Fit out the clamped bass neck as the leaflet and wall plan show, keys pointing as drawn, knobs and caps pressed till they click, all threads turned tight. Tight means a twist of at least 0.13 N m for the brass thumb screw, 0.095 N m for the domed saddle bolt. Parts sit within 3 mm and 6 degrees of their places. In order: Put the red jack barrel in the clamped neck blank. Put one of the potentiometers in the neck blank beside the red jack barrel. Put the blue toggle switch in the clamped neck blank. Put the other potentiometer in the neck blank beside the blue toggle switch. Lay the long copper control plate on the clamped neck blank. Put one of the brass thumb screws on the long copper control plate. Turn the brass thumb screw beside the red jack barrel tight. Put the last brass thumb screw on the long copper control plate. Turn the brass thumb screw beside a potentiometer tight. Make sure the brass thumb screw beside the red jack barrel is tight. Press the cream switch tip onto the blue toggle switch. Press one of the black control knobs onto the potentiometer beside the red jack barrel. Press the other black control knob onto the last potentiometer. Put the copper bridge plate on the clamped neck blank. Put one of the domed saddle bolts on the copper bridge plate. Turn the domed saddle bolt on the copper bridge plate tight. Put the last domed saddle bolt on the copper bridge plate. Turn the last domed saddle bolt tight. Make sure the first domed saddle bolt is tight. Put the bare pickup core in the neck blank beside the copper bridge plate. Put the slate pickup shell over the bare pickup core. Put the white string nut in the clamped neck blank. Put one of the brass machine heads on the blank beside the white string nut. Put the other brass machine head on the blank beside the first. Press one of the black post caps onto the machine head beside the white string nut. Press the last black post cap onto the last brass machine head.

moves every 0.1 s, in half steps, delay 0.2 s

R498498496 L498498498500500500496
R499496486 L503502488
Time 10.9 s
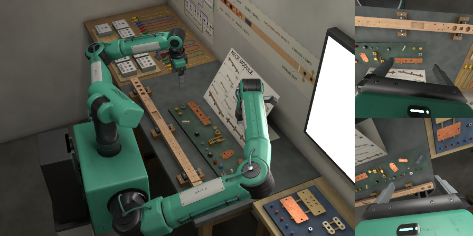C542 R562803557500600499529499404110e554760465 L496810656500600500472500596110e407783667

R499494468 L510510475500500500488
R503490440 L522520452
R505486409 L532532429500500500490
R505484389 L541542412
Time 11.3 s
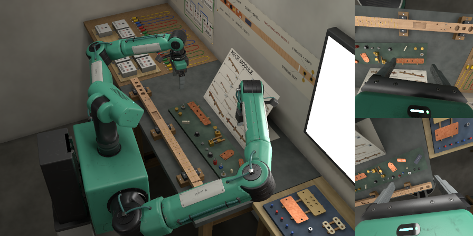C542 R562801549500600499529499404110e555760459 L499814650500600500472500596086e409781667

R505484383 L543546406500500500489e562472501
R503484385500500500500 L543546406e570478500
R503482387e484502397 L543548410500500500489e576472498
R505482387e480504399 L545546410e583462489
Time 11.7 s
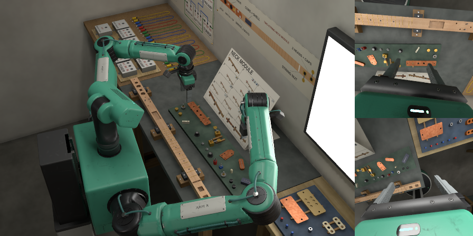C542 R564798526500600500529500404110e555760437 L508824631499600500472500596064e421775668

R505482385500500500500e476508402 L545546408500500498489e589460485
R505484383e472514402 L545546406e595466480
R505484385e468516406 L543546408498500500490e600470474
R505484385e463516411 L543546408
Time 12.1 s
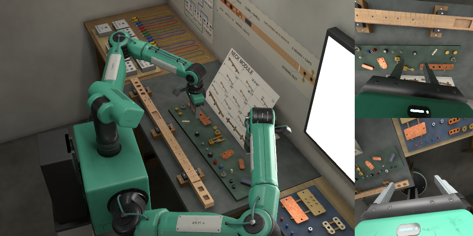C542 R565795502500600500529500404110e550762415 L518834613499600501472499596043e439767665

R505482385e453506409 L545546408498500500489
R503484385e445500414 L545544408500500498500
R503482387e445508418 L545546410500500498491
R503484391 L541544414
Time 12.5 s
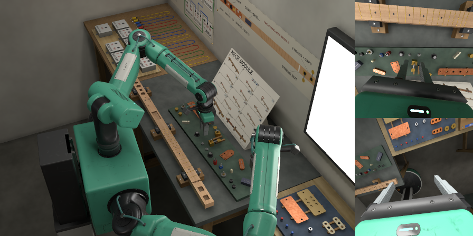C542 R567792479500600500529500404110e540764396 L527844594499600500472499596022e461762657

R504486401 L538540423
R502488424 L529532439
R500490448 L521520460
R498492474 L509510481
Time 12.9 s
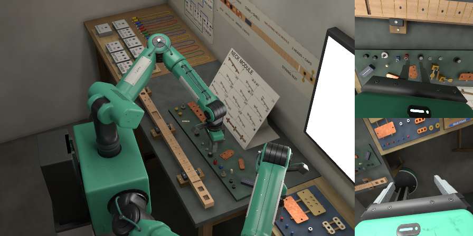C542 R568790460499600501529501404110e531768383 L535852579499600500471499596022e480763648

R497496492 L502502494498500500497
hold
L498498502500500500500
hold
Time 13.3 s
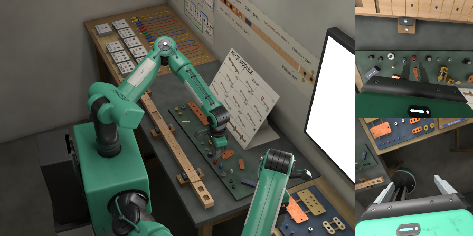C542 R568789458499600500529500404110e529769381 L536853578498600499471500596019e482764646

hold
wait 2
R494496502 L496498502
hold
R496496502500500498500 L496498502
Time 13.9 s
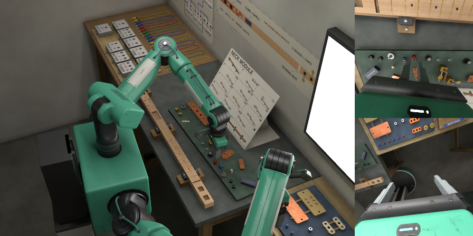C542 R568789458499600500529500404110e529769381 L536853578499600500471500596019e482764646

hold
hold
R496498500
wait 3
L498510500500500498500
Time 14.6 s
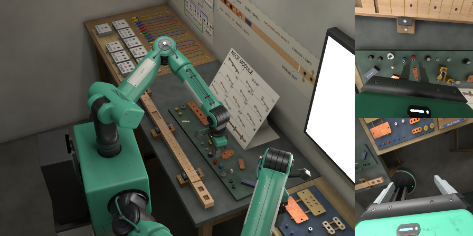C542 R568789458500600500529500404110e529769381 L536853578499600500471500596019e482764646

L498522498e510506495
L496532498
L498534498
L498528500
L498518500
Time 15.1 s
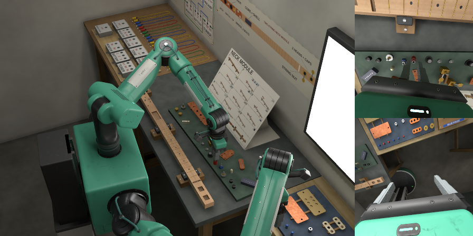C542 R568789458500600500529500404110e529769381 L536859578499600500471500596019e484766646

hold
hold
hold
L498498502500500498481
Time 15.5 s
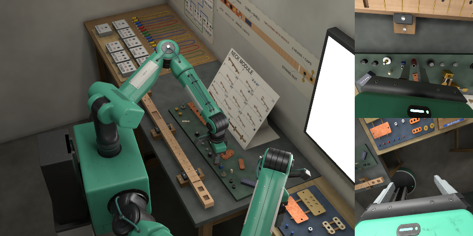C542 R568789458500600500529500404110e529769381 L536861578499600500471500596019e485768646

hold
L498500500500500500500
hold
hold
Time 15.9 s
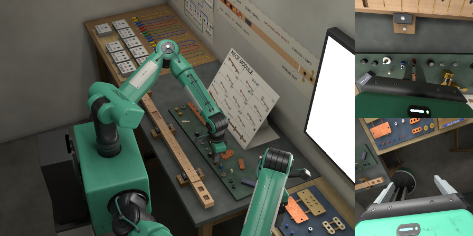C542 R567789458500600500529500404110e529769381 L536861578500600500471500596008e485768646

hold
L496482504
L491468513
L471466540
L447476570e420492551
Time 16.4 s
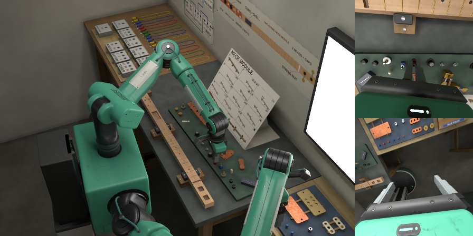C542 R568789458500600500529500404110e529769381 L536859578500600500472500596008e483766647

L435484589
L433488594e391528563
L433492594e385548561
L435490593
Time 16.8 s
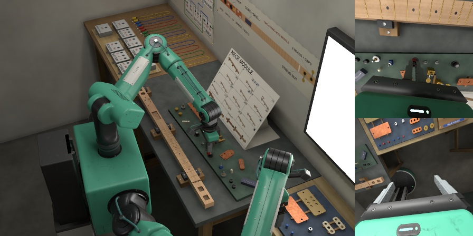C542 R567789458500600500529500404110e529769381 L525855592500600499472501596008e463768658

L435490593e379550542
L433490594e378558532
L433492594
L433492594
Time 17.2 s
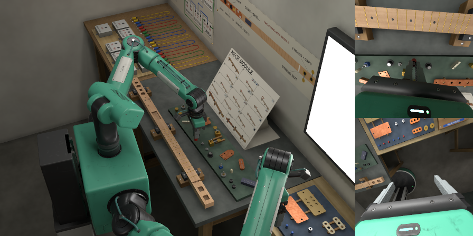C542 R567789458500600500529500404110e529769381 L510853614500600499472501596008e436779668

L435490593
L435490593
L435490593
L435490591
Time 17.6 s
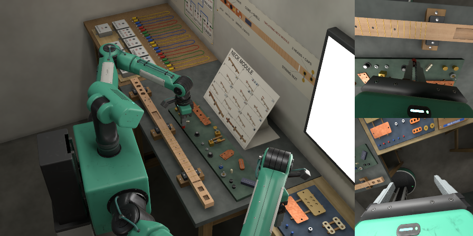C542 R567789458500600500529500404110e529769381 L498851631500600499472501596008e410791669

L437490591
L435490593e428548474
L435490593500500502500e436550473
L435490593e442548473
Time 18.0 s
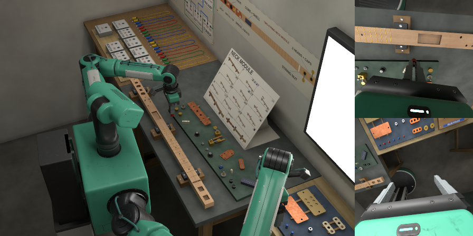C542 R567789458500600500529500404110e529769381 L484849653500600499472501596008e391801663

L437490591
L435490591
L435490593e466524479
L435494593
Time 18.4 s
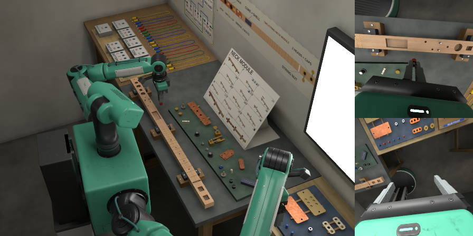C542 R567789458500600500529500404110e529769381 L472848669500600498472501596008e380810658

L435500593e475500486
L437502593
L437502593
L437502593
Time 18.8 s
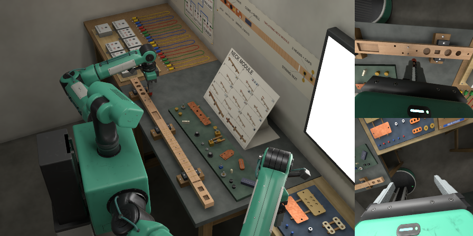C542 R567789458500600500529500404110e529769381 L458848689500600498472502596008e374812654

L441504585e498500498
L448504576e504502502
L462502555
L477500534
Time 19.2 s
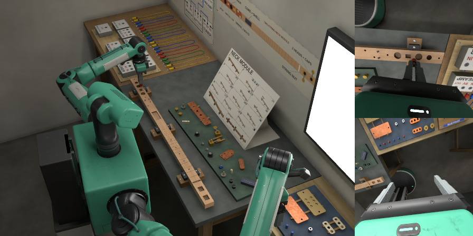C542 R567789458500600500529500404110e529769381 L444849709500600498472502596008e372812653

L489496515
hold
hold
hold
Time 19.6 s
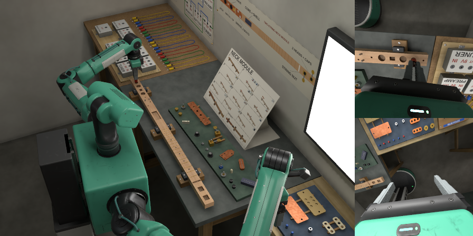C542 R567789458500600500529500404110e529769381 L441850714500600499472501596008e373811653

hold
hold
L502496496
hold
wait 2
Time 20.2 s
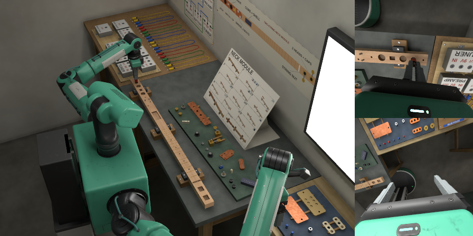C542 R567789458500600500529500404110e529769381 L442850713500600499472501596008e373811653

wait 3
L498502496500502500500
L498508494
L498510496
L498508498
L498512498
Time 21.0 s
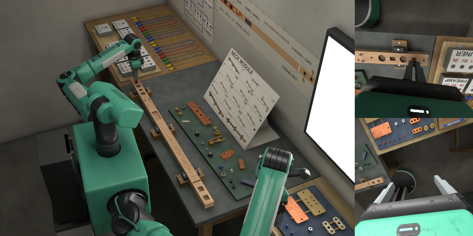C542 R567789458500600500529500404110e529769381 L442851713500600499473501596008e372811653

L498520496
L500520498
L500518498
hold
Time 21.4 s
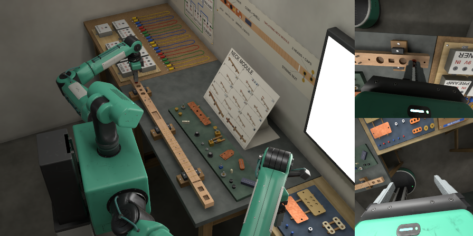C542 R567789458500600500529500404110e529769381 L442855713500600499472501596008e372811653

hold
hold
L498500498500500498510
L498500498500500500507
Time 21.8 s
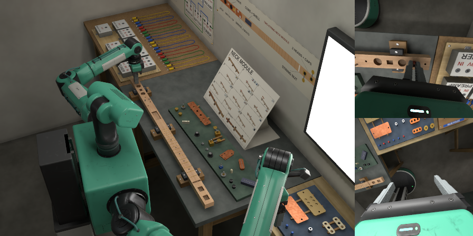C542 R567789458500600500529500404110e529769381 L442856713500600499472501596008e372811653

hold
hold
L500486496
L500468496e504504502
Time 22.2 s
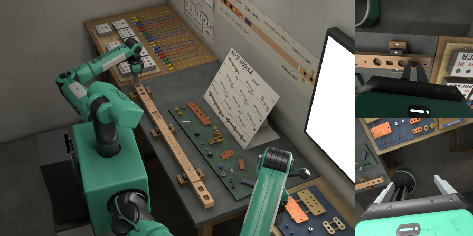C542 R567789458500600500529500404110e529769381 L442857713499600499472501596015e372811653

L519464484
L551474462
L580488443500502500503
L593498434
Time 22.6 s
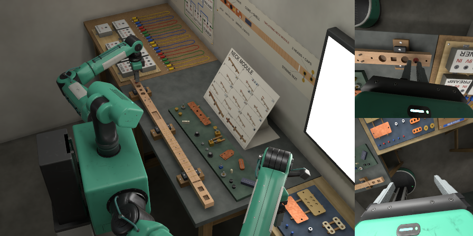C542 R567789458500600500529500404110e529769381 L446851710500600499472501596015e374811654

L595504430e540482525
L595506430e546482526
L595506432
L595504432
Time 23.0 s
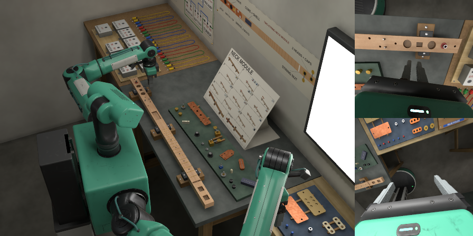C542 R567789458500600500529500404110e529769381 L469852694499600499473500596017e381807659

L597504430
L595504432
L591506435
L585504439
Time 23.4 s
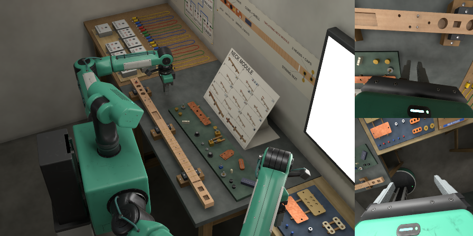C542 R567789458500600500529500404110e529769381 L486854682499600499473500596018e395799665

L568504448
L547500464
L524500480
hold
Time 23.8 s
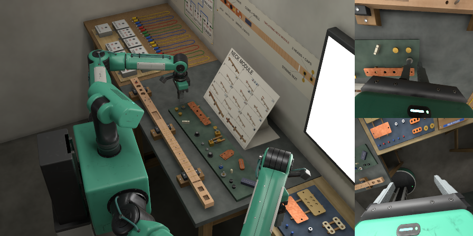C542 R568789458500600500529500404110e529769381 L501855672499600499473501596018e408793668

L500498498
hold
hold
hold
hold
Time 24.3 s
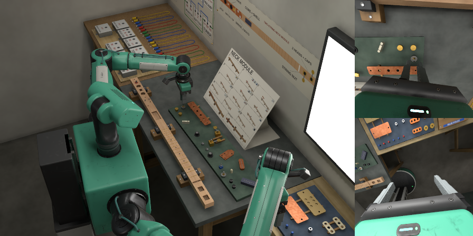C542 R567789458500600500529500404110e529769381 L502855671499600499473501596018e409792668

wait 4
L496498500
hold
L498498498
hold
hold
hold
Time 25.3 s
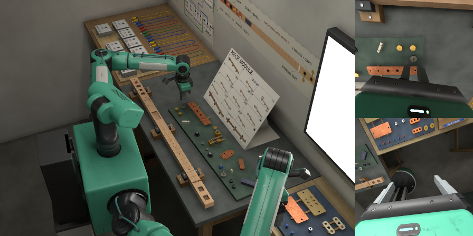C542 R567789458500600500529500404110e529769381 L502855671499600499473501596018e409792668

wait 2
L498510498
L498522498502502500500
L500532498
L500534498
L498526500
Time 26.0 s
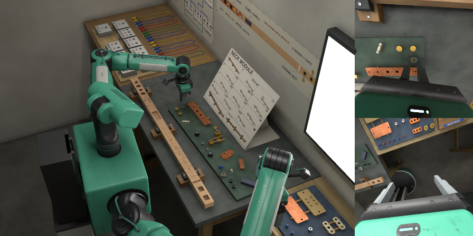C542 R567789458500600500529500404110e529769381 L502858671499600500474500597018e410793669

L498514500
L498504498
hold
hold
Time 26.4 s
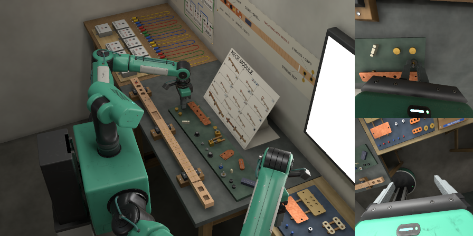C542 R567789458500600500529500404110e529769381 L502863671499600500474500597018e410793669

L500498500500500498482
hold
L498498498500500500500
hold
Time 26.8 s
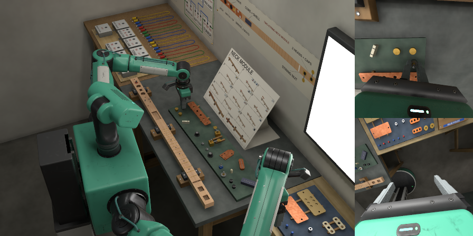C542 R567789458500600500529500404110e529769381 L502863671500600500474500597008e410793669

hold
hold
L498482500
L490468505
L462466521
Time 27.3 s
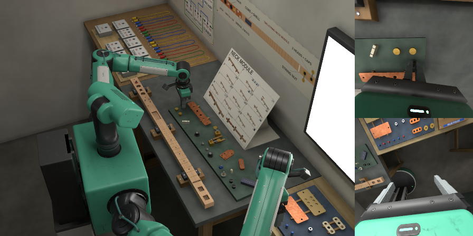C542 R567789458500600500529500404110e529769381 L502863671500600500474500597007e410793669

L429474538
L410478549
L406480554e424538474
L408482553e428542474
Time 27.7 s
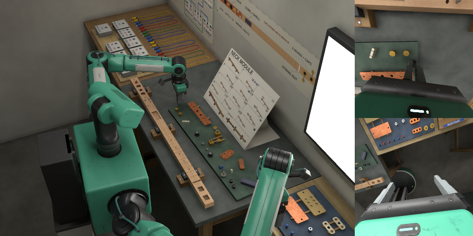C542 R567789458500600500529500404110e529769381 L490857678500600499474501597007e397797666

L410482553e438542473
R500500498 L408482553
L408482553
L406488552
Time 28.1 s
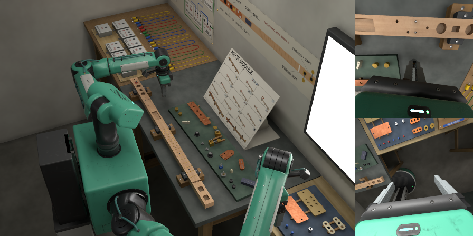C542 R567789458500600500529500404110e529769381 L474854688500600499474501597007e383806660

L408490551
L415494547e464524475
L425496542
L446496530
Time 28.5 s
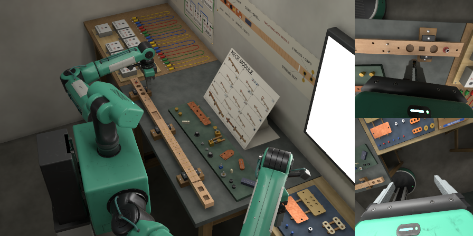C542 R567789458500600500529500404110e529769381 L455852699500600499474501597007e373811654

L465498517
L485498507
hold
hold
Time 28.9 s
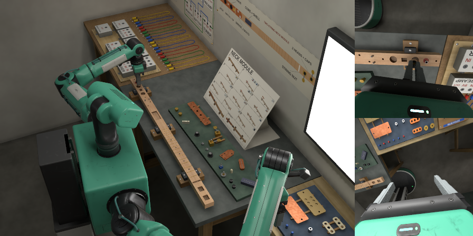C542 R567789458500600500529500404110e529769381 L445852705500600500474500597007e370813651

hold
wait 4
L500502498
L500506498500502500500
L500508498
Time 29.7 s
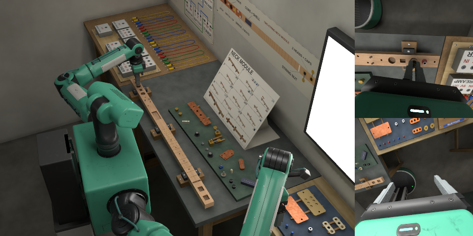C542 R567789458500600500529500404110e529769381 L445852705500600500474500597007e370813651

L498506498
L498508498
L498510498
L498512498
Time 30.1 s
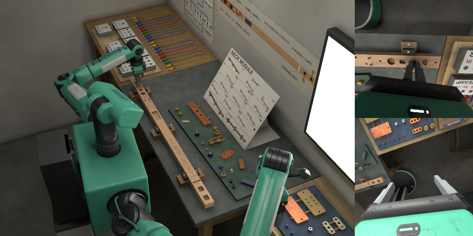C542 R567789458500600500529500404110e529769381 L445854705500600500475500597007e370813651

L498512498
L498508498
hold
hold
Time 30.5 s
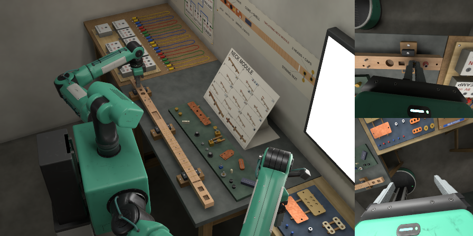C542 R567789458500600500529500404110e529769381 L445857705500600500475500597007e370813651

L498498498500500500510
L498498498500500500507
L500498498
hold
L500488498
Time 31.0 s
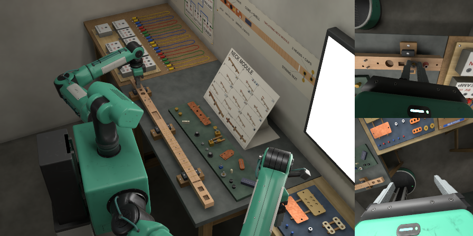C542 R567789458500600500529500404110e529769381 L445857705500600500475500597014e370813651

L498472498e506502504
L503456492e508502505
L511448483e509494507
L525456462e505478508
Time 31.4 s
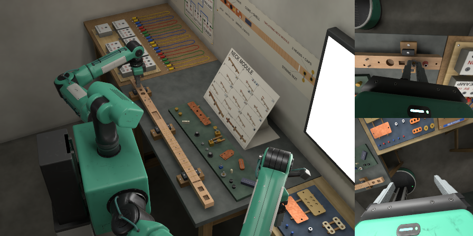C542 R567789458500600500529500404110e529769381 L445852705500600500475500597014e370813651

L545476434
L559494413
L565502407
L565504407e523488516
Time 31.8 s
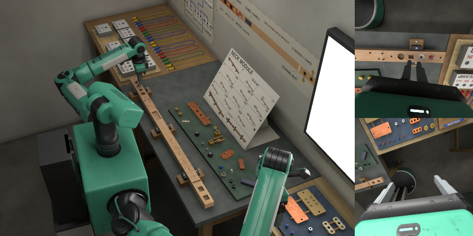C542 R567789458500600500529500404110e529769381 L452847696500600500475500597014e371809653

L565502407e532492520
L565502409
L565502409
L563504407500500500503
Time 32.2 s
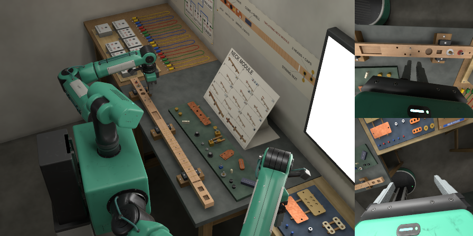C542 R567789458500600500529500404110e529769381 L465847677500600500475500597014e377807656

L563502407
L565502409
L565504409
L565504409498500498500
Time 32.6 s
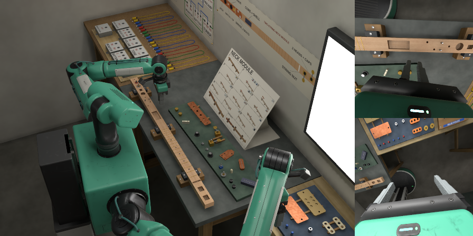C542 R567789458500600500529500404110e529769381 L479848658499600501475499597017e388800662

L563502409
L563502409
L563502409e608460516
L565502407e615454511
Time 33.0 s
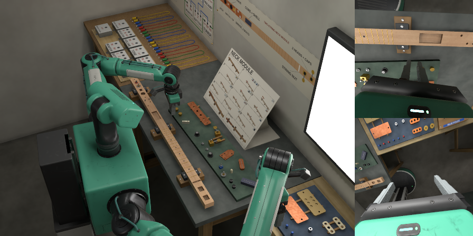C542 R568789458500600500529500404110e529769381 L493850639499600500475500597017e407794668

L565502409
L563504409
L563504409
L565502409e623468480
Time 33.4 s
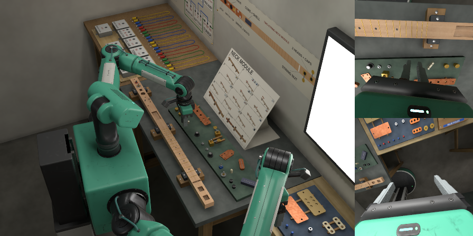C542 R568789458500600500529500404110e529769381 L506851620499600500475500597017e431785669

L563502409e622468470
L563502409
L563502409
L563504411
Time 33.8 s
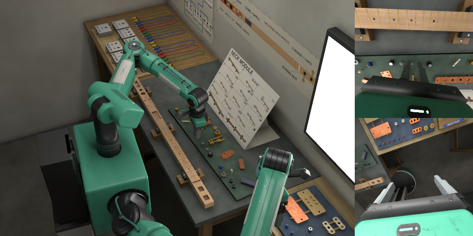C542 R568789458500600500529500404110e529769381 L521852599499600500475500597017e457779663

L563504409e608488443
L559504413
L556500419
L541504439
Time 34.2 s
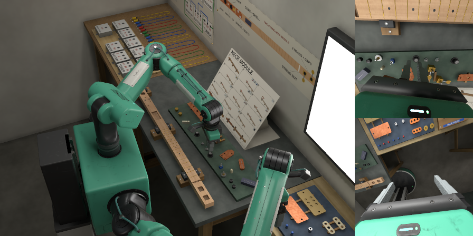C542 R568789458500600500529500404110e529769381 L533853582499600500475500597017e480777652

L525508464
L509510485
hold
hold
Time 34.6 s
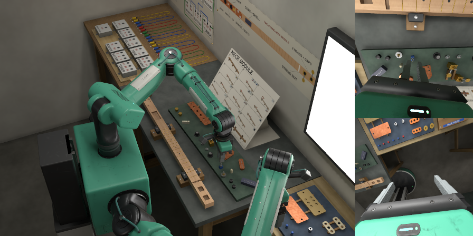C542 R568789458500600500529500404110e529769381 L542854571499600500475500597017e489778645

L498498502
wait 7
L498500502
hold
hold
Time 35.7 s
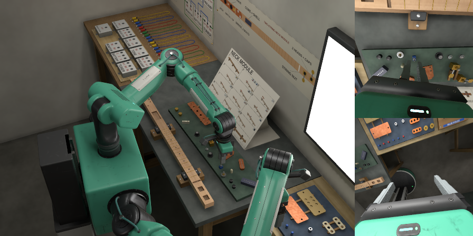C542 R568789458500600500529500404110e529769381 L542855571499600500475500597017e489778645

L496498502
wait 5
L498510500500502500500
L500522500
L498534500e510516495
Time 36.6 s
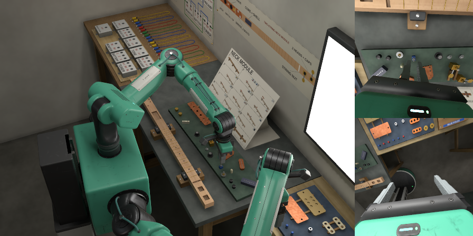C542 R568789458500600500529500404110e529769381 L542855571499600500475500597017e489779645

L498536500e508516497
L498528500e506512498
L498516500
L498506500
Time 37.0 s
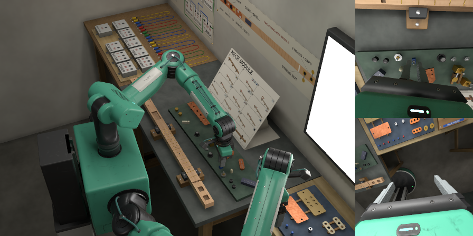C542 R568789458500600500529500404110e529769381 L542862571499600500476500597017e490782645

L498500500
hold
L498498500500500500482
hold
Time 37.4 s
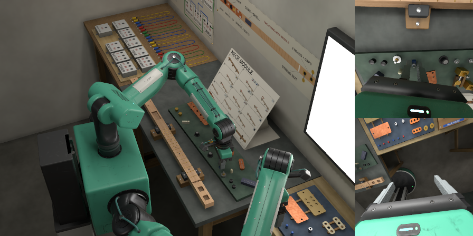C542 R568789458500600500529500404110e529769381 L542863571499600500476500597017e491782645

hold
hold
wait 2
L496482504
L489466513500496500500
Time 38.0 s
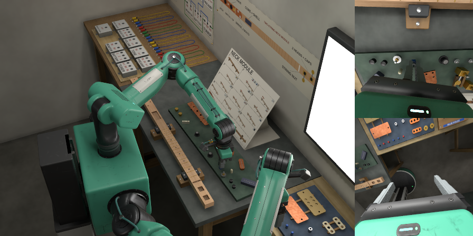C542 R568789458500600500529500404110e529769381 L542863571499600500476500597007e491782645

L467466543498486500500
L444480573496476502500
L431488592496470502500e401502566
L429490596496468502500e391500563
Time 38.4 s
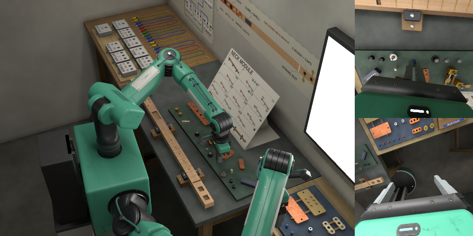C542 R568789457500600500529500404110e529769381 L536858579499600499467501594007e481780652

L431490594496470504500e386504557
L431490592498470504500e387514547
L431490592498470504500e381518542
L431490594498468504500e378520534
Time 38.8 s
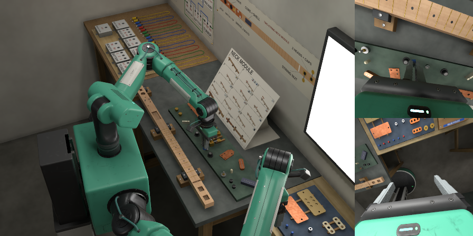C542 R568789458500600500529500404110e529769381 L520856601498600495444503583007e457781664

L431490594498468504500e379518524
L429490592498470506500
L429490592498470506500
L431490592498470506500
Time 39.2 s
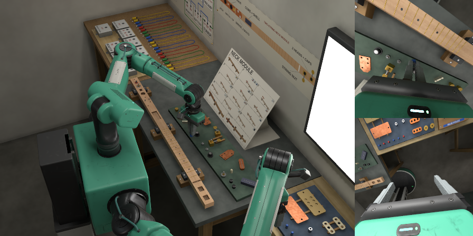C542 R567789458500600500529500404110e529769381 L506854620496600492427502569007e430786669

L431490592498468504500
L431490592498470504500
L431490592498470506500
L431490592498470506500
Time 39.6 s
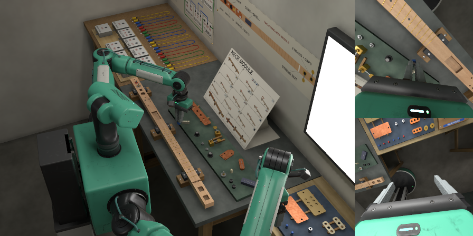C542 R567789458500600500529500404110e529769381 L491852640495599489414501551007e406794668

L431490592501468508500
L431490592501470508500e436530477
L431490592498470506500e448528478
L433490590498470506500e450526478
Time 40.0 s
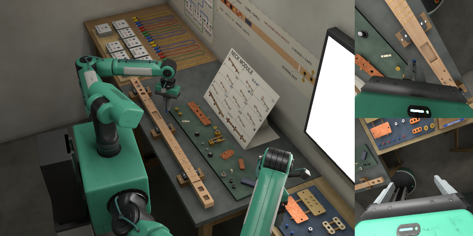C542 R567789458500600500529500404110e529769381 L477850659493599487405497531007e390800663

L431492590501470508500e462520481
L433492592501470508500e471516484
L431496592501470508500
L433500590501470508500
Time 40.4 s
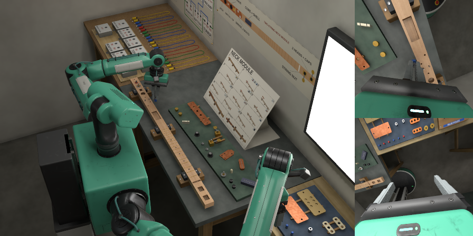C542 R567789458500600500529500404110e529769381 L463849678492598483401493509007e380805658

L437504585501472508500
L444506577500474506500e494502496
L460504555502482504500
L475502534502490504500
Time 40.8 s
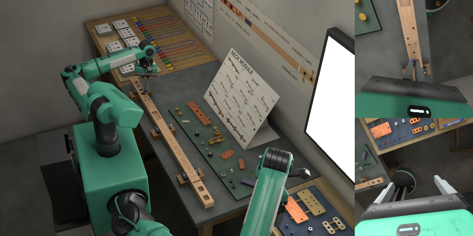C542 R567789458500600500529500404110e529769381 L450851695491598481401488489007e377806656

L489498515
hold
hold
hold
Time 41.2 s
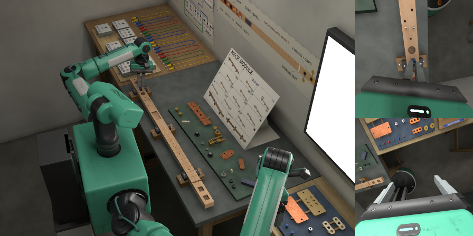C542 R567789458500600500529500404110e529769381 L448851698490598481402487487007e377806657

L500498498500498500500
hold
hold
hold
hold
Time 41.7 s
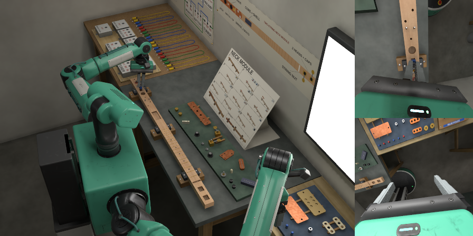C542 R567789458500600500529500404110e529769381 L449851698490598481402487486007e377806657

hold
hold
hold
L500496496
hold
hold
L498498496
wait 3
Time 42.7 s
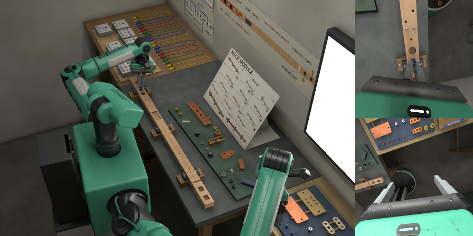C542 R567789458500600500529500404110e529769381 L449851698490598481402487486007e377806656

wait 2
L500502500500502500500
L498508500
L498510498502502498500
L498508498
L500502500
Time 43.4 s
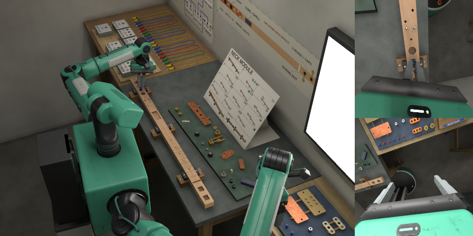C542 R567789458500600500529500404110e529769381 L449852698490598481402487487007e377806656

L500500504
L500502502504500498500
L500504498512500495500
L498508496519500488500
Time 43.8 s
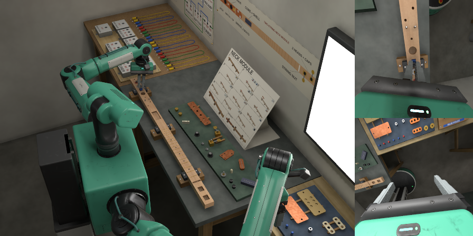C542 R567789458500600500529500404110e529769381 L449853698490598482402488487007e377806656

L498510494521500486500
L498510496519500488500
L498508496515500491500
hold
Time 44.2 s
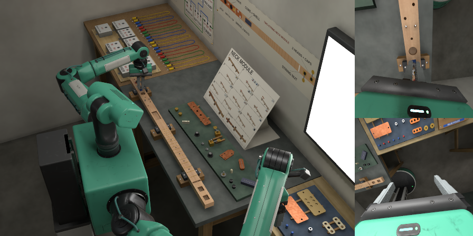C542 R567789458500600500529500404110e529769381 L449855698497600494401496486007e370809652

hold
hold
L500498498500500500510
L498498498500500500507
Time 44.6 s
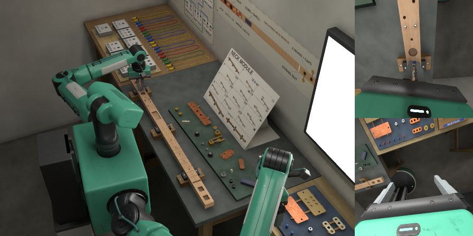C542 R567789458500600500529500404110e529769381 L448856698500600499401500486007e368809651

hold
L498498498
L500490498
L500472498
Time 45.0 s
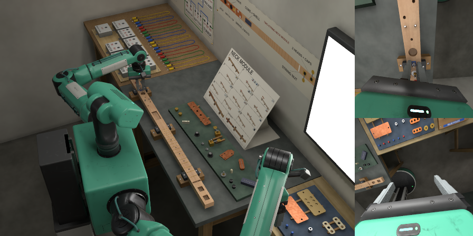C542 R567789458500600500529500404110e529769381 L448856698500600499401500486014e368809651

L512464479500502500500
L534472447500506500500
L552484422502508500500e513500509
L561494409502510500500e521496514
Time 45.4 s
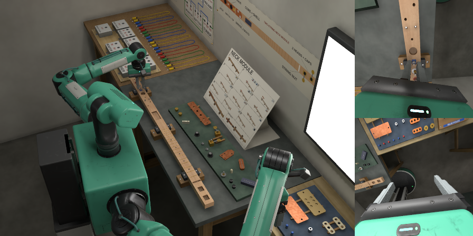C542 R567789458500600500529500404110e529769381 L452851693500600499401500488014e369808651

L563498405500510500500e526492518
L564502403498510500500e534484523
L564500403498510498500e544482527
L564502403500510500500e549478530
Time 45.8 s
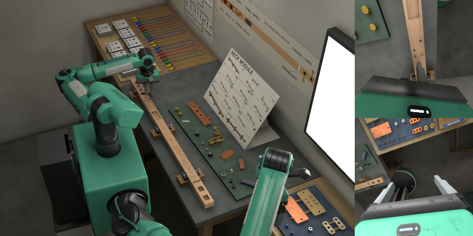C542 R568789458500600500529500404110e529769381 L463851676500600500400500494014e374807655

L562502403500510500503e555476532
L564502403498510498500
L564500403498510498500
L564500403500510500500
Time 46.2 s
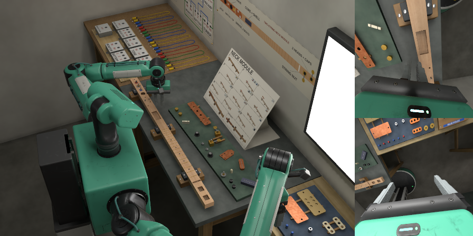C542 R568789458500600500529500404110e529769381 L476852657500600500400500501017e385802661

L565500405500510500500
L565502405500510498500
L565502405498510498500
L564500403498510498500e623458512
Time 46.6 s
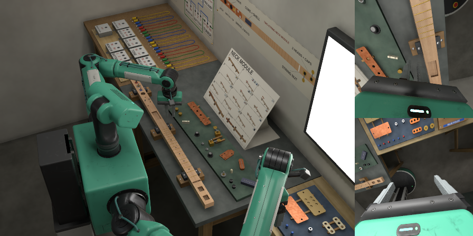C542 R568789458500600500529500404110e529769381 L492852634500600500400500509017e405794668

L565500405500510500500e631456506
L565500405500510500500e632462498
L562502403498510500500e631468488
L563500405498510498500e630470476
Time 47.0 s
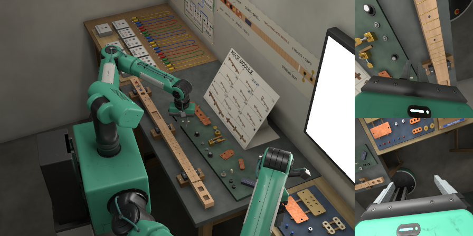C542 R568789458500600500529500404110e529769381 L504853617499600500401499515017e432786669

L563500405500510498500e630474468
L565500405500512498500e627478460
L565502405500512498500
L563502405500510498500
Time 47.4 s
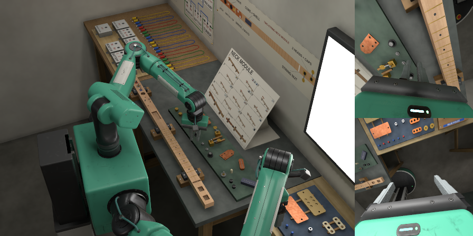C542 R568789458500600500529500404110e529769381 L517853597499600500403499523017e459780663

L563502405500510500500
L563502405498510500500e607494431
L561500409498510498500
L555500415500508498500
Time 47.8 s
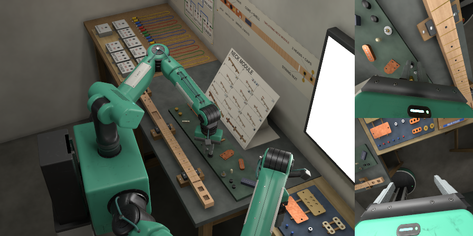C542 R568789458500600500529500404110e529769381 L531854577499600501405499530017e483779650

L545502432500508498500
L530500453
L514498477
L503498492
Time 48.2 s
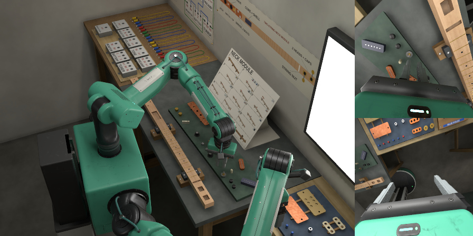C542 R568789458500600500529500404110e529769381 L542855561500600501407499536017e497779638

hold
hold
hold
hold
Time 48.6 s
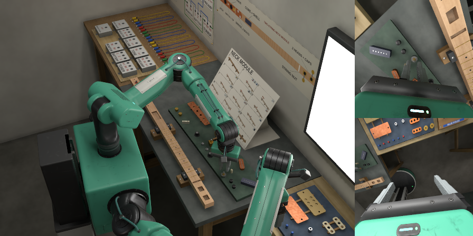C542 R568789458500600500529500404110e529769381 L544855559500600500407500536017e498779637

hold
L496500506
hold
hold
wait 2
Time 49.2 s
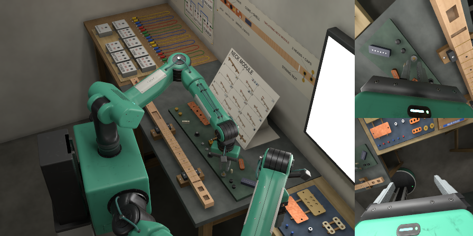C542 R568789458500600500529500404110e529769381 L544855560500600500407500536017e497779638

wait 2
L498510500500502500500
L496522502e504510498
L496532502e507514493
L498534502e506518498
L498528500e506518498
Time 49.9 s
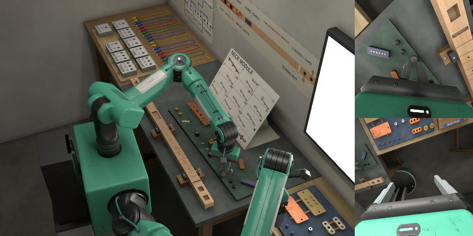C542 R568789458500600500529500404110e529769381 L543859560500600500407500537017e498781638

L498518500e506512496
hold
hold
L496498502500500500482
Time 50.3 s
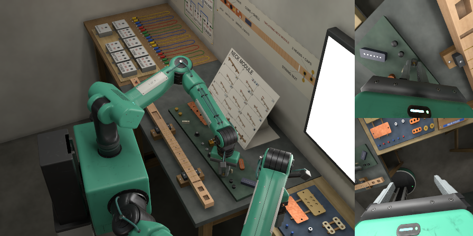C542 R568789458500600500529500404110e529769381 L544863560500600500407500537017e499783637

hold
hold
hold
hold
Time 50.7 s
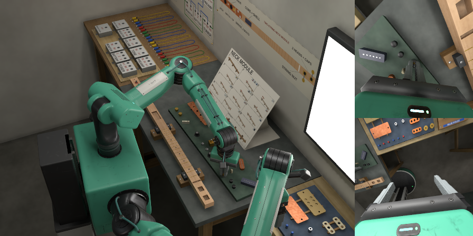C542 R568789458500600500529500404110e529769381 L543863560500600500407500537007e498783637

hold
L496482504
L489468515
L467470545
L446482575
L433488594e410494575
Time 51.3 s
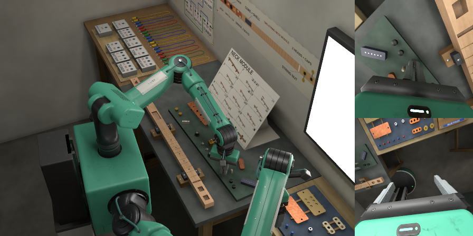C542 R568789457500600500529500404110e529769381 L541859563500600501407500537007e494781641

L432490598e401496572
L431490596e397502566
L431490594e390506561
L431490596e382508556
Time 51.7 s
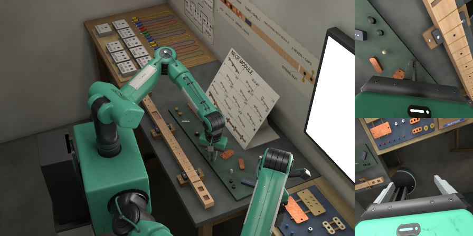C542 R567789458500600500529500404110e529769381 L529857581500600500407500537007e474781656

L432490598e374514550
L431488596e373518540
L431490596e372518530
L431490594
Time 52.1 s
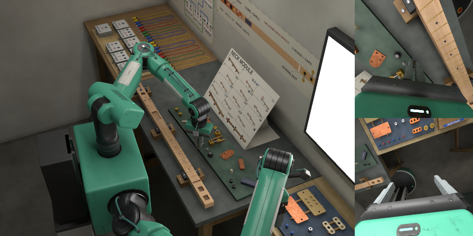C542 R568789458500600500529500404110e529769381 L513855603500600500407500537007e447783667

L431490596
L431490596
L433490596
L433490594
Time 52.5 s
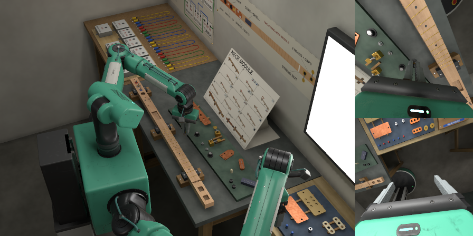C542 R567789458500600500529500404110e529769381 L501853620500600500407500537007e418790669

L431490594
L431490596
L431490596e409536469
L433490594e423536468
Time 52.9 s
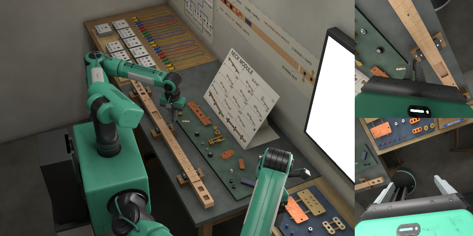C542 R567789458500600500529500404110e529769381 L485851642500600500407501537007e394798665

L433490596e433538467
L433490596
L433492594
L431492594e460522473
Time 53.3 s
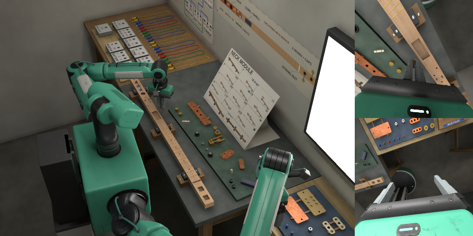C542 R567789458500600500529500404110e529769381 L473850660500600500407501537007e378806657

L433494594
L437502589
L444508579
L460508557e491508493
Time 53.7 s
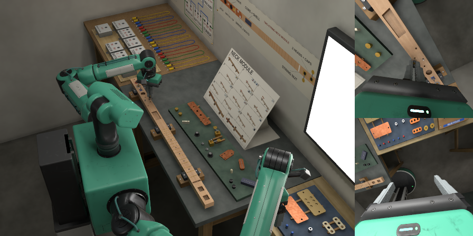C542 R567789458500600500529500404110e529769381 L457849681501600499407501537007e370809652

L477506534e496506496
L489502515
hold
hold
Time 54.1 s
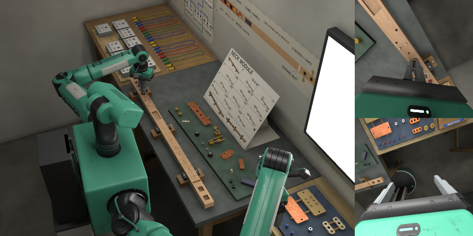C542 R567789458500600500529500404110e529769381 L452851690500600500407500537007e368810650

L500498498
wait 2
L500498496
L502498494
hold
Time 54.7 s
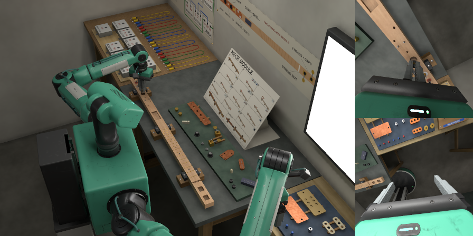C542 R567789458500600500529500404110e529769381 L452851690500600500407500537007e368810650

hold
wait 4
L498502498500502500500
L496506498
L496508498
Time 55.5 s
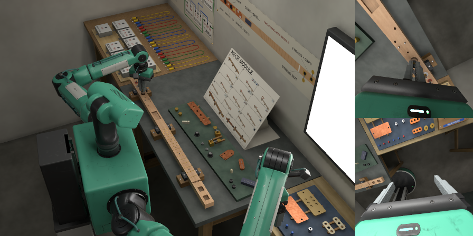C542 R567789458500600500529500404110e529769381 L452852690500600500407500537007e368810650

L498508498
L498508498
L498510498
L500512498
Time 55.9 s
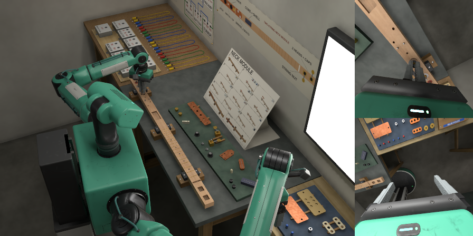C542 R567789458500600500529500404110e529769381 L452854690500600500407500538007e368810650

L500512498
L498508498
L498502498
hold
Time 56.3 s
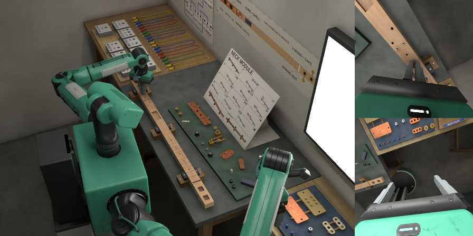C542 R567789458500600500529500404110e529769381 L452856690500600500407500538007e367810650

hold
L500500498500500500510
L498500498500500500508
hold
hold
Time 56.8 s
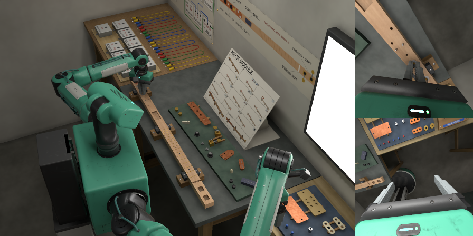C542 R567789458500600500529500404110e529769381 L452857690500600500407500538017e367810650

L500486498
L500470498
L511460493500498500500e513500509
L529456486500490500500e526498518
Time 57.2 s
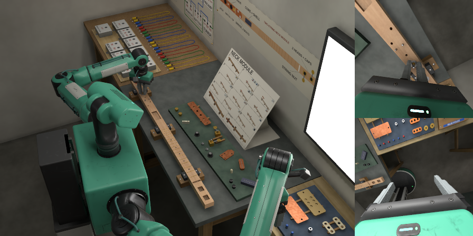C542 R567789458500600500529500404110e529769381 L452854690500600500407500538015e368810650

L554466476500480500500
L579484464500472500500
L597498454500468500520
L602504452500464500500
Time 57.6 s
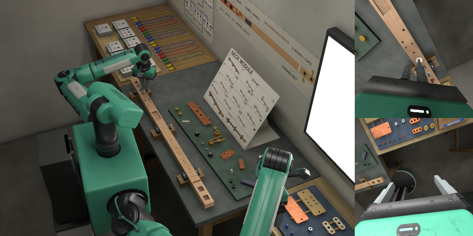C542 R567789458500600500529500404110e529769381 L460848687500600500404500529015e375807655

L601506452500464500514
L601508454500464500500
L601506454500464498503
L601506452500464498500
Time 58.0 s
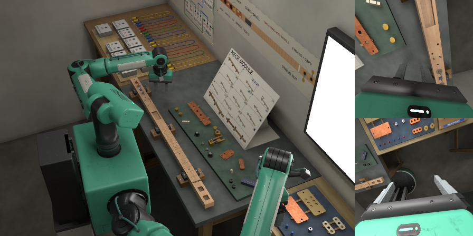C542 R568789458500600500529500404110e529769381 L481849677499600500400499504037e391799664

L601506454500464498503
L601506454500464498500e606462516
L595506456500466498500
L589504459502470498500
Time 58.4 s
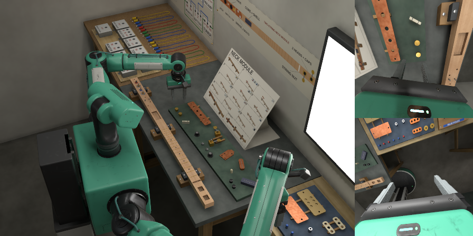C542 R567789458500600500529500404110e529769381 L502851668500600500402499478043e412792669

L570506466500476500503
L548502476500482500500
L525498488500490498500
hold
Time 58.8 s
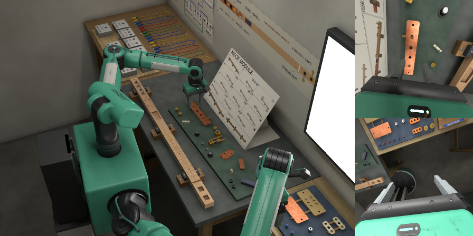C542 R568789458500600500529500404110e529769381 L520853660499600500410499457046e428788669

hold
hold
hold
hold
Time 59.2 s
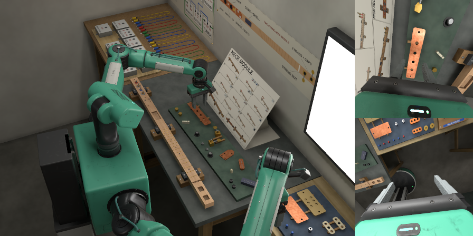C542 R567789458500600500529500404110e529769381 L522853659500600500410500456046e429787669

hold
L498498498
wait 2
L498514498
L498532500
L496546500
L496550500
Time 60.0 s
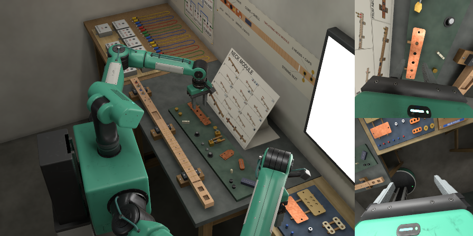C542 R567789458500600500529500404110e529769381 L522856659500600500410500456046e429788670

L498540498
L498524498
Le508496499
hold
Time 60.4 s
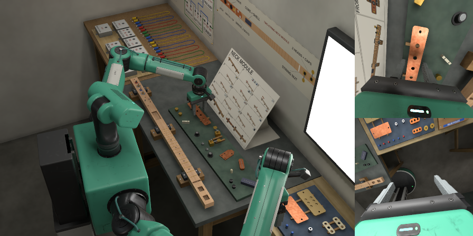C542 R568789458500600500529500404110e529769381 L521865659500600500410500456046e430790670

hold
L498500498500498500460
L498498498500498500460
L500498498500500500460
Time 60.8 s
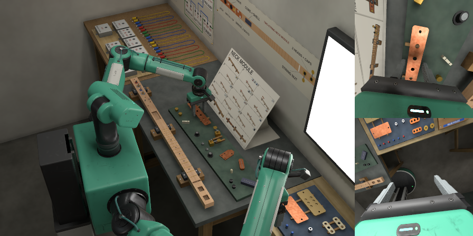C542 R567789458500600500529500404110e529769381 L521865659500600500410500455035e430789670

hold
hold
L498498500
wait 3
L494480500
L485466507
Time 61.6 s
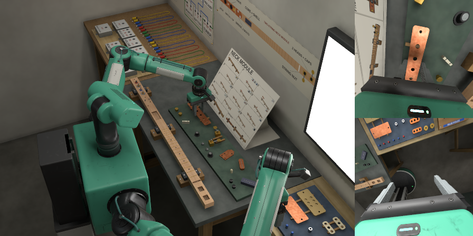C542 R567789458500600500529500404110e529769381 L521865659500600500410500456035e430789670

L452462526500500502500
L419468543498502504500
L402470554496502504500
L400472556496502506500
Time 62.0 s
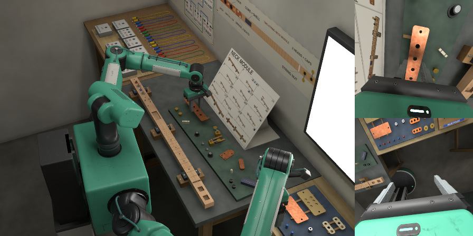C542 R568789458500600500529500404110e529769381 L510858666498600499410498457035e420791670

L400472556498502506500
L400474554498502506500
L400474554498502506500
L398478556498502506500e430530477
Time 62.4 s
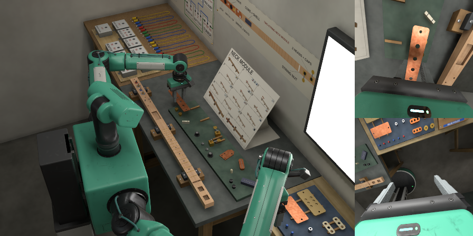C542 R567789458500600500529500404110e529769381 L492853676495600497410495458035e401795667

L398484556498502506500e436532477
L398492556498502506500e438532475
L398494556498502506500e444526474
L400496554498502506500e452524476
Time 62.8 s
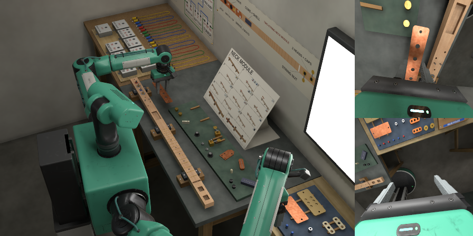C542 R567789458500600500529500404110e529769381 L471850688492600496409491459035e387802662

L406496552498502506500
L415498547498502504500
L440502533498502504500
L463504519
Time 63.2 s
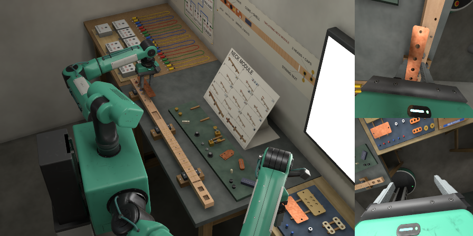C542 R567789458500600500529500404110e529769381 L452851699488599494409487461035e377806657

hold
L496498500
L500496498
hold
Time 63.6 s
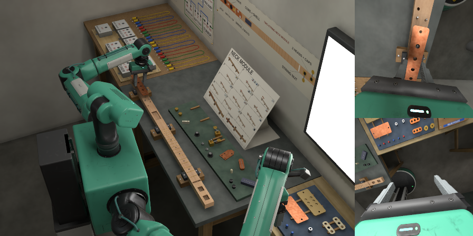C542 R567789458500600500529500404110e529769381 L447852702487599494409486461035e375806656

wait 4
L500504498
L500510498
L498510498
L498506498
L496502496
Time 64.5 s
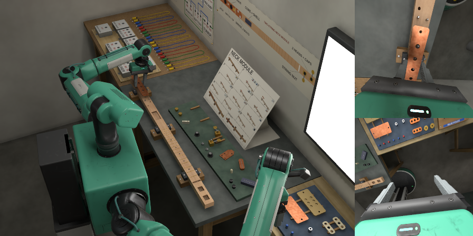C542 R567789458500600500529500404110e529769381 L447854702487599494409486461035e375806656

hold
L496498496
L498498498
L500500498502500498500
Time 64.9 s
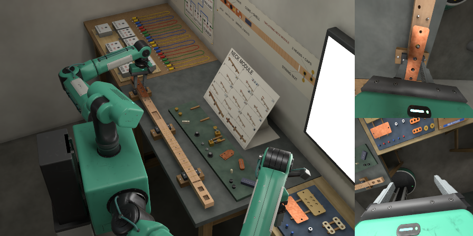C542 R567789458500600500529500404110e529769381 L447854702487599494409486461035e375806655

L502502498504500494500
L500504498505500488500
L498504498507500483500
L498506498507500483500e476520482
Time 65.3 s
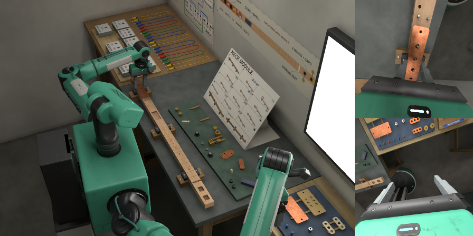C542 R568789458500600500529500404110e529769381 L447855702490599495409489461035e373807654

L498504498505500488500
hold
hold
hold
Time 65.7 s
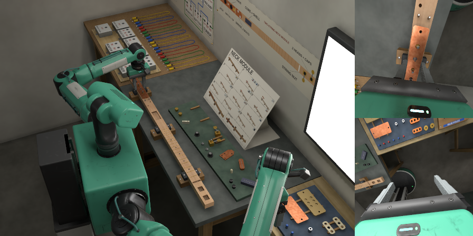C542 R567789458500600500529500404110e529769381 L447857702500600499408500461035e369811651

L498500498500500500510
L498500498500500500507
hold
hold
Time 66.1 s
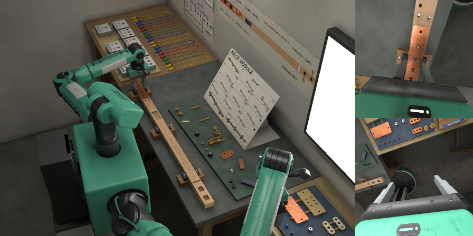C542 R567789458500600500529500404110e529769381 L447857702500600499408500461042e369810651

L500488498
L500470498
L517462485500498500500
L545468462500492500500e521498514
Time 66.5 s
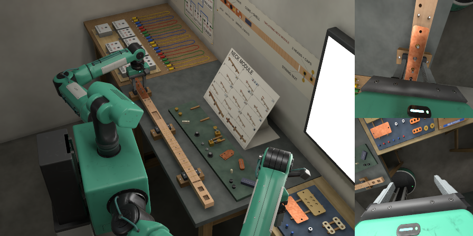C542 R567789458500600500529500404110e529769381 L447854701500600499408500461042e369810651

L572480444500488500487
L587492435502486500500
L591502431500486500486
L589504429500486500500
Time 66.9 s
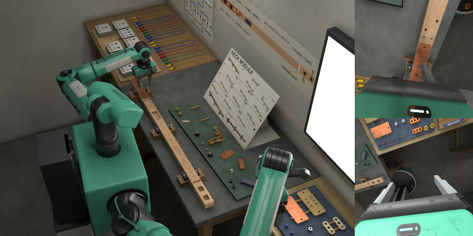C542 R567789458500600500529500404110e529769381 L460851692500600500411500454042e375808655

L591508429500484498500
L591510431500484498500
L587510433500486498500
L579510438500488500500
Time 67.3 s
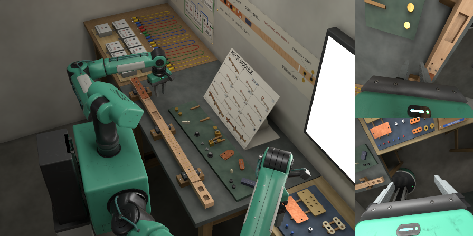C542 R567789458500600500529500404110e529769381 L479852678500600500417500444028e387801662

L564508449500490498500
L543504464500492498500
L522502480
hold
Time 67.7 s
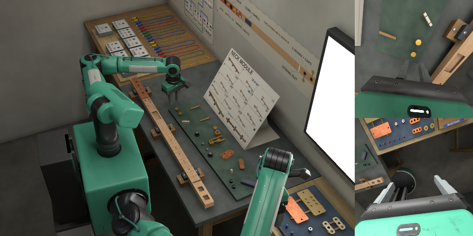C542 R568789458500600500529500404110e529769381 L493855667500600500421500438028e399796666

L500498498
hold
hold
hold
hold
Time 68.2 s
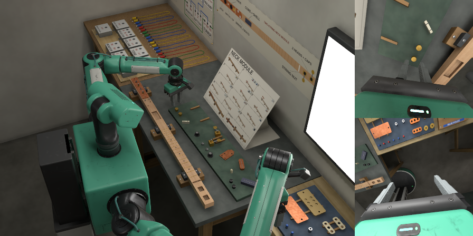C542 R567789458500600500529500404110e529769381 L494855666500600500422500438028e400796667

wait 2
L498512498
L498526498
L498538498
L498540500
L498532500
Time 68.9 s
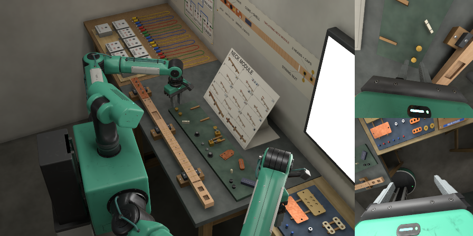C542 R567789458500600500529500404110e529769381 L494860666500600500422500438028e401796667

L498518498
L500506498
hold
hold
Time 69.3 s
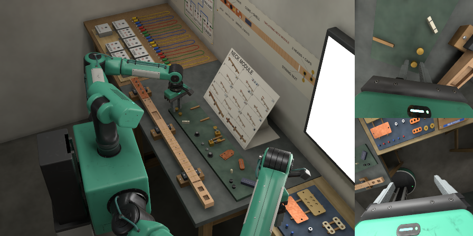C542 R567789458500600500529500404110e529769381 L494865667500600500422500438028e401796667

L498498498500500500472
hold
hold
hold
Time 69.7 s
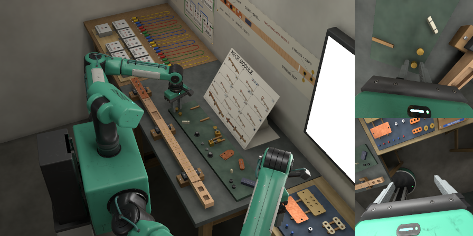C542 R567789458500600500529500404110e529769381 L494865667500600500422500438016e401796667

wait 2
L498480498
L494464502500498500500
L478454520500490500500
L455456542500480500500
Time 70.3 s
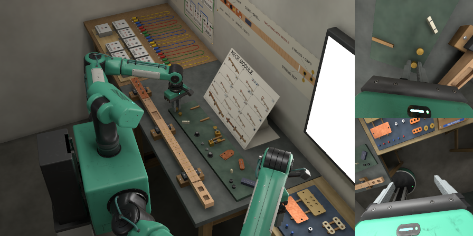C542 R568789458500600500529500404110e529769381 L494862667500600500422500438016e400796667

L435462561500470500500e444526480
Re500498500 L423472572500464500500e440532481
L422476574500462500500e448532478
L422476574502464502500
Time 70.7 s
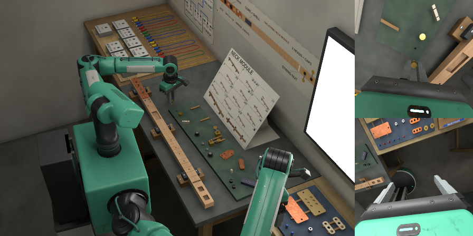C542 R567789458500600500529500404110e529769381 L484854676500600500433500426016e389801663

L420476575502464502500
L420474575500462500500
L420476575500462500500e471520482
L420478575502464502500
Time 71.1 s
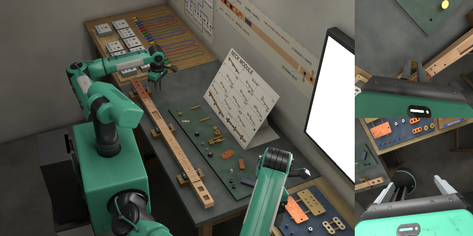C542 R567789458500600500529500404110e529769381 L466849694501600499458500409016e380805658

L422482576502464502500
L422488574502462502500
L427500568502464500500e489510493
L435510559502470500500
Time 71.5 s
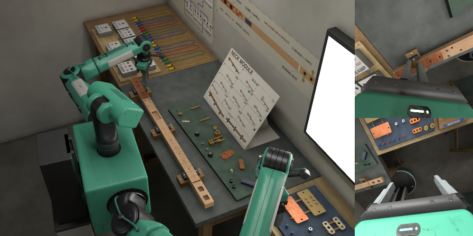C542 R567789458500600500529500404110e529769381 L451846708500600500480500402016e375808655

L453512544502480500500
L472510526502488500500
L487504511500494500500
hold
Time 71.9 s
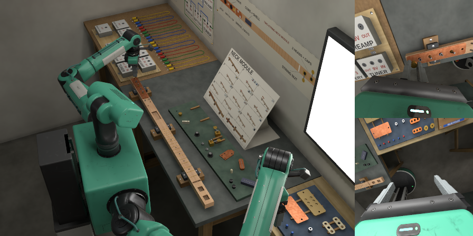C542 R567789458500600500529500404110e529769381 L439849720501600500500500400016e374809654

hold
hold
hold
hold
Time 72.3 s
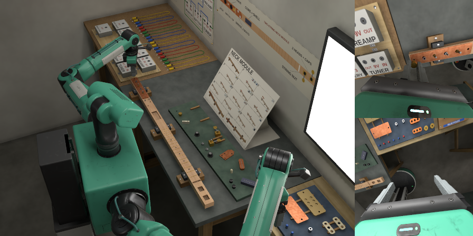C542 R567789458500600500529500404110e529769381 L439849721500600500501500400016e374809655

hold
L500496496
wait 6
L498504498
L498510498502500502500
L498510498
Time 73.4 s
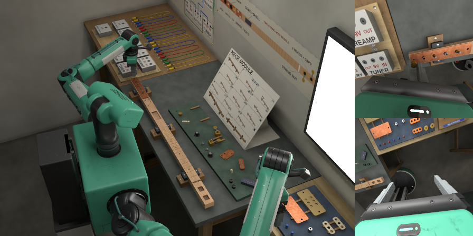C542 R567789458500600500529500404110e529769381 L439850720500600500501500400016e374809654

L498508498
L498512498
L498514498
L498508498
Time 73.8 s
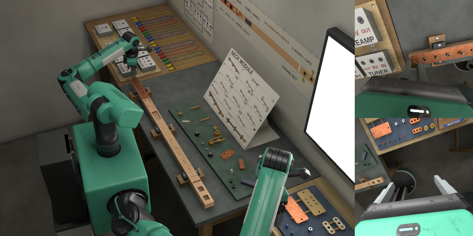C542 R567789458500600500529500404110e529769381 L438853721500600500501500400016e374809654

hold
hold
hold
L500500498500546500500
L500500498500592500500e500500500
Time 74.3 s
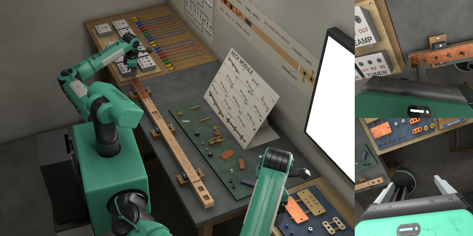C542 R567789458500600500529500404110e529769381 L438853720500600500499500400016e374809654

L498500498500614500500
L498500498498616500500
L498500498498616500500e502496502
L498500498500616500500
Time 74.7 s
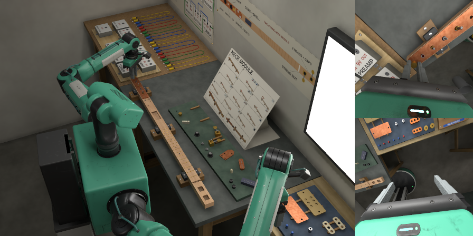C542 R567789458500600500529500404110e529769381 L438853721500600501427500431016e373808654

L498500498500616502500e502498502
L498500498498616502500
L498500498498616502500
L498500498500616502500e502498502
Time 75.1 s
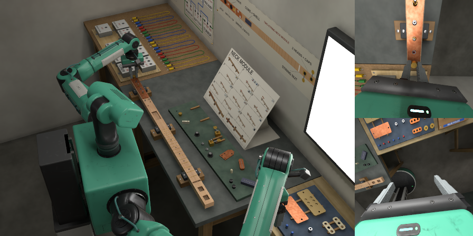C542 R567789458500600500529500404110e529769381 L439853721500600501400500496016e373807654

L498500498500614502500
L498500498500614502500
L498500498500614502500e502496502
L498500498500616502500
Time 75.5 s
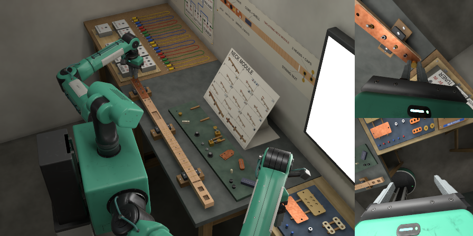C542 R567789458500600500529500404110e529769381 L439853721501600501429500571016e373806654

L498500498500616502500
L498498498500614502500e502498502
L498498498500614502500
L498498498500614502500
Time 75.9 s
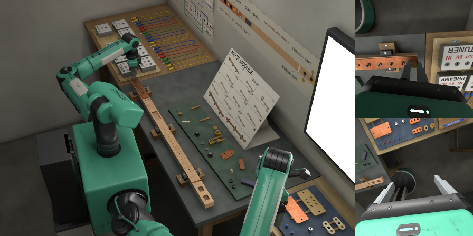C542 R567789458500600500529500404110e529769381 L439853720501600500514499599016e373806654

L498498498500616502500e502496502
L498498498500616502500
L498498498500614502500
L498498498500614502500e502496502
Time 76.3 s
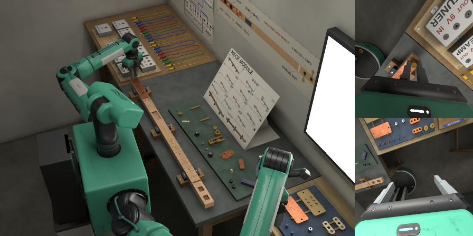C542 R567789458500600500529500404110e529769381 L439853720500600501576499565016e373805654

L498498498500614502500
L498498498500614502500e504498504
L498498498498616502500
L498498498498608502510e504500502
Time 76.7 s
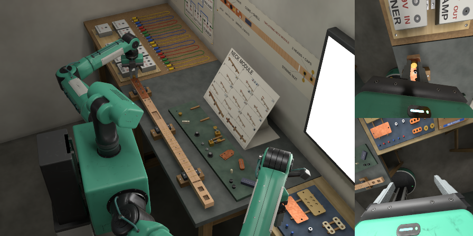C542 R567789458500600500529500404110e529769381 L439853720500600501598500479016e372804654

L498498498500570502508
hold
L500498498500504500500
L500496498500492500500
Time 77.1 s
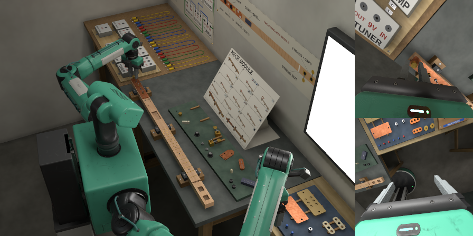C542 R567789458500600500529500404110e529769381 L438854720500600501581501442024e373804654

L500496498500454500500
L498498498502412498500
L498498498502388498500e500504500
L498498496500384500500
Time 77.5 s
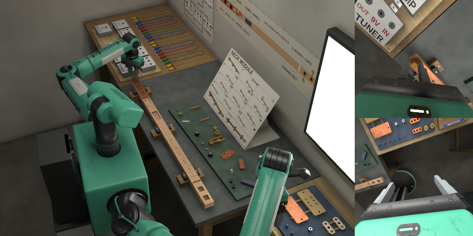C542 R567789458500600500529500404110e529769381 L438854721500600501598500479024e373804654

L500496498500382500500e504506502
L500496498502382500500
L498498498502384500500
L498498496500384500500e502506500
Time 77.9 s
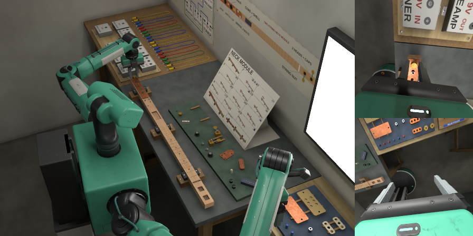C542 R567789458500600500529500404110e529769381 L438854721500600501581500559024e373805654

L500496498500384498500
L500498498502382498500
L498498498502384500500e500500500
L498498496500384500500
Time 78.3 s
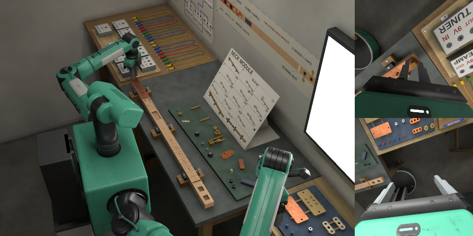C542 R567789458500600500529500404110e529769381 L439854721500600501520499598024e373806654

L500496498500384500500e504506502
L500496498500382500500
L500498498502382498500
L498498498502384498500e502508500
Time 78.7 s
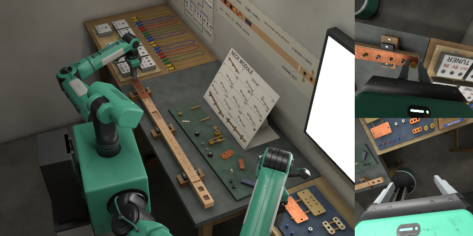C542 R567789458500600500529500404110e529769381 L439853720500600500441500581024e373806654

L498498498502384500500
L500496498500384500500
L500498496500384500500e502506500
L498498498502384498500
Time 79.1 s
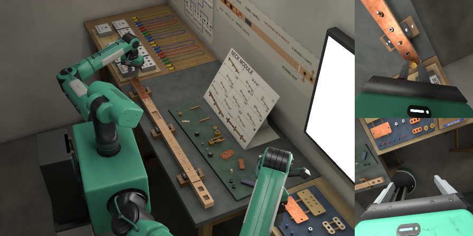C542 R567789458500600500529500404110e529769381 L438854721499600500401499510024e373807654

L498498498502382498500
L498496498502382500500e502500502
L500496498500384500500
L500496498500384498500e504508502
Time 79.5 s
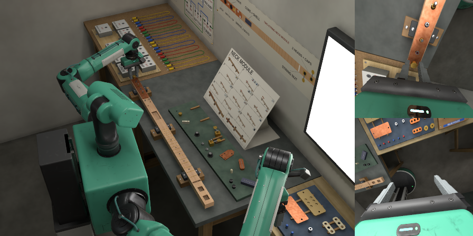C542 R567789458500600500529500404110e529769381 L438854721499600501433500425024e373808654

L498498498502384498500
L498498496502384500500e502508500
L498498496502384500500
L500496498502390500500
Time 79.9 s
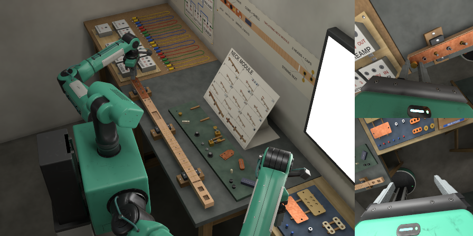C542 R567789458500600500529500404110e529769381 L438854720500600500500500400024e373809654

L500498498500430500500
L500498498500472500500
L498498498
hold
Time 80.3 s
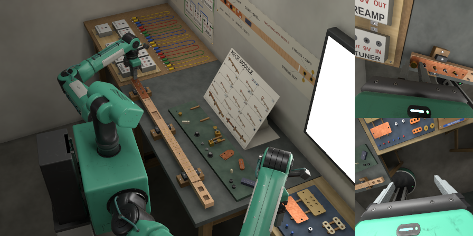C542 R567789458500600500529500404110e529769381 L439854720500600500550500413024e374809654

hold
hold
L500498498500500500476
hold
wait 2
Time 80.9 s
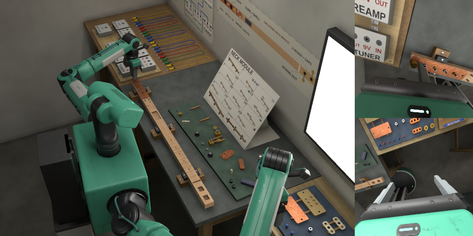C542 R567789458500600500529500404110e529769381 L438854720499600500550500414016e374809654

L498496498500526500500e502508500
L498496498500570500500
L498496498500602500500
L500496498500614500500e500496500
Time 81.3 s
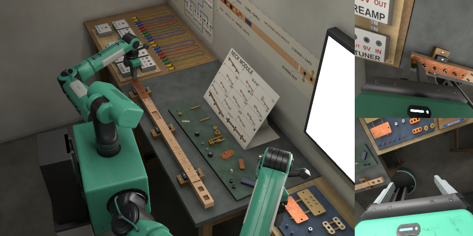C542 R567789458500600500529500404110e529769381 L438854720500600500539501408016e374810654

L500496498498616500500
L500496498498618500500
L498496498500618500500e500494502
L498496498500618500500
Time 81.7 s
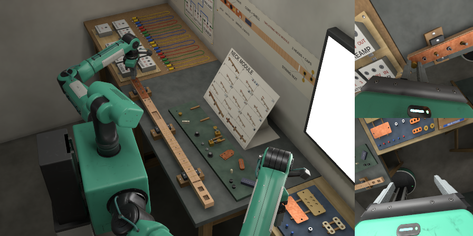C542 R567789458500600500529500404110e529769381 L438854721500600500460500408016e373808654

L498496498498616502500e502496502
L498496498500616502500
L498496498500616502500e502494502
L498496498500616502500
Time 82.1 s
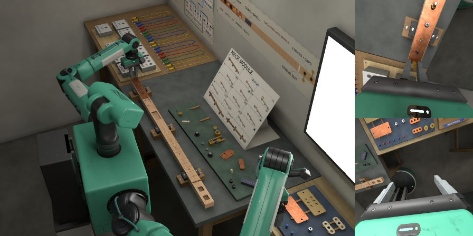C542 R567789458500600500529500404110e529769381 L439854721500600501402500479016e373808654

L498496498500616502500e502496502
L498496498500618502500
L498496498500618502500e504496504
L498496498500618502500
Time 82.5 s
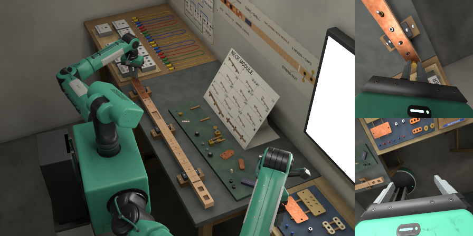C542 R567789458500600500529500404110e529769381 L439854721501600501419500558016e373807654

L498496498500616502500e504496504
L498496498500616502500
L498496498500618502500e502498502
L498496498500618502500
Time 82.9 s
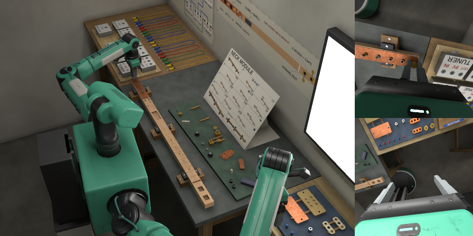C542 R567789458500600500529500404110e529769381 L439854720501600500489500599016e373806654

L498496498500616502500e502496502
L498496498500616502500
L498496498500618502500e502502500
L498496498500618502500
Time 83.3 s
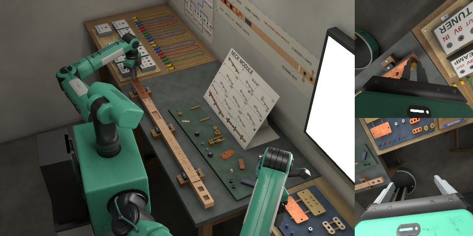C542 R567789458500600500529500404110e529769381 L439854720500600500558499581016e373805654

L498496498500616502500
L498496498500616502500e502496502
L498496498500618502500
L498496498500618502500
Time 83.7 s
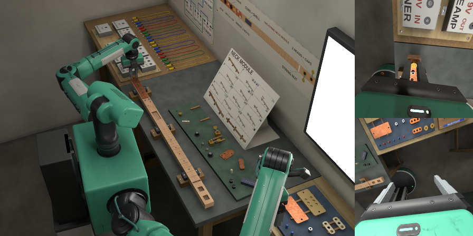C542 R567789458500600500529500404110e529769381 L439854720500600501600500501016e372805654

L498494498500592502510e504496504
L498494498500546502508
hold
L500498498500502500500
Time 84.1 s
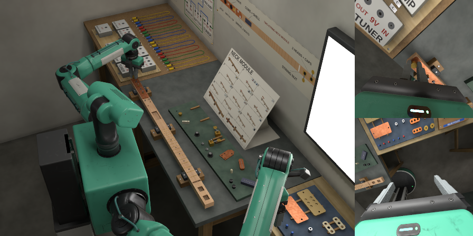C542 R567789458500600500529500404110e529769381 L438853720500600501582500442024e372804654

L500498498500476500500
L498498498500430500500
L498498498500396500500e502506500
L498498498502384500500
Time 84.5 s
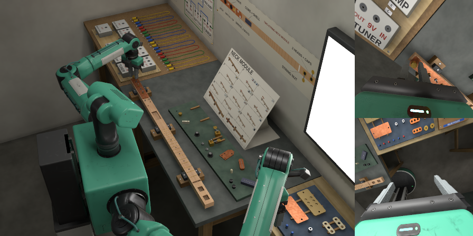C542 R567789458500600500529500404110e529769381 L438854721500600500592500460024e373804654

L500498498502384500500
L500496496502384498500e500502500
L500496496502382498500
L498498498500382498500e502508500
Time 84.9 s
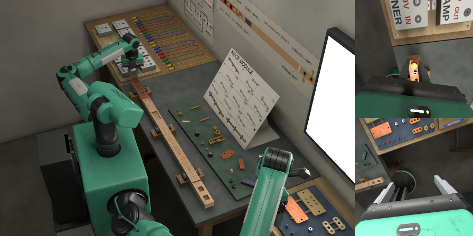C542 R567789458500600500529500404110e529769381 L439854720500600501591500541024e373805654

L498498498500384500500
L498498498500384500500
L500498498500384500500e502504500
L500496498502384500500
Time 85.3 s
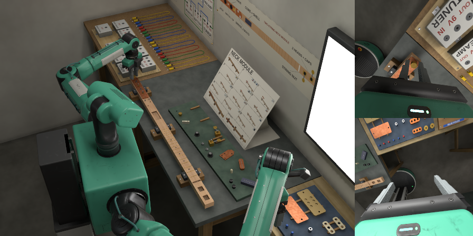C542 R567789458500600500529500404110e529769381 L438854721500600501540500592024e373805654

L498496498502382500500
L498496498502384498500e500504500
L498498496500384498500
L500498496500382498500e504504504
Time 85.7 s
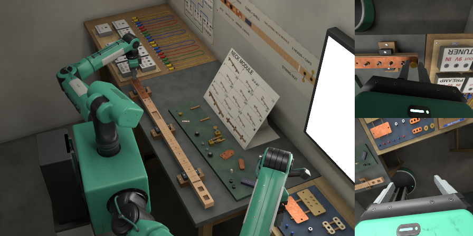C542 R567789458500600500529500404110e529769381 L438854721500600501459499591024e373806654

L500496498500382500500
L500496498502384500500e504506502
L498498498502384500500
L498498498502384498500e502508500
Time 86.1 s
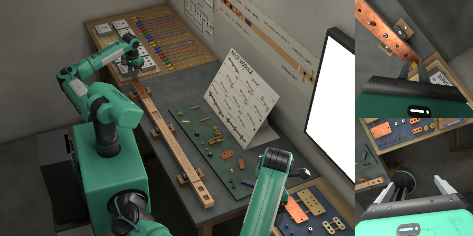C542 R567789458500600500529500404110e529769381 L438853720500600500405500530024e373807654

L498498498500384498500
L500496498500384498500
L500498498500382500500e504506502
L500498496502382500500
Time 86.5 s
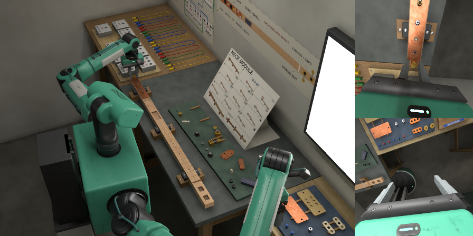C542 R567789458500600500529500404110e529769381 L438854721500600500419500441024e373808654

L498498498502382500500
L498496498502384500500e502506500
L498496498502384498500
L500496498502384498500
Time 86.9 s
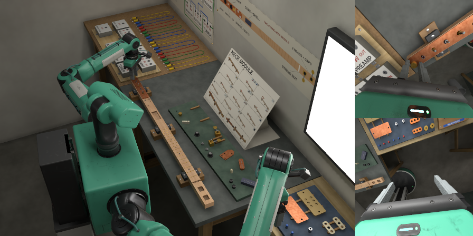C542 R567789458500600500529500404110e529769381 L438854721500600500480500402024e374809654

L500498498500408500500
L500498498500452500500e504504502
hold
hold
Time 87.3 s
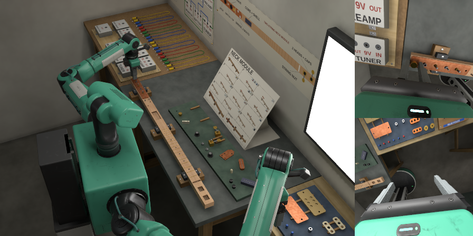C542 R567789458500600500529500404110e529769381 L439854721500600500549500413024e374809654

hold
L500496496500500500476
hold
hold
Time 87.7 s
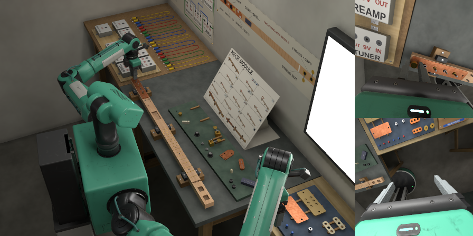C542 R567789458500600500529500404110e529769381 L438854720500600500550500414016e374810654

hold
L498496498500526500500
L498496498500570500500
L498496498500604500500e500498500
L500496498500614500500
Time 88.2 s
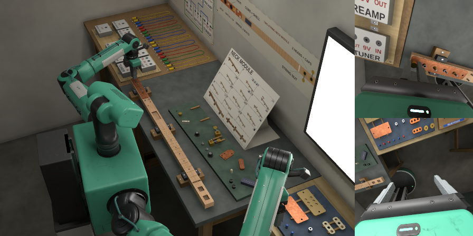C542 R567789458500600500529500404110e529769381 L438854720500600500530500405016e373809654

L500496498500616500500
L500496498500616502500e502496502
L498496498498616502500
L498496498498616502500
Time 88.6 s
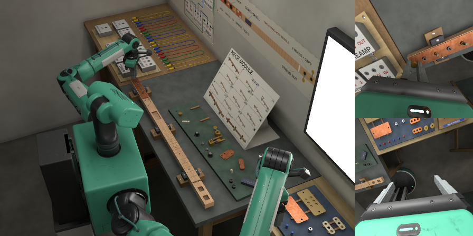C542 R567789458500600500529500404110e529769381 L438854721500600501460501409016e373809654

L498496498498618500500e502496502
L498496498500618500500
L498496498500616502500
L498496498500616502500e502496502
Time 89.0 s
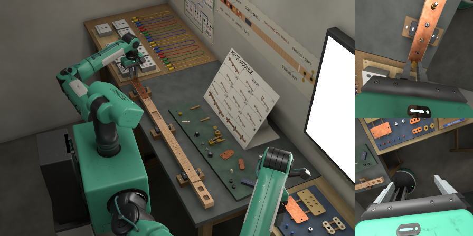C542 R567789458500600500529500404110e529769381 L438854721500600500405500469016e373808654

L498496498500616502500
L498496498500616502500
L498496498500618502500e502494502
L498496498500618502500
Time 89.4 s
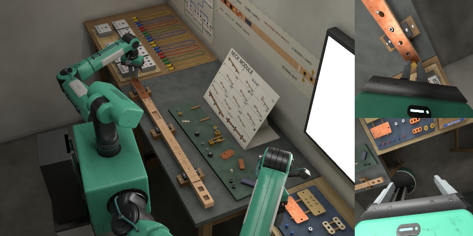C542 R567789458500600500529500404110e529769381 L439854721501600501419500558016e373807654

L498496498500616502500
L498496498500616502500e502496502
L498496498500616502500
L498496498500616502500e502496502
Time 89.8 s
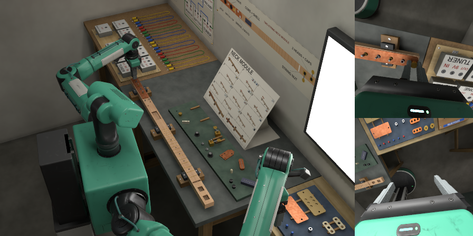C542 R567789458500600500529500404110e529769381 L439854720501600500489500599016e373806654

L498496498500618502500
L498496498500618502500e502496502
L498496498500616502500
L498496498500616502500e502498502
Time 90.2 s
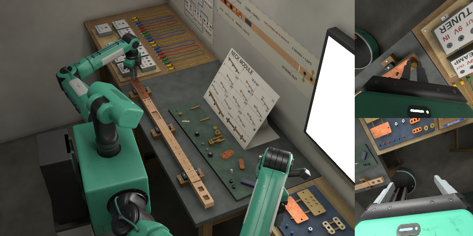C542 R567789458500600500529500404110e529769381 L439854720500600500558500581016e373805654

L498496498500616502500
L498496498500616502500e502502500
L498496498500616502500
L498494498500618502500
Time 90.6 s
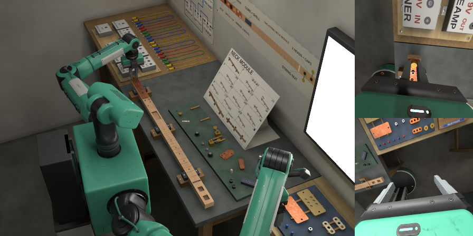C542 R567789458500600500529500404110e529769381 L439854720500600501599500511016e372805654

L498494498500594502510
L498494498500548502508e504500504
hold
hold
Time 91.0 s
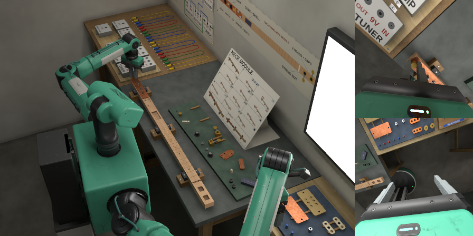C542 R567789458500600500529500404110e529769381 L438854720500600501582500443026e372804654

L500498498500474500500
L500498498500430498500
L500498498500398498500e502506500
L498498498500386500500
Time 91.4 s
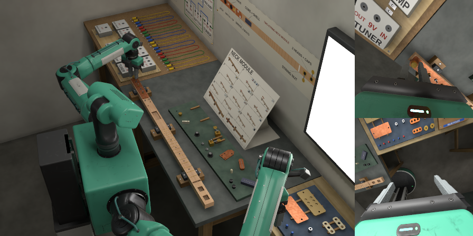C542 R567789458500600500529500404110e529769381 L438854720500600501588500453024e373804654

L498498498502382500500
L498498498502382500500e502502502
L500496496502384500500
L500496498500384500500e504506502
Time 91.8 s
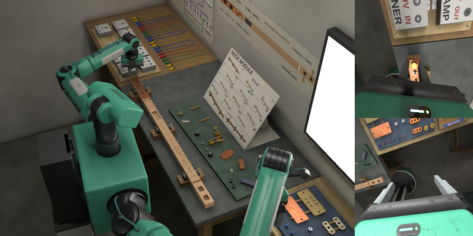C542 R567789458500600500529500404110e529769381 L438854721500600501591500542024e373805654

L500496498500384498500
L498498498502384498500
L498498496502384500500e502502502
L498496496500384500500
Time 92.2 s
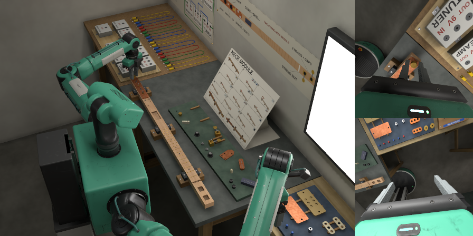C542 R567789458500600500529500404110e529769381 L439854721500600500540499592024e373805654

L500496498500382498500e504506502
L498498498500382498500
L498498498502384500500e504506502
L498498498500384500500
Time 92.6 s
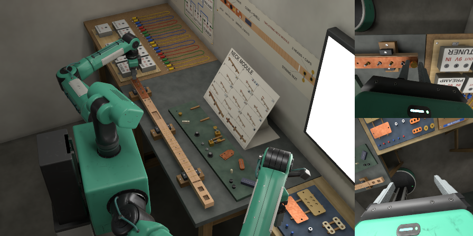C542 R567789458500600500529500404110e529769381 L439853720500600501459500591024e373806654

L500496498502382500500
L500498498502382500500e502508500
L500498498502384498500
L500498498500384498500
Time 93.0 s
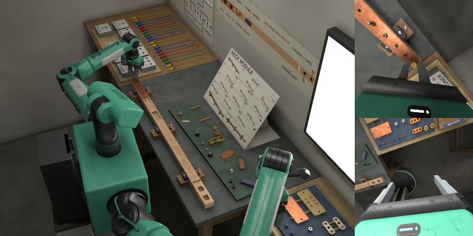C542 R567789458500600500529500404110e529769381 L438854720499600501402499520024e373807654

L498496496500384498500e502500502
L498496496502384500500
L498498498502382500500e502508500
L500498498500384498500
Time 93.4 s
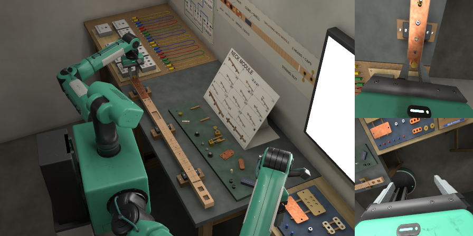C542 R567789458500600500529500404110e529769381 L438854720500600501419500441024e373808654

L500498498500384498500
L498496498502384500500e502508500
L498496498502382500500
L500498498502382500500
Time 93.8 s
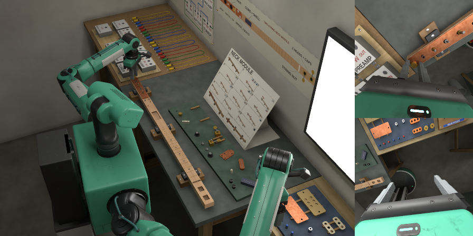C542 R567789458500600500529500404110e529769381 L438854720500600500489500401024e373809654

L500498498500408500500
L500496498500454500500
hold
hold
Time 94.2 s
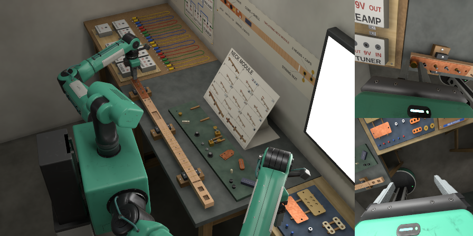C542 R567789458500600500529500404110e529769381 L439854721500600500550500413024e374809654

L498498498502500500476
hold
hold
hold
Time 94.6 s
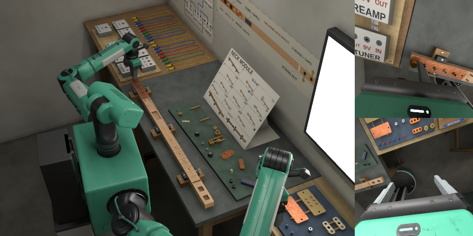C542 R567789458500600500529500404110e529769381 L439854720500600501550501414016e373809654

L498498498500508500500e502506500
L498498498500546500500e502506500
L498498498498590500500
L498498498498612500500
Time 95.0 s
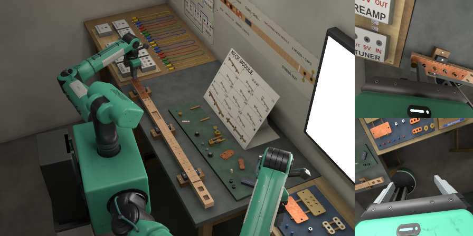C542 R567789458500600500529500404110e529769381 L439854721500600501546501411016e374810654

L498498498498616500500e502498502
L498496498500616500500
L498496498498618500500
L498496498498616502500e502492502
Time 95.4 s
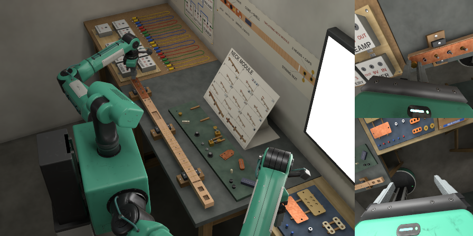C542 R567789458500600500529500404110e529769381 L439854720500600501460501408016e373809654

L498496498500616502500
L498496498500618502500
L498496498500618502500e502496502
L498496498500616502500
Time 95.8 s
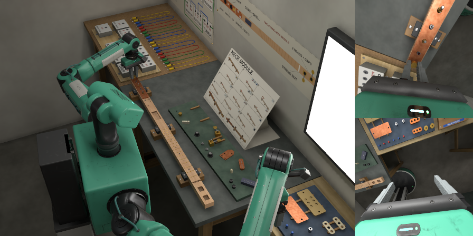C542 R567789458500600500529500404110e529769381 L439854720500600501405500469016e373807654

L498496498498616502500
L498496498498616502500e504494504
L498496498500618502500
L498496498500618502500e502498502
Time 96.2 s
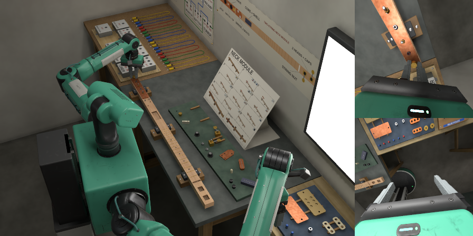C542 R567789458500600500529500404110e529769381 L439854720500600500413500549016e373807654

L498496498500616502500
L498496498500616502500
L498496498500618500500e502498502
L498496498500618500500
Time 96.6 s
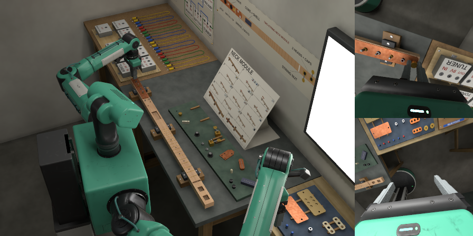C542 R567789458500600500529500404110e529769381 L439854720500600500468500595016e373806654

L498496498500616502500
L498496498500616502500e502494502
L498496498500616502500
L498496498500616500500e502498502
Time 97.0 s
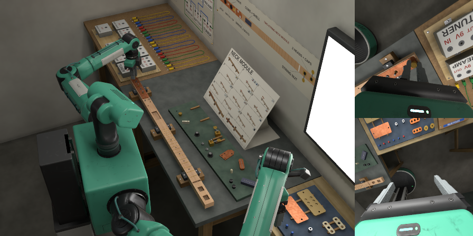C542 R567789458500600500529500404110e529769381 L439854720500600501558499581016e373805654

L498496498498616500500
L498496498498618502500e504502502
L498496498500618502500
L498496498500616502500
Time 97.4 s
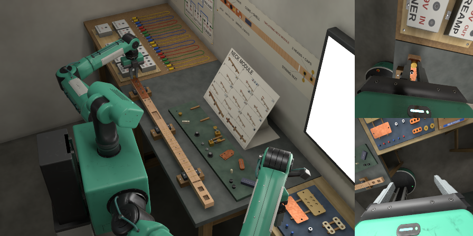C542 R567789458500600500529500404110e529769381 L439854720500600500598500522016e373805654

L498496498500608502510
L498496498500570500508e502498502
L500496498500522500500
L500498498500460500500
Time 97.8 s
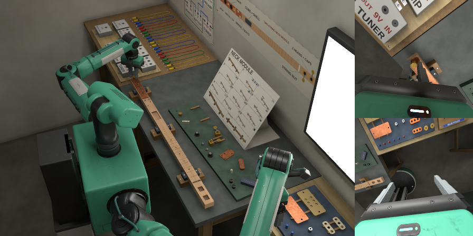C542 R567789458500600500529500404110e529769381 L438854721500600500584500446025e372804654

L500496498500416500500e502506500
L498496496502394500500
L498498498502388500500
L498498498500388500500e504504502
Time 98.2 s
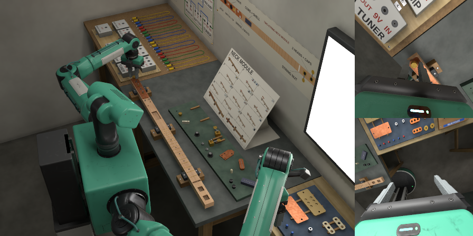C542 R567789458500600500529500404110e529769381 L438853720500600500599500487024e373805654

L500498498500388500500
L500496498502388500500
L498498496502390500500
L498496496502390498500e502506502
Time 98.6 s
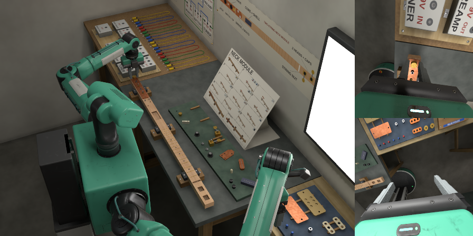C542 R567789458500600500529500404110e529769381 L439854721500600501578500563024e373805654

L500496498500388498500
L500498498500388498500
L498498498500390500500e504506502
L498498498502390500500
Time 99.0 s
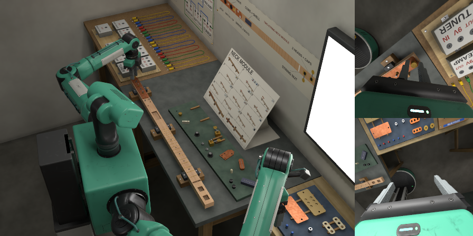C542 R567789458500600500529500404110e529769381 L439853721500600500519500598024e373805654

L500496498502388500500
L498498498500388500500e504504502
L500496496500390498500
L500498498502390498500
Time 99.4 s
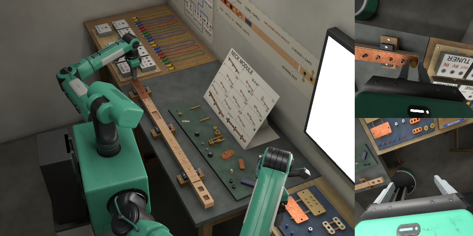C542 R567789458500600500529500404110e529769381 L438854721500600501444499583024e373806654

L498498498502388500500e502502502
L498496498500388500500
L500496498500390498500
L500498498502390498500e502508500
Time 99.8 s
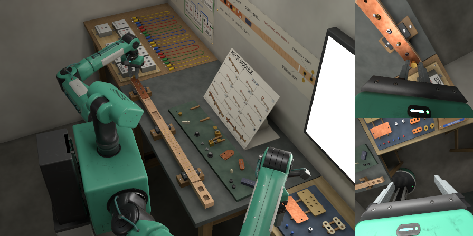C542 R567789458500600500529500404110e529769381 L438854721500600501400500507024e373807654

L498498498502396500500
L498496496500432500500
hold
L500498498
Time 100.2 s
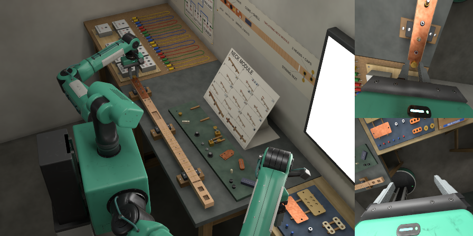C542 R567789458500600500529500404110e529769381 L438854721500600500418500443024e373808654

hold
L498498498500500500476
hold
hold
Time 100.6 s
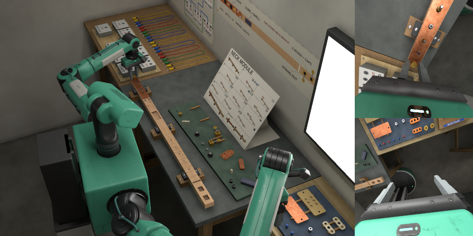C542 R567789458500600500529500404110e529769381 L439854721500600500419500442020e373808654

hold
L500496498500508500500
L500496498500546500500
L500496498500588500500e500498500
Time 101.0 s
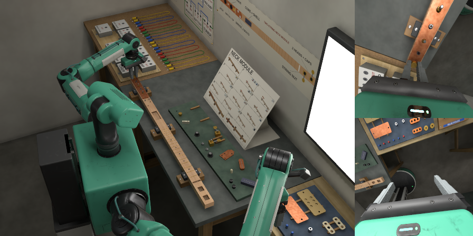C542 R567789458500600500529500404110e529769381 L438854720500600500418500443015e373808654

L498496498500610500500
L498496498500616500500
L498496498500616500500e502498502
L498496498500616502500
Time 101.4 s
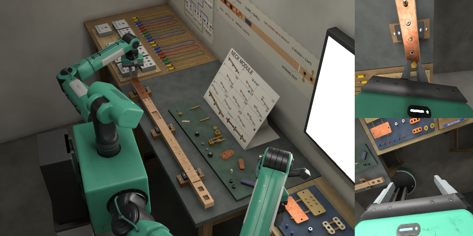C542 R567789458500600500529500404110e529769381 L438854721500600501402500521015e373807654

L498496498500616502500
L498496498500616502500e502496502
L498496498500616502500
L498496498500616502500
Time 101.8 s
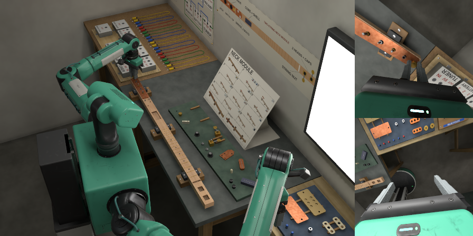C542 R567789458500600500529500404110e529769381 L439854721501600501441500581015e373806654

L498496498500616502500e502494502
L498496498500616502500
L498496498500616502500e502498502
L498496498500616502500
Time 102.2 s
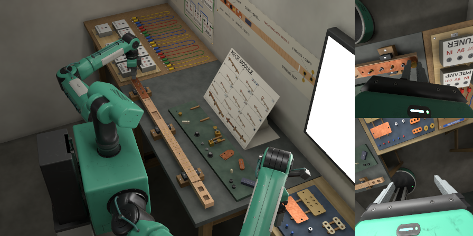C542 R567789458500600500529500404110e529769381 L439854720500600500530500595015e373805654

L498496498500616500500e502498502
L498496498500618500500
L500496496500618500500e502498502
L500496496500610500500
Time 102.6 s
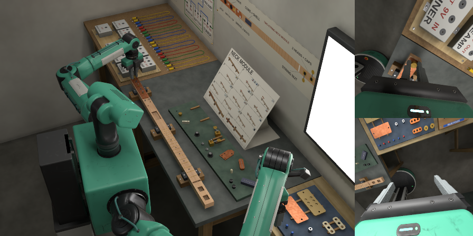C542 R567789458500600500529500404110e529769381 L438854721500600501590499543016e373805654

L498496496500574500500
L498496498500536500500
L498496498500514502500
L498496498500508502500
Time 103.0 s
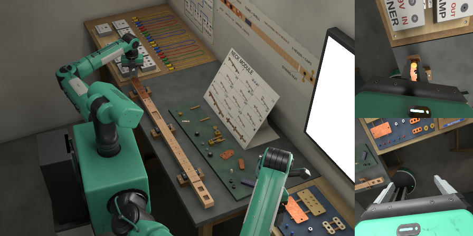C542 R567789458500600500529500404110e529769381 L439854720501600501600499501016e372804654

hold
hold
hold
hold
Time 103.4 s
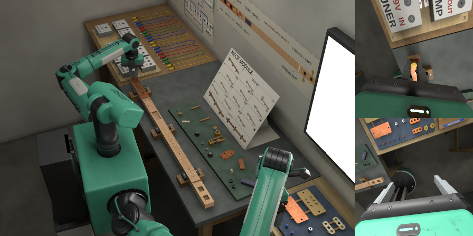C542 R567789458500600500529500404110e529769381 L439854721500600501600500497015e372804654

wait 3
L498496498500514500500
L498496498500524500500e502508500
L498496496500520500500
hold
hold
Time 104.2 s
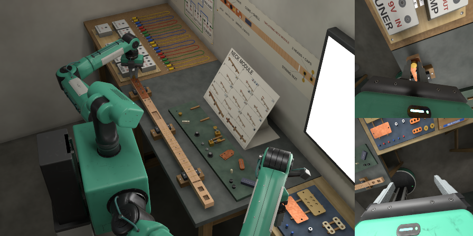C542 R567789458500600500529500404110e529769381 L439854721500600501599500486016e373805654

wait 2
L498496496500502502510
L498496496500502502508
L498496498500500500500
hold
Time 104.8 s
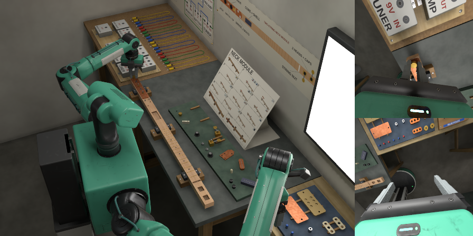C542 R567789458500600500529500404110e529769381 L438854721500600501599500485026e373805654

L500488498
L502472496
L516468479500492500500
L540478453500478500500
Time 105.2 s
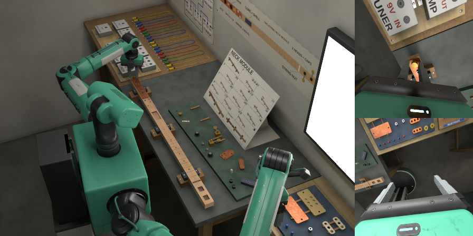C542 R567789458500600500529500404110e529769381 L438851720500600501599500485024e373805654

L561490433500468500503
L568496424500464500500
L570500424500462500500e515500509
L570502422500462500500e521500512
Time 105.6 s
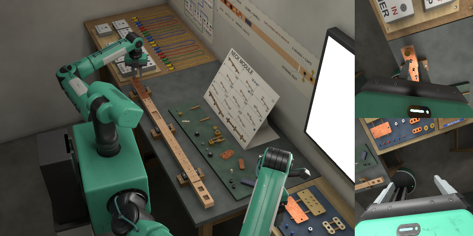C542 R567789458500600500529500404110e529769381 L448849711500600501600500502027e374804655

L570502422498462498500e527494516
L570504422498462498500e531492518
L570506424500462500500
L570506424500462500500
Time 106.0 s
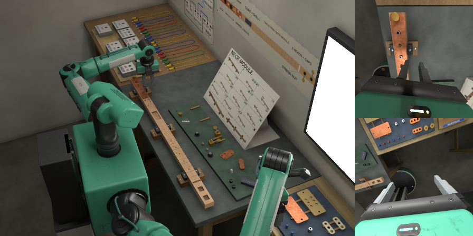C542 R567789458500600500529500404110e529769381 L462850695500600500596500529027e378803658

L570508424500462498500
L570508422498460498500
L570508422498460500500
L570508422500462500500
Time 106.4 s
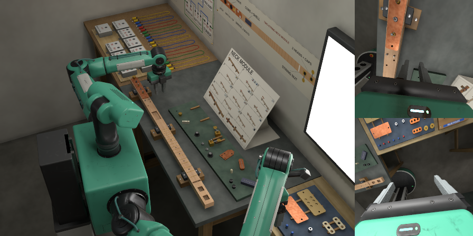C542 R567789458500600500529500404110e529769381 L479852677500600500582500557027e387800662

L568508426500464500500
L561506433500466498500
L548504446500474498500
L531504463500482500500
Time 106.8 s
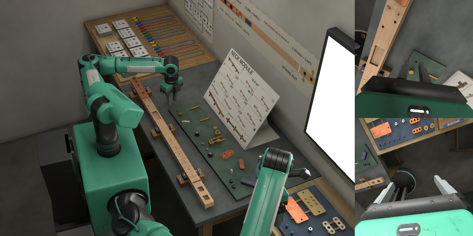C542 R568789458500600500529500404110e529769381 L492854664499600500567501574027e400796667

L518500478498490500500
hold
hold
hold
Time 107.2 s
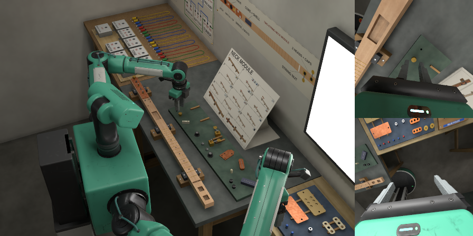C542 R568789458500600500529500404110e529769381 L498854657499600499558501582027e406795668

hold
hold
L498500500
hold
L498500500
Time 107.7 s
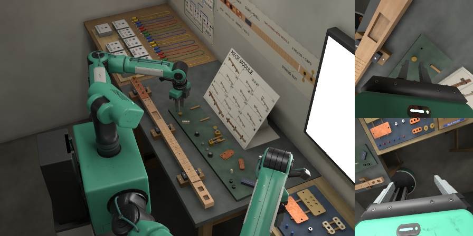C542 R567789458500600500529500404110e529769381 L498855657499600499558501581027e406795668

hold
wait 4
L498512498
L500526498
L500538498502500498500
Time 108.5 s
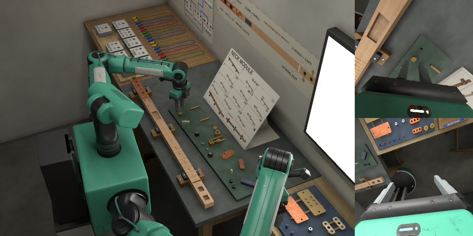C542 R567789458500600500529500404110e529769381 L498855658499600499558501581027e406795668

L500540500
L498532498
L498518498
L498506498
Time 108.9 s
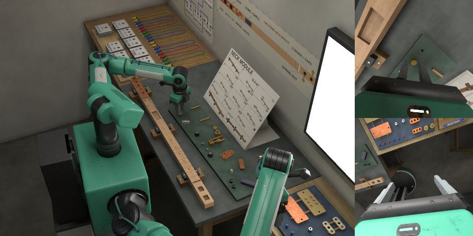C542 R567789458500600500529500404110e529769381 L498864658500600500558500581027e406796668

hold
hold
L498498498500500500473
hold
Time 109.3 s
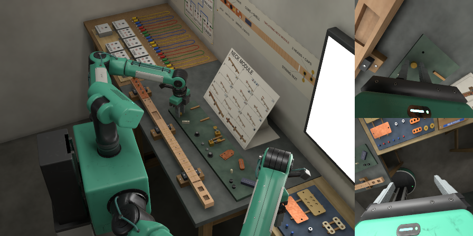C542 R567789458500600500529500404110e529769381 L498865658500600500558500581027e406796668

hold
hold
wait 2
L500482500
L496466500500498500500
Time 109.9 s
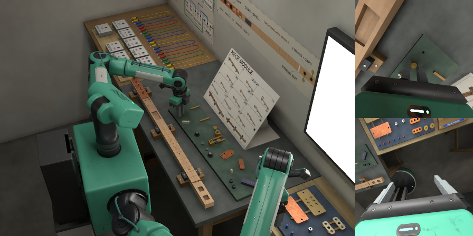C542 R567789458500600500529500404110e529769381 L498865657500600500558500581015e406796668

L483456507500488500500
L467458517500478500500
L454466526500470500500
L448474528500466500500
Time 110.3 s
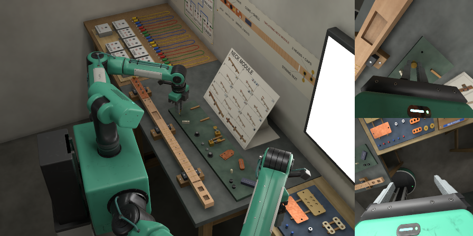C542 R568789458500600500529500404110e529769381 L494856660500600500549500587015e402796667

L444480529500462500500
Re502500502 L444482531500462500500e451520484
L444482531500464502500
L446480530500464500500
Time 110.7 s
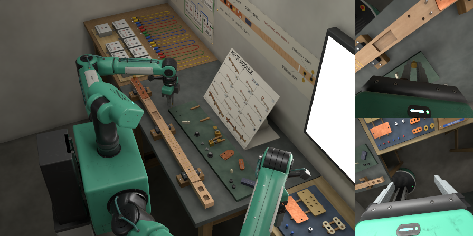C542 R567789458500600500529500404110e529769381 L484853666500600500527500596015e391798663

L444482529500462500500
L444482529500462500500
L446482530500464502500
L446484530500464502500
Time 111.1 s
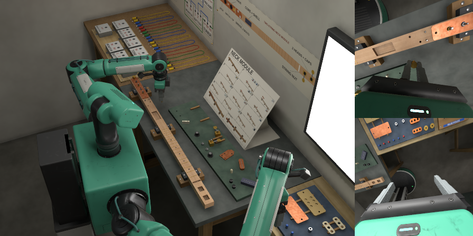C542 R567789458500600500529500404110e529769381 L472849673501600499497501600015e381802659

L446490528502462500500e466516479
L444494529502464500500e464518477
L448500526500466500500e468516478
L456504524500470500500e474512482
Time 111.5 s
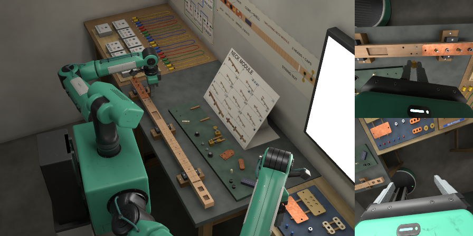C542 R567789458500600500529500404110e529769381 L461847679500600500472500596015e373805654

L467506517500478500500
L479504510500488500500
hold
hold
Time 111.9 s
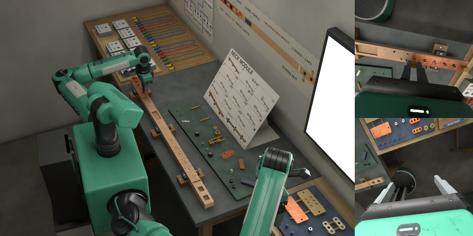C542 R567789458500600500529500404110e529769381 L455849683501600499459501591015e368807651

hold
hold
L498498498
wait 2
L498504498
L498510498500500502500
L498512498
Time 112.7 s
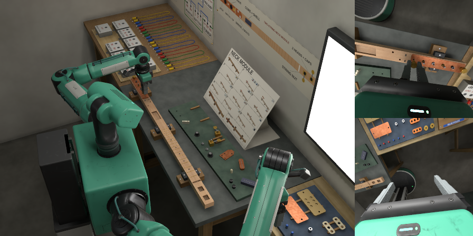C542 R567789458500600500529500404110e529769381 L455849683500600499459501591015e368807651

L500510498
L500510498
L498512498
L498510498
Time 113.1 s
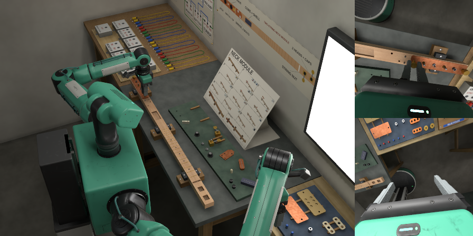C542 R567789458500600500529500404110e529769381 L455852683499600499459500591015e368807651

hold
hold
hold
L498502500500542500500e500504500
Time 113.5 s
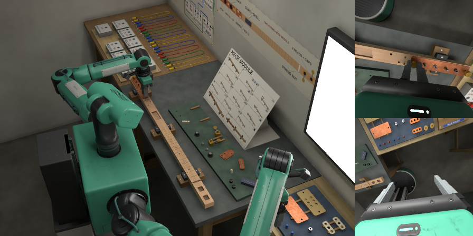C542 R567789458500600500529500404110e529769381 L455853683500600500459500591015e368807651

L498502500500584500500
L498502498500606500500
L498502500500608500500e500500500
L498502500498608500500
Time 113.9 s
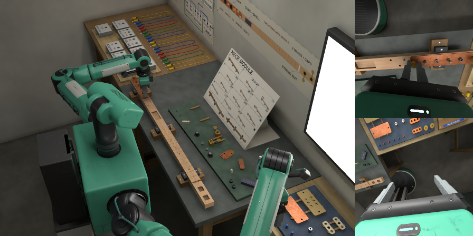C542 R567789458500600500529500404110e529769381 L455853683500600500514500599015e368806651

L498502498498606500500
L498502498498608500500e502498502
L498500498498608500500
L498500498498608500500
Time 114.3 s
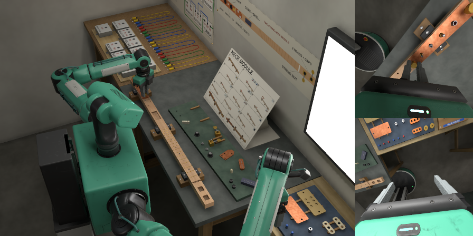C542 R567789458500600500529500404110e529769381 L455853683500600500572500569015e367806651

L498500498498608500500e502496502
L498500498500608500500
L498500498500606500500e502498502
L498500498500606500500
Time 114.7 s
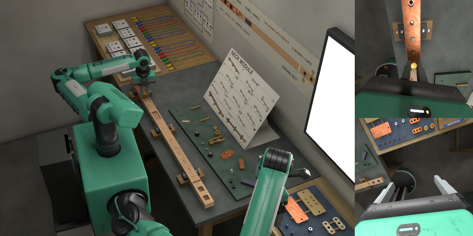C542 R567789458500600500529500404110e529769381 L455853683500600500599500489016e367805650

L498500498500606500500e504504502
L498500498498606500500
L498500498498600500510
L498500498500566500508
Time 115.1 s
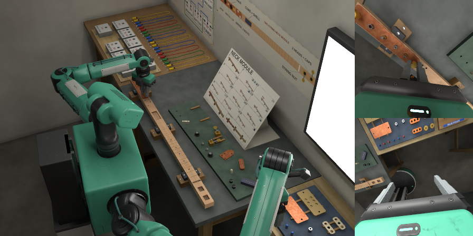C542 R567789458500600500529500404110e529769381 L455853683500600500572500430016e367805651

L498500498500526500500
hold
L498498500500492500500
L498498500500452500500e504508502
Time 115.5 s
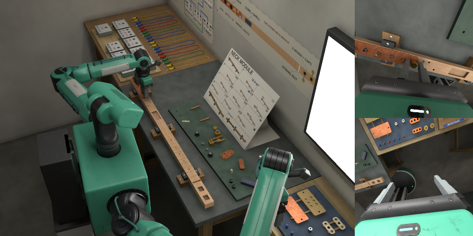C542 R567789458500600500529500404110e529769381 L455854683500600500548500413024e367804651

L500498498500410500500
L500498498502388500500e504506502
L498498498502384500500
L498498498502384500500e500502500
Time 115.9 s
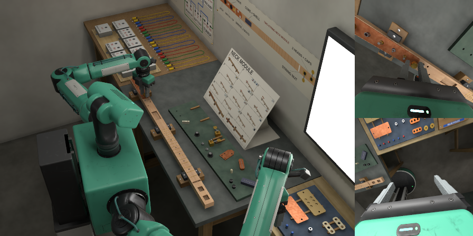C542 R567789458500600500529500404110e529769381 L455854683500600500586500449024e367805651

L498498498500384500500
L500498498500384500500e504508502
L498498498500384500500
L498498498500384500500
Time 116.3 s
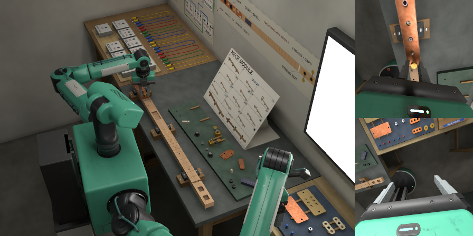C542 R567789458500600500529500404110e529769381 L455854683500600500592500539024e367806650

L498498498500384502500e502504502
L500496498500382502500
L500498498502382500500
L498498498502384500500e500502500
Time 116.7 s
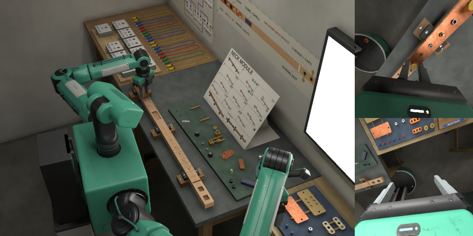C542 R567789458500600500529500404110e529769381 L455854683500600499532501595024e368806651

L498498498500384500500
L500498498500384500500e502504502
L500498498500384500500e504506502
L498498498502382500500
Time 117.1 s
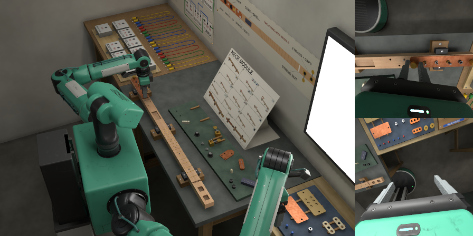C542 R567789458500600500529500404110e529769381 L455854683500600500452500588024e368806651

L498498500502382500500e504504502
L498498498500384500500
L500498498500384500500e504506502
L498498498500384500500
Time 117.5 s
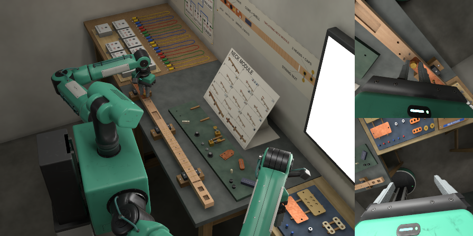C542 R567789458500600500529500404110e529769381 L455854683500600500405500533024e368808650

L498498498502382500500e500502500
L498498498502382500500
L500498498500384500500e504506502
L500498498500384500500
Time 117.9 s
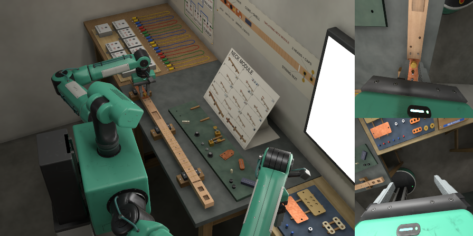C542 R567789458500600500529500404110e529769381 L455854683500600500413500451024e368808650

L498498498500384500500e502508500
L498498498502384500500
L498498500502390500500e504504502
L500498498502430500500
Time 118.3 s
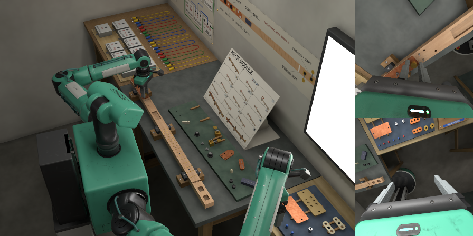C542 R567789458500600500529500404110e529769381 L455854683500600500487500401024e368809650

L500498498500472500500
hold
hold
L498496498500502500476
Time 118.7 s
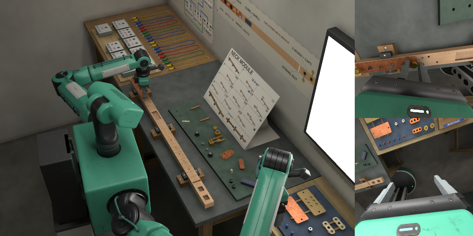C542 R567789458500600500529500404110e529769381 L455854683500600499509499400024e368809650

hold
hold
hold
hold
hold
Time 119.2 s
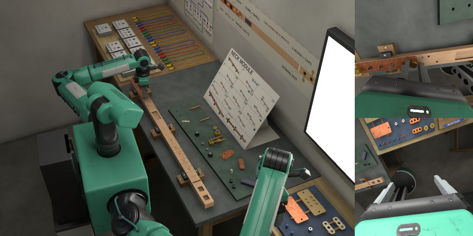C542 R567789458500600500529500404110e529769381 L455854683500600499508499400017e368809650

L500498500500506500500
L500498500500546500500e502502502
L498498500500588498500
L498498498500612498500e500498500
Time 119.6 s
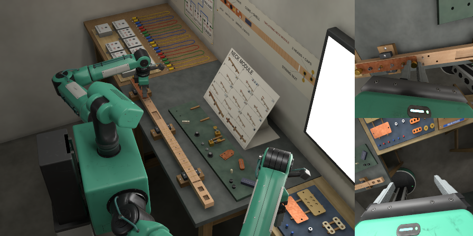C542 R567789458500600500529500404110e529769381 L455854683499600499496499400016e368809650

L498498498500616500500
L498498498500618500500e502496502
L498498498498616500500
L498498498498616500500e502498502
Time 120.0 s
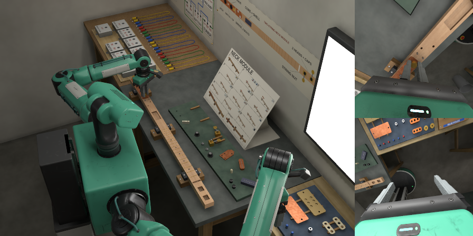C542 R567789458500600500529500404110e529769381 L455854683500600500424500435016e368808650

L498498498498616500500
L498498498498618500500e502498502
L498498498498618500500
L498498498498616500500e502500502
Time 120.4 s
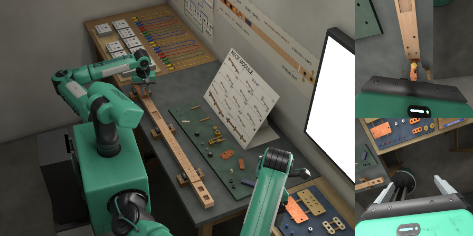C542 R567789458500600500529500404110e529769381 L455854683500600500401500512016e368808650

L498498498500616500500
L498498498500616500500e502498502
L498498498498618500500
L496498498498618500500e502496502
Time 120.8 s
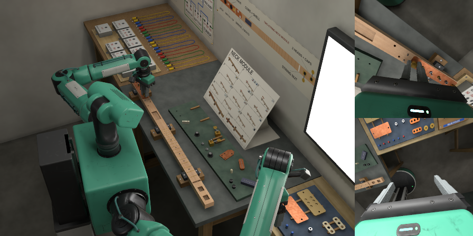C542 R568789458500600500529500404110e529769381 L455854683500600500442500582016e368807650

L496498498500616500500
L496498498500616500500e500500500
L496498498498618500500
L496498500498616500500e502498502
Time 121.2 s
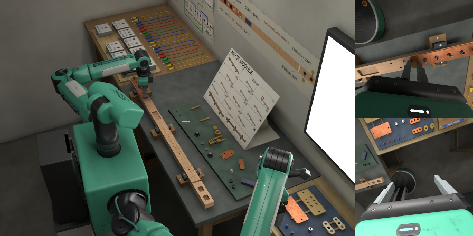C542 R568789458500600500529500404110e529769381 L455854682500600500532500595016e367806650

L496498500500616500500
L496498500500616500500e502496502
L496498500500618500500
L496498500500618500500e502498502
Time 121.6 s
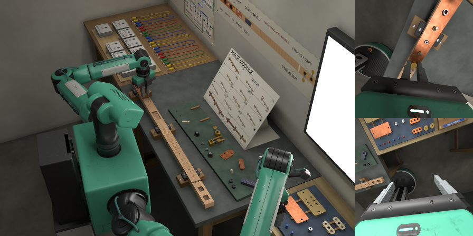C542 R568789458500600500529500404110e529769381 L455854682500600500587500549016e367805650

L498498500500616500500
L498498500500616500500e502498502
L498498500500616500500
L498498500498618500500e502500502
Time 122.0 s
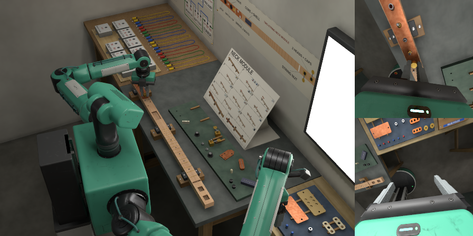C542 R567789458500600500529500404110e529769381 L455854682500600500591500458016e367805650

L498498500498610500510
L498498500500570500508
L498498498500528500500
hold
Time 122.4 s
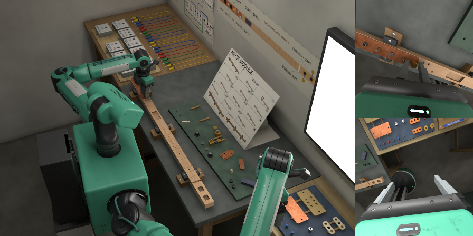C542 R567789458500600500529500404110e529769381 L455854683500600500551500414024e367804651

L500498498500492500500
L500498500500452500500e504508502
L498498500502410500500
L498498498502388500500
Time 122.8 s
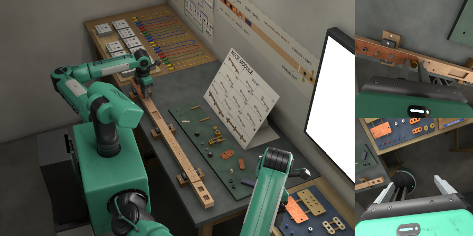C542 R567789458500600500529500404110e529769381 L455854683500600499566500425024e367805651

L498498496500384500500e500504500
L500496498500384500500
L498498500502384500500e504506502
L498498498502384502500
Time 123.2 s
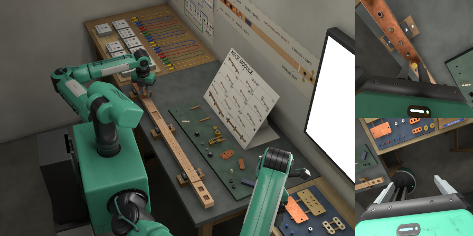C542 R567789458500600500529500404110e529769381 L455854683500600499599500488024e367805651

L498498498500382500500e500504500
L500496498500382500500
L498498498500384500500e504504502
L500498498502384500500
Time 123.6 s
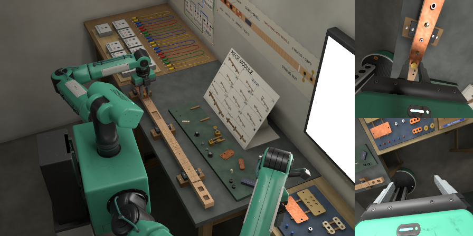C542 R567789458500600500529500404110e529769381 L455854683500600499568500573024e367806650

L498498498502384500500e504504502
L498498498500384500500
L498498498500382500500e504508502
L500498498500382500500
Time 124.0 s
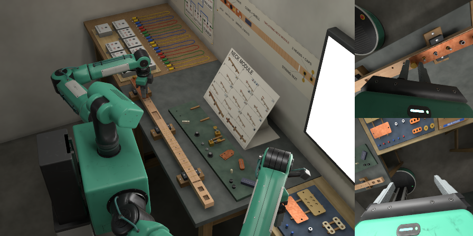C542 R567789458500600500529500404110e529769381 L455854683500600500502500600024e367806650

L500498498500384500500e504506502
L498498498500384500500
L498498498502382500500e504502502
L498498498502384500500
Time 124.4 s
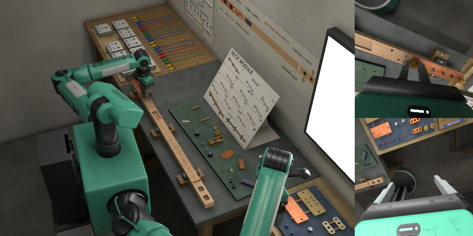C542 R567789458500600500529500404110e529769381 L455854683500600499420500560024e368807650

L500498498500384500500e504506502
L500498498500384500500
L498498498500382500500e504506502
L498498498502382500500
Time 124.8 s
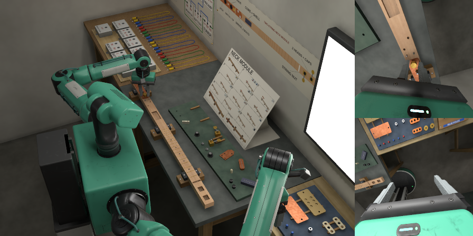C542 R567789458500600500529500404110e529769381 L455854683500600500402500481024e368808650

L498498498502384500500e502508500
L500498498500384500500
L498498498500382500500e504504502
L498498500502382500500
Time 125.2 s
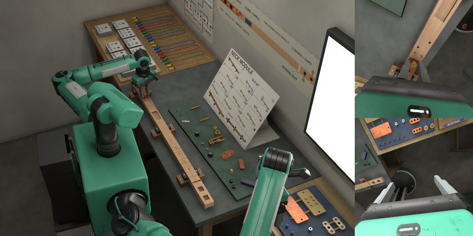C542 R567789458500600500529500404110e529769381 L455854683500600499448499414024e368809650

L498498498502392500500e502506500
L500498498500430500500
hold
hold
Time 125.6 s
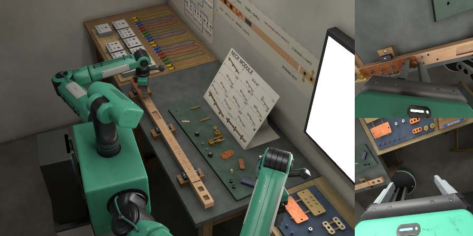C542 R567789458500600500529500404110e529769381 L455854683500600499507499400024e368810650

hold
L498496498500500500476
hold
hold
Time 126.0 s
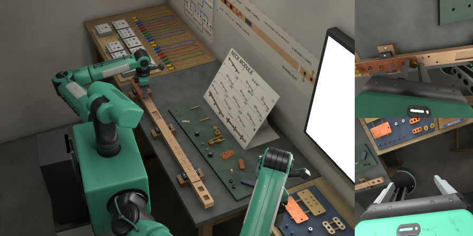C542 R567789458500600500529500404110e529769381 L455854683500600499509499400017e368809650

hold
L498498498502508500500
L498498498500546500500
L498498498500590500500e502498502
L498498500500612500500
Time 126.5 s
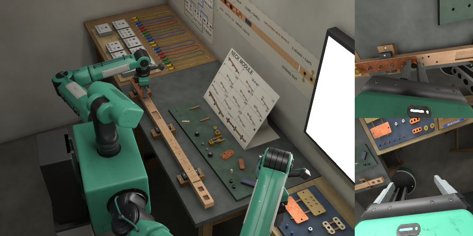C542 R567789458500600500529500404110e529769381 L455854683500600500496500400016e368809650

L498498500498616500500e500496502
L498498498498616500500
L498498498498616500500e502498502
L498498498498616500500
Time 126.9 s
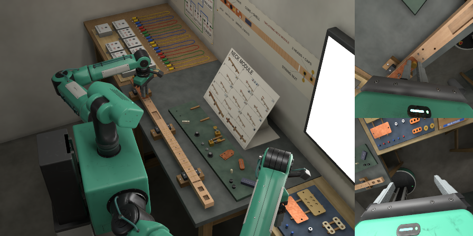C542 R567789458500600500529500404110e529769381 L455854683500600500425500434015e368808650

L498496498498616500500e502500502
L498496498500618500500
L498496498500618500500e502498502
L498496498500616500500
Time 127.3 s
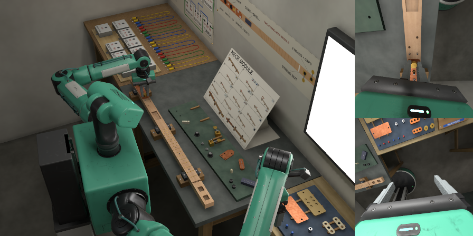C542 R567789458500600500529500404110e529769381 L455854683500600500400500501015e367808650

L498496498500616500500e506498504
L498496498500618502500
L498496498500618500500e502496502
L498496498500616500500
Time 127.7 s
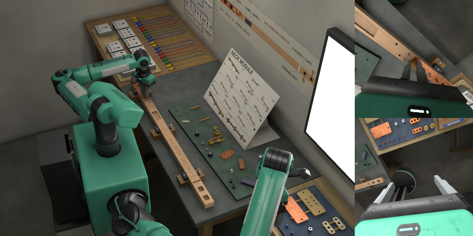C542 R567789458500600500529500404110e529769381 L455854683500600500434500575015e367807650

L498496498500616500500e502498502
L498496500500618500500
L498496500500618500500e502500502
L498496500500616500500
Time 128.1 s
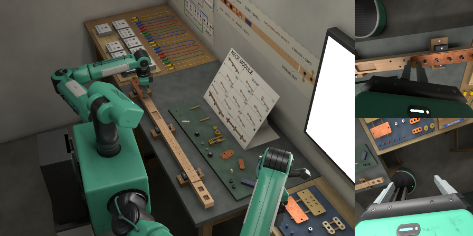C542 R567789458500600500529500404110e529769381 L455854682500600500523500597015e367806650

L498496500498616500500e502500502
L498496500500616500500
L498496500500616500500e502496502
L498496500500616502500
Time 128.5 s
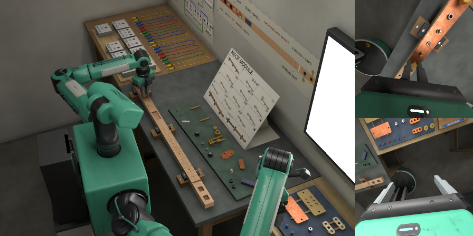C542 R567789458500600500529500404110e529769381 L455854682501600500587500549015e367806650

L498496500500616500500e506500504
L498496500500616500500
L498496500500618500500e502500502
L498496500500618500500
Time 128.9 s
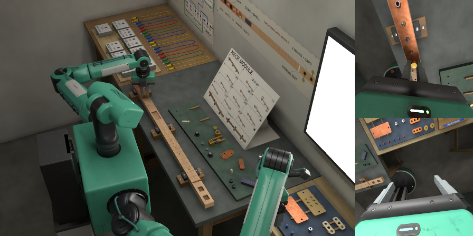C542 R567789458500600500529500404110e529769381 L455854682500600499598500478015e367805650

L498496500500610500510
L498496500500570500508e502498502
L498496498500528500500
hold
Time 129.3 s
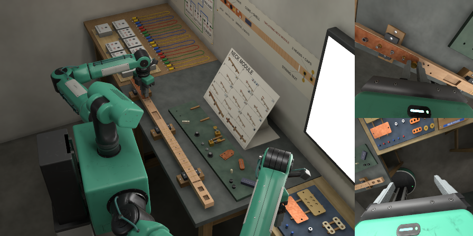C542 R567789458500600500529500404110e529769381 L455854683500600499550500414024e367804651

L498498498500492500500
L498498498500452500500
L498498498502410500500e504504502
L500498498502388500500
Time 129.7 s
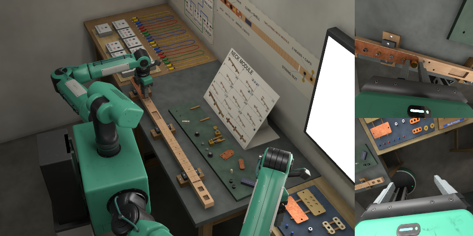C542 R567789458500600500529500404110e529769381 L455854683500600499559500420023e367805651

L500498498500384500500
L498498498500384500500e504504502
L498498498502384500500
L498498498502384500500
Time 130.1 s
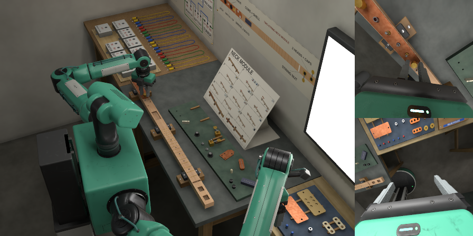C542 R567789458500600500529500404110e529769381 L455854683500600499598500478023e367805651

L498498498500384500500e502500502
L500498498500384500500
L500498498500382500500e504508502
L500498498500382500500
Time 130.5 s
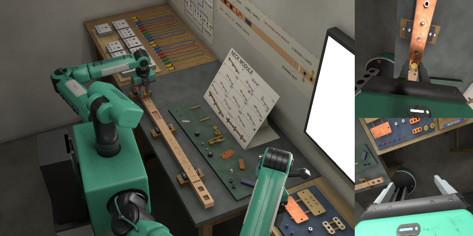C542 R567789458500600500529500404110e529769381 L455854683500600500576500565023e367806650

L498498498500384500500e504504502
L498498498500384502500
L498498498502384502500e504506502
L498498498502382500500
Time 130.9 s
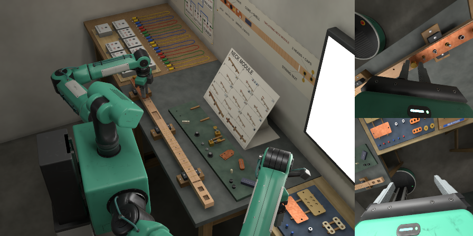C542 R567789458500600500529500404110e529769381 L455854683500600499512501599023e368806651

L498498498500382500500e504506502
L498498498500382500500
L500498498502384500500e504506502
L500498498502384500500
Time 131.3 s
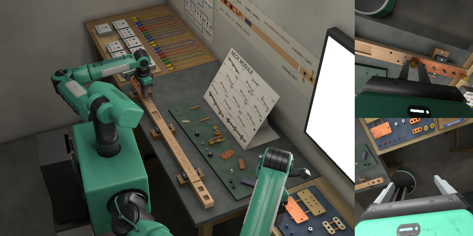C542 R567789458500600500529500404110e529769381 L455854683499600499427500568023e368807651

L500498498500384500500e504506502
L498498498500384500500
L498498500502382500500
L498498498502382500500e500502500
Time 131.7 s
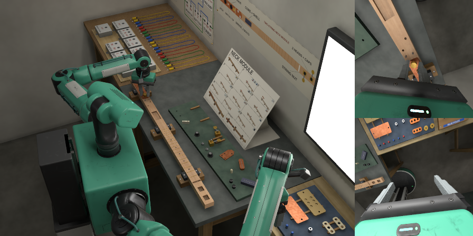C542 R567789458500600500529500404110e529769381 L455854683499600499400499492023e368808651

L500498498502384500500
L498498498500384500500e502510500
L498498498500384500500
L498498498502384500500e502508500
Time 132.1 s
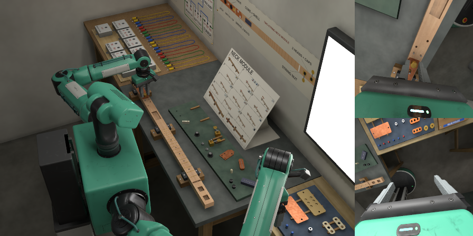C542 R567789458500600500529500404110e529769381 L455854683499600499440499420023e368809650

L500498498502390500500
L500496498502430500500
L500498498500472500500
hold
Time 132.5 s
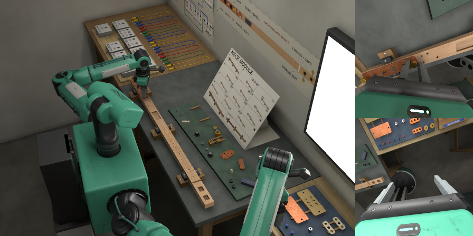C542 R567789458500600500529500404110e529769381 L455854683500600500506500400023e368809650

L498498500
L498496500500500500476
hold
hold
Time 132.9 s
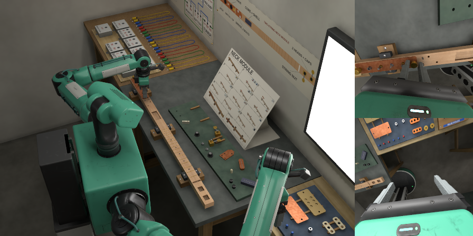C542 R567789458500600500529500404110e529769381 L455854683500600499509499400023e368809650

hold
L498498498502508500500
L498498498500548500500e500502500
L498498498500590500500
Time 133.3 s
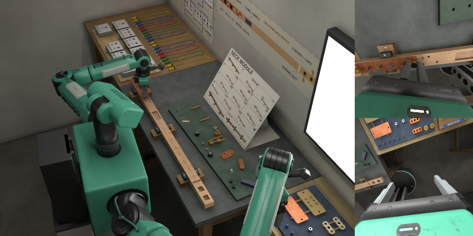C542 R567789458500600500529500404110e529769381 L455854683500600499507499400016e368809650

L498498498500612498500e500498500
L498498498498616498500
L498498498498616500500e502500502
L498498498500616500500
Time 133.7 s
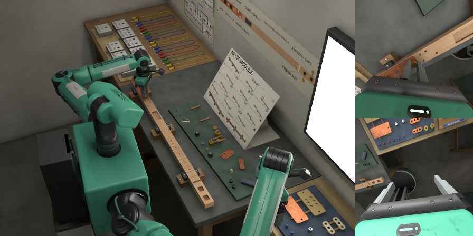C542 R567789458500600500529500404110e529769381 L455854683500600500439500420016e368809650

L498498498500616500500e502498502
L498498498498616500500
L498498498498616500500e504494504
L498498498500616500500
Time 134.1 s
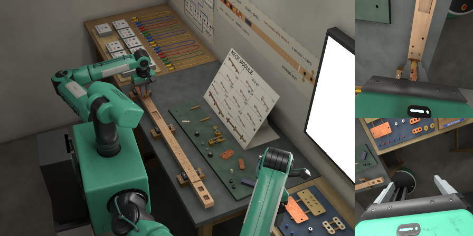C542 R567789458500600500529500404110e529769381 L455854683500600500400500491016e368808650

L498498498500616500500e502496502
L498498498500618500500
L498498498500618500500e502498502
L498498498500616500500
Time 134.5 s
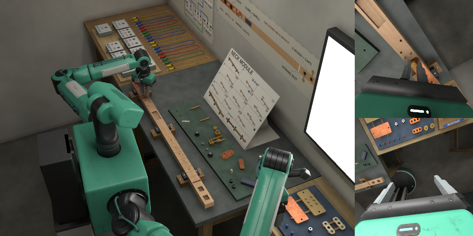C542 R568789458500600500529500404110e529769381 L455854683500600500427500568016e368807650

L496498498498616500500e502498502
L496498498498618500500
L496498498500618500500e500500500
L496498498500618500500
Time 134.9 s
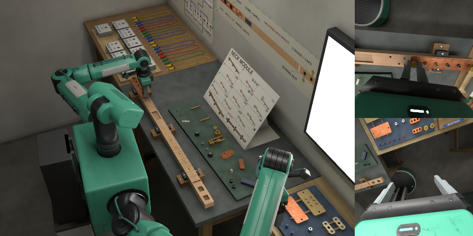C542 R568789458500600500529500404110e529769381 L455854683500600500491500600016e367806650

L496496500500616500500e502498502
L496496500500616500500
L496496500500616500500e504502502
L496496500500616500500
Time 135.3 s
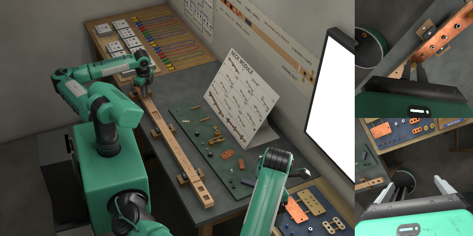C542 R568789458500600500529500404110e529769381 L455854682500600500576500566016e367806650

L498496500500616500500e506500504
L498496500500616500500
L498496500500616500500
L498496500500618500500e502498502
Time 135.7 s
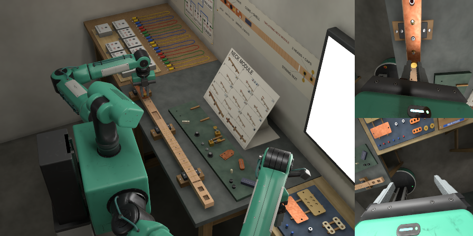C542 R567789458500600500529500404110e529769381 L455854682500600500599500488016e367805650

L498496500500618500500
L498496500500608500510
L498496500500570500508e502498502
L498498498500528500500
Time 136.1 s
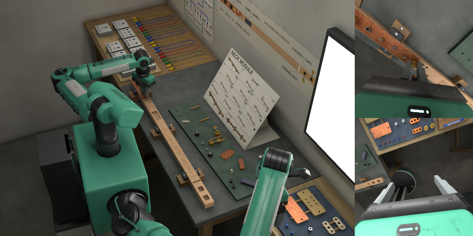C542 R567789458500600500529500404110e529769381 L455854682500600500566500425016e367804650

hold
L498498498500492500500
L500498498500454500500
L500498498500412500500e502502502
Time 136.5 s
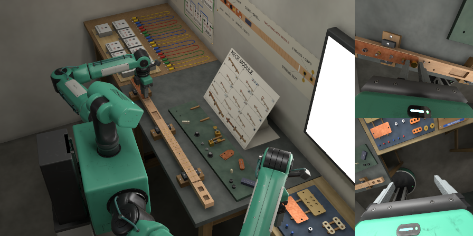C542 R567789458500600500529500404110e529769381 L455854683500600500550500414024e367805650

L498498498500388500500
L498498500502384500500e500504500
L498498500502382500500
L500498498500382500500e504506502
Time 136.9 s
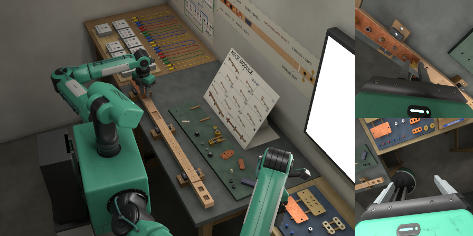C542 R567789458500600500529500404110e529769381 L455854683500600500595500467024e367805650

L498498498500384500500
L498496498500384500500e504504502
L498498498500384502500
L500498498500382500500e506502504
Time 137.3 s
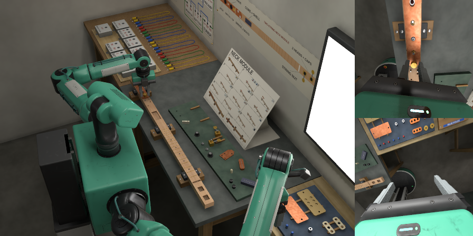C542 R567789458500600500529500404110e529769381 L455854683500600500592500539024e367806650

L500498498502384500500
L498498498502384500500e504504502
L498498498500382500500
L498498498500382500500e504508502
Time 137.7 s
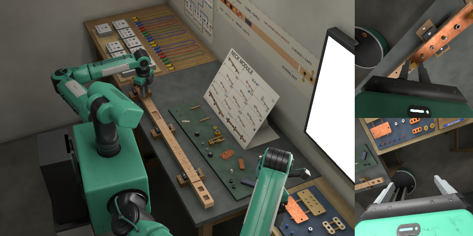C542 R567789458500600500529500404110e529769381 L455854683500600500533500595024e367806650

L498498498500384500500
L500498498500384500500e504506502
L500498498500384500500
L500498498502384500500e504504502
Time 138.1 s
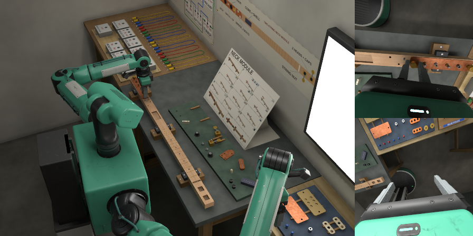C542 R567789458500600500529500404110e529769381 L455854683500600500451500587024e368807650

L498498498502382500500
L498496498500382500500e504506502
L498498498500384500500
L500498498500384500500e504506502
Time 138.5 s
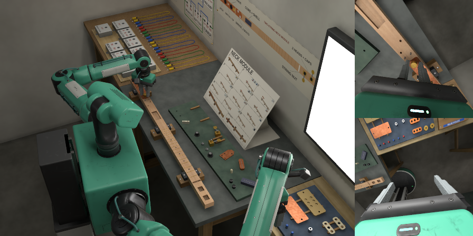C542 R567789458500600500529500404110e529769381 L455854683500600500403500522024e368808650

L498498498500384500500
L498498498502382500500e502508500
L498498498502384500500
L500498498500384500500
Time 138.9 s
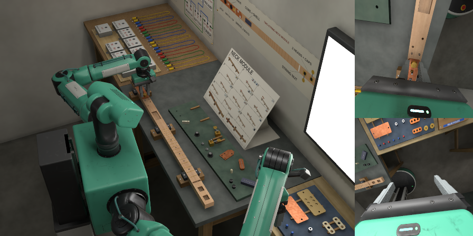C542 R567789458500600500529500404110e529769381 L455854683500600499418499443024e368809650

L500498498500384500500e502502502
L498498498502390500500
L498498498502428500500
L498496500500472500500
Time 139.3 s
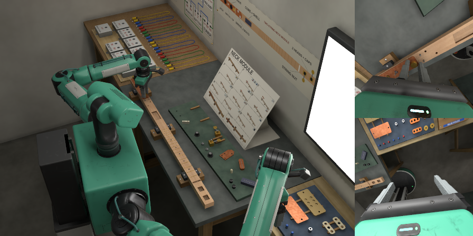C542 R567789458500600500529500404110e529769381 L455854683500600500496500400024e368809650

hold
hold
L500498498500500500476
hold
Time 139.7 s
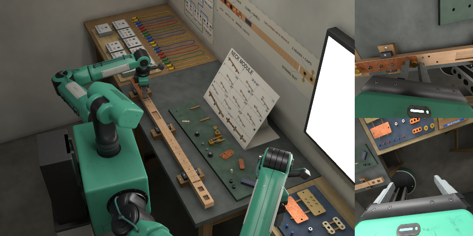C542 R567789458500600500529500404110e529769381 L455854683500600499509499400024e368809650

hold
hold
hold
hold
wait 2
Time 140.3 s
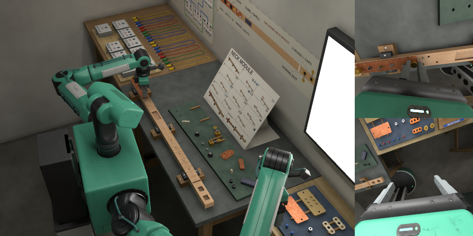C542 R567789458500600500529500404110e529769381 L455854683500600499509499400016e368809650

L498498498500508500500
L498498498500546500500e504504502
L498498498500586500500
L498498498500608500500e500502500
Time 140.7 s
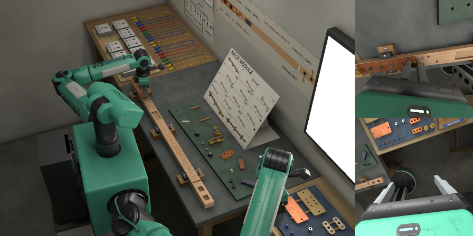C542 R567789458500600500529500404110e529769381 L455854683500600499496499400016e368809650

L498498498500612500500
L498498498500612500500
L498498498498612500500e500494502
L498498498498614500500
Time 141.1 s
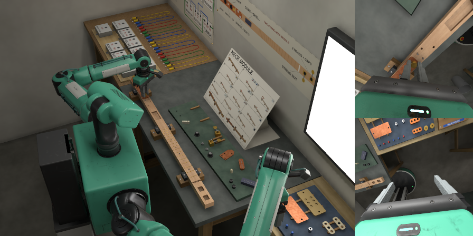C542 R567789458500600500529500404110e529769381 L455854683500600500420500440016e368808650

L498498498498612500500e502500502
L498498498498612500500
L498498498498614500500e502498502
L498498498498614500500
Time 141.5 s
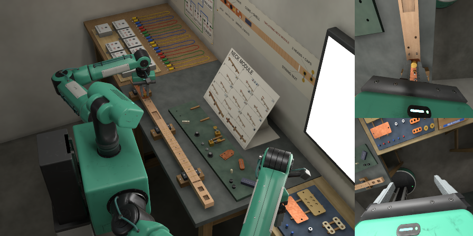C542 R567789458500600500529500404110e529769381 L455854683500600500401500516016e368808650

L498498498500612500500e502496502
L498498498500612500500
L498498498498612500500e502500502
L498498498498614500500
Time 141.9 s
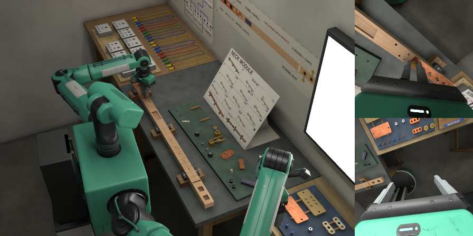C542 R568789458500600500529500404110e529769381 L455854683500600500436500577016e368807651

L498498498498614500500e502500502
L498498498498612500500
L498498498498612500500e502498502
L498498498498614500500
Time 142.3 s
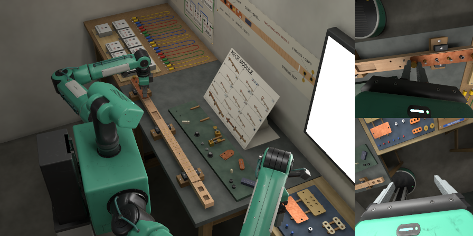C542 R567789458500600500529500404110e529769381 L455854683499600500521500598016e368806651

L498498500498614498500e500500500
L498498500498612500500
L498498500500612500500e502498502
L498498500500614500500
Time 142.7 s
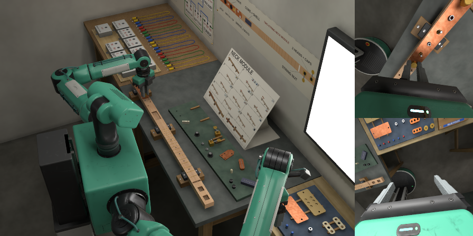C542 R567789458500600500529500404110e529769381 L455854683500600499585500552016e368806651

L498498500500614500500e502498502
L498498500500612500500
L498498500500612500500e500502500
L498498498500612500500
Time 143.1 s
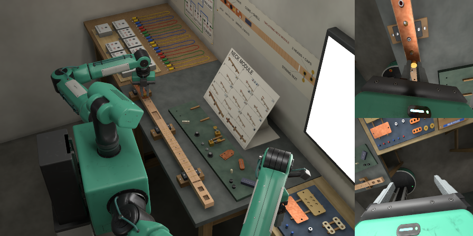C542 R567789458500600500529500404110e529769381 L455854683500600500599500484016e367805651

L498498498500606500500
L498498498498574500500e502500502
L498498500500536500500
L498498500500514500500
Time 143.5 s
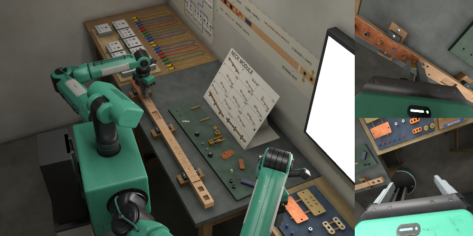C542 R567789458500600500529500404110e529769381 L455854682500600499564500423016e367805651

hold
L498498500500504500500
hold
hold
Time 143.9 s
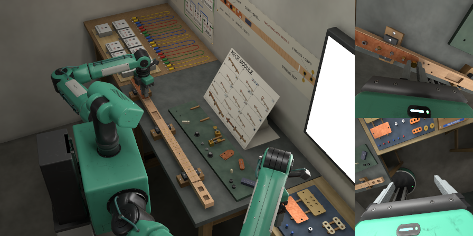C542 R567789458500600500529500404110e529769381 L455854682500600499561500421016e367805651

L498498500500514500500
L498498500500526500500
L498498500500520500500
hold
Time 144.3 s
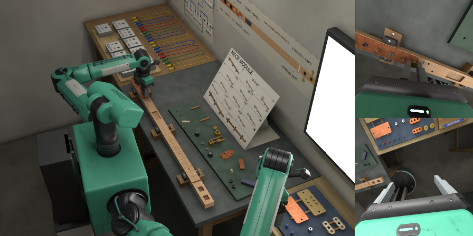C542 R568789458500600500529500404110e529769381 L455854683500600499552500414016e368805651

hold
hold
hold
L498498498500502500510
L498498498500502500508
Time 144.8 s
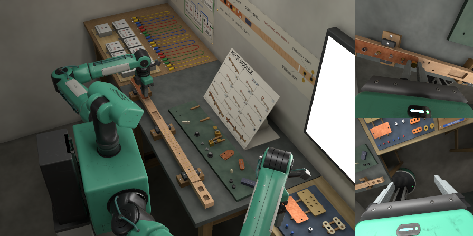C542 R568789458500600500529500404110e529769381 L455854683499600499551500414016e368804651

hold
hold
L498488500502498498500
L498472502502496498500
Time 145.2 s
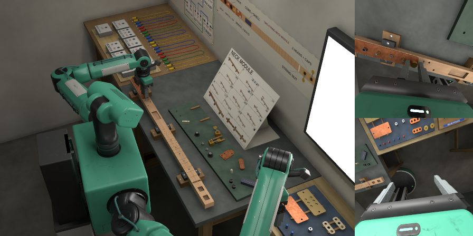C542 R567789458500600500529500404110e529769381 L455854683499600499550500413024e368804651

L495468508500488500500
L490478521500476500500
L484492529500466500500e500504500
L483496533500462500500e500506500
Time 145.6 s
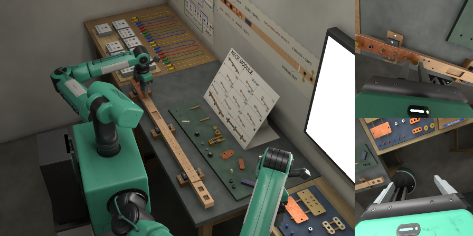C542 R568789458500600500529500404110e529769381 L453849686500600500560500420024e368804651

L483498535500462500500e506506504
L483498535500462500500
L485498533500462500500
L485498533502460500500
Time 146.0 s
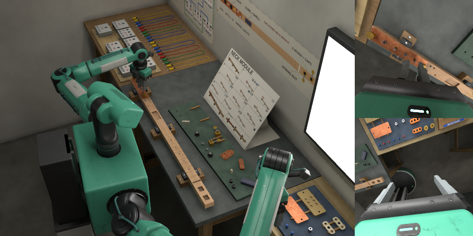C542 R567789458500600500529500404110e529769381 L450849693500600499580499440024e368805651

L483498533502460500500
L483498533502462500500
L483496535500462500500
L485496535500462502500
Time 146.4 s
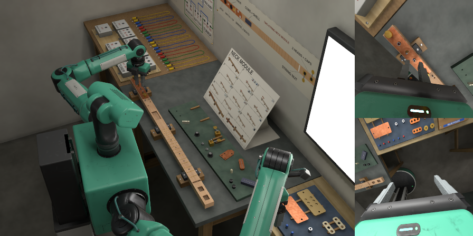C542 R567789458500600500529500404110e529769381 L447849700501600500592499461024e368804651

L483498533500462502500e508504505
L483498533502462500500
L483498533502462500500
L485498533502462500500
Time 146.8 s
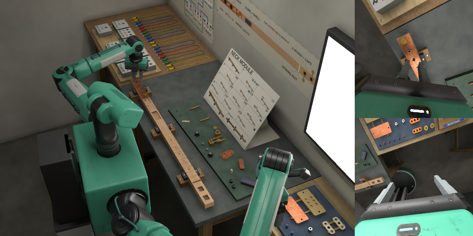C542 R567789458500600500529500404110e529769381 L444849708500600500600500492024e370805652

L485498533500460500500
L483496535500462500500
L485496533500464500500
L484498529502466500500
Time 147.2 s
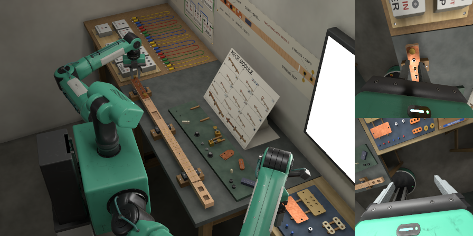C542 R567789458500600500529500404110e529769381 L441849715500600499599500516024e371804654

L488502521502472500500e508504505
L491504513502484500500
L496504506500492500500
hold
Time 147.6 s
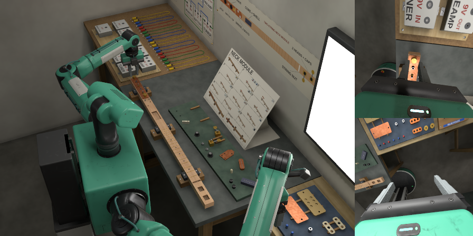C542 R567789458500600500529500404110e529769381 L439850720500600500593500536024e373804654

hold
L498498498
hold
hold
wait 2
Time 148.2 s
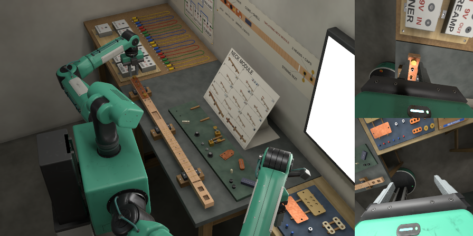C542 R567789458500600500529500404110e529769381 L438850721500600500593500536024e373804655

hold
hold
hold
L500496496
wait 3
L500506496
L500514496
L500516496
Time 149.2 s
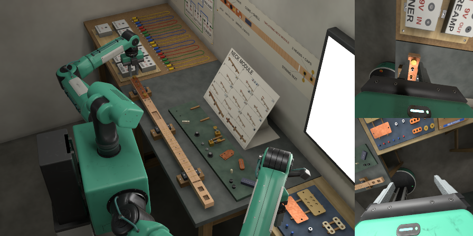C542 R567789458500600500529500404110e529769381 L439851720500600500593500536024e373804654

L498512498
hold
hold
hold
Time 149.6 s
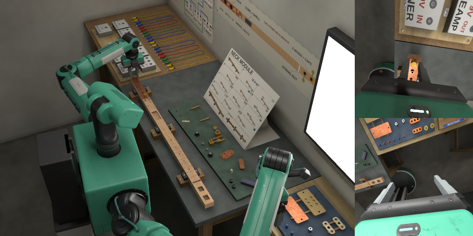C542 R567789458500600500529500404110e529769381 L439854720500600500593500536024e373804654

L500496496502500500476
hold
L498498498500500500500
L500498498
L500498498500522500500
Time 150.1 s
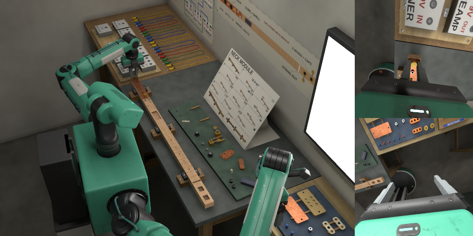C542 R567789458500600500529500404110e529769381 L439854720500600500593500536016e373804654

L500498498500560500500
L500498498500590500500e502504500
L500498498500602500500
L500498498500584500500
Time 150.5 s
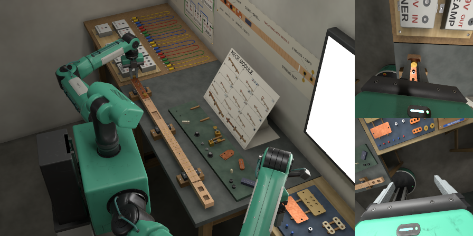C542 R567789458500600500529500404110e529769381 L439854720500600500599500510016e373804654

L500498498500550500500
L500498498500520500500
L500498498500510500500
hold
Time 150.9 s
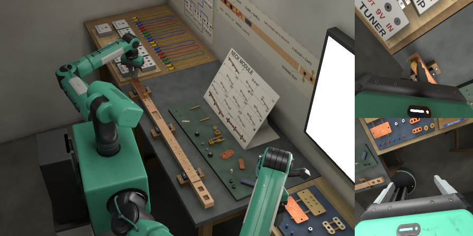C542 R567789458500600500529500404110e529769381 L438854720500600500593500462016e373803654

hold
L500498498500514500500
L500498498500526498500
L502498498500522500500
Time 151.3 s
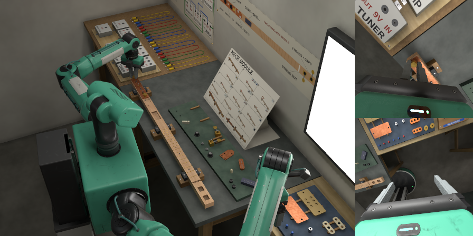C542 R567789458500600500529500404110e529769381 L438854720500600500591500460016e373803654

hold
hold
hold
hold
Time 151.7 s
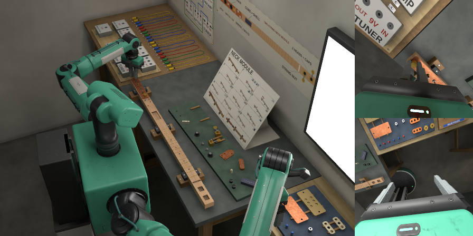C542 R567789458500600500529500404110e529769381 L438854720500600500586500449016e373803654

L500496498500500498510
L500496498500500498508
hold
hold
L500488496
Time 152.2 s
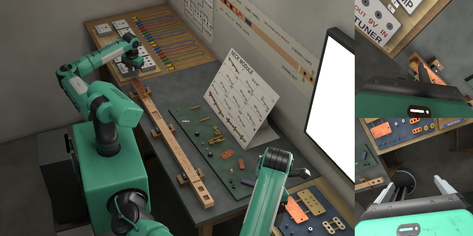C542 R568789458500600500529500404110e529769381 L439853720500600499586499449024e373803654

L502472494
L516468475e500504500
L539478441e498510498
L558490417
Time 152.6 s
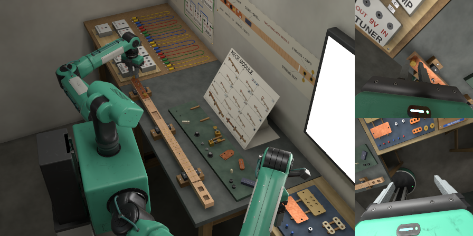C542 R567789458500600500529500404110e529769381 L440850718501600500586499449024e373803654

L565496407
L567498404500500500500
L567498404e515500509
L567498404500500500497
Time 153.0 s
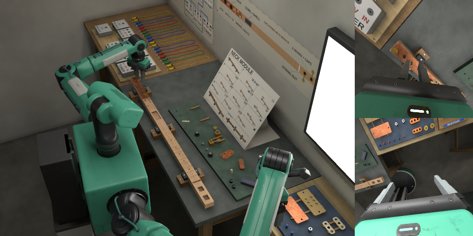C542 R567789458500600500529500404110e529769381 L451849703500600500586500449024e372803654

L567498404
L569500404
L569500404
L567502406e548490524
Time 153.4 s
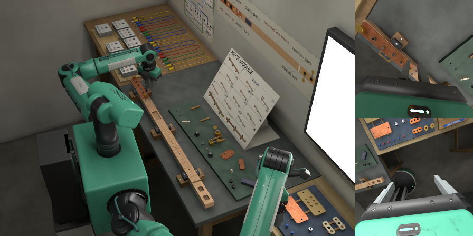C542 R567789458500600500529500404110e529769381 L467849681500600501586500449021e377802657

L567502406e556488528
L567502406e564486527
L567504404
L567502406
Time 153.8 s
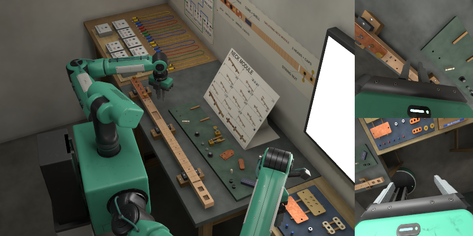C542 R567789458500600500529500404110e529769381 L480850664500600501586501449021e388799663

L567502404
L567502404
L567504406
L565504407e607472512
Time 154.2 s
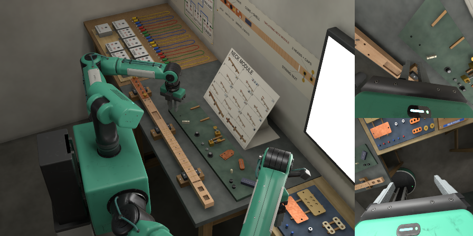C542 R567789458500600500529500404110e529769381 L494850645499600500586501449021e406795668

L565502407
L567500406
L567504404
L567504406
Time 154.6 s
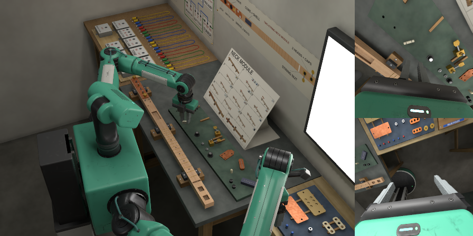C542 R567789458500600500529500404110e529769381 L510852623499600500586501449021e429790670

L565502407e624484474
L565502407e620484468
L565502407e617486461
L565504407
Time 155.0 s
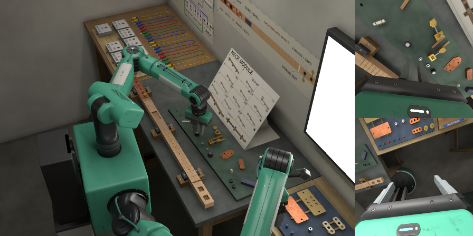C542 R568789458500600500529500404110e529769381 L522852606499600500586501449021e455786665

L567504406
L567502406
L565504407e603500434
L563502411e593498432
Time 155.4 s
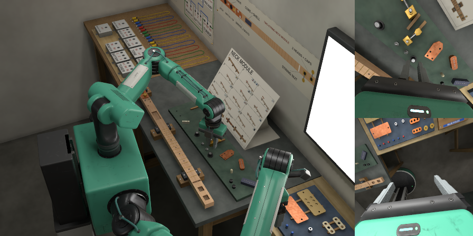C542 R568789458500600500529500404110e529769381 L538854584499600500586501449021e478786654

L558502417e581500433
L545502432e562506445
L531502455e541506461
L516498477e522498476
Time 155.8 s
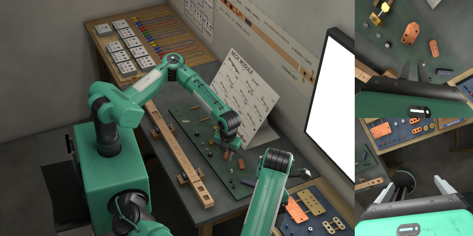C542 R568789458500600500529500404110e529769381 L550855567499600501586501449021e495785641

Le507498491
hold
L498498502
hold
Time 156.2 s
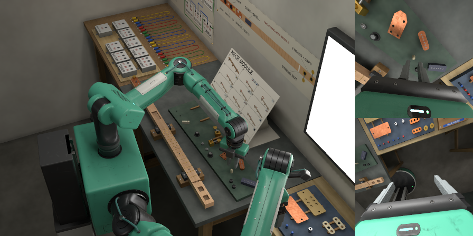C542 R568789458500600500529500404110e529769381 L552854564499600500586501449021e498785638

hold
hold
L496500504
hold
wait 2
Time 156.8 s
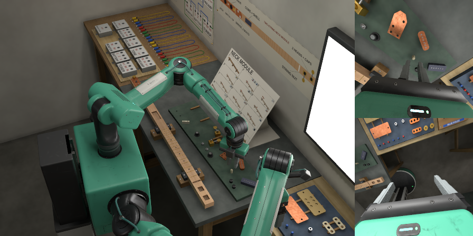C542 R568789458500600500529500404110e529769381 L552855565500600500586500449021e498785638

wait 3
L498514502
L498528502
L496542502500502500500
L498542502
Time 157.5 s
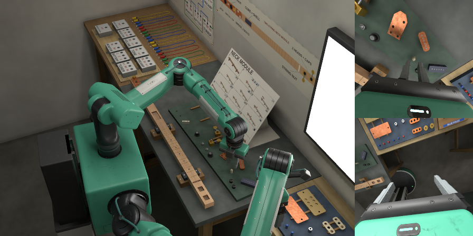C542 R568789458500600500529500404110e529769381 L552858565500600500586501449021e498787638

L498536502
L498520502
L496508500
hold
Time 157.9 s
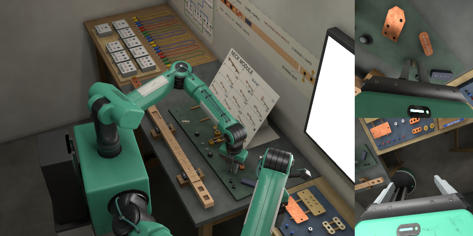C542 R568789458500600500529500404110e529769381 L553865565499600500586501448021e498791638

hold
L498498502500500500479
hold
hold
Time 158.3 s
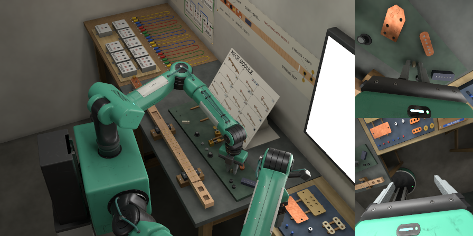C542 R568789458500600500529500404110e529769381 L552865565499600500586501448010e498791638

L498498500
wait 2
L494482504
L489468513
L467468541e461484539
L443480571e435484559
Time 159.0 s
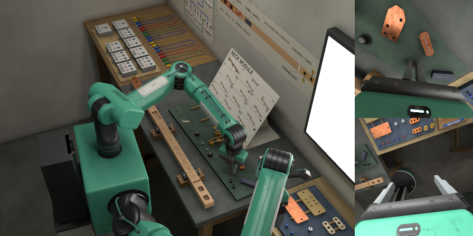C542 R568789458500600500529500404110e529769381 L552863565500600500586501448010e497790639

L429488590e415490571
L427490592e407498570
L429486592e403496564
L427490590e394500561
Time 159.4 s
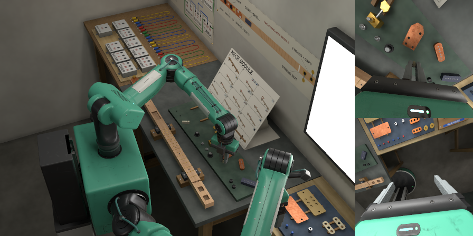C542 R568789458500600500529500404110e529769381 L539859582500600500586500448010e481787653

L429490590e390502555
L427490590e387508547
L429488590e385504539
L427488590
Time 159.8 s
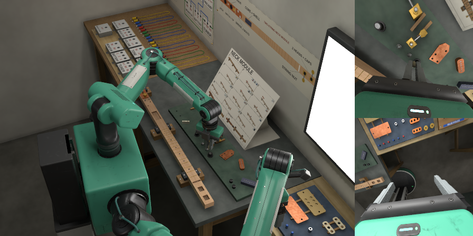C542 R568789458500600500529500404110e529769381 L526857598500600500585500448010e457788664

L429488590
L429488590
L429490590
L427490590
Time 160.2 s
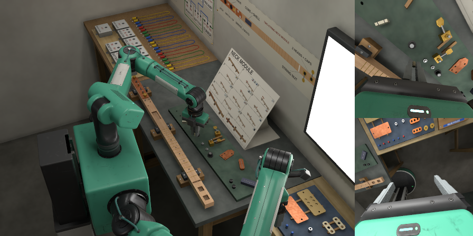C542 R567789458500600500529500404110e529769381 L511855617500600500586500448010e431790670

L429488590
L429488590
L429488590
L427490588
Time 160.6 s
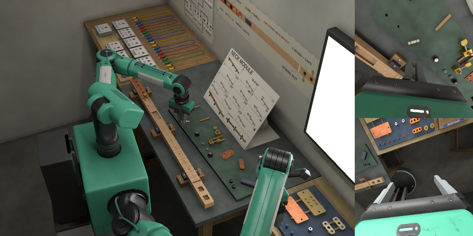C542 R567789458500600500529500404110e529769381 L497853636500600500585500448010e406795668

L427490588
L429488590e423520470
L429488588e429526470
L429488588
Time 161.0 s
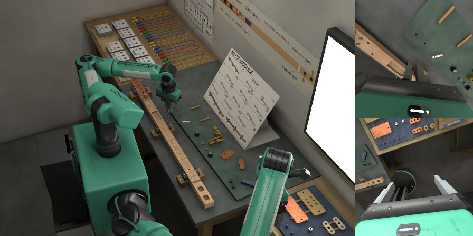C542 R567789458500600500529500404110e529769381 L482851655500600500585500448010e387799662

L429490588
L429490588
L429492588e464516477
L429496588
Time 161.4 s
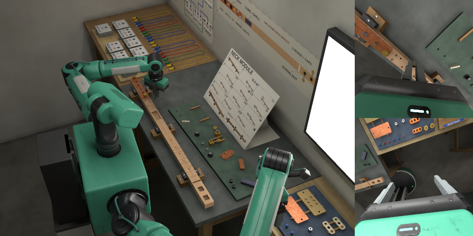C542 R567789458500600500529500404110e529769381 L466849676500600500585500448010e375803656

L434498583
L440500573
L456498552
L472498532
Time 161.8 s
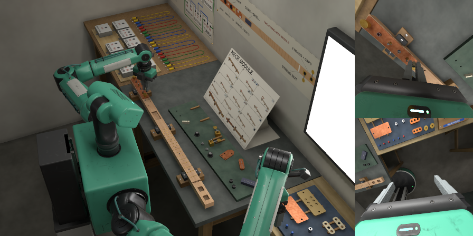C542 R567789458500600500529500404110e529769381 L453849691500600500585500448010e369805652

L489498515
hold
hold
hold
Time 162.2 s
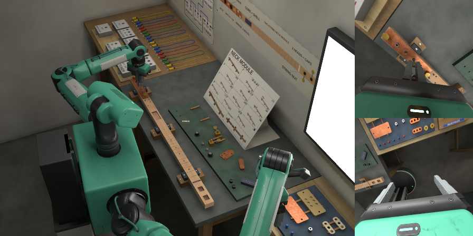C542 R567789458500600500529500404110e529769381 L448849698500600500586500448010e368804651

hold
hold
L500496494
hold
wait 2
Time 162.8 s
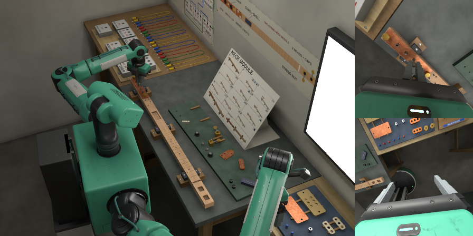C542 R567789458500600500529500404110e529769381 L449849697500600500585500448010e368804651

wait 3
L498504498e500506500
L498510498e504508502
L498510498
L498508498
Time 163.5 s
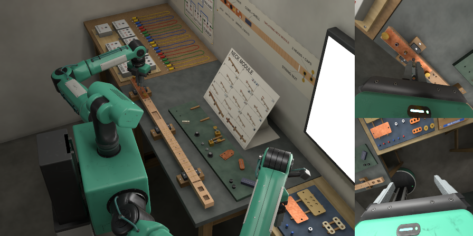C542 R567789458500600500529500404110e529769381 L448850697500600500586500448010e368805651

L498512498
L498516498
L500518498
L498520498
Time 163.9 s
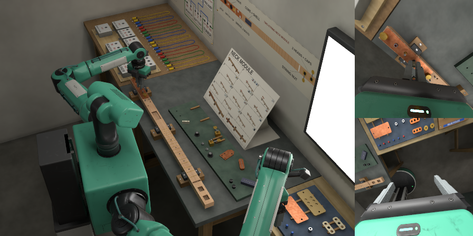C542 R567789458500600500529500404110e529769381 L448853697500600500586500448010e368805651

L498516498
L498512498
L498506498
L498500498
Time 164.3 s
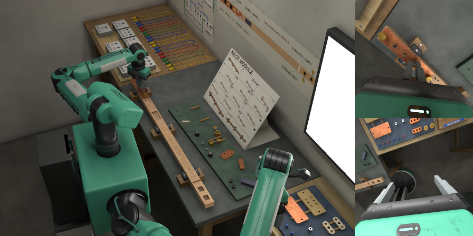C542 R567789458500600500529500404110e529769381 L448854697500600501586500448010e368805651

L498498498
hold
hold
hold
L500498498500502500510
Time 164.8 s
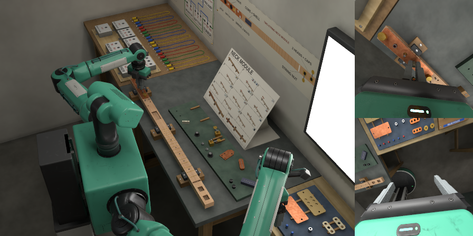C542 R567789458500600500529500404110e529769381 L448854697500600500585500448010e368805651

L500498498500502500507
L500498498500500500500
hold
L498488498
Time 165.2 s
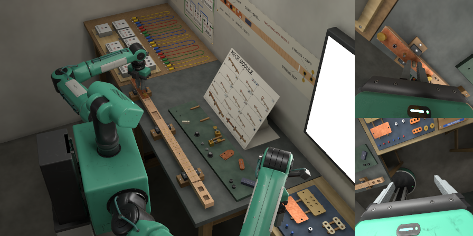C542 R567789458500600500529500404110e529769381 L449854697500600500585500448017e368805651

L498470498
L505456490
L520452476e513502509
L539462457500500500506e521502514
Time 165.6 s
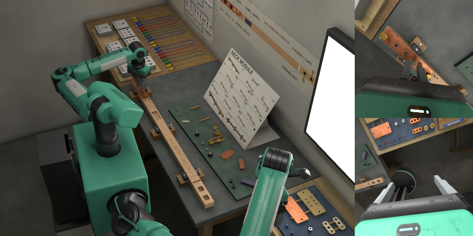C542 R567789458500600500529500404110e529769381 L449849697500600500585500448017e368804651

L559482435e526494518
L574500420e536490523
L577508414
L577510414
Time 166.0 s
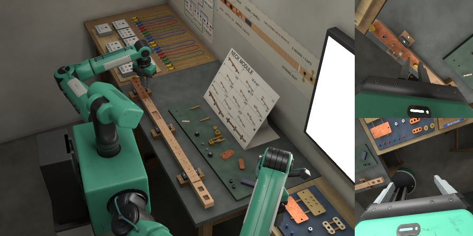C542 R567789458500600500529500404110e529769381 L462845683500600500585500448023e373804654

L575512414
L577512414500500498504
L577510414
L576512416
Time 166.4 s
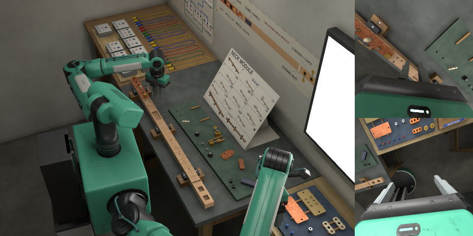C542 R567789458500600500529500404110e529769381 L476848667500600501585500448027e384800661

L578512416
L576512416
L577510414
L577510414e608478518
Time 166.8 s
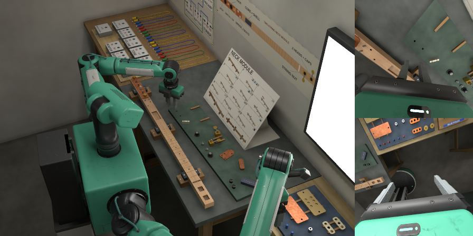C542 R568789458500600500529500404110e529769381 L495851648500600501585500448027e401796667

L576512416498502500500e615476511
L572512420
L568510424
L555506437
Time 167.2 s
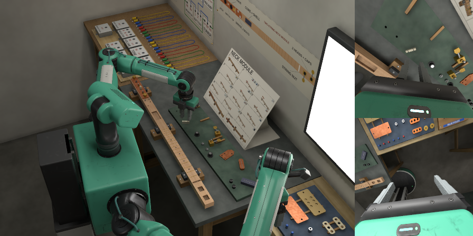C542 R568789458500600500529500404110e529769381 L511854631499600500585501447027e424791670

L537504459
L518502478
L505500492
hold
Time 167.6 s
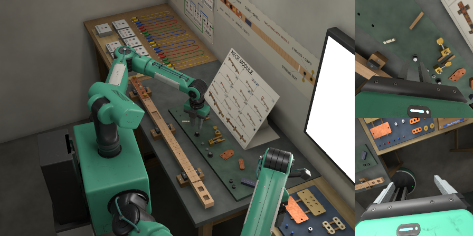C542 R568789458500600500529500404110e529769381 L518855623499600500585500447027e437790669

hold
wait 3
L496498500
hold
L498498500
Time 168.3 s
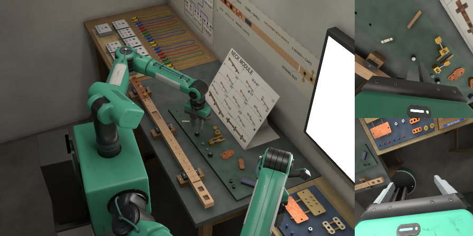C542 R568789458500600500529500404110e529769381 L518855623500600500585500447027e437790669

hold
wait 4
L498514500
L498530500
L498542498
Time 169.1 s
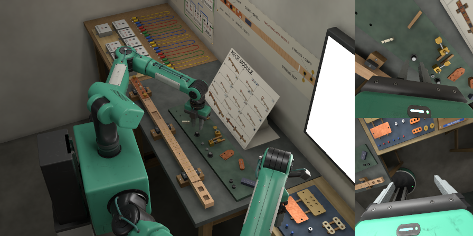C542 R567789458500600500529500404110e529769381 L518856623500600500585500447027e437790669

L498544498
L498534500
L498522500e506500500
hold
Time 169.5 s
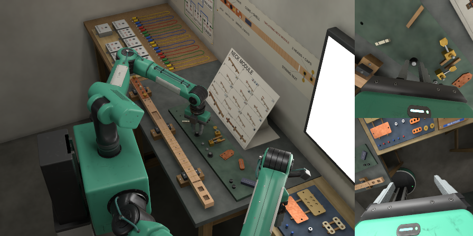C542 R568789458500600500529500404110e529769381 L518865623500600500585500447027e438793669

hold
L498498498
L498500498500500500473
hold
hold
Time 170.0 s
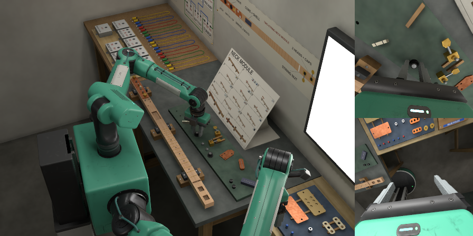C542 R568789458500600500529500404110e529769381 L518866623500600500585500447027e438792669

hold
hold
hold
L496480502
L489466511
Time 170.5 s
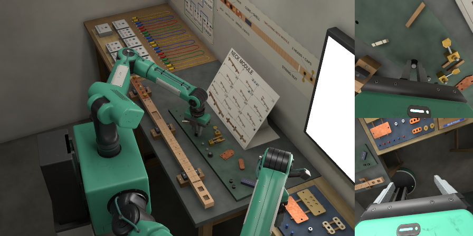C542 R568789458500600500529500404110e529769381 L517866623499600500585500447016e438792669

L465464539
L437474567
L422480582
L421482587
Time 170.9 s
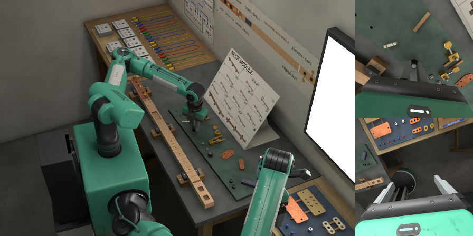C542 R568789458500600500529500404110e529769381 L511860631500600500585500447016e427792670

L423480586
L425480586
L423480586
L422480584
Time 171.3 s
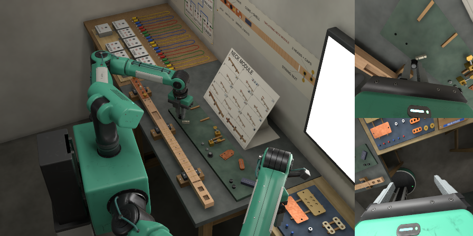C542 R567789458500600500529500404110e529769381 L493856651500600499585499447016e404796667

L420482585
L422480584502500500500e430520471
L422480584e437526471
L424480584
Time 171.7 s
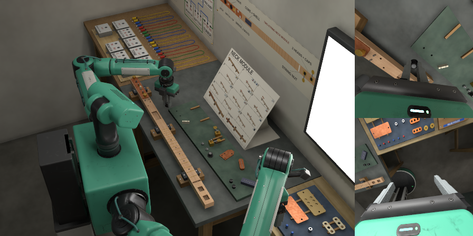C542 R567789458500600500529500404110e529769381 L479852667500600499585499447016e386799661

L422482584
L422484584
L423486586
L424490584e475508484
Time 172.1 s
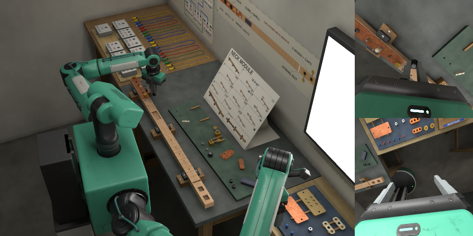C542 R567789458500600500529500404110e529769381 L463849685500600499585499447016e375803656

L426494580e479512486
L433496572e487508491
L454502550e496502496
L472508528
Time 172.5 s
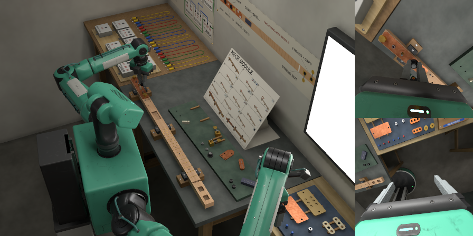C542 R567789458500600500529500404110e529769381 L448848702501600499585499447016e370804652

L489506511
L496502500
hold
hold
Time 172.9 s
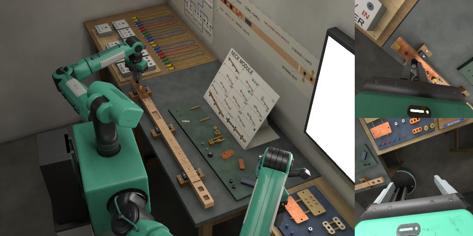C542 R567789458500600500529500404110e529769381 L445849706500600500585500447016e369804652

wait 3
L502496496
hold
hold
L498498498
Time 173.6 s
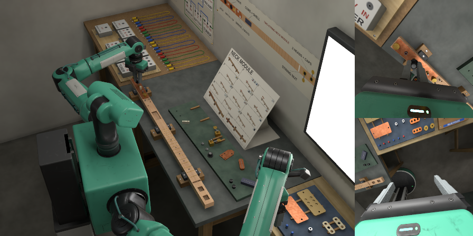C542 R567789458500600500529500404110e529769381 L445849705500600500585500447016e369804652

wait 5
L498502498
L498508498500502500500
L498510498
L500508498
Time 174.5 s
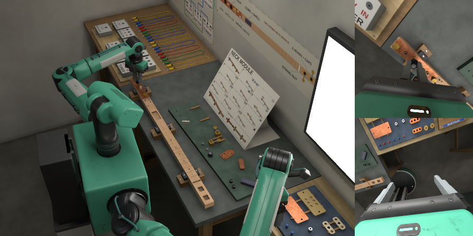C542 R567789458500600500529500404110e529769381 L445850705500600500585500447016e369804652

L500510498
L498514498
L498518498
L498520498
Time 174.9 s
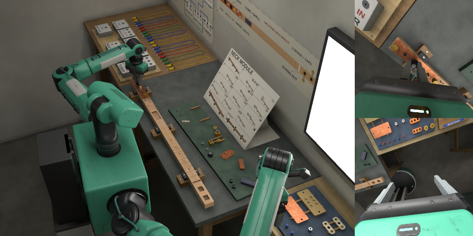C542 R567789458500600500529500404110e529769381 L445854705500600500584500446016e369804652

L498522498
L498528498
L498528498
L498526498
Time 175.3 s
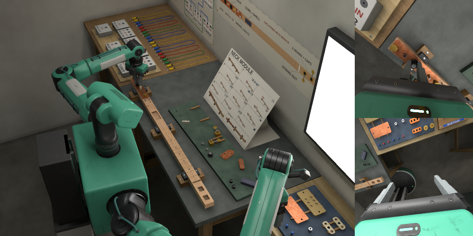C542 R567789457500600500529500404110e529769381 L445854705501600501584500446016e369804652

L498510498
L498496498
L498492498
hold
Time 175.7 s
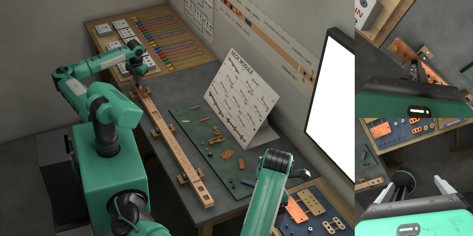C542 R568789458500600500529500404110e529769381 L445854705500600500584500446016e369804652

hold
hold
L500492498500500500510
L500492498500500500508
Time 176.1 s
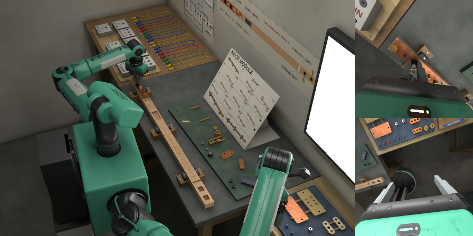C542 R567789458500600500529500404110e529769381 L445854705500600500584500446016e369804652

hold
hold
L498496498
L498480498e502504502
L503464492e506508504
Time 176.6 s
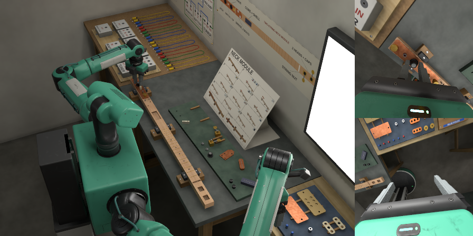C542 R567789458500600500529500404110e529769381 L445853705500600500584500446024e369804652

L523466464
L545474436
L560488417500498500500
L567496408e521494514
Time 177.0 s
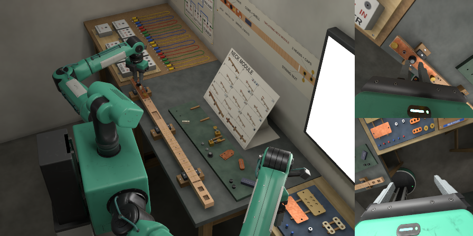C542 R567789458500600500529500404110e529769381 L450847699500600500584500446024e370804652

L567504404e529498518
L567506404
L569504406500498500500
L569504406500498500503
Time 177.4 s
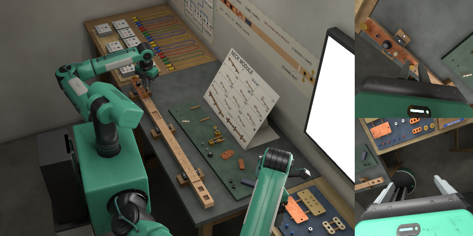C542 R568789458500600500529500404110e529769381 L462847682500600500585500447024e374803655

L569506404
L569506404
L567506404498498500500
L567504406
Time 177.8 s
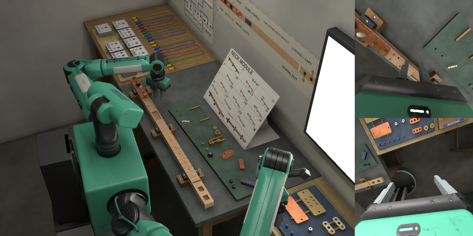C542 R568789458500600500529500404110e529769381 L477849663500600501585501448027e385799661

L569504406
L569506406
L567506406500498498500
Re502500502 L567506404e610476515
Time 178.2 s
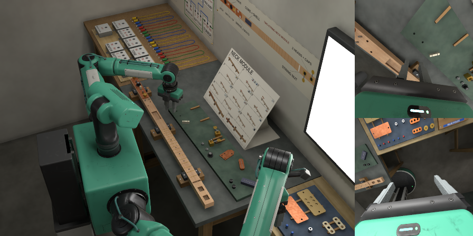C542 R568789458500600500529500404110e529769381 L493851641499600500586501449027e404795667

L569504404e617472511
L569504406e625474502
L567506406e626480494
L567506406498498500500e627484486
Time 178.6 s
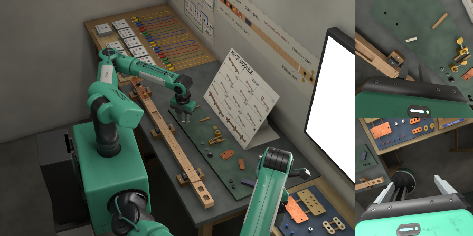C542 R567789458500600500529500404110e529769381 L505852624500600500586500450027e428790670

L567506406e628486476
L567506406e626492468
L563504413500498498500e615494463
L556504421e599494462
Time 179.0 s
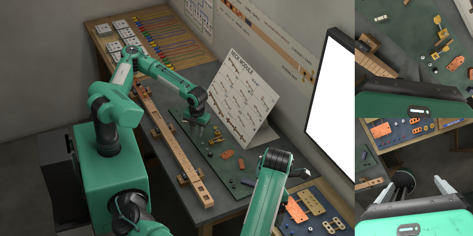C542 R568789458500600500529500404110e529769381 L522854603499600500587501450027e454787665

L540502443
L523500466
L509500485
hold
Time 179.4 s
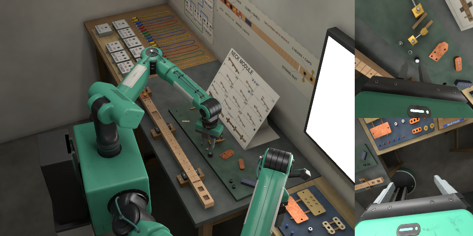C542 R568789458500600500529500404110e529769381 L530855591499600500587501451027e470786659

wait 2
L498498500
hold
L498498502
L496498502
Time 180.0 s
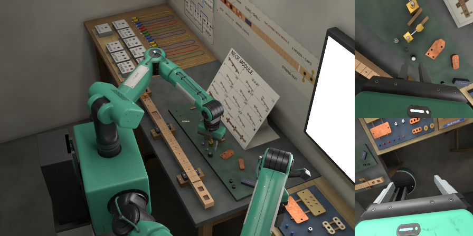C542 R568789458500600500529500404110e529769381 L531855590500600500587500451027e470786659

hold
hold
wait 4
L498514500
L498530500
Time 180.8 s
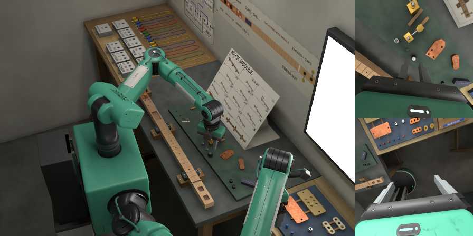C542 R568789458500600500529500404110e529769381 L531855590500600500587500451027e470786659

L498544502
L498546502
L498534500
L498520498
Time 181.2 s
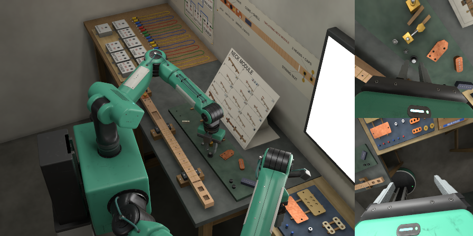C542 R568789458500600500529500404110e529769381 L531863590500600500587500451027e471790659

L498508500
hold
L498500500500502500500
L498498500500502500473
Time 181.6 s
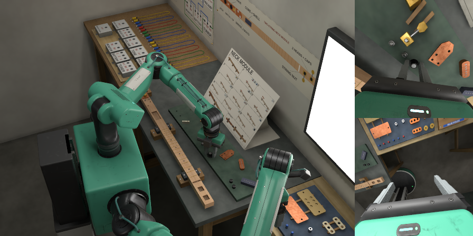C542 R568789458500600500529500404110e529769381 L531866590500600500587500451027e471792659

hold
L498498500
hold
hold
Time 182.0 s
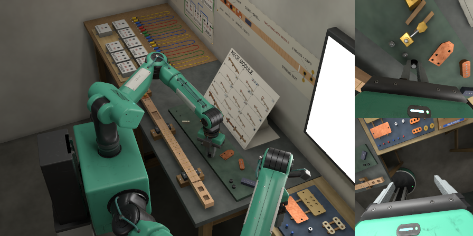C542 R568789458500600500529500404110e529769381 L531866590500600500587500450017e471792659

hold
L498482500e500486500
L493466507
L471460534
L447470564500498500500
L432478584
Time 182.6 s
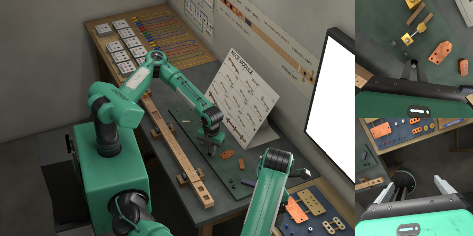C542 R568789458500600500529500404110e529769381 L530861591500600500587500450017e467789661

L429484588500498500500
L429486588500498500500e382500527
L431488586
L431488586502498500500
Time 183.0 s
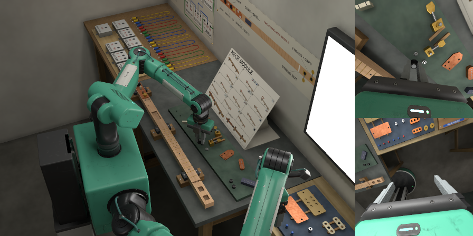C542 R567789458500600500529500404110e529769381 L517857608500600499588499452017e443789668

L429488588
L429488588500498502500
L429488586500498502500
L431488586
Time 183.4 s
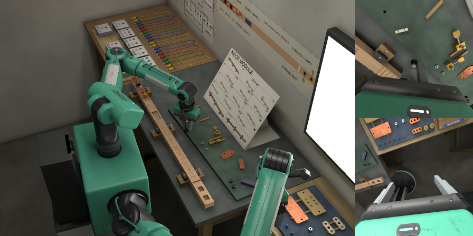C542 R567789458500600500529500404110e529769381 L502855626501600500588499453017e417793669

L431488586502498500500
L429488588
L429488588500498500500
L429488586
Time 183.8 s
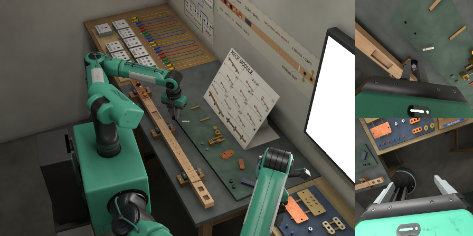C542 R567789458500600500529500404110e529769381 L486853646500600500589500454017e395797665

L430488584500498502500e431522469
L431488586502496502500
L431488586
L429490586
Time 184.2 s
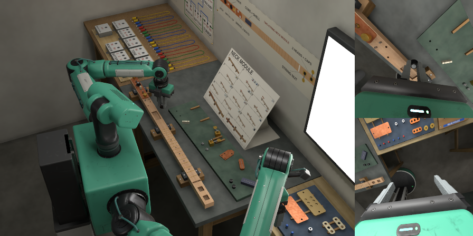C542 R567789458500600500529500404110e529769381 L474851662500600499589500455017e379802658

L431492586500498500500e460514475
L436494579e470514480
L441496569e477508484
L458498550e485506489
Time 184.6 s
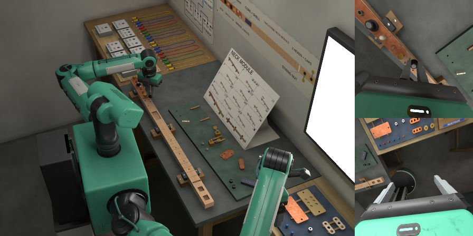C542 R567789458500600500529500404110e529769381 L458849682500600499590499457017e370804652

L472498530e494504494
L489498513e500500500
hold
L500498498
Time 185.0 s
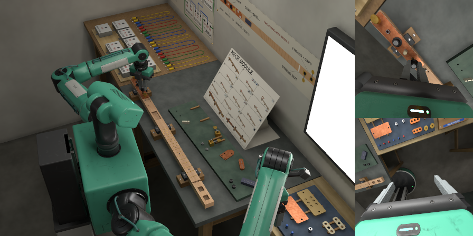C542 R567789458500600500529500404110e529769381 L452849690500600499590500457017e368805651

hold
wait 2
L500498496
hold
hold
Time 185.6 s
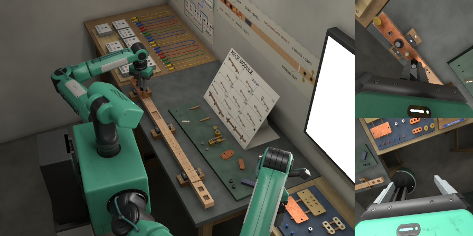C542 R567789458500600500529500404110e529769381 L451849690500600499590500457017e368805651

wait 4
L500502498
L500508498
L500510498
L498508498
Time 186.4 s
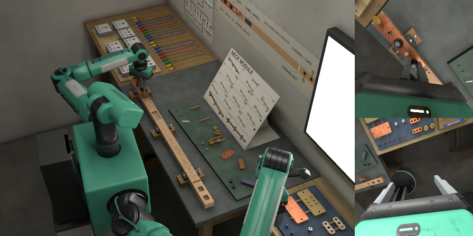C542 R567789458500600500529500404110e529769381 L452850690500600499590500457017e368805651

L498510498
L498514498
L498518498
L498520498
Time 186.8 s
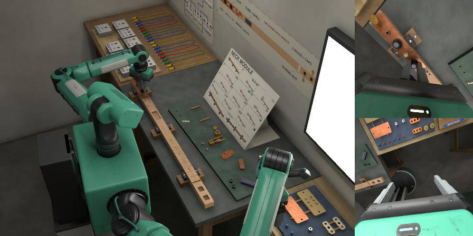C542 R567789458500600500529500404110e529769381 L452853690500600499590500457017e367805651

L498522498
L498528498
L498528498
L498524498
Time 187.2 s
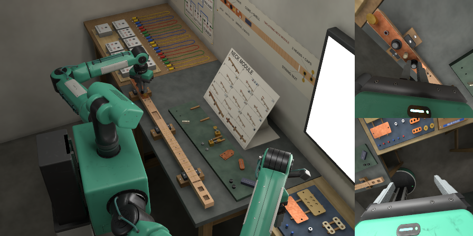C542 R567789457500600500529500404110e529769381 L452854690501600501590500457017e367804651

L498510498
L498494498
L498490498
hold
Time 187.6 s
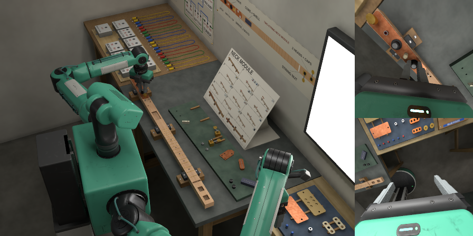C542 R568789458500600500529500404110e529769381 L452854690500600500590500457017e367804651

hold
hold
L500490498500500500510
L500490498500500500507
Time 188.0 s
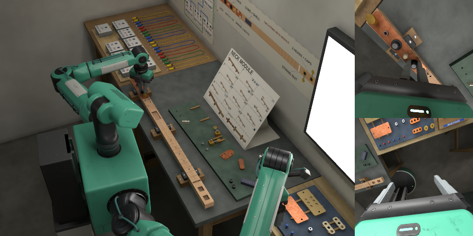C542 R567789458500600500529500404110e529769381 L452854690500600500590500457017e367804650

L498492496
L498482498e504508502
L502468496500498500500
L517468481500486500500
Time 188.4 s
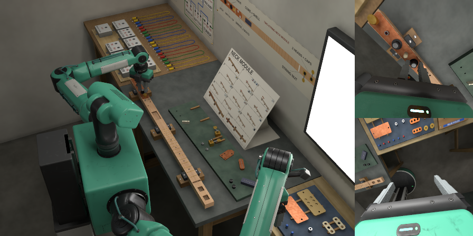C542 R567789458500600500529500404110e529769381 L452852690500600500590500457024e367805651

L533480463500472500504
L544492452500464500500
L548498448500462500500
L548502448500462500500
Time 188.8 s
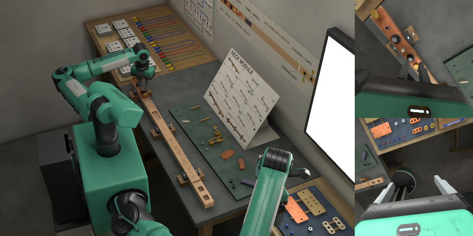C542 R567789458500600500529500404110e529769381 L456847685500600500595499469028e370804653

L548502448500460500500e536494521
L548502448500460500500e536494521
L548502448500460500503e542490523
L548502448500462500500e544486523
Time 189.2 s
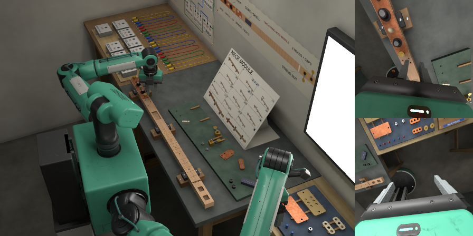C542 R567789458500600500529500404110e529769381 L468848674500600500600500500028e377802657

L548502448500462500500e546488522
L550502448500460498500e550486522
L548502448500460498503e548488520
L548502448500460500500
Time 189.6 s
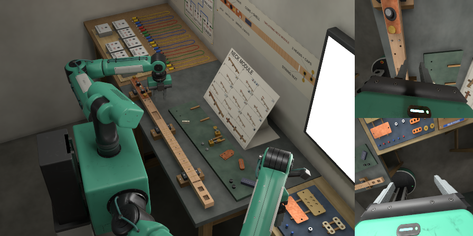C542 R567789458500600500529500404110e529769381 L479849663500600500596500528031e385800661

L548502448500460500500
L548504448500460500500
L548502448500462498500
L548500448500462500500
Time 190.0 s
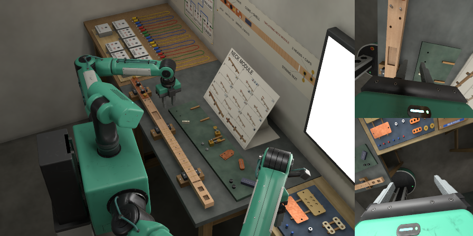C542 R568789458500600500529500404110e529769381 L488850654500600500586500551034e397797666

L548502448500460500503
L548502448500460500500
L548502448498460498504
L548502448498460498500
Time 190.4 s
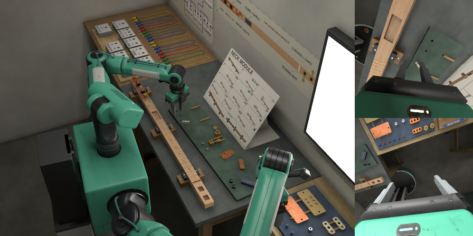C542 R568789458500600500529500404110e529769381 L499851642499600500566500576037e410794669

L548502450500460500500e575482504
L548502450500462500500e574478502
L548500448500462500503e578480498
L548502448500460500500e578492496
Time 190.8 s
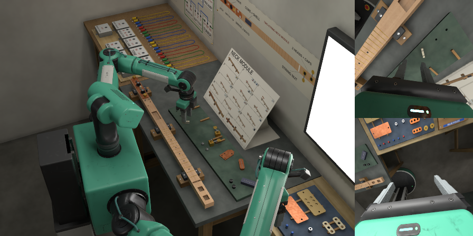C542 R568789458500600500529500404110e529769381 L510852632499600500542501591038e425790670

L548502448500460500500e576492494
L548502448500460498500e575492490
L546502448500462498500e575490486
L548502448500460500500
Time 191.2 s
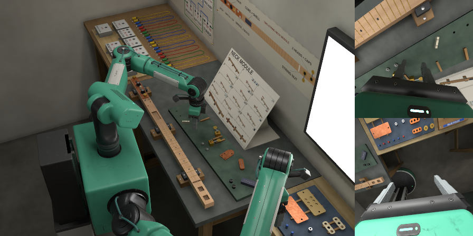C542 R568789458500600500529500404110e529769381 L520852621499600500514500599041e440788668

L548502450500460500503
L548502450500462500500
L546502450500462498503
L546502448500460498500
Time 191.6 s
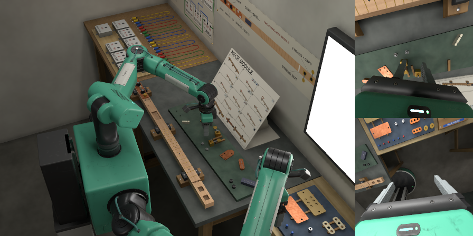C542 R568789458500600500529500404110e529769381 L530853610499600500486500599044e456787665

L548502448500460498500e572492468
L548502450500460500500e570488466
L546502450500462500500
L542502452500464500500
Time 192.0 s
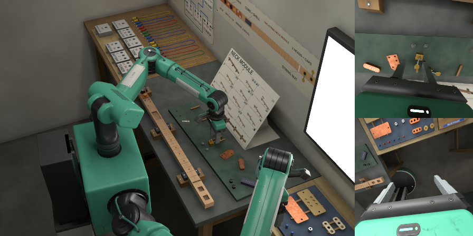C542 R568789458500600500529500404110e529769381 L541854600499600500458500591045e470785659

L539502459500468498503
L530500470500476498500
L517500483500486498500
L506498494500494500500
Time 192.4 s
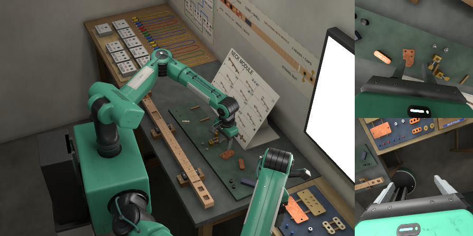C542 R568789458500600500529500404110e529769381 L549855591499600500439500579048e480785653

L500498498
hold
hold
hold
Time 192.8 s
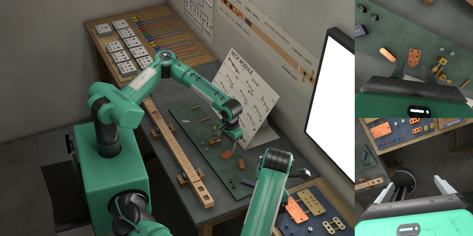C542 R568789458500600500529500404110e529769381 L550855590499600500437500578048e482785652

hold
hold
hold
L496500502
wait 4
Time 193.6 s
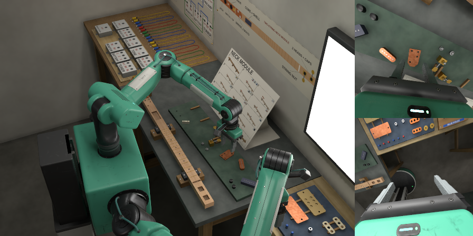C542 R568789458500600500529500404110e529769381 L550855591499600500437500578048e482785652

hold
L498498502
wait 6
L498514500
L498530498
L498546498
L498550500500498498500
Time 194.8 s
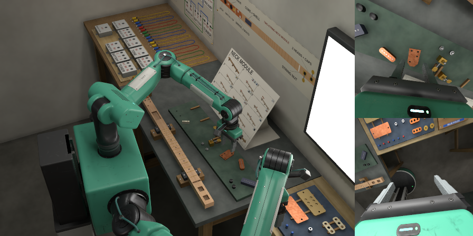C542 R568789458500600500529500404110e529769381 L550857591499600500437500578048e482787652

L498540500
L496524502e504506498
hold
L498500500
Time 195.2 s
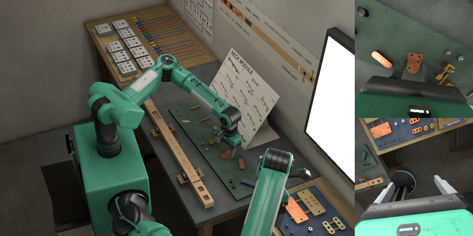C542 R568789458500600500529500404110e529769381 L550866591500600500436500577048e483791652

hold
L498500500500500500460
L498500500500500500460
L498498500500500500462
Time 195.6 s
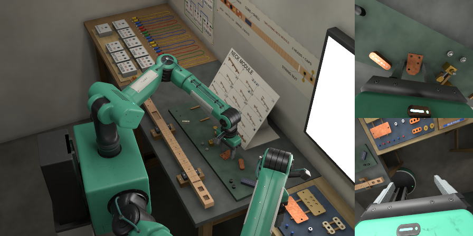C542 R568789458500600500529500404110e529769381 L550867591500600500436500577046e483790652

hold
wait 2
L496480502500502500500
L489462509500506500500
L470448526500518500500
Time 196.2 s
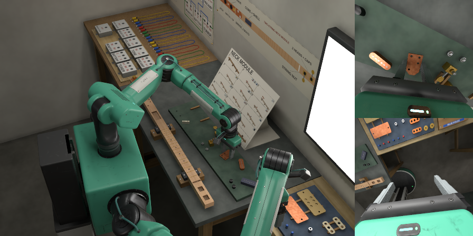C542 R568789458500600500529500404110e529769381 L550866591500600500436500577037e482790652

L447448544500530500500
L434462557498536500500
L429480562498538500500
L431490562500540500500e417498537
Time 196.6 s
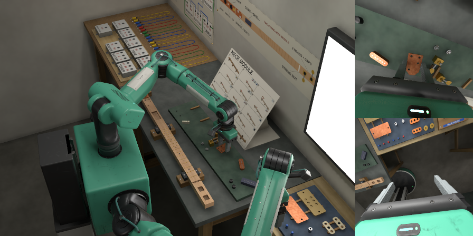C542 R568789458500600500529500404110e529769381 L543857597500600500449500586037e471787659

L433492560502540500500
L432494558502540502500
L431496560500538502500
L433494560500538500500
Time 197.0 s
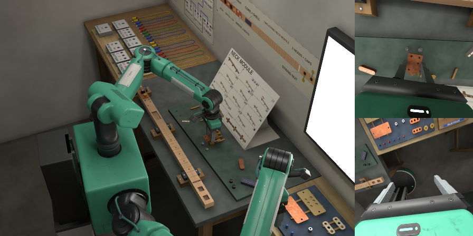C542 R568789458500600500529500404110e529769381 L529855610501600500475501597037e452787666

L433492560500538500500
L433492560500540500500
L433494560500540500500
L431494560502540500500
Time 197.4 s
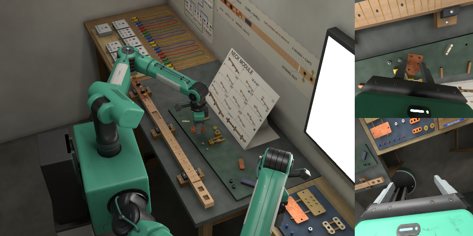C542 R567789458500600500529500404110e529769381 L513854624500600499507501600037e432790670

L430492558502540500500
L432492558500540502500
L433494560500540502500
L433494560500538500500
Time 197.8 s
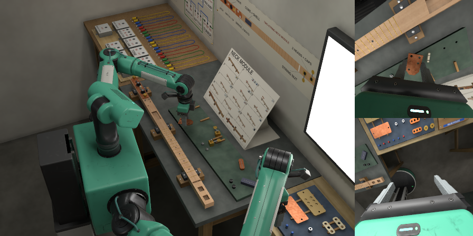C542 R567789458500600500529500404110e529769381 L501853634501600500531500595037e412794669

L430494558500538500500
L430492558500540500500
L433492560502540500500e426524472
L433494560502540500500e432524471
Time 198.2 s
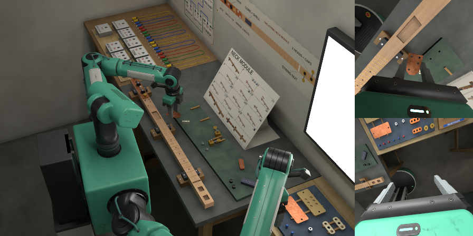C542 R567789458500600500529500404110e529769381 L485852648500600499560501580037e393797664

L432494558500540500500e435526469
L432494558500540500500
L432492558500538500500
L436494553502536500500
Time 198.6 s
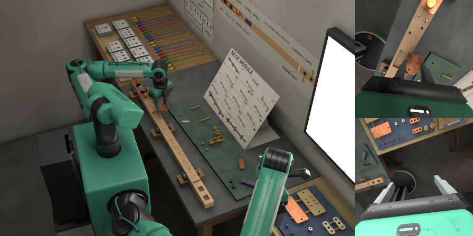C542 R567789458500600500529500404110e529769381 L473851659500600499578500563037e378802657

L444494547502532500500
L462504531502522502500
L481512516500512502500
L494510504e496506498
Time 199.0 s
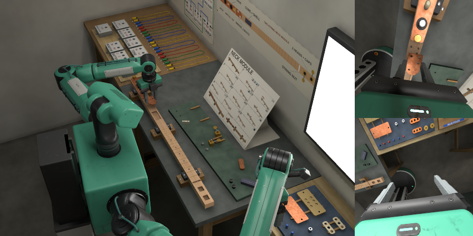C542 R567789458500600500529500404110e529769381 L461850670501600499591500542037e369804652

hold
hold
hold
L498498498
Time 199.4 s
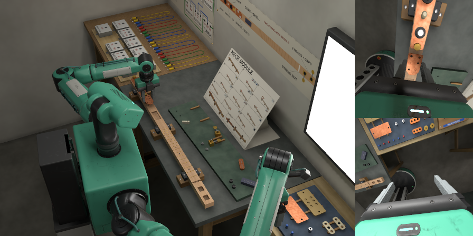C542 R567789458500600500529500404110e529769381 L459852671500600499592500540037e369805652

hold
L500498496
hold
hold
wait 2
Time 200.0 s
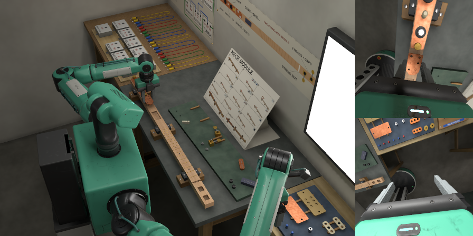C542 R567789458500600500529500404110e529769381 L460852671500600499592501540037e369805652

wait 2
L500504498500500498500
L500508498
L498510498
L498508498
L498512498
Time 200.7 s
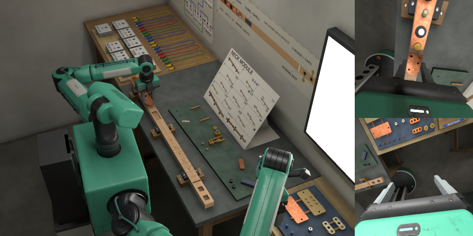C542 R567789458500600500529500404110e529769381 L460854671500600499592500540037e368805651

L498514498
L498510498
hold
hold
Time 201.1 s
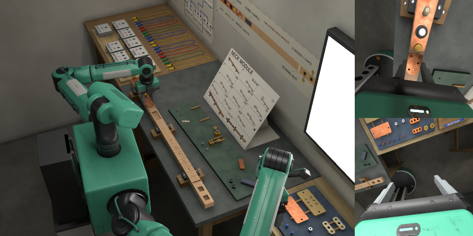C542 R567789458500600500529500404110e529769381 L460857671501600499592500540037e368804651

L500500498500500500510
L500500500500500500506
hold
hold
L498490496
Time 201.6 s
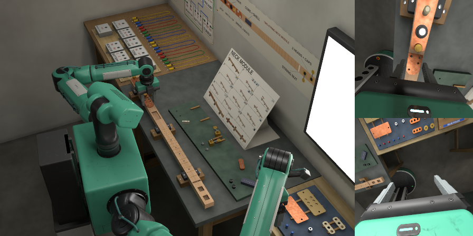C542 R567789458500600500529500404110e529769381 L460857671500600499592500539043e368804651

L500474496
L517470481500492500500
L545480454500480500500e538494525
L565492433500470500493e553492534
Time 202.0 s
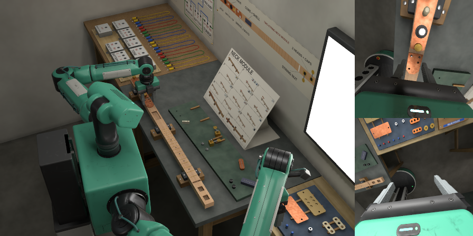C542 R567789458500600500529500404110e529769381 L460854671501600499592500540043e369804652

L574498424500464500500e569484541
L574502422500464500491
L574502420500464500500
L574500422500464500500
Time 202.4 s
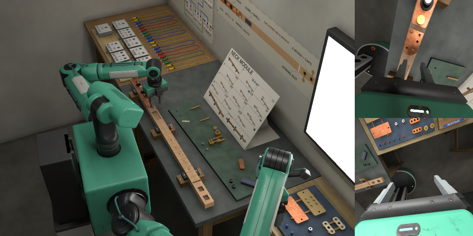C542 R568789458500600500529500404110e529770381 L476853655500600500579500561034e382801660

L574502422500464500500
L576502422500464500496
L574500422500464500500e612472521
L574500422500464498500e612468517
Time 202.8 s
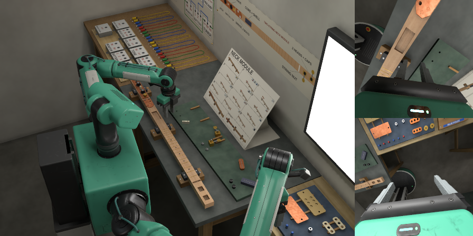C542 R567789458500600500529500404110e529769381 L491854639500600500561500580030e403796667

L574500422500464498500e615468511
L574502422498464498496
L576500422498464500500
L572500426500466500500
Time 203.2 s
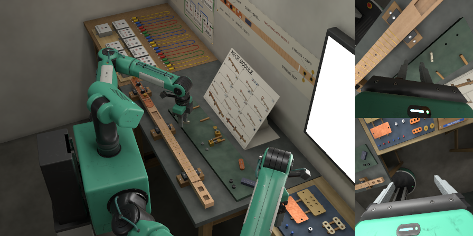C542 R567789458500600500529500404110e529769381 L507854623500600500538500592026e427790670

L563502433500470500500
L550502448500474498500
L533500463500482498500
L517498481500490498497
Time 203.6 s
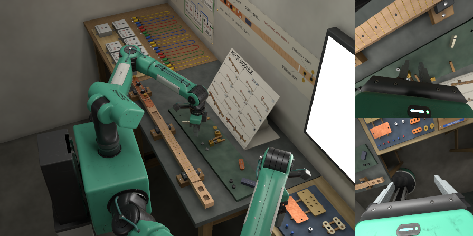C542 R568789458500600500529500404110e529769381 L520855611499600500519500598026e448788667

L505498492e512492497
hold
hold
hold
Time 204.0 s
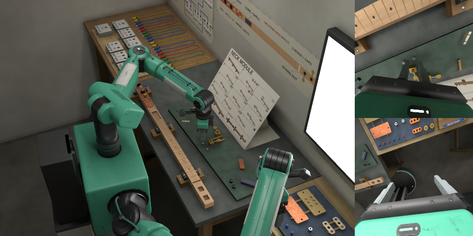C542 R567789458500600500529500404110e529769381 L523855607500600500512500599023e452786666

hold
hold
hold
L498498500
L498498502
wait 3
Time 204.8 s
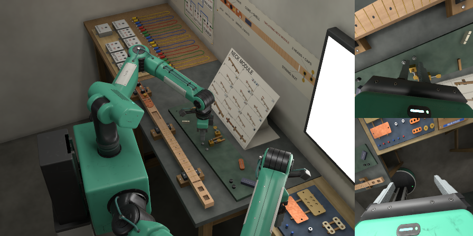C542 R568789458500600500529500404110e529769381 L523855607500600500513500599023e452786666

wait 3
L498512500
L498528500500502500500
L498540500
L498542500
L498534500
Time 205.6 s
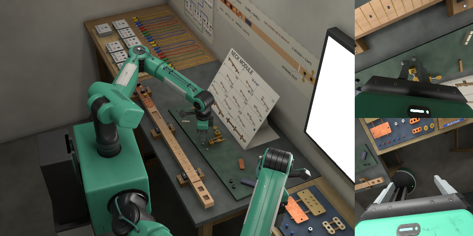C542 R568789458500600500529500404110e529769381 L523860607500600500514500599023e453788666

L498520500
L498508500
hold
hold
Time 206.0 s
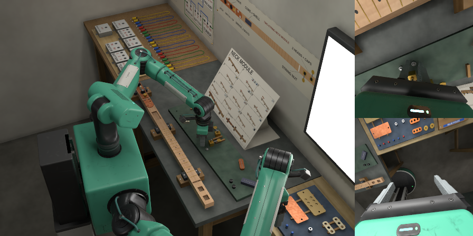C542 R568789458500600500529500404110e529769381 L523865607500600500513500599023e453791666

L500498498500500500476
hold
L498498500
hold
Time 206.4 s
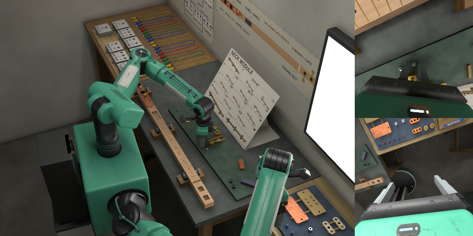C542 R568789458500600500529500404110e529769381 L524865607500600500513500599012e453791666

hold
hold
L498482500
L494464502500498500500
L478456522500490500500
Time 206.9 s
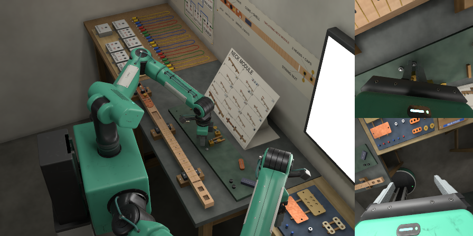C542 R568789458500600500529500404110e529769381 L523864607500600500513500599012e453790666

L455462546500478500500e431488516
L435472567500470500500
L424480578500464500500
L420486581500464500500
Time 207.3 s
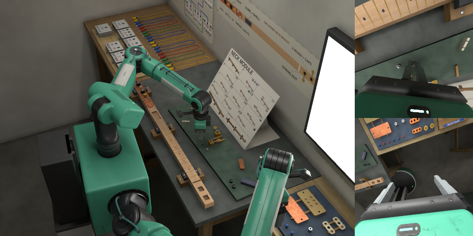C542 R568789458500600500529500404110e529769381 L518857614500600500503500600012e439789669

L422486582500462502500
L424486580500464502500
L424486580500462502500
L422486580502462500500
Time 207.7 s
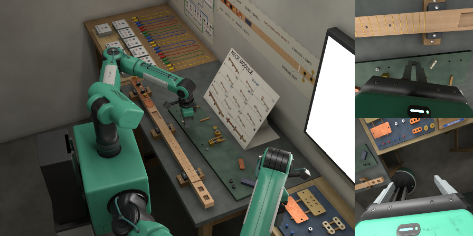C542 R567789458500600500529500404110e529769381 L500854633500600499474501596012e414793669

L420486581502462500500
L422486580500464500500
L422486580500464502500
L422488580500464502500e425524466
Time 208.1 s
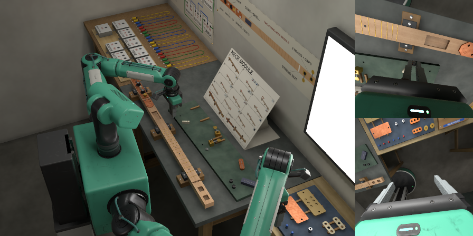C542 R567789458500600500529500404110e529769381 L486852647501600499452501587012e391799664

L424490580502462502500e429528466
L430494574502466500500
L435496565502470500500
L454496548500478500500
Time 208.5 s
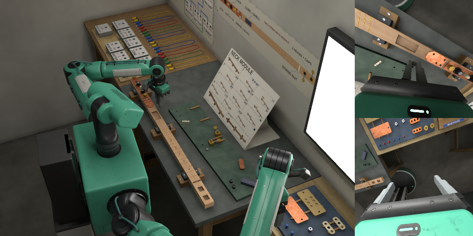C542 R567789458500600500529500404110e529769381 L468850666500600499428501570012e376804656

L470496528500486502500
L487498511
L494498502502498500500
hold
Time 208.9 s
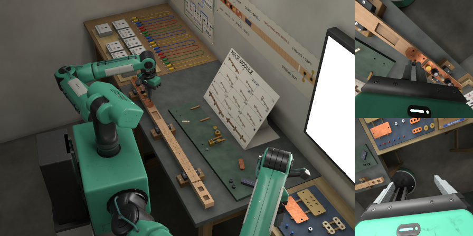C542 R567789458500600500529500404110e529769381 L461849673500600499421500561012e371805653

hold
L500498498
hold
hold
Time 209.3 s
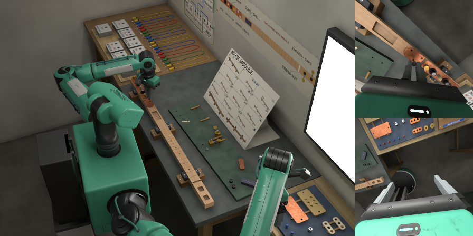C542 R567789458500600500529500404110e529769381 L461849674500600500421500561012e371805653

L502498496
hold
L500498498
hold
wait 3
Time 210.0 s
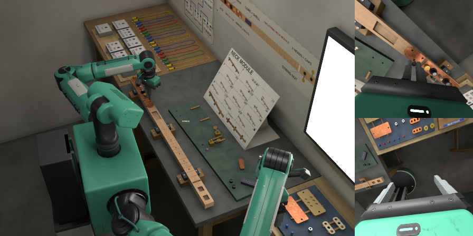C542 R567789458500600500529500404110e529769381 L462849673500600500421500561012e371805653

hold
hold
L498498498
hold
L496498498
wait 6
L500504498498500502500
L500508500
L500510500
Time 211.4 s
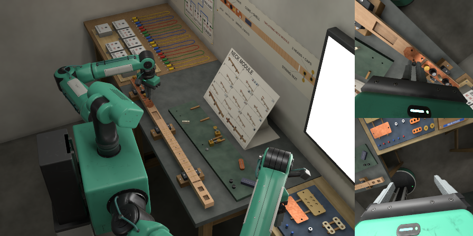C542 R567789458500600500529500404110e529769381 L461850673499600499421500561012e371805653

L500510500
L500512498
L498514498
L498510498
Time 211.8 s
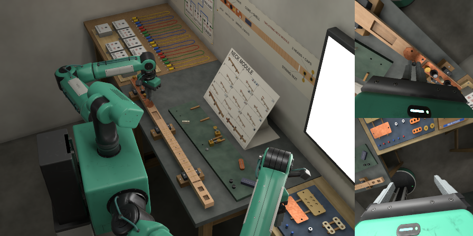C542 R567789458500600500529500404110e529769381 L462853674499600499421500561012e371804653

hold
hold
L498502498498546500500e504506502
L498502498498592500500
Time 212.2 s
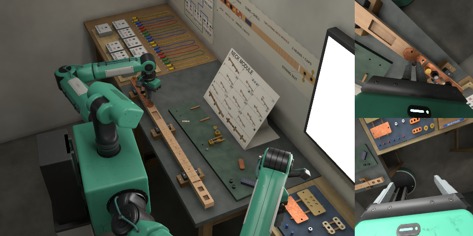C542 R567789458500600500529500404110e529769381 L462854674499600499421500561012e371804653

L498502498498612498500e504500502
L498502498498614498500
L498502498498616498500e500504500
L498502498498616498500
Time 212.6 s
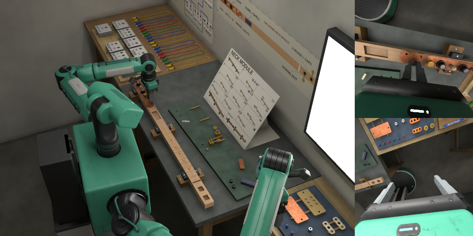C542 R567789458500600500529500404110e529769381 L462854673499600499489501599012e371804653

L498502498498616498500
L498502498498616498500e504496502
L498500498498616498500
L498500498498616498500e500502500
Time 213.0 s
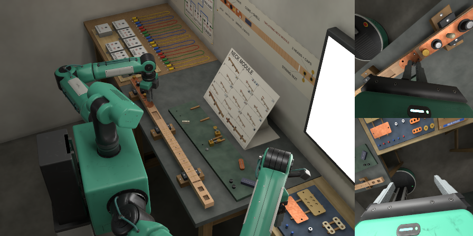C542 R567789458500600500529500404110e529769381 L462854673499600499558501582012e371804653

L498500498498614498500
L498500498498614498500e504502502
L498500498498614498500
L498500498500614498500
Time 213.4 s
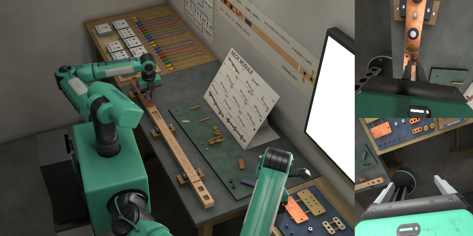C542 R567789458500600500529500404110e529769381 L462854673499600498599501514012e371804653

L500500498500614498500e502496502
L500500498498614498500
L500500498498616498500e504504502
L500500498498608498510
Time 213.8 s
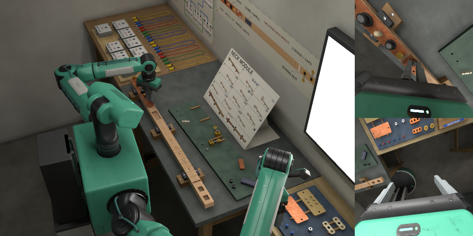C542 R567789458500600500529500404110e529769381 L461854673499600499578500437012e371803654

L500500498498568498508
L500500498498526498500
L498498500500504498500
L498498500500492498500
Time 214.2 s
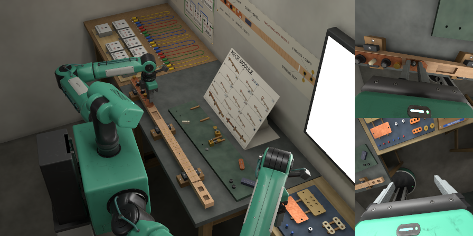C542 R568789458500600500529500404110e529769381 L462854673499600498537499407020e371803654

L498498498500454500500e500506500
L498498498502410502500
L500498498502388502500
L500498498502384502500e502500502
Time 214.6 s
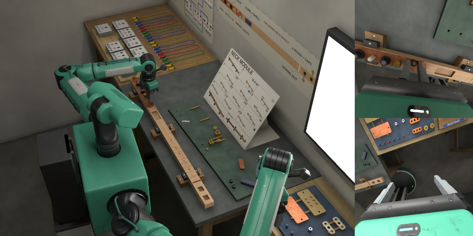C542 R567789458500600500529500404110e529769381 L462854673499600499571500430020e371803653

L498498498502384502500
L498498498502382502500e500508500
L498498498502384502500
L500498500502382502500
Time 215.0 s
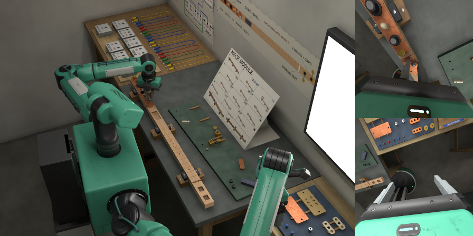C542 R567789458500600500529500404110e529769381 L462854673499600499600501495020e371804653

L500498498502382502500e502502502
L500498498502384500500
L498498498502384500500
L498498498500384502500e502500502
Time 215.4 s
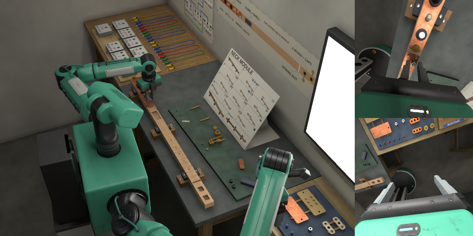C542 R568789458500600500529500404110e529769381 L462854673499600499563501578020e371804653

L498498498500384502500
L500498498502384502500e502502502
L498498498502382502500
L498498498502382502500e504506502
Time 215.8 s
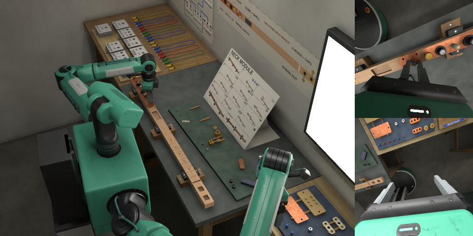C542 R567789458500600500529500404110e529769381 L462854673499600499484501599020e371804653

L498498500502384502500
L498498498502384500500
L498498498502384500500e502504500
L498498498500384502500
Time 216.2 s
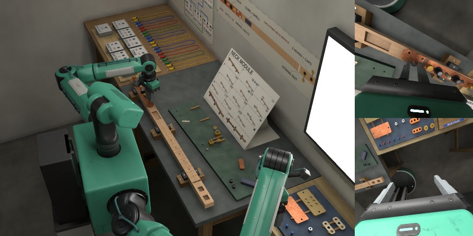C542 R567789458500600500529500404110e529769381 L462854673499600499422500563020e371804653

L500498500500384502500
L500498498502382502500e502500502
L500498498502382502500
L498498498502384500500e502506500
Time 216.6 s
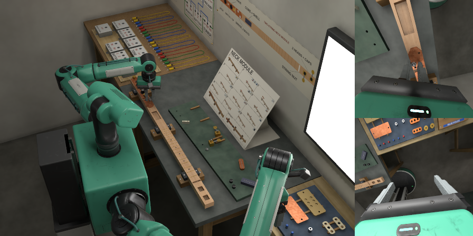C542 R568789458500600500529500404110e529769381 L462854673499600498404498474020e372805653

L498498498502384502500
L498498498502384502500e504504502
L500498498502384502500
L498498498502390500500
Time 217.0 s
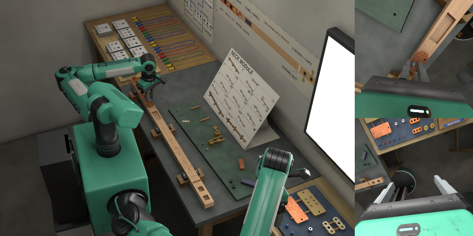C542 R567789458500600500529500404110e529769381 L462854673499600498445498416020e372805653

L498498498502430500500e502504500
L498498498500472500500
hold
L500498498500500500500
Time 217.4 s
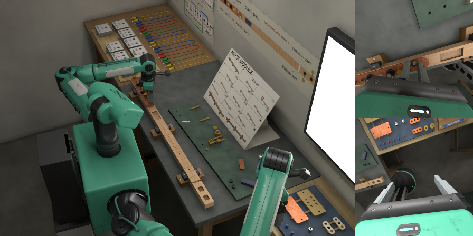C542 R567789458500600500529500404110e529769381 L462854673499600498495498400020e371806653

hold
hold
L498498500500500500480
hold
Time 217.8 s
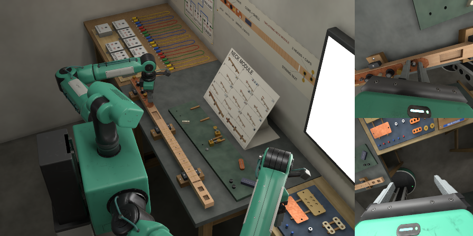C542 R567789458500600500529500404110e529769381 L462854673499600498495498400020e372806653

L498498498
hold
L498498498500508500500
L498498498500546500500
L498498498500588498500e504500502
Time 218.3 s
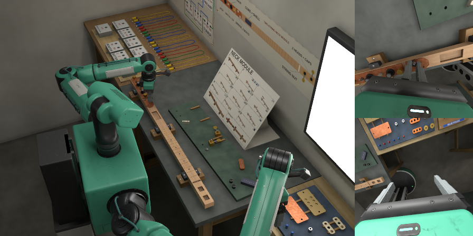C542 R567789458500600500529500404110e529769381 L462854673499600498493498400012e372806653

L498498498500612498500
L498498498498616498500
L498498498498616498500e502494502
L498498498498616498500
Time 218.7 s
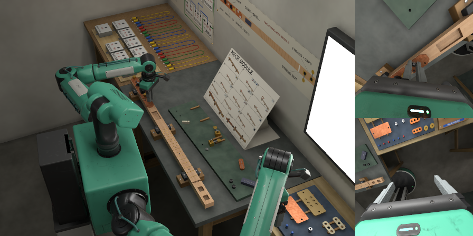C542 R567789458500600500529500404110e529769381 L462854673499600499430498429012e371805653

L498498500498618498500e504502502
L498498500498618498500
L498498500498616498500e502498502
L500498500500616498500
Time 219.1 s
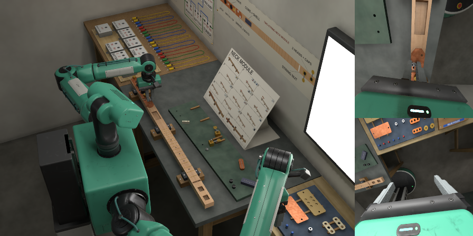C542 R567789458500600500529500404110e529769381 L462854673499600498400499494012e371805653

L500498500500616498500e502500502
L500498498500618498500
L500498498498618498500e504504502
L500498498498618498500
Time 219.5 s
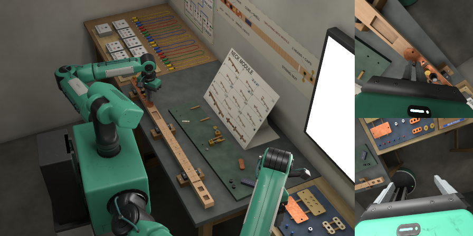C542 R567789458500600500529500404110e529769381 L461854673499600499436500577011e371804653

L500498498498616498500
L500498498498616498500e502498502
L500498498498616498500
L500498498496616496500e500500500
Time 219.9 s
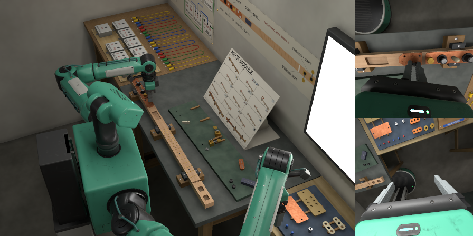C542 R567789458500600500529500404110e529769381 L461854673498600499504501600012e371804653

L500498498496618498500
L500496498498616498500e504502502
L500496498498618498500
L500496498498618498500e504502502
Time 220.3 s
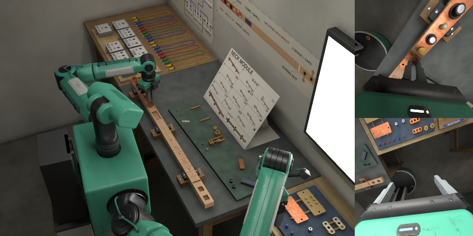C542 R567789458500600500529500404110e529769381 L461854674499600499577502564012e371804653

L500496498498616498500
L500496498498616498500
L500496498498616498500e502500502
L500496498498618496500
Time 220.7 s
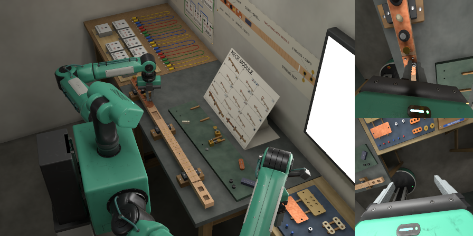C542 R567789458500600500529500404110e529769381 L462854674499600498597501475012e371803654

L500496498498618496500
L498496498500610498510e500498500
L498496498500570498508
hold
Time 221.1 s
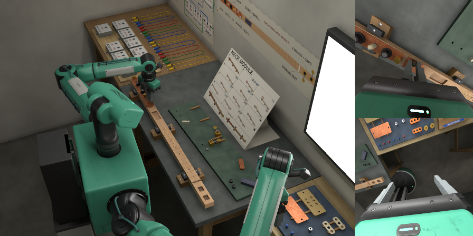C542 R567789458500600500529500404110e529769381 L462854674499600498556499417012e371803654

hold
L498500498500492500500
L498500498500454500500
L500498498502412502500e502502502
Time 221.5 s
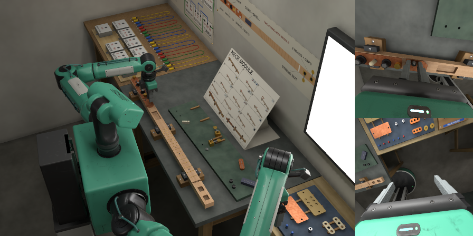C542 R567789458500600500529500404110e529769381 L462854673499600498539499408020e371803653

L500498498502388502500
L500498498502384502500e502502502
L498498498502382502500
L498498498502382502500e504504502
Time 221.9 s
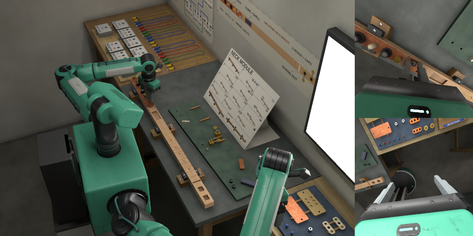C542 R567789458500600500529500404110e529769381 L462854673499600499584500446020e371803653

L498498498502384500500
L498498500502384500500e500502500
L498498498500384502500
L500496498500384502500e502504502
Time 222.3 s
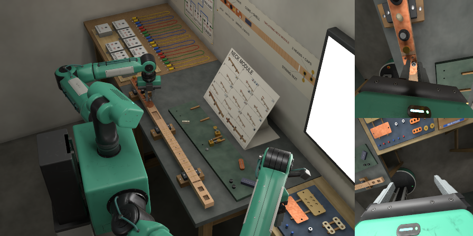C542 R567789458500600500529500404110e529769381 L461854673499600499593501537020e371804653

L500498498502382502500
L498498498502382502500e504502502
L498498498502384502500
L498498498502384502500e504506502
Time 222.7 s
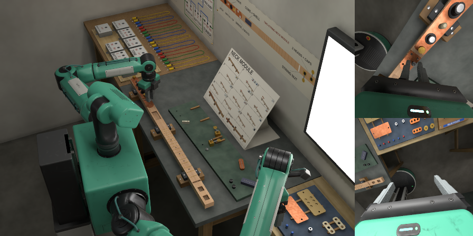C542 R567789458500600500529500404110e529769381 L462854673499600499535502594020e371804653

L500498498502384502500
L500498498502384500500
L498498498502384500500e502504500
L498498498500382502500
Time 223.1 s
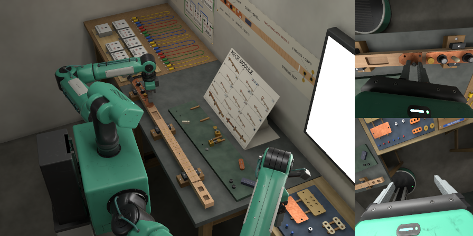C542 R567789458500600500529500404110e529769381 L462854673499600499463501593020e371804653

L498498500500382502500
L498498500502384502500e502500502
L498498498502384500500
L500498498502384500500e500504500
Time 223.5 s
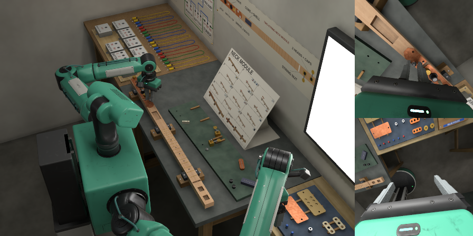C542 R567789458500600500529500404110e529769381 L461854674499600498406499535020e371804653

L500498498502384502500
L500498498502384502500e504506502
L498498498502382502500
L498498498502382500500
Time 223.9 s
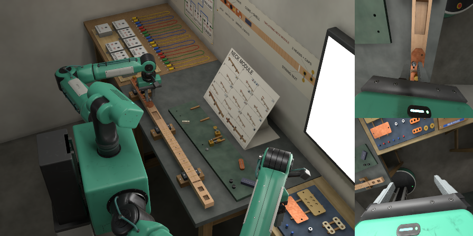C542 R567789458500600500529500404110e529769381 L462854673499600499416498445020e372805653

L498498498502384500500e500500500
L498498498500392502500
L500498498500430502500
L500498498
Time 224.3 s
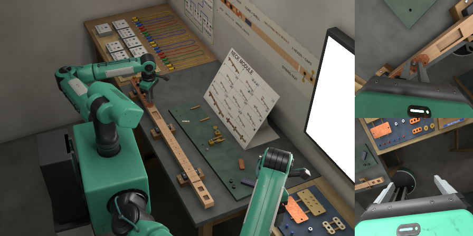C542 R567789458500600500529500404110e529769381 L461854673499600498483498401020e371805653

hold
hold
L498498498500500500480
hold
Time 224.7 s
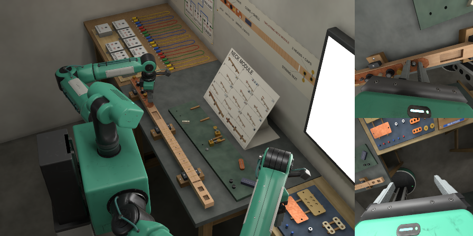C542 R567789458500600500529500404110e529769381 L462854673499600498495498400020e372805653

hold
hold
L498498498500524498500e502506500
L498498498500570498500
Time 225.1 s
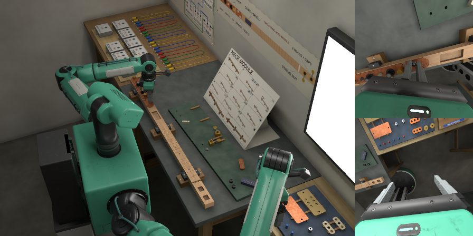C542 R567789458500600500529500404110e529769381 L462854673499600498495498400012e372805653

L498498498500604498500e500502500
L498498498498614498500
L498498498498616498500e504500502
L498498498498616498500
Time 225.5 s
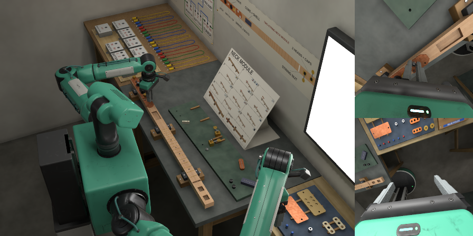C542 R567789458500600500529500404110e529769381 L462854673499600498430498429012e371805653

L498498498498618498500e504502502
L498498498498616498500
L498498498498616498500
L500498498500616498500e502498502
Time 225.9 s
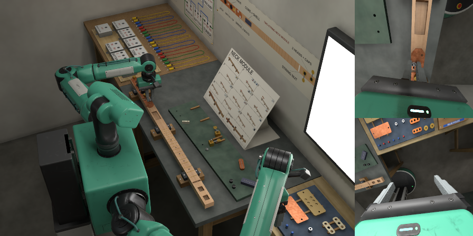C542 R567789458500600500529500404110e529769381 L462854673499600498400499494012e371805653

L500498498500618498500
L500498498498618498500e502502502
L500496498498616498500
L500496498498616498500
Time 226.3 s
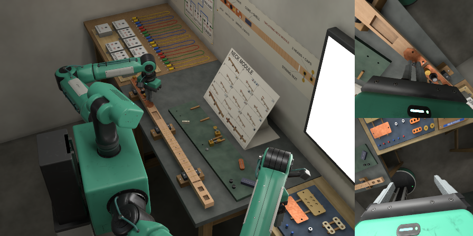C542 R567789458500600500529500404110e529769381 L461854673499600499429500570012e371804653

L500496498498618498500e498500500
L500496498498618498500
L500496498498616498500
L500496498498616498500e498498500
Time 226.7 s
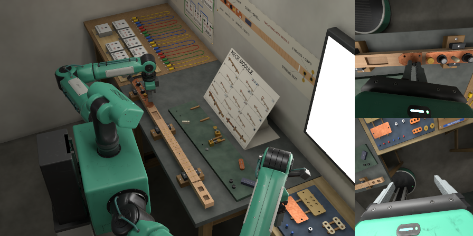C542 R567789458500600500529500404110e529769381 L461854673499600499504501600012e371804653

L500496498498616498500
L500496498496618498500e502502502
L500496498498618498500
L500496498498616498500e504502502
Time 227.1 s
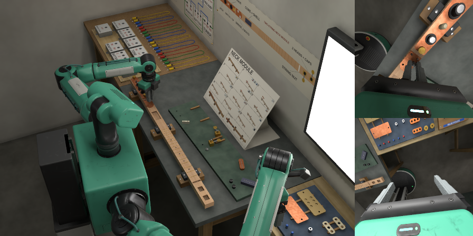C542 R567789458500600500529500404110e529769381 L461854674499600499577502564012e371804653

L500496498498616498500
L500496498498616498500e498500500
L500496498498618498500
L500496498498618496500e500500500
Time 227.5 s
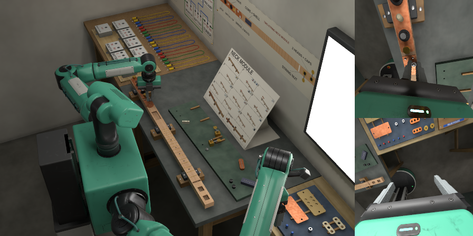C542 R567789458500600500529500404110e529769381 L462854674498600499597501476012e371803654

L500496498498618496500
L498496498498616496500e502502500
L498496498498592498510
L498496498500546498508
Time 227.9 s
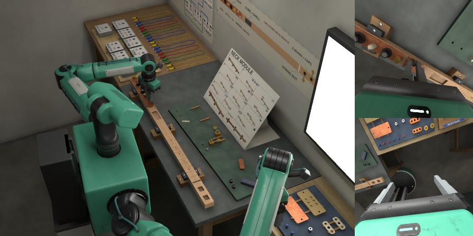C542 R567789458500600500529500404110e529769381 L462854673499600499555499417012e371803654

L498496498500512498500
hold
L500498498500474500500
L500500498500430502500e506502504
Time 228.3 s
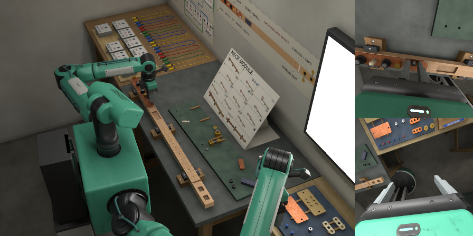C542 R567789458500600500529500404110e529769381 L461854673499600498537499407020e371803653

L498498498502398502500
L498498498502386502500e500506500
L498498498502384502500
L500498500502382502500
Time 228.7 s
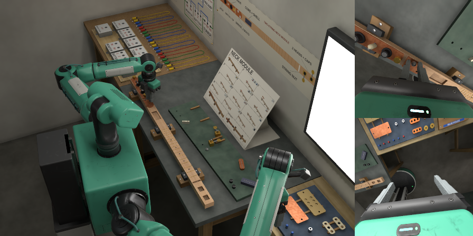C542 R567789458500600500529500404110e529769381 L462854673499600499589500455020e371803653

L500498498502382502500e502502502
L500498498502384500500
L498498498502384500500
L496498498500384502500e504502502
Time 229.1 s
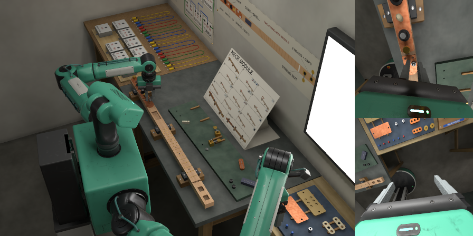C542 R568789458500600500529500404110e529769381 L462854673499600499593501537020e371804653

L498498498500384502500
L500498500502382502500e502504502
L500498498502382502500
L500498498502384502500e502502502
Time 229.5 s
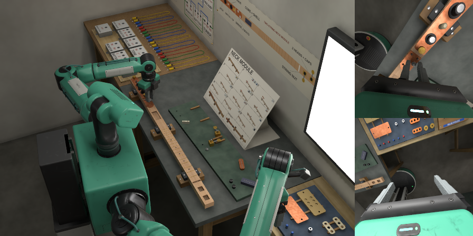C542 R567789458500600500529500404110e529769381 L462854674499600499535501594020e371804653

L498498498502384502500
L498498498502384502500e504506502
L498498498500384500500
L498498498500384500500
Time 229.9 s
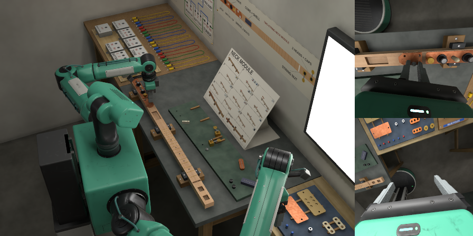C542 R567789458500600500529500404110e529769381 L462854673499600499454500589020e371804653

L498498498502384502500e502498502
L500498498502382502500
L500498498502382502500e504506502
L498498498502384502500
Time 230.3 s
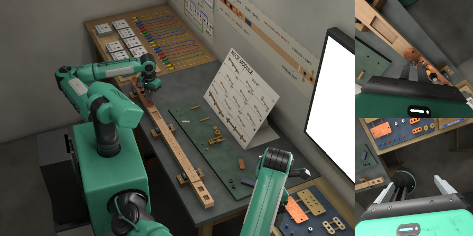C542 R567789458500600500529500404110e529769381 L462854673499600499403499525020e371804653

L498498498502384502500
L498498498502384500500e500500500
L500496500502384500500
L498498500502382500500e502506500
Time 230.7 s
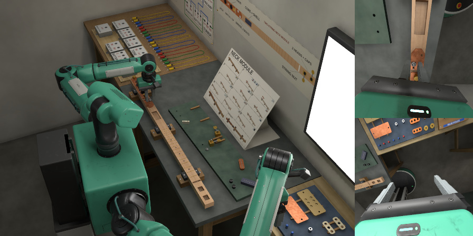C542 R567789458500600500529500404110e529769381 L462854673499600499416499445020e371805653

L498498498500382502500
L498498498502384502500e504504502
L500498498502408502500
L500498498502452500500
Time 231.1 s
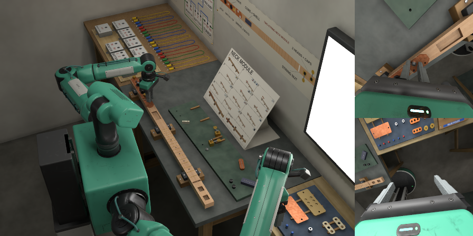C542 R567789458500600500529500404110e529769381 L461854673499600499484498401020e371805653

hold
hold
L498498498500500500480
hold
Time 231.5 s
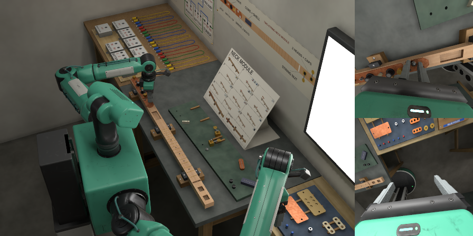C542 R567789458500600500529500404110e529769381 L462854673499600499496499400020e371805653

hold
hold
L498498498500508500500
L498498498498548500500
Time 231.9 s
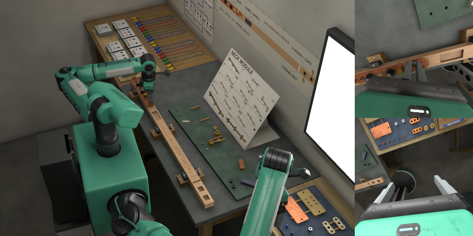C542 R567789458500600500529500404110e529769381 L462854673499600499496499400012e371805653

L498498498498590498500e504502502
L498498498498612498500
L498498498498616498500e504502502
L498498498498616498500
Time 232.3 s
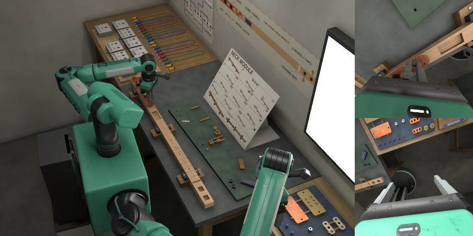C542 R567789458500600500529500404110e529769381 L462854673499600499437498422012e371805653

L498498498498616498500
L498498498498616498500e502496502
L498498498498616498500
L498498498498616498500e504502502
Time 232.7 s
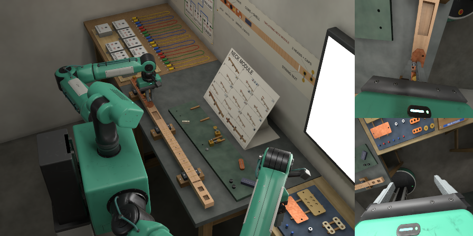C542 R567789458500600500529500404110e529769381 L462854673499600498401499483012e371805653

L500498498500618498500
L500498498500618498500e502498502
L500498498498616498500
L500498498498616498500e504502502
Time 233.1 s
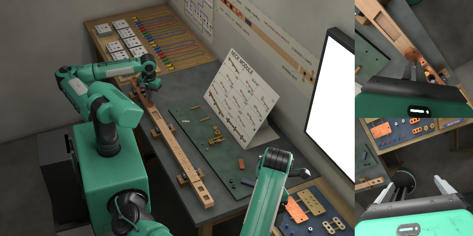C542 R567789458500600500529500404110e529769381 L462854673499600499429500570012e371804653

L500498498498618498500
L500498498498618498500e498500500
L500498498498616498500
L500498498496616498500e498502500
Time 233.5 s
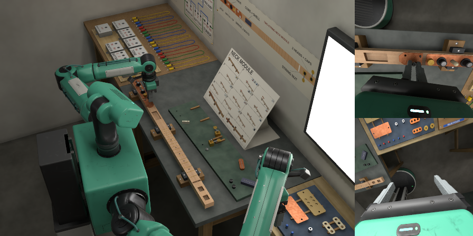C542 R567789458500600500529500404110e529769381 L461854673499600499494501600012e371804653

L500498498496616498500
L500498498498618498500e504502502
L500498498498618498500
L500498498498616498500
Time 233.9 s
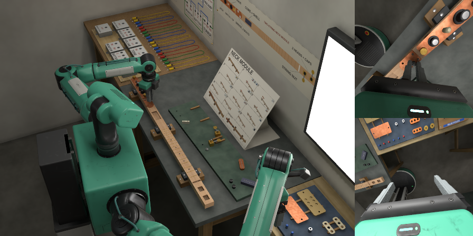C542 R567789458500600500529500404110e529769381 L462854674499600499577502564012e371804653

L500498498498616498500e498498500
L500498498498616498500
L500496498498618496500e502506500
L500496498498616496500
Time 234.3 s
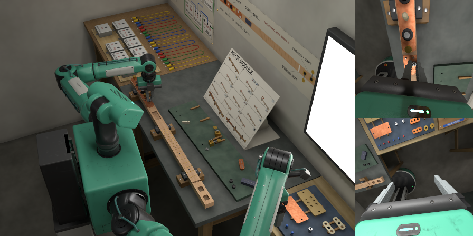C542 R567789458500600500529500404110e529769381 L462854674498600499600502496012e372803654

L500496498498616496500
L498496498498618498500e498496500
L498496498498610498510
L498496498498570498508
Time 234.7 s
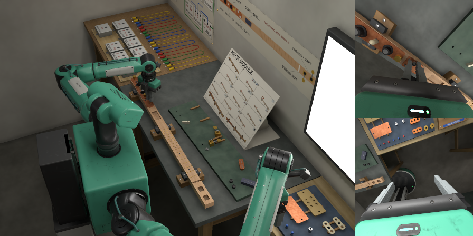C542 R568789458500600500529500404110e529769381 L462854673499600499556500417012e371803654

hold
hold
L500500498500492500500
L500500498502454500500e500506500
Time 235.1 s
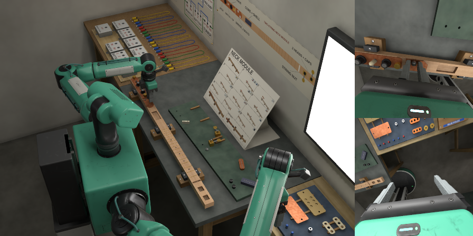C542 R567789458500600500529500404110e529769381 L462854673499600498537499407020e371803653

L498498498502412502500
L498498498502388502500e504504502
L500498498502384502500
L500498498502384500500e500502500
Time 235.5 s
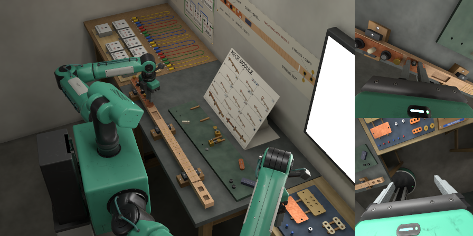C542 R567789458500600500529500404110e529769381 L462854673499600498578500438020e371803653

L498498498502384500500
L498498500502382502500e504506502
L498498500500382502500
L500498498502382502500
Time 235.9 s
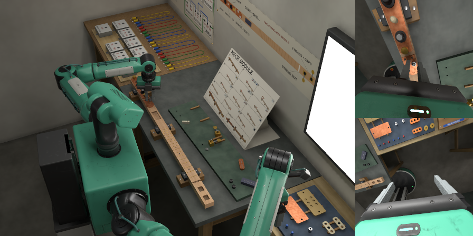C542 R567789458500600500529500404110e529769381 L462854674499600499596501527020e371804653

L498498498502384502500e502498502
L500496498502384502500
L498496498502384502500e504508502
L498498498502382502500
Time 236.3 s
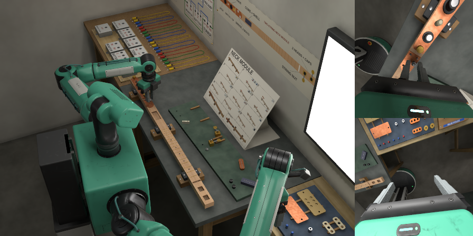C542 R567789458500600500529500404110e529769381 L462854673499600499545502590020e371804653

L498500498502382500500
L498498498500384500500e500502500
L498498498500384502500
L500498498502384502500e502502502
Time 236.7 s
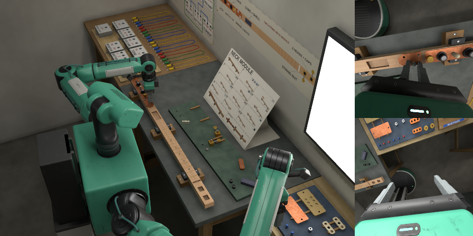C542 R567789458500600500529500404110e529769381 L461854673499600498463501593020e371804653

L500498498502384502500
L498498498502382502500e500506500
L498498498502382502500
L500498498502384500500
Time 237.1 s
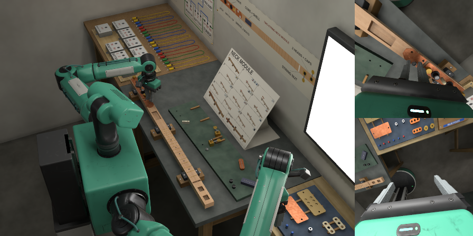C542 R567789458500600500529500404110e529769381 L461854673499600499406499535020e371805653

L500498498502384500500e500502500
L498498500502384502500
L498498500500384502500e504506502
L498498498500382502500
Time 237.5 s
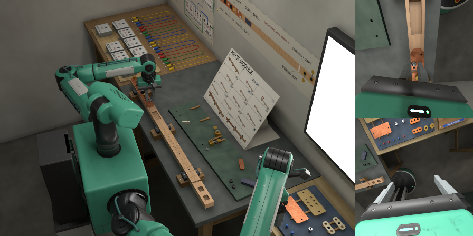C542 R567789458500600500529500404110e529769381 L462854674499600499411498454020e371805653

L498498498502384500500
L500498498502384502500e498502500
L498498498502390502500
L500498498502430502500
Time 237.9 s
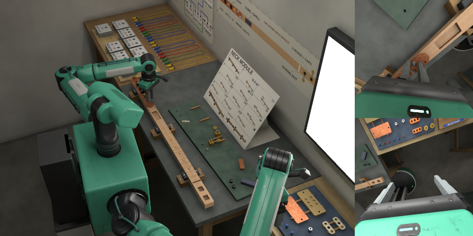C542 R567789458500600500529500404110e529769381 L462854673499600498475498403020e371805653

L500498498502472500500
hold
hold
L498498498500502500480
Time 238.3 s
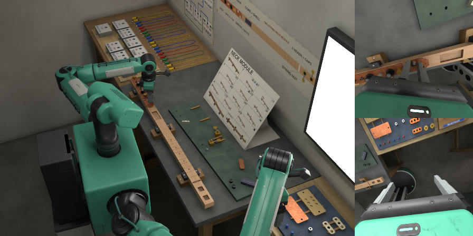C542 R567789458500600500529500404110e529769381 L462854673499600499496499400020e371805653

hold
hold
hold
L498498498500508500500
L498498498500544500500e504504502
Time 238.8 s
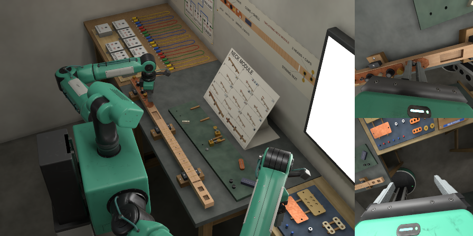C542 R567789458500600500529500404110e529769381 L462854673499600499495499400012e371805653

L498498498498586498500
L498498498498608498500e504500502
L498498498498612498500
L498498498498612498500e502496502
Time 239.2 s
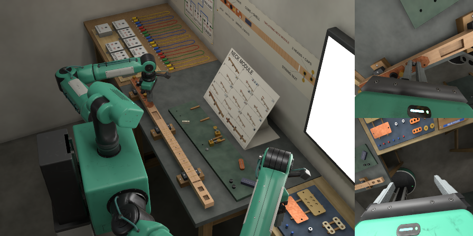C542 R567789458500600500529500404110e529769381 L462854673499600499456498410011e371805653

L498498498498614498500
L498498498498614500500e506500504
L498498498498612500500
L500498498498612498500e502500502
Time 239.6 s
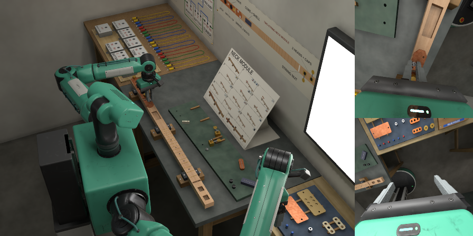C542 R567789458500600500529500404110e529769381 L462854673499600499402499480011e371805653

L500498498498614498500
L500498498500614498500e504502502
L500498498500612498500
L500498498498612498500
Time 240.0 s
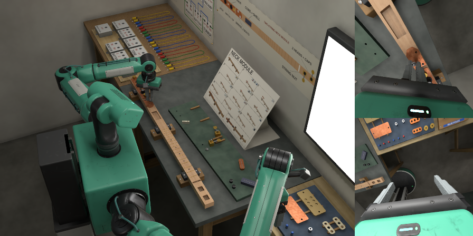C542 R567789458500600500529500404110e529769381 L461854673498600499418500557011e371804653

L500498498498614498500e502496502
L500498498498614498500
L500498498498614496500e502504500
L500498498498614498500
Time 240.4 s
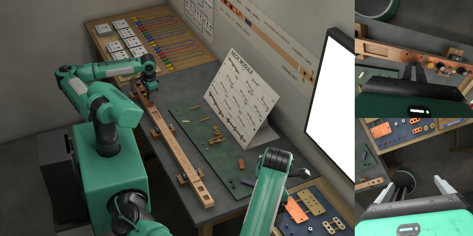C542 R567789458500600500529500404110e529769381 L461854673498600499484501599012e371804653

L500498498498612498500e504502502
L500498498498612498500
L500496498496614498500e504502502
L500496498496614498500
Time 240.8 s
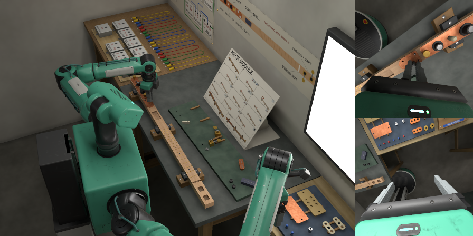C542 R567789458500600500529500404110e529769381 L461854673499600499552501585011e371804653

L500496498498612498500
L500496498500612498500e502498502
L500496498500614498500
L500498498498616498500e502502502
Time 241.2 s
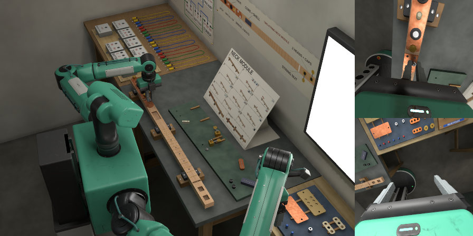C542 R567789458500600500529500404110e529769381 L462854673499600499599501512012e371803653

L500498500498614498500
L500498498498614498500e498500500
L500498498498608498500
L498498498500574498500
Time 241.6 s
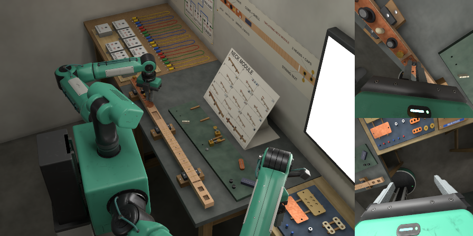C542 R567789458500600500529500404110e529769381 L462854673499600498577500436012e371803654

L500498498500536498500
L498498498500512498500
L498498498500506500500
L498498498500504500500
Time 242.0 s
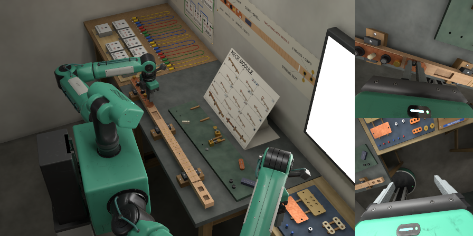C542 R567789458500600500529500404110e529769381 L462854673499600499550499414012e371802653

hold
hold
L498498498500514500500e504504502
L498498498500526500500
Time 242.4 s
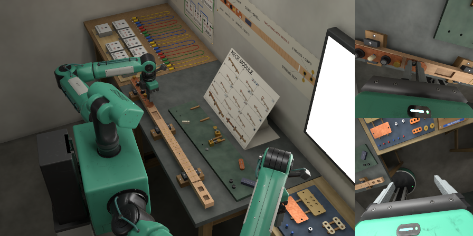C542 R567789458500600500529500404110e529769381 L462854673499600499549499413011e371802653

L498498498500520498500
hold
L498498498500502500500
hold
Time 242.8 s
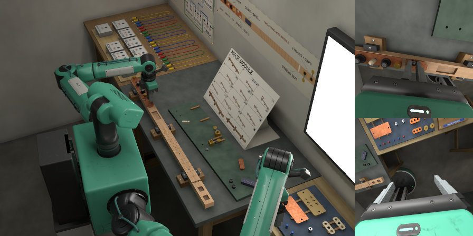C542 R567789458500600500529500404110e529769381 L462854673500600499538499408011e371803653

hold
L498498498500500500510
L498498498500500500508
hold
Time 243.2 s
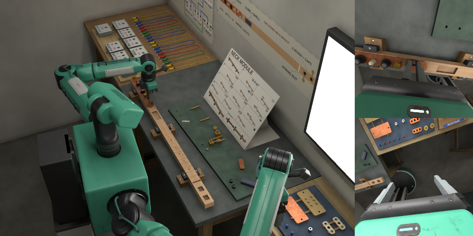C542 R567789458500600500529500404110e529769381 L462854673499600499538499408015e371803653

hold
L502488496
L506472494500498500500
L522470474500490500500
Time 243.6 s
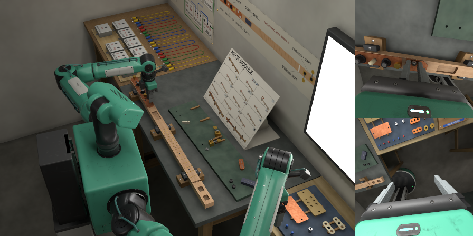C542 R567789458500600500529500404110e529769381 L461854673499600499538499408019e371803653

L548482444500476500500e538498523
L568496418500464500503
L577502412502460500500
L577506410500462500500
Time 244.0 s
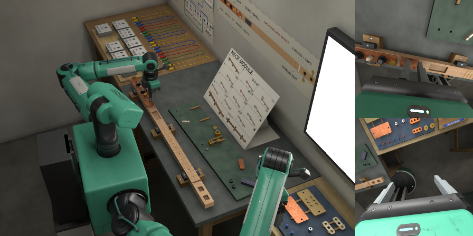C542 R567789458500600500529500404110e529769381 L470850664499600499552499414022e378802658

L577504410500462500500
L575504410500460500500
L575504410500460498500
L575504410500460498500
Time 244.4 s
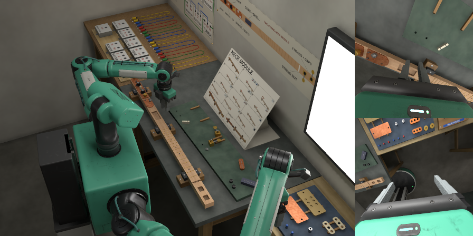C542 R568789458500600500529500404110e529769381 L487851645499600499573500432022e396796665

L577504410500460500500
L577506410500460500500e627476512
L577506412500460498500e631474502
L575504412502460498500
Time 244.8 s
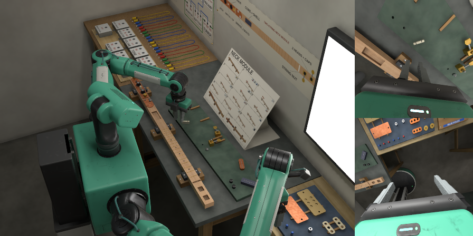C542 R567789458500600500529500404110e529769381 L501852629499600499588501452022e421792670

L573504412500462500500
L573504414500462500500
L570504418500464498500e614486473
L555504433500470498500
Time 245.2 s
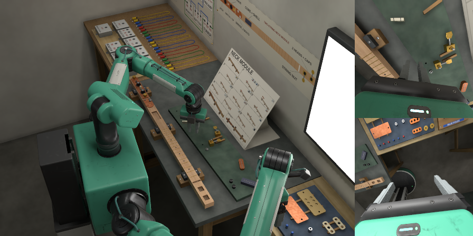C542 R568789458500600500529500404110e529769381 L517854611499600500598501478022e447788667

L537500457500480498500
L518500476500490498500
hold
hold
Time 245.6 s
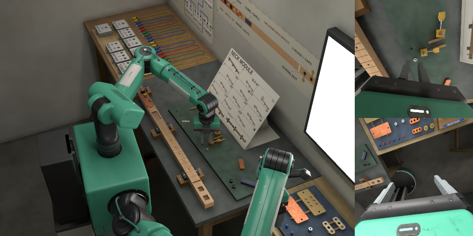C542 R568789458500600500529500404110e529769381 L528855599500600500600500497022e461787663

L498498500500500500500
hold
L498498500
hold
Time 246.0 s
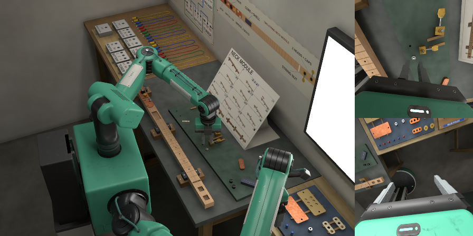C542 R567789458500600500529500404110e529769381 L528855598500600500600500498022e462787663

hold
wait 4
L498498502
hold
hold
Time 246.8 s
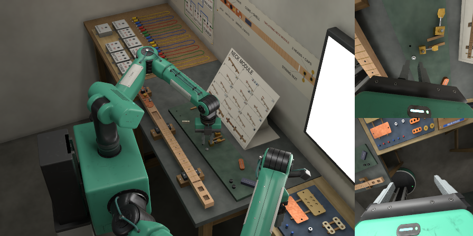C542 R568789458500600500529500404110e529769381 L528855598500600500600500498022e462787663

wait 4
L498514500
L498532500
L498546500
L498548498
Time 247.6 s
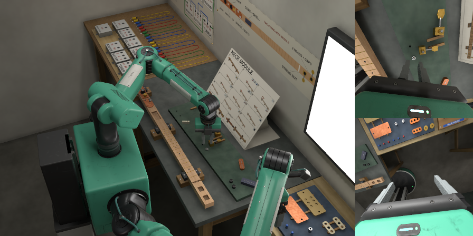C542 R567789458500600500529500404110e529769381 L528857598500600500600500498022e462788663

L496538498
L498524500
L498508500
hold
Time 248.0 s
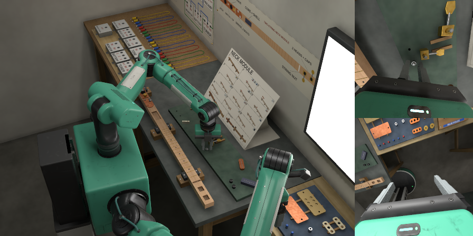C542 R568789458500600500529500404110e529769381 L528866598500600500600500498022e463792663

L498498500
L498498500500500500477
hold
hold
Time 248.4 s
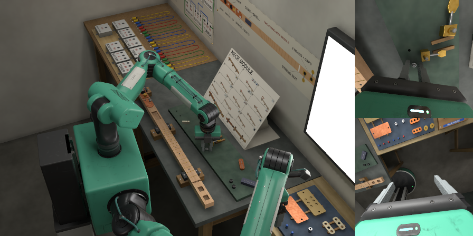C542 R568789458500600500529500404110e529769381 L528866598500600500600500498021e463792663

hold
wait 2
L498480500
L494462504500498500500e492480503
L474456526500488500500e459478515
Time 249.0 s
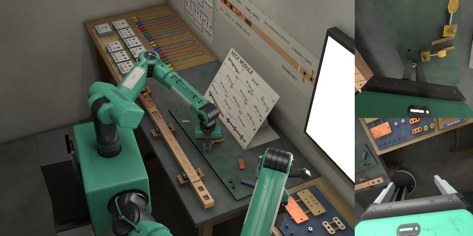C542 R568789458500600500529500404110e529769381 L528865598500600500600500498011e463792663

L448462550500476500500e426486524
L427472570500468500500
L418480579500464500500
L414484583500462500500
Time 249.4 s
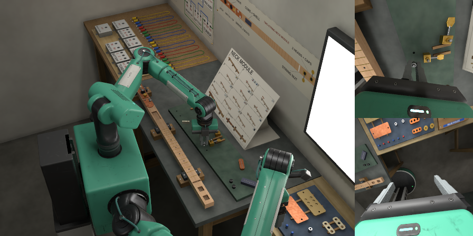C542 R568789458500600500529500404110e529769381 L521858605500600500600500509012e448789667

L414484583500460502500
L414484581500460502500
L416484581500460502500
L416484581502462500500
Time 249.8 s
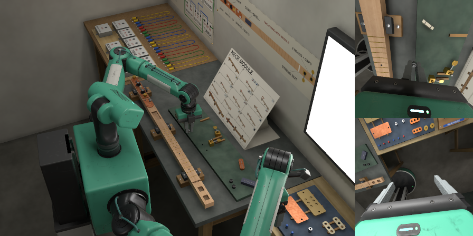C542 R567789458500600500529500404110e529769381 L501854624500600499592500539012e420793670

L416486581502462500500
L414488581500462502500
L414490581500460502500
L414492581502460500500e398530456
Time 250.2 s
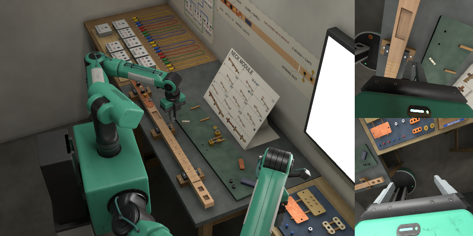C542 R567789458500600500529500404110e529769381 L484852641500600499577500563012e393797664

L416494581502462500500e408530455
L422496576500464500500e426526458
L429496568500468502500e443518464
L448496550502476502500
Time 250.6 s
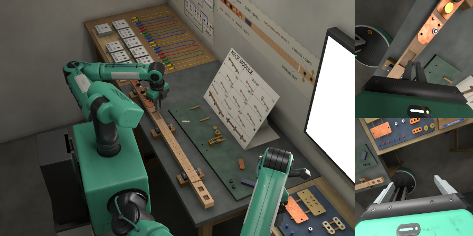C542 R567789458500600500529500404110e529769381 L469851656501600499560500580011e374803655

L466498531502484502500
L483496513
L494496502500498500500
hold
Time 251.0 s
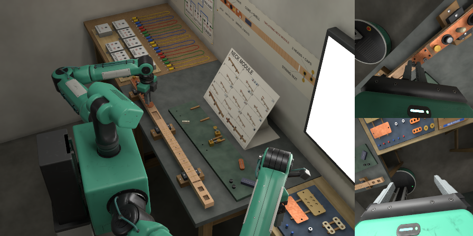C542 R567789458500600500529500404110e529769381 L459850666500600500546500589012e368805651

hold
hold
hold
L500498496
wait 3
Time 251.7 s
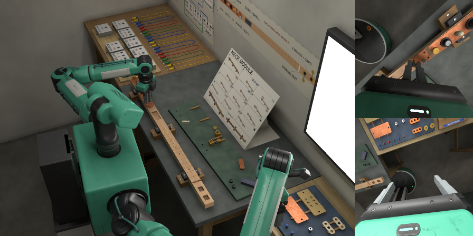C542 R567789458500600500529500404110e529769381 L459850666500600500546500589012e368805651

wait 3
L498504500
L498510500500500498500
L498512498
L498510498
L498512498
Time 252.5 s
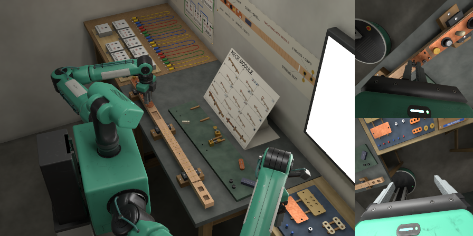C542 R567789458500600500529500404110e529769381 L459852666500600499546500589012e367805650

L498514498
L498510498
hold
hold
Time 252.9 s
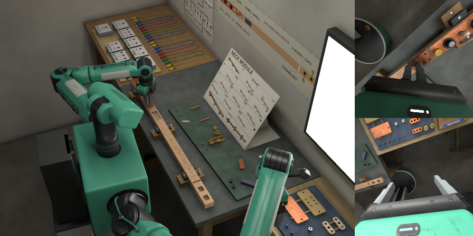C542 R567789458500600500529500404110e529769381 L459855666501600500546500589012e367804650

L498502498500544500500e504502502
L498502498500588500500
L498502498500608500500e504502502
L498502498500610500500
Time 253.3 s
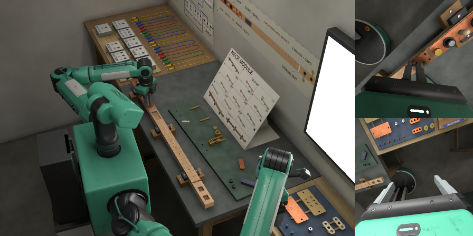C542 R567789458500600500529500404110e529769381 L459855666501600500563500578011e367804650

L498502498500610500500e498500500
L498502498500610500500
L498502498500610500500e498500500
L498502498500610500500
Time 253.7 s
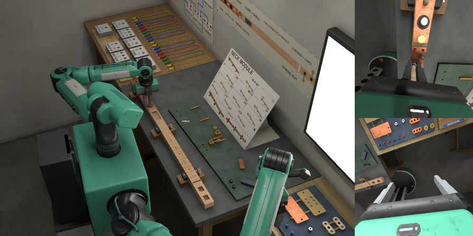C542 R567789458500600500529500404110e529769381 L459855666500600500600500502012e367804650

L498502498500610500500e498500500
L498502498500612498500
L498502498500610500500e498498500
L498502498500602500510
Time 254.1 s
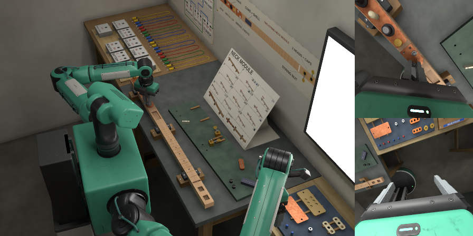C542 R567789458500600500529500404110e529769381 L459855666500600500579500438012e367803650

L498500498500568500508
hold
L500498498
L500498498500492500500
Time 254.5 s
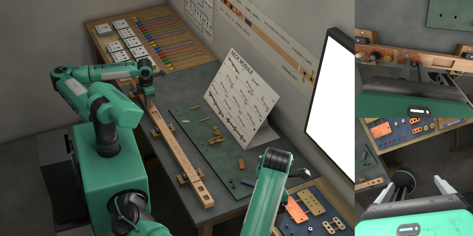C542 R567789458500600500529500404110e529769381 L459855666500600500531500405020e367803650

L500498498500454500500e502506502
L498498498500412500500
L498498498500388500500e500506500
L498498498500384500500
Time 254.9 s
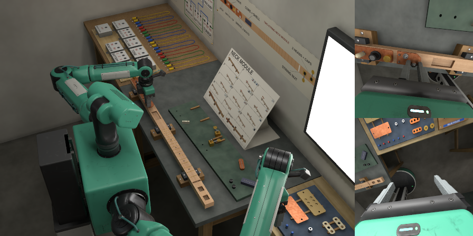C542 R567789458500600500529500404110e529769381 L459855666500600500559500419020e367803650

L500498500500382500500e502502502
L498498500500384500500
L498498498500384500500e500506500
L498498498500384500500
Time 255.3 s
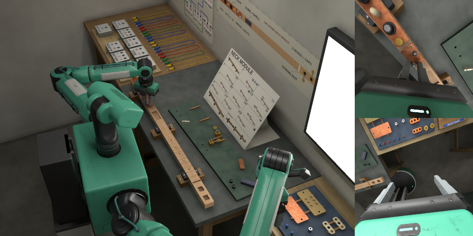C542 R567789458500600500529500404110e529769381 L459855666500600500599499490020e367803650

L500498498500384500500e504508502
L500498498500382500500
L498498498500382500500e500504500
L498498498500382500500
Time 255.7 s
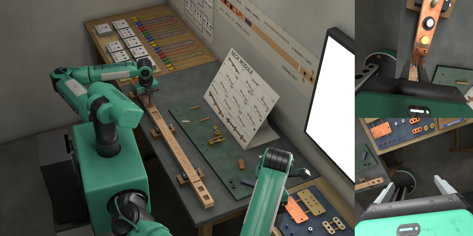C542 R567789458500600500529500404110e529769381 L459855666501600500574500567020e367805650

L498498500500384500500e504504502
L498498498500384500500
L498500498500384500500e504504502
L498500498500384500500
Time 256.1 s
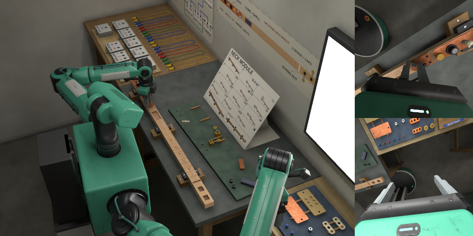C542 R567789458500600500529500404110e529769381 L459855666501600500510500599020e367805650

L500498500500384500500e502506502
L500498498498382500500
L498498498498382500500e504504502
L498498498500384500500
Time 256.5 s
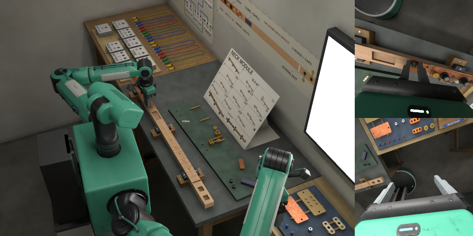C542 R567789458500600500529500404110e529769381 L459855666500600500433500575020e367806650

L498498500502384500500e500506500
L500498498500382500500
L500498498500382500500e502504502
L498498498500384500500
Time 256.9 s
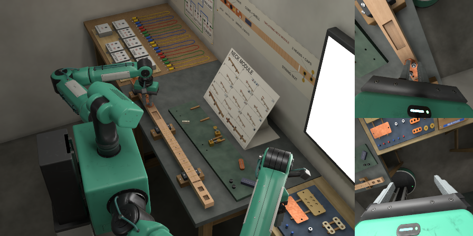C542 R567789458500600500529500404110e529769381 L459855666500600500401500490020e367806650

L498498498500384500500e500506500
L498498498500384500500
L500498500500384500500e504506502
L498498498500390500500
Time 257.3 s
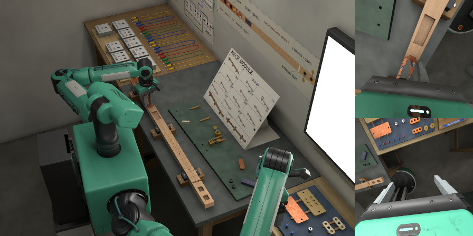C542 R567789458500600500529500404110e529769381 L459855666500600500441500419020e367807650

L498498498500428500500
hold
hold
hold
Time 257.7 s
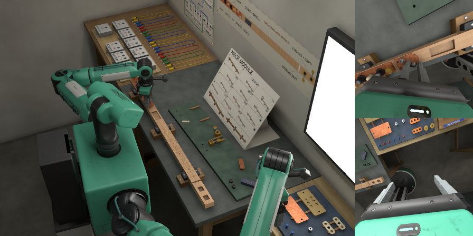C542 R567789458500600500529500404110e529769381 L459855666500600499489499401020e367807650

L498498498500500500480
hold
hold
hold
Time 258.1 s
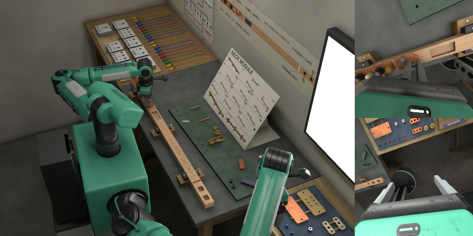C542 R567789458500600500529500404110e529769381 L459855666500600499490499401012e367807650

L498498498500526500500
L498498498500570500500e502502502
L498498498500602500500
L498498498500614498500e502502500
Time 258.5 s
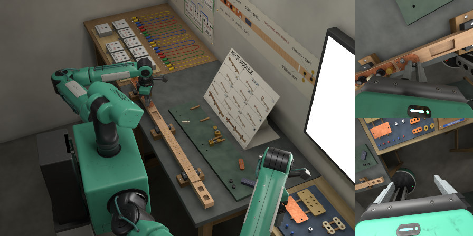C542 R567789458500600500529500404110e529769381 L459855666500600500459500409011e367807650

L500498498500616500500
L500498498500618500500e500498502
L498498498500618500500
L498498498500616500500e504500502
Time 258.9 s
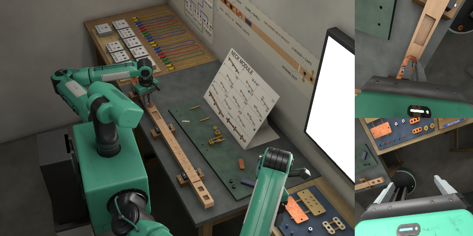C542 R567789458500600500529500404110e529769381 L459855666501600500405500469012e367806650

L498498498500616500500
L498498498500616500500e502498502
L498498498500616500500
L498498498500616500500e502498502
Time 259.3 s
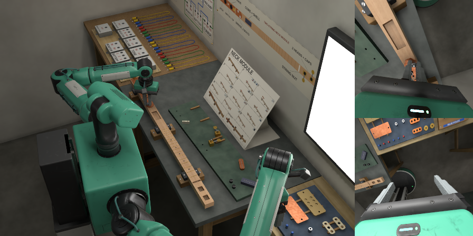C542 R567789458500600500529500404110e529769381 L459855666500600500413500550012e367806650

L498498498500618500500
L498498498500618500500e502496502
L498498498500616500500
L498498498500616500500e504502502
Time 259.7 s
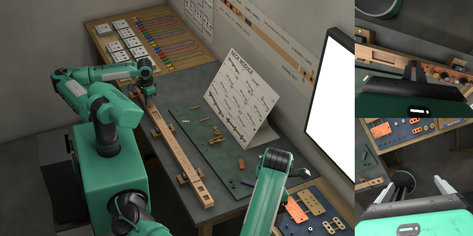C542 R567789458500600500529500404110e529769381 L459855666500600500479500598011e367805650

L498498498500616500500
L498498498500616500500e504502502
L498498498500618500500
L498498498500618500500
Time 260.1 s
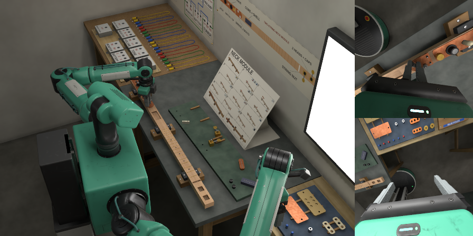C542 R567789458500600500529500404110e529769381 L459855666500600500558500581011e367805650

L498498498500616500500e502496502
L498498498500616500500
L498498498500616500500e504504502
L498498498500618500500
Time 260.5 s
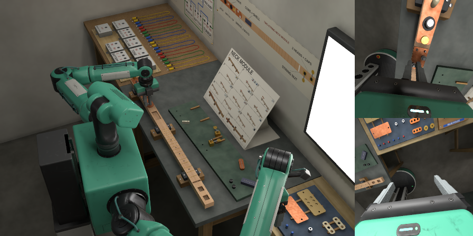C542 R567789458500600500529500404110e529769381 L459855666500600500599500511011e367804650

L498498498500618500500
L498498498500616500500e502496502
L498498498500616500500
L498496498500616500500e502500502
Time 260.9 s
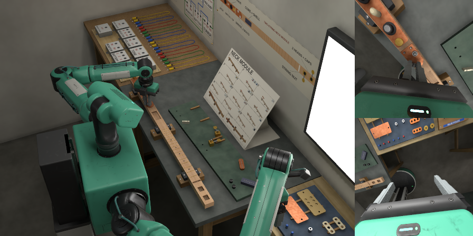C542 R567789458500600500529500404110e529769381 L459855666500600500575500434012e367803650

L498496498500592500510
L498496498500548498508
hold
L500498498
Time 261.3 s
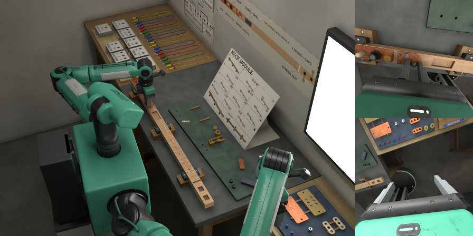C542 R567789458500600500529500404110e529769381 L459855666501600500531499405020e367803650

L500500498500474500500
L500500498500430500500e504504502
L498498498500398500500
L498498498500386500500e504504502
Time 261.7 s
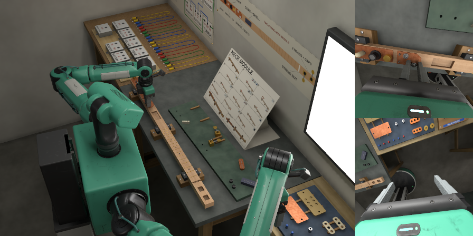C542 R568789458500600500529500404110e529769381 L459855666501600500552499414020e367803650

L498498498500382500500
L500498500500382500500e502506502
L500498500500384500500
L498498498500384500500e504504502
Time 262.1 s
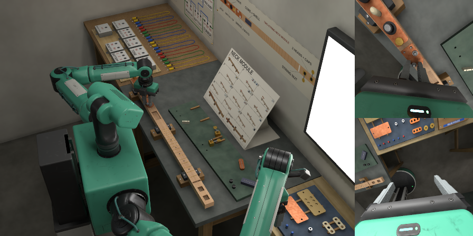C542 R567789458500600500529500404110e529769381 L459855666501600500598499480020e367804650

L498498498500384500500
L498498498500384500500e504504502
L498498498500384500500
L498498498500382500500e504504502
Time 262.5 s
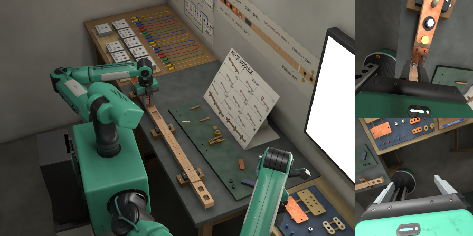C542 R567789458500600500529500404110e529769381 L459855666501600500581499559020e367804650

L498498498498382500500
L500498500500382500500e502508502
L500498500500384500500
L498498498500384500500
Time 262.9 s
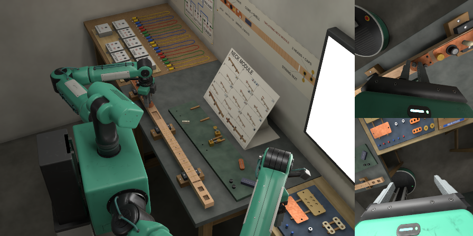C542 R567789458500600500529500404110e529769381 L459855666500600500499500600020e367805650

L498498498500384500500e504504502
L498498498500384500500
L500498498500384500500
L498498498500384500500e504504502
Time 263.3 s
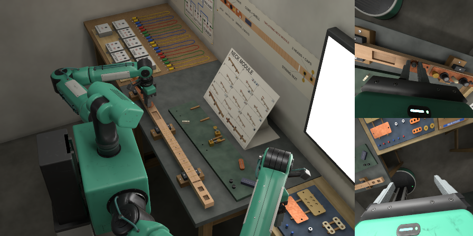C542 R567789458500600500529500404110e529769381 L459855666500600500425500567020e367806650

L498498498500382500500
L498498500500382498500e498506498
L498498498500384500500
L500498498500384500500e502504502
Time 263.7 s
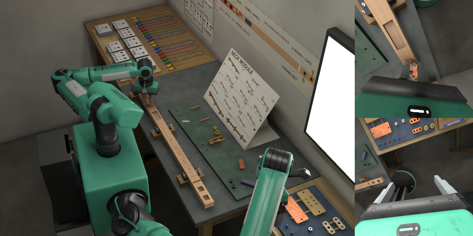C542 R567789458500600500529500404110e529769381 L459855666500600500400500499020e367806650

L500498498500382500500
L500498500500384500500e504506502
L498498498500384500500
L498498498500384500500e500504500
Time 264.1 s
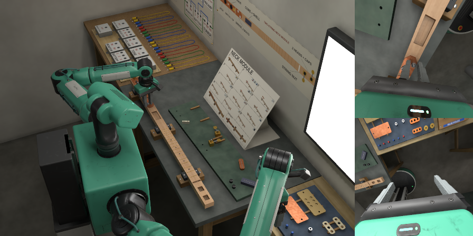C542 R568789458500600500529500404110e529769381 L459855666500600499433500425020e367807650

L498500498500408500500
L498498498500452500500
hold
L498498498
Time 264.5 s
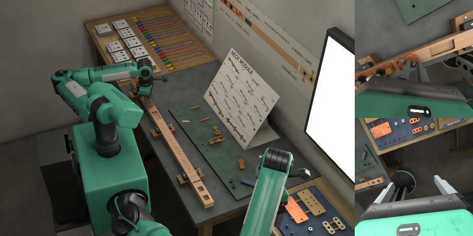C542 R567789458500600500529500404110e529769381 L459855666500600499490499400020e367807650

hold
L500500500502500500480
hold
L498498498
hold
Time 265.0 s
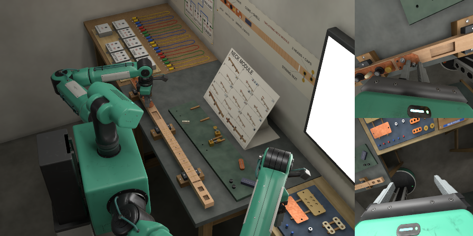C542 R567789458500600500529500404110e529769381 L459855666500600500490500400012e367807650

L498498498500526500500e500506500
L498498498500570500500
L498498498500604500500e502498502
L498498496500614500500
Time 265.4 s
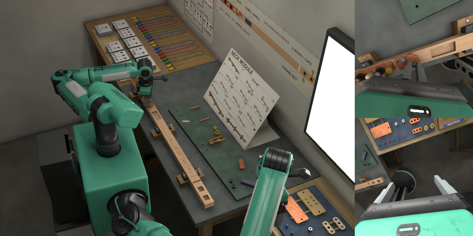C542 R568789458500600500529500404110e529769381 L459855666500600500477500403011e367807650

L498498496500616500500e504500502
L498498496500616500500
L498498498500618500500e502496502
L498498498500618500500
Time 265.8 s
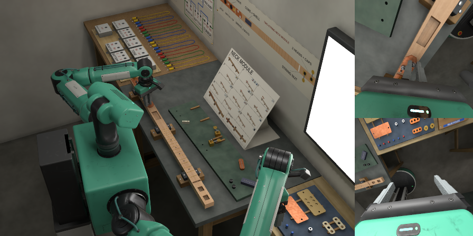C542 R567789458500600500529500404110e529769381 L459855666500600500409500459012e367807650

L498498498500616500500e502498502
L498498498500616500500
L498498498500616500500e504502502
L498498498500616500500
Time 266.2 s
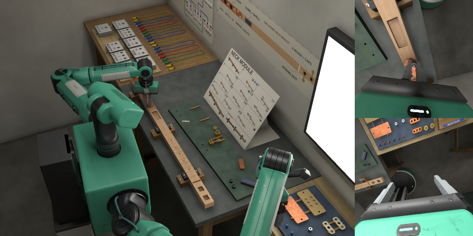C542 R567789458500600500529500404110e529769381 L459855666500600500405500530012e367806650

L498498498500618500500
L498498498500618500500e502496502
L498496498500618500500
L498496498500616500500e502500502
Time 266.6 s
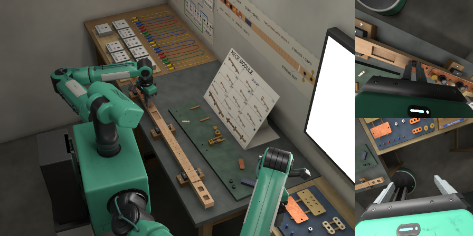C542 R567789458500600500529500404110e529769381 L459855666500600500469500595011e367805650

L498496498500616500500
L498496498500616500500e502498502
L498496498500618500500
L498496498500616500500e504502502
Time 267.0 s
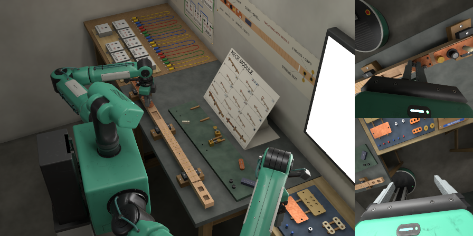C542 R568789458500600500529500404110e529769381 L459855666500600500540500592011e367804650

L498496498500618500500
L498496498500616500500e502500502
L498496498500616500500
L498496498500616500500e502500502
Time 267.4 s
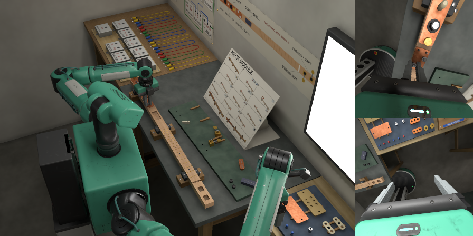C542 R567789458500600500529500404110e529769381 L459855666500600500598500521012e367804650

L498496498500618500500
L498496498500618500500e502498502
L498496498500616500500
L498496498500616500500e502500502
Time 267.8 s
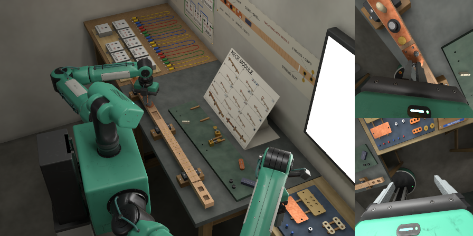C542 R567789458500600500529500404110e529769381 L459855666500600500581500442012e367803650

L498496498500592500510
L498496498500548500508
hold
hold
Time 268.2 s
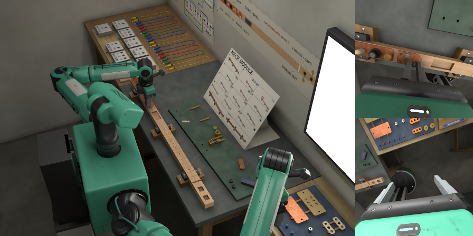C542 R567789458500600500529500404110e529769381 L459855666500600500533500406021e367803650

L500498498500474498500
L500498498500430498500e502504500
L498498498500398500500
L498498498500386500500e504502502
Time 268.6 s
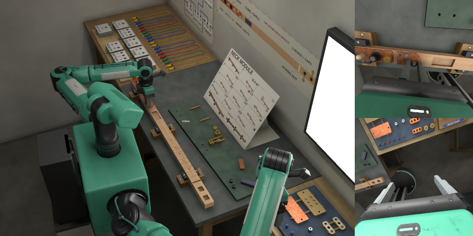C542 R568789458500600500529500404110e529769381 L459855666501600500544499410020e367803650

L498500498500384500500
L500498498500384500500e504508502
L500498500500382500500
L498498500500382500500
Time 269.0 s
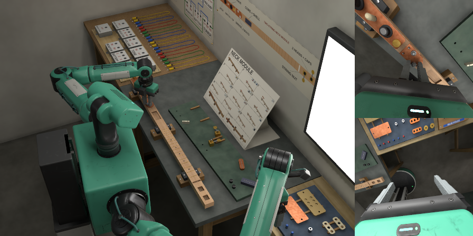C542 R567789458500600500529500404110e529769381 L459855666501600500598499480020e367804650

L498498498500384500500e504504502
L498498498500384500500
L498498498500384500500e504504502
L498498498500384500500
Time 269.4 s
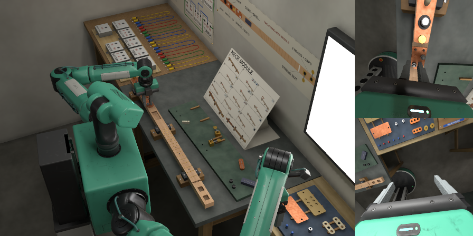C542 R567789458500600500529500404110e529769381 L459855666501600500581499559020e367805650

L500498498500382500500e502504502
L498498498500384500500
L498498500500384500500e504506502
L498498498500382500500
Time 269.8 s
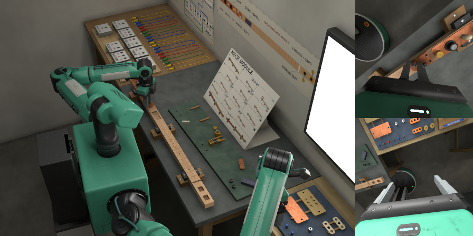C542 R567789458500600500529500404110e529769381 L459855666501600500510500599020e367805650

L500498498500382500500e502506502
L500498498498384500500
L500498500500384500500e500502502
L498498498500384500500
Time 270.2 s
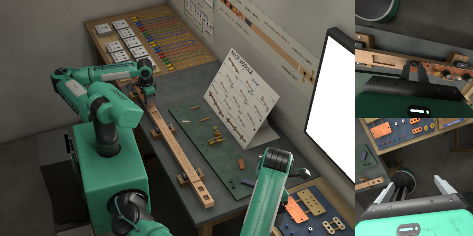C542 R567789458500600500529500404110e529769381 L459855666500600500432500574020e367806650

L498498498500384500500e500506500
L498498498500384500500
L498498500500382500500e500506500
L498498498500384500500
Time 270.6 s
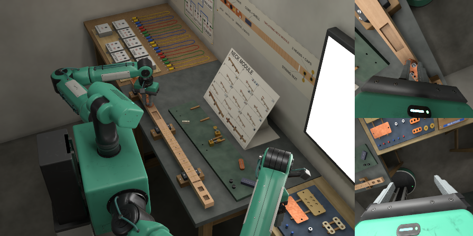C542 R567789458500600500529500404110e529769381 L459855666500600500400500500020e367806650

L500498498500384500500e498504500
L500498498500384500500
L498498500500382500500e500504500
L498498498500382500500
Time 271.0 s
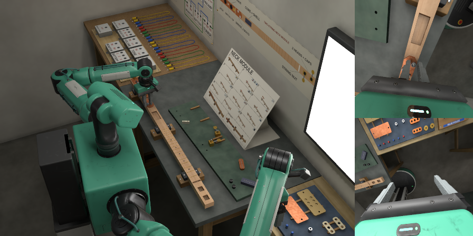C542 R567789458500600500529500404110e529769381 L459855666500600499433500426020e367806650

L498500498502408500500e502506500
L500498498502452500500
hold
L498498498
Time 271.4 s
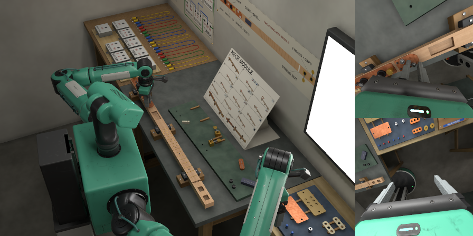C542 R567789458500600500529500404110e529769381 L459855666501600500490500401020e367807650

hold
L498498498500500500480
hold
hold
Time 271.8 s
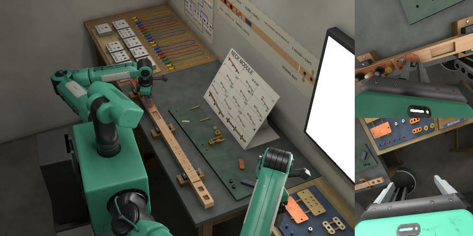C542 R567789458500600500529500404110e529769381 L459855666501600500490500400020e367807650

hold
L500498498500526500500
L500498498500570500500e500498502
L500498498500604500500
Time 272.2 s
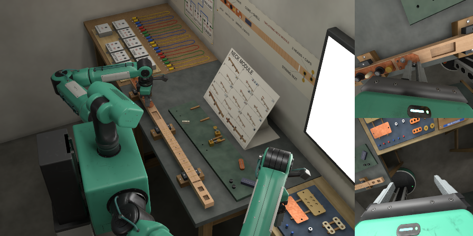C542 R567789458500600500529500404110e529769381 L459855666501600500489500401012e367807650

L500498498500616500500e502500502
L498498498500616500500
L498498496500616500500e504498502
L498498496500616500500
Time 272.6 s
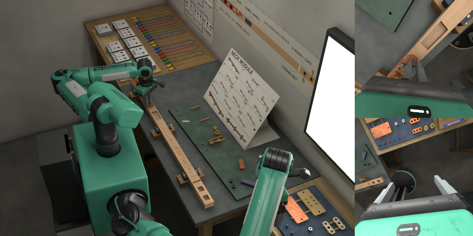C542 R567789458500600500529500404110e529769381 L459855666501600500419500441012e367807650

L498498496500618500500e502496502
L498498496500618500500
L498498496500616500500e504502502
L498498496500616500500
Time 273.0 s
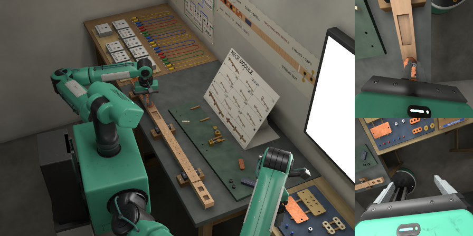C542 R567789458500600500529500404110e529769381 L459855666501600500401501510012e367806650

L498498496500616500500e504502502
L498498496500616500500
L498498498500616500500e502498502
L498498498500618500500
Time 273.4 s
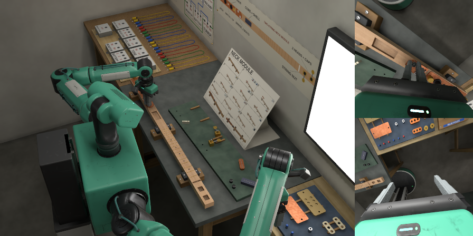C542 R567789458500600500529500404110e529769381 L459855666501600500449500586012e367806650

L498498498500618500500e502496502
L498498498500616500500
L498498498500616500500e504502502
L498498498500616500500
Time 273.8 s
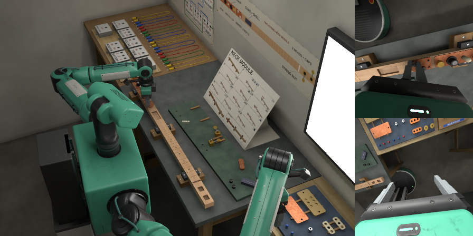C542 R567789458500600500529500404110e529769381 L459855666501600500530500595012e367804650

L498498498500616500500e502498502
L498496498500618500500
L498496498500618500500e502498502
L498496498500616500500
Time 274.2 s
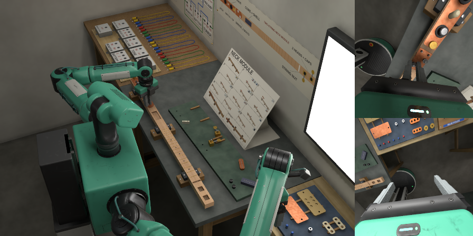C542 R567789458500600500529500404110e529769381 L459855666500600500586500551012e367804650

L498496498500616500500e502498502
L498496498500616498500
L498496498500618498500e502502500
L498496498500618500500
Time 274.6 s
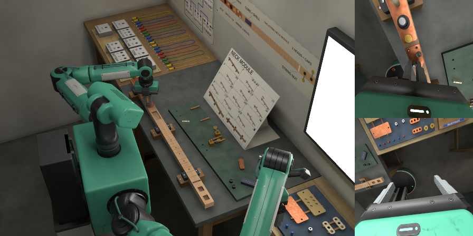C542 R567789458500600500529500404110e529769381 L459855666500600500595500470012e367803650

L498496498500616500500e502500502
L500496498500592500510
L500496498500548500508
L498498498
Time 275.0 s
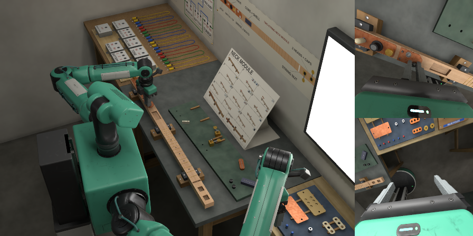C542 R567789458500600500529500404110e529769381 L459855666500600500537500407022e367803650

hold
L498498498500474500500
L500498498500430500500e502502502
L500498498500398500500
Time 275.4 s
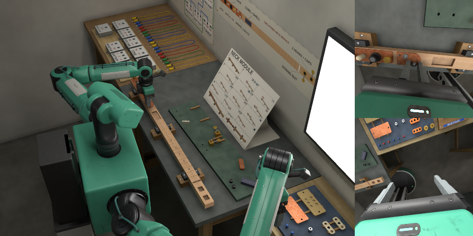C542 R567789458500600500529500404110e529769381 L459855666500600500533499406020e367803650

L498498498500386500500e500504500
L498498498500384500500
L498498498500382500500e500506500
L498498500500382500500
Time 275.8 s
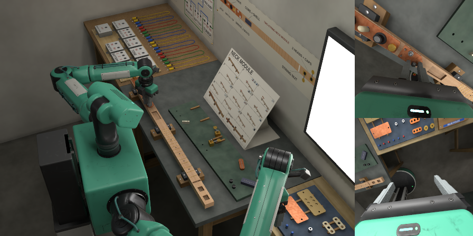C542 R567789458500600500529500404110e529769381 L459855666501600499592499460020e367803650

L500498500500382500500e504508502
L500498498500384500500
L498498498500384500500e500504500
L498498498500384502500
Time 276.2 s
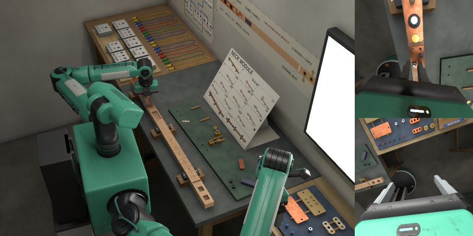C542 R567789458500600500529500404110e529769381 L459855666501600499595499532020e367804650

L498498498500384502500e506504504
L498498498500384500500
L498498500500382500500e500506500
L498498498500384500500
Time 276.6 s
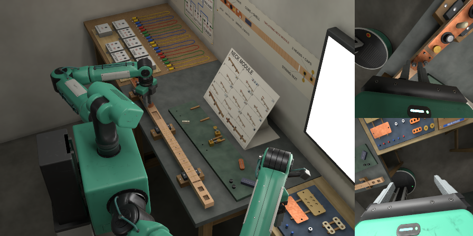C542 R568789458500600500529500404110e529769381 L459855666500600500530500595020e367805650

L500498498500384500500e502504502
L500500498500384500500
L500498500500382500500e502504502
L498498500500382500500
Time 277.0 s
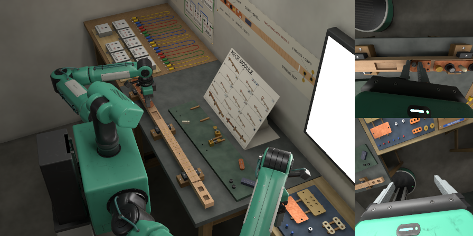C542 R567789458500600500529500404110e529769381 L459855666500600500450500586020e367805650

L498498498500382500500e500506500
L498498498500384500500
L500498498500384500500e504506502
L498498498500384500500
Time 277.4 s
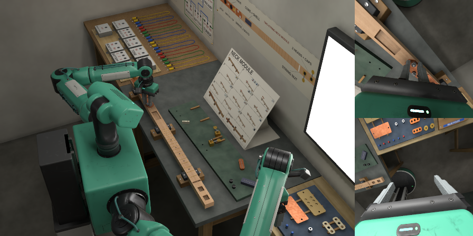C542 R567789458500600500529500404110e529769381 L459855666500600500405500530020e367806650

L498498498500382500500e500504500
L498498498500384500500
L500498498500384500500e504508502
L500498498500384500500
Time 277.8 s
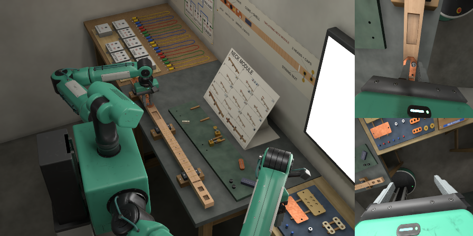C542 R567789458500600500529500404110e529769381 L459855666500600500419500441020e367806650

L498498500500382500500
L498498498500408500500e500502500
L498498498500452500500
hold
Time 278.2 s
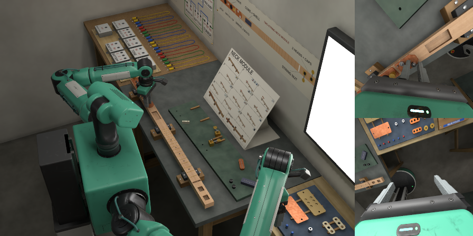C542 R567789458500600500529500404110e529769381 L459855666500600499484499401020e367807650

hold
hold
L500498498502502500480
hold
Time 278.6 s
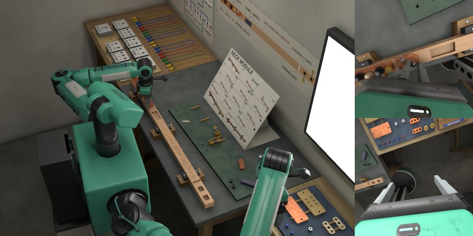C542 R567789458500600500529500404110e529769381 L459855666500600499490499400020e367808650

L498498498500500500500
hold
L498498498500524500500
L498498498500570500500e502498502
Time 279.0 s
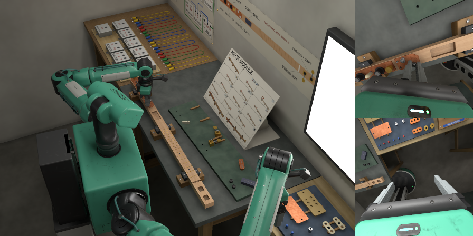C542 R567789458500600500529500404110e529769381 L459855666500600500490500400012e367807650

L498498498500604500500
L498498498500616500500e502498502
L498498498500616500500
L498498498500616500500e502496502
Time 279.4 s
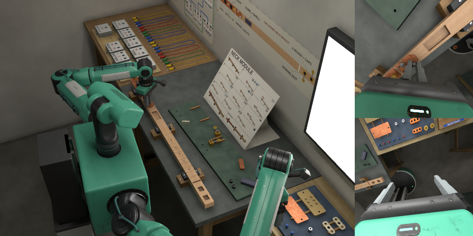C542 R567789458500600500529500404110e529769381 L459855666500600500433500426012e367807650

L498498498500616500500
L498498498500616500500e504502502
L498498498500616500500
L498498498500618500500e502498502
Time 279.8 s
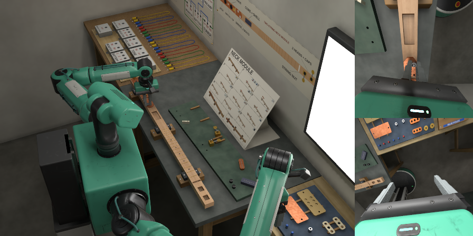C542 R567789458500600500529500404110e529769381 L459855666500600500400500510012e367806650

L498498498500616500500
L498498498500616500500e502496502
L498498498500616500500
L498498498500618500500e504502502
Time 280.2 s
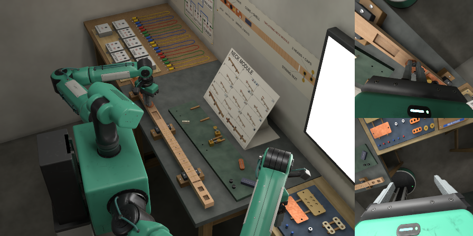C542 R567789458500600500529500404110e529769381 L459855666501600500441500580012e367805650

L498498498500618500500
L498498498500616500500e504502502
L498498498500616500500
L498498498500618500500e502498502
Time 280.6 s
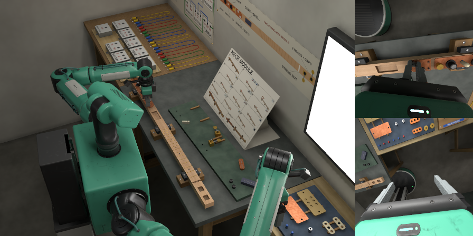C542 R567789458500600500529500404110e529769381 L459855666500600500510500600012e367805650

L498498498500618500500
L498498498500616500500e502496502
L498498498500616500500
L498498498500616500500e504502502
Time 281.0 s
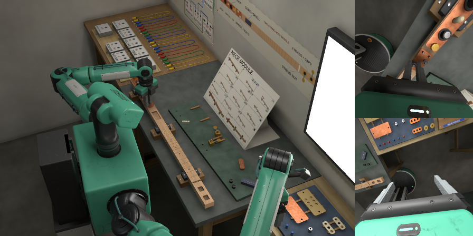C542 R567789458500600500529500404110e529769381 L459855666500600500581500559012e367804650

L498498498500616500500
L498498498500616500500e502500502
L498498498500618500500
L498498498500618500500e502498502
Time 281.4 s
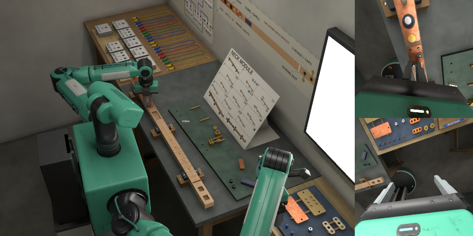C542 R567789458500600500529500404110e529769381 L459855666500600500598500480012e367804650

L498498498500616500500
L498498498500616500500e504500502
L498498498500592500510
L498498498500548498508
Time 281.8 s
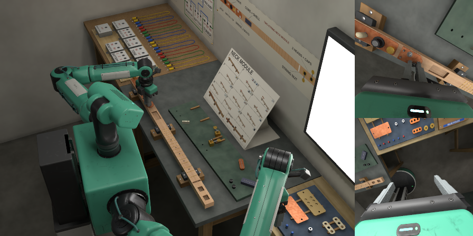C542 R568789458500600500529500404110e529769381 L459855666500600500543500410012e367803650

L500496498500514500500
L500496498
L500498498500476500500
L498498498500432500500e498502500
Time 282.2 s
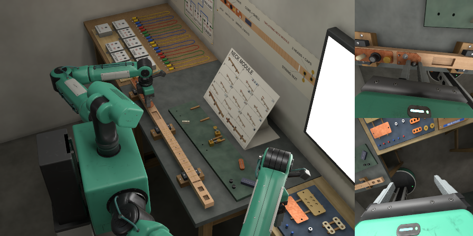C542 R567789458500600500529500404110e529769381 L459855666500600500531500405020e367803650

L498498498500398500500
L498498498500386500500e500508500
L500498498500386500500
L500498500500388500500e502504502
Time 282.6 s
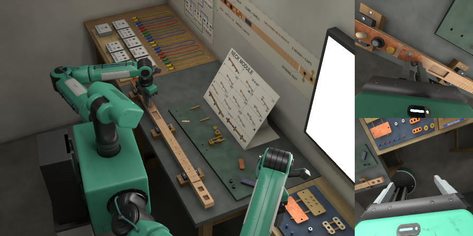C542 R567789458500600500529500404110e529769381 L459855666501600499586499449020e367803650

L498498500500386500500
L498498498500386500500e500506500
L498498498500386500500
L498498498500386500500e504502502
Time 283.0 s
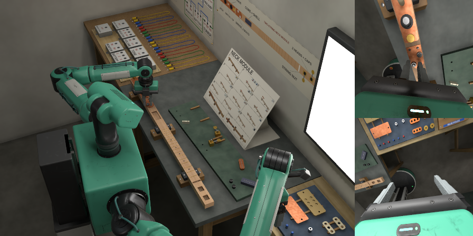C542 R567789458500600500529500404110e529769381 L459855666501600500598499518020e367804650

L498498498500410500500
L500498498500454500500
hold
hold
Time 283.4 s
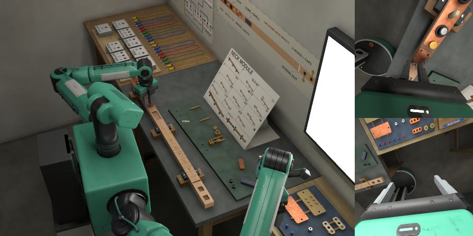C542 R567789458500600500529500404110e529769381 L459855666501600500570500571020e367804650

L498500498500500500500
hold
L498498500
L498498500500500500480
hold
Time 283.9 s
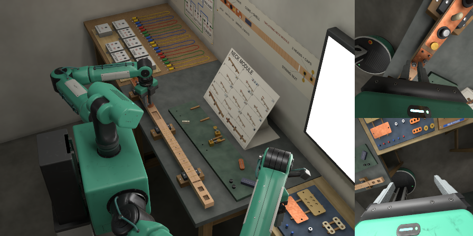C542 R567789458500600500529500404110e529769381 L459855666501600500570500571020e367804650

L498498498
hold
L498498498500520500500
L498498498500558500500e504504502
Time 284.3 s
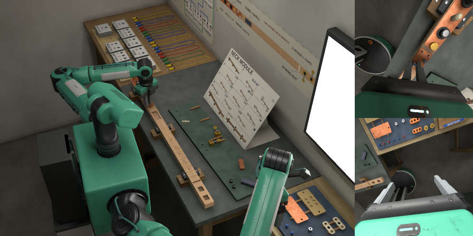C542 R568789458500600500529500404110e529769381 L459855666501600500571500571012e367804650

L498498498500588500500
L498498498500598500500
L498498498500598500500e502498502
L498498496500598500500
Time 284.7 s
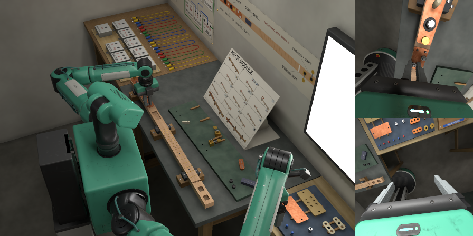C542 R567789458500600500529500404110e529769381 L459855666500600500596500527012e367804650

L498498496500598500500e502500502
L498498498500600500500
L498498498500580498500
L500498498500546498500
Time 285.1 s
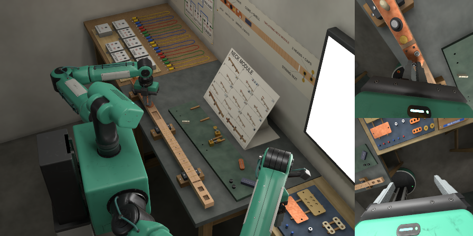C542 R567789458500600500529500404110e529769381 L459855666500600500591500459012e367803650

L500498498502520500500e504506502
L500498500500508500500
L500498500500504500500
hold
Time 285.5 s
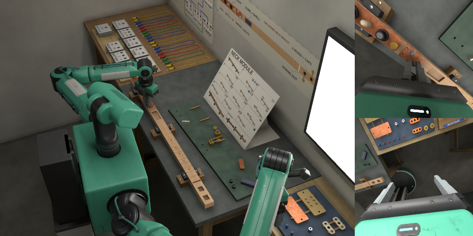C542 R567789458500600500529500404110e529769381 L459855666500600500580500440012e367804650

hold
L500498500500514498500
L500498500500526498500
L500498498502520500500
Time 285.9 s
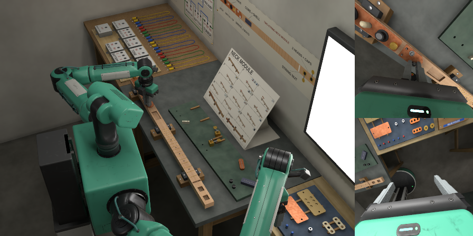C542 R567789458500600500529500404110e529769381 L459855666501600499575499434012e367804650

L498498498502508500500
hold
hold
hold
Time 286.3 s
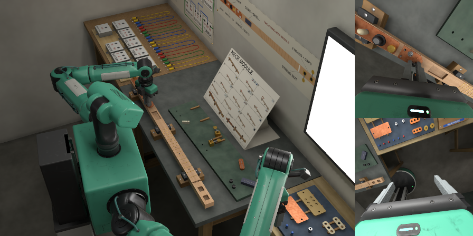C542 R568789458500600500529500404110e529769381 L459855666501600500571500430012e367803650

L500498498500500500510
L500498498500500500508
hold
L498498498
L498492500
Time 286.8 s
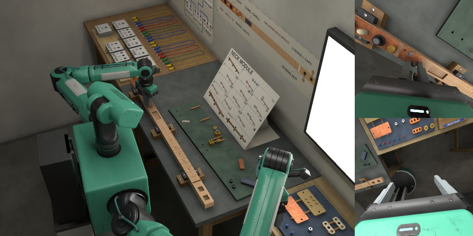C542 R567789458500600500529500404110e529769381 L459855666501600500571500430020e367803650

L498478500500496500500
L500474504500488500500
L503482510500476500500
L505492514500466500500
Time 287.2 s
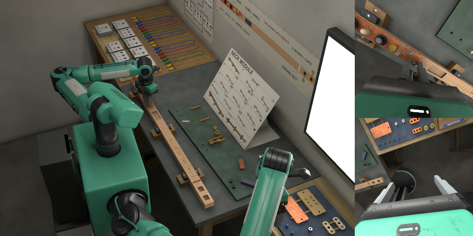C542 R567789458500600500529500404110e529769381 L459852666501600500575500434020e367803651

L505496516500462500500e511504507
L503496516500462500500
L503498516500462500500
L503498516500464500500
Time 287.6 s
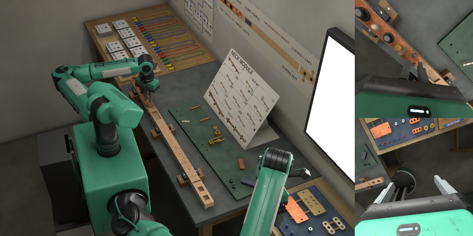C542 R567789458500600500529500404110e529769381 L460851670501600500589499454020e369803652

L503498514500468500500
L503498512500474500500
L502498506500482500500
L500498502502490500500
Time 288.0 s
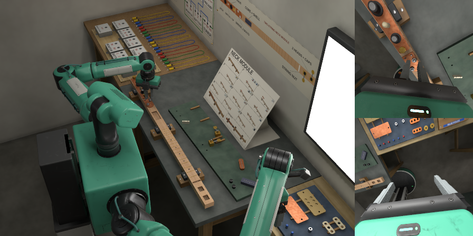C542 R567789458500600500529500404110e529769381 L461851673500600499597499475020e370803653

hold
hold
L498498498500500500500
hold
hold
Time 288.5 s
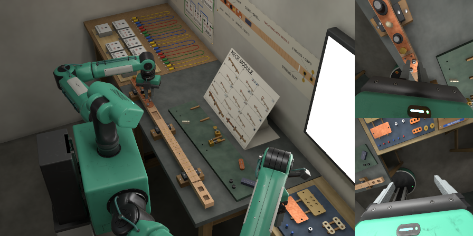C542 R567789458500600500529500404110e529769381 L461851673500600500598500480020e370802653

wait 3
L500506500
L500512500
L500514500
L498510498e500506500
hold
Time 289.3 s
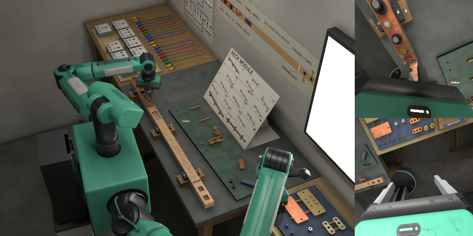C542 R567789458500600500529500404110e529769381 L462853674500600500598500480020e371802653

hold
hold
L500498498500500500480
hold
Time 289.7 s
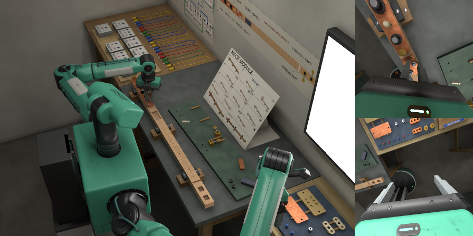C542 R567789458500600500529500404110e529769381 L462854673500600500598500480020e370803653

hold
hold
L498498498500522500500
L498498498500560500500
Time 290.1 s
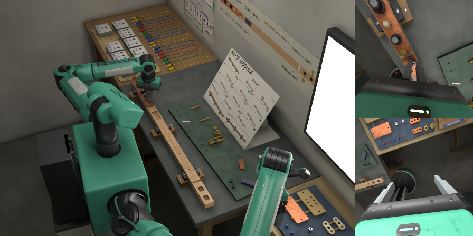C542 R567789458500600500529500404110e529769381 L462854673500600500598500480012e370803653

L500498498500590500500e502498502
L500498498500602500500
L500498500500584498500
L500498498500548498500e502506500
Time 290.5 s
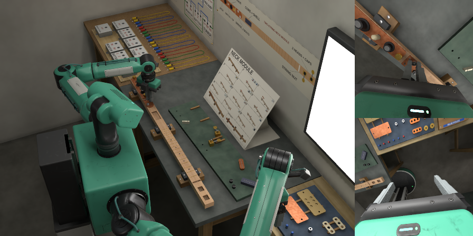C542 R567789458500600500529500404110e529769381 L462854673500600500573500432012e371802653

L500498498500520500500
L498498498500508500500
hold
L498498498500502500500
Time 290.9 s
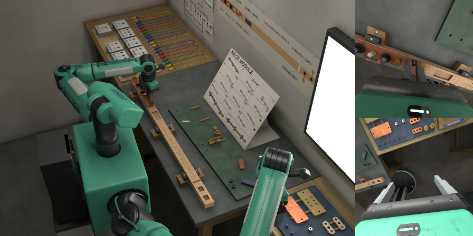C542 R567789458500600500529500404110e529769381 L462854674500600500556500417012e371803653

hold
hold
L498498498500514500500
L498498498500526500500
L498498498500522500500
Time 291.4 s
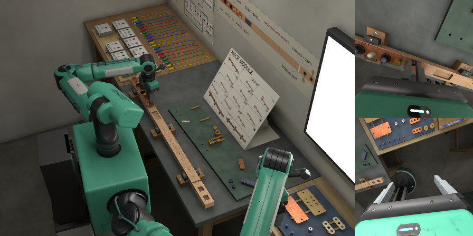C542 R567789458500600500529500404110e529769381 L462854673500600500553500415011e370803653

hold
hold
L500498498
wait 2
L500498498500500500510
L500498498500500500508
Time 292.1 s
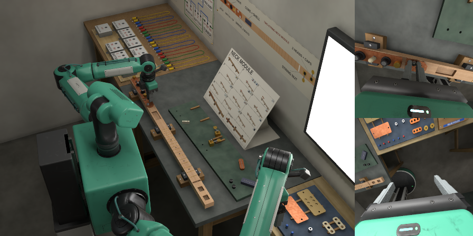C542 R567789458500600500529500404110e529769381 L461854673500600500544500410012e370802653

hold
hold
L500490496
L504478494500498500500
L524474476500492500500
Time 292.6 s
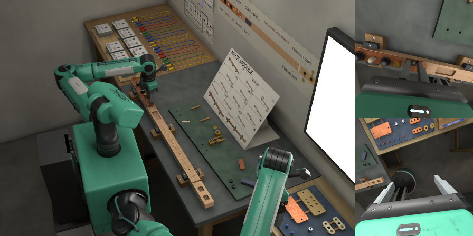C542 R567789458500600500529500404110e529769381 L462854673500600499544500410020e371802653

L552484448500482500500
L573496428500476500503
L578502422500474500500
L578502420500474500500
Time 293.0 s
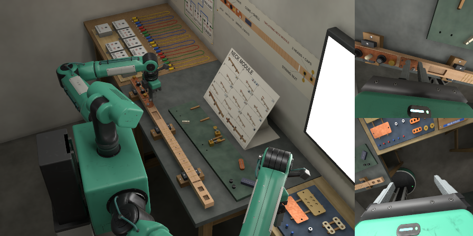C542 R567789458500600500529500404110e529769381 L469850666500600499552500415022e378800658

L578502420500474498500
L580500419500474498500
L580502419500474500500
L580502421500474500503
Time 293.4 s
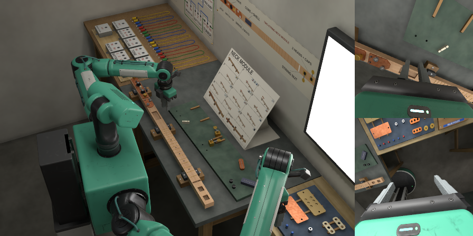C542 R568789458500600500529500404110e529769381 L486851650500600500567500426023e396796665

Re502502502 L580502421500474498500e614480519
L580502421500474498500e619474511
L580500421500474500500e619478507
L578500420500474500500e624482496
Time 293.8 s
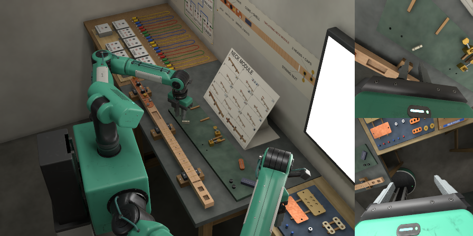C542 R568789458500600500529500404110e529769381 L505852632500600500581500441026e420792670

L578502420500474498500
L578502422500474498500
L578502422498474500500
L578502422498474500503
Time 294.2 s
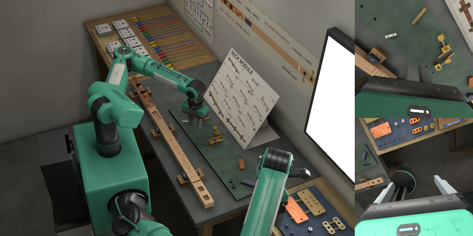C542 R568789458500600500529500404110e529769381 L522853616500600500591500457026e445789668

L580502421500474498500e611490461
L580502421500474498500e609486453
L578502422500474500500
L578500422500474500500
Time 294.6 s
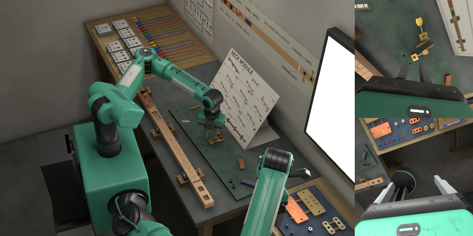C542 R568789458500600500529500404110e529769381 L539854599500600500597500475029e468787660

L578502422500474498500
L574502426500476498500
L569502430500478498500e575502438
L554500446500482498500e560496445
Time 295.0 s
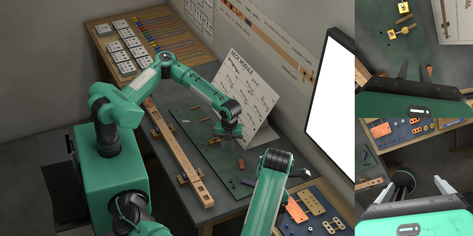C542 R568789458500600500529500404110e529769381 L553854585500600500600500492029e488787647

L535500463500488498500e541502461
L519498482500494500500e522504478
L506498494
hold
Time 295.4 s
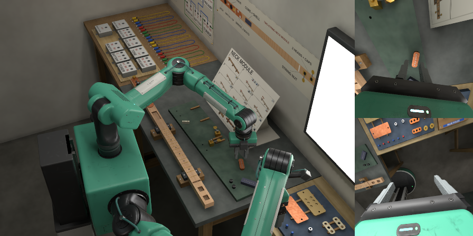C542 R568789458500600500529500404110e529769381 L564855574500600500600500503029e498787639

hold
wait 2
L496500504
hold
hold
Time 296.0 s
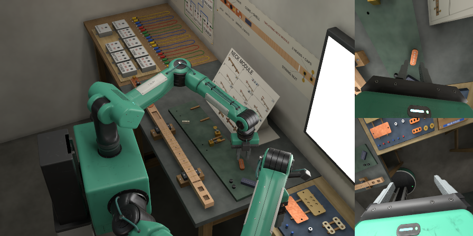C542 R568789458500600500529500404110e529769381 L564855574500600500600500503029e498787639

hold
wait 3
L498510502
L498524502500498498500
L496538502
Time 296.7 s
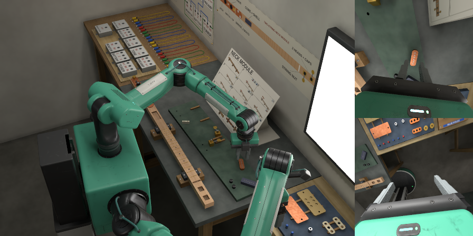C542 R568789458500600500529500404110e529769381 L564855575500600500600500503029e498788639

L496542500
L498532500
L498518500
L498506500
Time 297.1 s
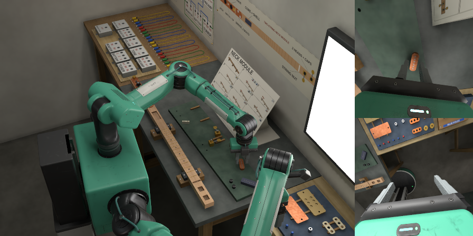C542 R568789458500600500529500404110e529769381 L564864575500600500600500504029e498792639

hold
hold
L498498502500500500471
hold
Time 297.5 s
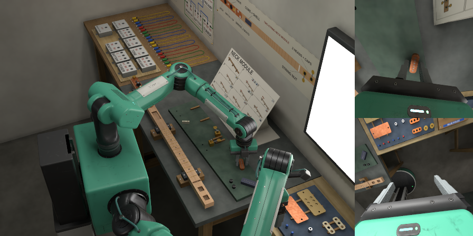C542 R568789458500600500529500404110e529769381 L564865575500600500600500504027e498792639

hold
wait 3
L496482502
L487466509
L460462531500496500500e464474533
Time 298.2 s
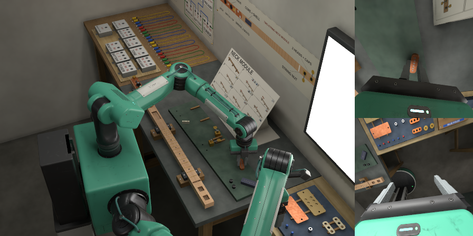C542 R568789458500600500529500404110e529769381 L564864575500600500600500504019e498792639

L430470554500492500500
L411476567500490500500
L407476572500490500500
L409478571500490502500
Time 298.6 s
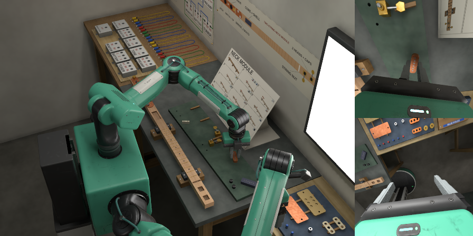C542 R567789458500600500529500404110e529770381 L550857586501600500600499510019e486788649

L411482569500490502500e404494556
L409488569500490502500e400494550
L407492570500490500500
L407494570500490500500
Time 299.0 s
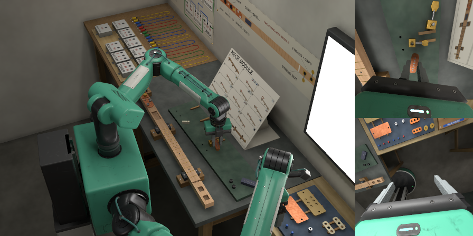C542 R568789458500600500529500404110e529769381 L531854600501600500599499517019e465787661

L407496570500490502500
L409496571500490502500
L409496571500490500500
L407496570500490500500
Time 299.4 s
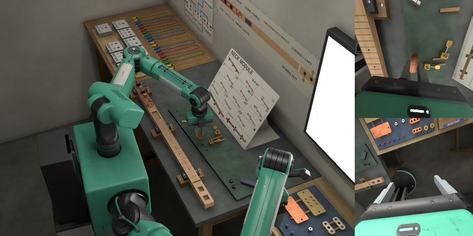C542 R567789458500600500529500404110e529769381 L515853613501600500597500523019e440789669

L407496568500490502500
L409496569500490502500
L411498569500490500500
L409498569502490500500
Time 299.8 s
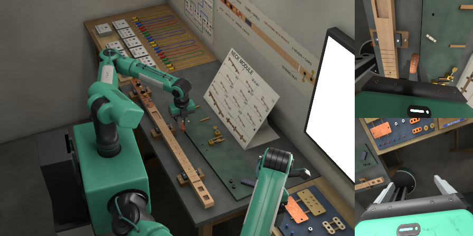C542 R567789458500600500529500404110e529769381 L494853629501600499595500531019e412794669

L409498569502490500500
L415498563500492502500e395526460
L424498556500492502500
L447496540
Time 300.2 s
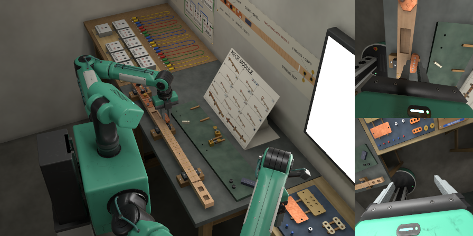C542 R567789458500600500529500404110e529769381 L478853642501600500593499536019e386799662

L466498525500496500500
L485498511
hold
hold
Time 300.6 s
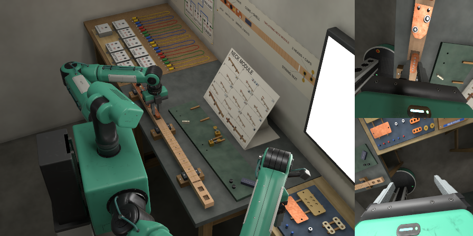C542 R567789458500600500529500404110e529769381 L470853648501600499592500539019e376802657

L498498498
hold
hold
hold
hold
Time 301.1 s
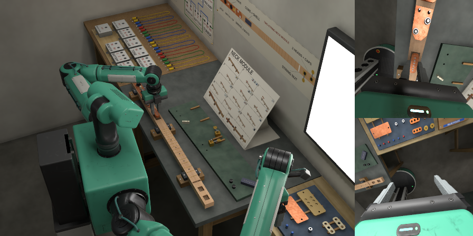C542 R567789458500600500529500404110e529769381 L469853648501600499592500539019e376802657

hold
hold
L500498496
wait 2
L500498498
hold
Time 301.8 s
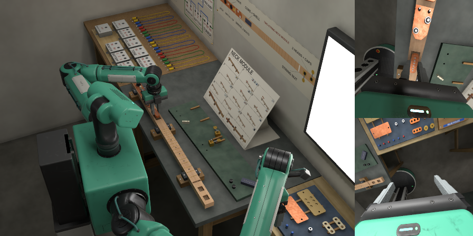C542 R567789458500600500529500404110e529769381 L470853648501600499592500539019e376801657

hold
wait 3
L498502500
L498508498
L498510498
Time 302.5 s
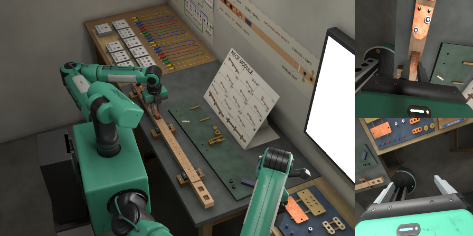C542 R567789458500600500529500404110e529769381 L470853648501600499592500539019e377801657

L498510498
L498510500
L498512498
L498508498
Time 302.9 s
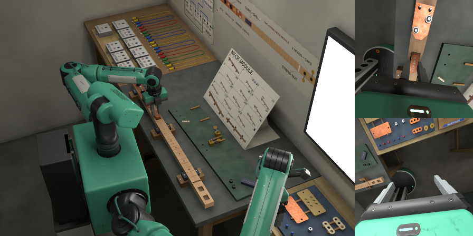C542 R567789458500600500529500404110e529769381 L470855648501600499592500539019e376801657

hold
hold
L498500500500498500510
L498500500500498500507
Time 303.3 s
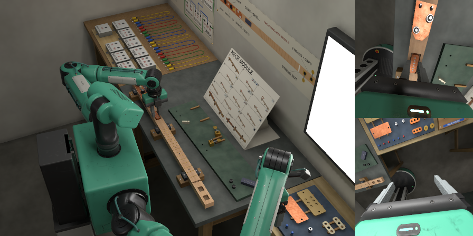C542 R567789458500600500529500404110e529769381 L470857648501600499592499539019e376801657

L498500498500500500500
hold
L502492496
L507482491500498500500
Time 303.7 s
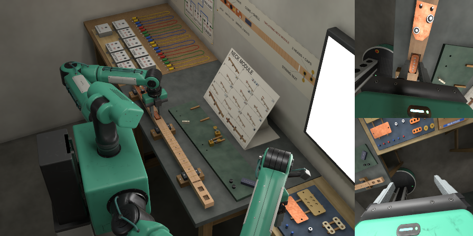C542 R567789458500600500529500404110e529769381 L470857648501600499592500540026e376801657

L524478474500494500500
L550486448500490500500
L571494428500486500504
L578498420500484500500
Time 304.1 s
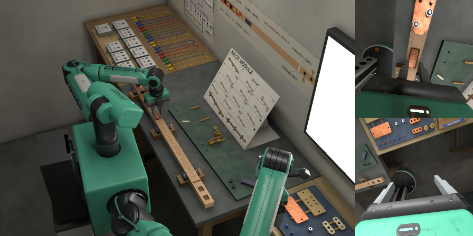C542 R567789458500600500529500404110e529769381 L475854642501600499590500543026e383799660

L576500420500484500500
L576498420500484500500
L576498420500484498500e630474520
L576498420500484498500e635470509
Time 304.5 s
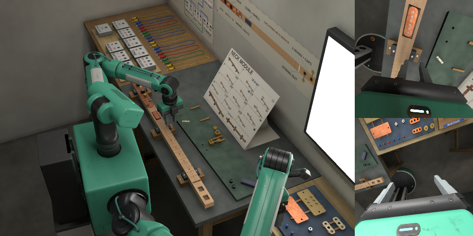C542 R568789458500600500529500404110e529769381 L491854626500600500585500553030e408795668

L576500420500484498500
L576500420500484500500
L576498420498484500503
L576498422498484500500
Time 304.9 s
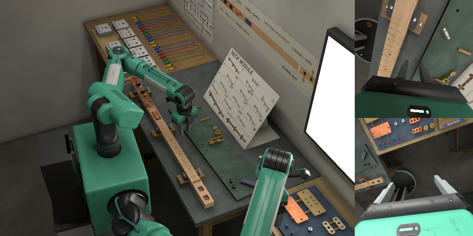C542 R568789458500600500529500404110e529769381 L507854610500600500578500563030e436789669

L576500422500484498500
L576500422500484498500e619488458
L576500420500484498500e616490451
L576498422500484500500e610492445
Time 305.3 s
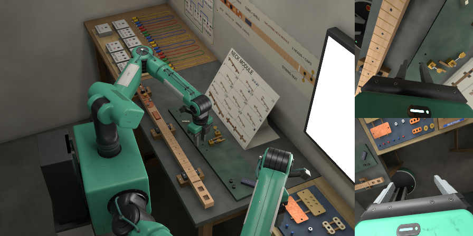C542 R568789458500600500529500404110e529769381 L524854593500600500570500571033e462787662

L576500422500484500500e604494440
L576500422500484498500
L576498422500484498500
L574498422498484498500
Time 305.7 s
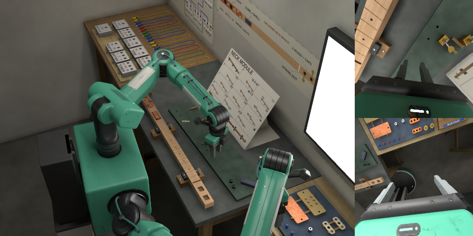C542 R568789458500600500529500404110e529770381 L540855577499600501561500579033e484785650

L574498424498484498500e578502426
L574500424500484498500e574504422
L572500426500486500503e570504418
L567500430500488500500e558506423
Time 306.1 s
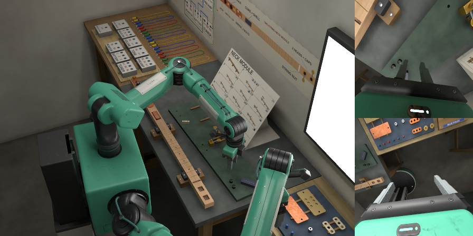C542 R568789458500600500529500404110e529769381 L558855559500600500550500587033e501785635

L552498448500490498500
L533500465500492498500
L517498483
hold
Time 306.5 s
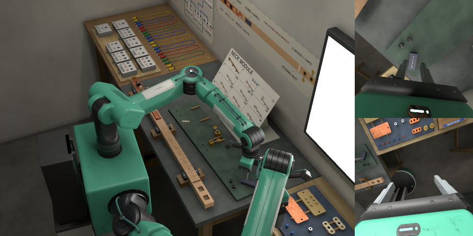C542 R568789457500600500529500404110e529769381 L568855549499600500544500590036e511786622

hold
hold
hold
hold
L498498504
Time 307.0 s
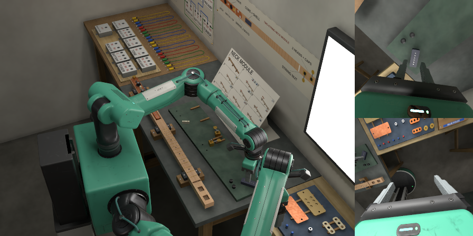C542 R568789458500600500529500404110e529769381 L569855548500600500544500590036e511787621

hold
hold
L496498502
hold
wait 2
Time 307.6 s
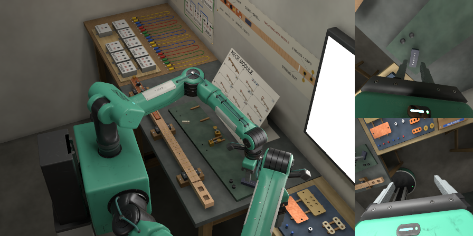C542 R568789458500600500529500404110e529769381 L569855549500600500544500590036e511787621

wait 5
L498512500
L498526500
L498538502500498500500
L498538502
L496532500
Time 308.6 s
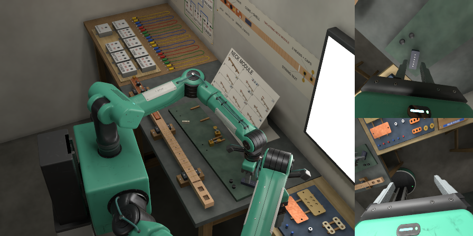C542 R568789458500600500529500404110e529769381 L569859549500600500544500590036e512789621

L496520500
hold
hold
L498498502498500498464
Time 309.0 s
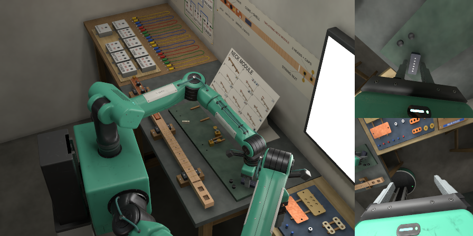C542 R568789458500600500529500404110e529769381 L569864549500600500543500590036e512792621

hold
L498498500500500500500
hold
hold
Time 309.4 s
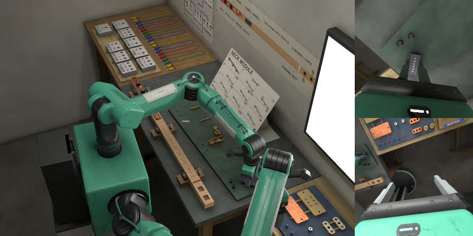C542 R568789458500600500529500404110e529769381 L569864549500600500543500590023e512792621

hold
hold
L494482504e496486504
L489468511500502500500
L465468535500508500500
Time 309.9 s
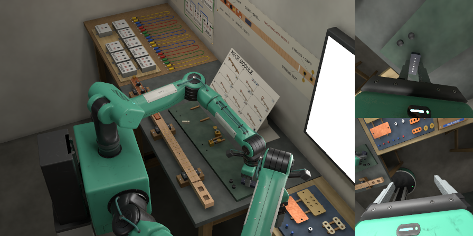C542 R568789458500600500529500404110e529769381 L569864549500600500543500590023e512791621

L439480561498512502500
L422486580498516502500e438492583
L420488583498516502500e432492582
L418490581498516502500e426492578
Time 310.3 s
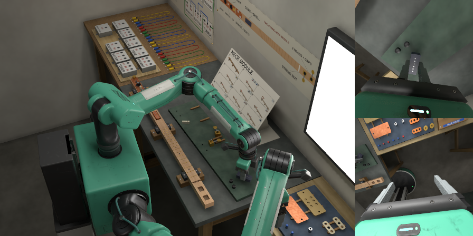C542 R568789458500600500529500404110e529769381 L558859559500600499550501586023e503788633

L420492579498516502500e422496574
L420490581498516502500e415498571
L420488581500516502500e411498567
L418490581500516502500e407502562
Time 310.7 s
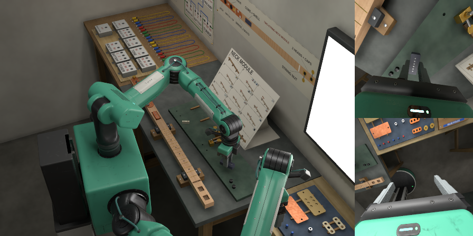C542 R568789458500600500529500404110e529769380 L542857576499600498560503580023e486787649

L420490581498516502500e396502560
L420492581498516502500e394504553
L420492581498516502500e387506547
L420490579500518502500e385508541
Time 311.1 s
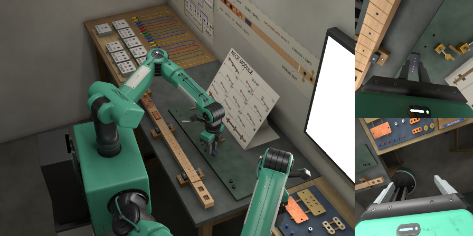C542 R568789458500600500529500404110e529769381 L528855590498600497568504573023e464787662

L420490579498516502500e382508531
L420490579498516502500
L420490581498516502500
L420490579500516500500
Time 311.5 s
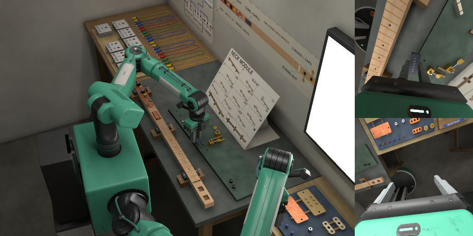C542 R567789458500600500529500404110e529770381 L511854607497600496576505565023e438789669

L420494579500516500500
L420494579498516502500
L422494578498516502500
L422494578498516502500
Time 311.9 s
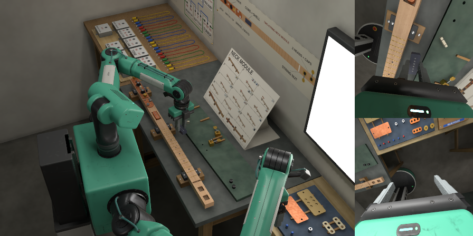C542 R567789458500600500529500404110e529769381 L495852623496600495583506555023e411794669

L422496578500516502500
L425496572500516500500
L435496563500514500500
L451496546500510502500
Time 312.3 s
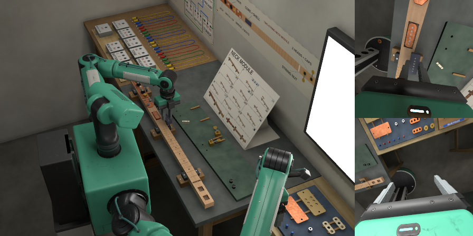C542 R567789458500600500529500404110e529769381 L479852640495600494589507545023e388799663

L470496528500506502500e471512486
L487498513
hold
L498498498500500500500
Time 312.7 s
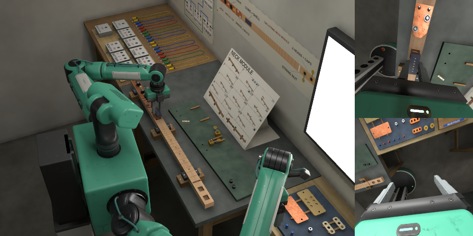C542 R567789458500600500529500404110e529769381 L470851648494600494592508539023e380801659

hold
hold
hold
hold
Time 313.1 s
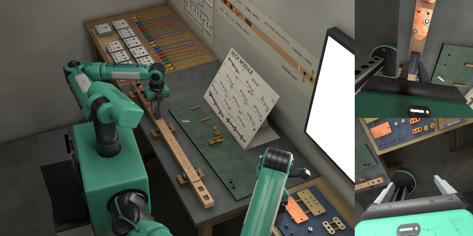C542 R567789458500600500529500404110e529769381 L470851648494600494592508539023e380801659

hold
hold
L500498498
L500498496
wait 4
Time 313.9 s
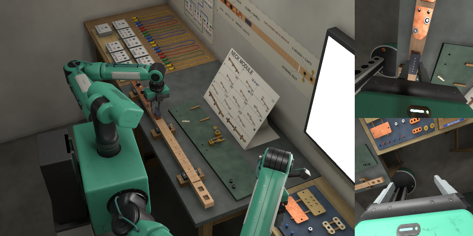C542 R567789458500600500529500404110e529769381 L470851648494600494592508539023e380801659

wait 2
L500504498
L498510498
L498510500500500498500
L498508498
L498504496
L498502494
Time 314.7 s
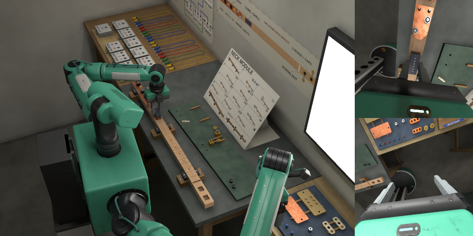C542 R567789458500600500529500404110e529769381 L470853648495600494592507539023e380801659

L498502496
L498504498
L498502500
L500502502
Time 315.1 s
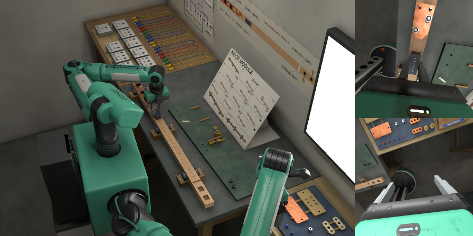C542 R567789458500600500529500404110e529769381 L470854648495600494592507539023e380801659

L500502502504500498500
L498506498507500493500
L498508498509500491500
L498510496507500491500
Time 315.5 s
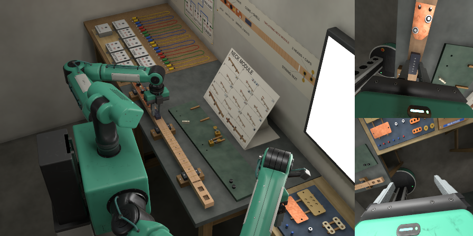C542 R567789458500600500529500404110e529769381 L470855648495600495592506539023e379801658

hold
L498502498502500498500
hold
hold
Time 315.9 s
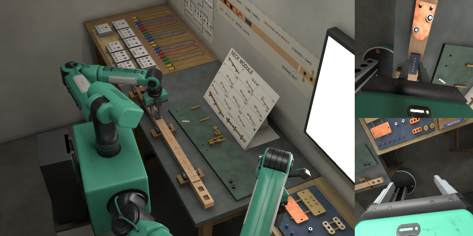C542 R567789458500600500529500404110e529769381 L470857648500600500592500539023e377801657

L498500498500500500510
L498500498500500500507
hold
hold
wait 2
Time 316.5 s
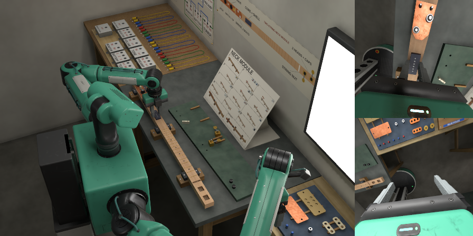C542 R567789458500600500529500404110e529769381 L470857647500600500592500539030e377801657

L500496500
L500482500
L502470500500498500500
L516470497500486500500
L530482494500472500493
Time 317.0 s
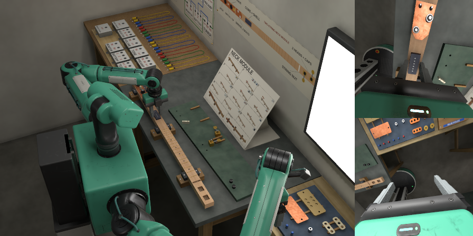C542 R567789458500600500529500404110e529769381 L470854648500600500592500540030e377801657

L540490495500466500500
L542496495500464500497
L542498495500462500500
L540500493500462500500
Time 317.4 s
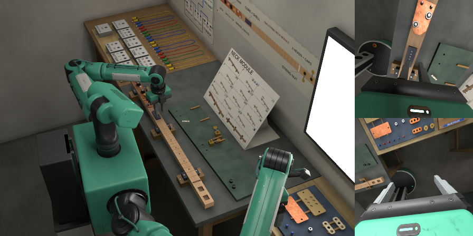C542 R568789458500600500529500404110e529769381 L478851647500600500581500559020e385799661

L540500493500464500500
L540502493500464500497
L542502495502462498500
L542504495502462498500
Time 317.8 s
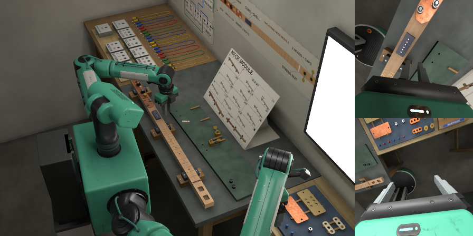C542 R567789458500600500529500404110e529769381 L486852646500600499562501579017e395797665

L540504495500464500500
L540504493500464500500
L540504495500464500500
L540506495500464500500
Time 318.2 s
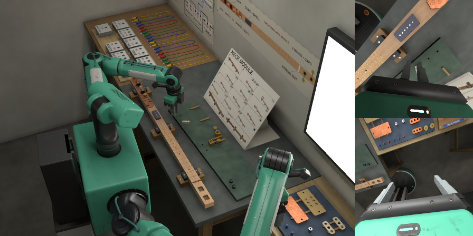C542 R567789458500600500529500404110e529769381 L494853645500600500542500591017e405795668

L538506495500466500500
L532504495500470498500
Re502502502 L522502496500478498500e528490504
L514500497500488500500
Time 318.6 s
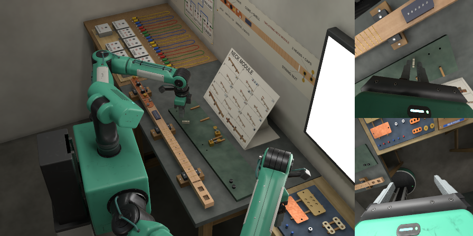C542 R568789458500600500529500404110e529769381 L503855644500600500515500599017e413794669

L506498498500494500500
hold
hold
hold
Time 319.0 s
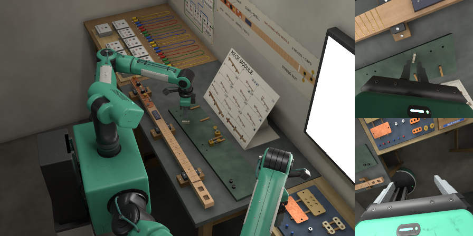C542 R568789458500600500529500404110e529769381 L505855644500600499509501600017e415793669

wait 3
L498510500
L498526500
L498538500
L498542498
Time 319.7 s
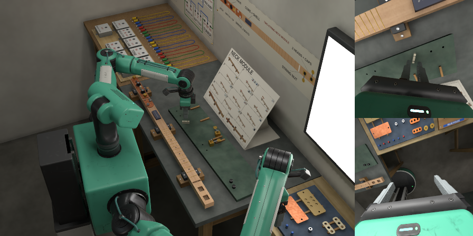C542 R567789458500600500529500404110e529769381 L505856644500600499509501600017e416793669

L498532498
L498520498
L500506500502502498500
hold
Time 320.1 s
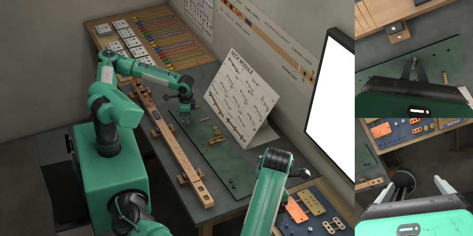C542 R568789458500600500529500404110e529769381 L505864644500600499509501600017e416794669

L498498498500500500500
L498498498500500500483
L498498498500500500500
hold
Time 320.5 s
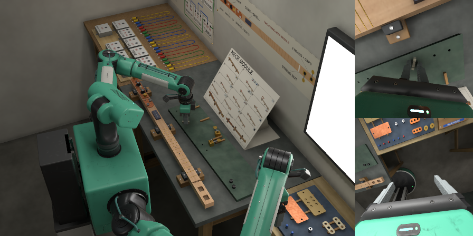C542 R567789458500600500529500404110e529769381 L505865644500600500509500600017e416794669

hold
hold
hold
L500482494
L501466484502498500500
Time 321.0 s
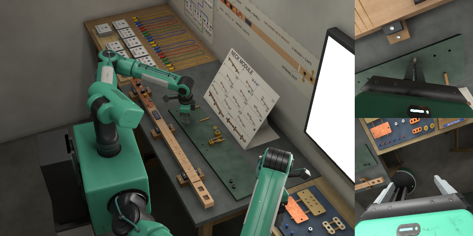C542 R567789458500600500529500404110e529769381 L505865644500600500510500600006e416794669

L504466446502492502500
L507476407504486504500
L511482385506484506500e584480501
L511482383506484506500e598476496
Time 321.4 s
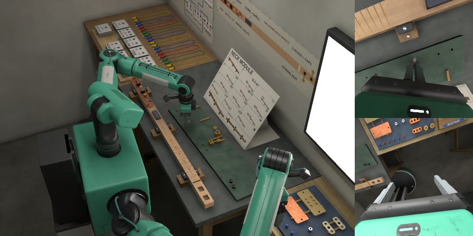C542 R567789458500600500529500404110e529769381 L506859631499600503503497600006e422793670

L511482383506484504500e604478492
L509482383504482504500e611480483
L509482383504482504500
L509484383506484504500
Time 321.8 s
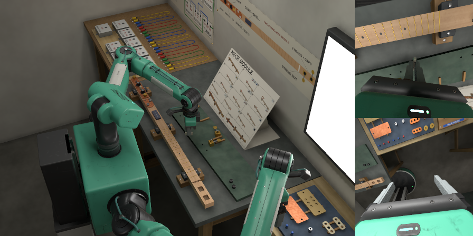C542 R567789458500600500529500404110e529769381 L509855606495600507491493599006e443788668

L509486383506484504500
L509490383506482504500e632480441
L509492383506482502500e627480434
L509494381506484502500e626484420
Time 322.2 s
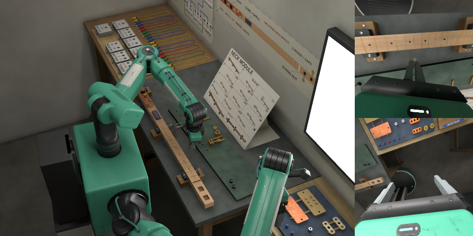C542 R568789458500600500529500404110e529769381 L511853585491599511481488597006e470784659

L509496381506484502500e621488408
L509498383506484502500
L507498391506484502500
L506498403506486502500
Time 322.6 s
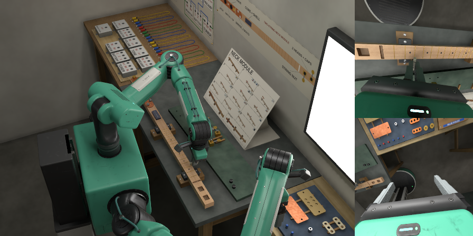C542 R568789458500600500529500404110e529769381 L513853558488598516468481593006e495781640

L504498429504490502500
L502498456502492500500
L499498482
L498498496
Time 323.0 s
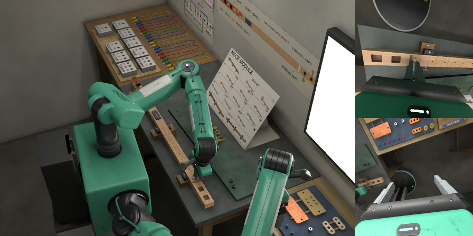C542 R568789457500600500529500404110e529769381 L514852545486597518462478590006e508781625

hold
hold
hold
hold
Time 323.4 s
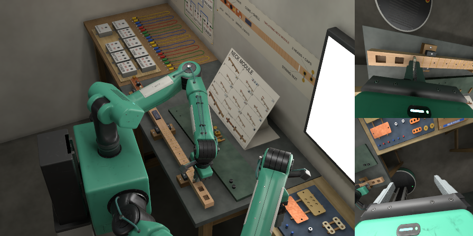C542 R568789458500600500529500404110e529769381 L514852544486597518462478590006e508781624

L498500504
hold
hold
hold
hold
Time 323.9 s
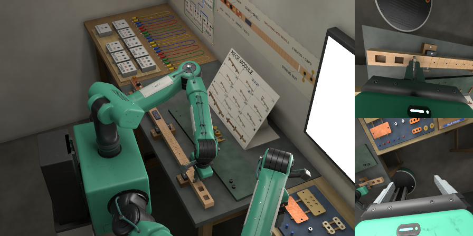C542 R568789458500600500529500404110e529769381 L515852544486597518462478590006e508781625

hold
L496498502
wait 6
L498504502
L498510502498502502500
L496512502
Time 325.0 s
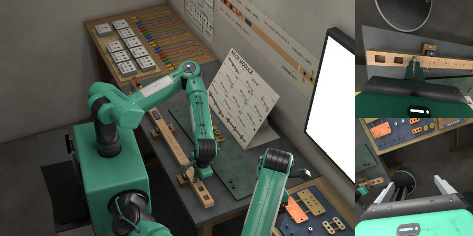C542 R568789458500600500529500404110e529769381 L514852545486597518462478590006e508781625

L498510502500500500500
L500504500
L502502498498500498500
L500502500489500493500
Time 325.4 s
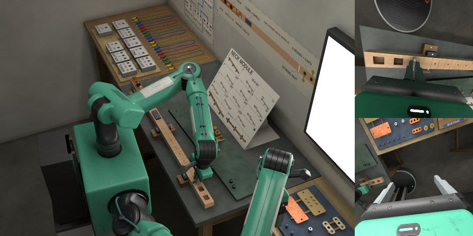C542 R568789458500600500529500404110e529769381 L514855545486597518462478590006e508783625

L498504500481500485500
L498508502476500480500e466512549
L496508502476500482500e464512549
L496504502485500489500
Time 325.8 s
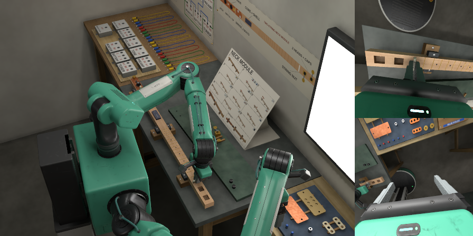C542 R567789458500600500529500404110e529769381 L514856545492599509461488591006e504785631

hold
hold
L498500500500500500510
L498500500500500500507
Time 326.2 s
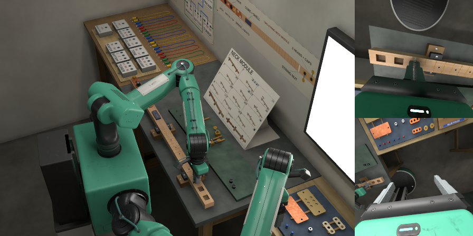C542 R568789458500600500529500404110e529769381 L514856545499600500461499592006e501786635

hold
hold
L496496502
L498484504
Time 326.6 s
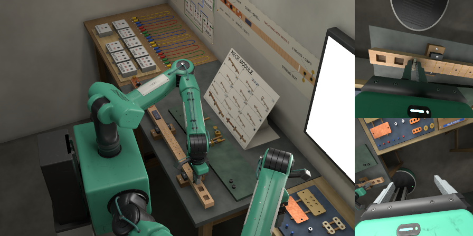C542 R568789458500600500529500404110e529769381 L514857545499600500461499592013e501786635

L501472510
L509476539
L520486573498502500515
L526496596498504500500
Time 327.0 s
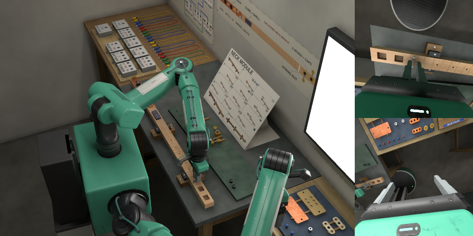C542 R568789457500600500529500404110e529769381 L516853550499600500461499592014e498784638

L528500602500506498504
L528504602
L528504600502504500500e432504548
L528504600502504500500e433504543
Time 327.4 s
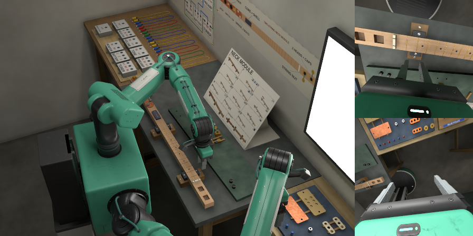C542 R568789458500600500529500404110e529769381 L522853571500600500464500593029e482786652

L528504600500504500503e439506535
L528504600500504500500e440510533
L528504600500504498500e448508524
L525504592502504498500
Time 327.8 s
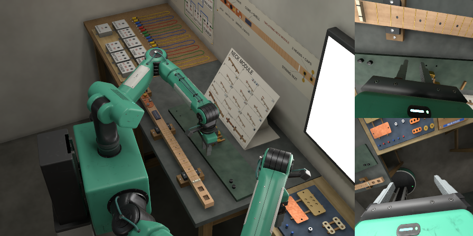C542 R568789458500600500529500404110e529769381 L528854591499600499467500594032e468787660

L522502578
L514502555502502500500
L509500533
L503500516
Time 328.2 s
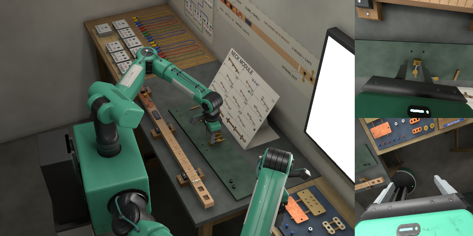C542 R568789458500600500529500404110e529769381 L533855606500600500469500595032e460788663

hold
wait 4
L498498496
hold
hold
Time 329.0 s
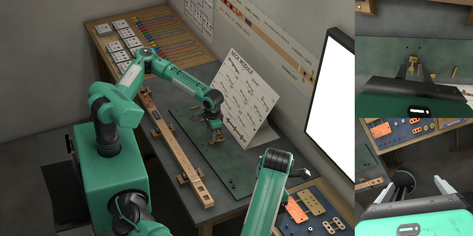C542 R568789458500600500529500404110e529769381 L533855607500600500469500595032e460788664

hold
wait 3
L498510500
L498522500
L498532500
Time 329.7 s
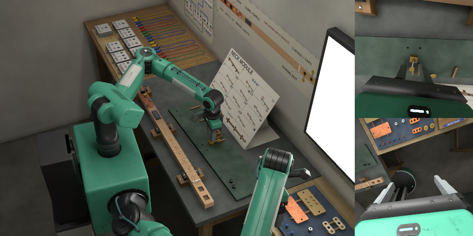C542 R568789458500600500529500404110e529769381 L533855607500600500469500595032e460789664

L498534500
L498526500
L498516500
L498506498
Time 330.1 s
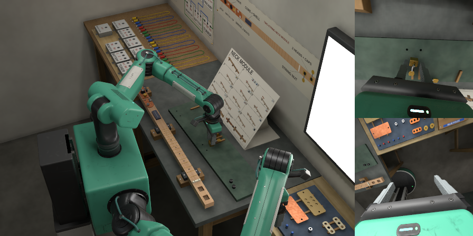C542 R568789458500600500529500404110e529769381 L533862607500600500469500595032e461792663

hold
hold
L498498500498500500468
hold
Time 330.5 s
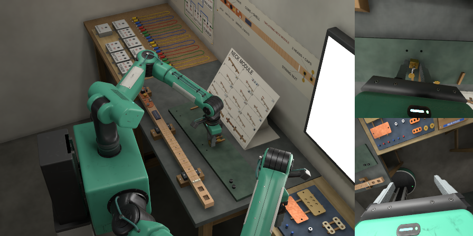C542 R568789458500600500529500404110e529769381 L533863607500600500469500595032e461792663

hold
hold
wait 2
L500480500e504486498
L498462498500504500500
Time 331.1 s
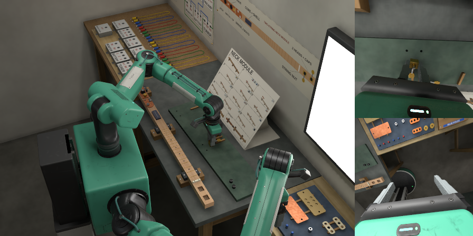C542 R568789458500600500529500404110e529769381 L533863607500600499469501595023e461792664

L497456486502516500500
L492466477500528500500
L493478468500536500500
L491490469500540502500
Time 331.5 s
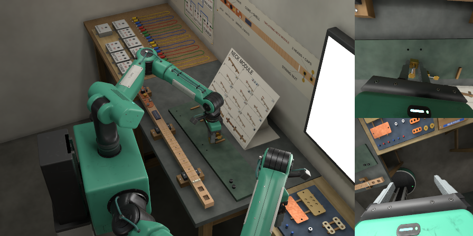C542 R568789458500600500529500404110e529769381 L532855604500600500482500598023e461788663

L491494467500540502500
L491494467500540502500
L491494467500540502500
L491494467500540502500e525492488
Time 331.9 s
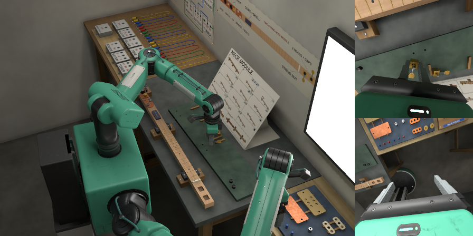C542 R568789458500600500529500404110e529769381 L531855598498600500508500600023e465788661

L491494467500540502500e525492488
L491492467498540502500e523494488
L491494467498540502500e523498488
L491494469498540502500e523500488
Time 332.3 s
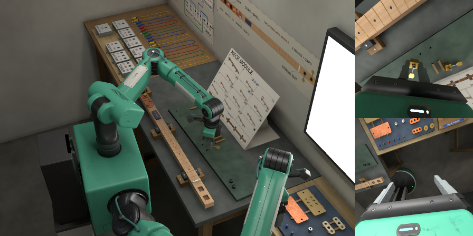C542 R568789458500600500529500404110e529769381 L530853590497600501540501592023e470787659

L491494469500540502500e525496486
L491494467500540500500
L491494467498540500500
L493490466498540502500
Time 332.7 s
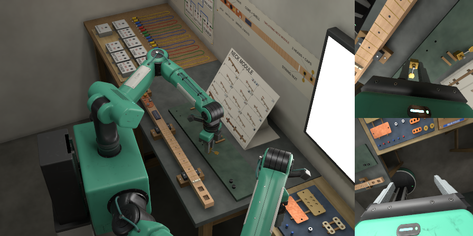C542 R568789458500600500529500404110e529770381 L528853584496600502562501579023e474786657

L491494469498538502500
L491494467498538502500
L491494467498540502500
L491494467498540502500
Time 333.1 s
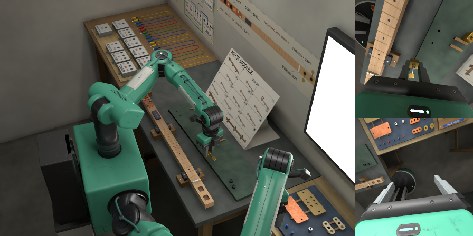C542 R568789458500600500529500404110e529770381 L527852576495600501583504555023e479786654

L491494469498540502500e526492480
L489494469498540502500
L489494469498540502500
L491494467498540502500
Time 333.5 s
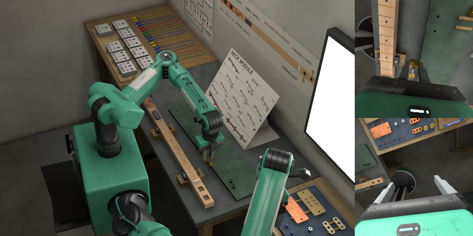C542 R568789458500600500529500404110e529769381 L525851569494600502596506529023e484785650

L493494468498540502500
L491496469496540502500
L491496469496538502500
L491496467496538502500
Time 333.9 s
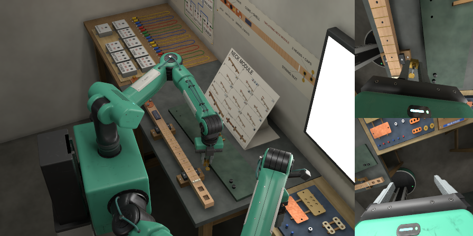C542 R568789458500600500529500404110e529769381 L524850563493600503600507503023e490785646

L491496467498540502500
L491498467498540502500
L491498469496540502500e522498478
L489498469496540504500
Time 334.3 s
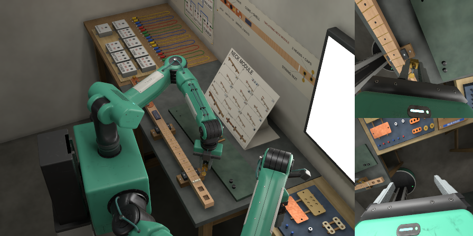C542 R568789458500600500529500404110e529769381 L523850555491600503595509472023e495786641

L489496469496540502500
L491498469496540502500
L491498469496538502500
L491498469496538502500
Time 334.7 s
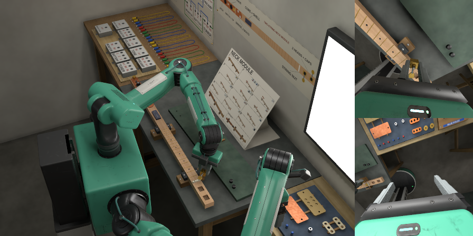C542 R568789458500600500529500404110e529769381 L522849550490599503585510448023e500786636

L489498469496540502500
L491500469496540502500
L491500469496540504500
L491498469496538504500e522500470
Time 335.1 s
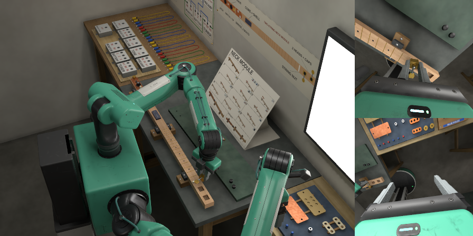C542 R568789458500600500529500404110e529769381 L520850542489599504564510424023e505788631

L492498471494536502500
L492498473494532502500
L493504483496524502500
L495508490498514500500
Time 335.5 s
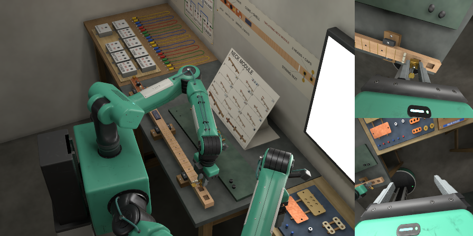C542 R568789458500600500529500404110e529769381 L519850536487599504545509411023e508788625

hold
hold
L496498500500500500500
hold
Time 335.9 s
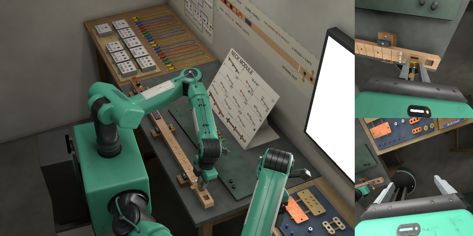C542 R568789458500600500529500404110e529769381 L519851535487599504539508408023e509789624

hold
hold
L498498502
hold
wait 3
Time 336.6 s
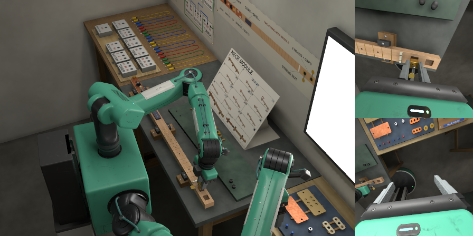C542 R568789458500600500529500404110e529769381 L519851535487599504539509408023e509789624

hold
L496498502
hold
L498498502
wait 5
L496504502
L496510502500500502500
L498512502
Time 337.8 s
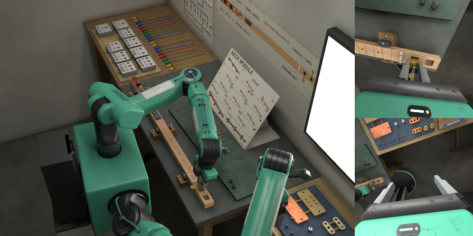C542 R568789458500600500529500404110e529769381 L518852535487599504539509408023e509790624

L498508500
L500504500
L502502500500500498500
L502502500500500496500
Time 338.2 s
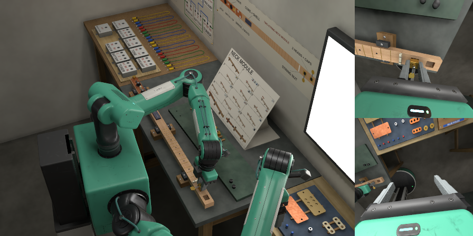C542 R568789458500600500529500404110e529769381 L519853535486599504539509408023e510791624

L498504500497500492500
L496508502495500486500
L494512502495500484500
L494510502497500486500
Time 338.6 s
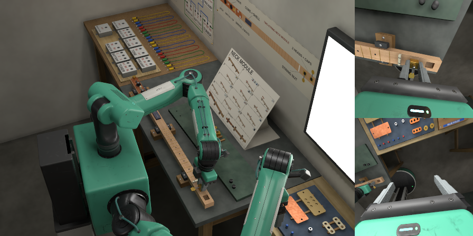C542 R568789458500600500529500404110e529769381 L519855535493600502539504408023e509791625

L496508500497500490500
L496504500
hold
hold
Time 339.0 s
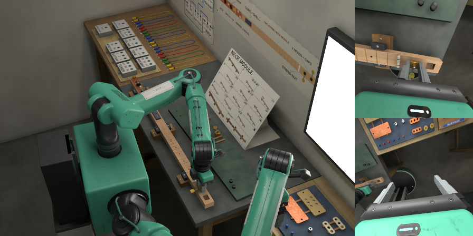C542 R568789458500600500529500404110e529769381 L518856535499600501539501408023e508792627

L496502502500500500510
L496502502500500500507
hold
L498498500
L498488500
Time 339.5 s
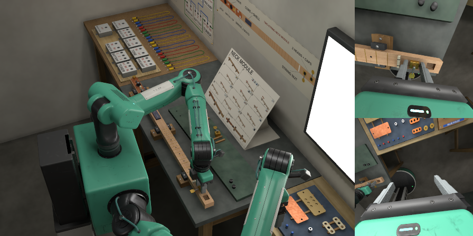C542 R568789458500600500529500404110e529769381 L518857535499600500539501408030e508792627

L498472500
L501462516500494500500
L507464540500482500500
L515474565500472500500e458484551
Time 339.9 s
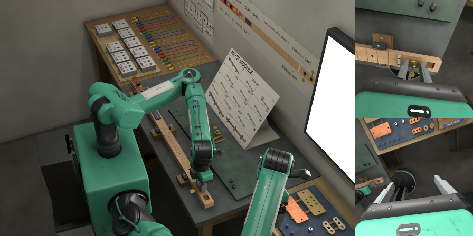C542 R568789458500600500529500404110e529769381 L519852536499600501541501409030e507790628

L518490579500466500500e449490560
L521500585500462500503
L521504585500460500500
L521504585500460500500
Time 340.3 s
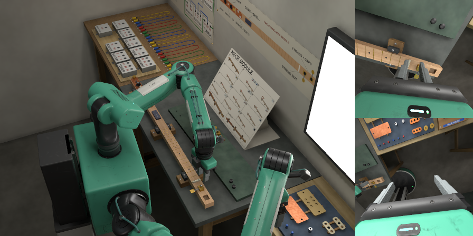C542 R568789458500600500529500404110e529769381 L522849551499600500561501420033e497788640

L521504587502462498500
L519506587502462498500
L519506585500460500500
L521506585500460500500e447504536
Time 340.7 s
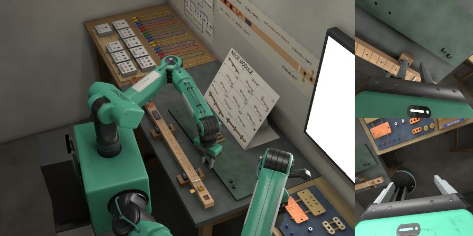C542 R568789458500600500529500404110e529769381 L527851568500600500580500441033e484789651

L521506585502462500500e452498530
L521504585502462500500
L521504585500462500500
L521506585500462498500
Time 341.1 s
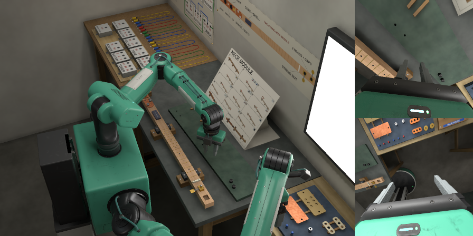C542 R568789458500600500529500404110e529769380 L531852584499600500593501462033e473790658

L519506585500462498500
L519504585502460500500
L521504585502460500500
L520504579502462500500e475498510
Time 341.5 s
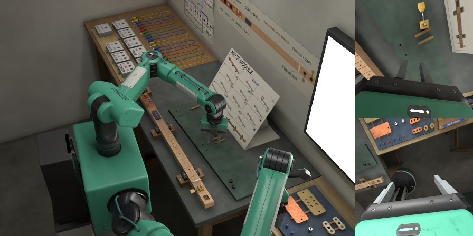C542 R567789458500600500529500404110e529769380 L536853604500600499600500493033e464792662

Re500498504 L518504573500466500500
L515502561500472500500
L509500541500482498500
L504502522502490498500
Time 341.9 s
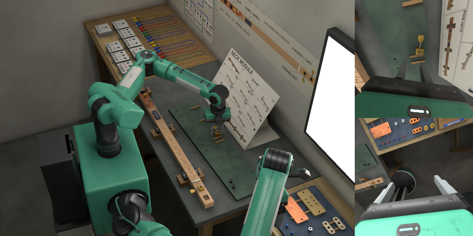C542 R568789458500600500529500404110e529769381 L541854619499600499598501518033e459791664

hold
hold
L498498498500500500500
hold
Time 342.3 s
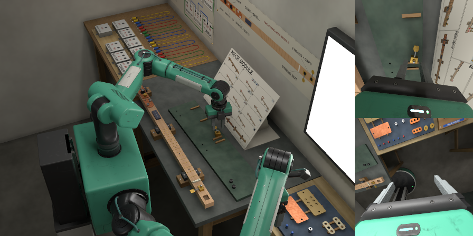C542 R568789458500600500529500404110e529769381 L541855622500600500597500522033e458792664

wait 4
L498498500
L498500500
L500510500
L500520498
L500530498
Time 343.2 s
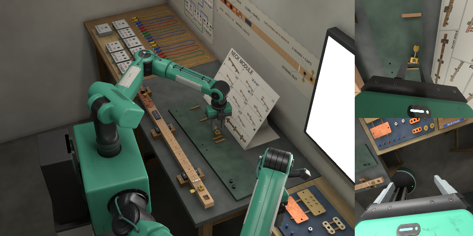C542 R567789458500600500529500404110e529769381 L541856622500600500597500522033e458792664

L498534500
L498528500
L498516500
L498506498
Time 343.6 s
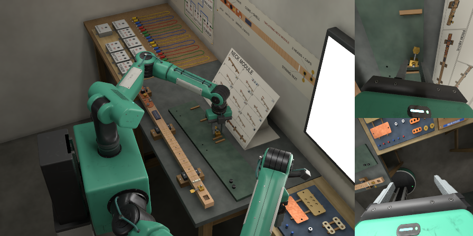C542 R568789458500600500529500404110e529769381 L541862622500600500597500522033e459795664

hold
hold
L498498500500500500467
hold
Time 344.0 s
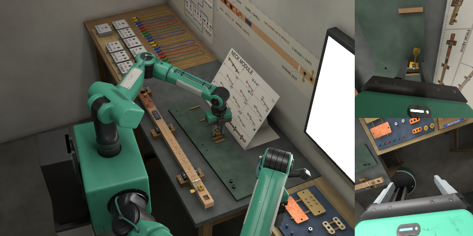C542 R568789458500600500529500404110e529769381 L541863622500600500597500522033e459795664

hold
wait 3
L498482496500502500500
L497466486500506500500
L491464457500518500500
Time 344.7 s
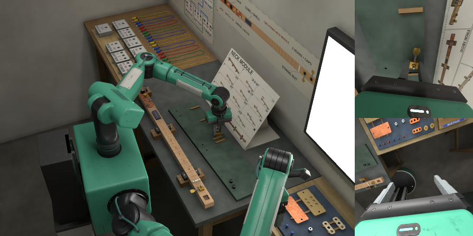C542 R568789458500600500529500404110e529769381 L541863622500600500597500522023e459795664

L486472423500530502500
L482478405500538504500e547486480
L482480403500538504500
L480480403500538504500
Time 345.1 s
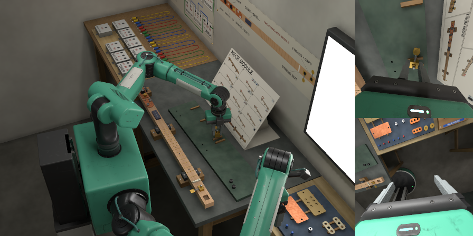C542 R567789458500600500529500404110e529769381 L539857608499600500600501503023e464792662

L478480405498540504500
L480480405498540504500
L480482403498540504500
L480482403498538504500e565484457
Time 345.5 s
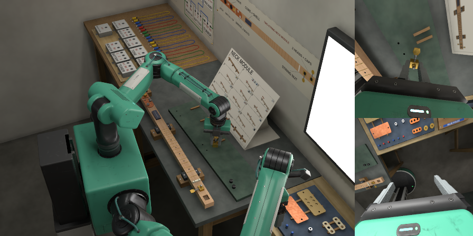C542 R568789458500600500529500404110e529769381 L535853589496600501597504475023e475791657

L480482405498538504500
L480480405498538504500
L480480405498540504500
L480482405496540504500
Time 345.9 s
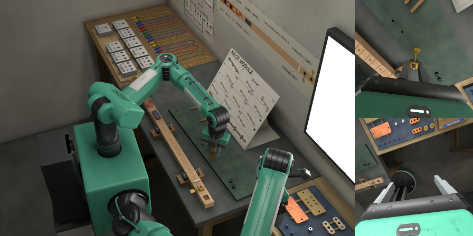C542 R568789458500600500529500404110e529769381 L532850571494600502588507452023e488788648

L478484405496538504500
L478486405496538504500e563496429
L480490405496538504500e560494425
L480494405496538504500
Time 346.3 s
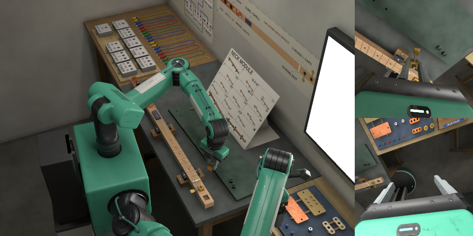C542 R568789458500600500529500404110e529769381 L528846551491600503571508430023e501787635

L481498407496538504500
L481506415496536504500
L484514431496530504500
L489522461498516502500
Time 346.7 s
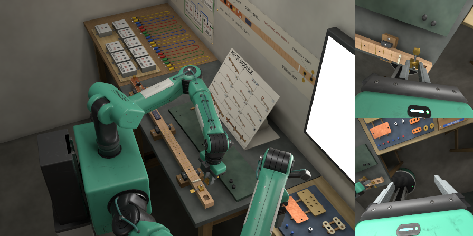C542 R568789458500600500529500404110e529769381 L524846529488599504545509411023e513788618

L495526486
L498518500
hold
hold
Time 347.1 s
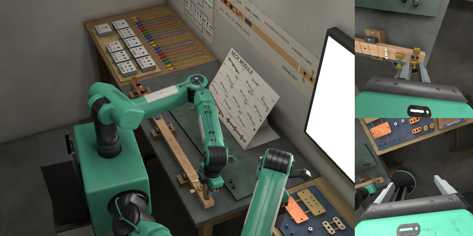C542 R568789458500600500529500404110e529769381 L523851524487599504539509408023e516791613

hold
hold
hold
hold
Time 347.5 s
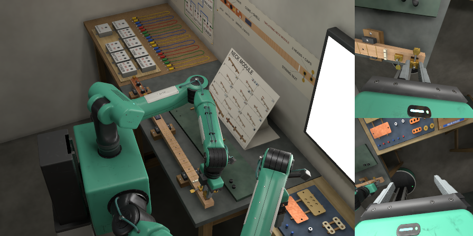C542 R568789458500600500529500404110e529769381 L524851524487599504539509408023e516791613

L496504502498502500500
L496508502498502502500
L496510502
L498508502
L500506500
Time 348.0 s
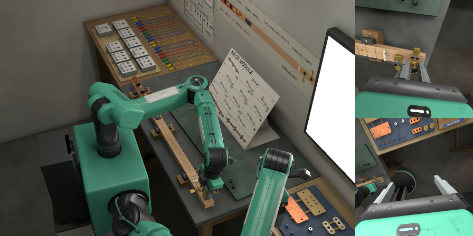C542 R568789458500600500529500404110e529769381 L523853524486599504538509408023e515792614

L502502500e502498496
L500502500500500496500e500492500
L498504500497500492500
L496508502495500486500
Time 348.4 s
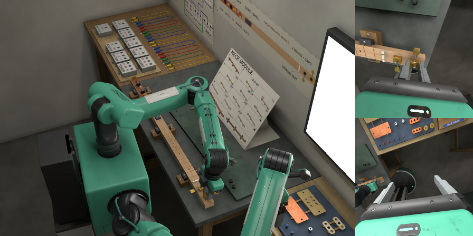C542 R568789458500600500529500404110e529768381 L524854524487599504538508408023e516792614

L496508502495500484500
L496510502497500486500
L496510500497500490500
hold
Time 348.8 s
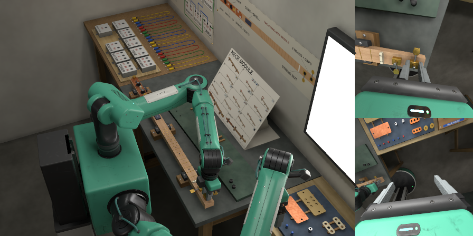C542 R568789458500600500529500404110e529769381 L523856524497600501539502408023e514792616

hold
hold
L496500502500500500510
L496500502500500500507
hold
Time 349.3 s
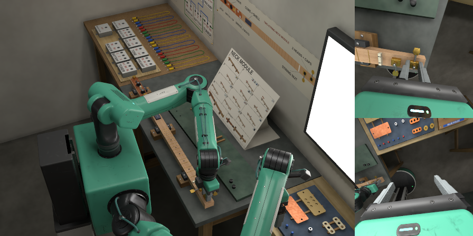C542 R568789458500600500529500404110e529769381 L523856524499600500539500408024e514792616

hold
L498496500
L498484500
L500470504500498500500
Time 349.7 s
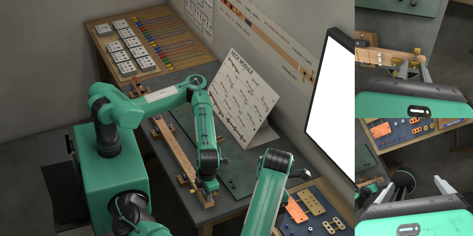C542 R568789458500600500529500404110e529769381 L523856524499600500539501408030e514792616

L511462515500492500500
L526464530500482498500
L542480545500474500500
L550498554500468500496
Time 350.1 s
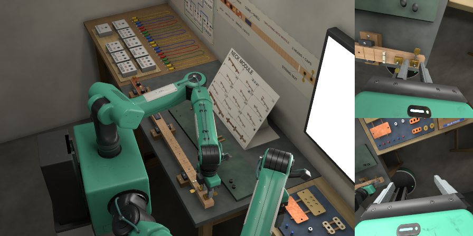C542 R568789458500600500529500404110e529769381 L527849528499600500547500412030e513789619

L555508560500466500500
L555512560500464498500e478502532
L555516558502464498500
L555516558502466498500
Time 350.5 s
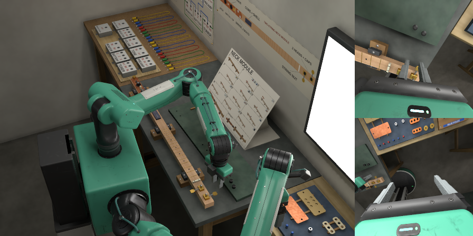C542 R568789458500600500529500404110e529769381 L537851539499600499565500424026e508790627

L548514552500468500500
L542510547500472500500
L529506534500480498500
L516504521500490498500
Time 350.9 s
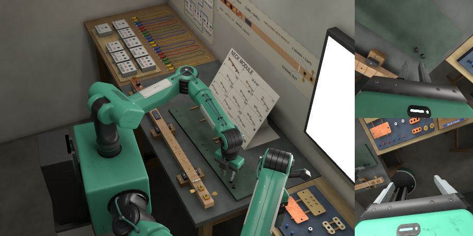C542 R568789458500600500529500404110e529769381 L549854550499600500582501442026e504791631

L507502509500496498500
hold
hold
hold
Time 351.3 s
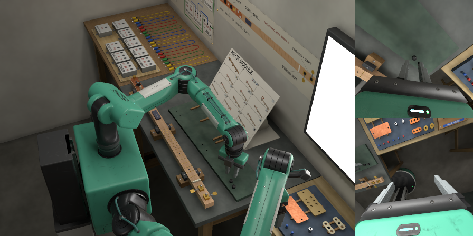C542 R568789458500600500529500404110e529769380 L551855552500600500583500445026e504792632

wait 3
L498512500
L498530500
L498544500
L498548500
L498538500e504514496
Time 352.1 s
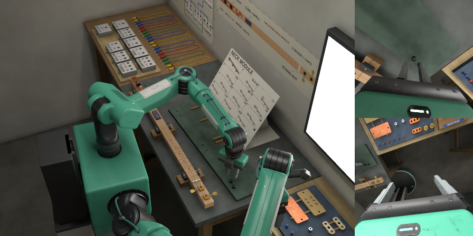C542 R568789458500600500529500404110e529769381 L551859552500600500583500445026e504795632

Re504504504 L496522502500500500500e504506496
L498506502
hold
hold
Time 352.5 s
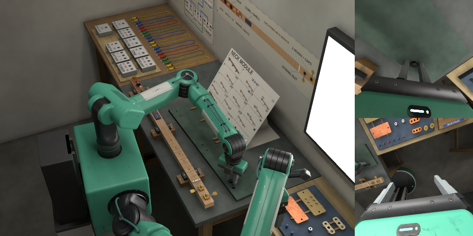C542 R568789458500600500529500404110e529769381 L551866552500600500583500445026e504797632

L498498500500500500474
hold
hold
hold
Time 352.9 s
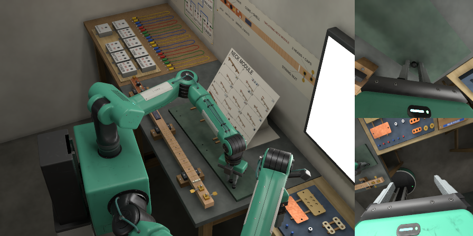C542 R568789458500600500529500404110e529769381 L551866552500600500583500445014e504797631

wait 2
L498484502
L494470498
L471458488
L446456474
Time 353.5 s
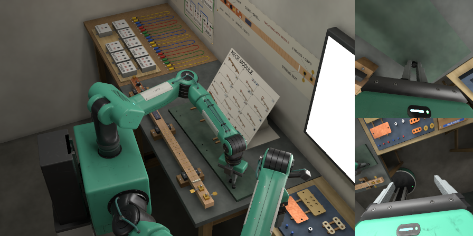C542 R568789458500600500529500404110e529769381 L551863552500600500583500445014e504796632

L427454466
L421454460
L416458458e507476489
L419462460e509470485
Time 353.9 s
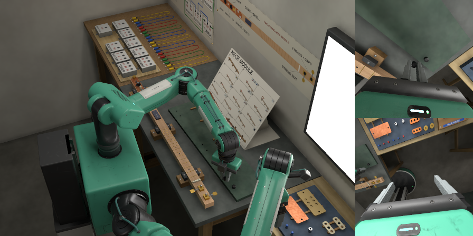C542 R568789458500600500529500404110e529769381 L540855546500600500583500445014e504792632

L423470464e511476481
L431484467e511492485
L450490476
L469496486
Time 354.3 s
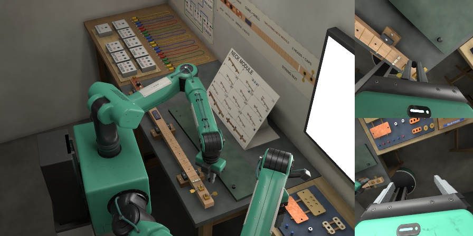C542 R568789458500600500529500404110e529769381 L522848537500600500583500445014e506787628

L484498495
hold
hold
hold
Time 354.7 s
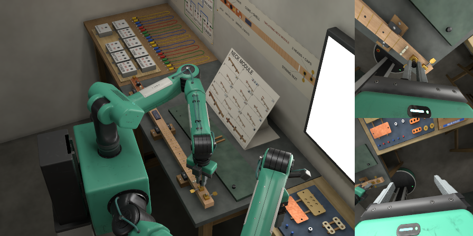C542 R568789458500600500529500404110e529769381 L518848535500600500583500445014e507787627

L498500500
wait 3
L498504502500502500500
L500510502498502502500
L500512502
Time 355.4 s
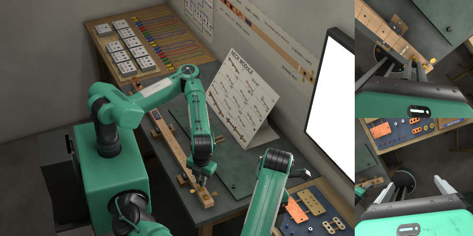C542 R568789458500600500529500404110e529769381 L518849535499600500583500444014e507787627

L498510502
L496514502500500498500
L496518500
L498522500
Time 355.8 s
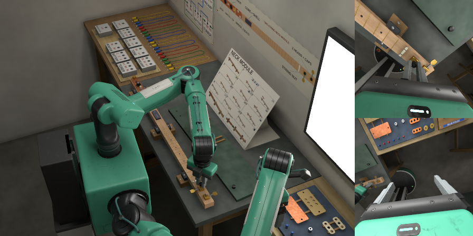C542 R568789458500600500529500404110e529769381 L518852535499600499583500444014e507789628

L498520500
L498522500
hold
hold
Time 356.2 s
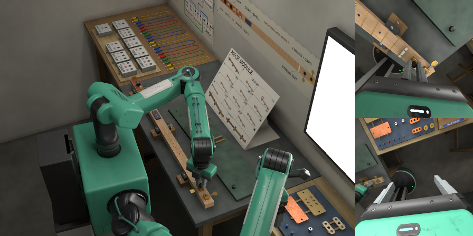C542 R567789458500600500529500404110e529769381 L518853535500600499583500444014e507790627

hold
hold
L498504502
L498492502
L498488500
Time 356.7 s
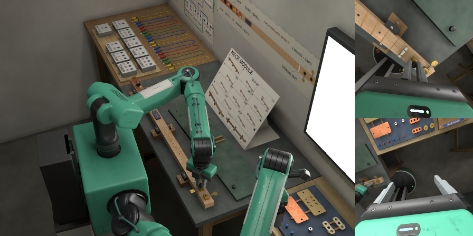C542 R568789458500600500529500404110e529769381 L518853535499600499583500444014e507790627

hold
hold
hold
hold
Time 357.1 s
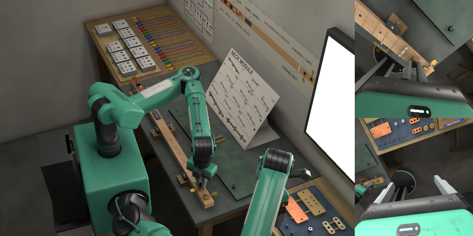C542 R568789458500600500529500404110e529769381 L518851535499600499583500444014e507789627

L498504502
L498510502500500500510
L498508502500500500507
L498500500
L500482502
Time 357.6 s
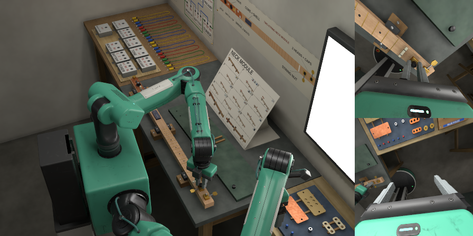C542 R568789458500600500529500404110e529769381 L518853535499600499583501444024e507790627

L510470503
L545474512
L580490524500500500504e496496504
L601508530e500506500
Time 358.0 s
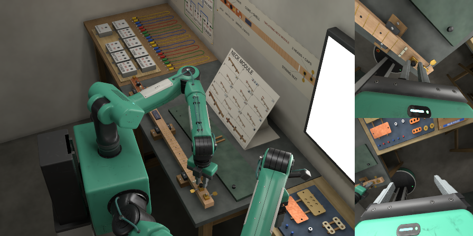C542 R568789458500600500529500404110e529769381 L520849535499600499583500444021e507788628

L603522530e504512496
L594528527502502498500
L584524523
L562516517
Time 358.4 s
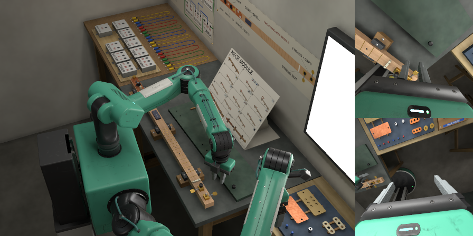C542 R568789458500600500529500404110e529769381 L543852542498600500582501443025e507790627

L537512513
L515506507
hold
hold
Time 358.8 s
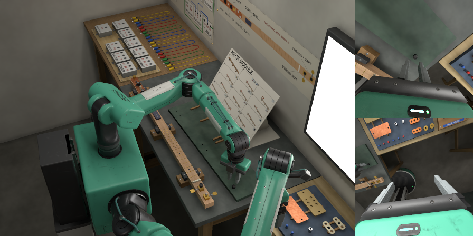C542 R568789458500600500529500404110e529769381 L553855544499600500582501443025e508792626

hold
L498498500
hold
hold
hold
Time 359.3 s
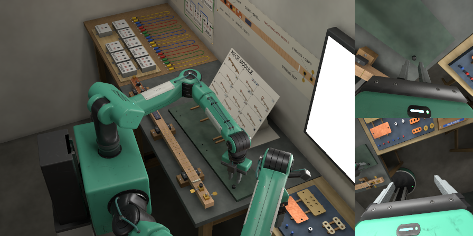C542 R568789458500600500529500404110e529769381 L553855544499600500582501443025e509792626

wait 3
L498514500
L498530500
L496544500
L498546502
L498538502
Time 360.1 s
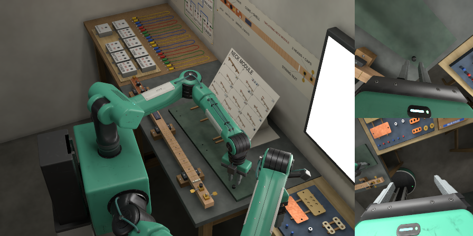C542 R568789458500600500529500404110e529769381 L553859544499600500582501443025e509795625

L498522500
L496508500
hold
hold
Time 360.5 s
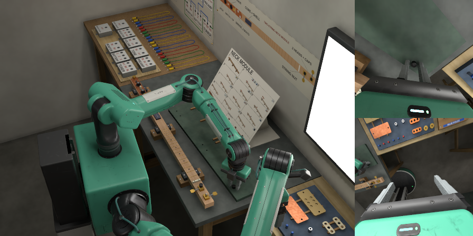C542 R568789458500600500529500404110e529769381 L553866544499600500582501443025e509799625

L498498502500500498475
hold
hold
hold
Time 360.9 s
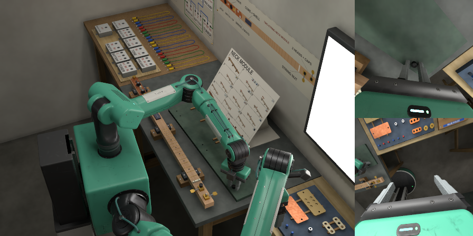C542 R568789458500600500529500404110e529769381 L553866544500600500582500443014e509799626

hold
L498500500
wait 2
L494480498e502486498
L487462493e504476496
L462444477e504468494
L432440457e507470487
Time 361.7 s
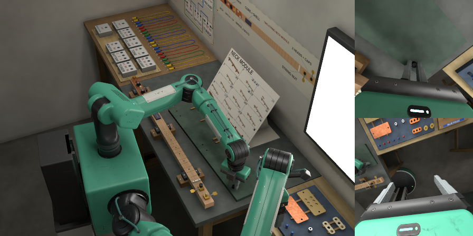C542 R568789458500600500529500404110e529769381 L552863544500600500582500443014e509796625

L415442447e511472481
L411450443e514476475
L411462443e516480473
L418474448e517484467
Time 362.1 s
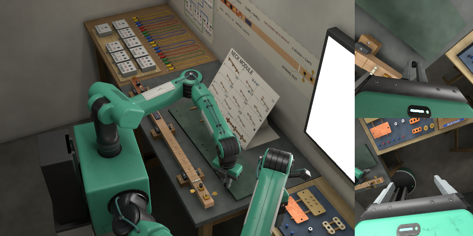C542 R568789458500600500529500404110e529769381 L539853535501600500582500443014e511790622

L439488463
L460494477
L481498489
L492498497
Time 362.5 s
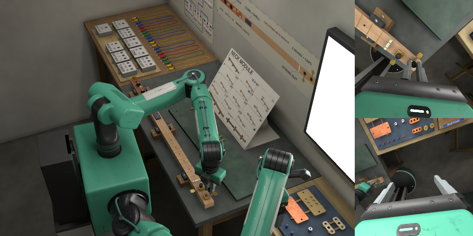C542 R568789458500600500529500404110e529769381 L524848525500600500582500443014e513787617

hold
hold
hold
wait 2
L498504500500502500500
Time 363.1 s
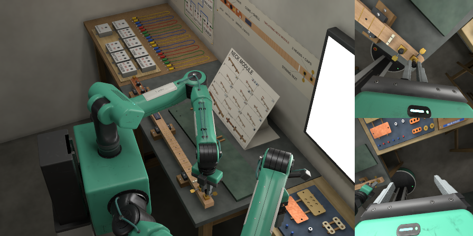C542 R568789458500600500529500404110e529769381 L523848524500600500582500443014e514787616

L498510500498502502500
L498512500
L498512502
L498514502
L496520502
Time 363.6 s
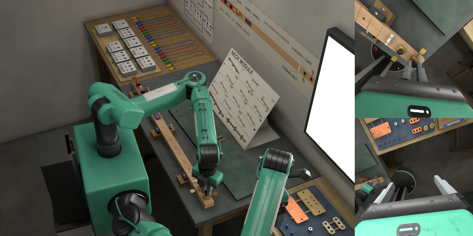C542 R568789458500600500529500404110e529769381 L523851524499600499582500442014e514789617

L498524500
L498522500
L498522502
hold
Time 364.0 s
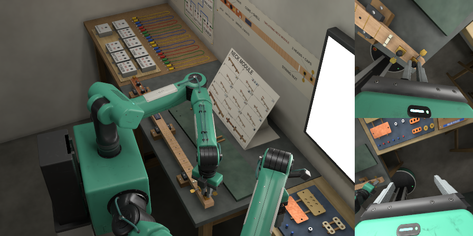C542 R567789458500600500529500404110e529769381 L523852524499600500582500442014e514790616

L498522502
hold
hold
L498506502
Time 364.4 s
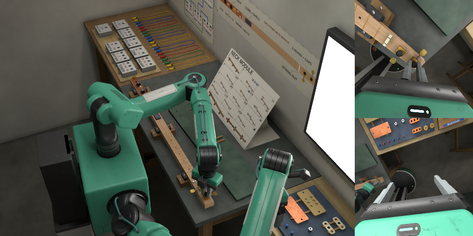C542 R567789458500600500529500404110e529769381 L523852524499600499582500442014e514791617

L498492502
L498488502
hold
hold
hold
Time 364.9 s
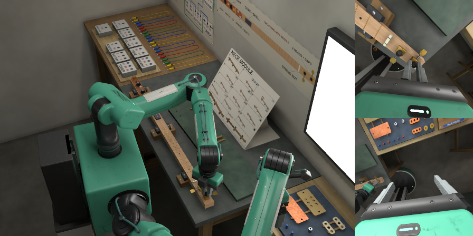C542 R568789458500600500529500404110e529769381 L523851524499600499582501442014e514790617

L498498500
hold
hold
hold
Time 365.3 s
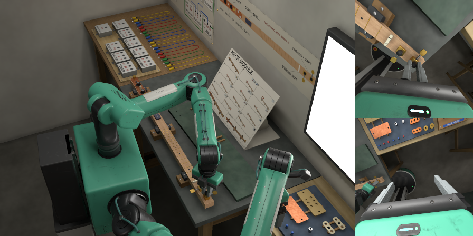C542 R568789458500600500529500404110e529769381 L523851524499600500582501442014e514790617

L498504502
L498510502500500500510
L498510500500500500507
hold
hold
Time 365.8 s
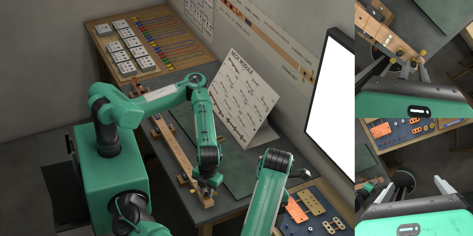C542 R568789458500600500529500404110e529769381 L523853524499600500582501442021e514791617

L496496502
L496484502
L496468502
L492448505e494466506
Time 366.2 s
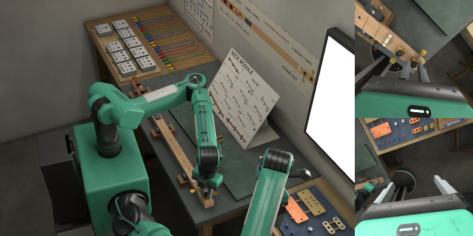C542 R568789458500600500529500404110e529769381 L523852524499600500582501442021e514790617

L485432507500500498540
L473418512500500498540
L463412515500502500540
L459410517500500502540
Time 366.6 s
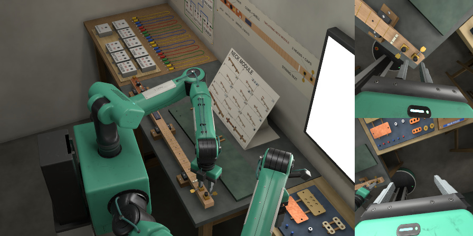C542 R568789458500600500529500404110e529769381 L519836526500600500582500442063e512782618

L459412519500500500539
L463420517e477448514
L467430515e481458510
L477450510e486472505
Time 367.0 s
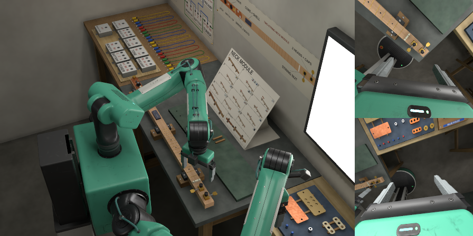C542 R568789458500600500529500404110e529769381 L513821529500600500581500442110e508771622

L485470507
L492486505
hold
hold
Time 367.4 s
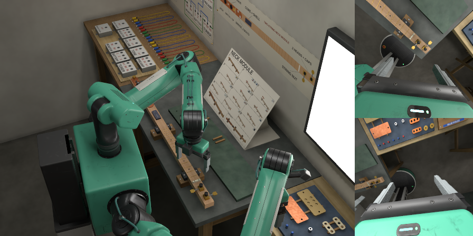C542 R568789458500600500529500404110e529769381 L509814530500600500581500442110e505767623

hold
hold
hold
hold
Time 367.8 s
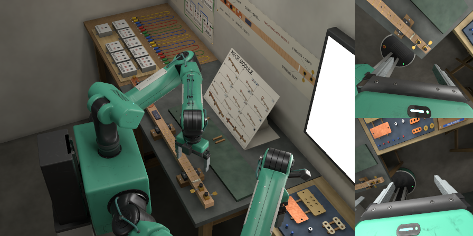C542 R568789458500600500529500404110e529769381 L509814530500600500581500442110e505767623

hold
hold
hold
hold
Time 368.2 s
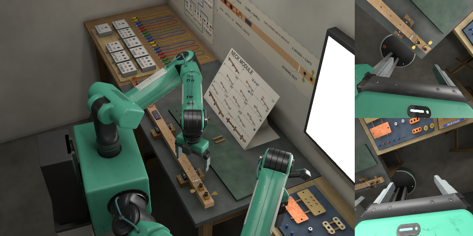C542 R568789458500600500529500404110e529769381 L509814530500600500581500442110e505767623

done
